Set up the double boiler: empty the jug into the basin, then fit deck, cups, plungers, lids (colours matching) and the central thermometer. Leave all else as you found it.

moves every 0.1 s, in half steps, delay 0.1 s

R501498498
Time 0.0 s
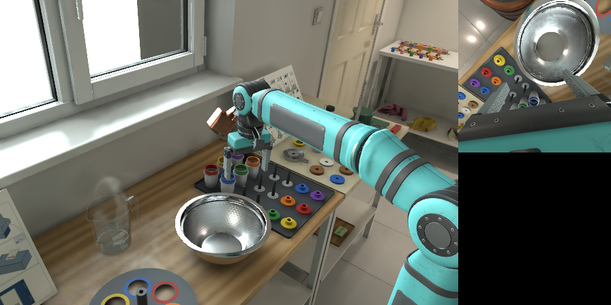C531 R524661483500600500410500456110

E490507
E465525
E432549
E402571
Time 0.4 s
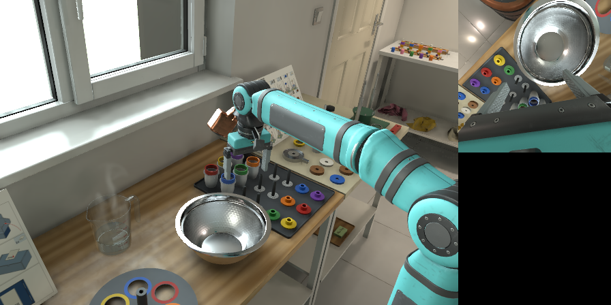C531 R524661483500600500410500456110

E387582
E391579
E413562
E447538
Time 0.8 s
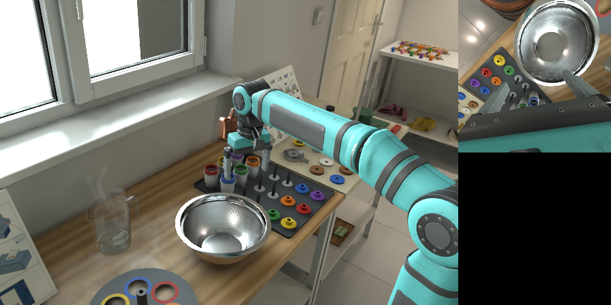C531 R524661483500600500410500456110

hold
hold
hold
hold
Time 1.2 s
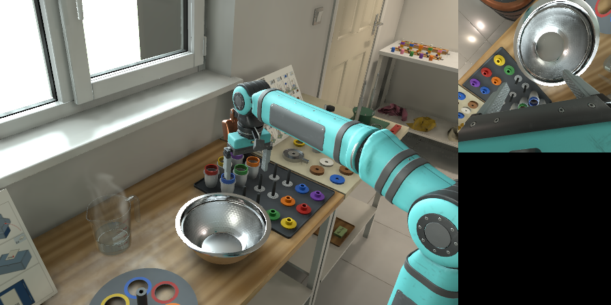C531 R524661483500600500410500456110

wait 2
R480496499497506501460
R458496500496514500460
R428500501493526501460
R408506500488536501466
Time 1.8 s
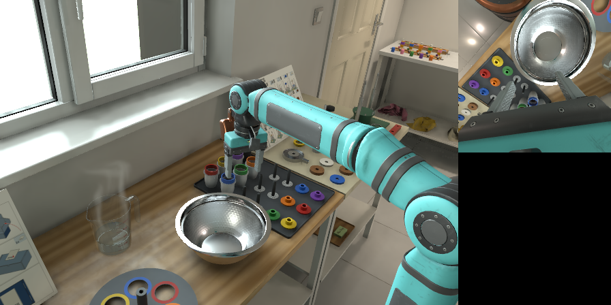C531 R520660483500600498408499460072

R394514499486542503500
R387520500484546503500
R385522500485548502500
R385522499485548503500
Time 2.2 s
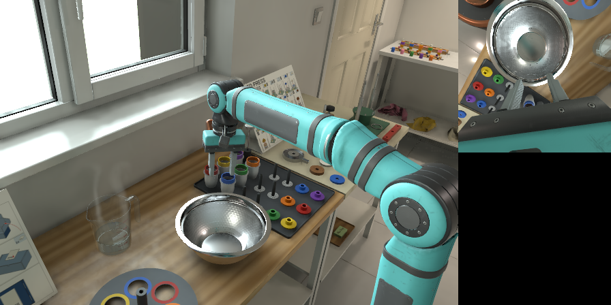C531 R506662484498600492402497478048

R385524498484548501500
R386524500484548503500
R386526500484548502500
R386526501484548503500
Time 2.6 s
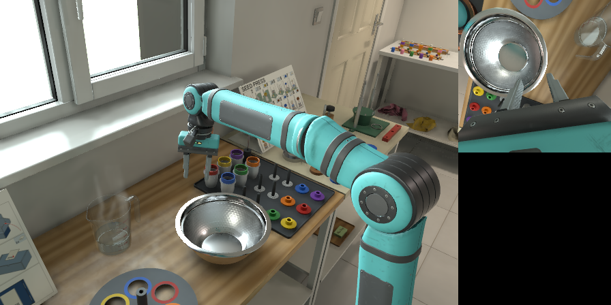C531 R486667484494599484400496508048

R383526501484548504500
R385528502484548503500
R383526502484548504500
R385528501484548503500
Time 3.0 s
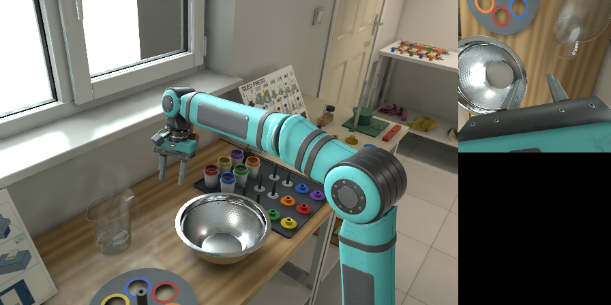C531 R467671484489597478406496534048

R387528502484548504500
R390530501486546502500
R403528503489536504500
R423526502492524503500
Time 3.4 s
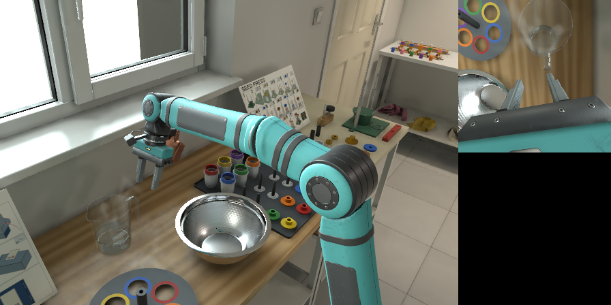C531 R449676485482595474417499556048

R451518501
R476508498
hold
hold
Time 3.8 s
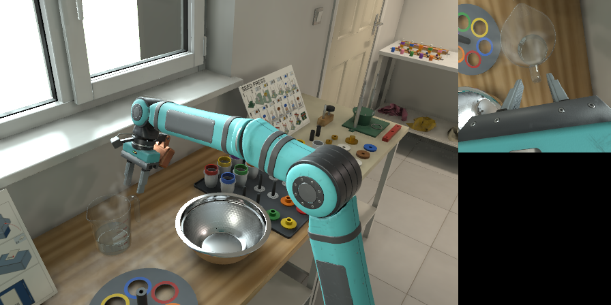C531 R441680485479594473422500563048

hold
hold
hold
R504494499
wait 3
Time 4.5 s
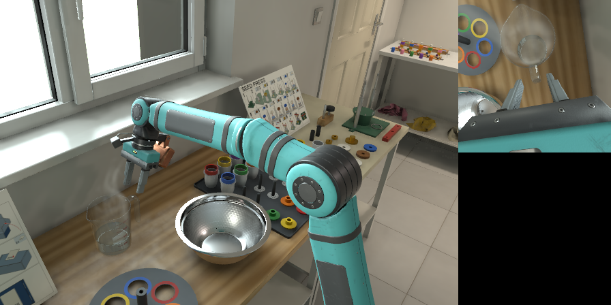C531 R441679485479594473422500563048

hold
R502526499
R499558496500498500500
R499586496
R500596497
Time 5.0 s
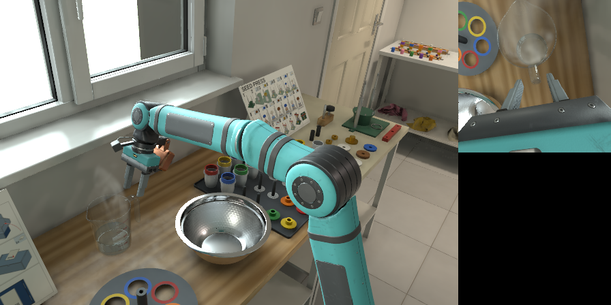C531 R441684485479594473422500562048

R503588498
R504576499
R504550499
hold
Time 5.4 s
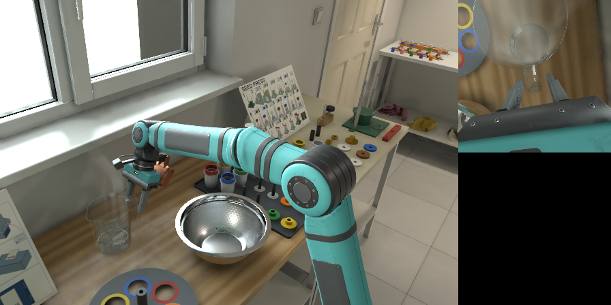C531 R441698485479594473421500562048

R502508499
R502500499
hold
hold
R503496500500500500464
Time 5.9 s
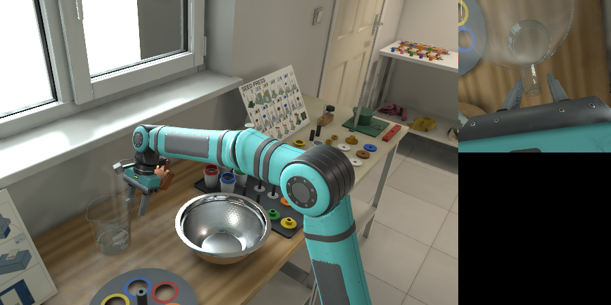C531 R441701485479594473421500562048

hold
hold
hold
hold
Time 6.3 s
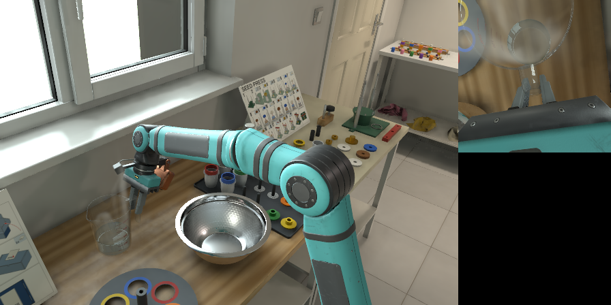C531 R441701485479594473421500562022

hold
R506464501
R509428505502496499500
R520388512506490498500
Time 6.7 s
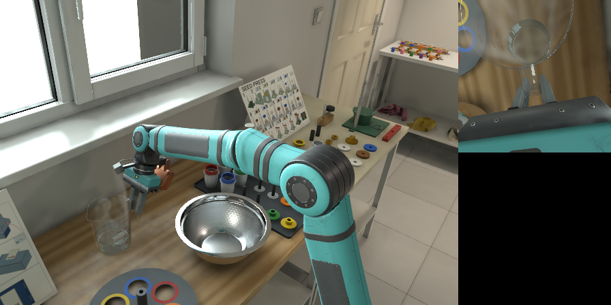C531 R441700485480594473421500562022

R533362523509482495500
R545354534512478493500
R557356543516474491500
R576370550521470491500
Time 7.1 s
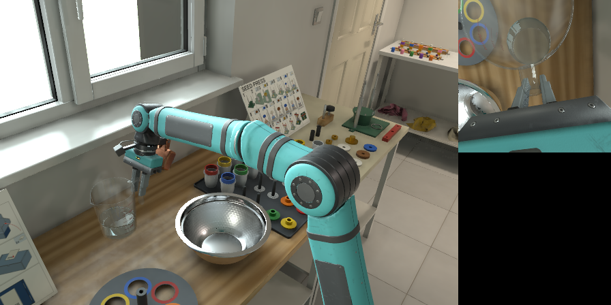C531 R445682488485596477417500555022

R596388556525468492500
R615412562530466492500
R630432565532466493500
R639450568534464492500
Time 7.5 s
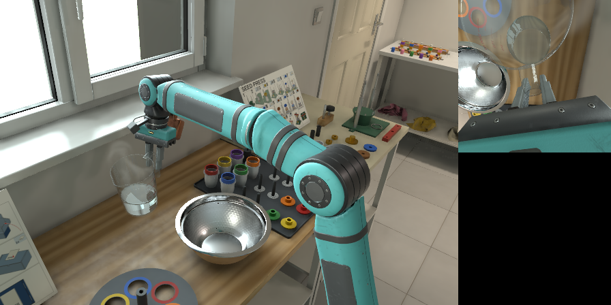C531 R458665496494599489409499540022

R642460568534464493500
R645464568534466493500
R645464568533466493500
R644464568533466493500
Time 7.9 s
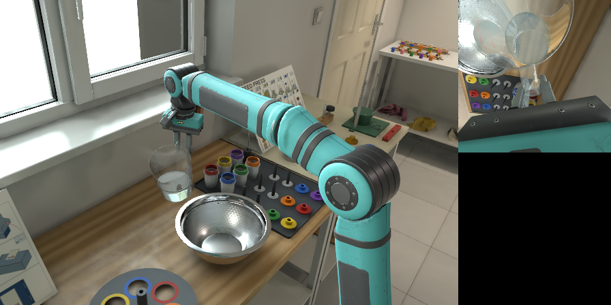C531 R479658507499600507402497522022

R639466565531466493500
R620470556528470495500
R596476543522476494500
R563482528
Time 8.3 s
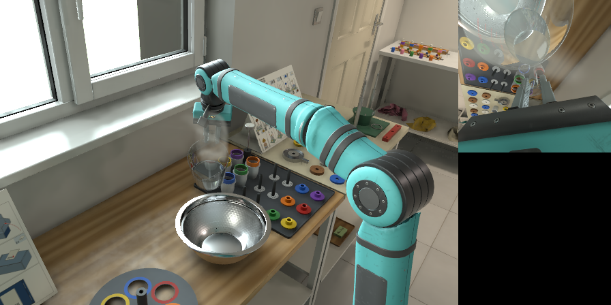C531 R500653518500597525400499504022

R534490514506492498500
hold
hold
hold
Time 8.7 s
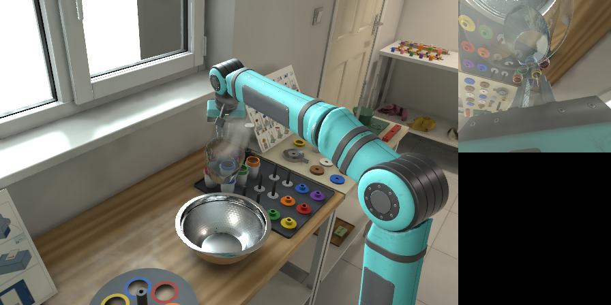C531 R507652522499595531400500497022

hold
hold
hold
hold
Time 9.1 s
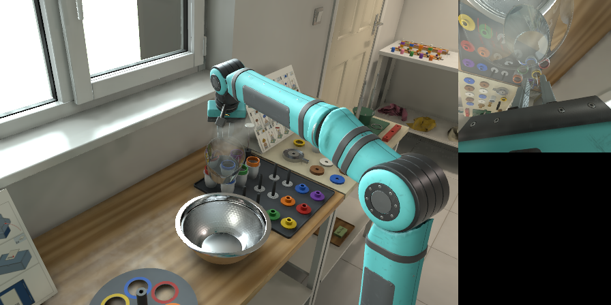C531 R508652522499595531400500497022

R502496496
hold
hold
R500492492508500500500
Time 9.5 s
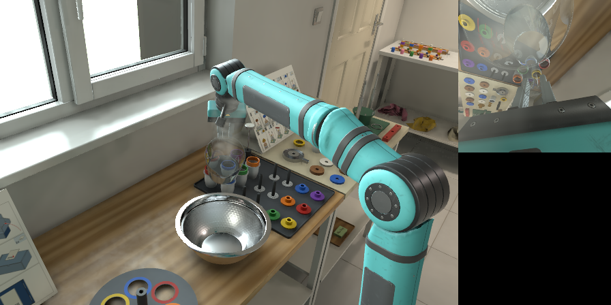C531 R508652521499595531400500497022

R500488488520500501500
R501484482530500501500
R501482478536500501500
R503484476538500501500
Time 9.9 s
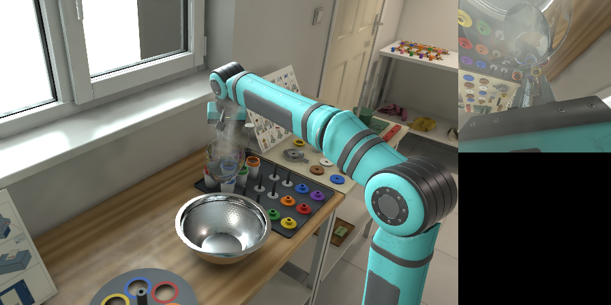C531 R508651520499592539400501497022

R503486476538500503500
R501488474534500503500
R503492472530500501500
R501494472524500501500
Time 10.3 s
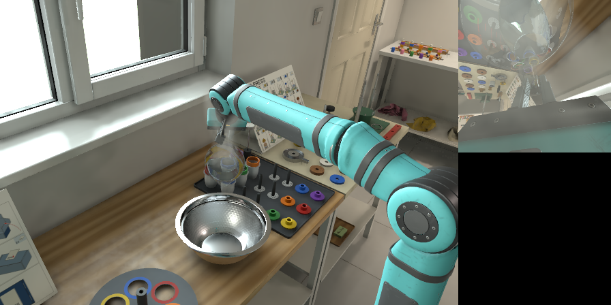C531 R508650517499582558400500497022

R501496472522498501500
R501496474520498501500
R503498474518498500500
R503496474518500501500
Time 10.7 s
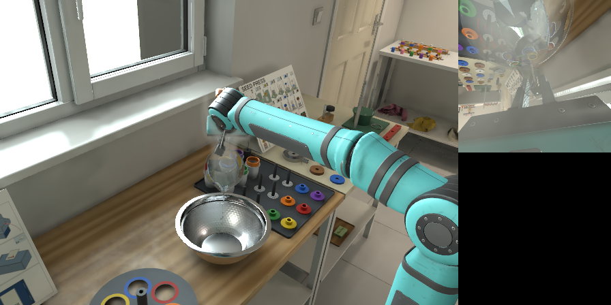C531 R508650514498573568400500497022

R503498474518500501500
R501498472518500501500
R503496472518500503500
R503496472518500503500
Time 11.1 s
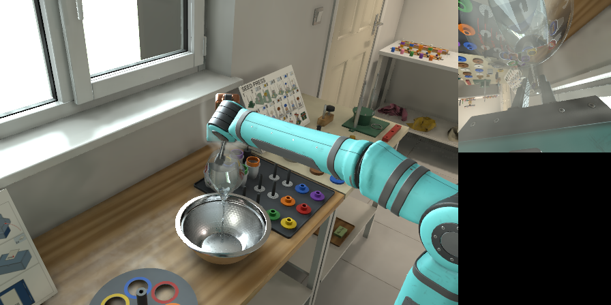C531 R508650510498565576400501497022

R503496472518500501500
R503496470518500501500
R501494470518500501500
R501496468518500501500
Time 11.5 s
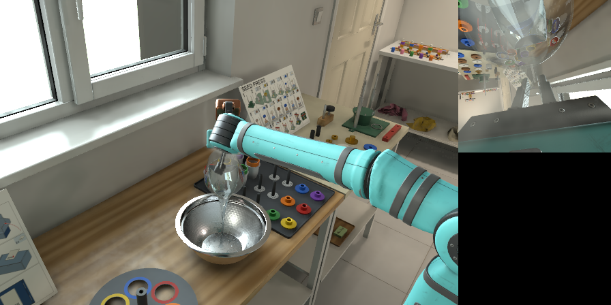C531 R508650506498557582400500497022

R503494470520500501500
R503496468520500501500
R503496468520500501500
R503496466520500501500
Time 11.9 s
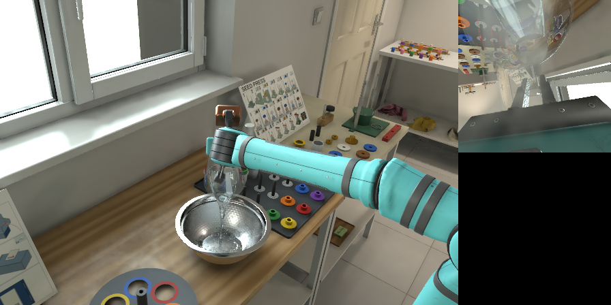C531 R508649502498549587400500497022

R503494464522500501500
R503490458526500501500
R503488454530500501500
R501488450532500501500
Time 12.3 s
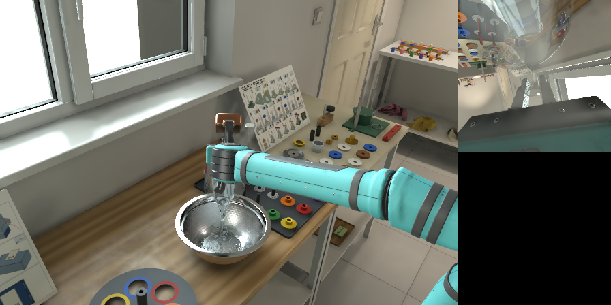C531 R508649496498538593400500497022

R503486446532500501500
R501484444534498503500
R501484446534498503500
R503486450532500501500
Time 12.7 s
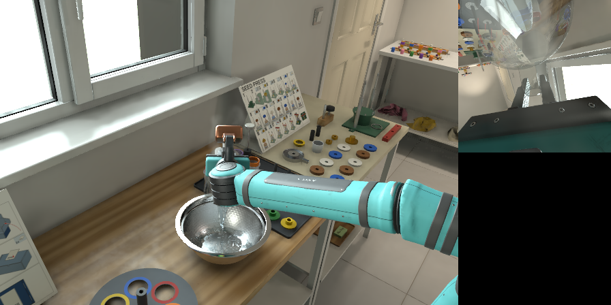C531 R509647488498521598400500497022

R503488456528500501500
R503490468
hold
hold
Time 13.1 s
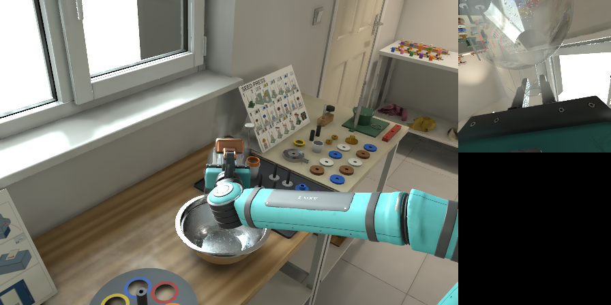C531 R509646481497506600400500497022

R500496496502500500500
hold
R500498498502500500500
hold
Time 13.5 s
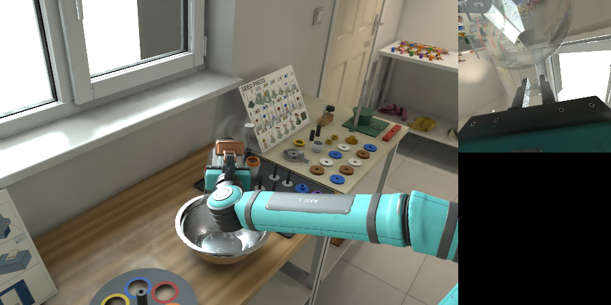C531 R509645481497504600400500497022

hold
hold
hold
hold
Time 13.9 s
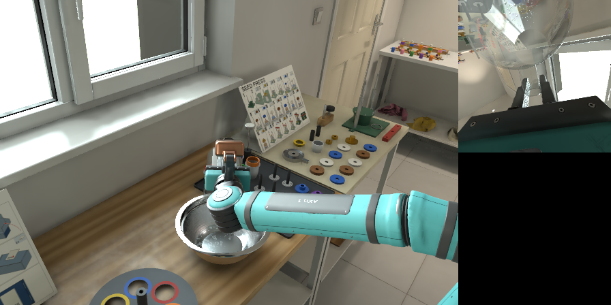C531 R509646481497504600400500497022

hold
R502496498
hold
hold
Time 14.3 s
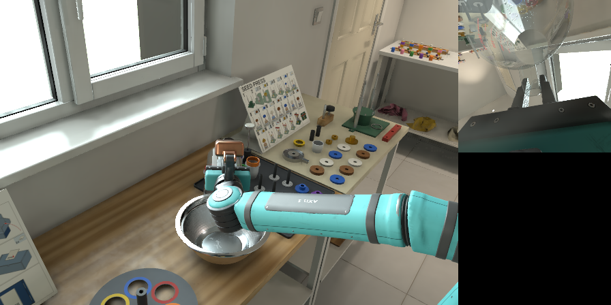C531 R509646481497504600400500497022

hold
R502498498502500500500
hold
hold
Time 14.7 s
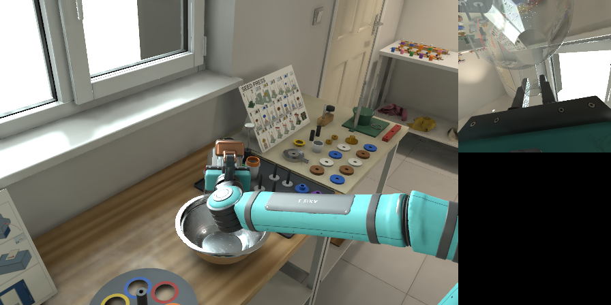C531 R509645481497504600400500497022

hold
hold
hold
hold
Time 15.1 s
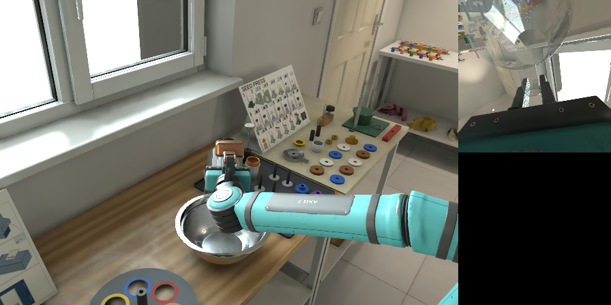C531 R509646480497503600400500497022

hold
hold
hold
hold
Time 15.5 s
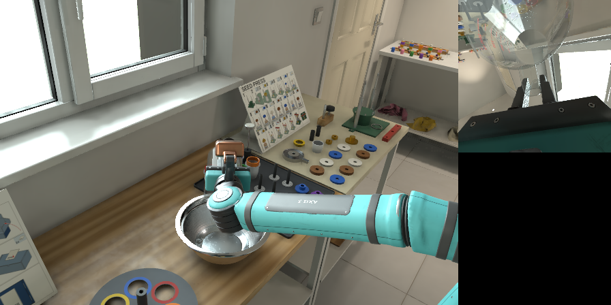C531 R509646480497503600400500497022

hold
hold
hold
hold
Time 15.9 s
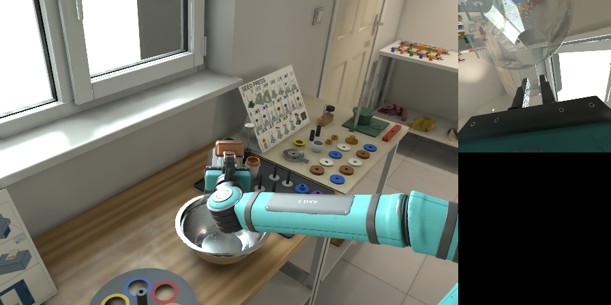C531 R509646480497503600400500497022

hold
hold
R499500518490500500500
R499504536478500499500
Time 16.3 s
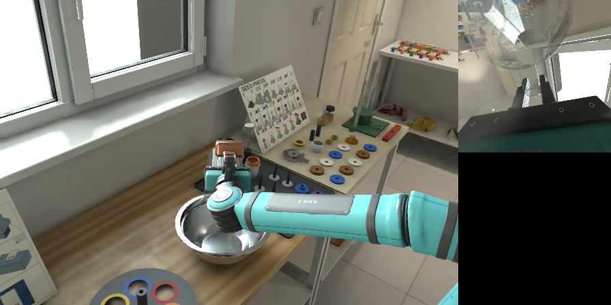C531 R509646480497503600400500497022

R500510558464500499500
R500512568456500499500
R500510574452500499500
R498508576452500501500
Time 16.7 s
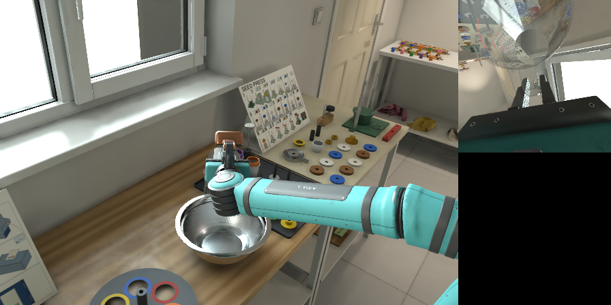C531 R509647488497519598400501497022

R498506576450500501500
R498502574450500501500
R498500572450500499500
R498500570450500499500
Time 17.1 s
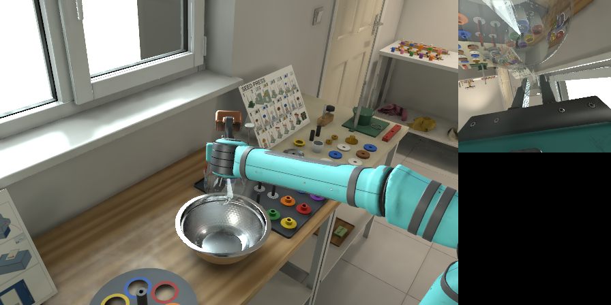C531 R508649500498546589400500498022

R498500564450498499500
R499500556450498499500
R501500550450500499500
R499500544450500499500
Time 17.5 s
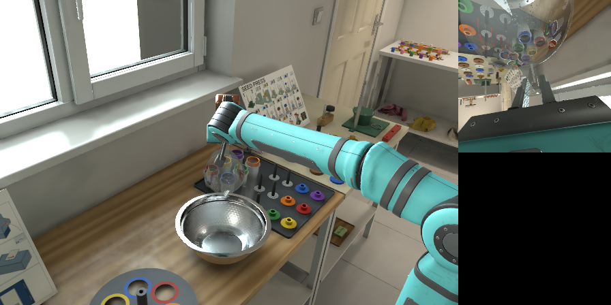C531 R508650511498568573400501497022

R499500542450500499500
R499502538450500501500
R501506532450500501500
R501514524450500499500
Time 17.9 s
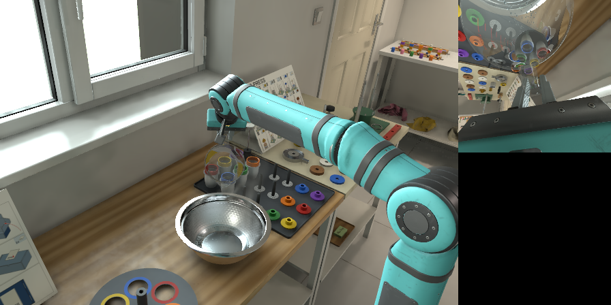C531 R508651518499586552400501497022

R500520518448500499500
R498524512450500499500
R482524501452504501500
R464522487458510501500
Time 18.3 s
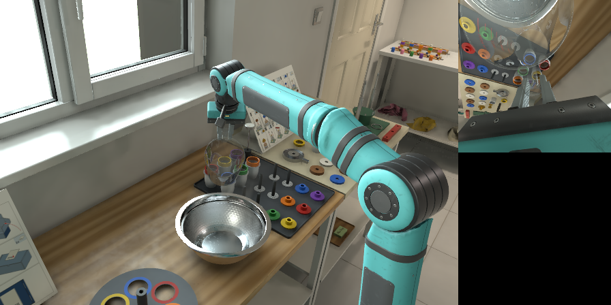C531 R507654521500596526400500497022

R429520466464518503500
R399518447472526504500
R377516434476530504500
R368516429478532505500
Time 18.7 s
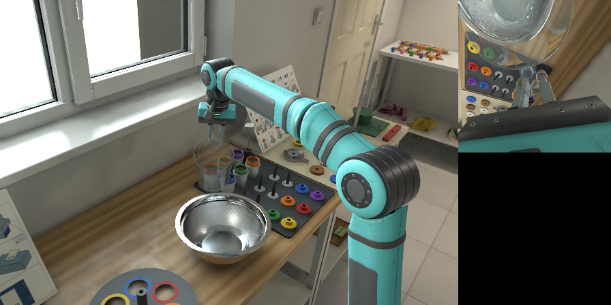C531 R499657518499600506400499505022

R364516426478534504500
R363516426478534505500
R362516426479534506500
R365520425479536507500
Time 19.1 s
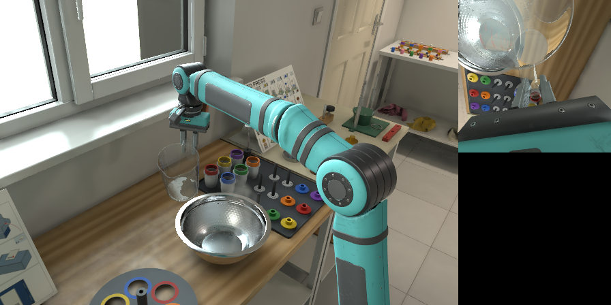C531 R478660507497600495403499523022

R371534427479536508500
R379554429477536508500
R394580434478534509500
R412602441478534510500
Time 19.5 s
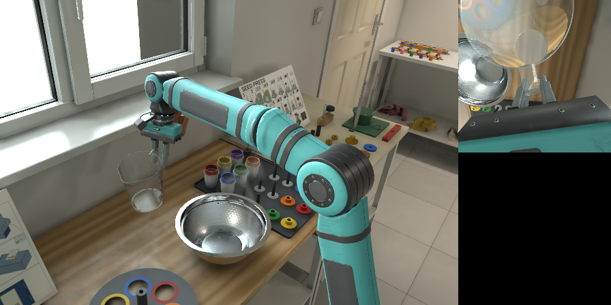C531 R457665496492599485409499541022

R431618448480532513500
R447626454482528513500
R462622465486522511500
R477612477490516507500
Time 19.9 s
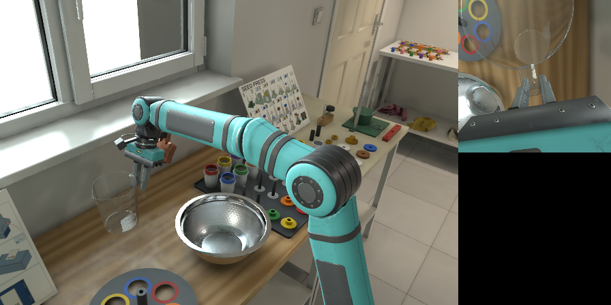C531 R444683487484596476417500556022

R491586487
R498560494
R500534497
hold
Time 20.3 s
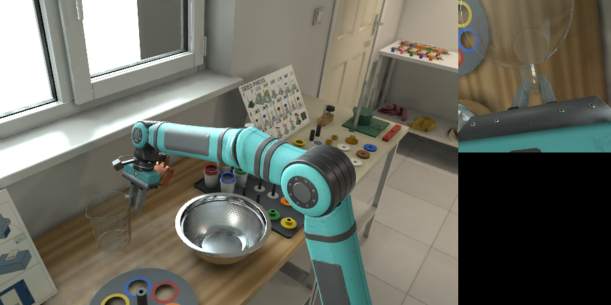C531 R441697485480594474421500562022

hold
hold
hold
hold
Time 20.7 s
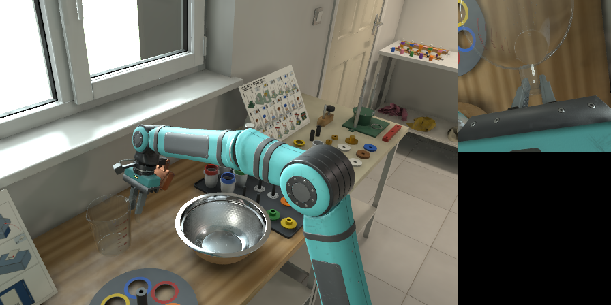C531 R441701484479594473421500562022

R503498500500500500524
hold
hold
hold
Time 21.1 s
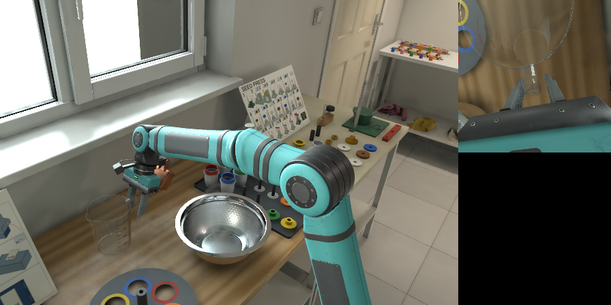C531 R441701485479594473421500562046

hold
hold
hold
hold
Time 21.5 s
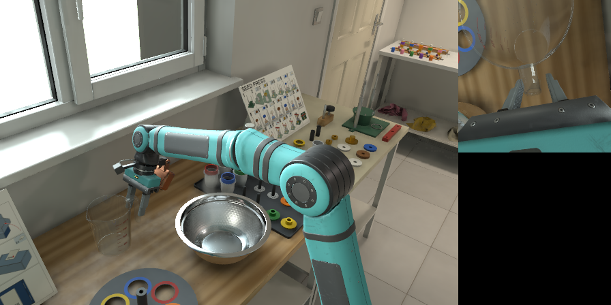C531 R441701485479594473421500562046

hold
R502466499
R503432498
R503394495
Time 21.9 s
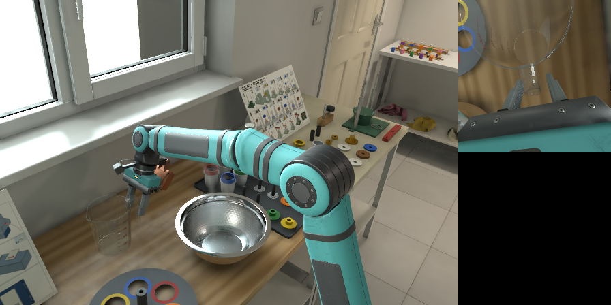C531 R441701485479594473421500562046

R506374485
R512376463503492500500
R519392434507484499500
R528426402512472496500
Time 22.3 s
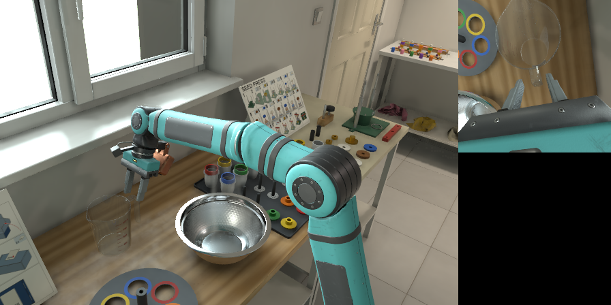C531 R441683483479594473421500561046

R534456381516464495500
R536488369518460495500
R539510364517458494500
R538526364518458495500
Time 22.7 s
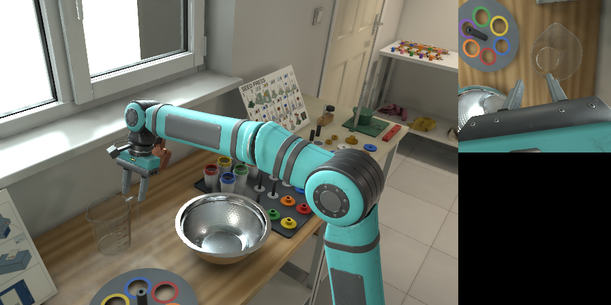C531 R445675466485596478412498547046

R539538365517460494500
R538544367517460495500
R538546367519460494500
R538548367519460495500
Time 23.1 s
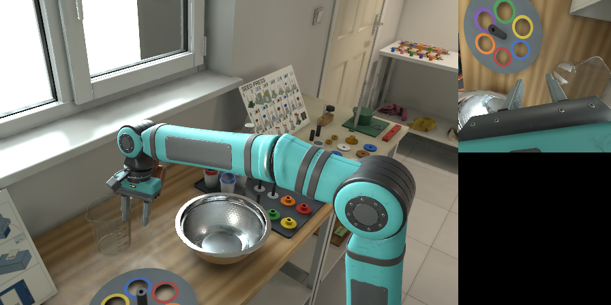C531 R451680445493599485404497527046

R537548369517460494500
R536550371517460495500
R534550378516462494500
R529546395512472497500
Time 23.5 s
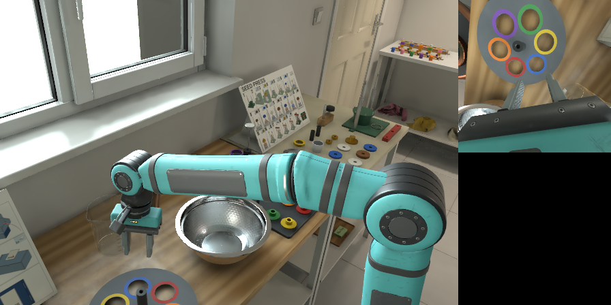C531 R456688425498600494400498505046

R522538418508482498500
R514524449
hold
R505504490
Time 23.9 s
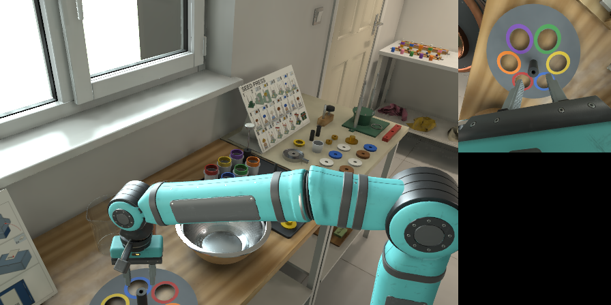C531 R460695411500600500400500492046

hold
hold
hold
R502526498
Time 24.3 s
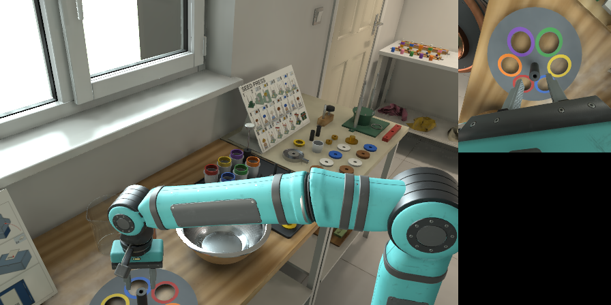C531 R460695410500600500400500492046

R502554498
R502574498
R502572498
R502552498
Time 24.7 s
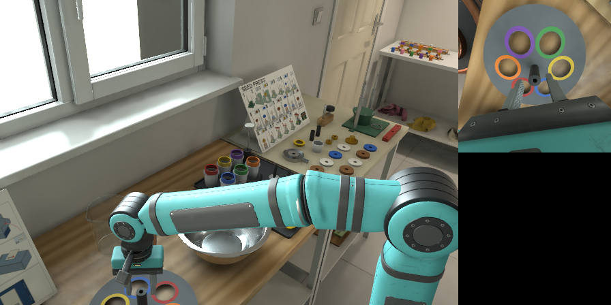C531 R460702410500600500400500492046

hold
hold
hold
hold
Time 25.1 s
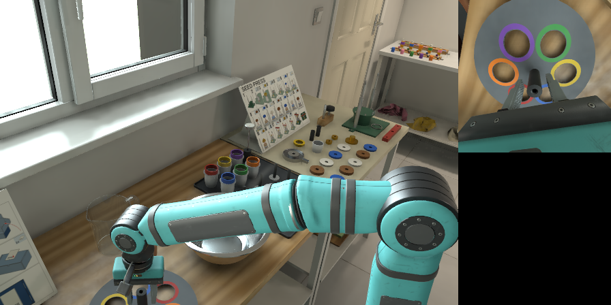C531 R460709409500600500400500492046

hold
R502498498500500500469
hold
hold
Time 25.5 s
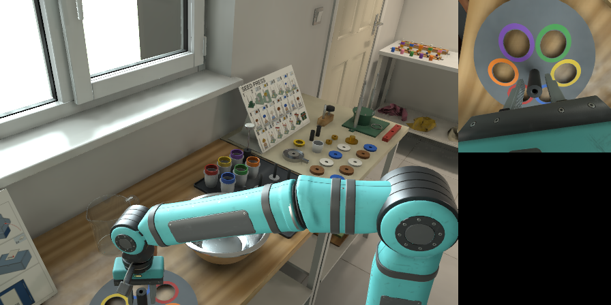C531 R460709409500600500400500492031

hold
hold
hold
hold
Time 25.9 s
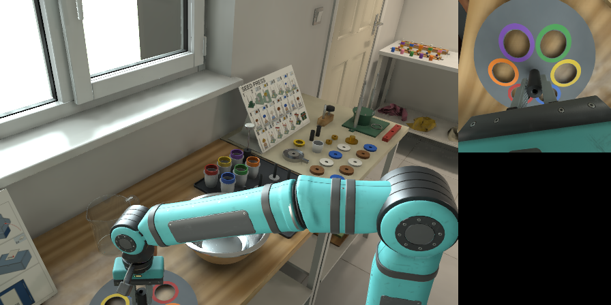C531 R460709409500600500400500492025

R502464500
R502430500
R502388500
R506362502
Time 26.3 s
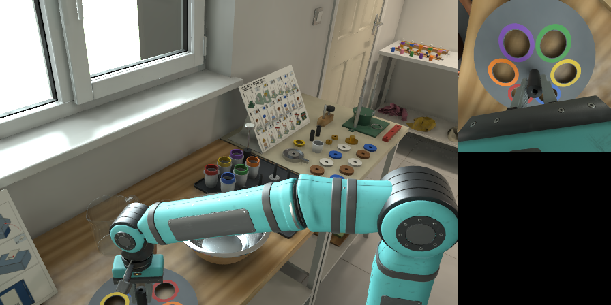C531 R460706409500600500400500492025

R515352513
R528356530
R546372554
R564394574
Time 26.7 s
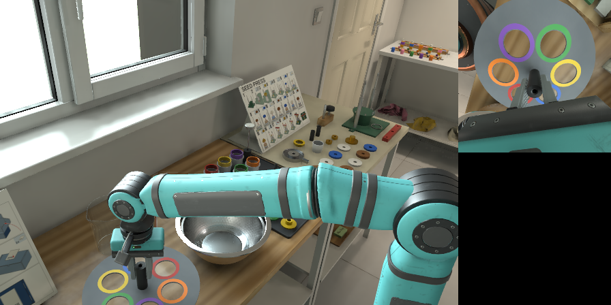C531 R461685411500600500400500492025

R578426593
R589452604
R595478613
R597496615
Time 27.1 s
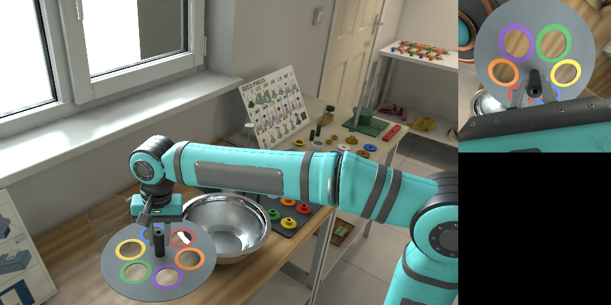C531 R472671424500600499400500492025

R599508615
R599516615
R598520617
R599524615
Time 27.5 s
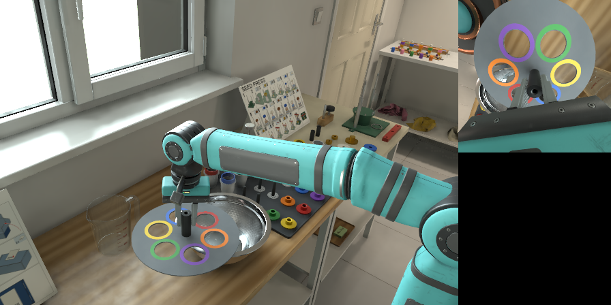C531 R486672442500600499400500492025

R597526615
R593526610
R580526593
R564524572
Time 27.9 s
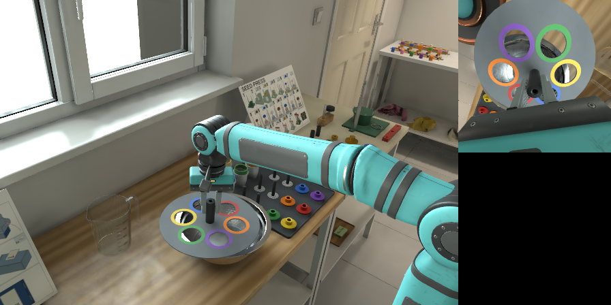C531 R501676460500600499400500492025

R540516546
hold
hold
hold
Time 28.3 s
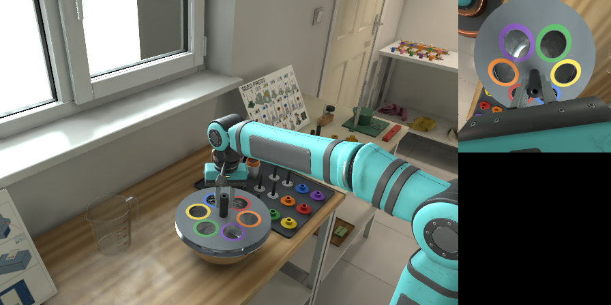C531 R509679469500600500400500492025

hold
hold
hold
hold
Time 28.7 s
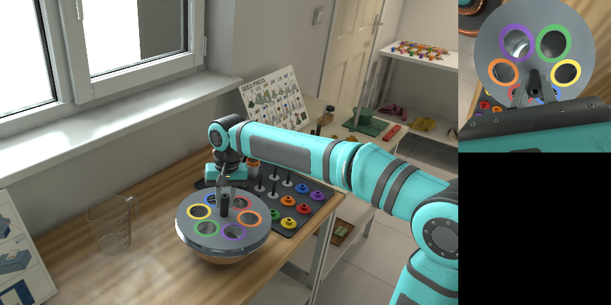C531 R509680470500600500400500492025

R502498498
R502508498
R502518500
R502524500
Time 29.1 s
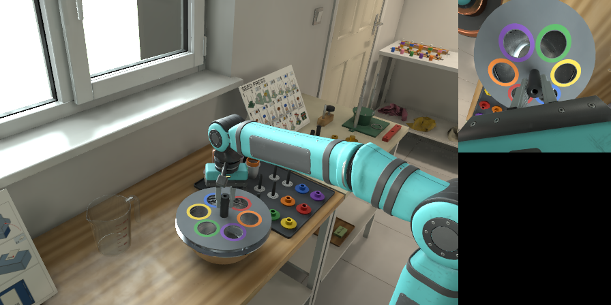C531 R509680470500600500400500492025

R500524500
R500518498
hold
R502500498
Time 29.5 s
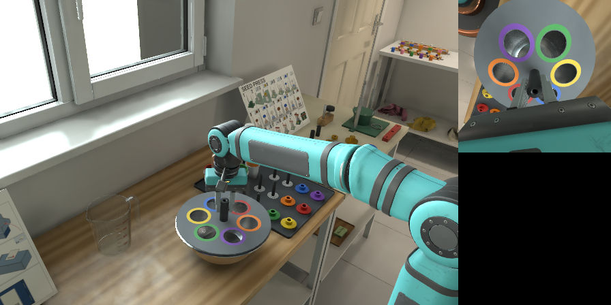C531 R509684470500600500400500492025

hold
hold
hold
R502500498500500500521
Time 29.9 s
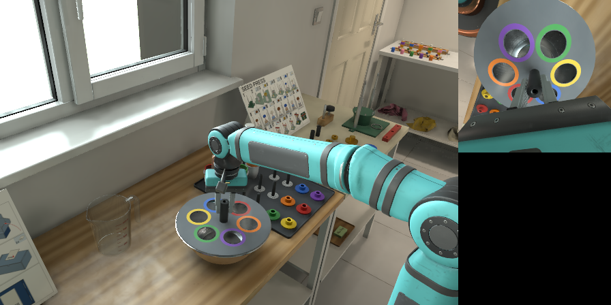C531 R509685470500600500400500492025

hold
hold
hold
hold
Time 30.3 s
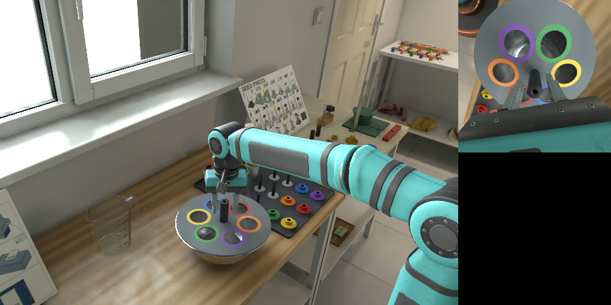C531 R509685470500600500400500492046

hold
hold
hold
hold
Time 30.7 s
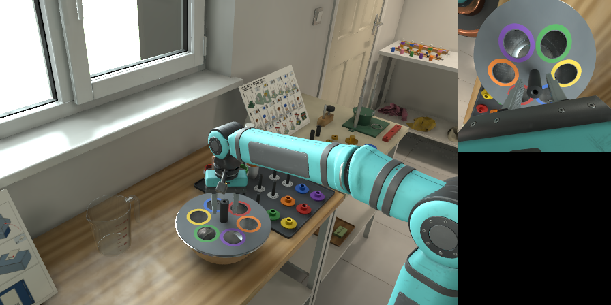C531 R509685470500600500400500492046

hold
R502494524500500500517
R504490550500498500500
R507496587500496500500
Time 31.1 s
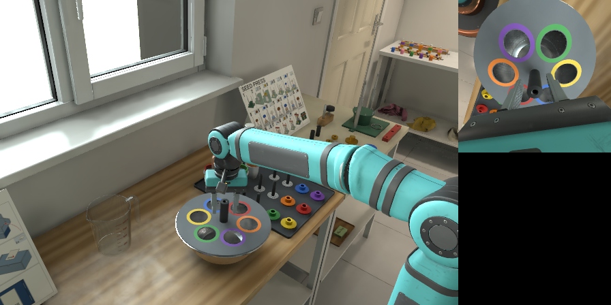C531 R509685470500600500400500492058

R508504613500492500500
R510512629500488500500
R510516638500486500500
R511518640502484500500
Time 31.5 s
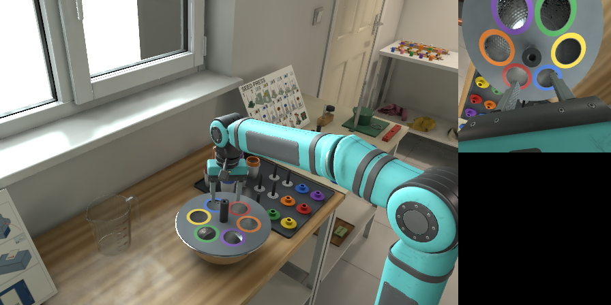C531 R510685486500600499401500488063

R511520641502482500500
R512522642502482500500
R510524642502482500500
R511526639502486500500
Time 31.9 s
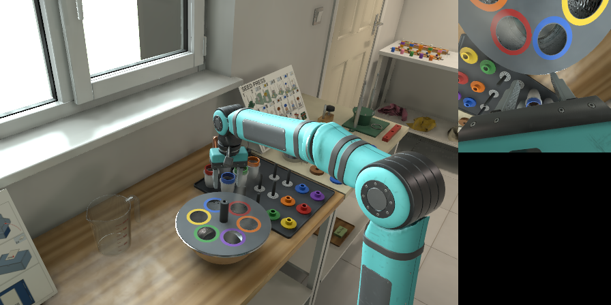C531 R511688508500600499402500479063

R510528632502488500500
R510528612
R508526585
R505518554
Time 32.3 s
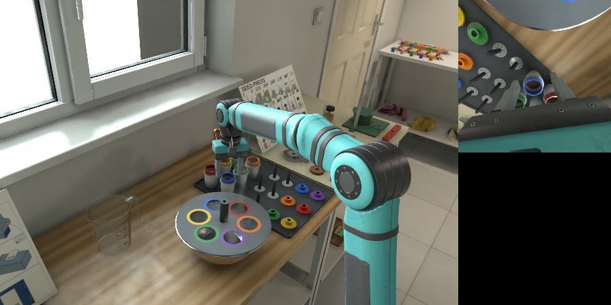C531 R512693529500600499404500472063

hold
hold
hold
hold
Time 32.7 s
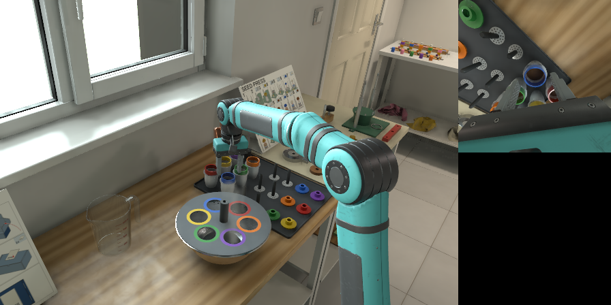C531 R513696535500600500404500472063

R500514500
R500530500
R500542500
R500540500
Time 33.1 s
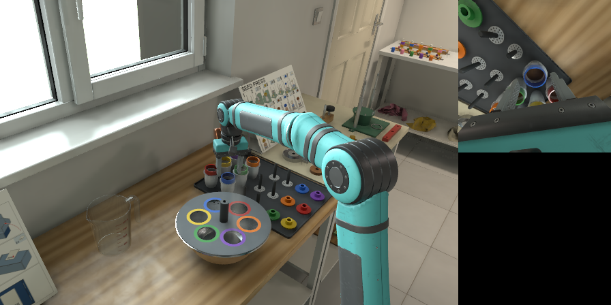C531 R513697536500600500404500472063

R501528498
hold
R501504498
hold
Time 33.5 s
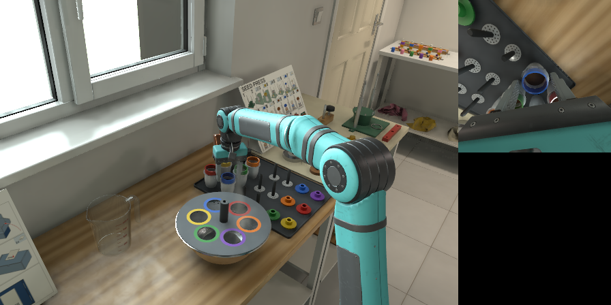C531 R513703536500600500404500472063

hold
R501498498500500500477
hold
hold
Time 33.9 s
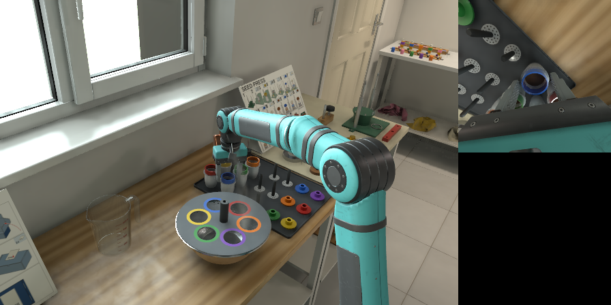C531 R513703536500600500404500472061

hold
hold
hold
R500464500
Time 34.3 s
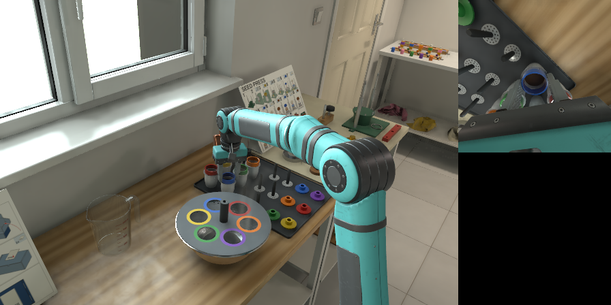C531 R513703536500600500404500472049

R501430498
R498392485
R495372467
R489374438
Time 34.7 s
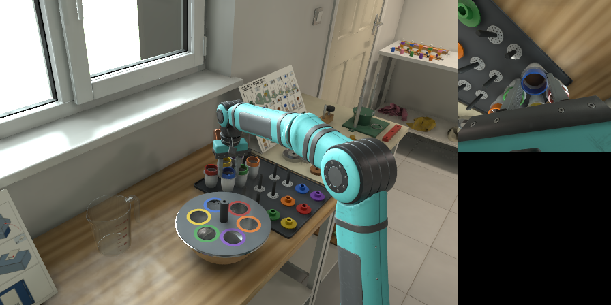C531 R513695536500600500404500472049

R482388411
R477410387
R473428371
R472446360
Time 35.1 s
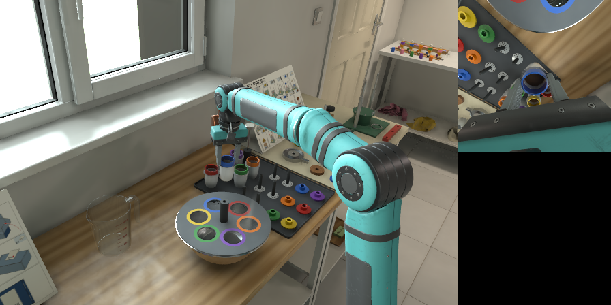C531 R510678524500600500404500472049

R472460356
R472474354
R474488361
R479508387
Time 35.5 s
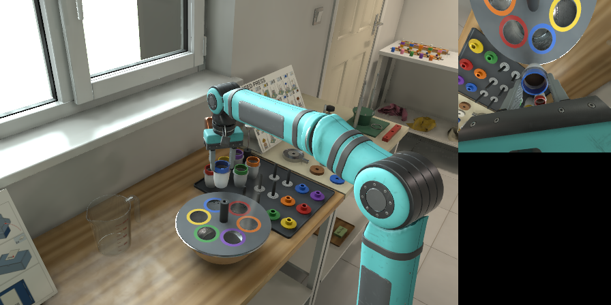C531 R506671502500600500404500472049

R486522419
R493522454
R496514478
hold
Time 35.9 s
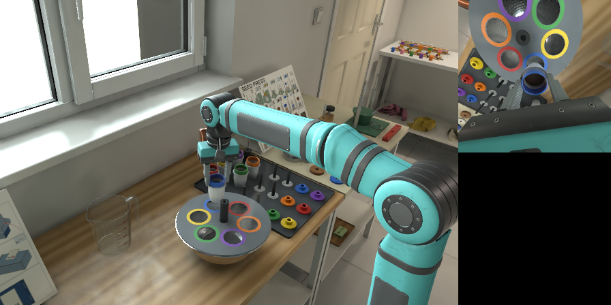C531 R503672488500600500404500472049

hold
hold
R502520499
R502542501
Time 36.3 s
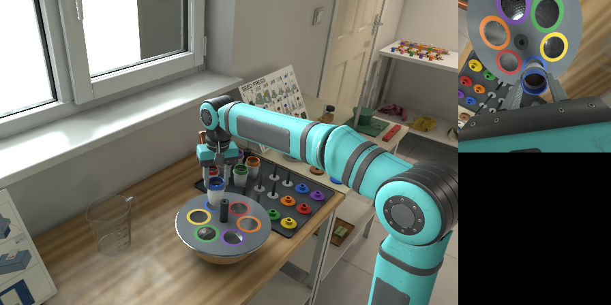C531 R502674487500600500404500472049

R502566501
R502578499
R502576499
R502566499
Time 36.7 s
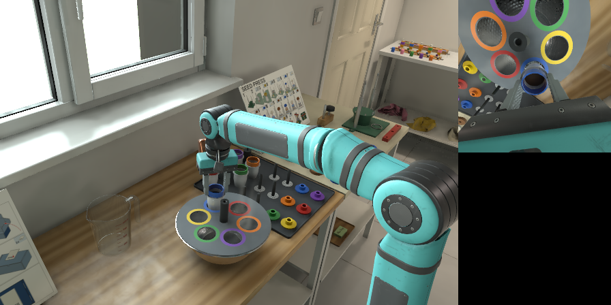C531 R502681487500600500404500472049

R502544499
hold
hold
hold
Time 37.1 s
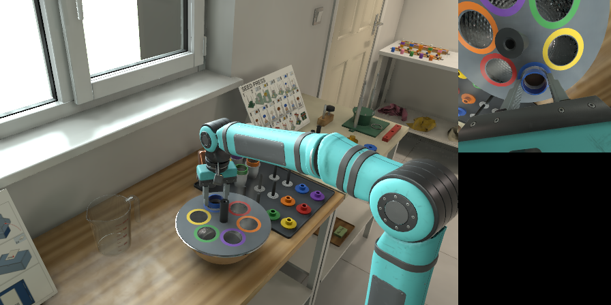C531 R502691487500600500404500472049

R501498498
hold
R501498498500500500514
hold
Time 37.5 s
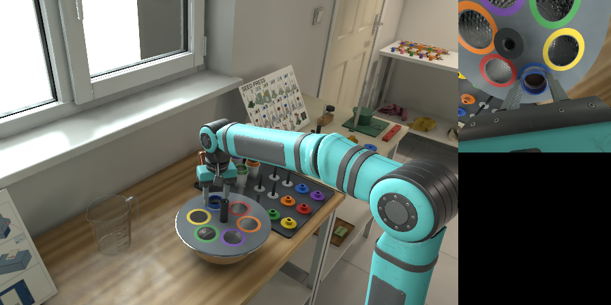C531 R502692487500600500404500472049

hold
hold
hold
hold
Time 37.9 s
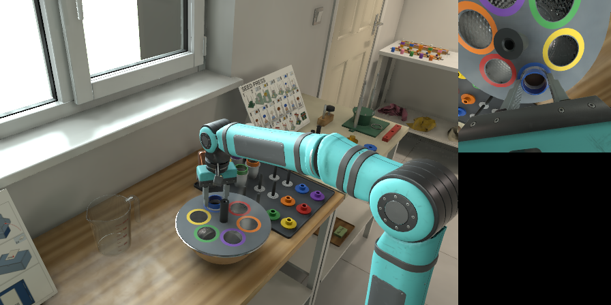C531 R502692487500600500404500472049

hold
hold
hold
hold
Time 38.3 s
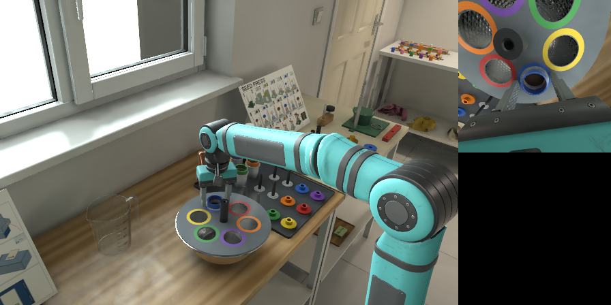C531 R502692487500600500404500472063

R501474511
R499452525
R497442560
R494452592
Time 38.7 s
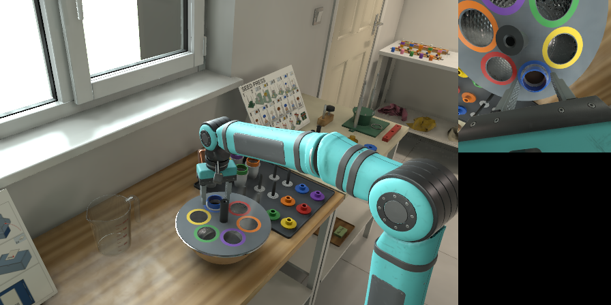C531 R502689488500600500404500472063

R492474619
R490496633
R492512639
R492522639
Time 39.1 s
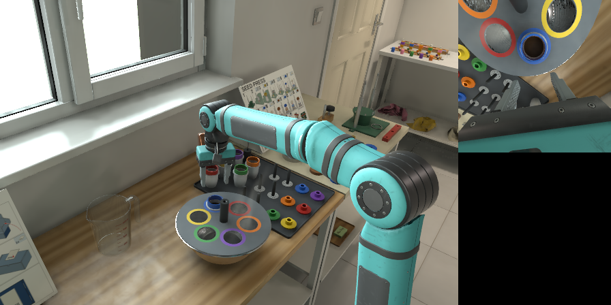C531 R501684504500600500404500472063

R492530639
R490534639
R491536637
R491536631
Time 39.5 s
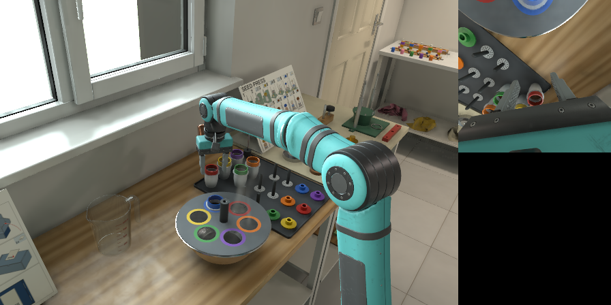C531 R499688526500600500404500472063

R494534611
R496530584
R499520552
R499510525
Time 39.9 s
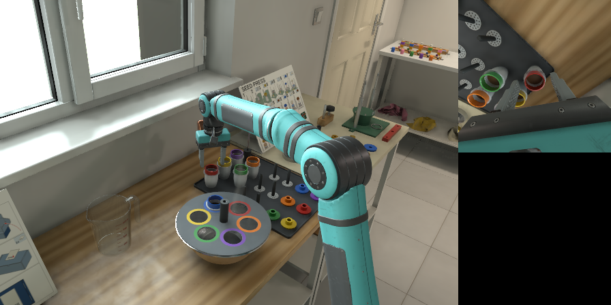C531 R498694545500600499404500472063

hold
hold
hold
R500516500
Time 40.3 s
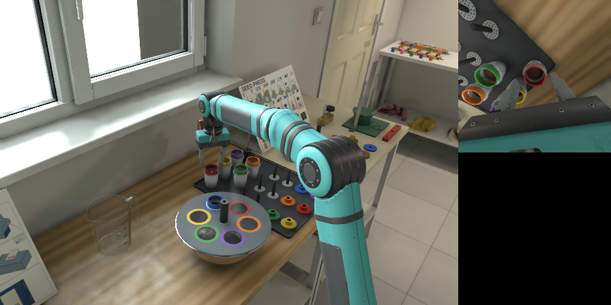C531 R498695548500600500404500472063

R501532498
R501542498
R501540498
R501526498
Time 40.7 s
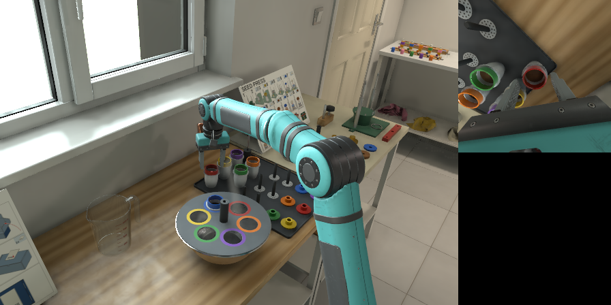C531 R498699548500600500404500472063

hold
hold
hold
hold
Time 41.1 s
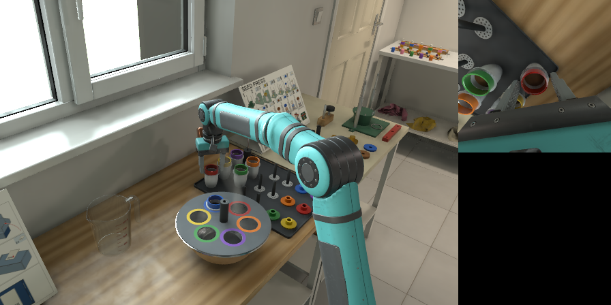C531 R497703548500600500404500472063

R502498499500500500477
hold
hold
hold
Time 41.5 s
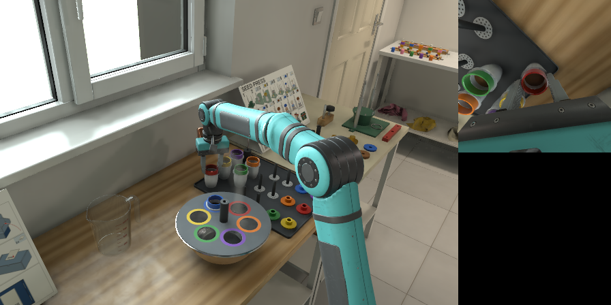C531 R498703548500600500404500472049

hold
hold
R500462500
R501426496
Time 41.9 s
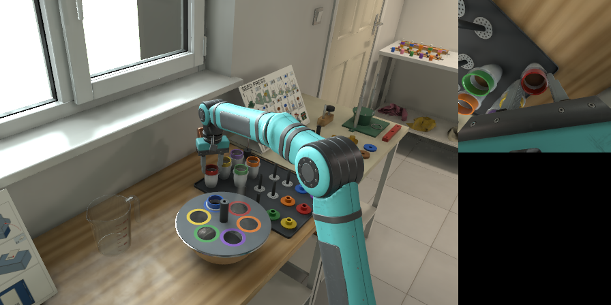C531 R498703548500600500404500472049

R508388479
R517372457
R528378425500498500500
R536396398
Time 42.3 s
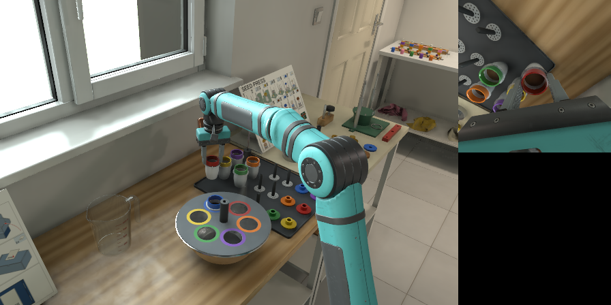C531 R498690546500600500404500472049

R545418378500494500500
R549436364500494500500
R552452357500492500500
R553462353500490500500
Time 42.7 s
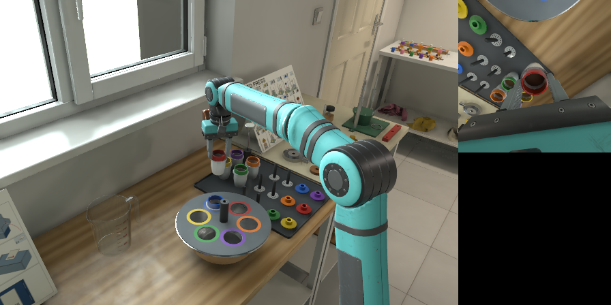C531 R503677532500600500405500470049

R555470352500490500500
R555476352498490499500
R556484352
R554494358498494499500
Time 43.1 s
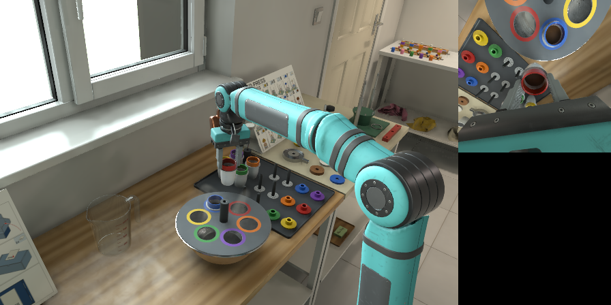C531 R513671506500600501406500465049

R544510382
R533524412
R518524449
hold
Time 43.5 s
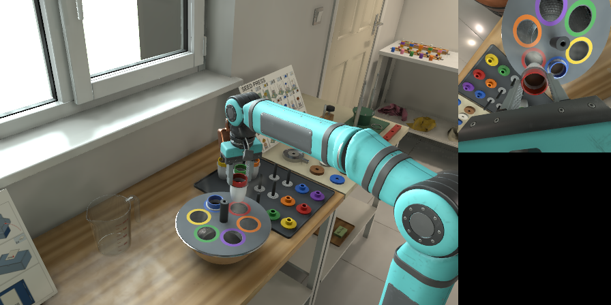C531 R520672487500600500407500462049

hold
hold
hold
R501518498
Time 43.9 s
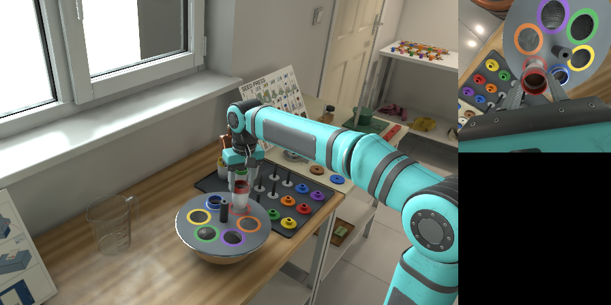C531 R521674484501600500407500462049

R501542498
R501566498
R503578499
R503576499
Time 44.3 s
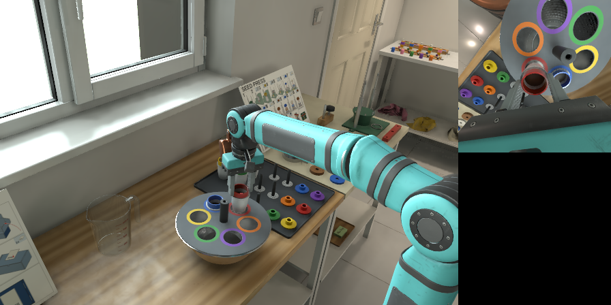C531 R521679484500600500407500462049

R503566499
R501544498
hold
hold
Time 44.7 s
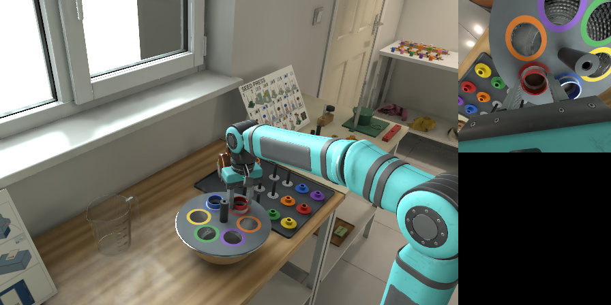C531 R521691484501600500407500462049

hold
hold
R501498498500500500514
hold
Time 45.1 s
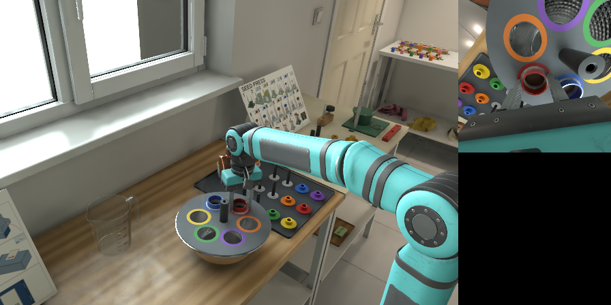C531 R521692484500600500407500462049

hold
hold
R503498499
hold
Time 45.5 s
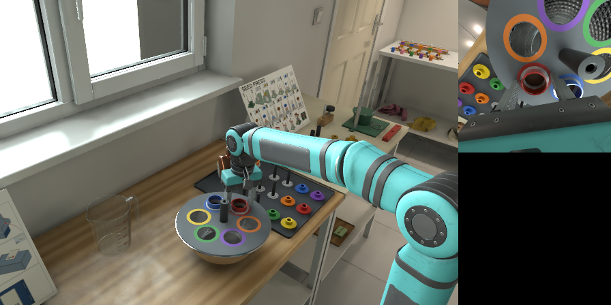C531 R521692484500600500407500462063

hold
R503468510
R503440525
R504428560
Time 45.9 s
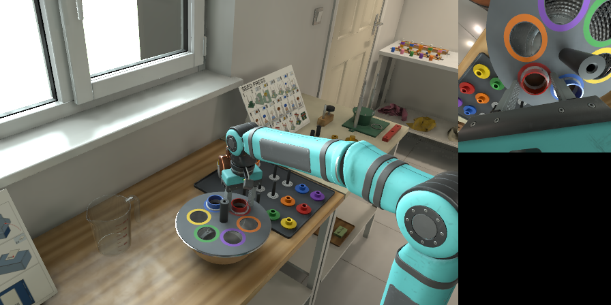C531 R521691484500600500407500462063

R506438595
R509466627
R508492644
R510514651
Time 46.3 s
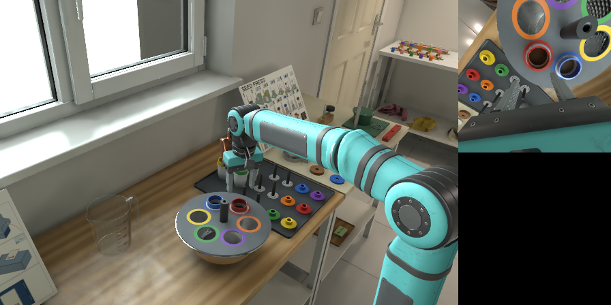C531 R521682494500600500407500462063

R511528653
R512536652502500501500
R512542652
R510544649
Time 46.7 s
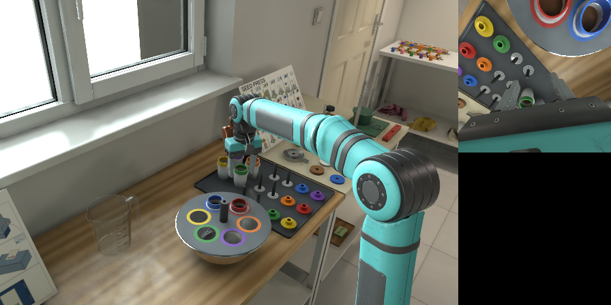C531 R523685520500600499407500462063

R508546644
R508544622
R506538595
R506524559
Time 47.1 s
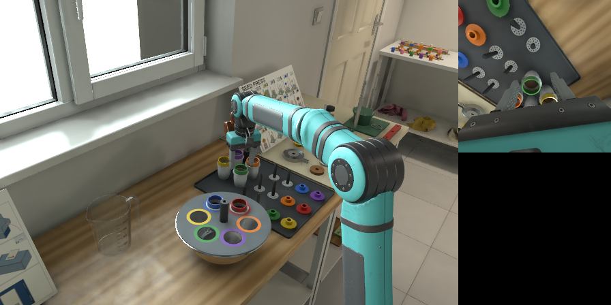C531 R524692543500600499407500462063

R503512529
hold
hold
hold
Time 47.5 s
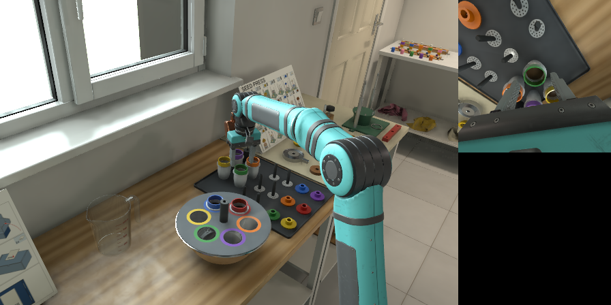C531 R525695550500600500407500462063

hold
hold
hold
R499496497
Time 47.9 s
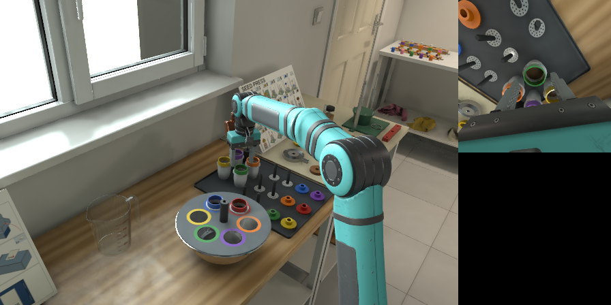C531 R525695550500600500407500462063

hold
hold
R499514497
R501532498
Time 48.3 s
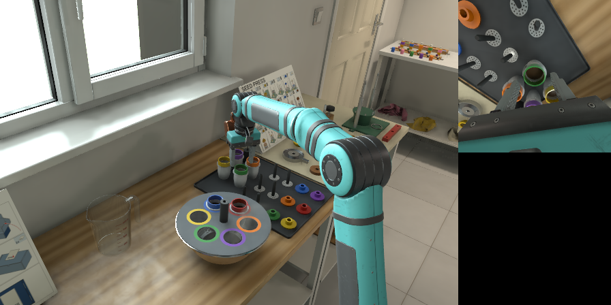C531 R524695550500600500407500462063

R501542498
R501540498
R501526498
hold
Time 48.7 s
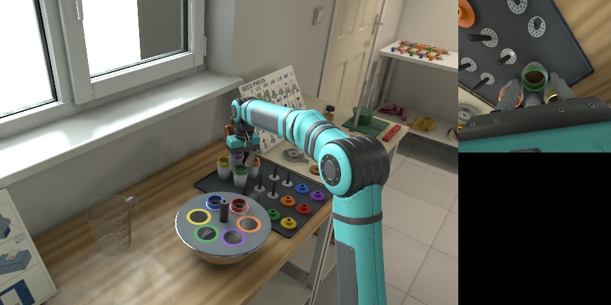C531 R524701550500600500407500462063

hold
hold
hold
R501498498500500500477
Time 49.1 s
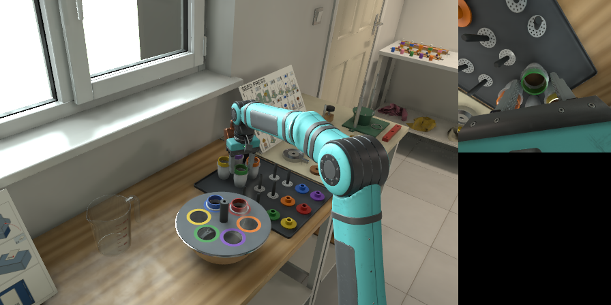C531 R524703550500600500407500462063

hold
hold
hold
hold
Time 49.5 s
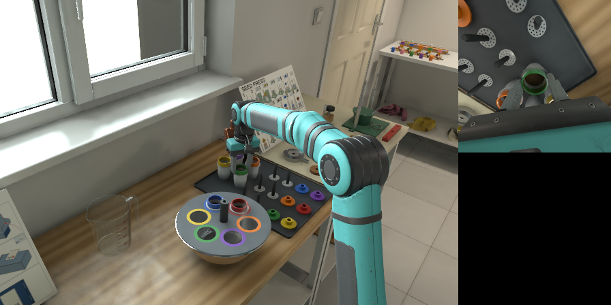C531 R524703550500600500407500462049

hold
R499464497
R500430496
R495392481
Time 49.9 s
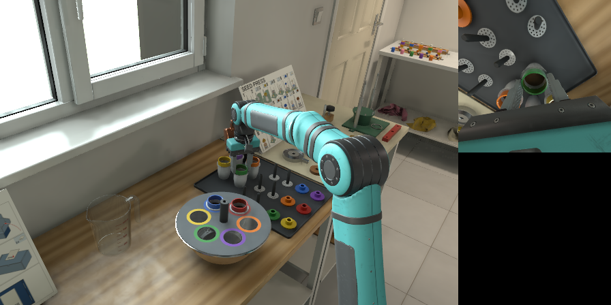C531 R524702550500600500407500462049

R489376459
R480376432
R473388407
R470400388
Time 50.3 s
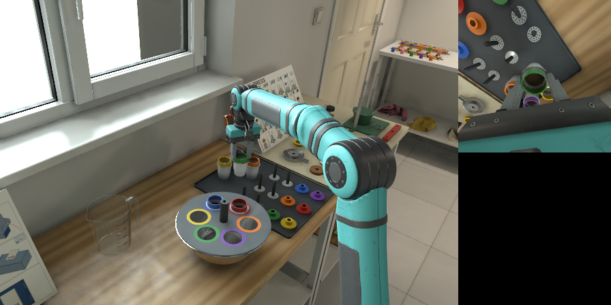C531 R523686546500600500407500462049

R466412376
R465422369
R464428366
R463434364
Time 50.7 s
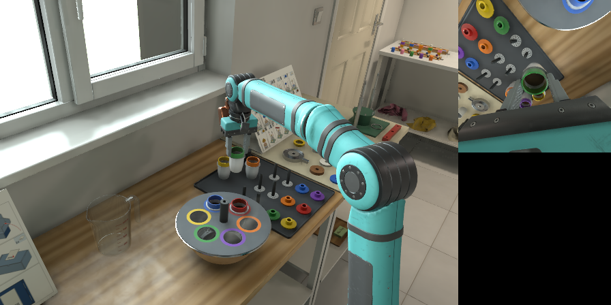C531 R518671528500600500407500462049

R463438362
R462442361
R462446359
R461452357
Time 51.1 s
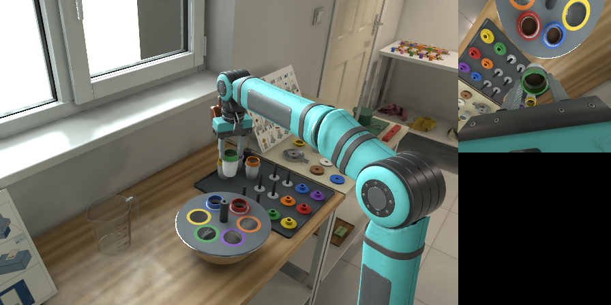C531 R512662507500600500407500462049

R462458355
R461468352
R460480354
R459504356
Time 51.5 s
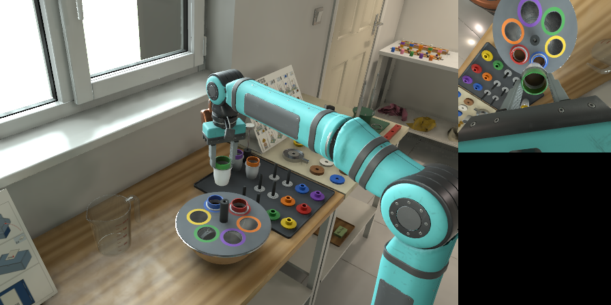C531 R506655484500600501407500462049

R463528362
R469562381
R476590406
R485598437
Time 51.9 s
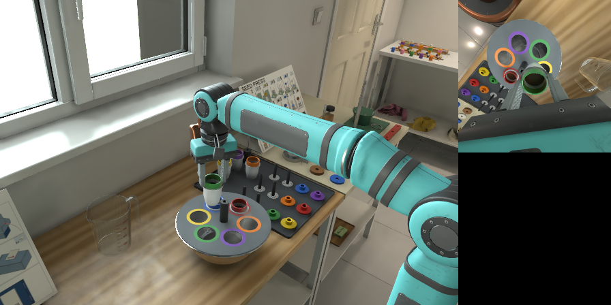C531 R499658463500600501407500462049

R493588465
R498556484
R500528494
hold
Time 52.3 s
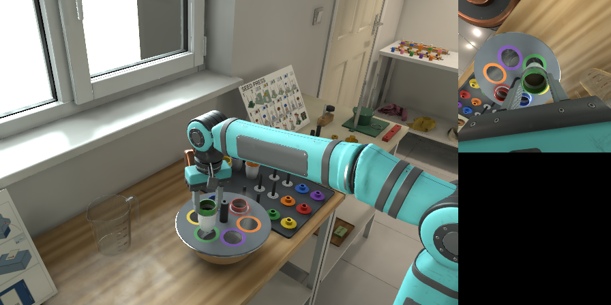C531 R497672455500600500407500462049

hold
hold
hold
hold
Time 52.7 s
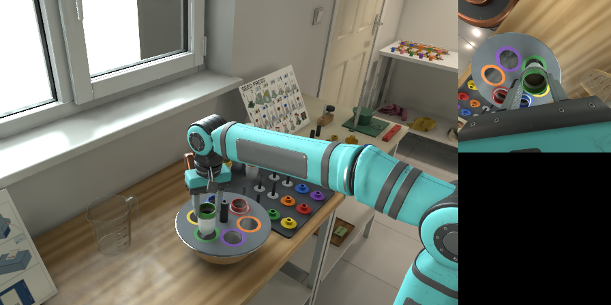C531 R497674455500600500407500462049

hold
R504496500
hold
hold
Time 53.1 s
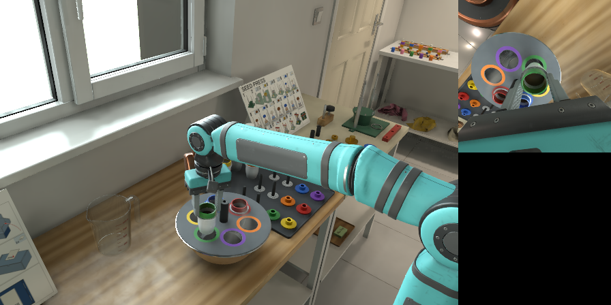C531 R497674455500600500407500462049

hold
R503520499
R500542500
R500566500
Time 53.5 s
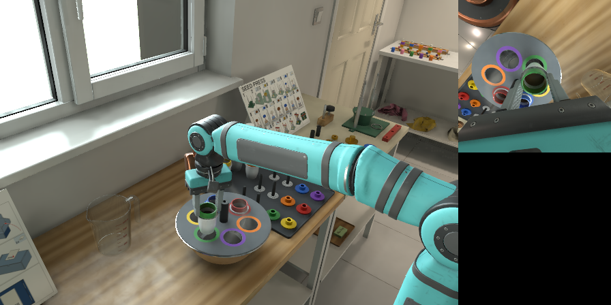C531 R497674455500600500407500462049

R501578498
R503576499
R503566497
R503544499
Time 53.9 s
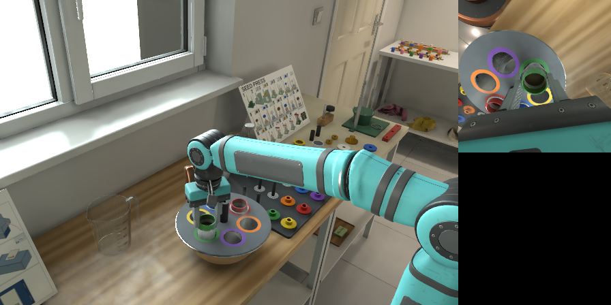C531 R497686455500600500407500462049

hold
hold
hold
hold
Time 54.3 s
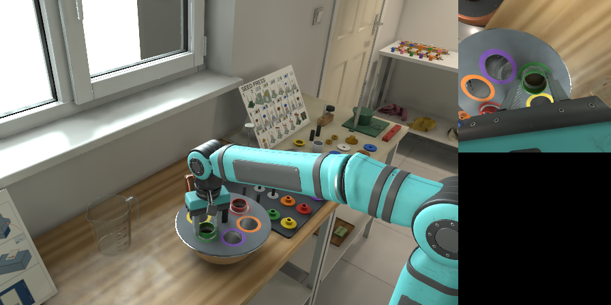C531 R497691455500600500407500462049

R503498499500500500514
hold
hold
hold
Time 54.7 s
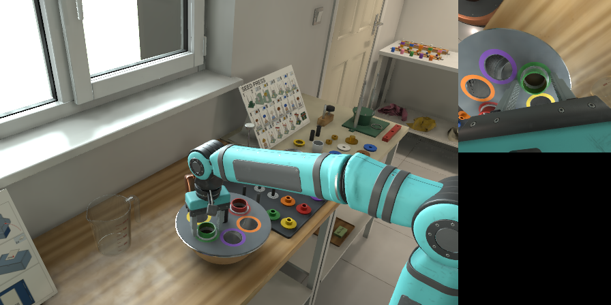C531 R497691455500600500407500462063

hold
hold
R501464498
R502430501
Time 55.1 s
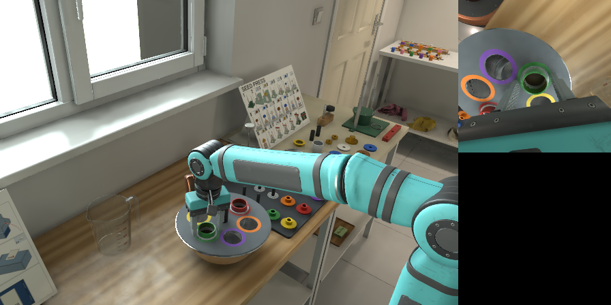C531 R497691455500600500407500462063

R501392507
R505374519
R508382549
R512404581
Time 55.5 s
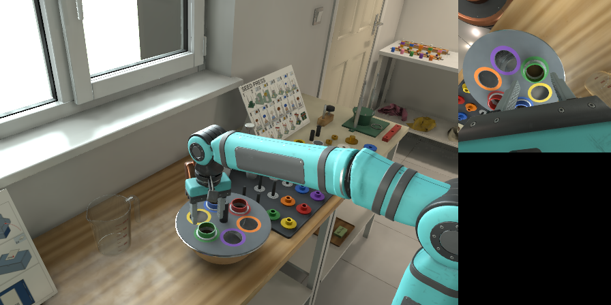C531 R497679456500600500407500462063

R514442614
R517476634
R517504643
R518522646
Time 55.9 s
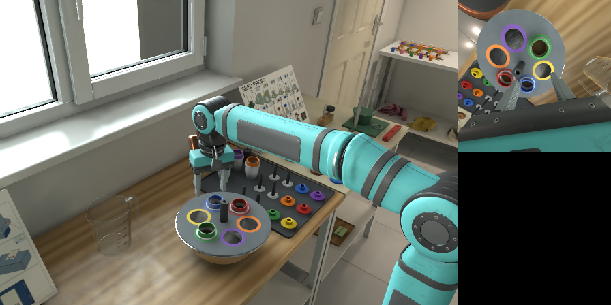C531 R499667468500600500407500462063

R520534646
R520542646
R520544646
R518544646
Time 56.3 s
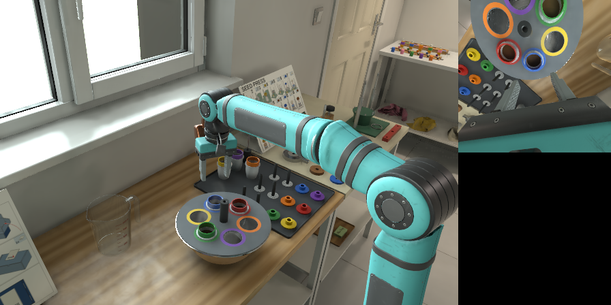C531 R502671494500600499407500462063

R519546644
R519546644
R519546644
R517546643
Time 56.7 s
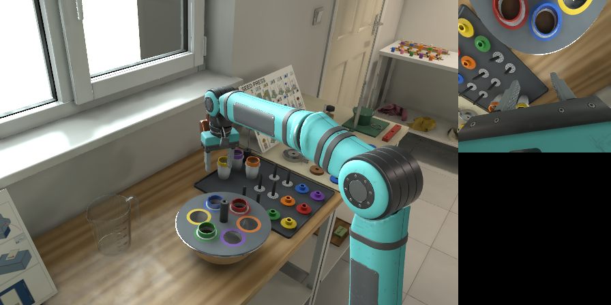C531 R504679517500600499407500462063

R519546644
R517548643
R518548641
R518548637
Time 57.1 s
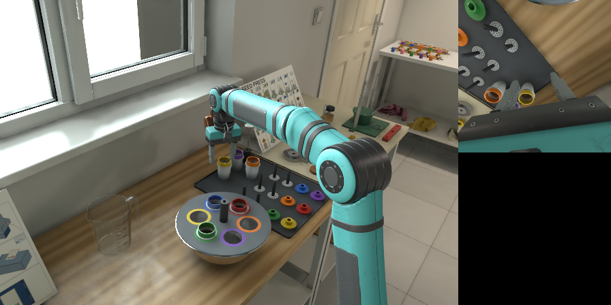C531 R506685537500600499407500462063

R515544616
R513538590
R508524555
hold
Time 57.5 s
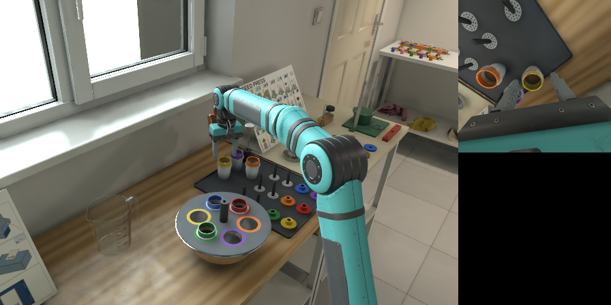C531 R509694559500600499407500462063

hold
hold
hold
hold
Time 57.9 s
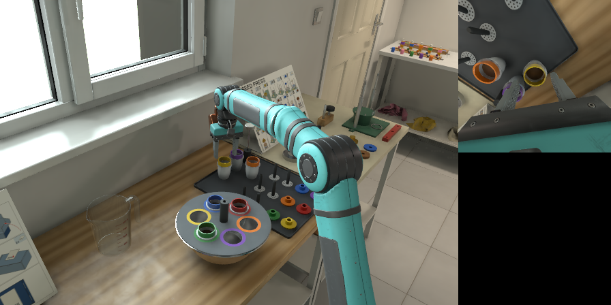C531 R510695563500600500407500462063

hold
hold
R499498497
hold
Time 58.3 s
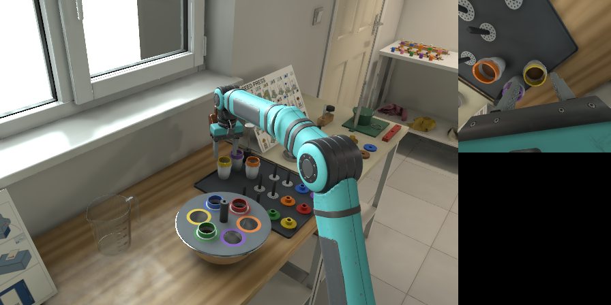C531 R510695563500600500407500462063

hold
R501514498
R501530498
R501540498
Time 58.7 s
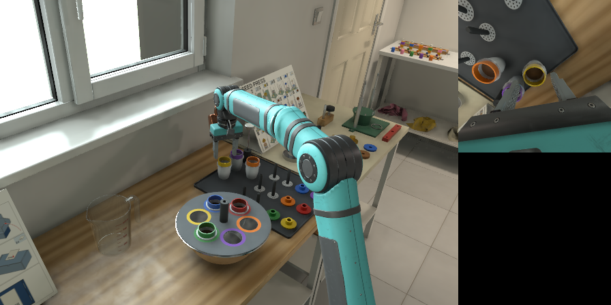C531 R509696563500600500407500462063

R501540498
R501528498
hold
hold
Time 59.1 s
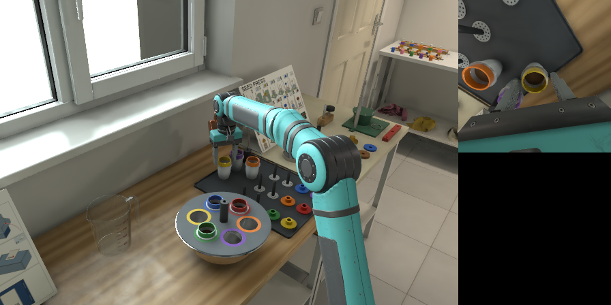C531 R509702563500600500407500462063

hold
hold
R501496498500500500477
hold
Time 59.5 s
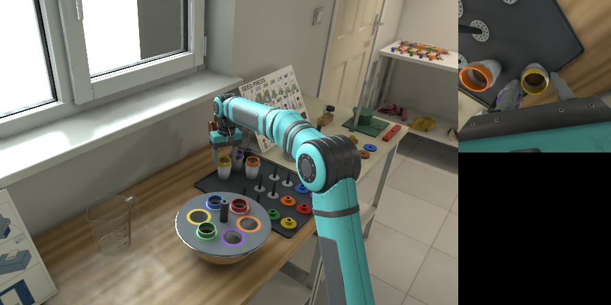C531 R509703563500600500407500462063

hold
hold
hold
hold
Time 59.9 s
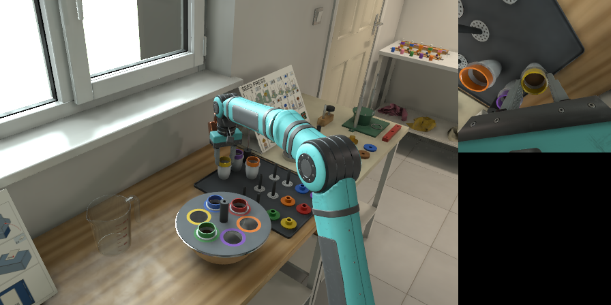C531 R509703563500600500407500462049

R501466498
R500432496
R497398481
R494382463
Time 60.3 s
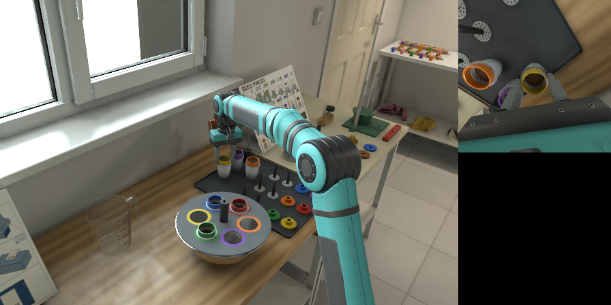C531 R509700563500600500407500462049

R486388434
R481398408
R478416385
R474428373
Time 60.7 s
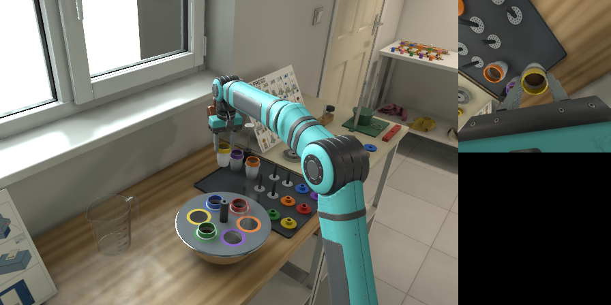C531 R508683555500600500407500462049

R475440366
R473448364
R472456361
R473460359
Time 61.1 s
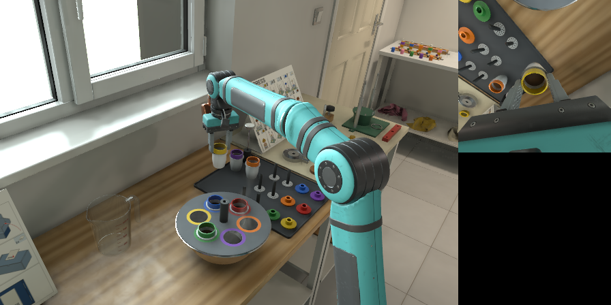C531 R503673535500600500407500462049

R472464357
R474468358
R472472357
R472478357
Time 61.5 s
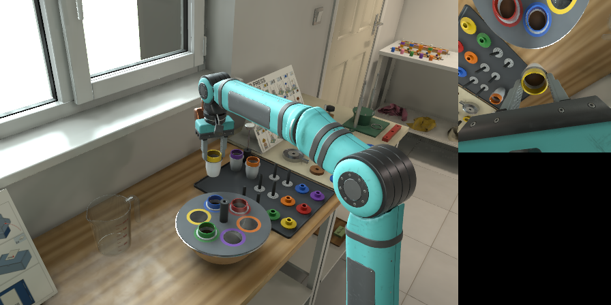C531 R499668513500600500407500462049

R472484357
R474492358
R474510362
R479526372
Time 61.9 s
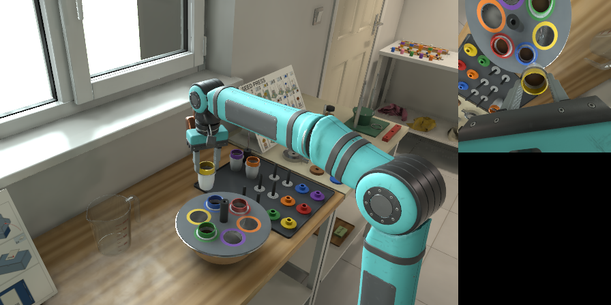C531 R494665491500600500407500462049

R484544403
R490550435
R496538468
R499522487
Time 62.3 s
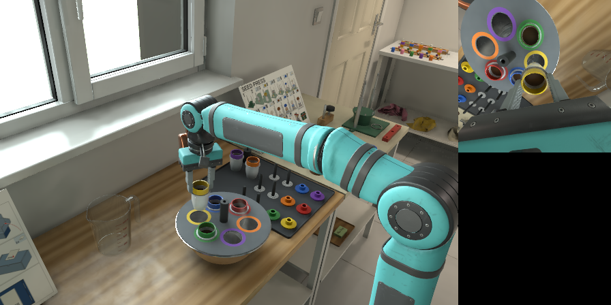C531 R491671474500600500407500462049

hold
hold
hold
hold
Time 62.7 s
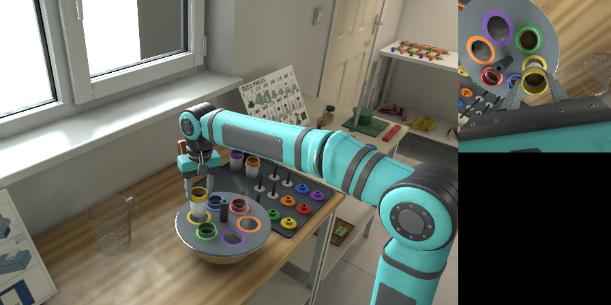C531 R491674472500600500407500462049

hold
hold
hold
R504496500
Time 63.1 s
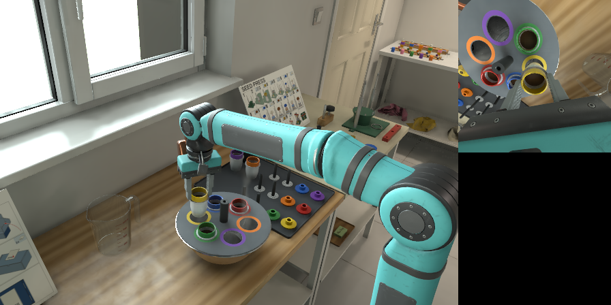C531 R491674472500600500407500462049

hold
hold
hold
R501520498
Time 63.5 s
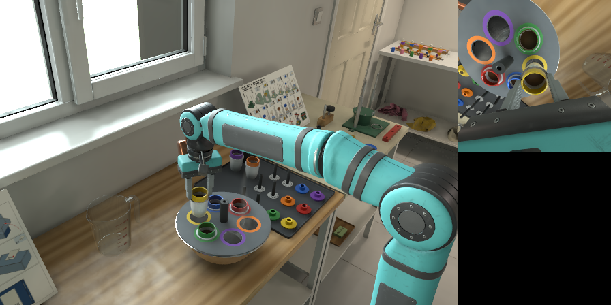C531 R491674473500600500407500462049

R501542498
R501566498
R502576501
R503576499
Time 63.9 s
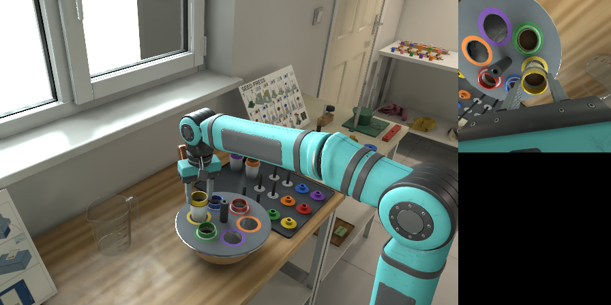C531 R491678472500600500407500462049

R503566499
R503544499
hold
R503506499
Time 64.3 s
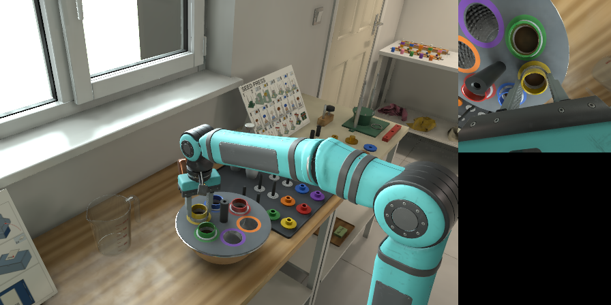C531 R491690473500600500407500462049

hold
hold
R503498499500500500514
hold
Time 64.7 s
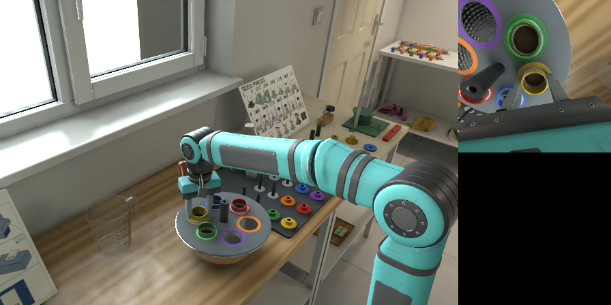C531 R491691473500600500407500462049

hold
hold
hold
hold
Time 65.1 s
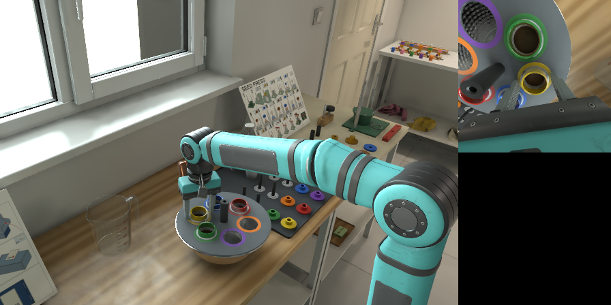C531 R491692473500600500407500462063

R505468504
R509438515
R521414539500498500500
R534412566500496500500
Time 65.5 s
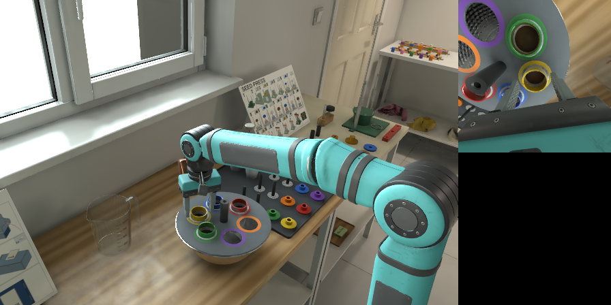C531 R491690473500600500407500462063

R548430593500492500500
R557452613500488500500
R563476623500480500500
R566494626500476500500
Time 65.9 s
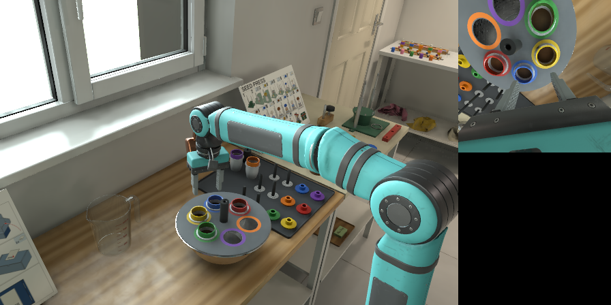C531 R496677483500600500408500460063

R567508628500470500500
R567516627503468499500
R565524627503464499500
R564528626503464499500
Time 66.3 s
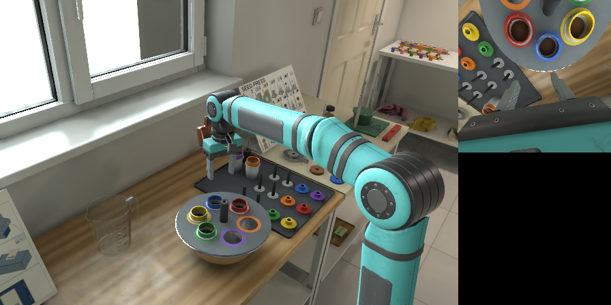C531 R507677506500600499416499446063

R566532625500464500500
R565534625500464500500
R564536624500466500500
R564536624501468499500
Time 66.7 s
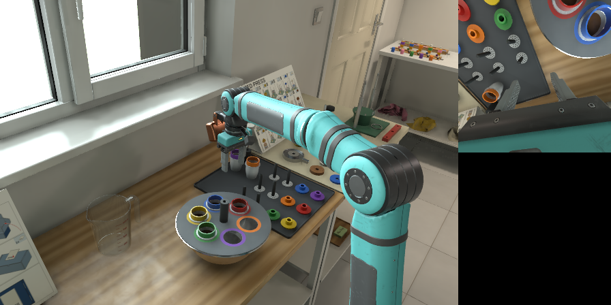C531 R517682525500600499428499431063

R563536625501472499500
R564536625502476499500
R562538622503480500500
R561538617503486500500
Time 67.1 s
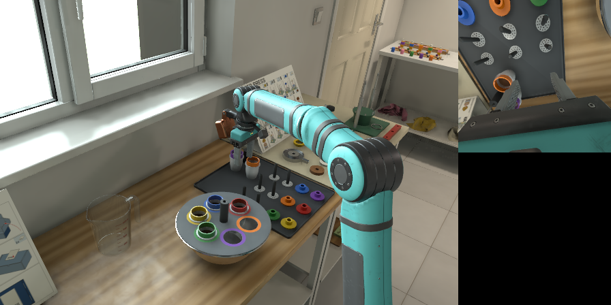C531 R527688545500600499440499420063

R551536599
R540530577
R524520547
R513508523
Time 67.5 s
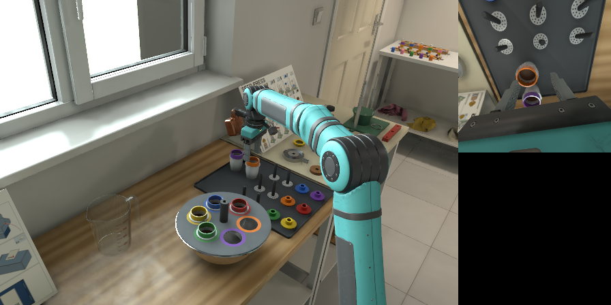C531 R535694562500600500445499417063

hold
hold
hold
hold
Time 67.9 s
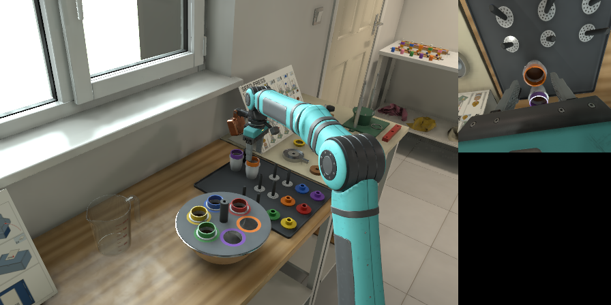C531 R537695565500600500445500417063

hold
hold
R498498497
hold
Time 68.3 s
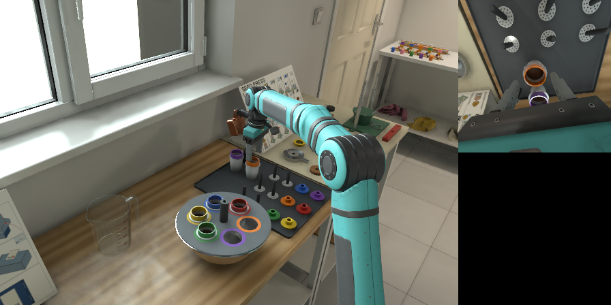C531 R537695565500600500445500417063

R498496497
hold
hold
R499514498
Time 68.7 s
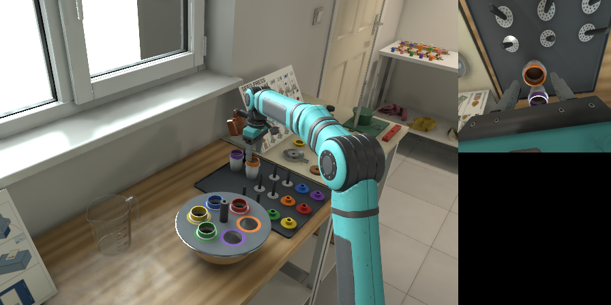C531 R536695565500600500445500417063

R501532497
R501542497
R501540497
R501526497
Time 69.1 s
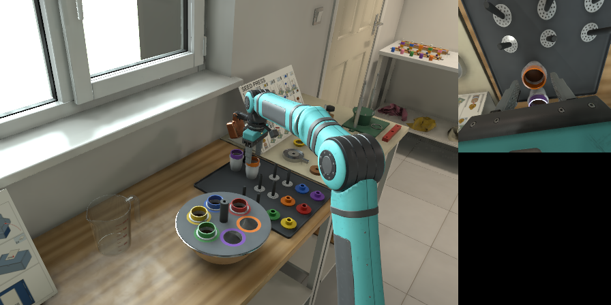C531 R536699565500600500445500417063

hold
hold
hold
hold
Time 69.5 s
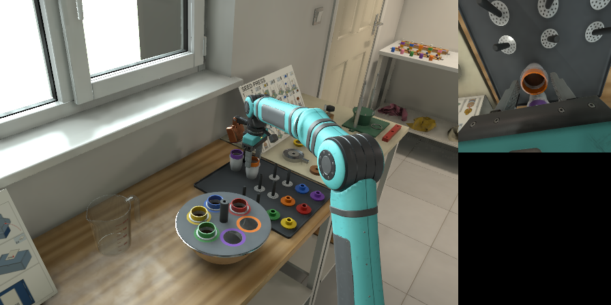C531 R536703565500600500445500417063

R500498500500500500477
hold
hold
hold
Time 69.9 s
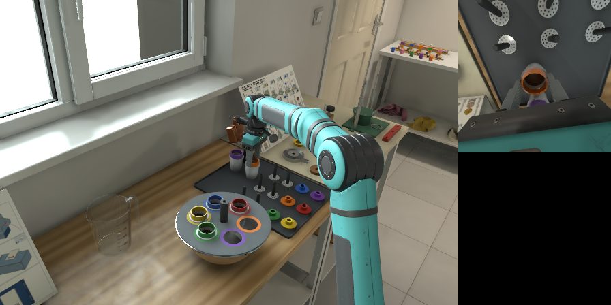C531 R536703565500600500445500417049

hold
hold
R499464498
R499428496
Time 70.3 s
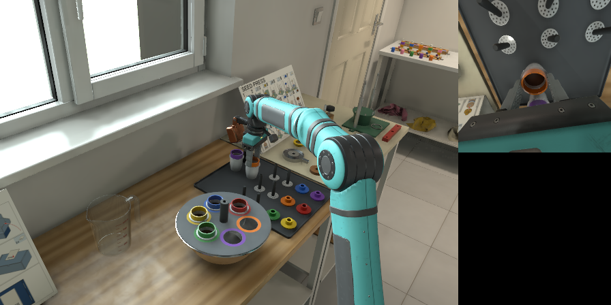C531 R536703565500600500445500417049

R497394478
R495380453
R493384421500504500500
R490398394500508500500
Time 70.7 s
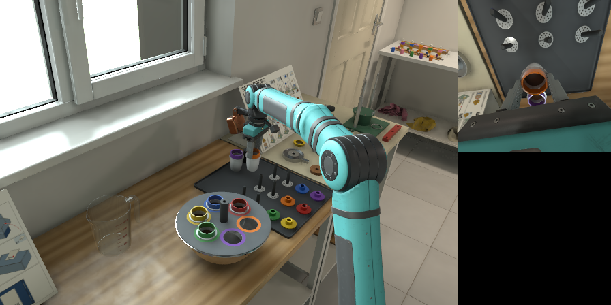C531 R536691563500600500445500417049

R488416374500514500500
R488432363500520500500
R488442356500526500500
R488450354498532501500
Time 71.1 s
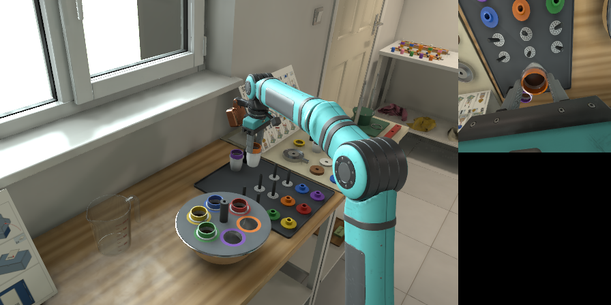C531 R535678548500600500441500419049

R486456349498536501500
R486462349499540501500
R486466349500540500500
R487468348499540499500
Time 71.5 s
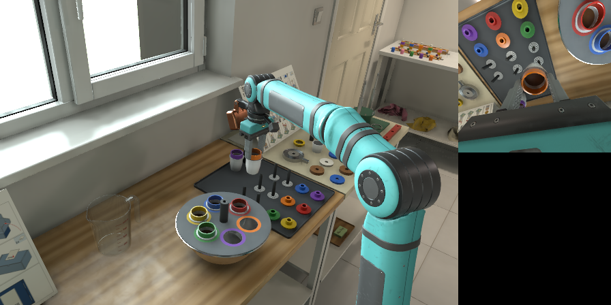C531 R532670522500600500426500433049

R486472347498538499500
R487478345498536499500
R486484345500532500500
R487492347499528502500
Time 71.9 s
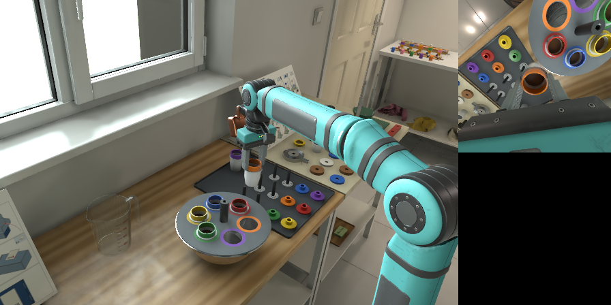C531 R530666499500600500414500450049

R488508351499520502500
R489526362499514502500
R492544394
R495550429
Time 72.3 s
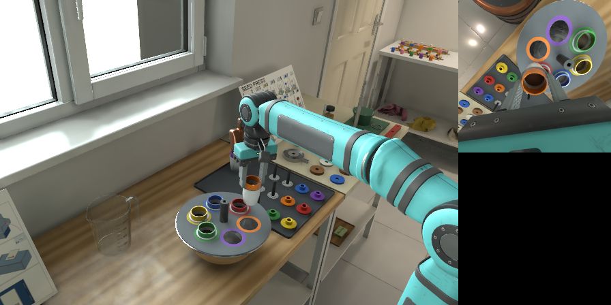C531 R528667476500600500408500461049

R498540462
hold
R501508492
hold
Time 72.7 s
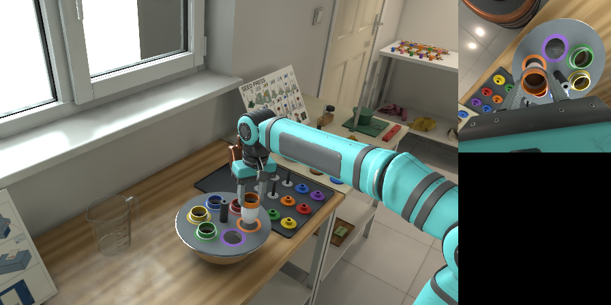C531 R527673467500600500407500463049

hold
hold
hold
hold
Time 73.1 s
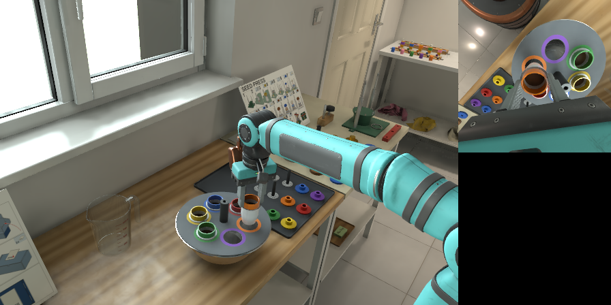C531 R527674466500600500407500463049

hold
hold
R502498501
hold
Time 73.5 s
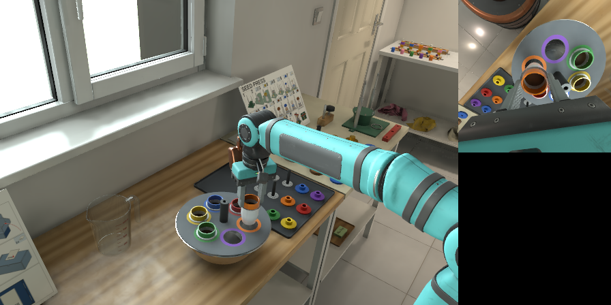C531 R527674466500600500407500463049

hold
hold
hold
R501518498
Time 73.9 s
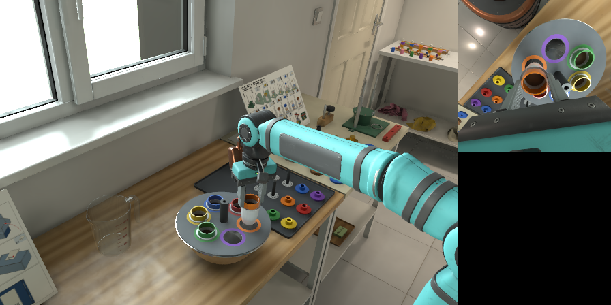C531 R527674467500600500407500462049

R501542498
R501566498
R503578499
R503576499
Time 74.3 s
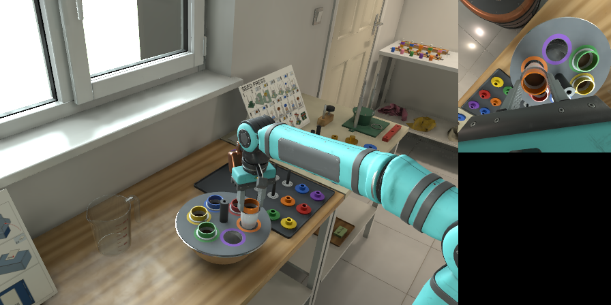C531 R527679467500600500407500462049

R503566499
R501542498
R501522498
hold
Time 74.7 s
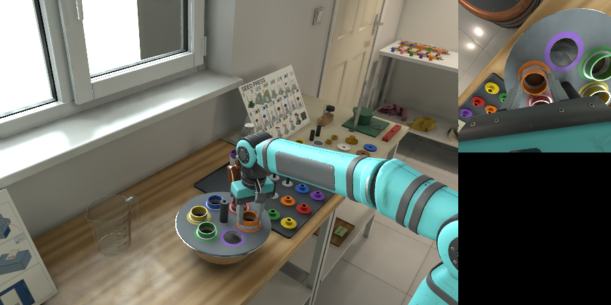C531 R527690467500600500407500462049

hold
hold
R501498498500500500514
hold
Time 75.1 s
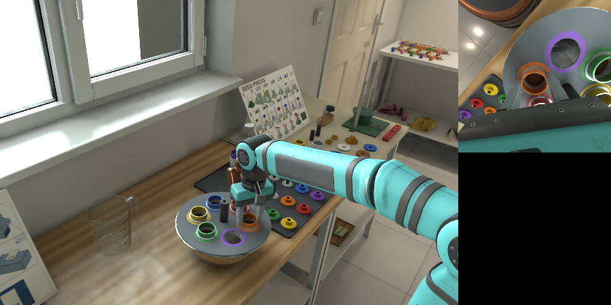C531 R527691467500600500407500462049

hold
hold
hold
hold
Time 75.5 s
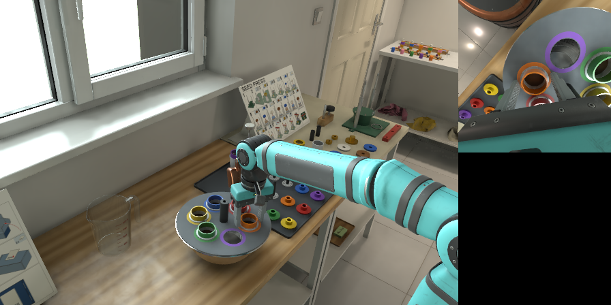C531 R527691467500600500407500462063

hold
hold
hold
hold
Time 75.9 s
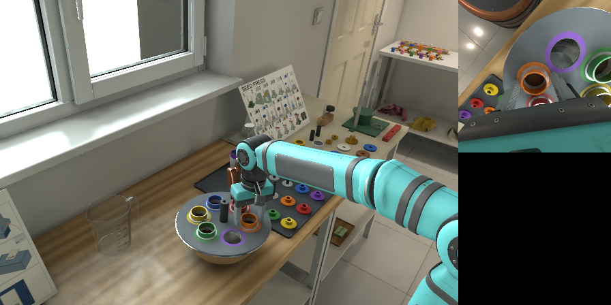C531 R527691467500600500407500462063

R501464503
R501430509500498500500
R501396530500492500500
R499384551500482500500
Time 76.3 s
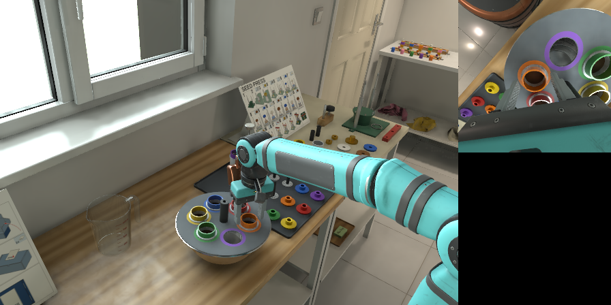C531 R527689467500600500407500462063

R496396581500470500500
R495418603500460500500
R496448616500452500500
R496470624500450500500
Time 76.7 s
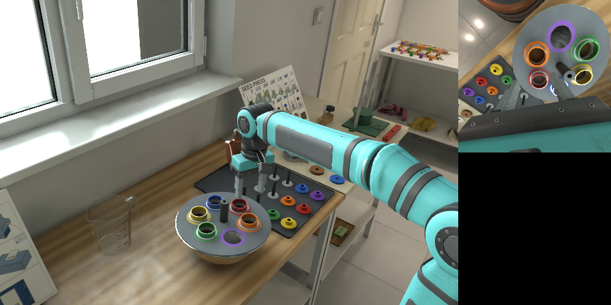C531 R526671478499600500413499451063

R494490625500448500500
R494504626500448500500
R494516625501448498500
R496524624501448499500
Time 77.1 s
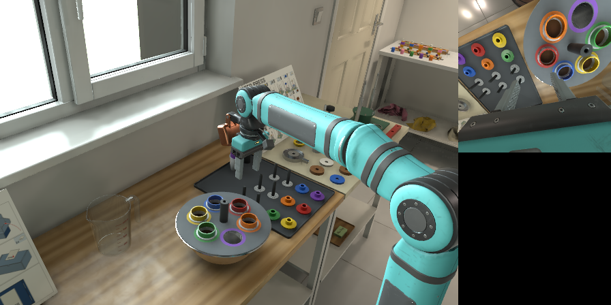C531 R525668497499600499430499429063

R496530625502448499500
R495534625500448500500
R494538625501448502500
R495540625501448502500
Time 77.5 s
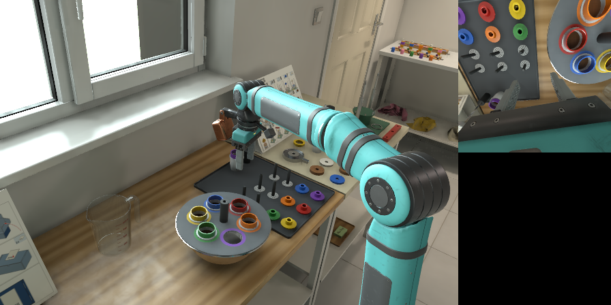C531 R524673517500600499453499412063

R494542623503446501500
R494542624502446499500
R494544624502448499500
R493544626502448500500
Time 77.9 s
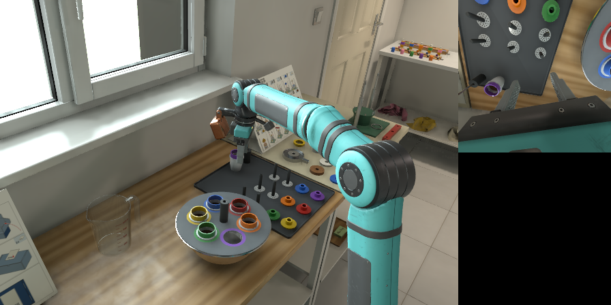C531 R523679536500600499480499402063

R495544626502448500500
R494544625500448500500
R495544624500448500500
R494546620500452500500
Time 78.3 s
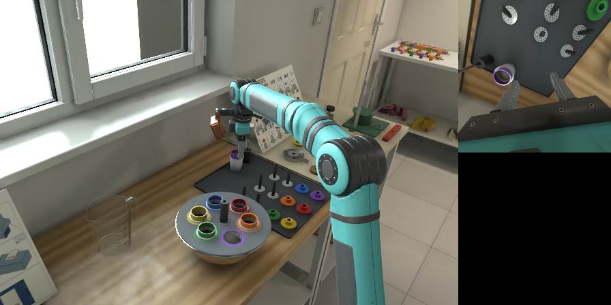C531 R522686556500600500508500400063

R497544603502464500500
R496538581502478500500
R498524551
hold
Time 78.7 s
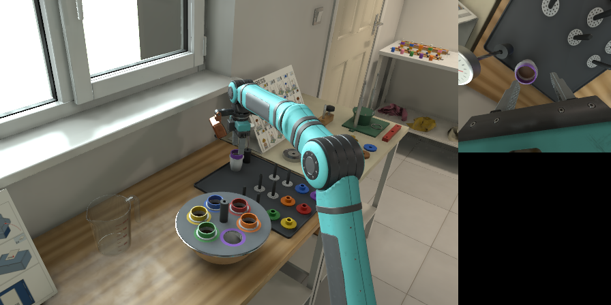C531 R522694574500600499529499404063

R499502510
hold
hold
hold
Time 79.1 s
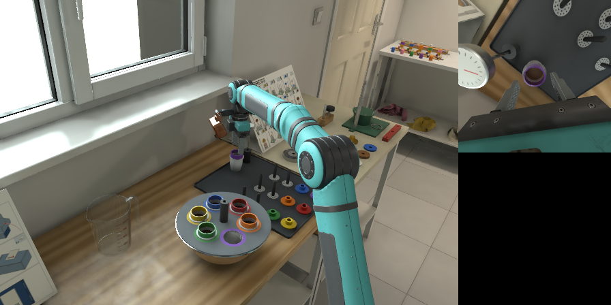C531 R521695577500600500531500405063

hold
hold
hold
R499496496
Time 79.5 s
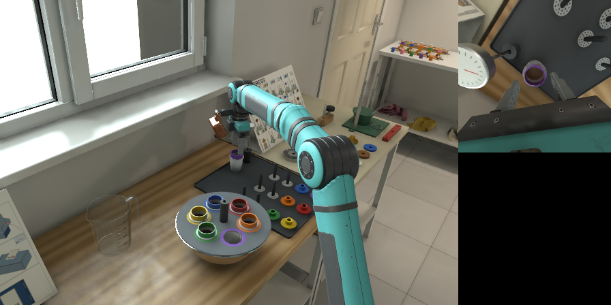C531 R521696577500600500531500405063

hold
hold
hold
hold
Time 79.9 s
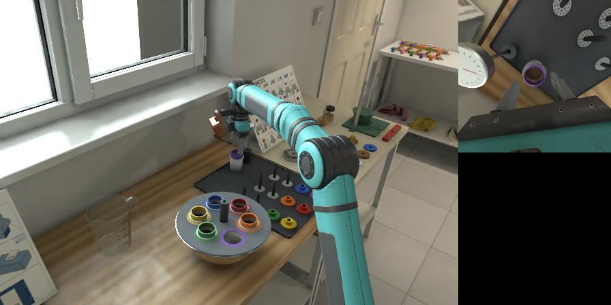C531 R521695577500600500531500405063

R500514500
R500530500
R500542500
R500540500
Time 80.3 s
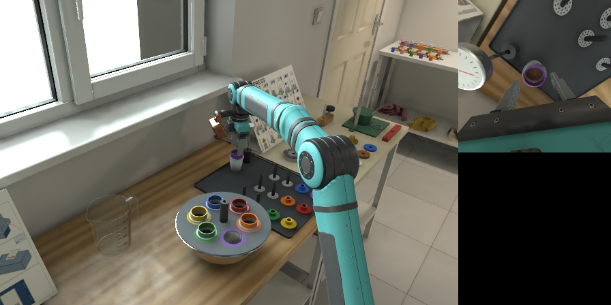C531 R521697577500600500531500405063

R501526498
hold
hold
hold
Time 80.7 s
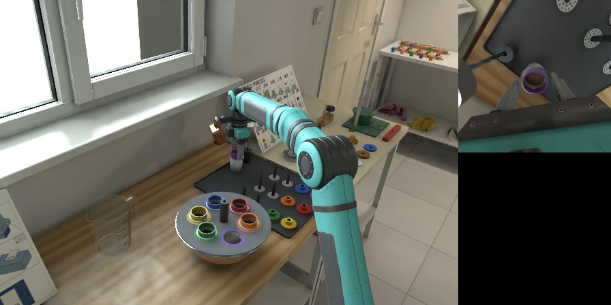C531 R521703577500600500531500405063

hold
R501498498500500500477
hold
hold
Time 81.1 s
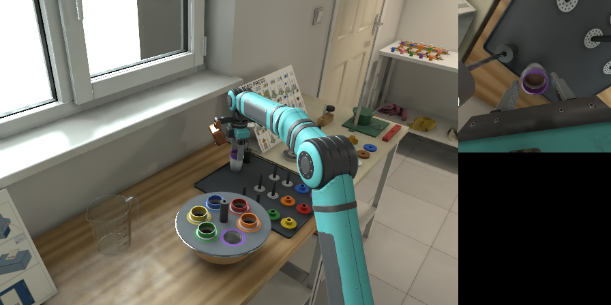C531 R521703577500600500531500405057

hold
hold
hold
R501462498
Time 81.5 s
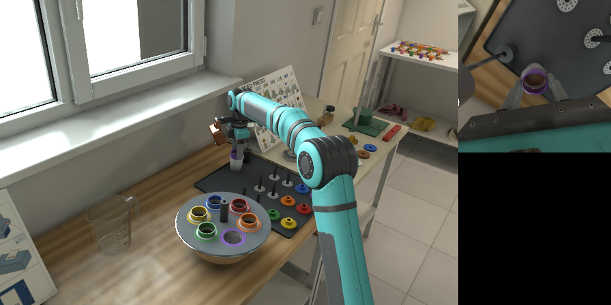C531 R521703577500600500531500405049

R499428496
R499392477
R497380451
R495384418
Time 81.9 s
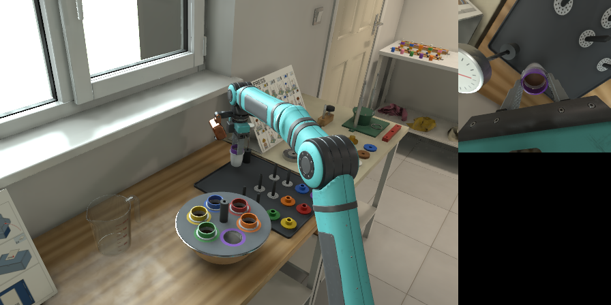C531 R521695577500600500531500405049

R495394393500502500500
R495408374500506500500
R496420364500510500500
R495430356500512500500
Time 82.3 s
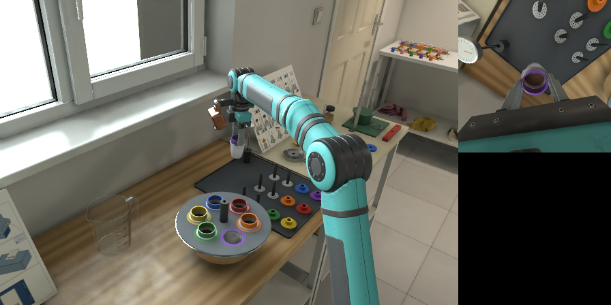C531 R520678563500600500530500405049

R494436352500514500500
R494440351500516500500
R494444350498518499500
R493448348498520500500
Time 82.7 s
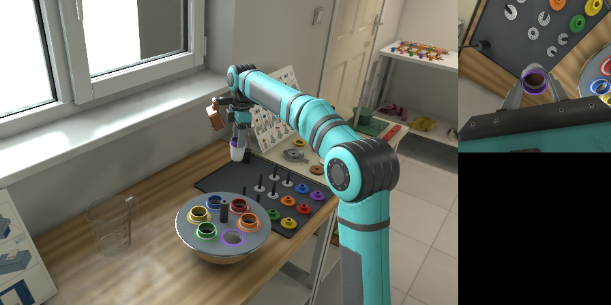C531 R519668540500600500523500403049

R493450347500522500500
R493452348500522500500
R495452347500522502500
R494454348500520502500
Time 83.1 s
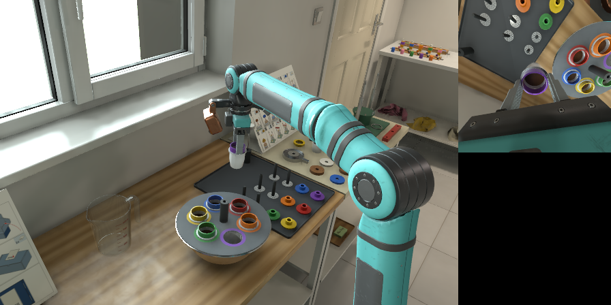C531 R518661517501600500512500401049

R496454347498520502500
R496456345498520500500
R496460346498518500500
R493472344500516500500
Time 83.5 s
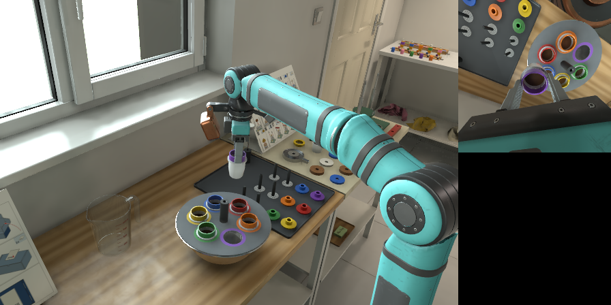C531 R517654493500600500501500400049

R493486346500512500500
R494514350500510500500
R496544360
R496580384
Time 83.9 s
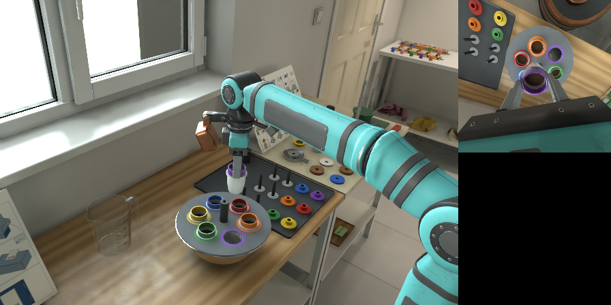C531 R516652469501600501493501400049

R499606412
R500608446
R500594470
R501560486
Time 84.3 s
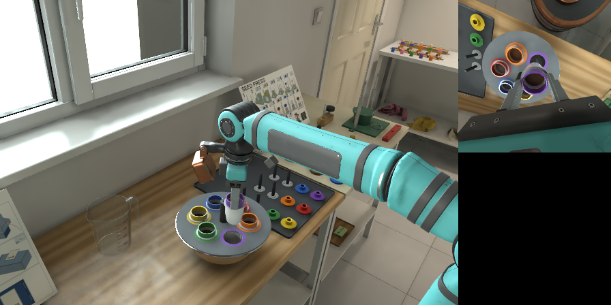C531 R515666454501600500492500400049

hold
hold
hold
hold
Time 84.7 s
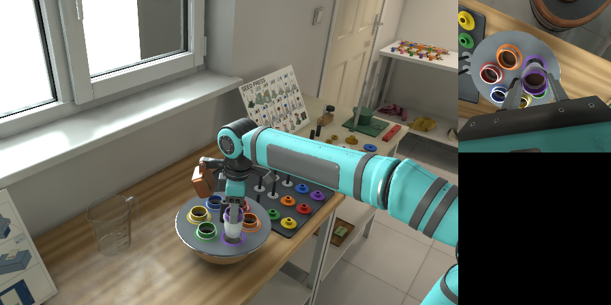C531 R515674452500600500492500400049

hold
hold
hold
R502498500
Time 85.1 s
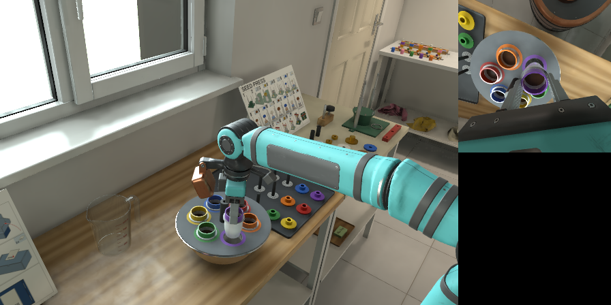C531 R515674452500600500492500400049

hold
hold
R504520498
R504542498
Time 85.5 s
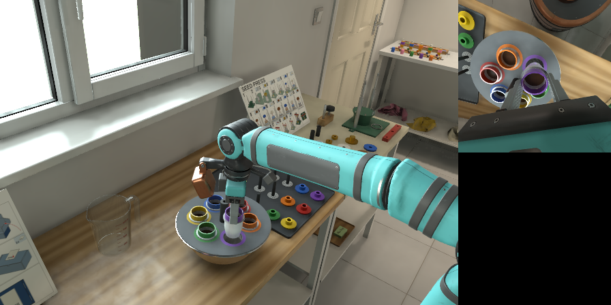C531 R515674452500600500492500400049

R504566498
R502578498
R502576498
R502566498
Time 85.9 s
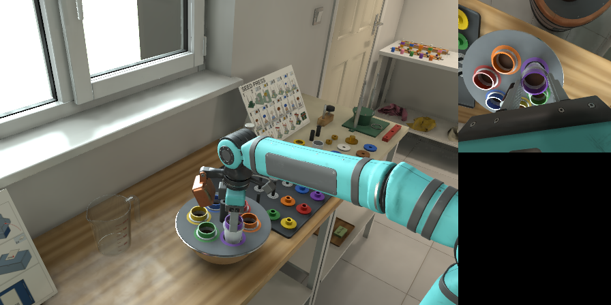C531 R516682452500600500492500400049

R502544498
hold
hold
hold
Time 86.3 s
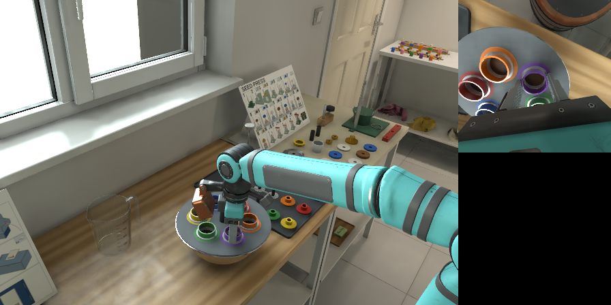C531 R516691452500600500492500400049

hold
R502500498500500500514
hold
hold
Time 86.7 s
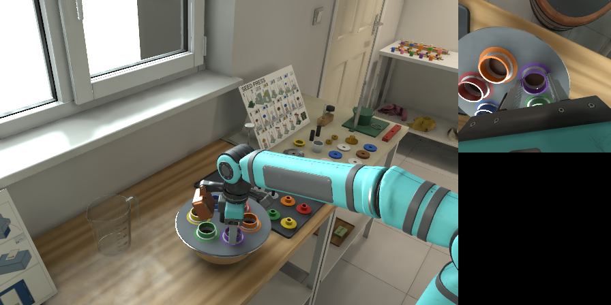C531 R516691452500600500492500400055

hold
hold
hold
R502466502
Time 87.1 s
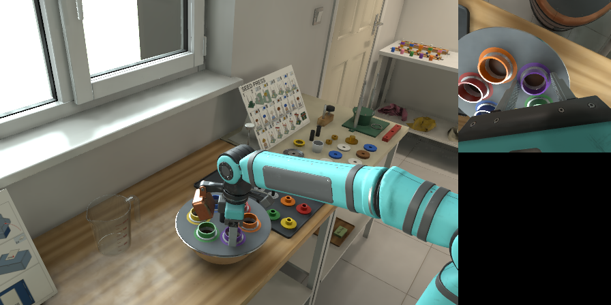C531 R516692452500600500492500400063

R503434508
R510402521
R515392539
R528408568
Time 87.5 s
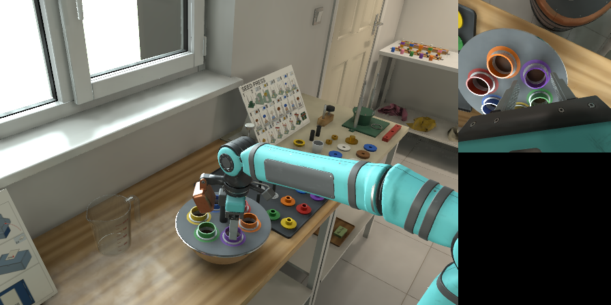C531 R516684453500600500492500400063

R536436593
R543474613
R546506625
R549526628
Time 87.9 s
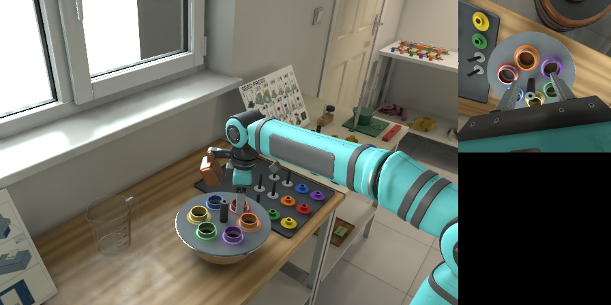C531 R520673466500600500492500400063

R551536628
R551542628
R551546628
R549552626
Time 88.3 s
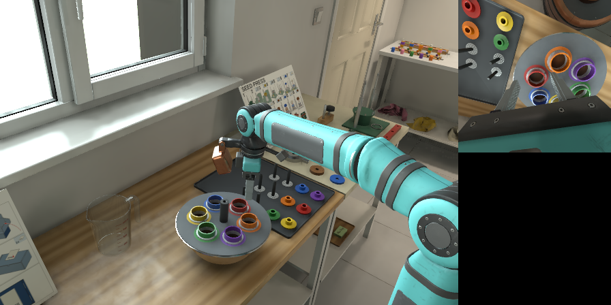C531 R528677486500600499492499400063

R546558625
R544568615
R539574605
R530574578
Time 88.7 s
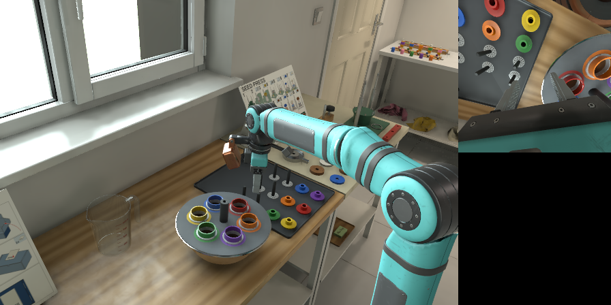C531 R535686505500600499492499400063

R520568551
R512546525
hold
R502508502
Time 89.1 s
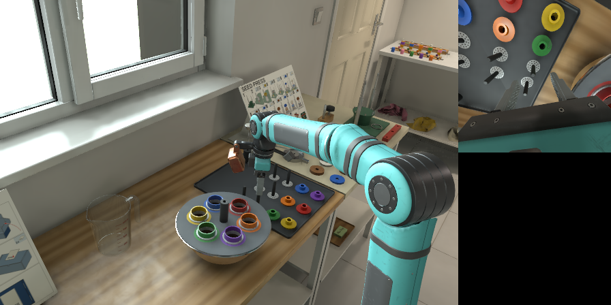C531 R539697516500600499492499400063

hold
hold
hold
R500516498500500500467
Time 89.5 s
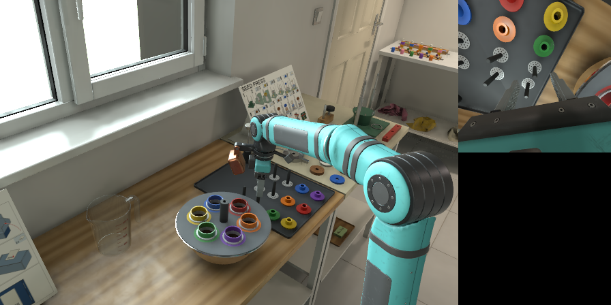C531 R539698516500600500492500400063

R500534500
R500546500
R500544500
R500530498
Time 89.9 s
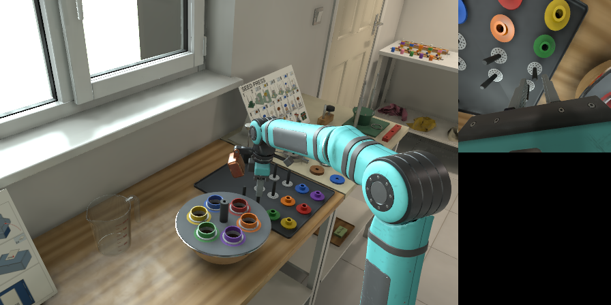C531 R539702517500600500492500400030

hold
hold
hold
hold
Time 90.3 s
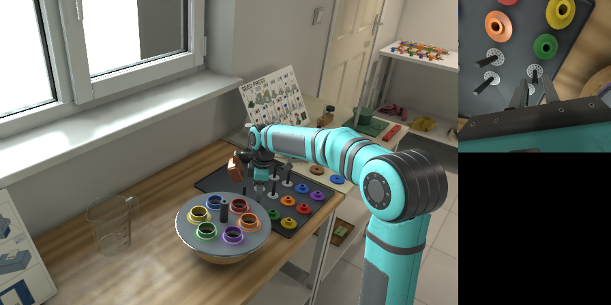C531 R539706516500600500492500400030

R502498498500500500470
hold
hold
hold
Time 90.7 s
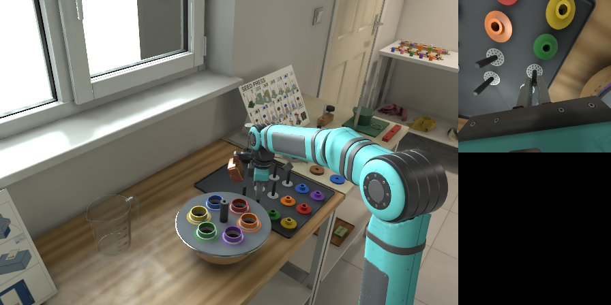C531 R539707516500600500492500400010

hold
hold
R500462500
R500426498
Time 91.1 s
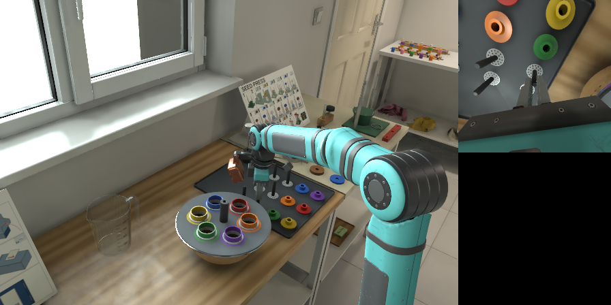C531 R539707516500600500492500400010

R495386492
R488364481
R477360462
R463364443
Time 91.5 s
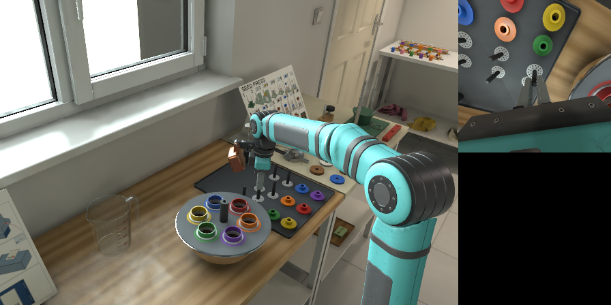C531 R538693516500600500492500400010

R449378422
R438392407
R429408393
R424420386
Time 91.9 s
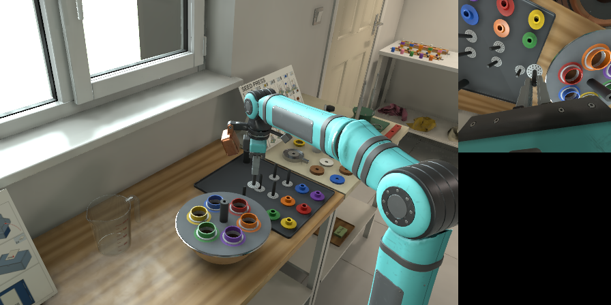C531 R531673506501600500492500400010

R422430380
R420438378
R417448374
R417460372
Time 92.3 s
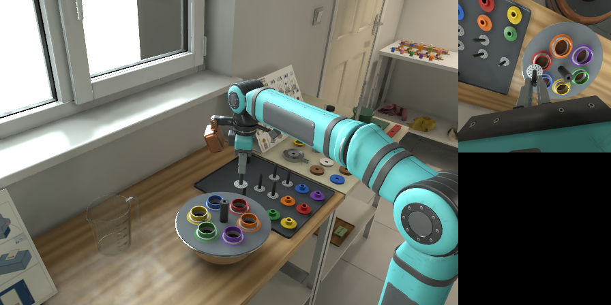C531 R519662488501600500492500400010

R415478371
R417500372
R426536386
R438570407
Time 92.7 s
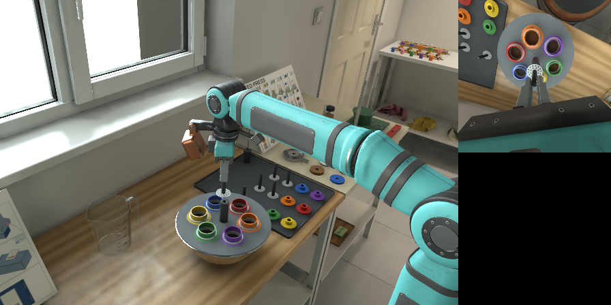C531 R506657468501600500492500400010

R459586437
R477584462
R490558481
hold
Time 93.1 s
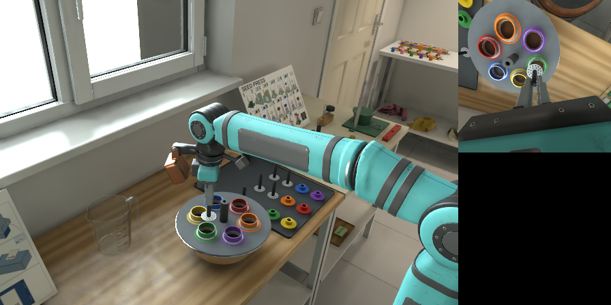C531 R498667457501600500492500400010

hold
hold
R502500500
hold
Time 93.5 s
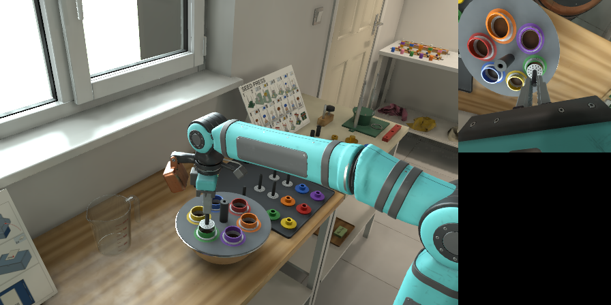C531 R497673455500600500492500400010

hold
hold
R502510498
R502522498
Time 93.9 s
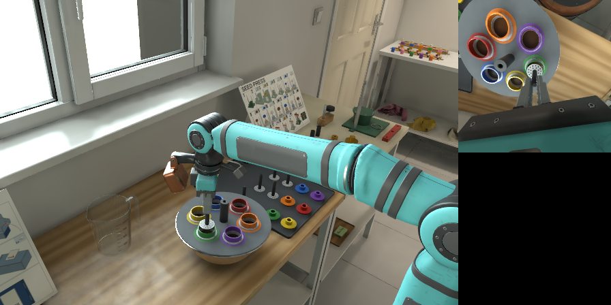C531 R497673455500600500492500400010

R502534498
R502540498
R502542498
R502540498
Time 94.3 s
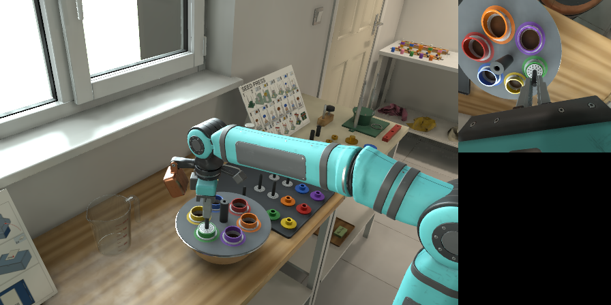C531 R497677455500600500492500400010

R502528500
hold
hold
hold
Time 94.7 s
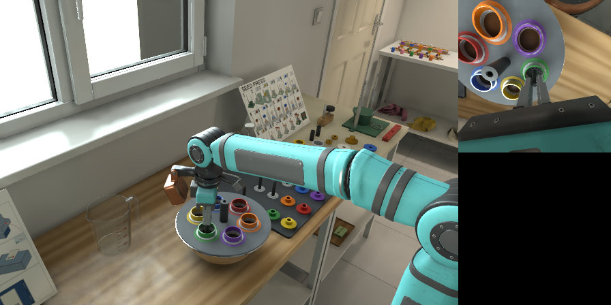C531 R497683455500600500492500400010

R502500500500500500520
hold
hold
hold
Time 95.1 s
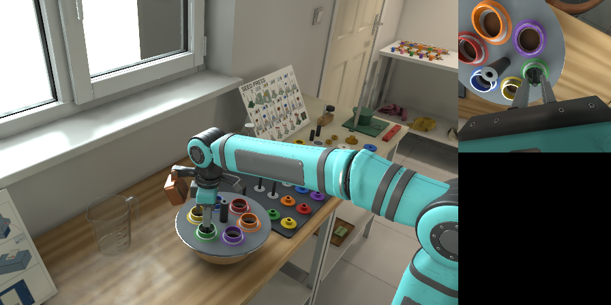C531 R497683455500600500492500400030

hold
hold
R504466506
R509438517
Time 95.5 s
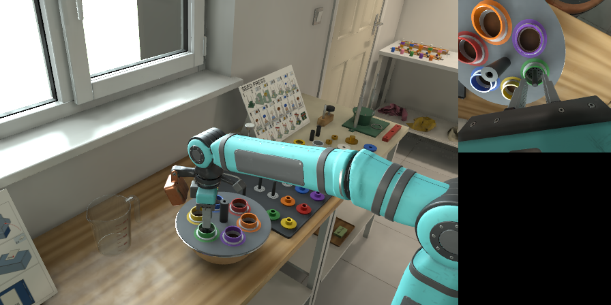C531 R497683455500600500492500400030

R522418544
R534422573
R546444603
R554470622
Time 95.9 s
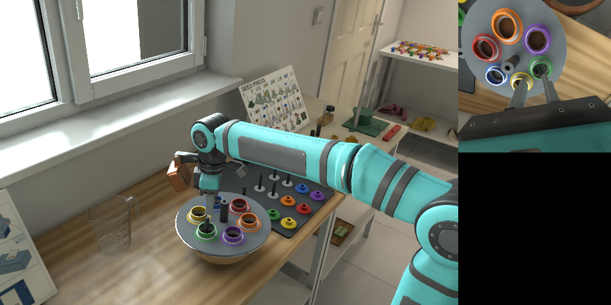C531 R500673461500600500492500400030

R559494632
R559512636
R559526636
R559534634
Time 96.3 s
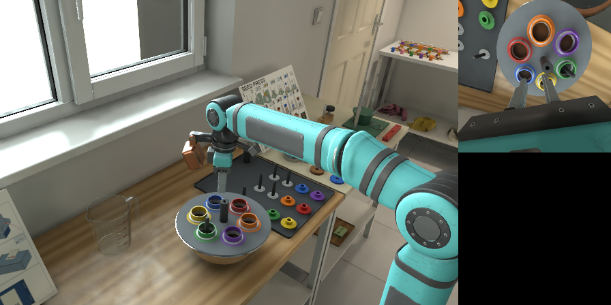C531 R508670480500600499492499400030

R559542632
R559548630502500500500
R557556628
R554566624
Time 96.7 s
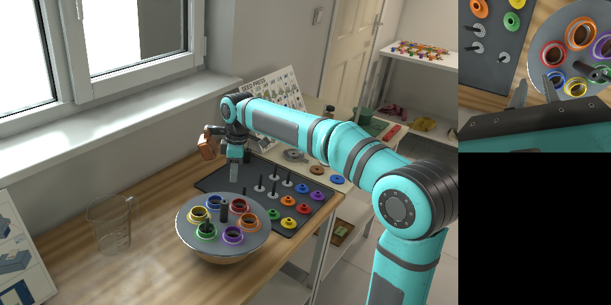C531 R517676501500600499492499400030

R550580614
R544588601
R532588572
R522578544
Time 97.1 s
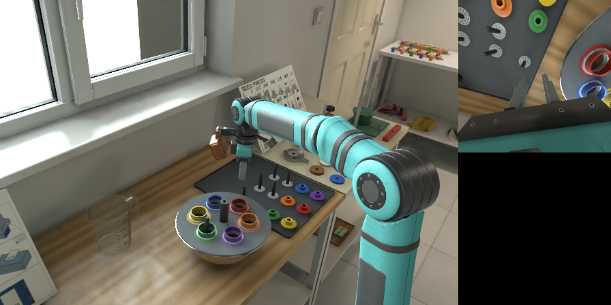C531 R525688520500600499492499400030

R512552521
hold
hold
hold
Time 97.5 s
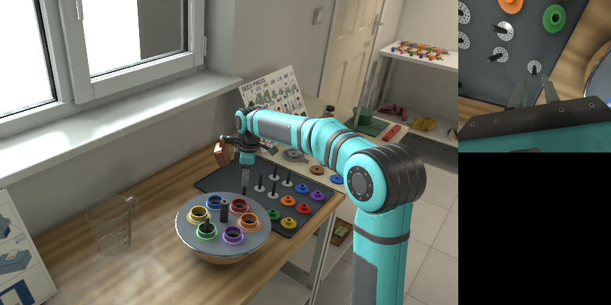C531 R527698526500600500492500400030

hold
R500516498
R500534498
R500546500
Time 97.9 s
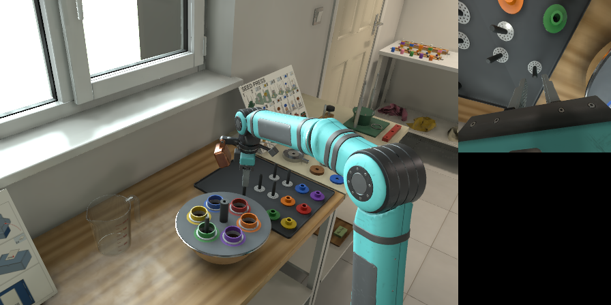C531 R527699526500600500492500400030

R500544500
R500530498
hold
hold
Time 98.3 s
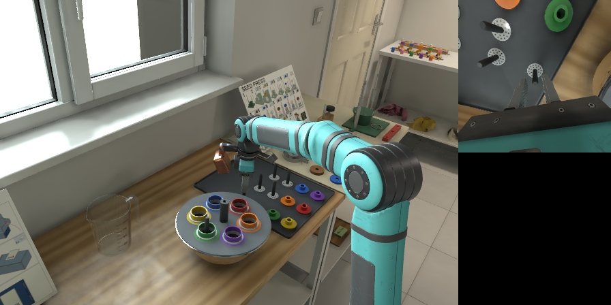C531 R527706526500600500492500400030

hold
hold
R502498500500500500470
hold
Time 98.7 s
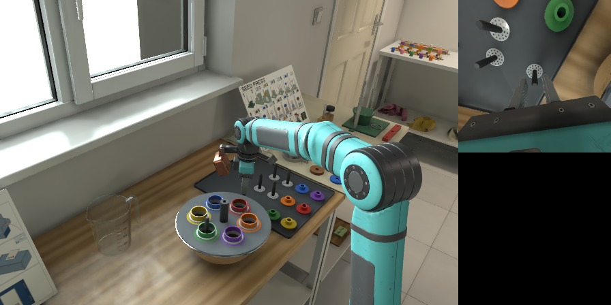C531 R527707526500600500492500400030

hold
hold
R500498498
hold
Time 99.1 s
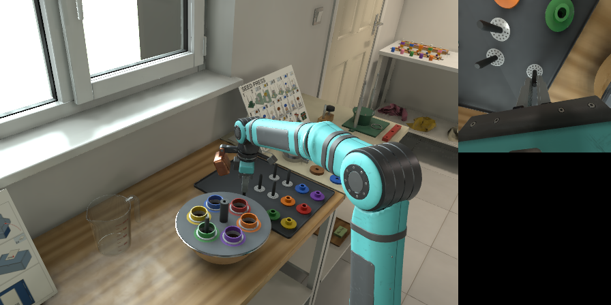C531 R527707526500600500492500400010

hold
hold
R500464498
R500430496
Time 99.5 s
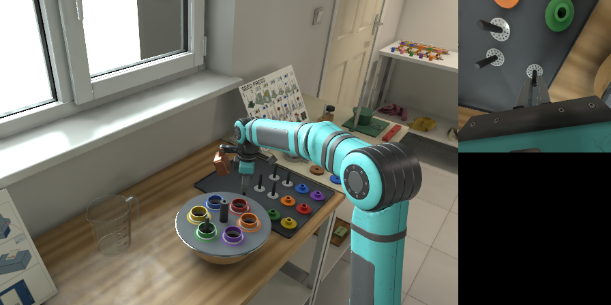C531 R527707526500600500492500400010

R499392482
R497374464
R491372439
R487378415
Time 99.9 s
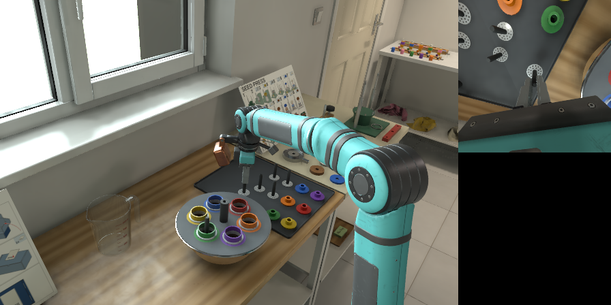C531 R527694524500600500492500400010

R483392395
R482402381
R482414373
R481420367
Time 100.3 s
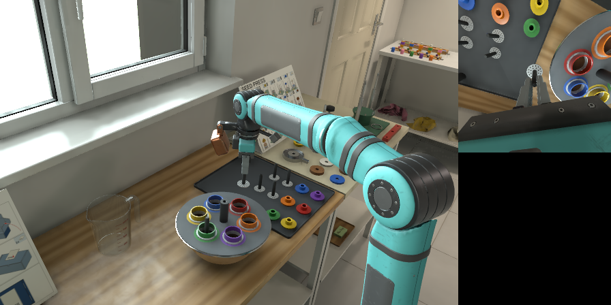C531 R525676510500600500492500400010

R481428363
R481432361
R480440357
R480450357
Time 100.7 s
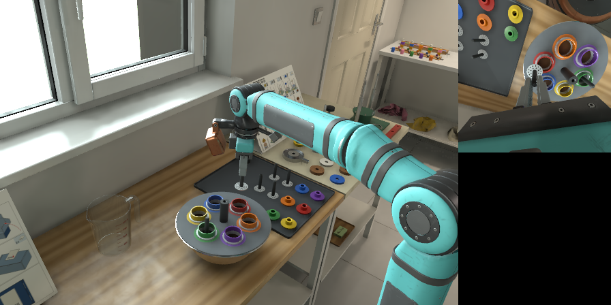C531 R522666492500600500492500400010

R480468353
R478490355
R481526371
R485558395
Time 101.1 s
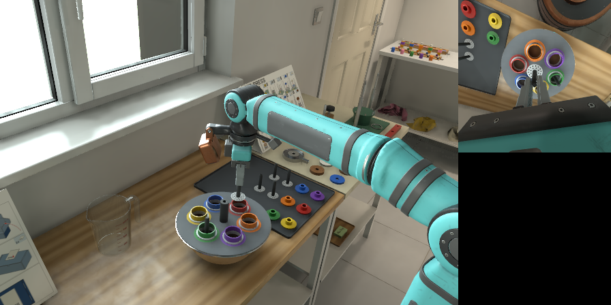C531 R518659467500600500492501400010

R490576429
R495576458
R498554480
hold
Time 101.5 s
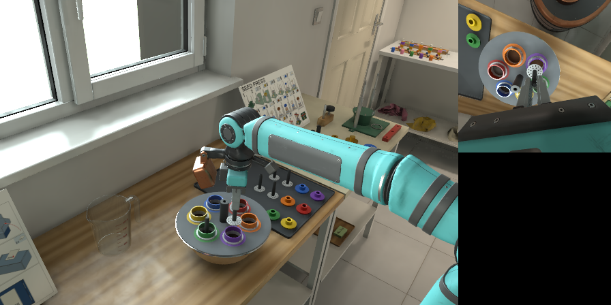C531 R516669453500600500492500400010

hold
R502502498
hold
hold
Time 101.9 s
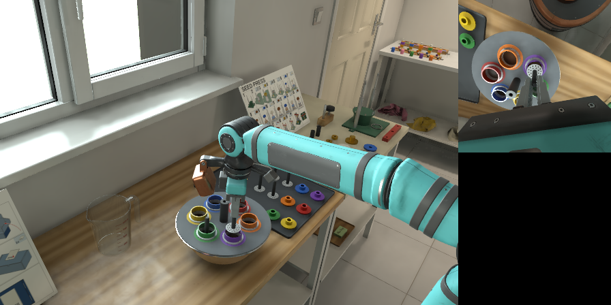C531 R516672452500600500492500400010

R502510498
R504522498
R504536498
R502542498
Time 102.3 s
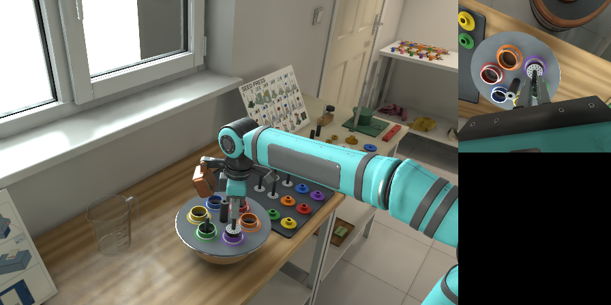C531 R516673452500600500492500400010

R502544498
R502540498
R502528498
hold
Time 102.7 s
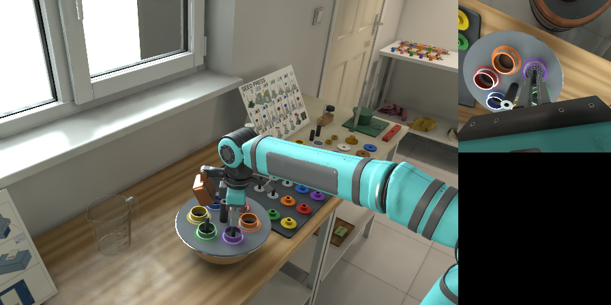C531 R516681452500600500492500400010

hold
hold
R500500500500500500520
hold
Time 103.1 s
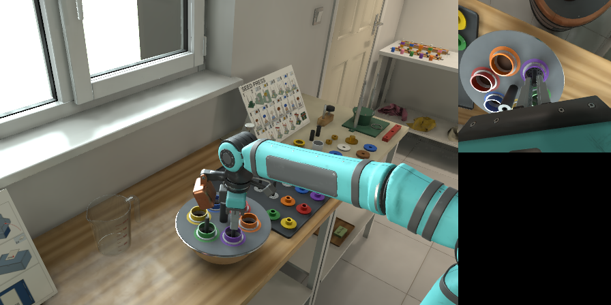C531 R516683452500600500492500400010

hold
hold
hold
hold
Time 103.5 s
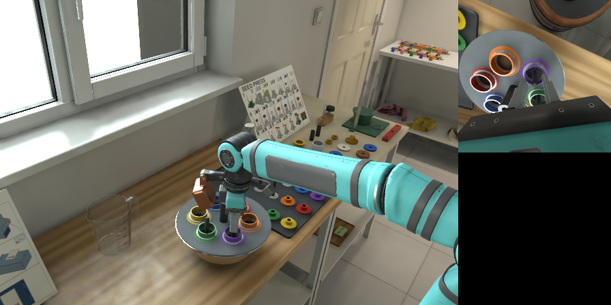C531 R516683452500600500492500400030

R504468506
R509442517
R524428542
R536438571
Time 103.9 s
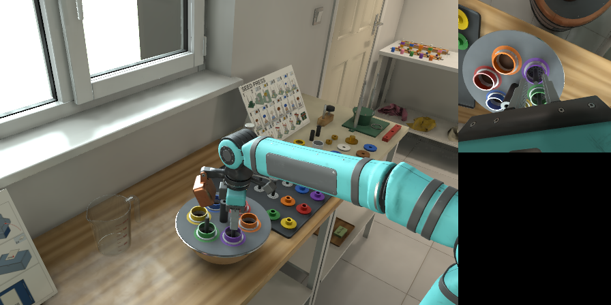C531 R516680453500600500492500400030

R548464598
R556490616
R560514623
R563530627
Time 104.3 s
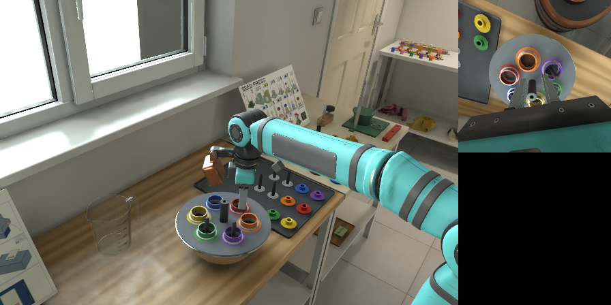C531 R522673466500600500492500400030

R563540627
R561544627
R561546627
R561548625
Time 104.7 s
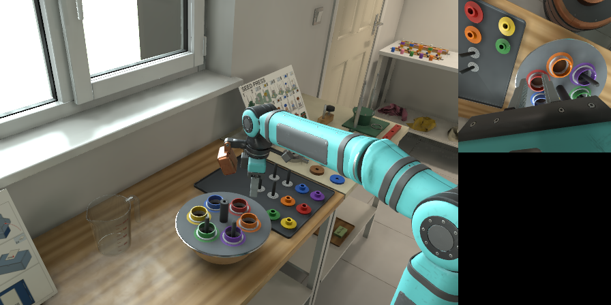C531 R531678486500600499492499400030

R563548625
R563548625
R561548627
R561548625
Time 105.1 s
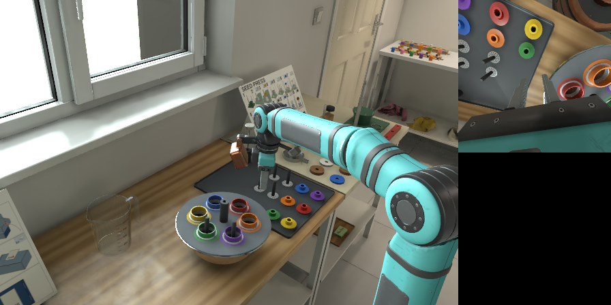C531 R540684503500600499492499400030

R558550624
R556550618
R548546600
R539538577
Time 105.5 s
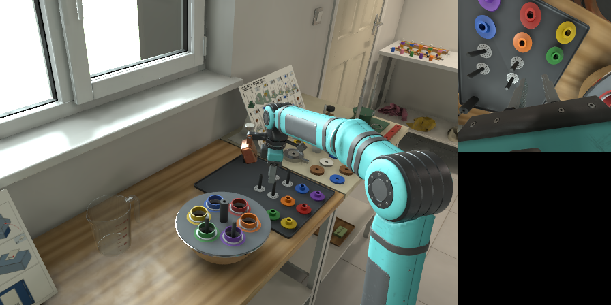C531 R550693525500600499492499400030

R524524546
R512510523
hold
hold
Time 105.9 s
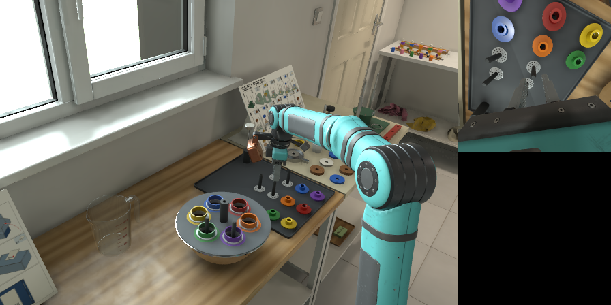C531 R555698535500600499492499400030

hold
hold
hold
hold
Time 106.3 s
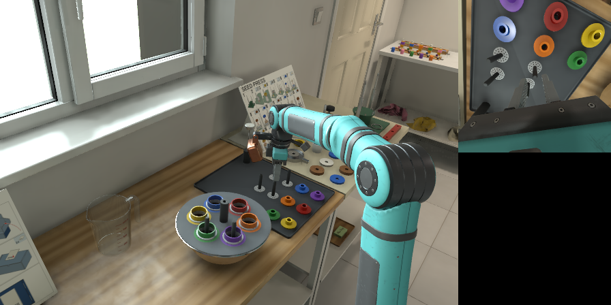C531 R555698536500600500492500400030

R498498496
hold
hold
hold
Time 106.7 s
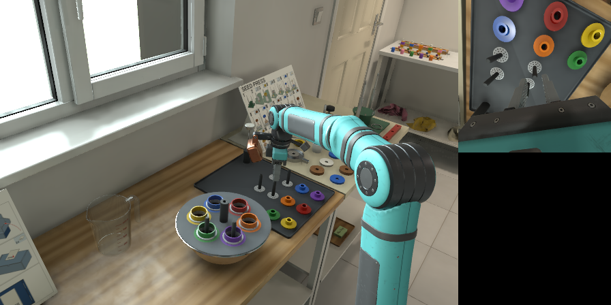C531 R555698536500600500492500400030

hold
R500516498
R500534498
R500546500
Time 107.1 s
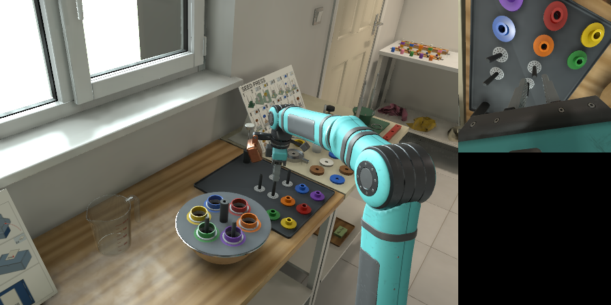C531 R555699536500600500492500400030

R500542500
R500530498
hold
hold
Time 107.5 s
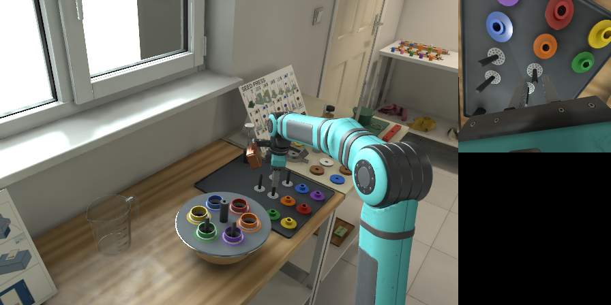C531 R555705536500600500492500400030

hold
hold
R500498498500500500470
hold
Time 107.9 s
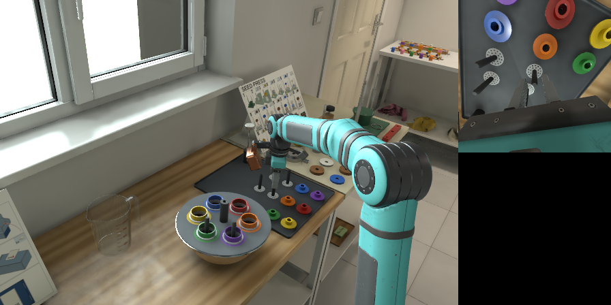C531 R555707536500600500492500400030

hold
hold
hold
hold
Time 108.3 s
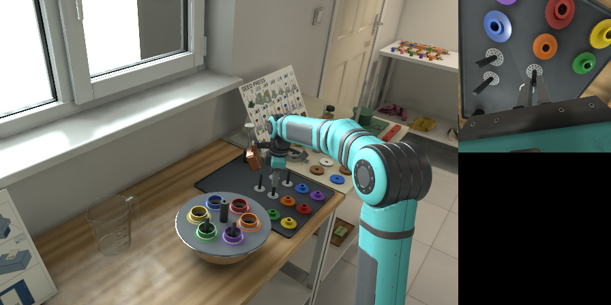C531 R554707536500600500492500400010

R500464500
R498428496
R487394485
R469382468
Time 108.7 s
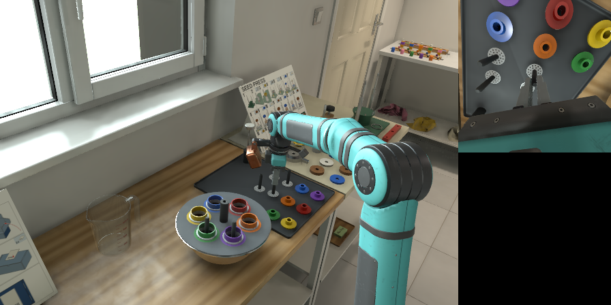C531 R554703536500600500492500400010

R447386446
R428400426
R412418411
R403432400
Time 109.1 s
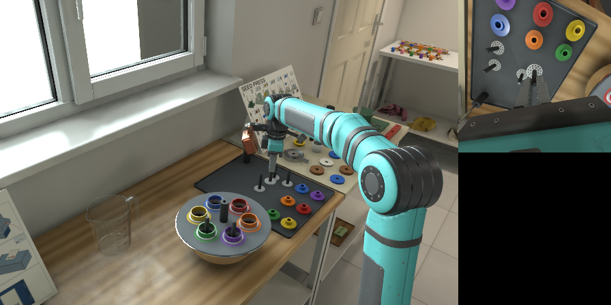C531 R548686529500600500492500400010

R397446396
R395454394
R395462392
R395466392
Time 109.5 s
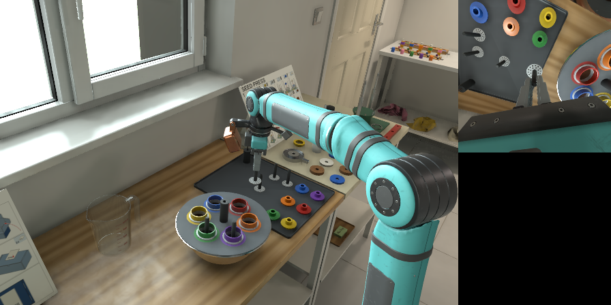C531 R532676514501600500492500400010

R393470390
R393472390
R393476390
R393480390
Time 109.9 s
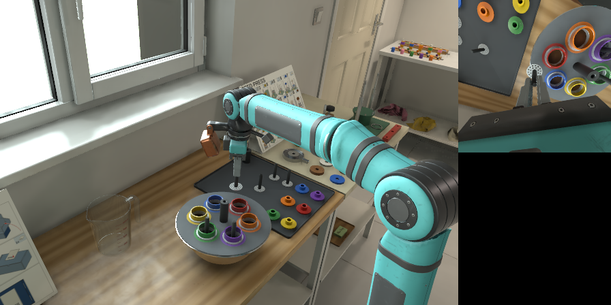C531 R516672498501600500492500400010

R393486390
R397496396
R415510413
R436522435
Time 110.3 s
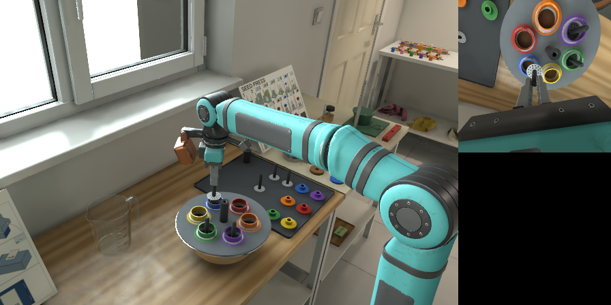C531 R499669481501600500492500400010

R463520461
hold
R495504492
hold
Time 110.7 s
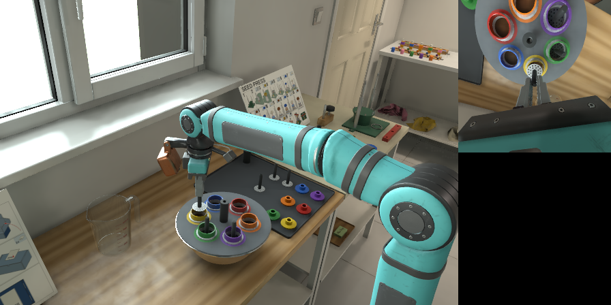C531 R491672473501600500492500400010

hold
hold
hold
hold
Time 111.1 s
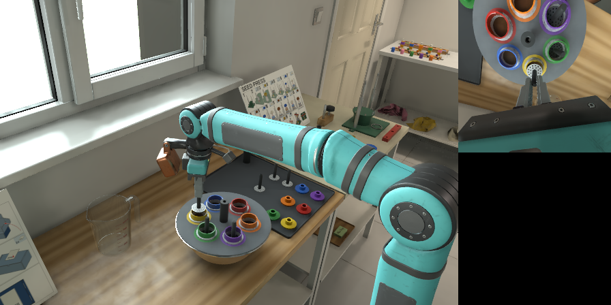C531 R491673473500600500492500400010

hold
R504498500
hold
hold
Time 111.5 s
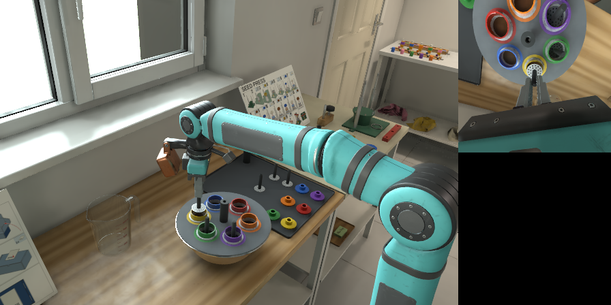C531 R491673473500600500492500400010

R504510500
R504522498
R502534498
R502540498
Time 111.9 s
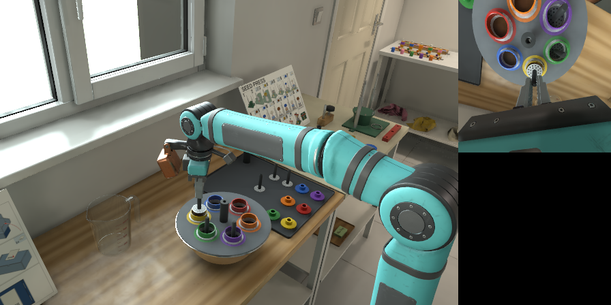C531 R491674473500600500492500400010

R502542500
R502540500
R502528500
R502514498
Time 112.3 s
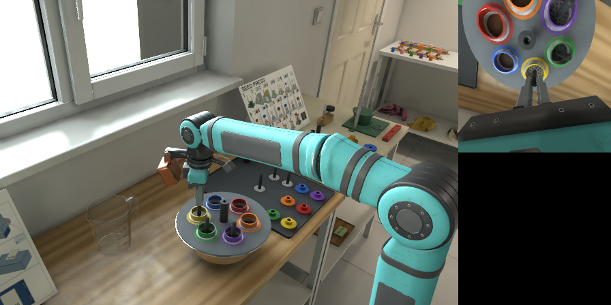C531 R491681473500600500492500400010

hold
hold
R502500498500500500520
hold
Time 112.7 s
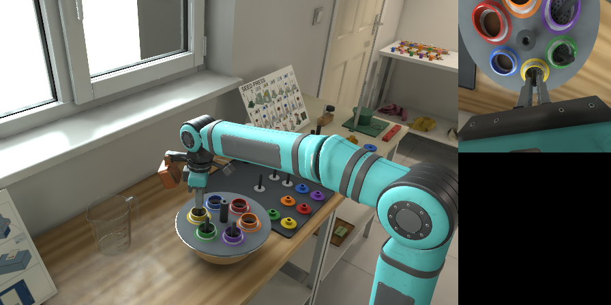C531 R491683473500600500492500400010

hold
hold
hold
hold
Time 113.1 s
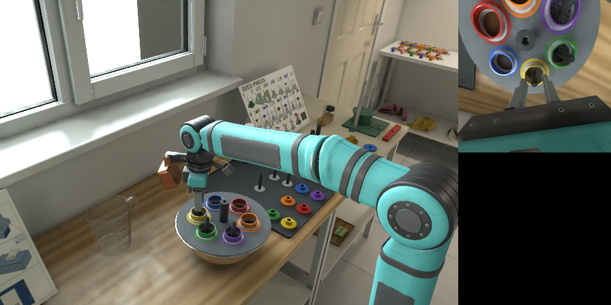C531 R491683473500600500492500400030

R506466505
R513438513
R529418536
R545420558
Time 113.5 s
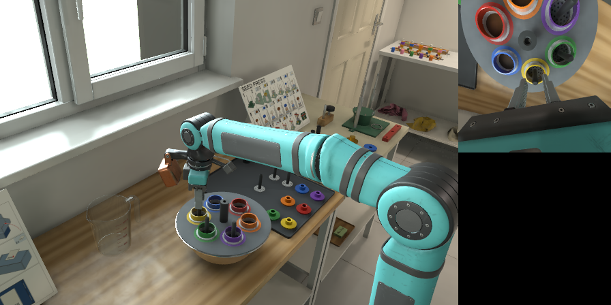C531 R491680473500600500492500400030

R561444585
R575472602
R583498612
R586518613
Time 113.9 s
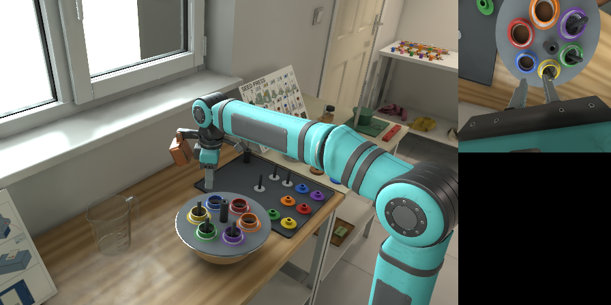C531 R499670484500600500492500400030

R586532613
R584544611
R584550611
R583554609
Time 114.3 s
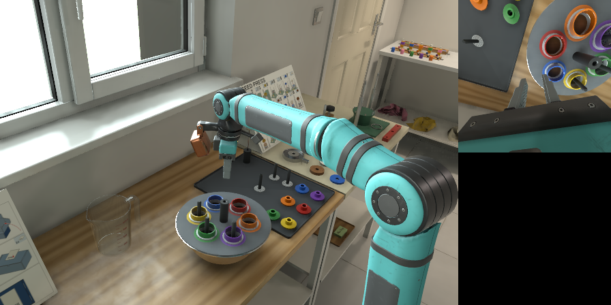C531 R512674502500600499492499400030

R581556610502500500500
R581556608
R581558610
R581558608
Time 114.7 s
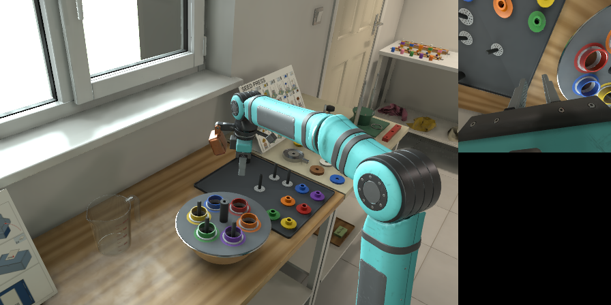C531 R525683520500600499492499400030

R579560606
R575560600
R563552585
R550542566
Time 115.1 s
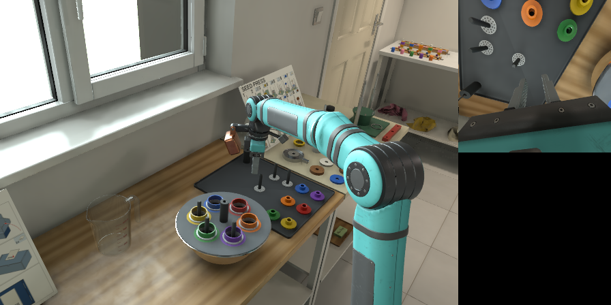C531 R537692536500600499492499400030

R531528540
R516514519
hold
hold
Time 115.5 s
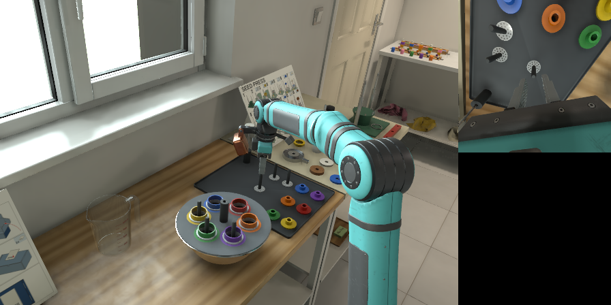C531 R543698545500600500492500400030

hold
hold
hold
hold
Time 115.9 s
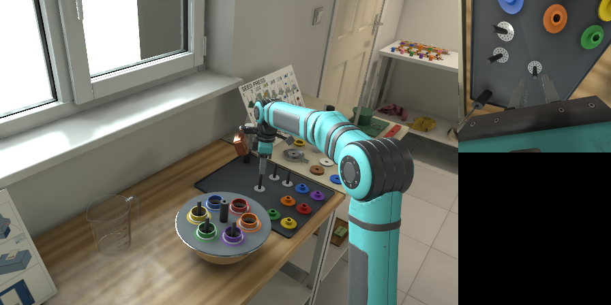C531 R543698545500600500492500400030

R498496498
hold
hold
R498516498
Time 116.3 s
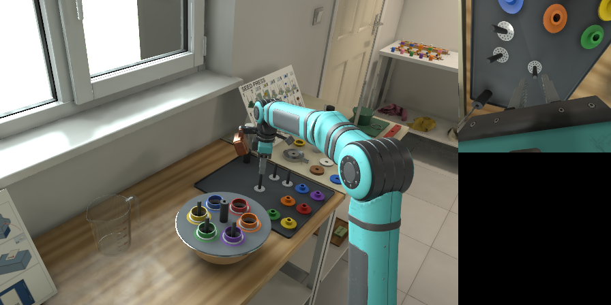C531 R543698545500600500492500400030

R500534498
R500546498
R500544498
R500528498
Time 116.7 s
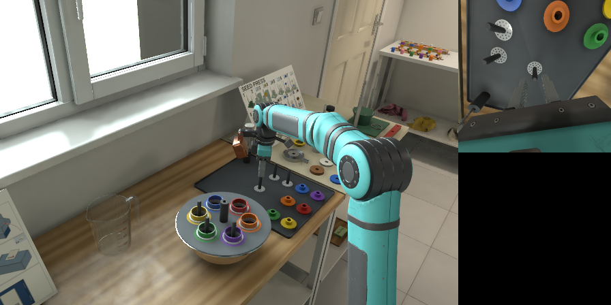C531 R543703545500600500492500400030

hold
hold
R500500498
hold
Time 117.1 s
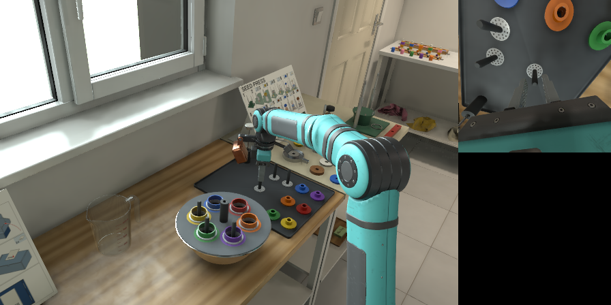C531 R543706545500600500492500400030

hold
R500498498500500500470
hold
hold
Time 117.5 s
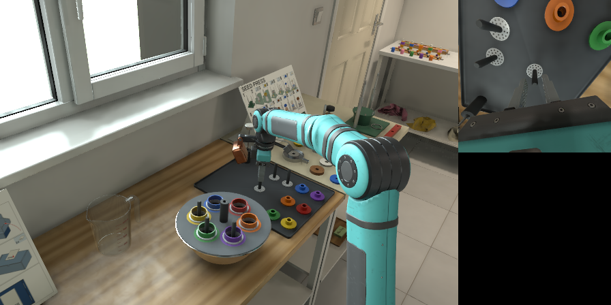C531 R543707545500600500492500400024

hold
hold
hold
R500462498
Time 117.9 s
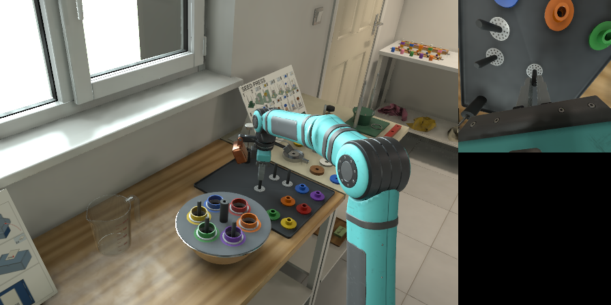C531 R543707545500600500492500400010

R500426494
R496390478
R492376454
R486382423
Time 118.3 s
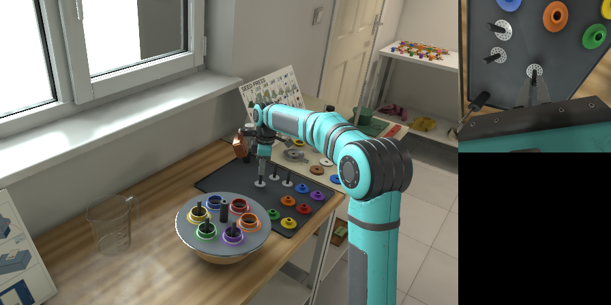C531 R543698545500600500492500400010

R479396395
R476414374
R472430360
R472444354
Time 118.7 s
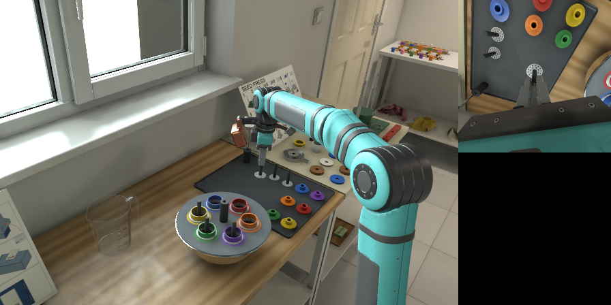C531 R540683534500600500492500400010

R469454350
R469460348
R469466346
R469470346
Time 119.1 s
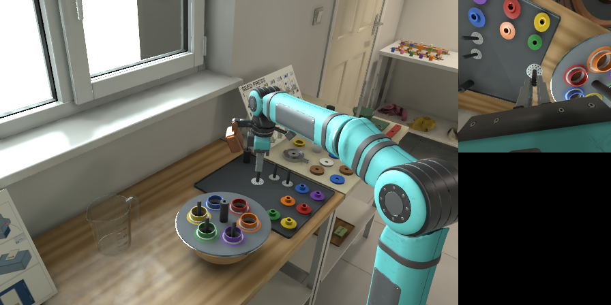C531 R535674508500600500492500400010

R471474346
R471482346
R472490352
R478506377
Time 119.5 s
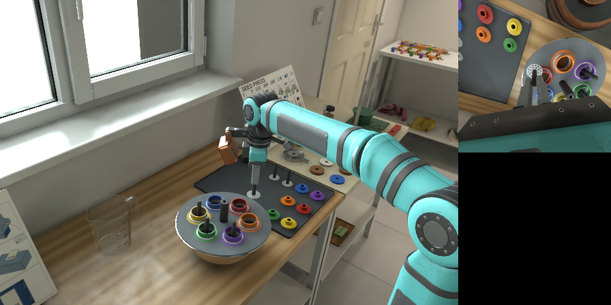C531 R530670484500600501492501400010

R482520409
R491520445
hold
R499504488
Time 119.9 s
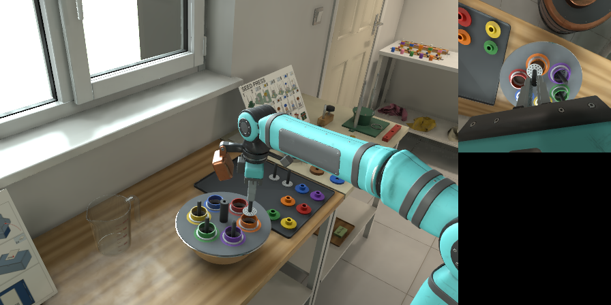C531 R527672468500600500492500400010

hold
hold
hold
R502510498
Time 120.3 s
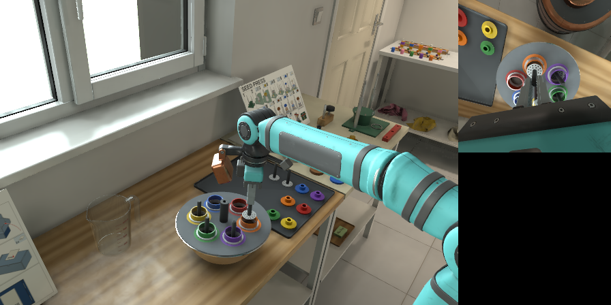C531 R527673467500600500492500400010

R502522498
R502536498
R502542498
R502544498
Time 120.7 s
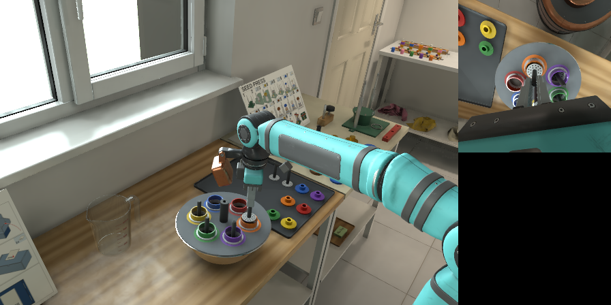C531 R527675467500600500492500400010

R502540498
R502528498
hold
hold
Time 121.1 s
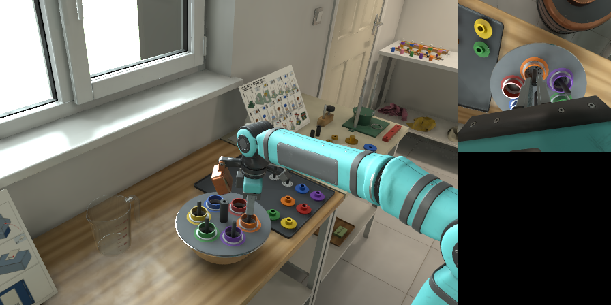C531 R527682467500600500492500400010

hold
hold
hold
R500500500500500500520
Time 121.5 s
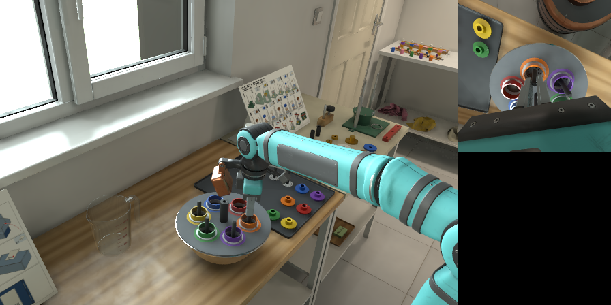C531 R527683467500600500492500400010

hold
hold
hold
hold
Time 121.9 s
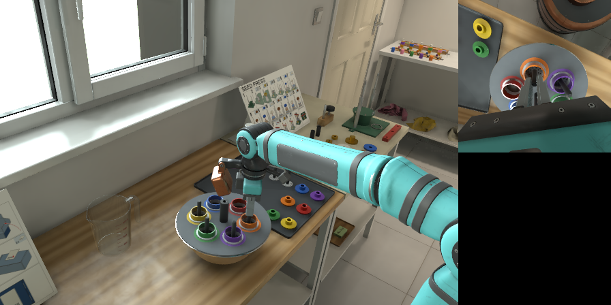C531 R527683467500600500492500400010

hold
R502498498
hold
hold
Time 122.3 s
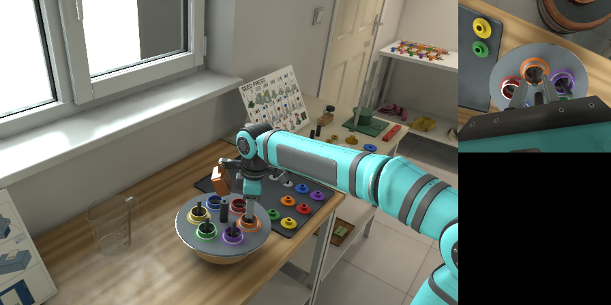C531 R527683467500600500492500400030

hold
hold
hold
hold
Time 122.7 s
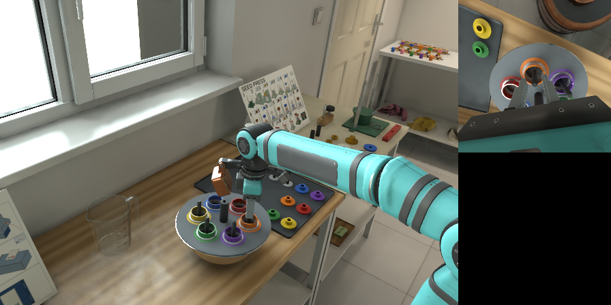C531 R527683467500600500492500400030

R502498500
hold
hold
R507468507
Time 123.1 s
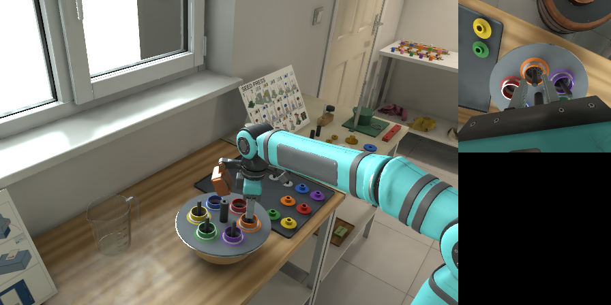C531 R527683467500600500492500400030

R512440519
R526428548
R541438579
R555466608
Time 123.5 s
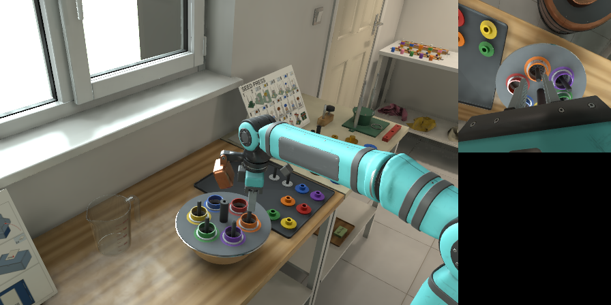C531 R528676470500600500492500400030

R562492623
R567516631
R567530633
R567540633
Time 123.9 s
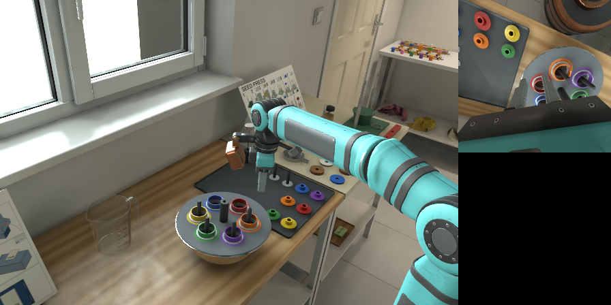C531 R537673487499600499492499400030

R569544633
R569546631
R567546631
R567546631
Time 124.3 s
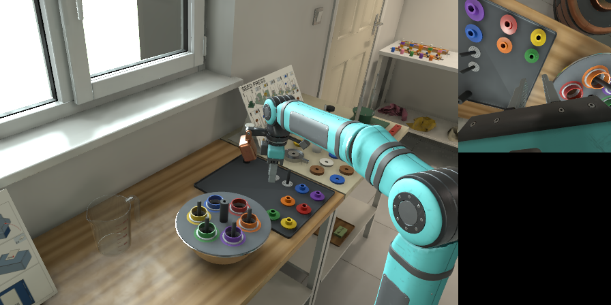C531 R547680508499600499492499400030

R567546631
R567548633
R565548631
R565550629
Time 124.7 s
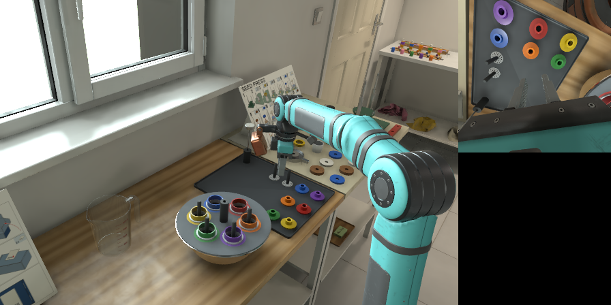C531 R556686526499600499492499400030

R562548623
R553544606
R541538583
R526524550
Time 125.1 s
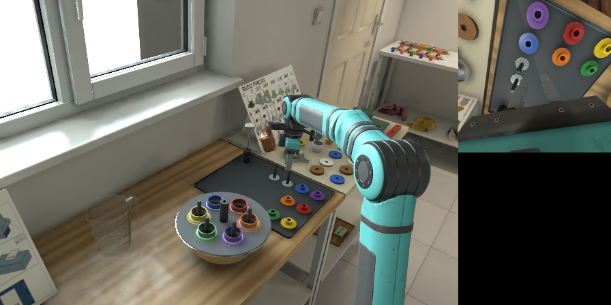C531 R567695549499600499492499400030

R514512525
hold
hold
hold
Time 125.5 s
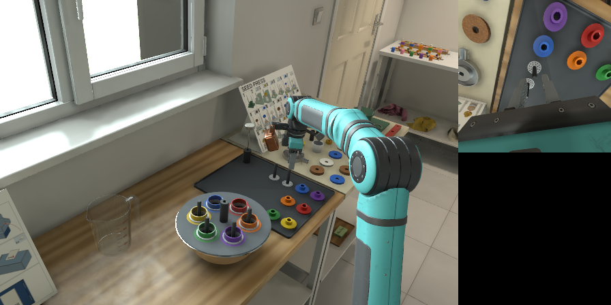C531 R571698555500600500492500400030

hold
hold
hold
R498496496
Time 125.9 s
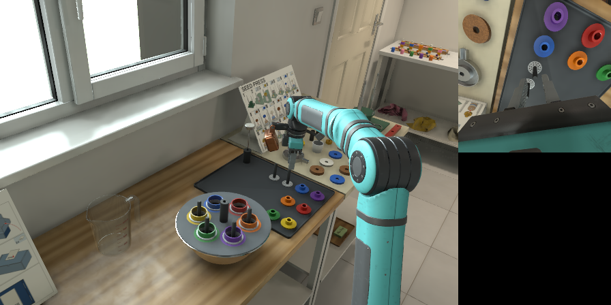C531 R571699555500600500492500400030

R496496496
hold
hold
hold
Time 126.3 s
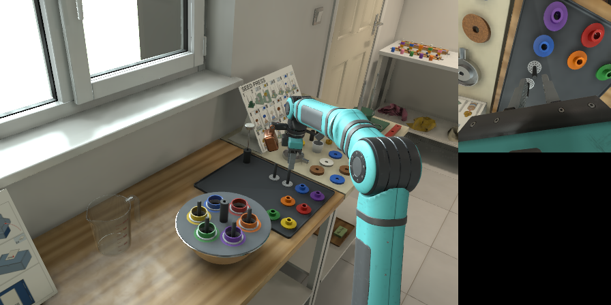C531 R570698555500600500492500400030

R500516498
R500532498
R500544498
R498542498
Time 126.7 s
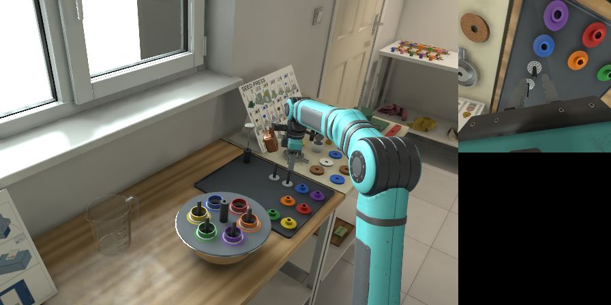C531 R570699555500600500492500400030

R498530498
hold
hold
hold
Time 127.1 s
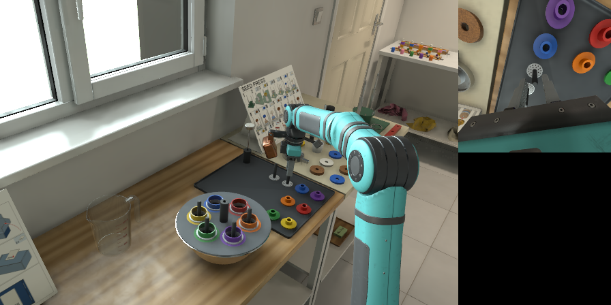C531 R570706555500600500492500400030

hold
R500496498500500500470
hold
hold
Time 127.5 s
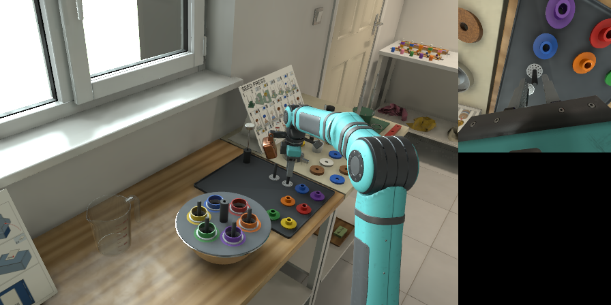C531 R570707555500600500492500400024

hold
hold
hold
R500464498
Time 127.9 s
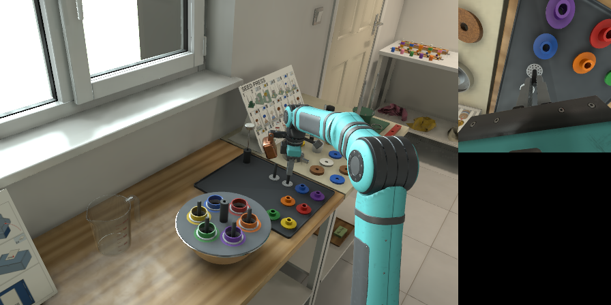C531 R570707555500600500492500400010

R498430496
R493394491
R485374483
R465376463
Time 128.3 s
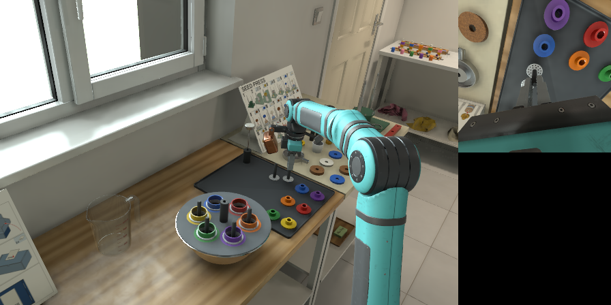C531 R570699555500600500492500400010

R445386444
R425406422
R410426409
R403446400
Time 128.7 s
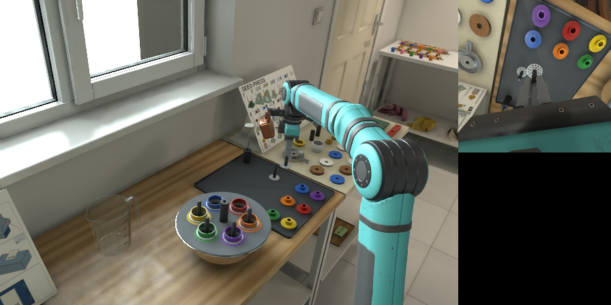C531 R563681548500600500492500400010

R399460396
R397472394
R395478392
R395484392
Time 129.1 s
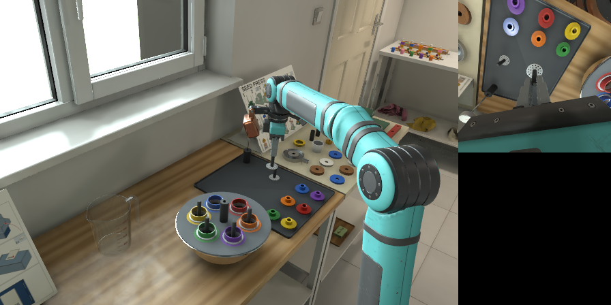C531 R548674533500600500492500400010

R395488392
R395492392
R397494392
R397494392
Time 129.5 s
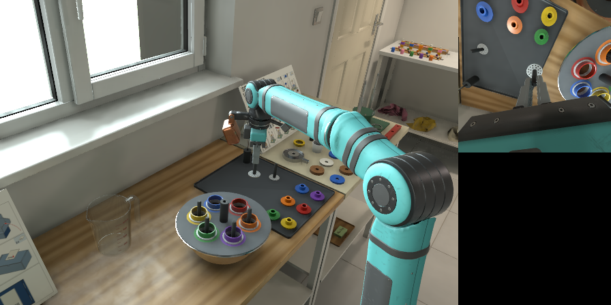C531 R531672516500600500492500400010

R397494392
R397496394
R401498396
R414502411
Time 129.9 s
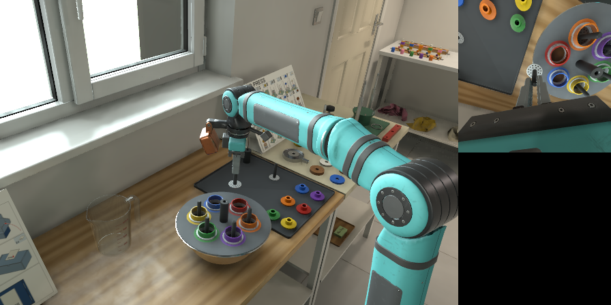C531 R515671500500600500492500400010

R432504429
R458504455
hold
hold
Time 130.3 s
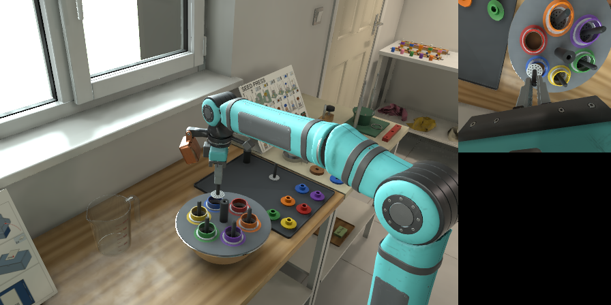C531 R503672488500600500492500400010

hold
hold
hold
hold
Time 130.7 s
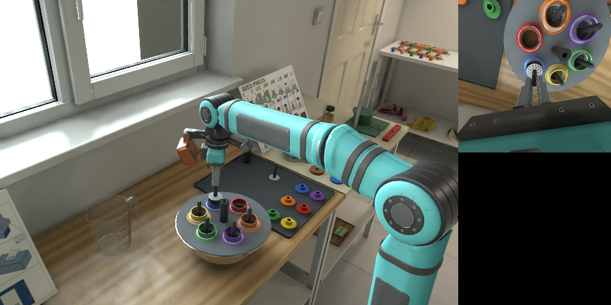C531 R502672487500600500492500400010

R502498500
R504498500
hold
R504498500
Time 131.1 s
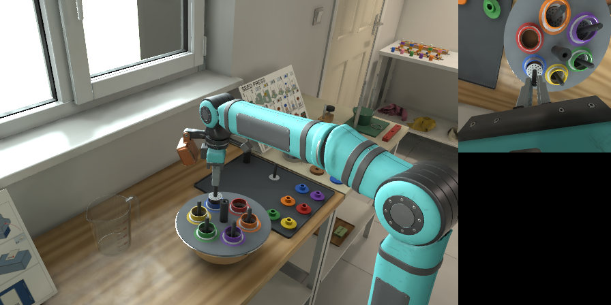C531 R502672487500600500492500400010

hold
hold
R502510500
R504522498
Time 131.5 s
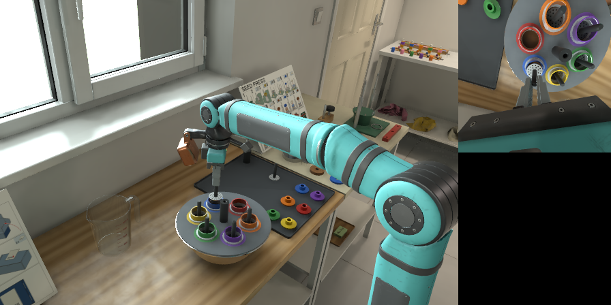C531 R502673487500600500492500400010

R504536498
R502540498
R502542498
R502540498
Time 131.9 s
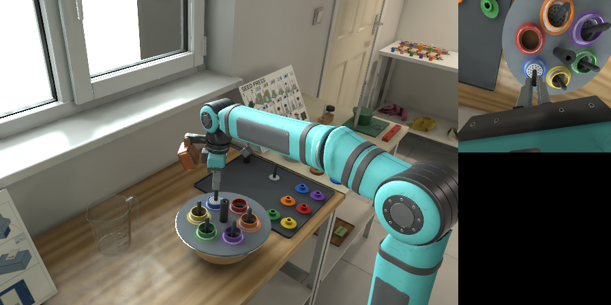C531 R503677487500600500492500400010

R502528500
hold
hold
hold
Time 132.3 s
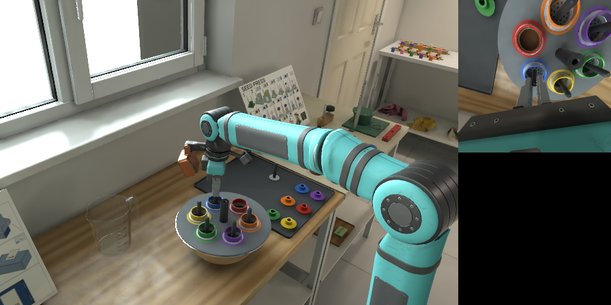C531 R503683487500600500492500400010

R502500500500500500520
hold
hold
hold
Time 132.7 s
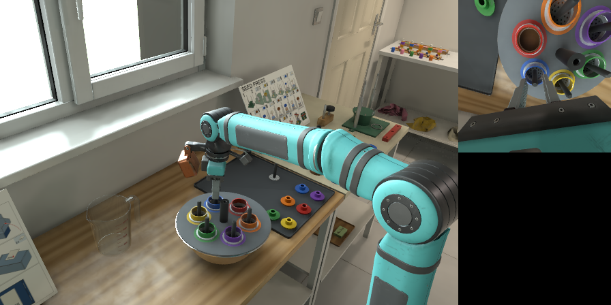C531 R503683487500600500492500400030

hold
hold
R506468505
R513440515
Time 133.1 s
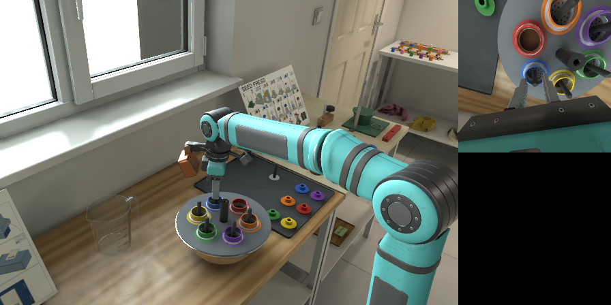C531 R503683487500600500492500400030

R532428542
R552436568
R570464593
R581490608
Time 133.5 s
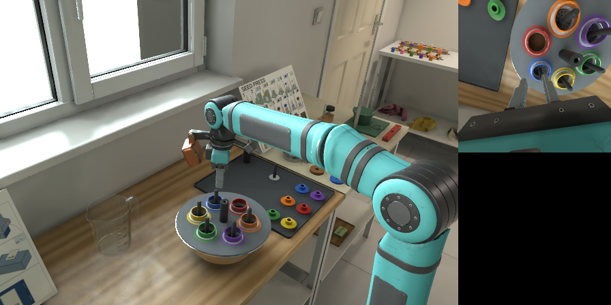C531 R506674492500600500492500400030

R586516615
R588530617
R588540617
R588542617
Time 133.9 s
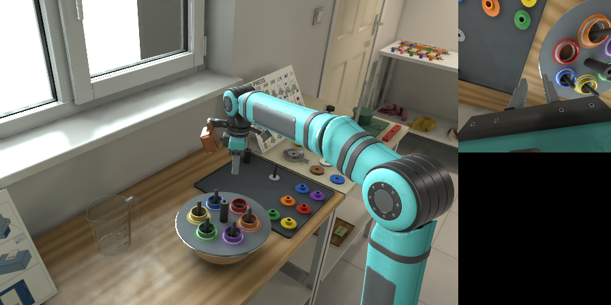C531 R519675509500600499492499400030

R588546617
R588546615
R586546615
R586546615
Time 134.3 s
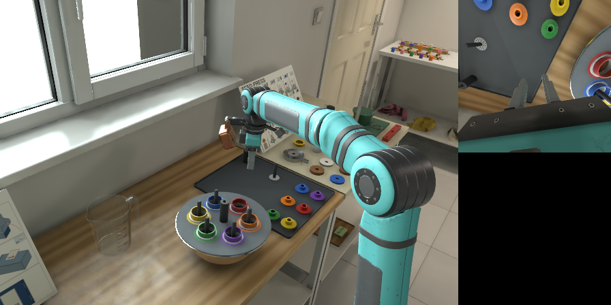C531 R532682528500600499492499400030

R586546615
R586548615
R586548613
R581548610
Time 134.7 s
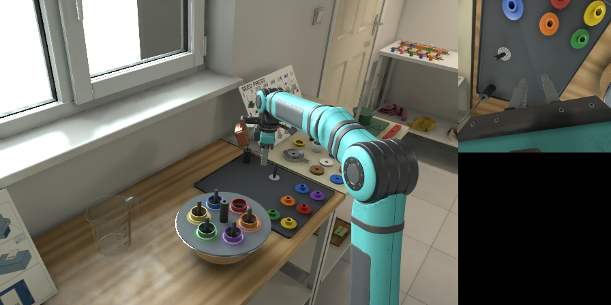C531 R544688544500600499492499400030

R570544593
R554538572
R534524543
hold
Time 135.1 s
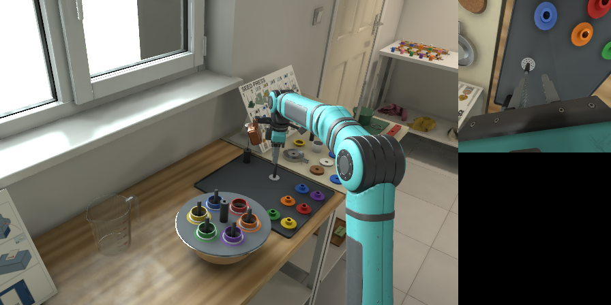C531 R557697562499600499492499400030

hold
hold
hold
hold
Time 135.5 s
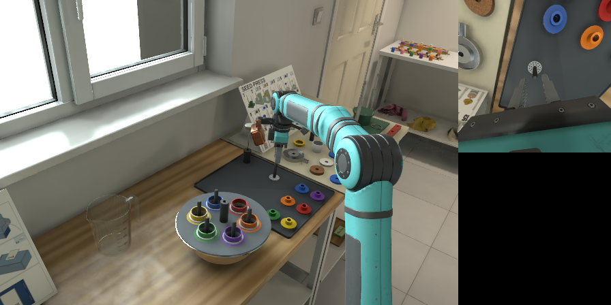C531 R559698565500600500492499400030

hold
R498496496
R496496496
hold
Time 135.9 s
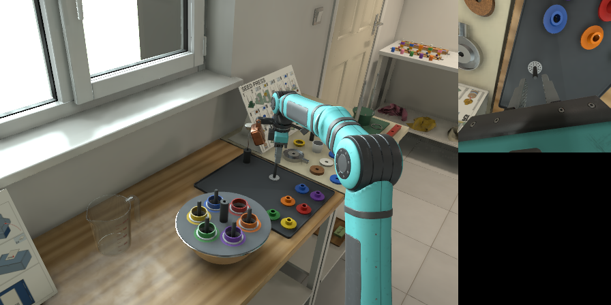C531 R559699565500600500492500400030

hold
hold
R498516498
R498532498
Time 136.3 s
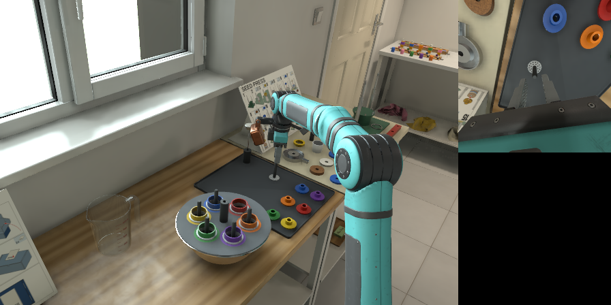C531 R559698565500600500492500400030

R498544498
R500542498
R500530498
R500516498
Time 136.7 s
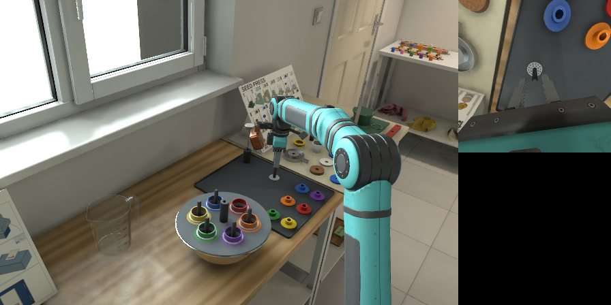C531 R559703565500600500492500400030

hold
hold
hold
R500498498502500500470
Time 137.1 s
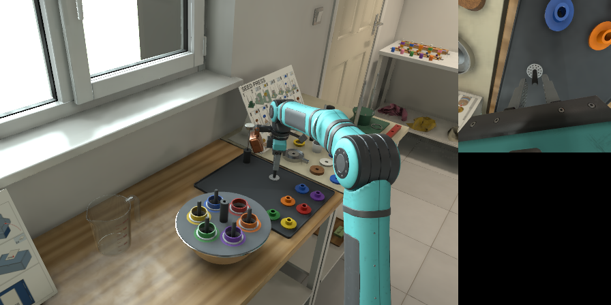C531 R559707565500600500492500400030

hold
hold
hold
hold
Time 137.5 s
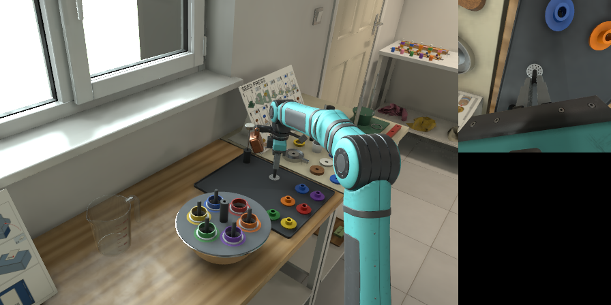C531 R559707565500600500492500400010

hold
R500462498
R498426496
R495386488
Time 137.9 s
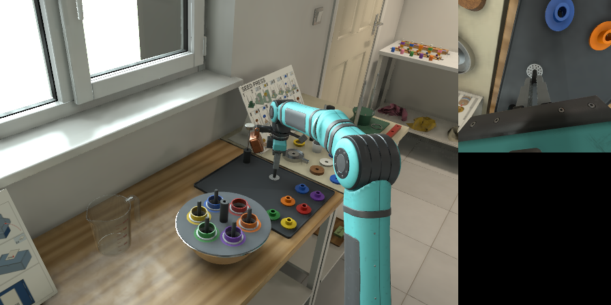C531 R559706565500600500492500400010

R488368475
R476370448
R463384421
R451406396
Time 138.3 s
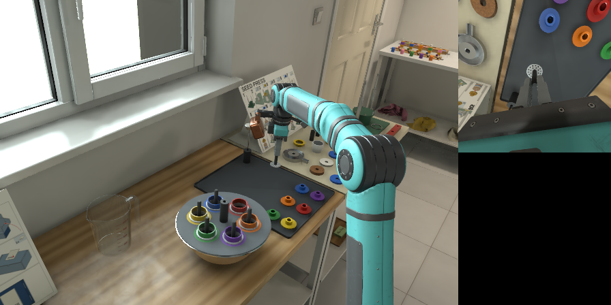C531 R557688562500600501492500400012

R444428378
R439448369
R437462363
R436474359
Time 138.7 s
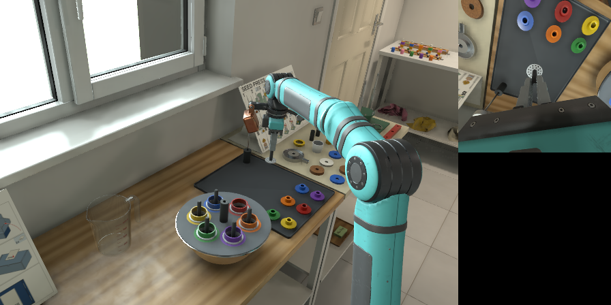C531 R549676545500600501492501400010

R434482357
R434488357
R434490357
R434492357
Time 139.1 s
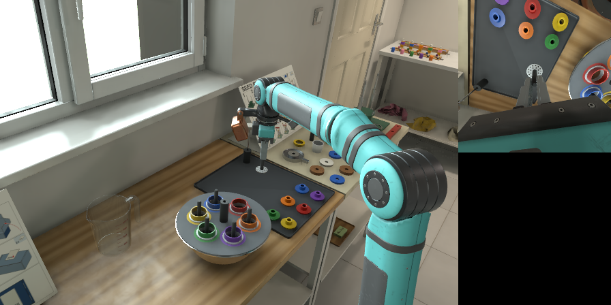C531 R540673526500600501492501400010

R436494357
R436496359
R439498365
R446502384
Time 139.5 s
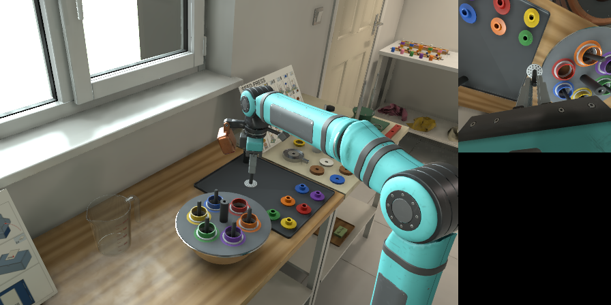C531 R529672501500600501492501400010

R458504407
R473504440
hold
hold
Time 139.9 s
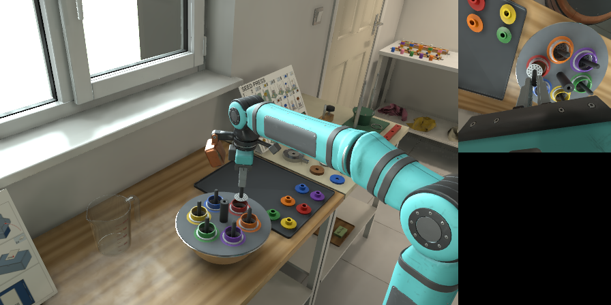C531 R521672485500600501492501400010

hold
hold
hold
hold
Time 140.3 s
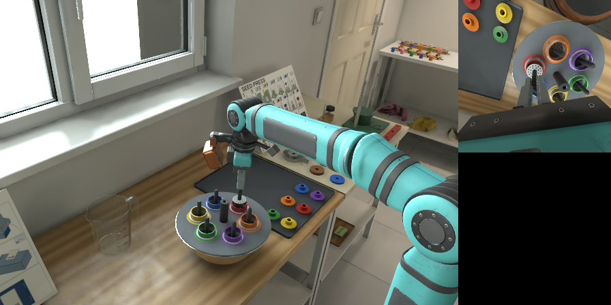C531 R520673484500600500492500400010

hold
R504498500
hold
hold
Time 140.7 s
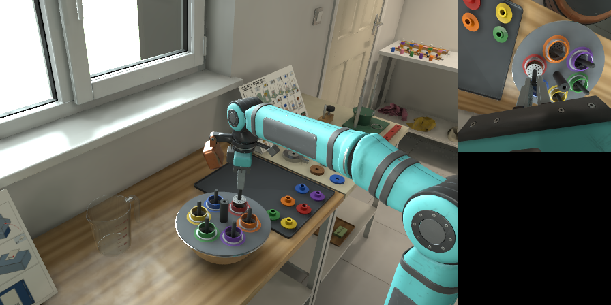C531 R520673484500600500492500400010

hold
hold
R502510498
R502522498
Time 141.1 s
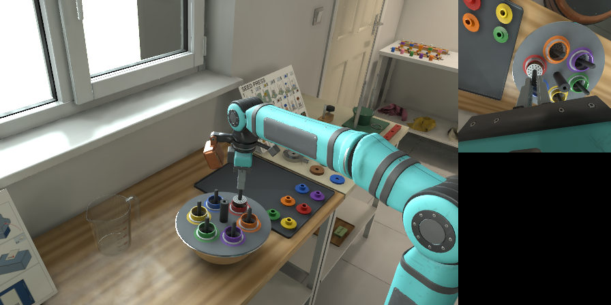C531 R521673484500600500492500400010

R502536498
R502542498
R502542498
R502540498
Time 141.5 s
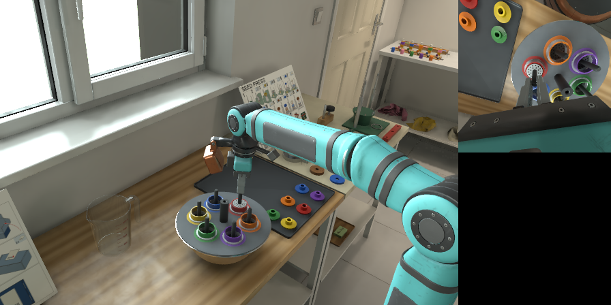C531 R521677484500600500492500400010

R502528498
hold
hold
hold
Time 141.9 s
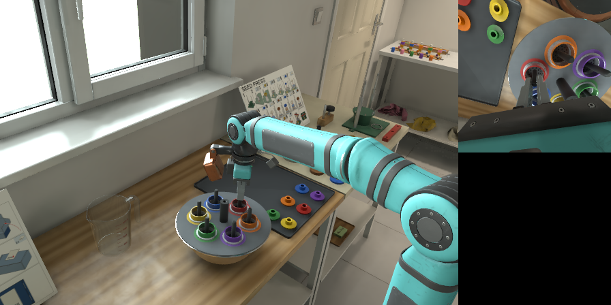C531 R521683484500600500492500400010

R502500498500500500520
hold
hold
hold
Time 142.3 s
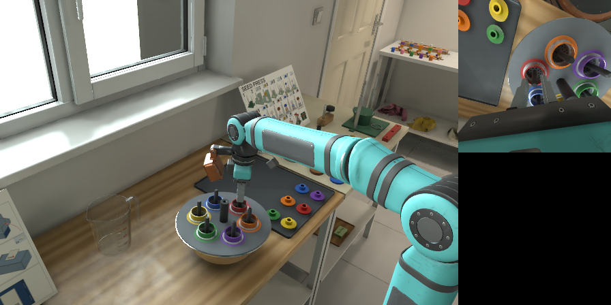C531 R521683484500600500492500400030

hold
hold
R504470502500500500512
R511446507
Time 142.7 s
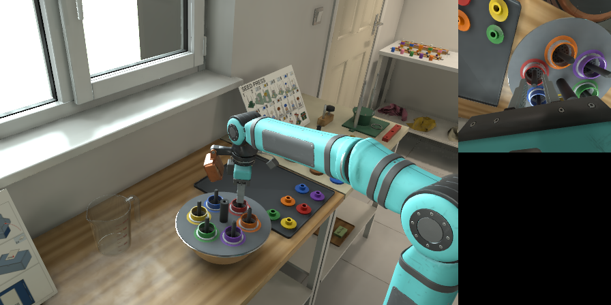C531 R521683484500600500492500400030

R528438520500504500500
R547452532500508500500
R568488548500518500500
R584522560500528500500
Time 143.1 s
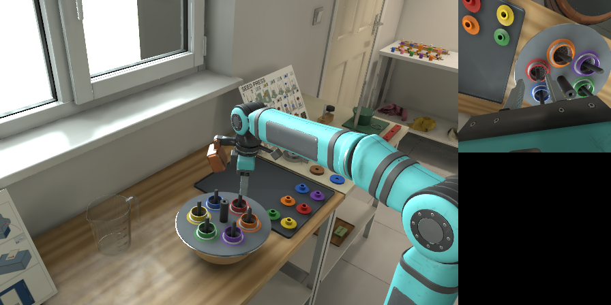C531 R524675486500600500490500401042

R591554566500534500500
R592574566500536500500
R587590561500532500500
R581600555500526500500
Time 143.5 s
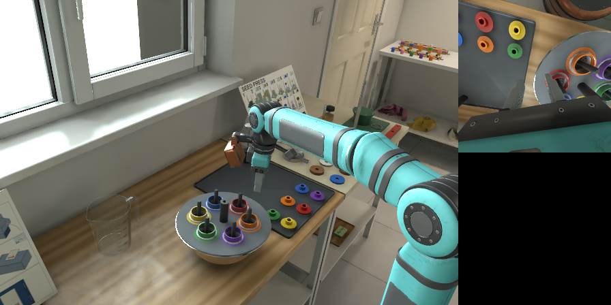C531 R537681496499600500474500403042

R569608548502518499500
R556612538
R537602524501506497500
R522582513
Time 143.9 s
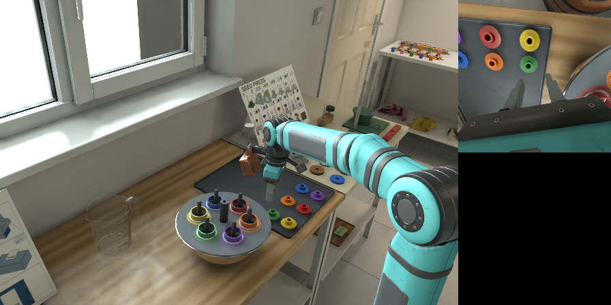C531 R548698504499600500463500407042

R511554506
hold
R502508499
hold
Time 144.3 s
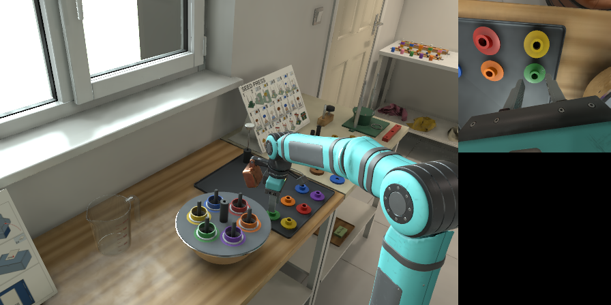C531 R551709506500600500462500408042

hold
R499514498
R499530498
R499540498
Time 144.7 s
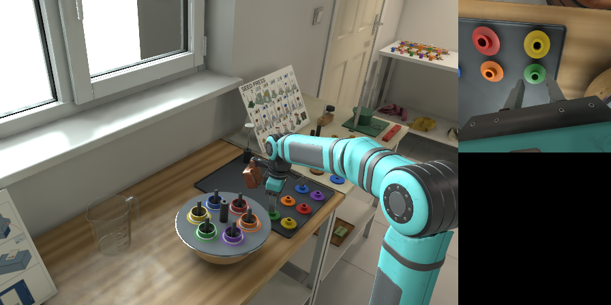C531 R551709506500600500462500408042

R502538499
R502526499
hold
hold
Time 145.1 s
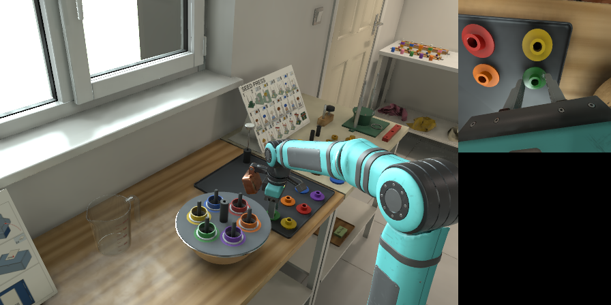C531 R551715506500600500462500408042

R499500498
hold
hold
hold
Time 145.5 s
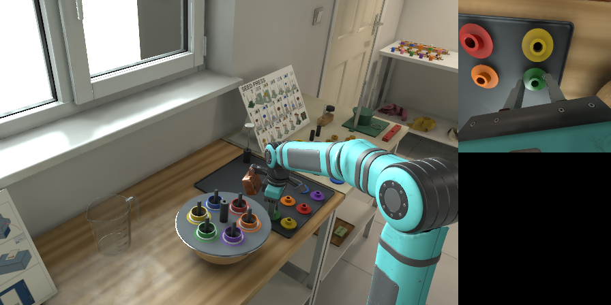C531 R551716507500600500462500408042

R501498497501500502472
hold
hold
R499496498500500500500
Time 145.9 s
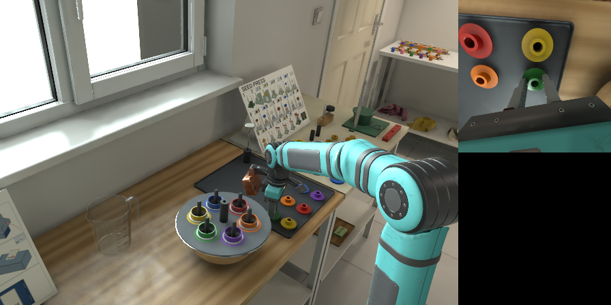C531 R551716506500600500462500408022

hold
hold
R502498499500500500490
hold
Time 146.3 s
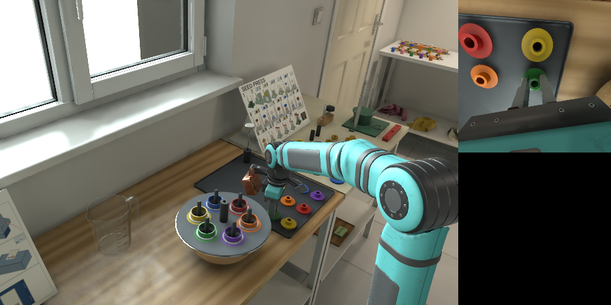C531 R551716506500600500462500408022

hold
R499466498
R499430498
R498392496
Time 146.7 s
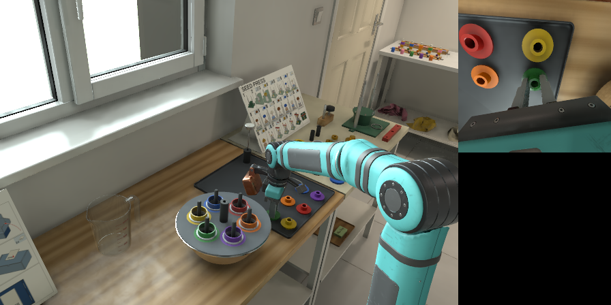C531 R551716507500600500462500408022

R495370493
R485360485
R471360471
R452372453
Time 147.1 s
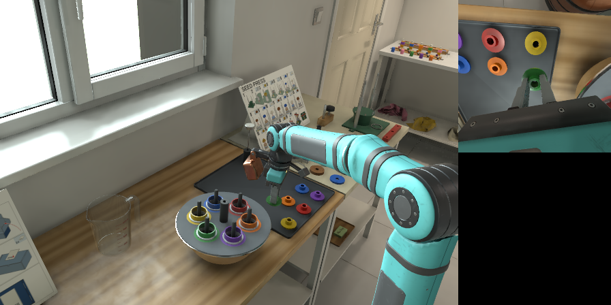C531 R550698506500600500462500408022

R435386436
R420406420
R410424412
R403440406
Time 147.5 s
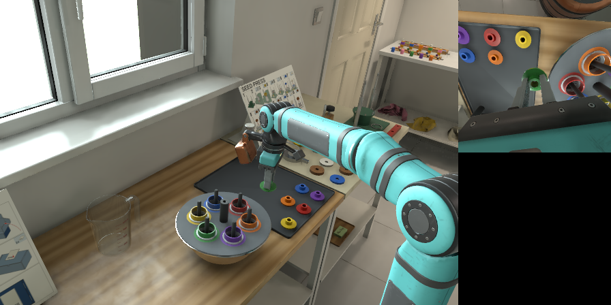C531 R542679498500600500462500408022

R399454401
R396464398
R395472396
R393478397
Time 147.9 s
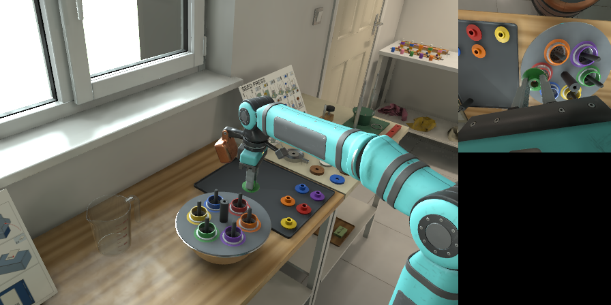C531 R526671483500600501462501408022

R392484395
R395492396
R399502401
R416516418
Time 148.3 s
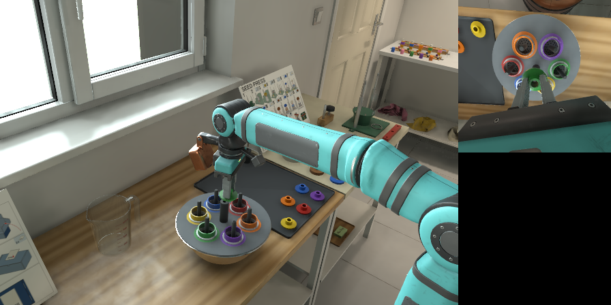C531 R509668467500600501462501408022

R438528439
R464526465
R484516483
hold
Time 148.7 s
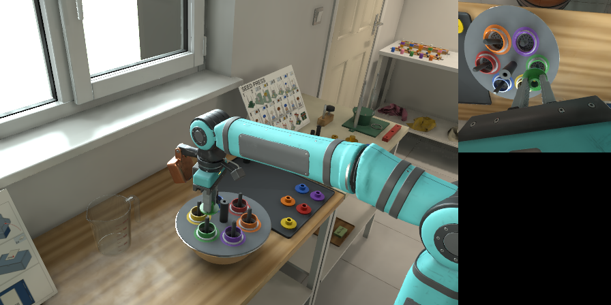C531 R498672456500600500462500408022

hold
R501498497
hold
R502500499
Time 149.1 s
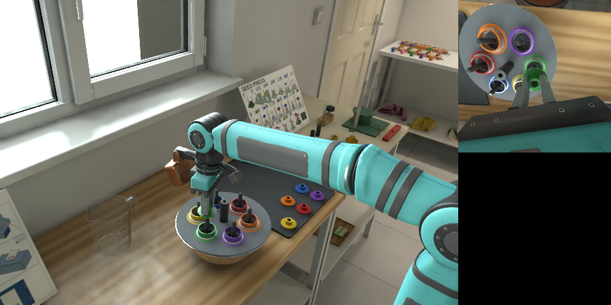C531 R497672456500600500462500408022

R504512498
R504528498
R503546497
R501560497
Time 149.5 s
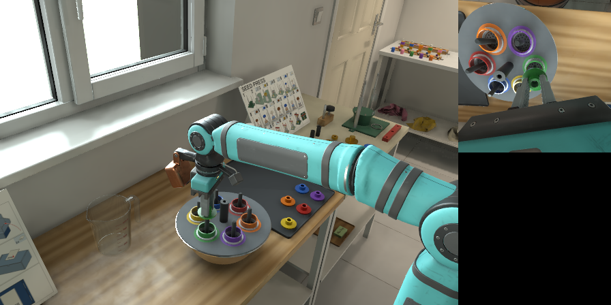C531 R497674455500600500462500408022

R501564497
R502560499
R504542498
hold
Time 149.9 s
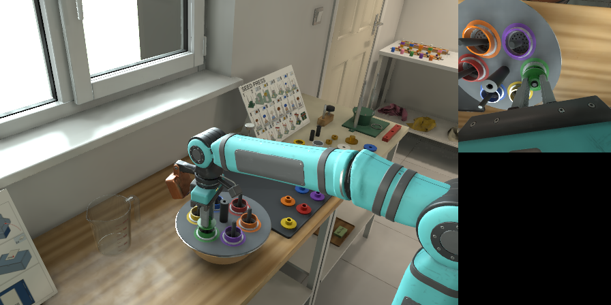C531 R497684455500600500462500408022

hold
hold
hold
R502500499500500500520
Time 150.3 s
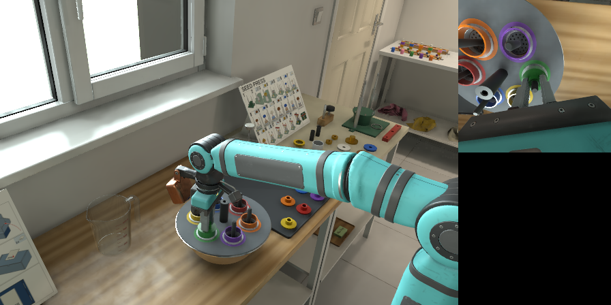C531 R498687455500600500462500408022

hold
hold
hold
hold
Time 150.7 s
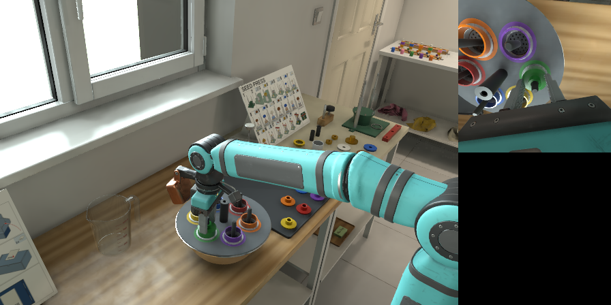C531 R498687455500600500462500408042

hold
R503464501
R508432503
R525400514
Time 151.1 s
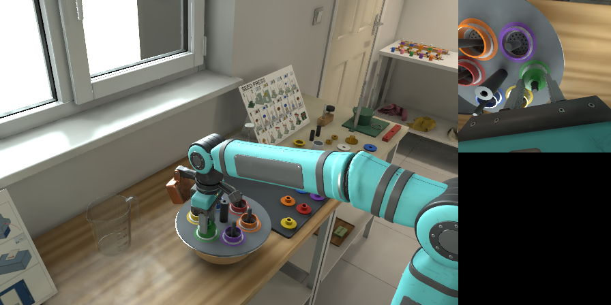C531 R498686455500600500462500408042

R547390526
R577408544500502500500
R600436559
R615476569500504500500
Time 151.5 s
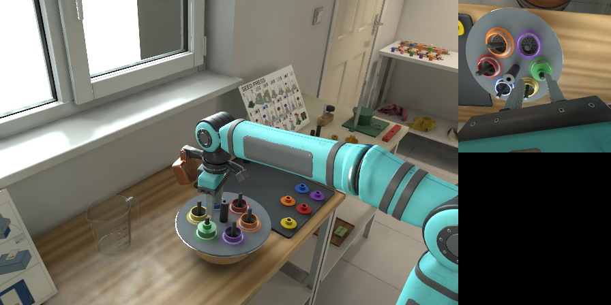C531 R503671459500600500462500408042

R621506573500506500500
R622532572502508499500
R620548572502508499500
R619560572501508497500
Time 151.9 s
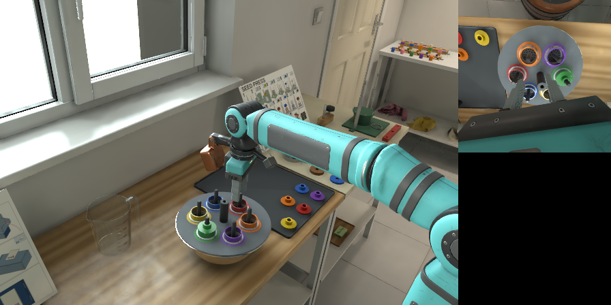C531 R521670470499600500459499409042

R618568571501506497500
R617574569501506497500
R614580567502506499500
R610586564
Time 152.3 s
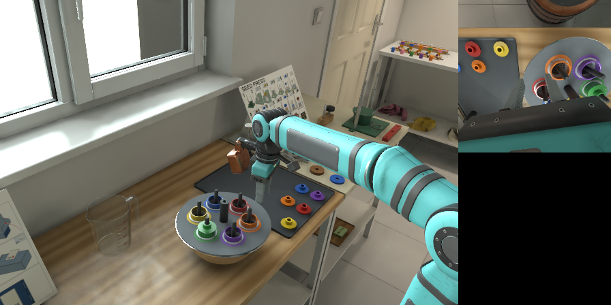C531 R539679481499600500456499410042

R605592561502504499500
R596600556
R584606549
R561600536
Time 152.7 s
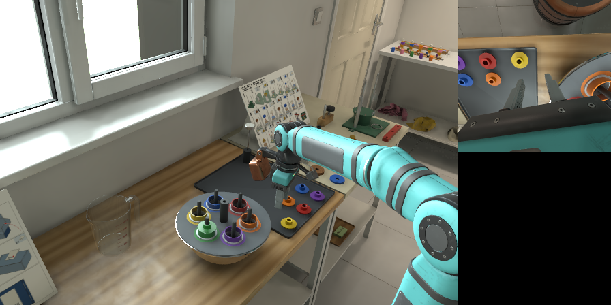C531 R555693491499600500454499411042

R541584522
R521556509
hold
hold
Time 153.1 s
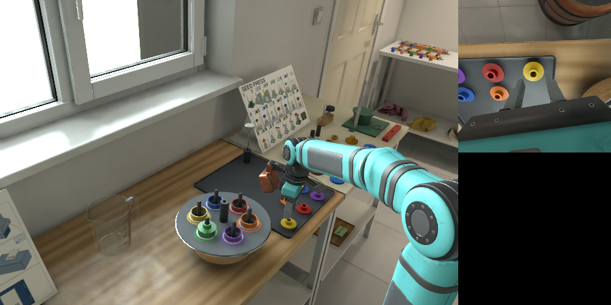C531 R563707496499600500453500412042

hold
R500500500
hold
hold
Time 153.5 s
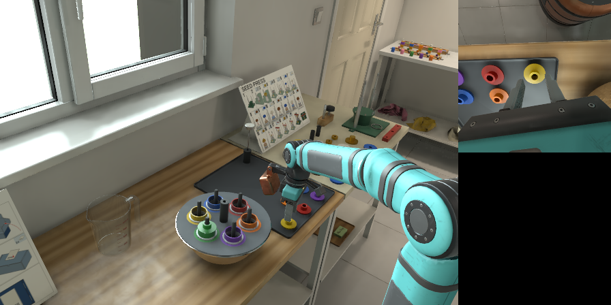C531 R564709496500600500453500412042

hold
R499514498
R499530498
R500540500
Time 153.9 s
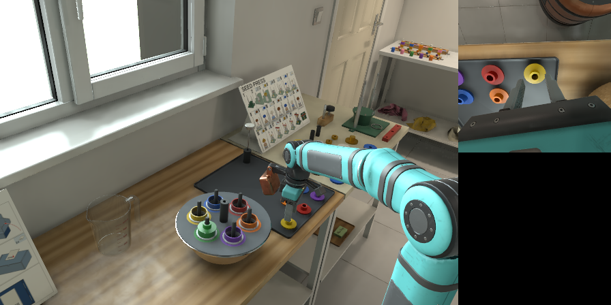C531 R564709496500600500453500412042

R502538499
R501526497
hold
hold
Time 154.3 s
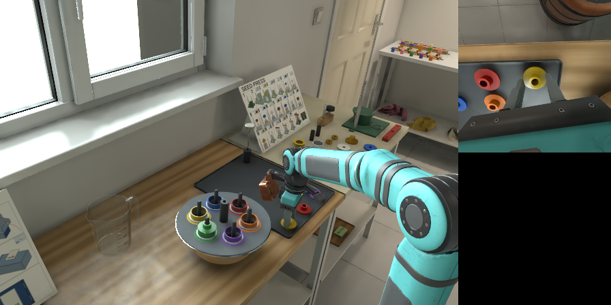C531 R564715496500600500453500412042

hold
hold
R502498499500500500472
hold
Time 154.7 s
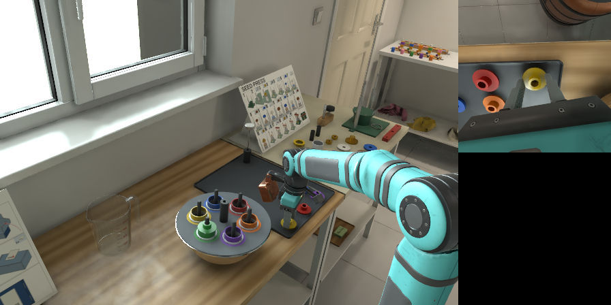C531 R563716496500600500453500412042

hold
hold
hold
R499498498
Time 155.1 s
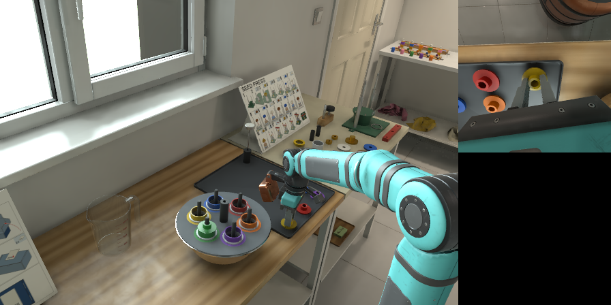C531 R564716496500600500453500412022

hold
hold
hold
R501466497
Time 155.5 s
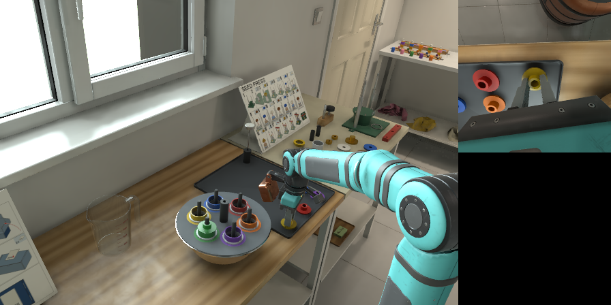C531 R564716496500600500453500412022

R499430498
R491392496
R477372491
R453370484
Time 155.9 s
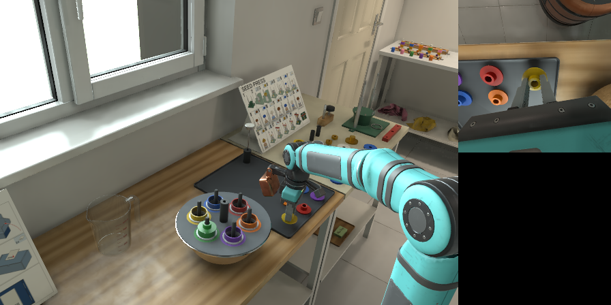C531 R563708496500600500453500412022

R431376475
R408388467
R393400464
R384412459
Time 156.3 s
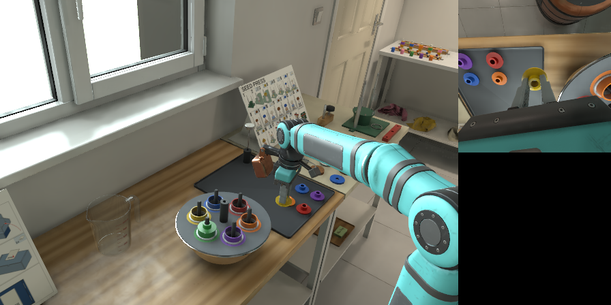C531 R554689494500600500453500412022

R376422457
R372430454
R368436454
R365442453
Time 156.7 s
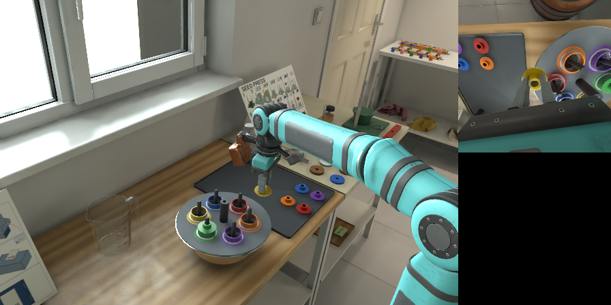C531 R536676487500600501453501412022

R365448453
R362456453
R362466453
R365486453
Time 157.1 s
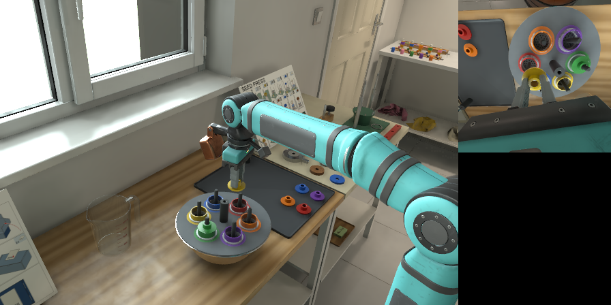C531 R515668481500600501453501412022

R376508457
R406530468
R439544478
R469538489
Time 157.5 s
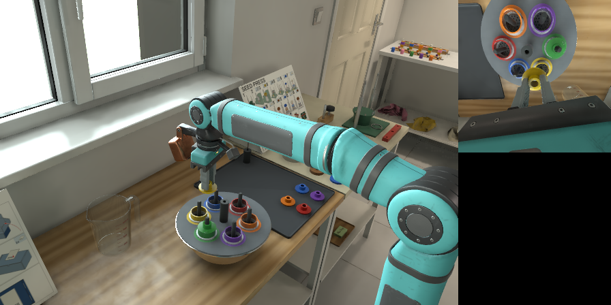C531 R495667474500600501453501411022

R488524495
hold
hold
hold
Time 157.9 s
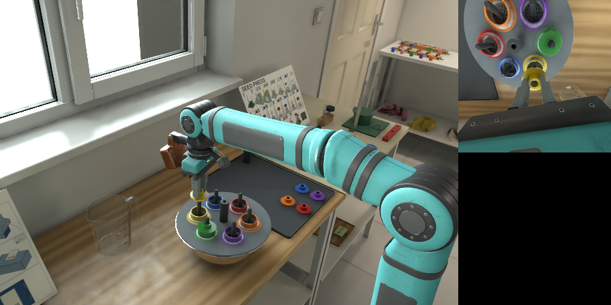C531 R491672473500600500453500412022

hold
R502512499
R501528497
R501548497
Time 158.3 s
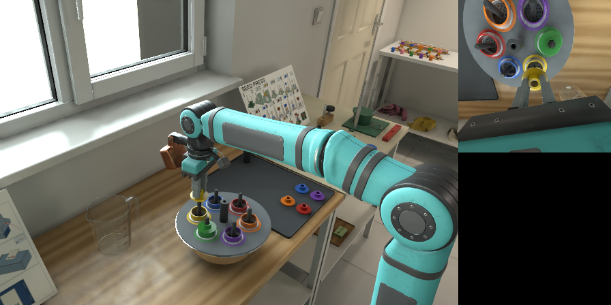C531 R491673473500600500453500412022

R501560497
R504562498
R504558498
R504540498
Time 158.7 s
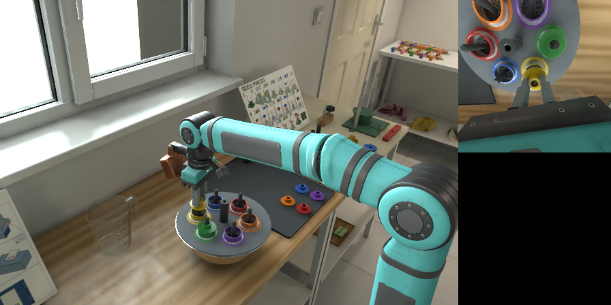C531 R491681473500600500453500412022

R502522499
hold
R502500499
hold
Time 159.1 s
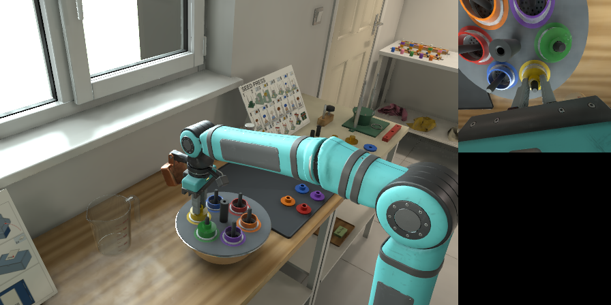C531 R491687472500600500453500412022

hold
R502500499500500500520
hold
hold
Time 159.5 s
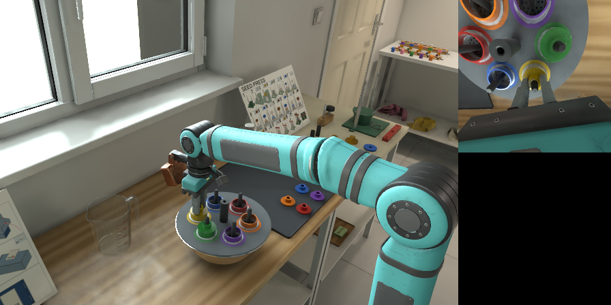C531 R491687472500600500453500412032

hold
hold
hold
R505464502
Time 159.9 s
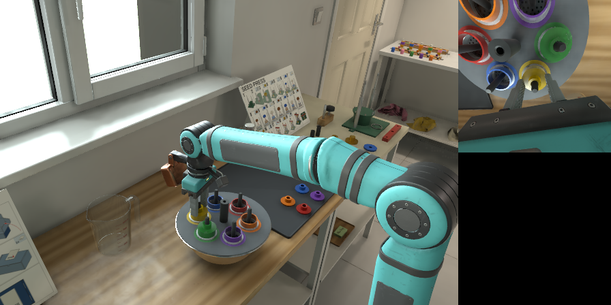C531 R491687473500600500453500412042

R512432505
R531400515
R553392528
R581406546
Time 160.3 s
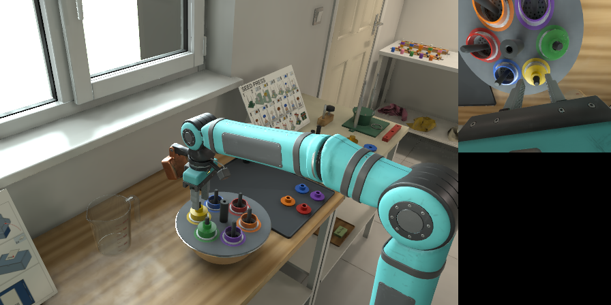C531 R492679473500600500453500412042

R604432561
R619466568
R627492574
R629514574
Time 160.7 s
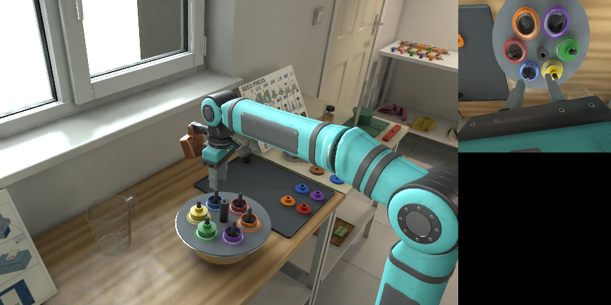C531 R506667482500600500453500412042

R629528574
R627540573
R624548573
R623554571
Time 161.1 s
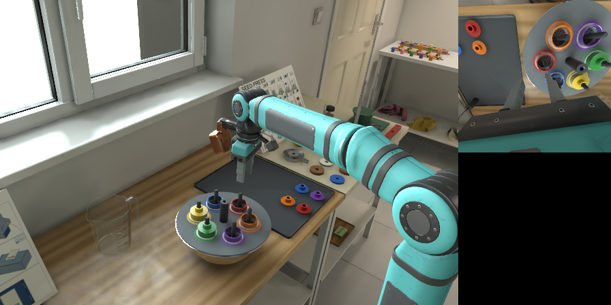C531 R526671493499600500453499412042

R623560571
R622562569
R620564570
R619564568
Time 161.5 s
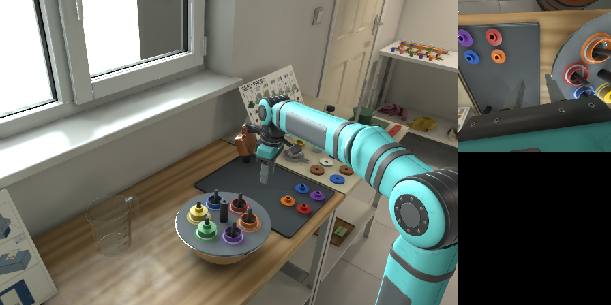C531 R544679505499600500453499412042

R619566568
R620566568
R619566571
R618566569
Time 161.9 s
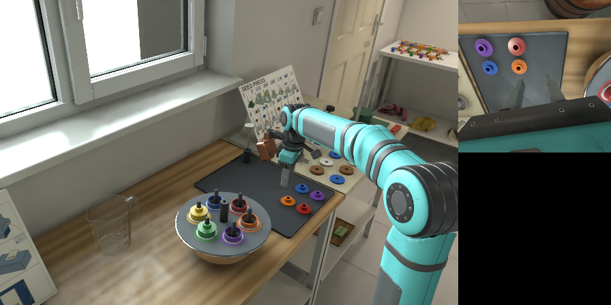C531 R563689516499600500453499412042

R618566569
R617566567
R613566565
R596560554
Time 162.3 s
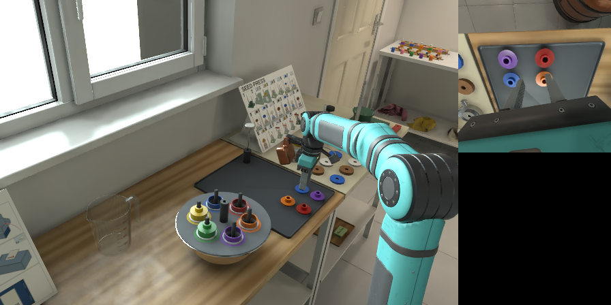C531 R581700527499600500453499412042

R574548542
R545532526
hold
hold
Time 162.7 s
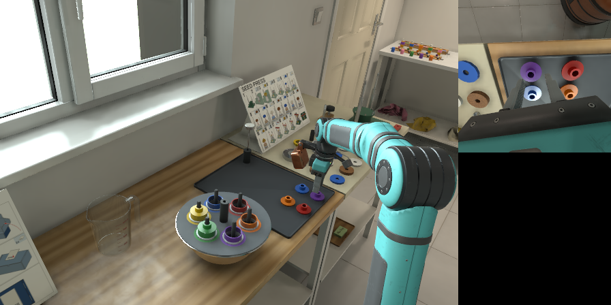C531 R594708534499600500453499412042

R502500499
hold
hold
hold
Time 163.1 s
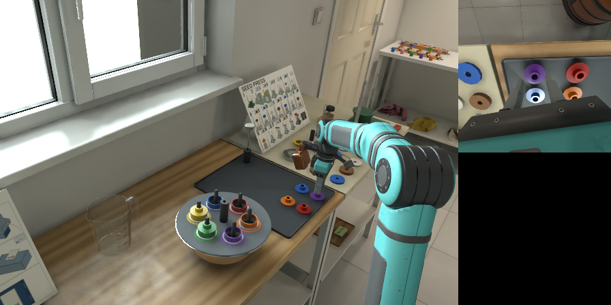C531 R595709535500600500453500412042

hold
R496496497
hold
hold
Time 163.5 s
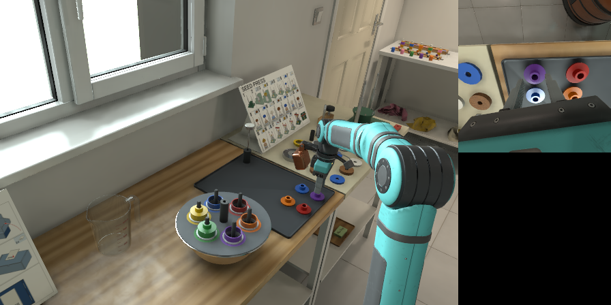C531 R595709535500600500453500412042

hold
hold
R499514498
R499530498
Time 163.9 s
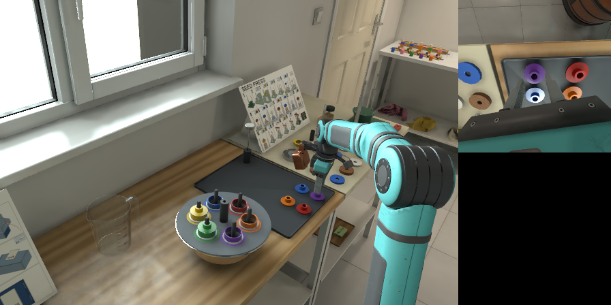C531 R595709535500600500453500412042

R500540500
R500538500
R501524497
hold
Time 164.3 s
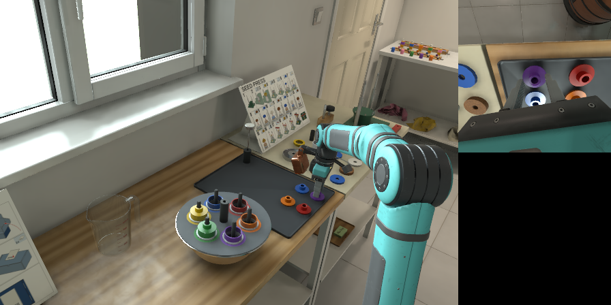C531 R595714535500600500453500412042

R499502498
hold
hold
R499498498500500500472
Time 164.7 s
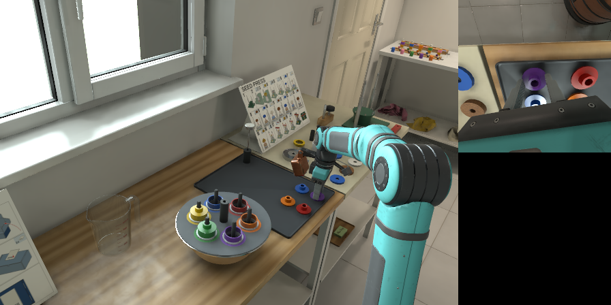C531 R595716535500600500453500412042

hold
hold
hold
hold
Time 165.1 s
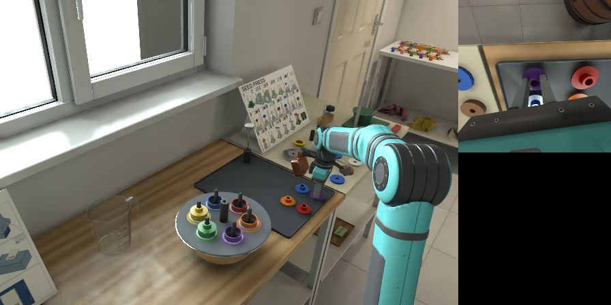C531 R595716535500600500453500412022

hold
R499466498
R498432496
R495394494
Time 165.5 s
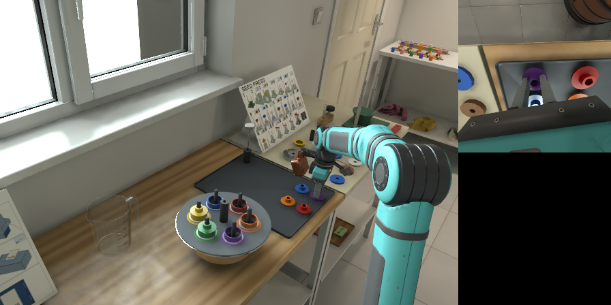C531 R595716535500600500453500412022

R490372485
R473370471
R456376451
R437394431
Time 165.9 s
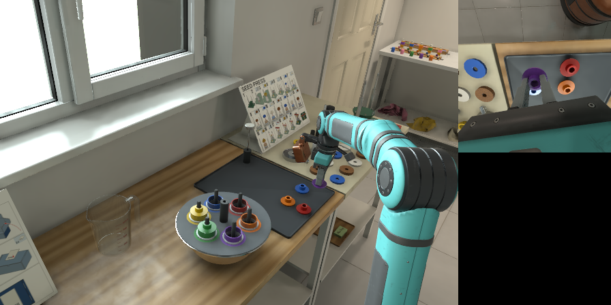C531 R594698534500600500453500412022

R422412417
R410430407
R405442401
R402454395
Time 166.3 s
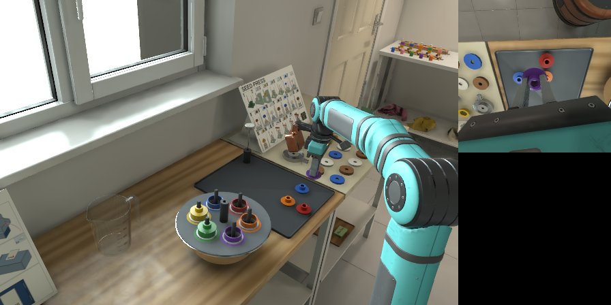C531 R583684523500600500453500412022

R401462394
R400470392
R400476392
R399480393
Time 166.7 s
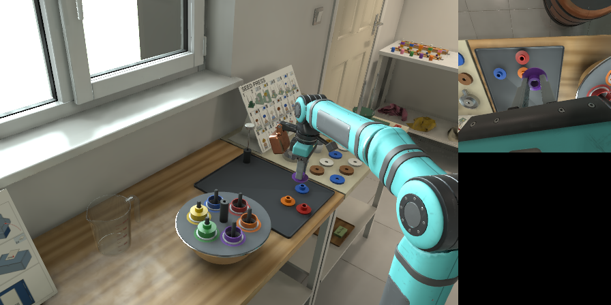C531 R567677507500600500453500412022

R399484393
R399486393
R398488391
R398488391
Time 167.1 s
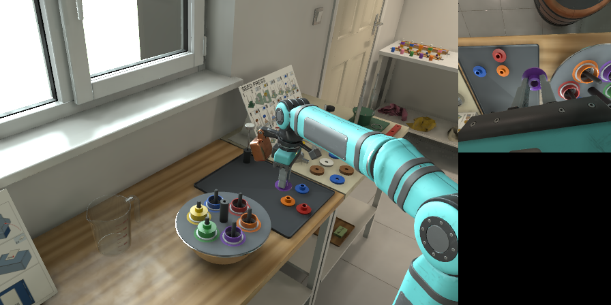C531 R552675490501600500453501412022

R398488391
R398490391
R399490393
R400490392
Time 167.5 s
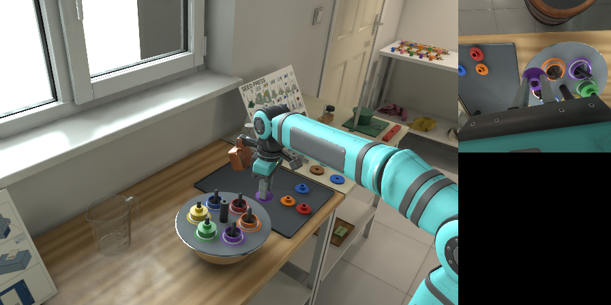C531 R536673474501600500453501412022

R403492397
R417496410
R436502430
R461504455
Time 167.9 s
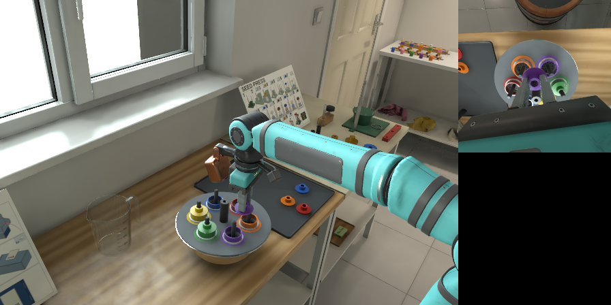C531 R520672458501600501453501411022

R478502475
hold
hold
hold
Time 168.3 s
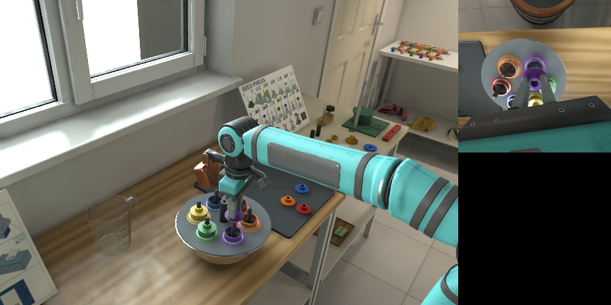C531 R515673452500600500453500412022

R502498499
hold
hold
hold
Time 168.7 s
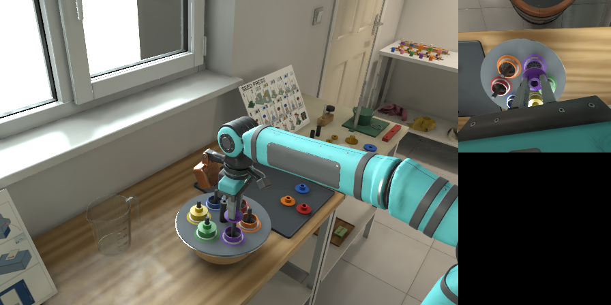C531 R515673452500600500453500412022

R504498500
hold
hold
hold
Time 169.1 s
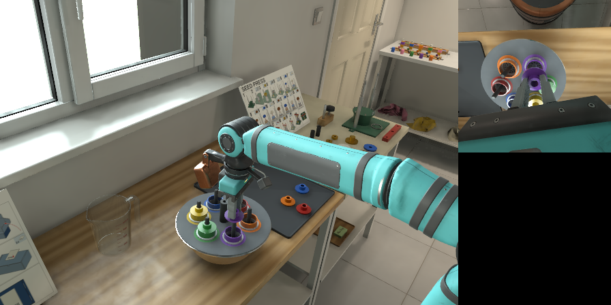C531 R515673452500600500453500412022

hold
R501514497
R503530496
R503548496
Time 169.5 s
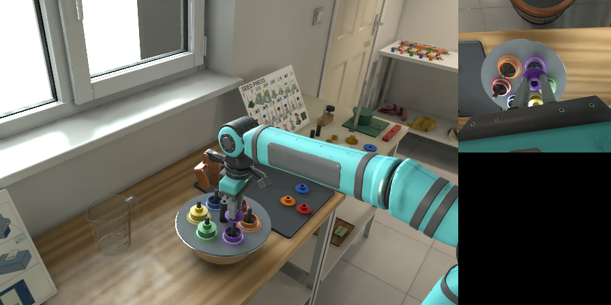C531 R516673453500600500453500412022

R501558497
R502562499
R502558499
R502542499
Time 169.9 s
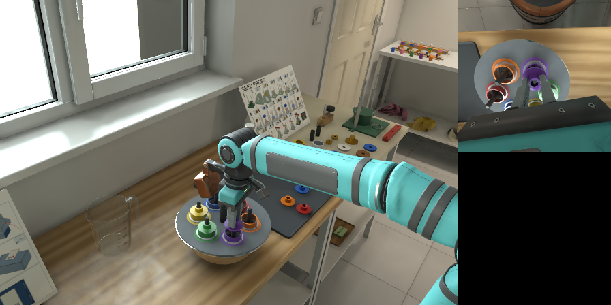C531 R516681452500600500453500412022

hold
hold
hold
hold
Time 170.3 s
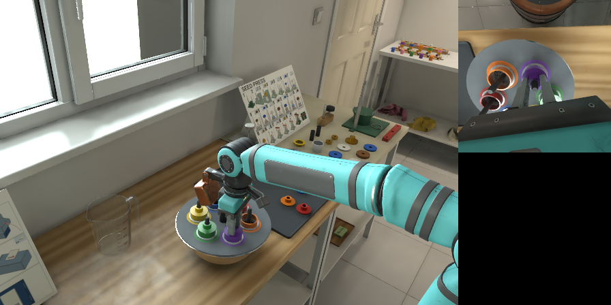C531 R516687452500600500453500412022

R501500497500500500520
hold
hold
R502498499
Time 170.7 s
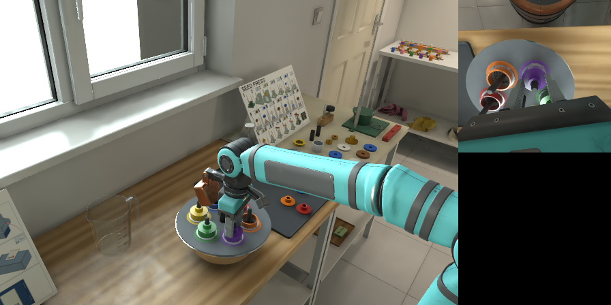C531 R516687452500600500453500412042

hold
hold
R504464503
R509428509
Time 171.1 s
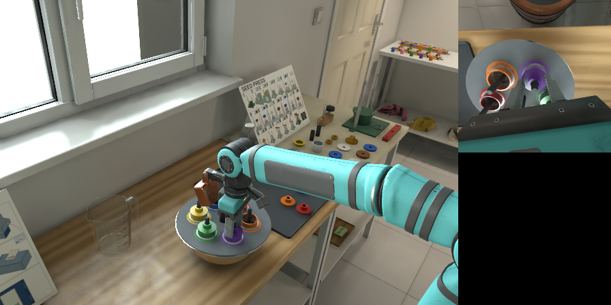C531 R516687452500600500453500412042

R523398526
R539388549
R559408578
R574438601
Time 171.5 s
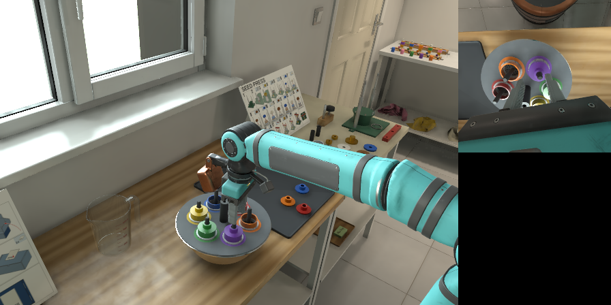C531 R518675456500600500453500412042

R585474616
R591502622
R591524622
R591540622
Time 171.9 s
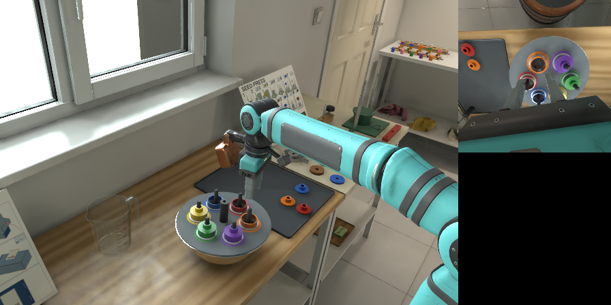C531 R530668472499600499453499412042

R590550620
R589558618
R588564616
R587568615
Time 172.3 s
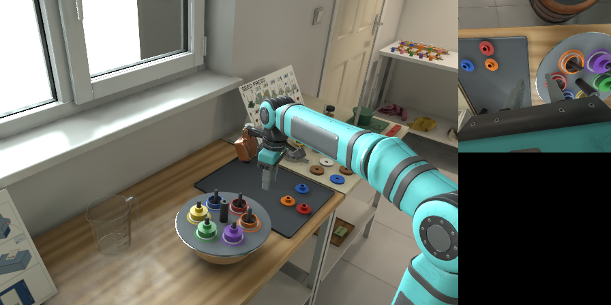C531 R543674491499600499453499412042

R586570615
R585570614
R585570614
R585572614
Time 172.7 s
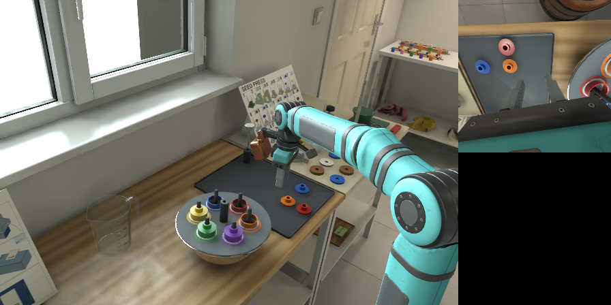C531 R557685509499600499453499412042

R585572614
R584572612
R583574610
R579572608
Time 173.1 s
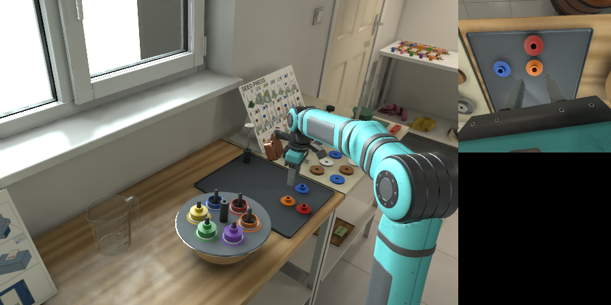C531 R569696527500600499453499412042

R568564591
R553554571
R534534543
hold
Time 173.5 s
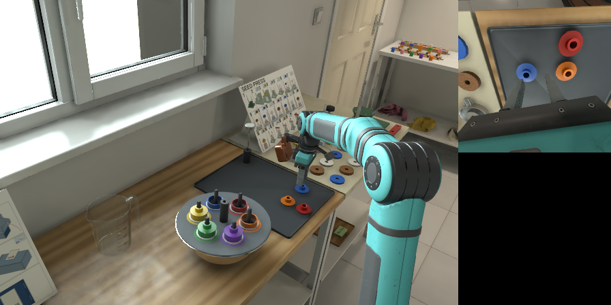C531 R581707542500600499453499412042

hold
hold
hold
hold
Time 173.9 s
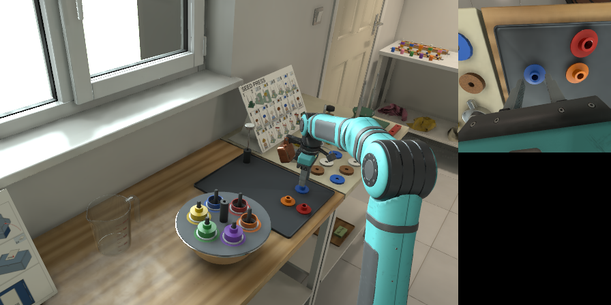C531 R583709545500600500453500412042

hold
R496496497
hold
R496496497
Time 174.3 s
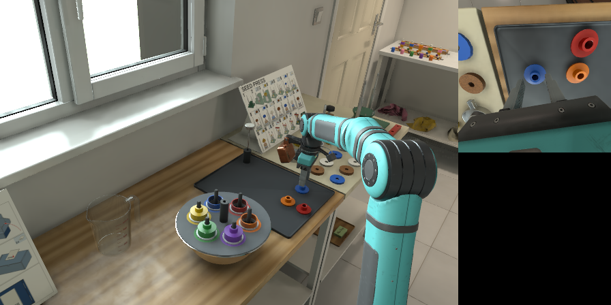C531 R583709545500600500453500412042

hold
hold
R499514498
R499530498
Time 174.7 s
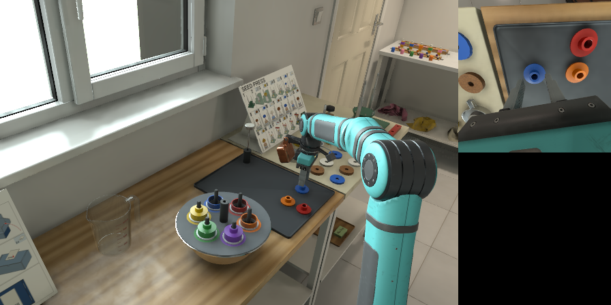C531 R583709545500600500453500412042

R499540498
R499538498
R499524498
hold
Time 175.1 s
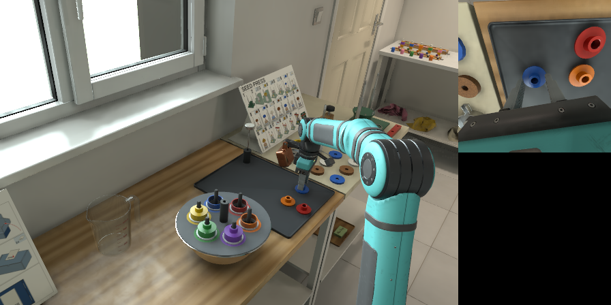C531 R582714545500600500453500412042

hold
hold
hold
R499498498500500500472
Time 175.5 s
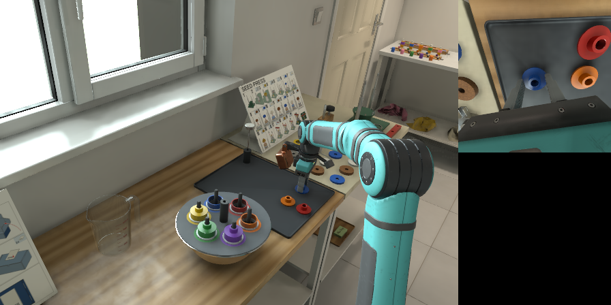C531 R582716545500600500453500412042

hold
hold
hold
hold
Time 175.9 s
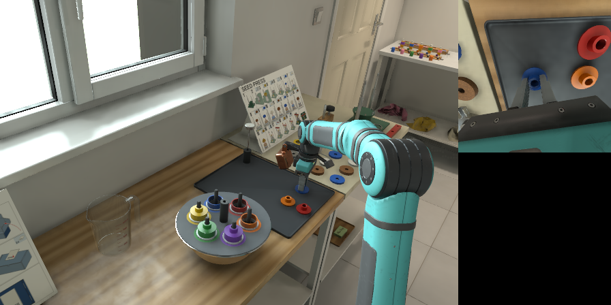C531 R582716545500600500453500412022

hold
R499466498
R495432496
R484398486
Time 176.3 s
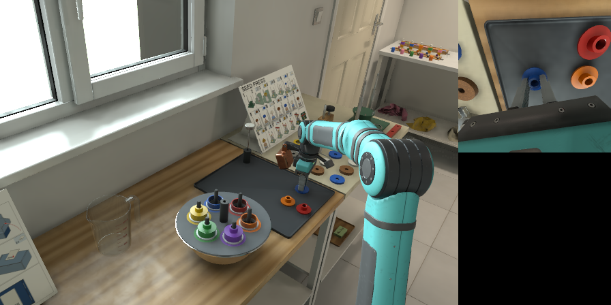C531 R582716545500600500453500412022

R468382474
R443388456
R422400442
R403416427
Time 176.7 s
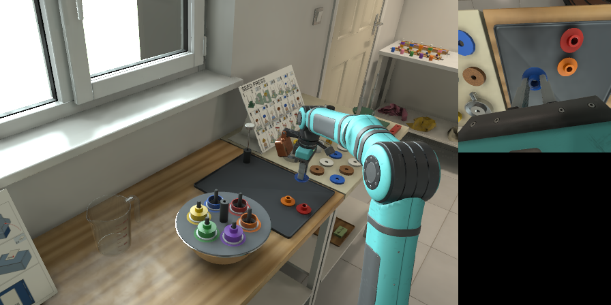C531 R579700542500600500453500412022

R395430420
R388440416
R385448414
R382456413
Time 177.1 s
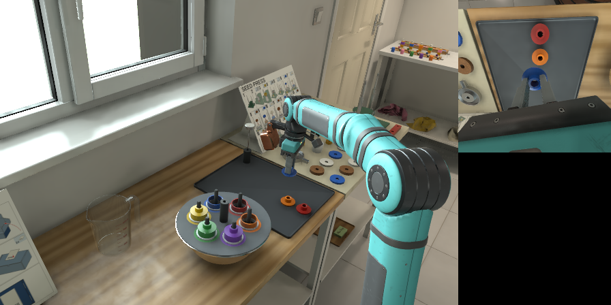C531 R563688531500600500453500412022

R384460412
R382464413
R381466411
R381468411
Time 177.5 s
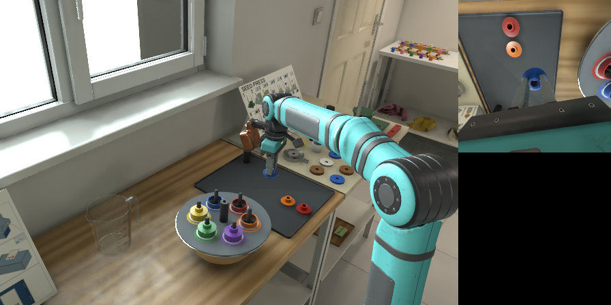C531 R545682518501600500453500412022

R381468411
R383468410
R381470411
R384472412
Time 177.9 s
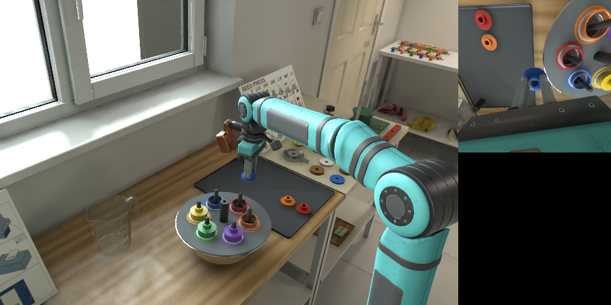C531 R526677504501600500453500412022

R386474415
R403480427
R422488442
R451494462
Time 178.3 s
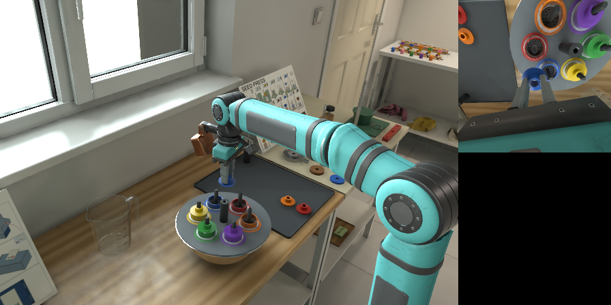C531 R509673491501600500453500411022

hold
R491498491
hold
hold
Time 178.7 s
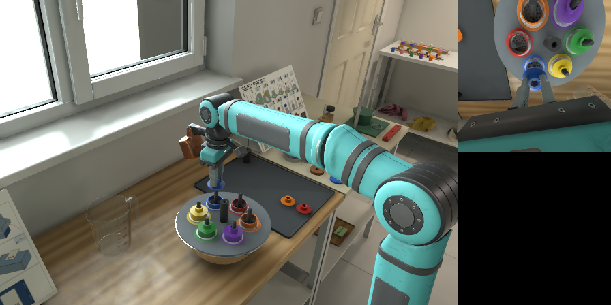C531 R502673487500600500453500412022

hold
hold
hold
R504498498
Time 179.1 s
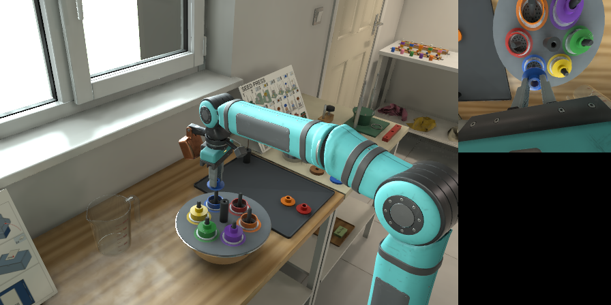C531 R502673487500600500453500412022

R504498500
hold
hold
hold
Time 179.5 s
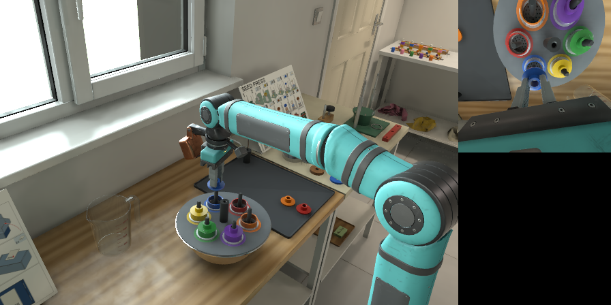C531 R502673487500600500453500412022

hold
R504512498
R503528496
R503548496
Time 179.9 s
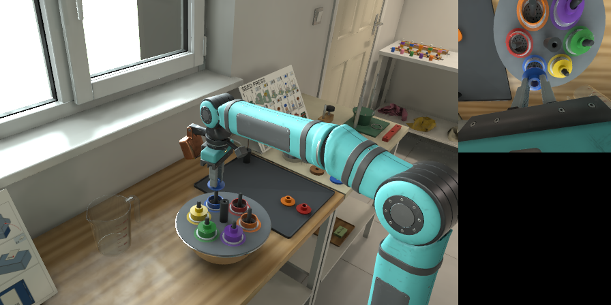C531 R502673487500600500453500412022

R502558499
R502562499
R502558499
R502540499
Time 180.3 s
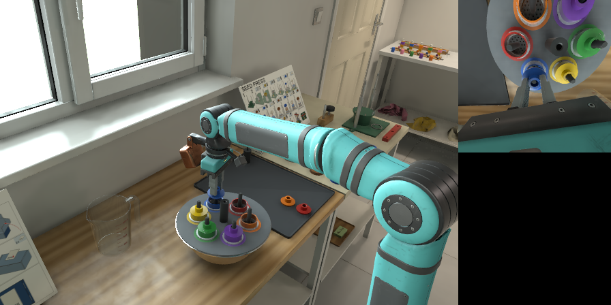C531 R503680487500600500453500412022

R502522499
hold
hold
hold
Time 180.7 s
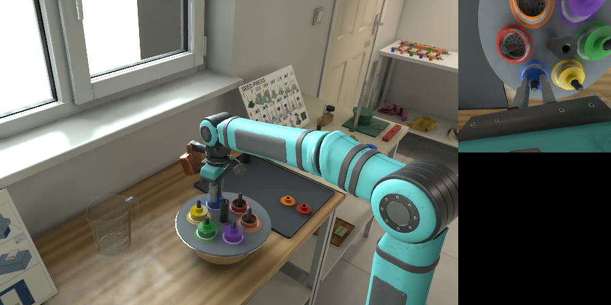C531 R503687487500600500453500412022

R501500497500500500520
hold
hold
R502498499
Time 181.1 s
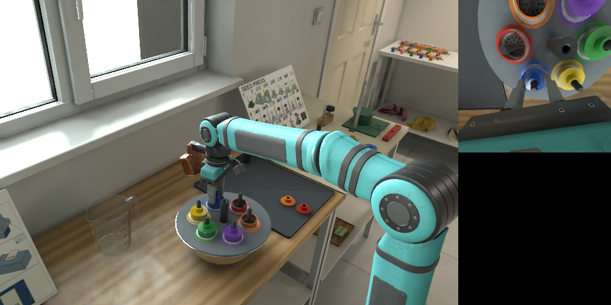C531 R503687487500600500453500412042

hold
hold
R505462502
R512428505
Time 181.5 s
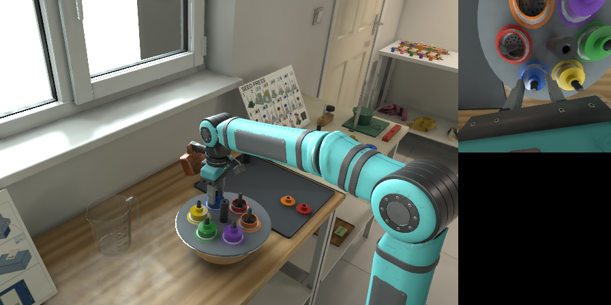C531 R503687487500600500453500412042

R529400516
R552396529
R581426548
R606464560
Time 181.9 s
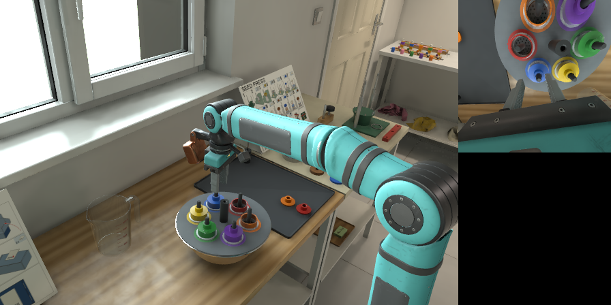C531 R506675489500600500453500412042

R619508568
R623542571
R620564570
R618578569
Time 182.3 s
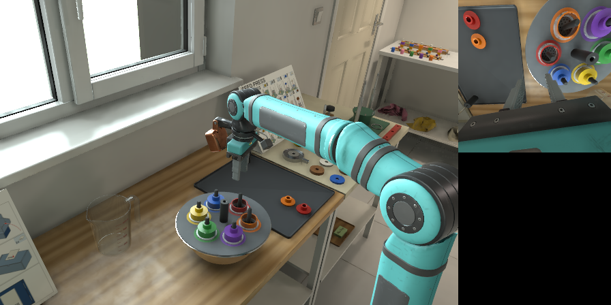C531 R523673499500600499453499412042

R617586567502500499500
R617588567
R616590566
R613592565
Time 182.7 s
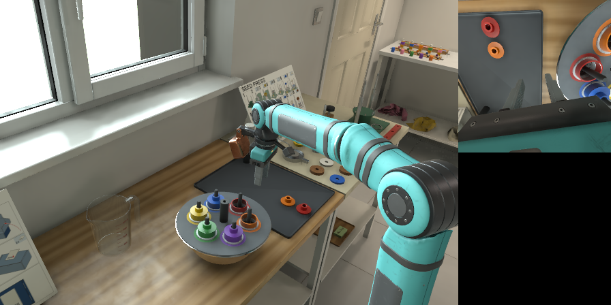C531 R540685510499600499453499412042

R610594564
R607592561
R591582552
R571566540
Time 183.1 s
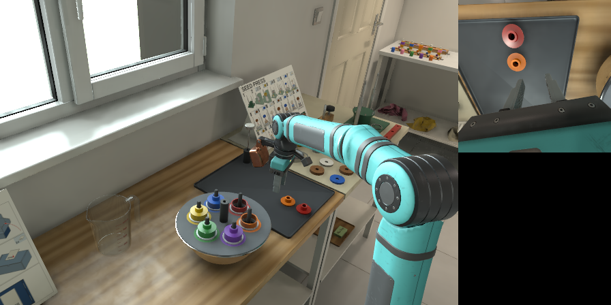C531 R558700520499600500453499412042

R544542524
hold
hold
hold
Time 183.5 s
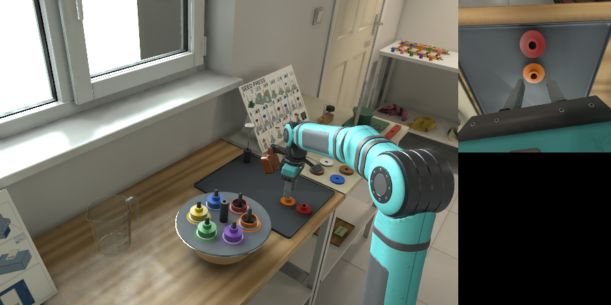C531 R567709526500600500453500412042

hold
hold
hold
R499498498
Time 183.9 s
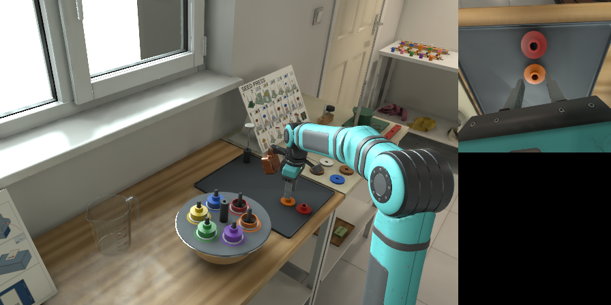C531 R567709526500600500453500412042

R496498497
hold
hold
R499498498
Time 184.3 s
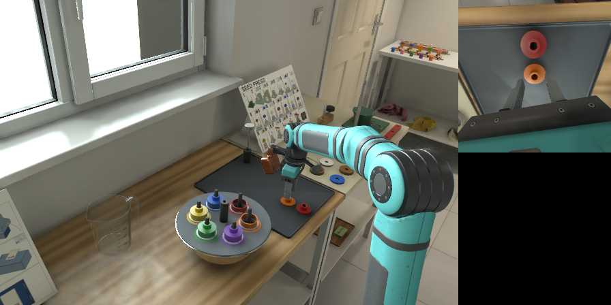C531 R567709526500600500453500412042

hold
hold
R499514498
R500530500
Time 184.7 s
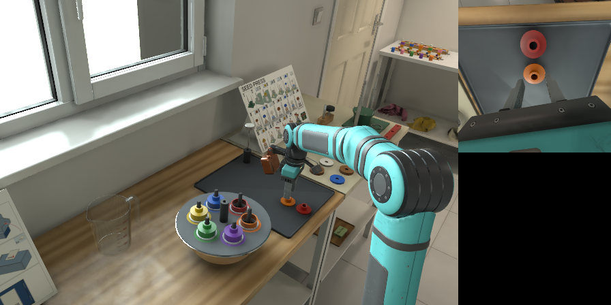C531 R567709526500600500453500412042

R500540500
R500538500
R499524498
R501512497
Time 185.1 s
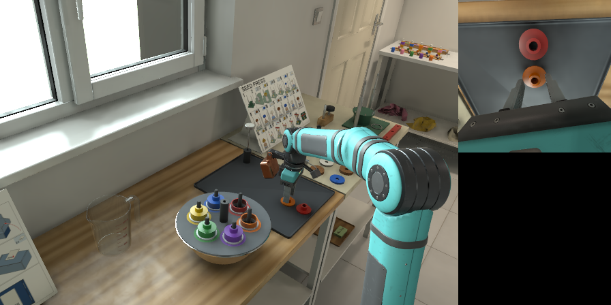C531 R567714526500600500453500412042

hold
hold
R499498498
hold
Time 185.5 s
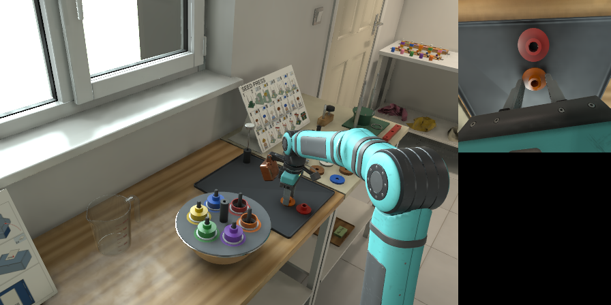C531 R567716526500600500453500412042

R499498498500500500472
hold
hold
hold
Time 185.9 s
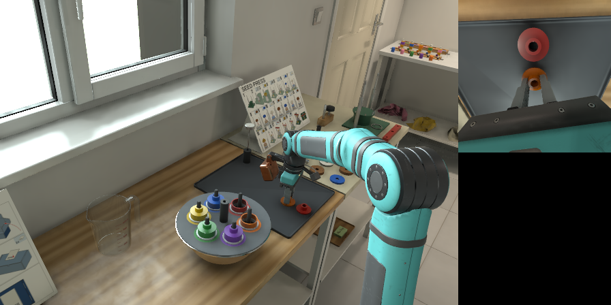C531 R567716526500600500453500412022

hold
hold
R499466498
R498432496
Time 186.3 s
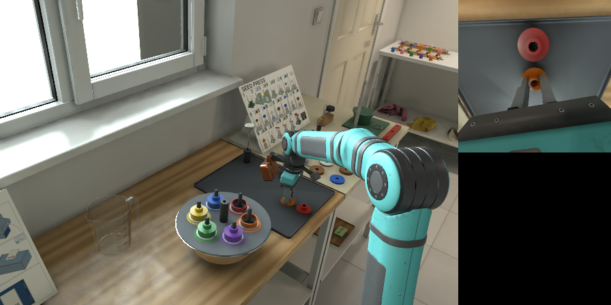C531 R567716526500600500453500412022

R494394489
R487374480
R473372458
R458380436
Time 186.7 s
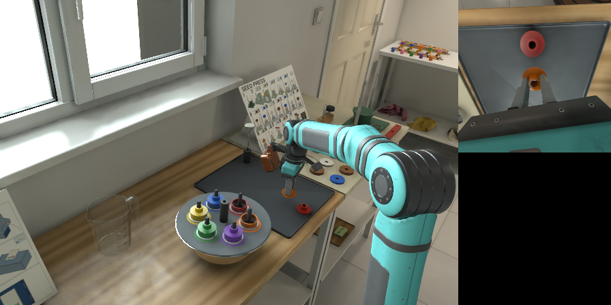C531 R566704525500600500453500412022

R443400413
R434414399
R426430390
R423442384
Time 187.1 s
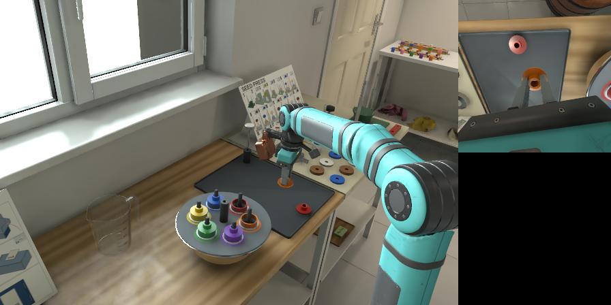C531 R560688516500600500453500412022

R422452381
R421460379
R421464379
R420466377
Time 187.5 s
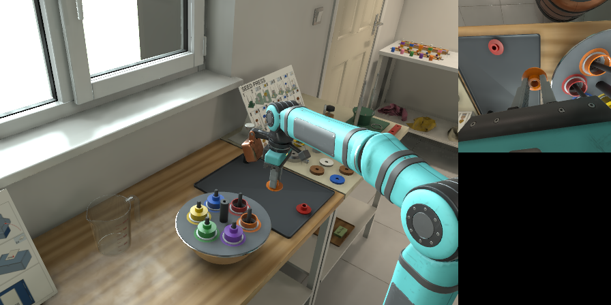C531 R546679496500600500453501412022

R421468379
R422470383
R435480398
R448490419
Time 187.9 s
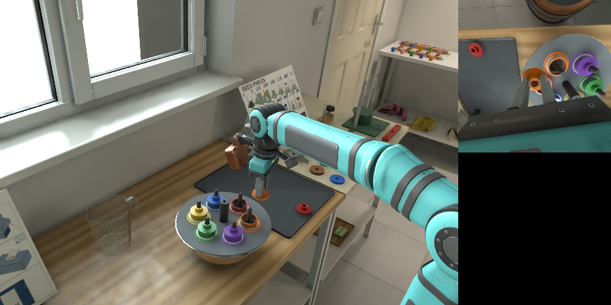C531 R534674477501600500453501412022

R469496449
R483498473
hold
hold
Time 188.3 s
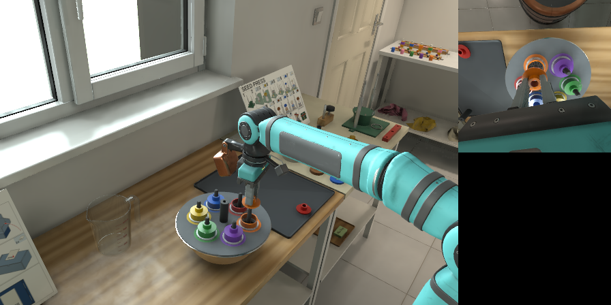C531 R527673467500600500453500412022

hold
hold
R501512497
R501528497
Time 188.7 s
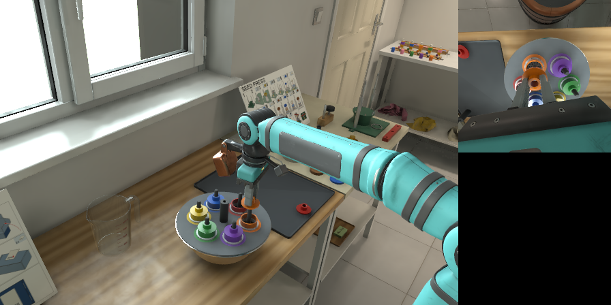C531 R527673467500600500453500412022

R501548497
R502560499
R502564499
R502558499
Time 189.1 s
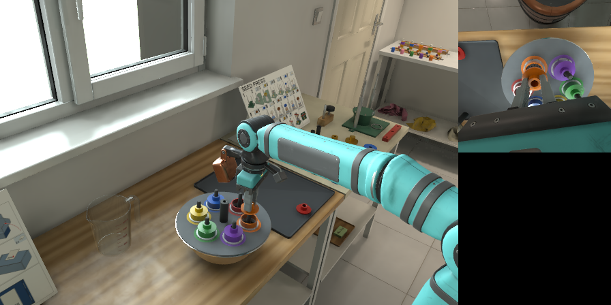C531 R527679467500600500453500412022

R501540497
R501522497
hold
hold
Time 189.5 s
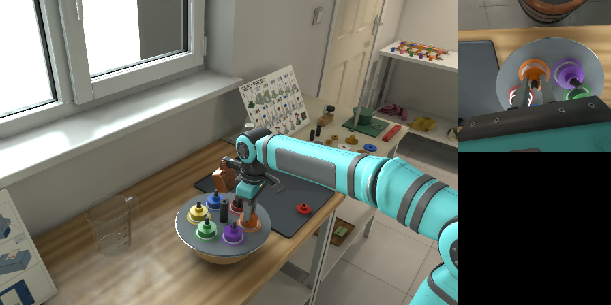C531 R527687467500600500453500412022

hold
R502500499500500500520
hold
hold
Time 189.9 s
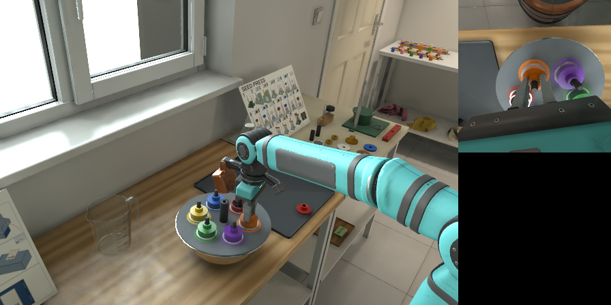C531 R527687467500600500453500412028

hold
hold
hold
hold
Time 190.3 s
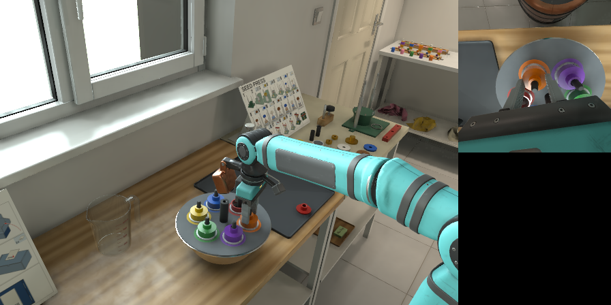C531 R527687467500600500453500412042

hold
hold
R502498499
hold
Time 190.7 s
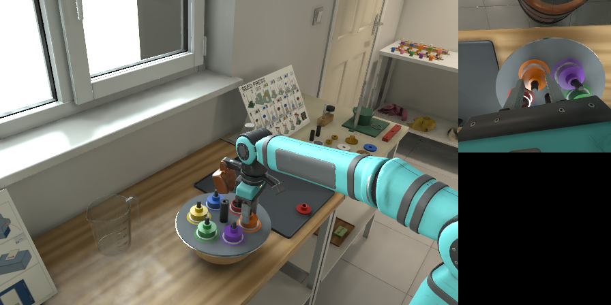C531 R527687467500600500453500412042

hold
R502466499
R504436500
R515420510
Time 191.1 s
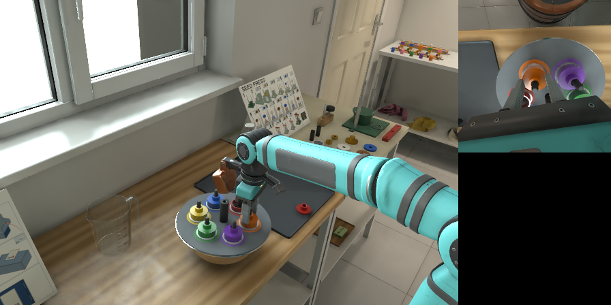C531 R527686467500600500453500412042

R532428526
R557460552
R578492572
R594524584
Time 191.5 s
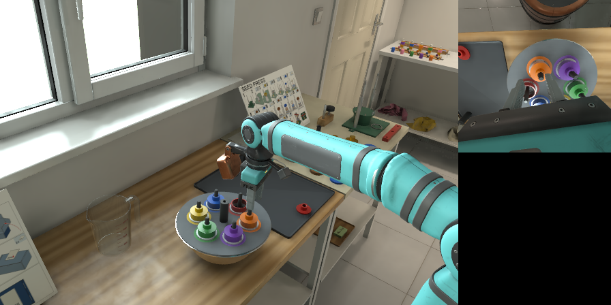C531 R531675470500600500453500412042

R599544590
R602558591
R602566591
R599572590502500499500
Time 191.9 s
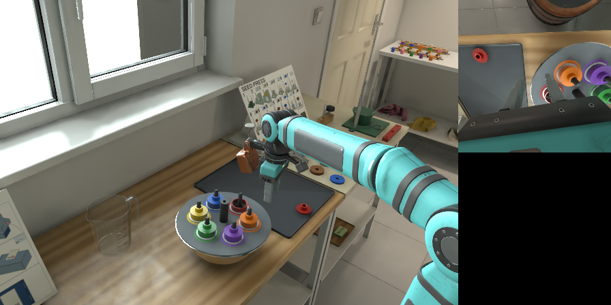C531 R545681484500600499453499412042

R599574590
R598576588
R599578588
R596578587
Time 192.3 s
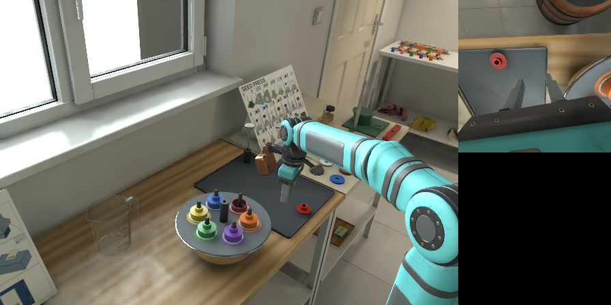C531 R560692498499600499453499412042

R591578583
R578568570
R561556551
R537536532
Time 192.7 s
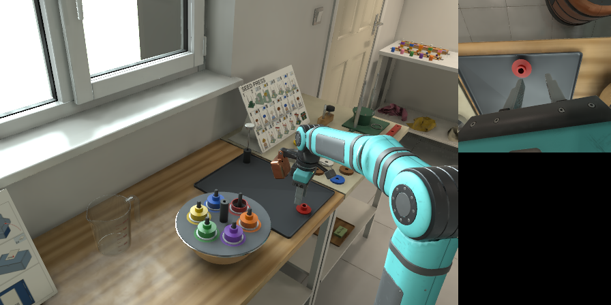C531 R573703510499600499453499412042

R519520515
hold
hold
hold
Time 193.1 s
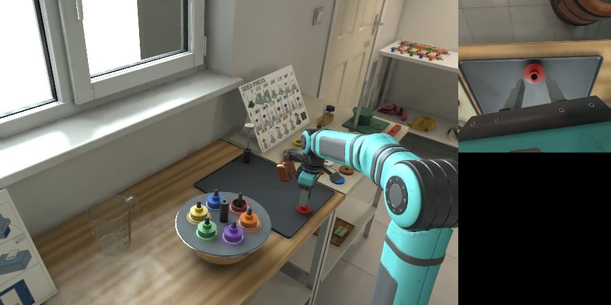C531 R579709516500600500453500412042

hold
hold
hold
hold
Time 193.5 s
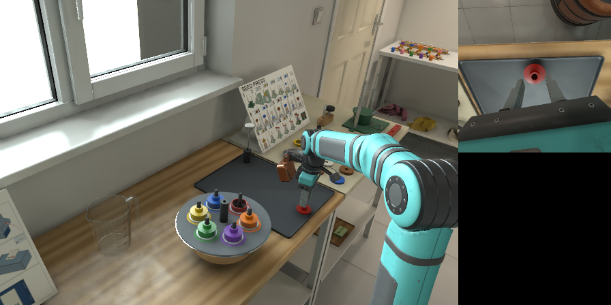C531 R579709516500600500453500412042

R498496496
hold
hold
R499498498
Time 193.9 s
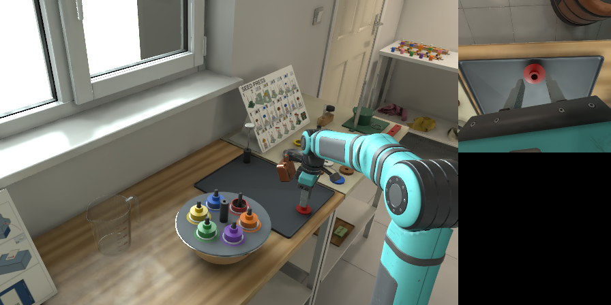C531 R579709516500600500453500412042

hold
hold
R500514500
R500530500
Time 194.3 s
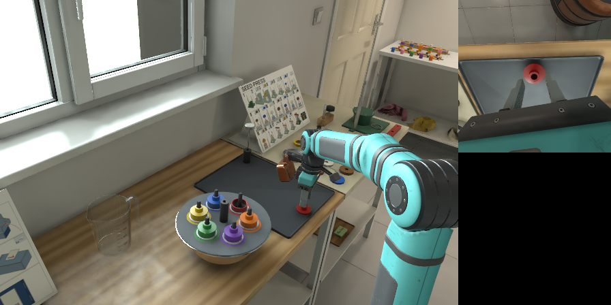C531 R579709516500600500453500412042

R502540499
R502538499
R501524497
R499512498
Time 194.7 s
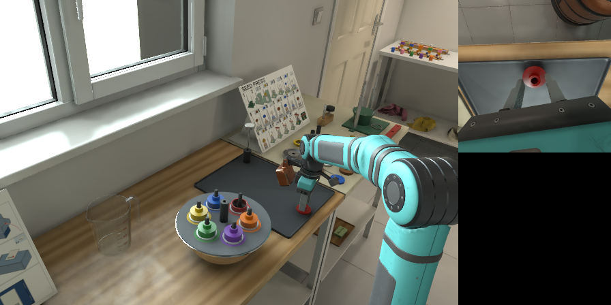C531 R579714516500600500453500412042

hold
hold
hold
hold
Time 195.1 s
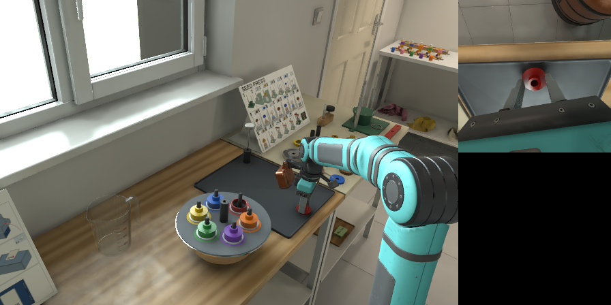C531 R579716516500600500453500412042

R501498497500500500472
hold
hold
hold
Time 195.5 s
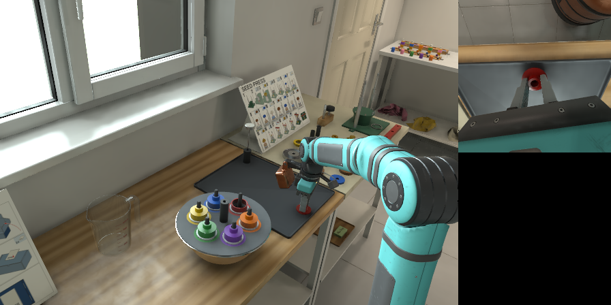C531 R579716516500600500453500412023

hold
hold
R499466498
R499434498
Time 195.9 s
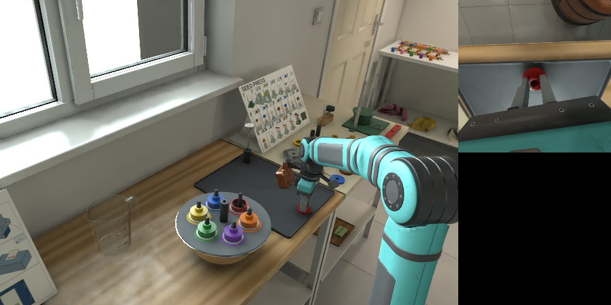C531 R579716516500600500453500412022

R494396497
R487374493
R470368482
R448374471
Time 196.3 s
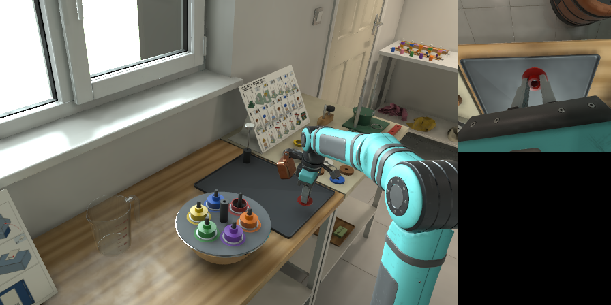C531 R579704516500600500453500412022

R425388456
R407406447
R393424439
R385438436
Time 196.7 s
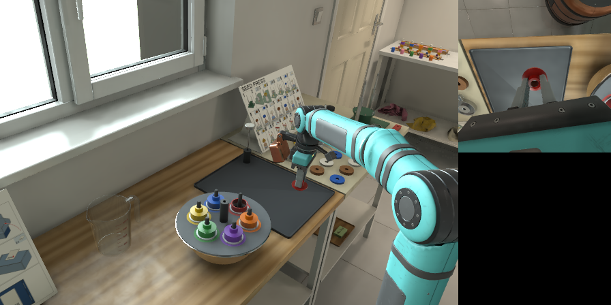C531 R569686510500600500453500412022

R380452432
R377460429
R376468427
R374472428
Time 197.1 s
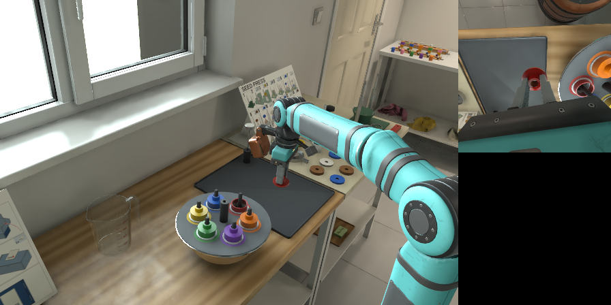C531 R551677500501600500453500412022

R375474430
R380478432
R397484441
R419492454
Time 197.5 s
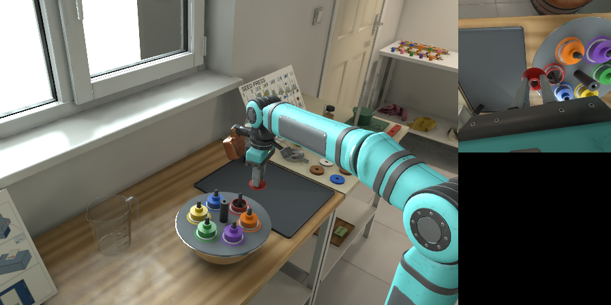C531 R531673490501600500453500412022

R448496471
hold
hold
hold
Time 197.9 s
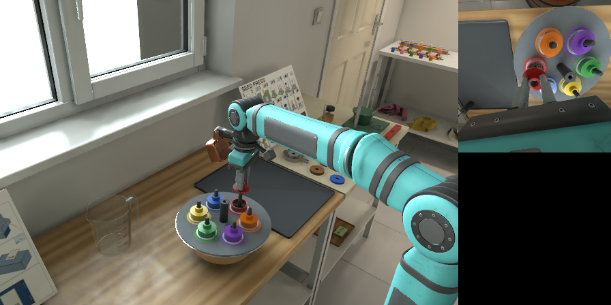C531 R521672484500600500453500412022

hold
hold
hold
hold
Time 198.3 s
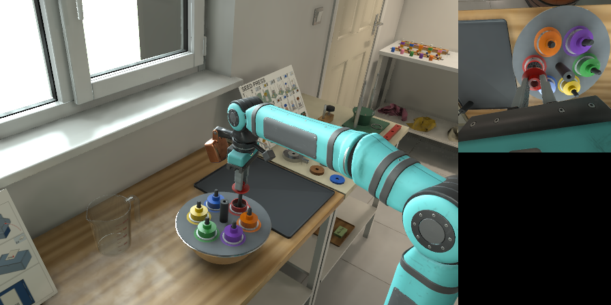C531 R521672484500600500453500412022

R502500499
hold
hold
hold
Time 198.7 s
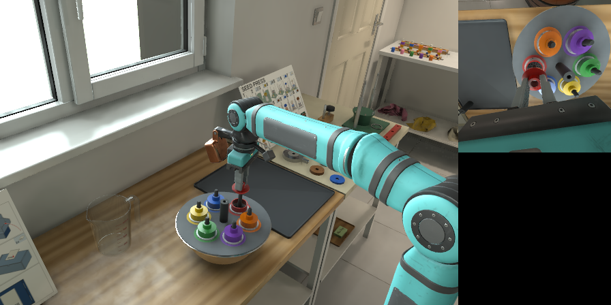C531 R521673484500600500453500412022

hold
R502512499
R502528499
R502546499
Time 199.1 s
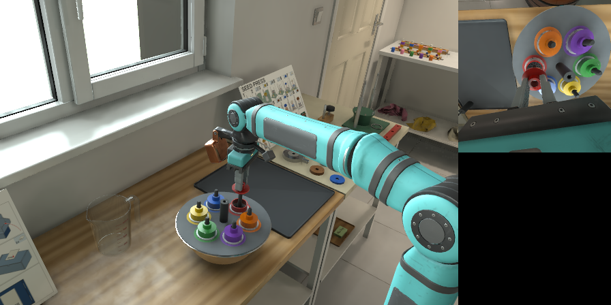C531 R521673484500600500453500412022

R501558497
R501562497
R501560497
R502542499
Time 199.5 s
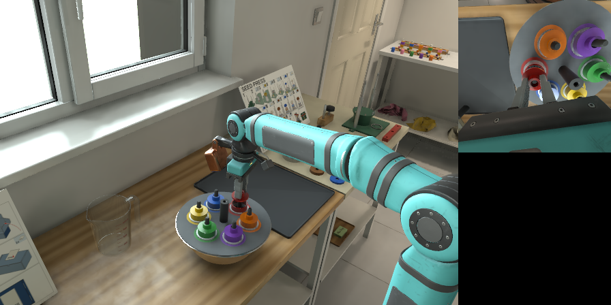C531 R521681484500600500453500412022

hold
hold
hold
hold
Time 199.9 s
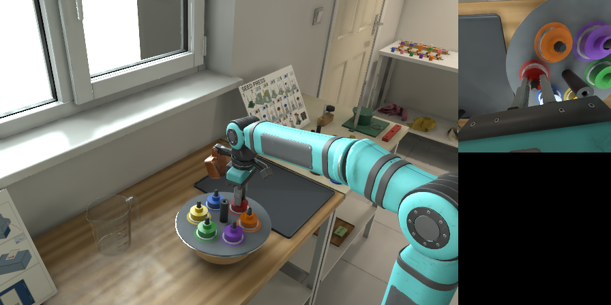C531 R521687484500600500453500412022

R501500497500500500520
hold
hold
hold
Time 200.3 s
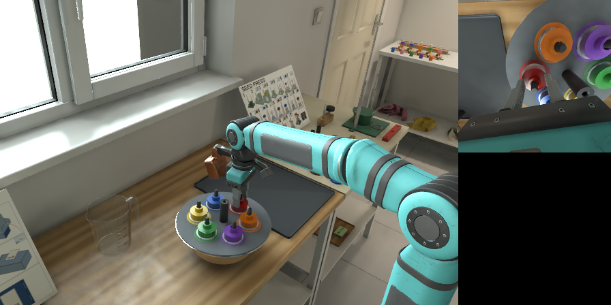C531 R521687484500600500453500412042

hold
R502498499
hold
hold
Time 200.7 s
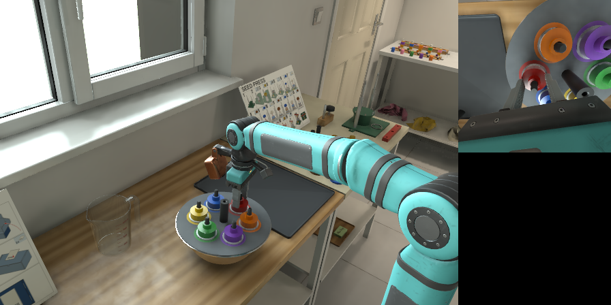C531 R521687484500600500453500412042

R502464504500500500514
R502430512
R504398534
R508388559
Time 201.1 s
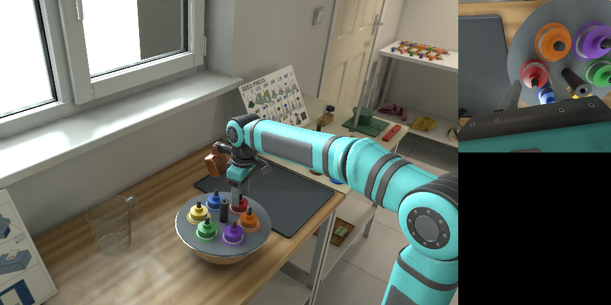C531 R521683485500600500453500412056

R512402591
R514422617
R517450636
R518472646
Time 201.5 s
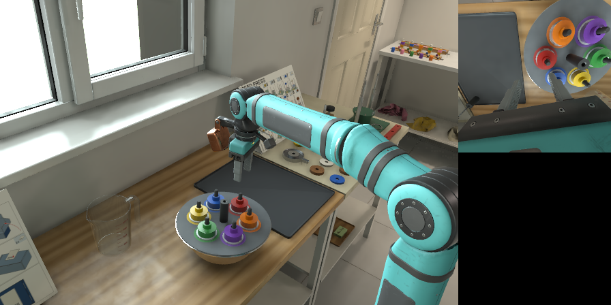C531 R522668496500600500453500412056

R518492651
R519502653
R519508653
R519510653
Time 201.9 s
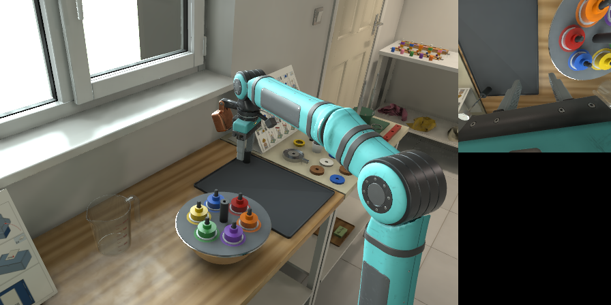C531 R524665519500600499453499412056

R518512651
R517512652
R518512651
R518512651
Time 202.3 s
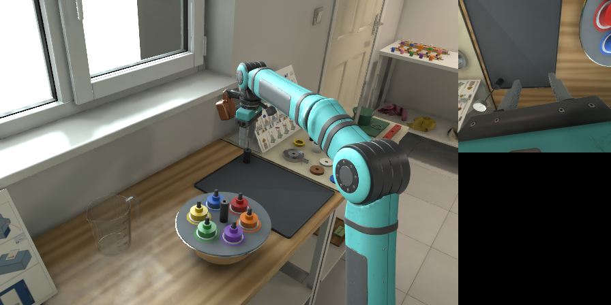C531 R527667540500600499453499412056

R518514651
R518514651
R518516649
R517516645
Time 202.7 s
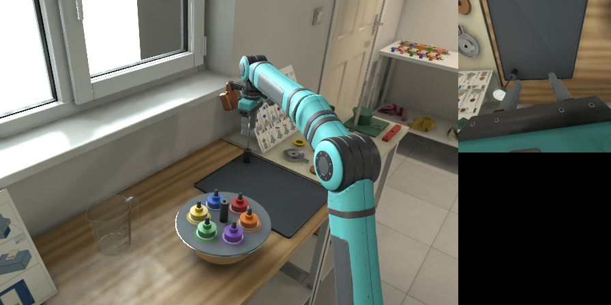C531 R530669567500600499453499412056

R512518622
R510516596
R506512558
R503504528
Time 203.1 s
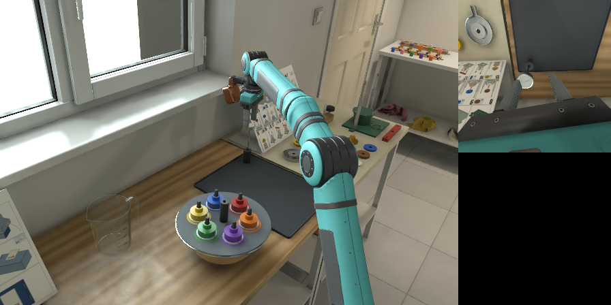C531 R532672588500600499453499412056

hold
hold
hold
R499498498
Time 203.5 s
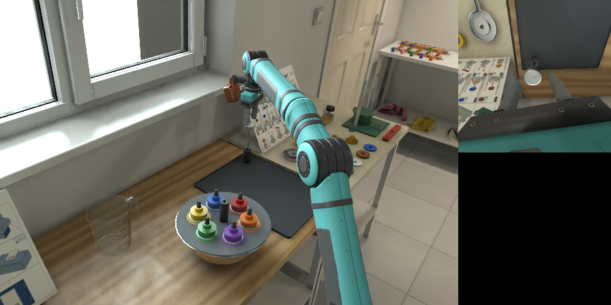C531 R533673592500600500453500412056

hold
hold
R498496496
hold
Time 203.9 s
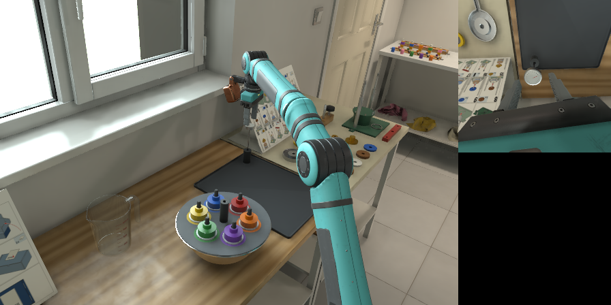C531 R533673592500600500453500412056

hold
R501512502
R501528506
R504542507
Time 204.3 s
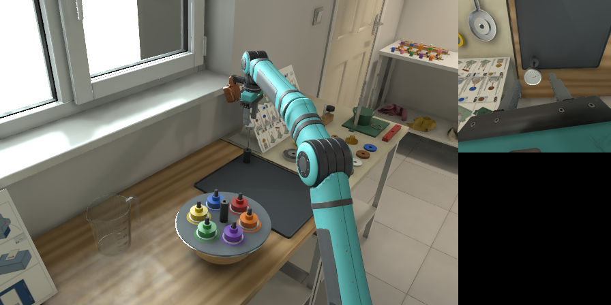C531 R533673592500600500453500412056

R502542504
R500528500
hold
hold
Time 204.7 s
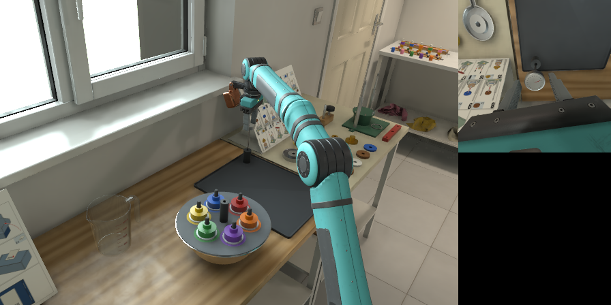C531 R533680593500600500453500412056

hold
R501498497
hold
R501498497502500499474
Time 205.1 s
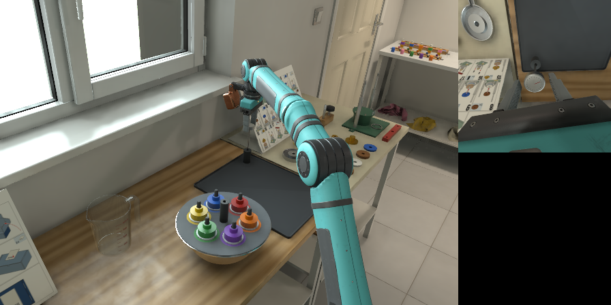C531 R533681593500600500453500412056

hold
hold
hold
R499496498
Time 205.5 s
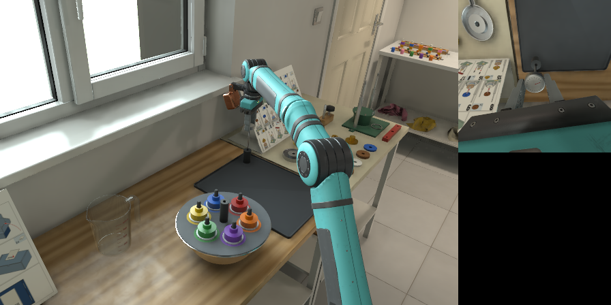C531 R533681593500600500453500412038

hold
R499496498500500500490
hold
hold
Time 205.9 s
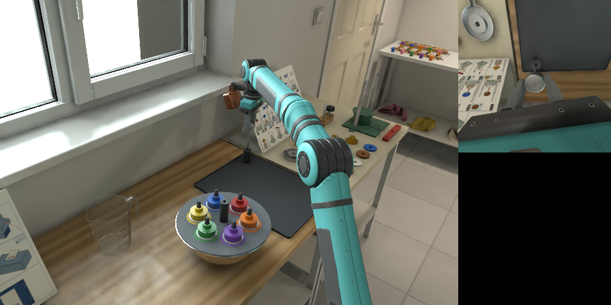C531 R533681593500600500453500412038

hold
hold
R501464497
R501432497
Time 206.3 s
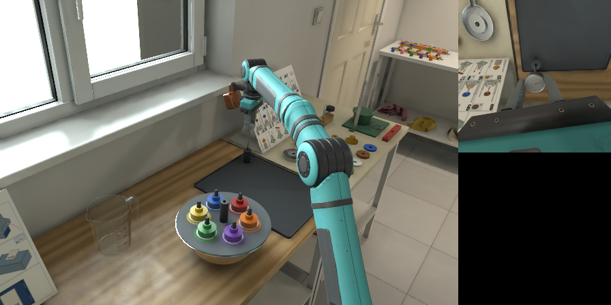C531 R533681593500600500453500412038

R501394497
R498376492
R494378471
R490392447
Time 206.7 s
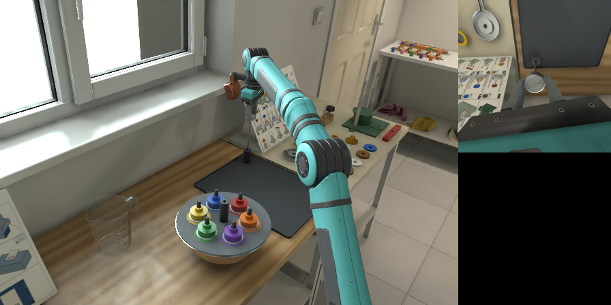C531 R533668593500600500453500412038

R484410414
R479426387
R474442369
R474454360
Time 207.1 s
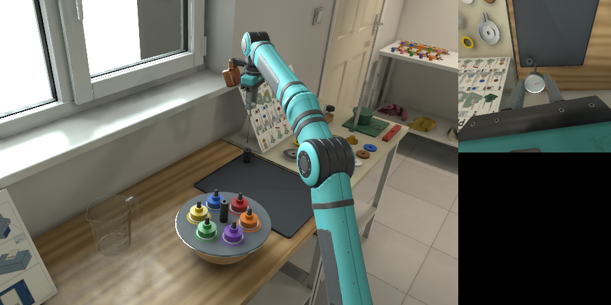C531 R531653583500600500453500412038

R472462357
R471468355
R473470354
R473474354
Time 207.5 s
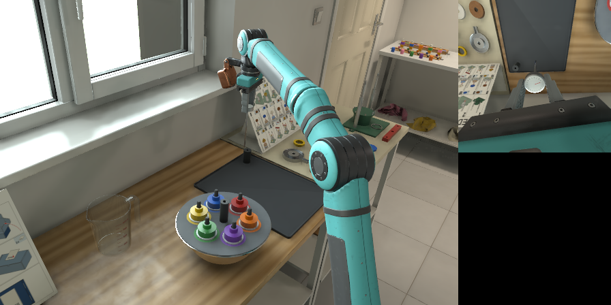C531 R527647561501600500453501412038

R475474353
R473474354
R473474354
R473474354
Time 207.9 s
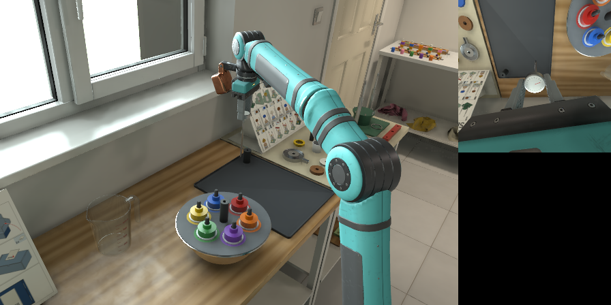C531 R522643539501600501453501412038

R475474355
R475474355
R474476356
R473476354
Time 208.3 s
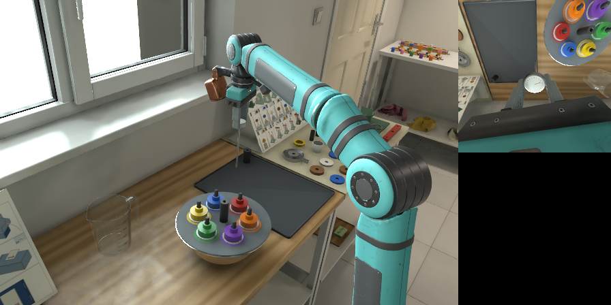C531 R518639516501600501453501412038

R473476354
R475476353
R476478355
R477482361
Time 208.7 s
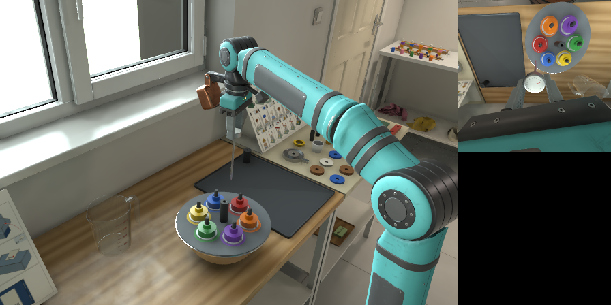C531 R513636494501600501453501412038

R481488381
R485492406
R492496441
R495498469
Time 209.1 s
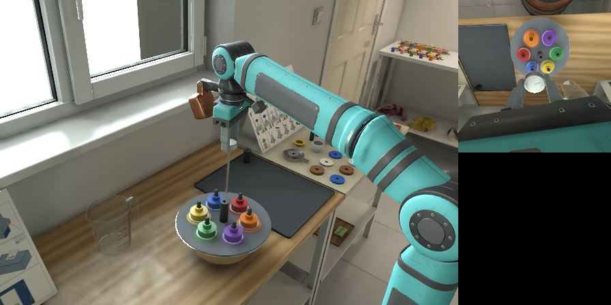C531 R510634474501600501453501412038

hold
hold
hold
hold
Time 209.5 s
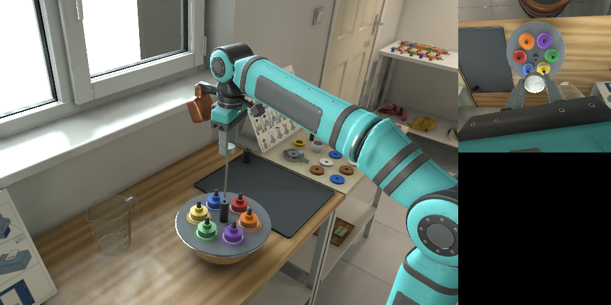C531 R509634471501600500453500412038

hold
hold
R504498498
R504498500
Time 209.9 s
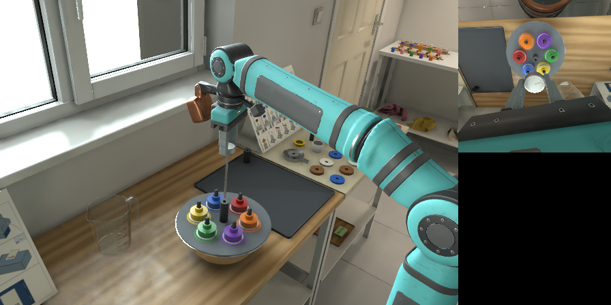C531 R509634471501600500453500412038

hold
hold
hold
hold
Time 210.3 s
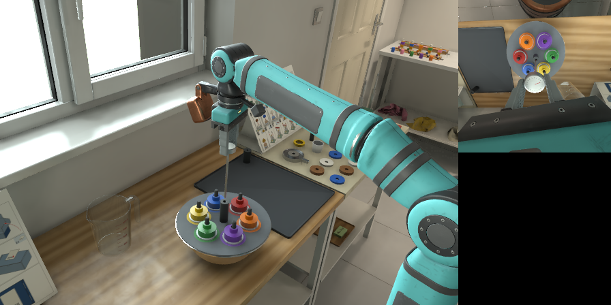C531 R509634471501600500453500412038

R502500495503500501500
R500506491504500500500
R500512491506500499500
R498518492
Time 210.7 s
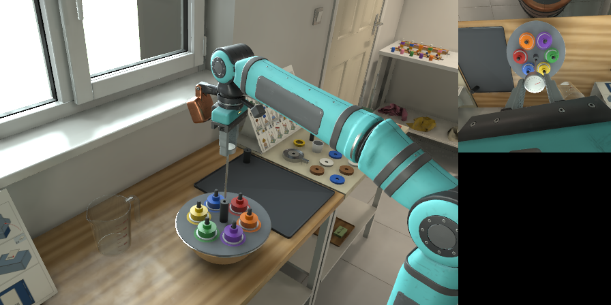C531 R509635470500600501453501412038

R500522496
R501524497
hold
R504510498
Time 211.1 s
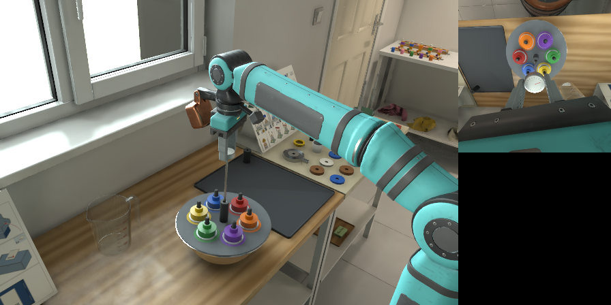C531 R509638470501600503453503412038

hold
hold
hold
hold
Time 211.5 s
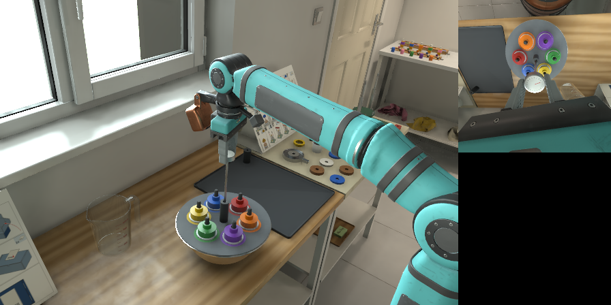C531 R509640470501600503453503412038

R501524497
R501552497
R501582497
R502598499
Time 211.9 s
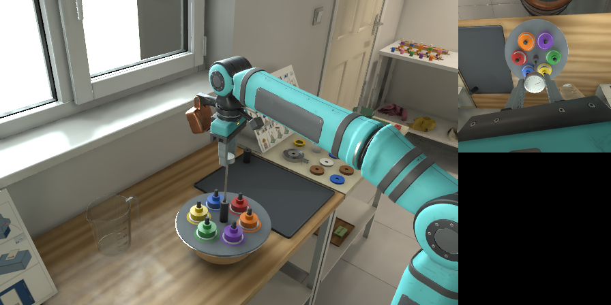C531 R509643470501600503453503412038

R502604499
R502608499
R502606499
R502602499
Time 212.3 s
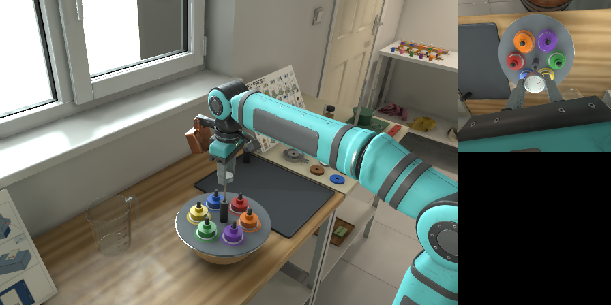C531 R509659470501600503453503412038

R502586499
R503566496
R503540496
hold
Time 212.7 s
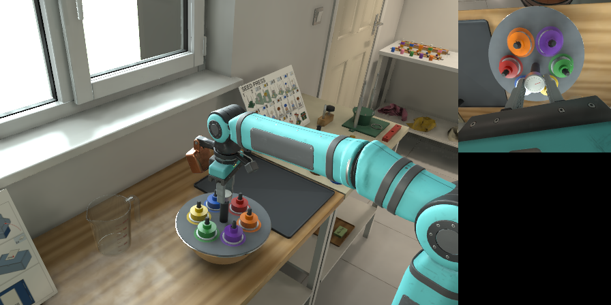C531 R509673470501600503453503412038

hold
hold
hold
R502498499500500500518
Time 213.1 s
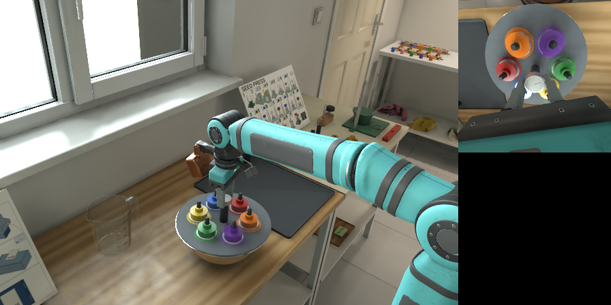C531 R509676469501600503453503412038

hold
hold
R502498499
hold
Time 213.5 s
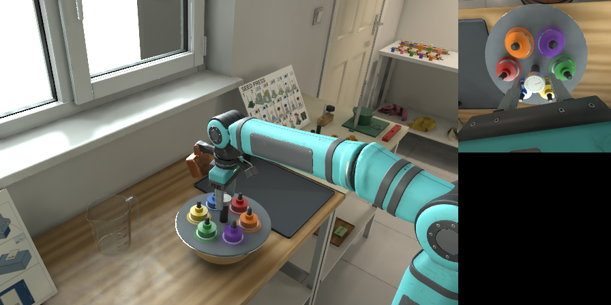C531 R509676470501600503453503412056

hold
R502472499
R504444498
R510412493
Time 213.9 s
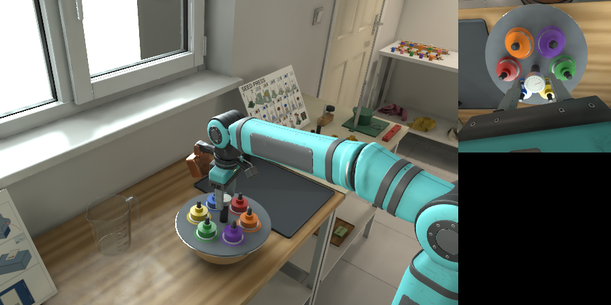C531 R509676470501600503453503412056

R518394484
R530390475
R540394468
R538412469
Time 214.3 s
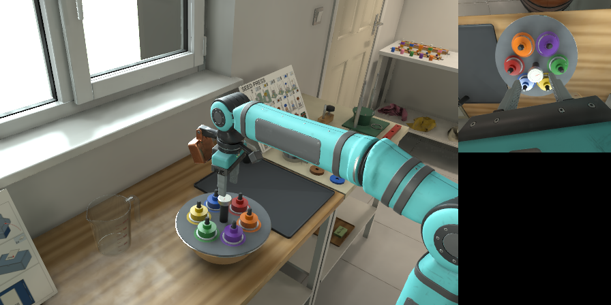C531 R511661468501600503453503412056

R532432472
R520458483
R512478489
hold
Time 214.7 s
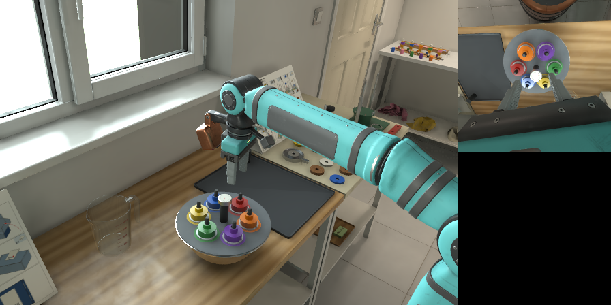C531 R516649464501600503453503412056

hold
hold
hold
hold
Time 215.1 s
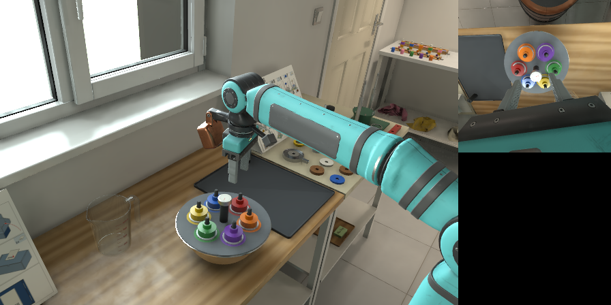C531 R517648463501600503453503412056

hold
hold
hold
hold
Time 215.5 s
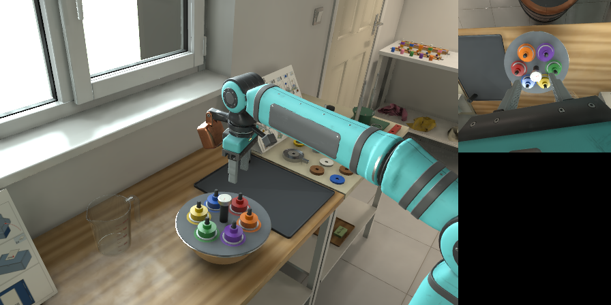C531 R517648463501600503453503412056

hold
hold
hold
hold
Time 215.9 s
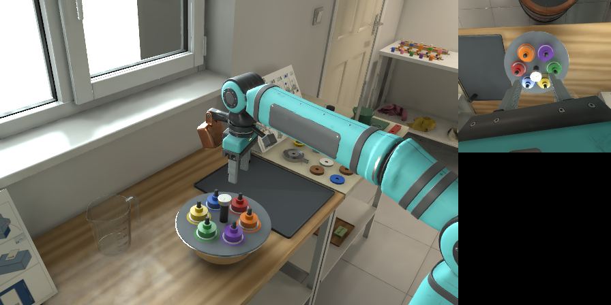C531 R517648463501600503453503412056

hold
hold
hold
hold
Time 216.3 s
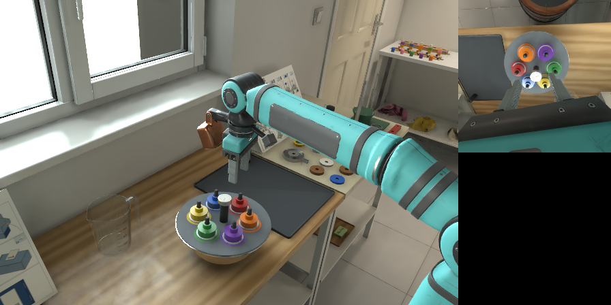C531 R517648463501600503453503412056

done
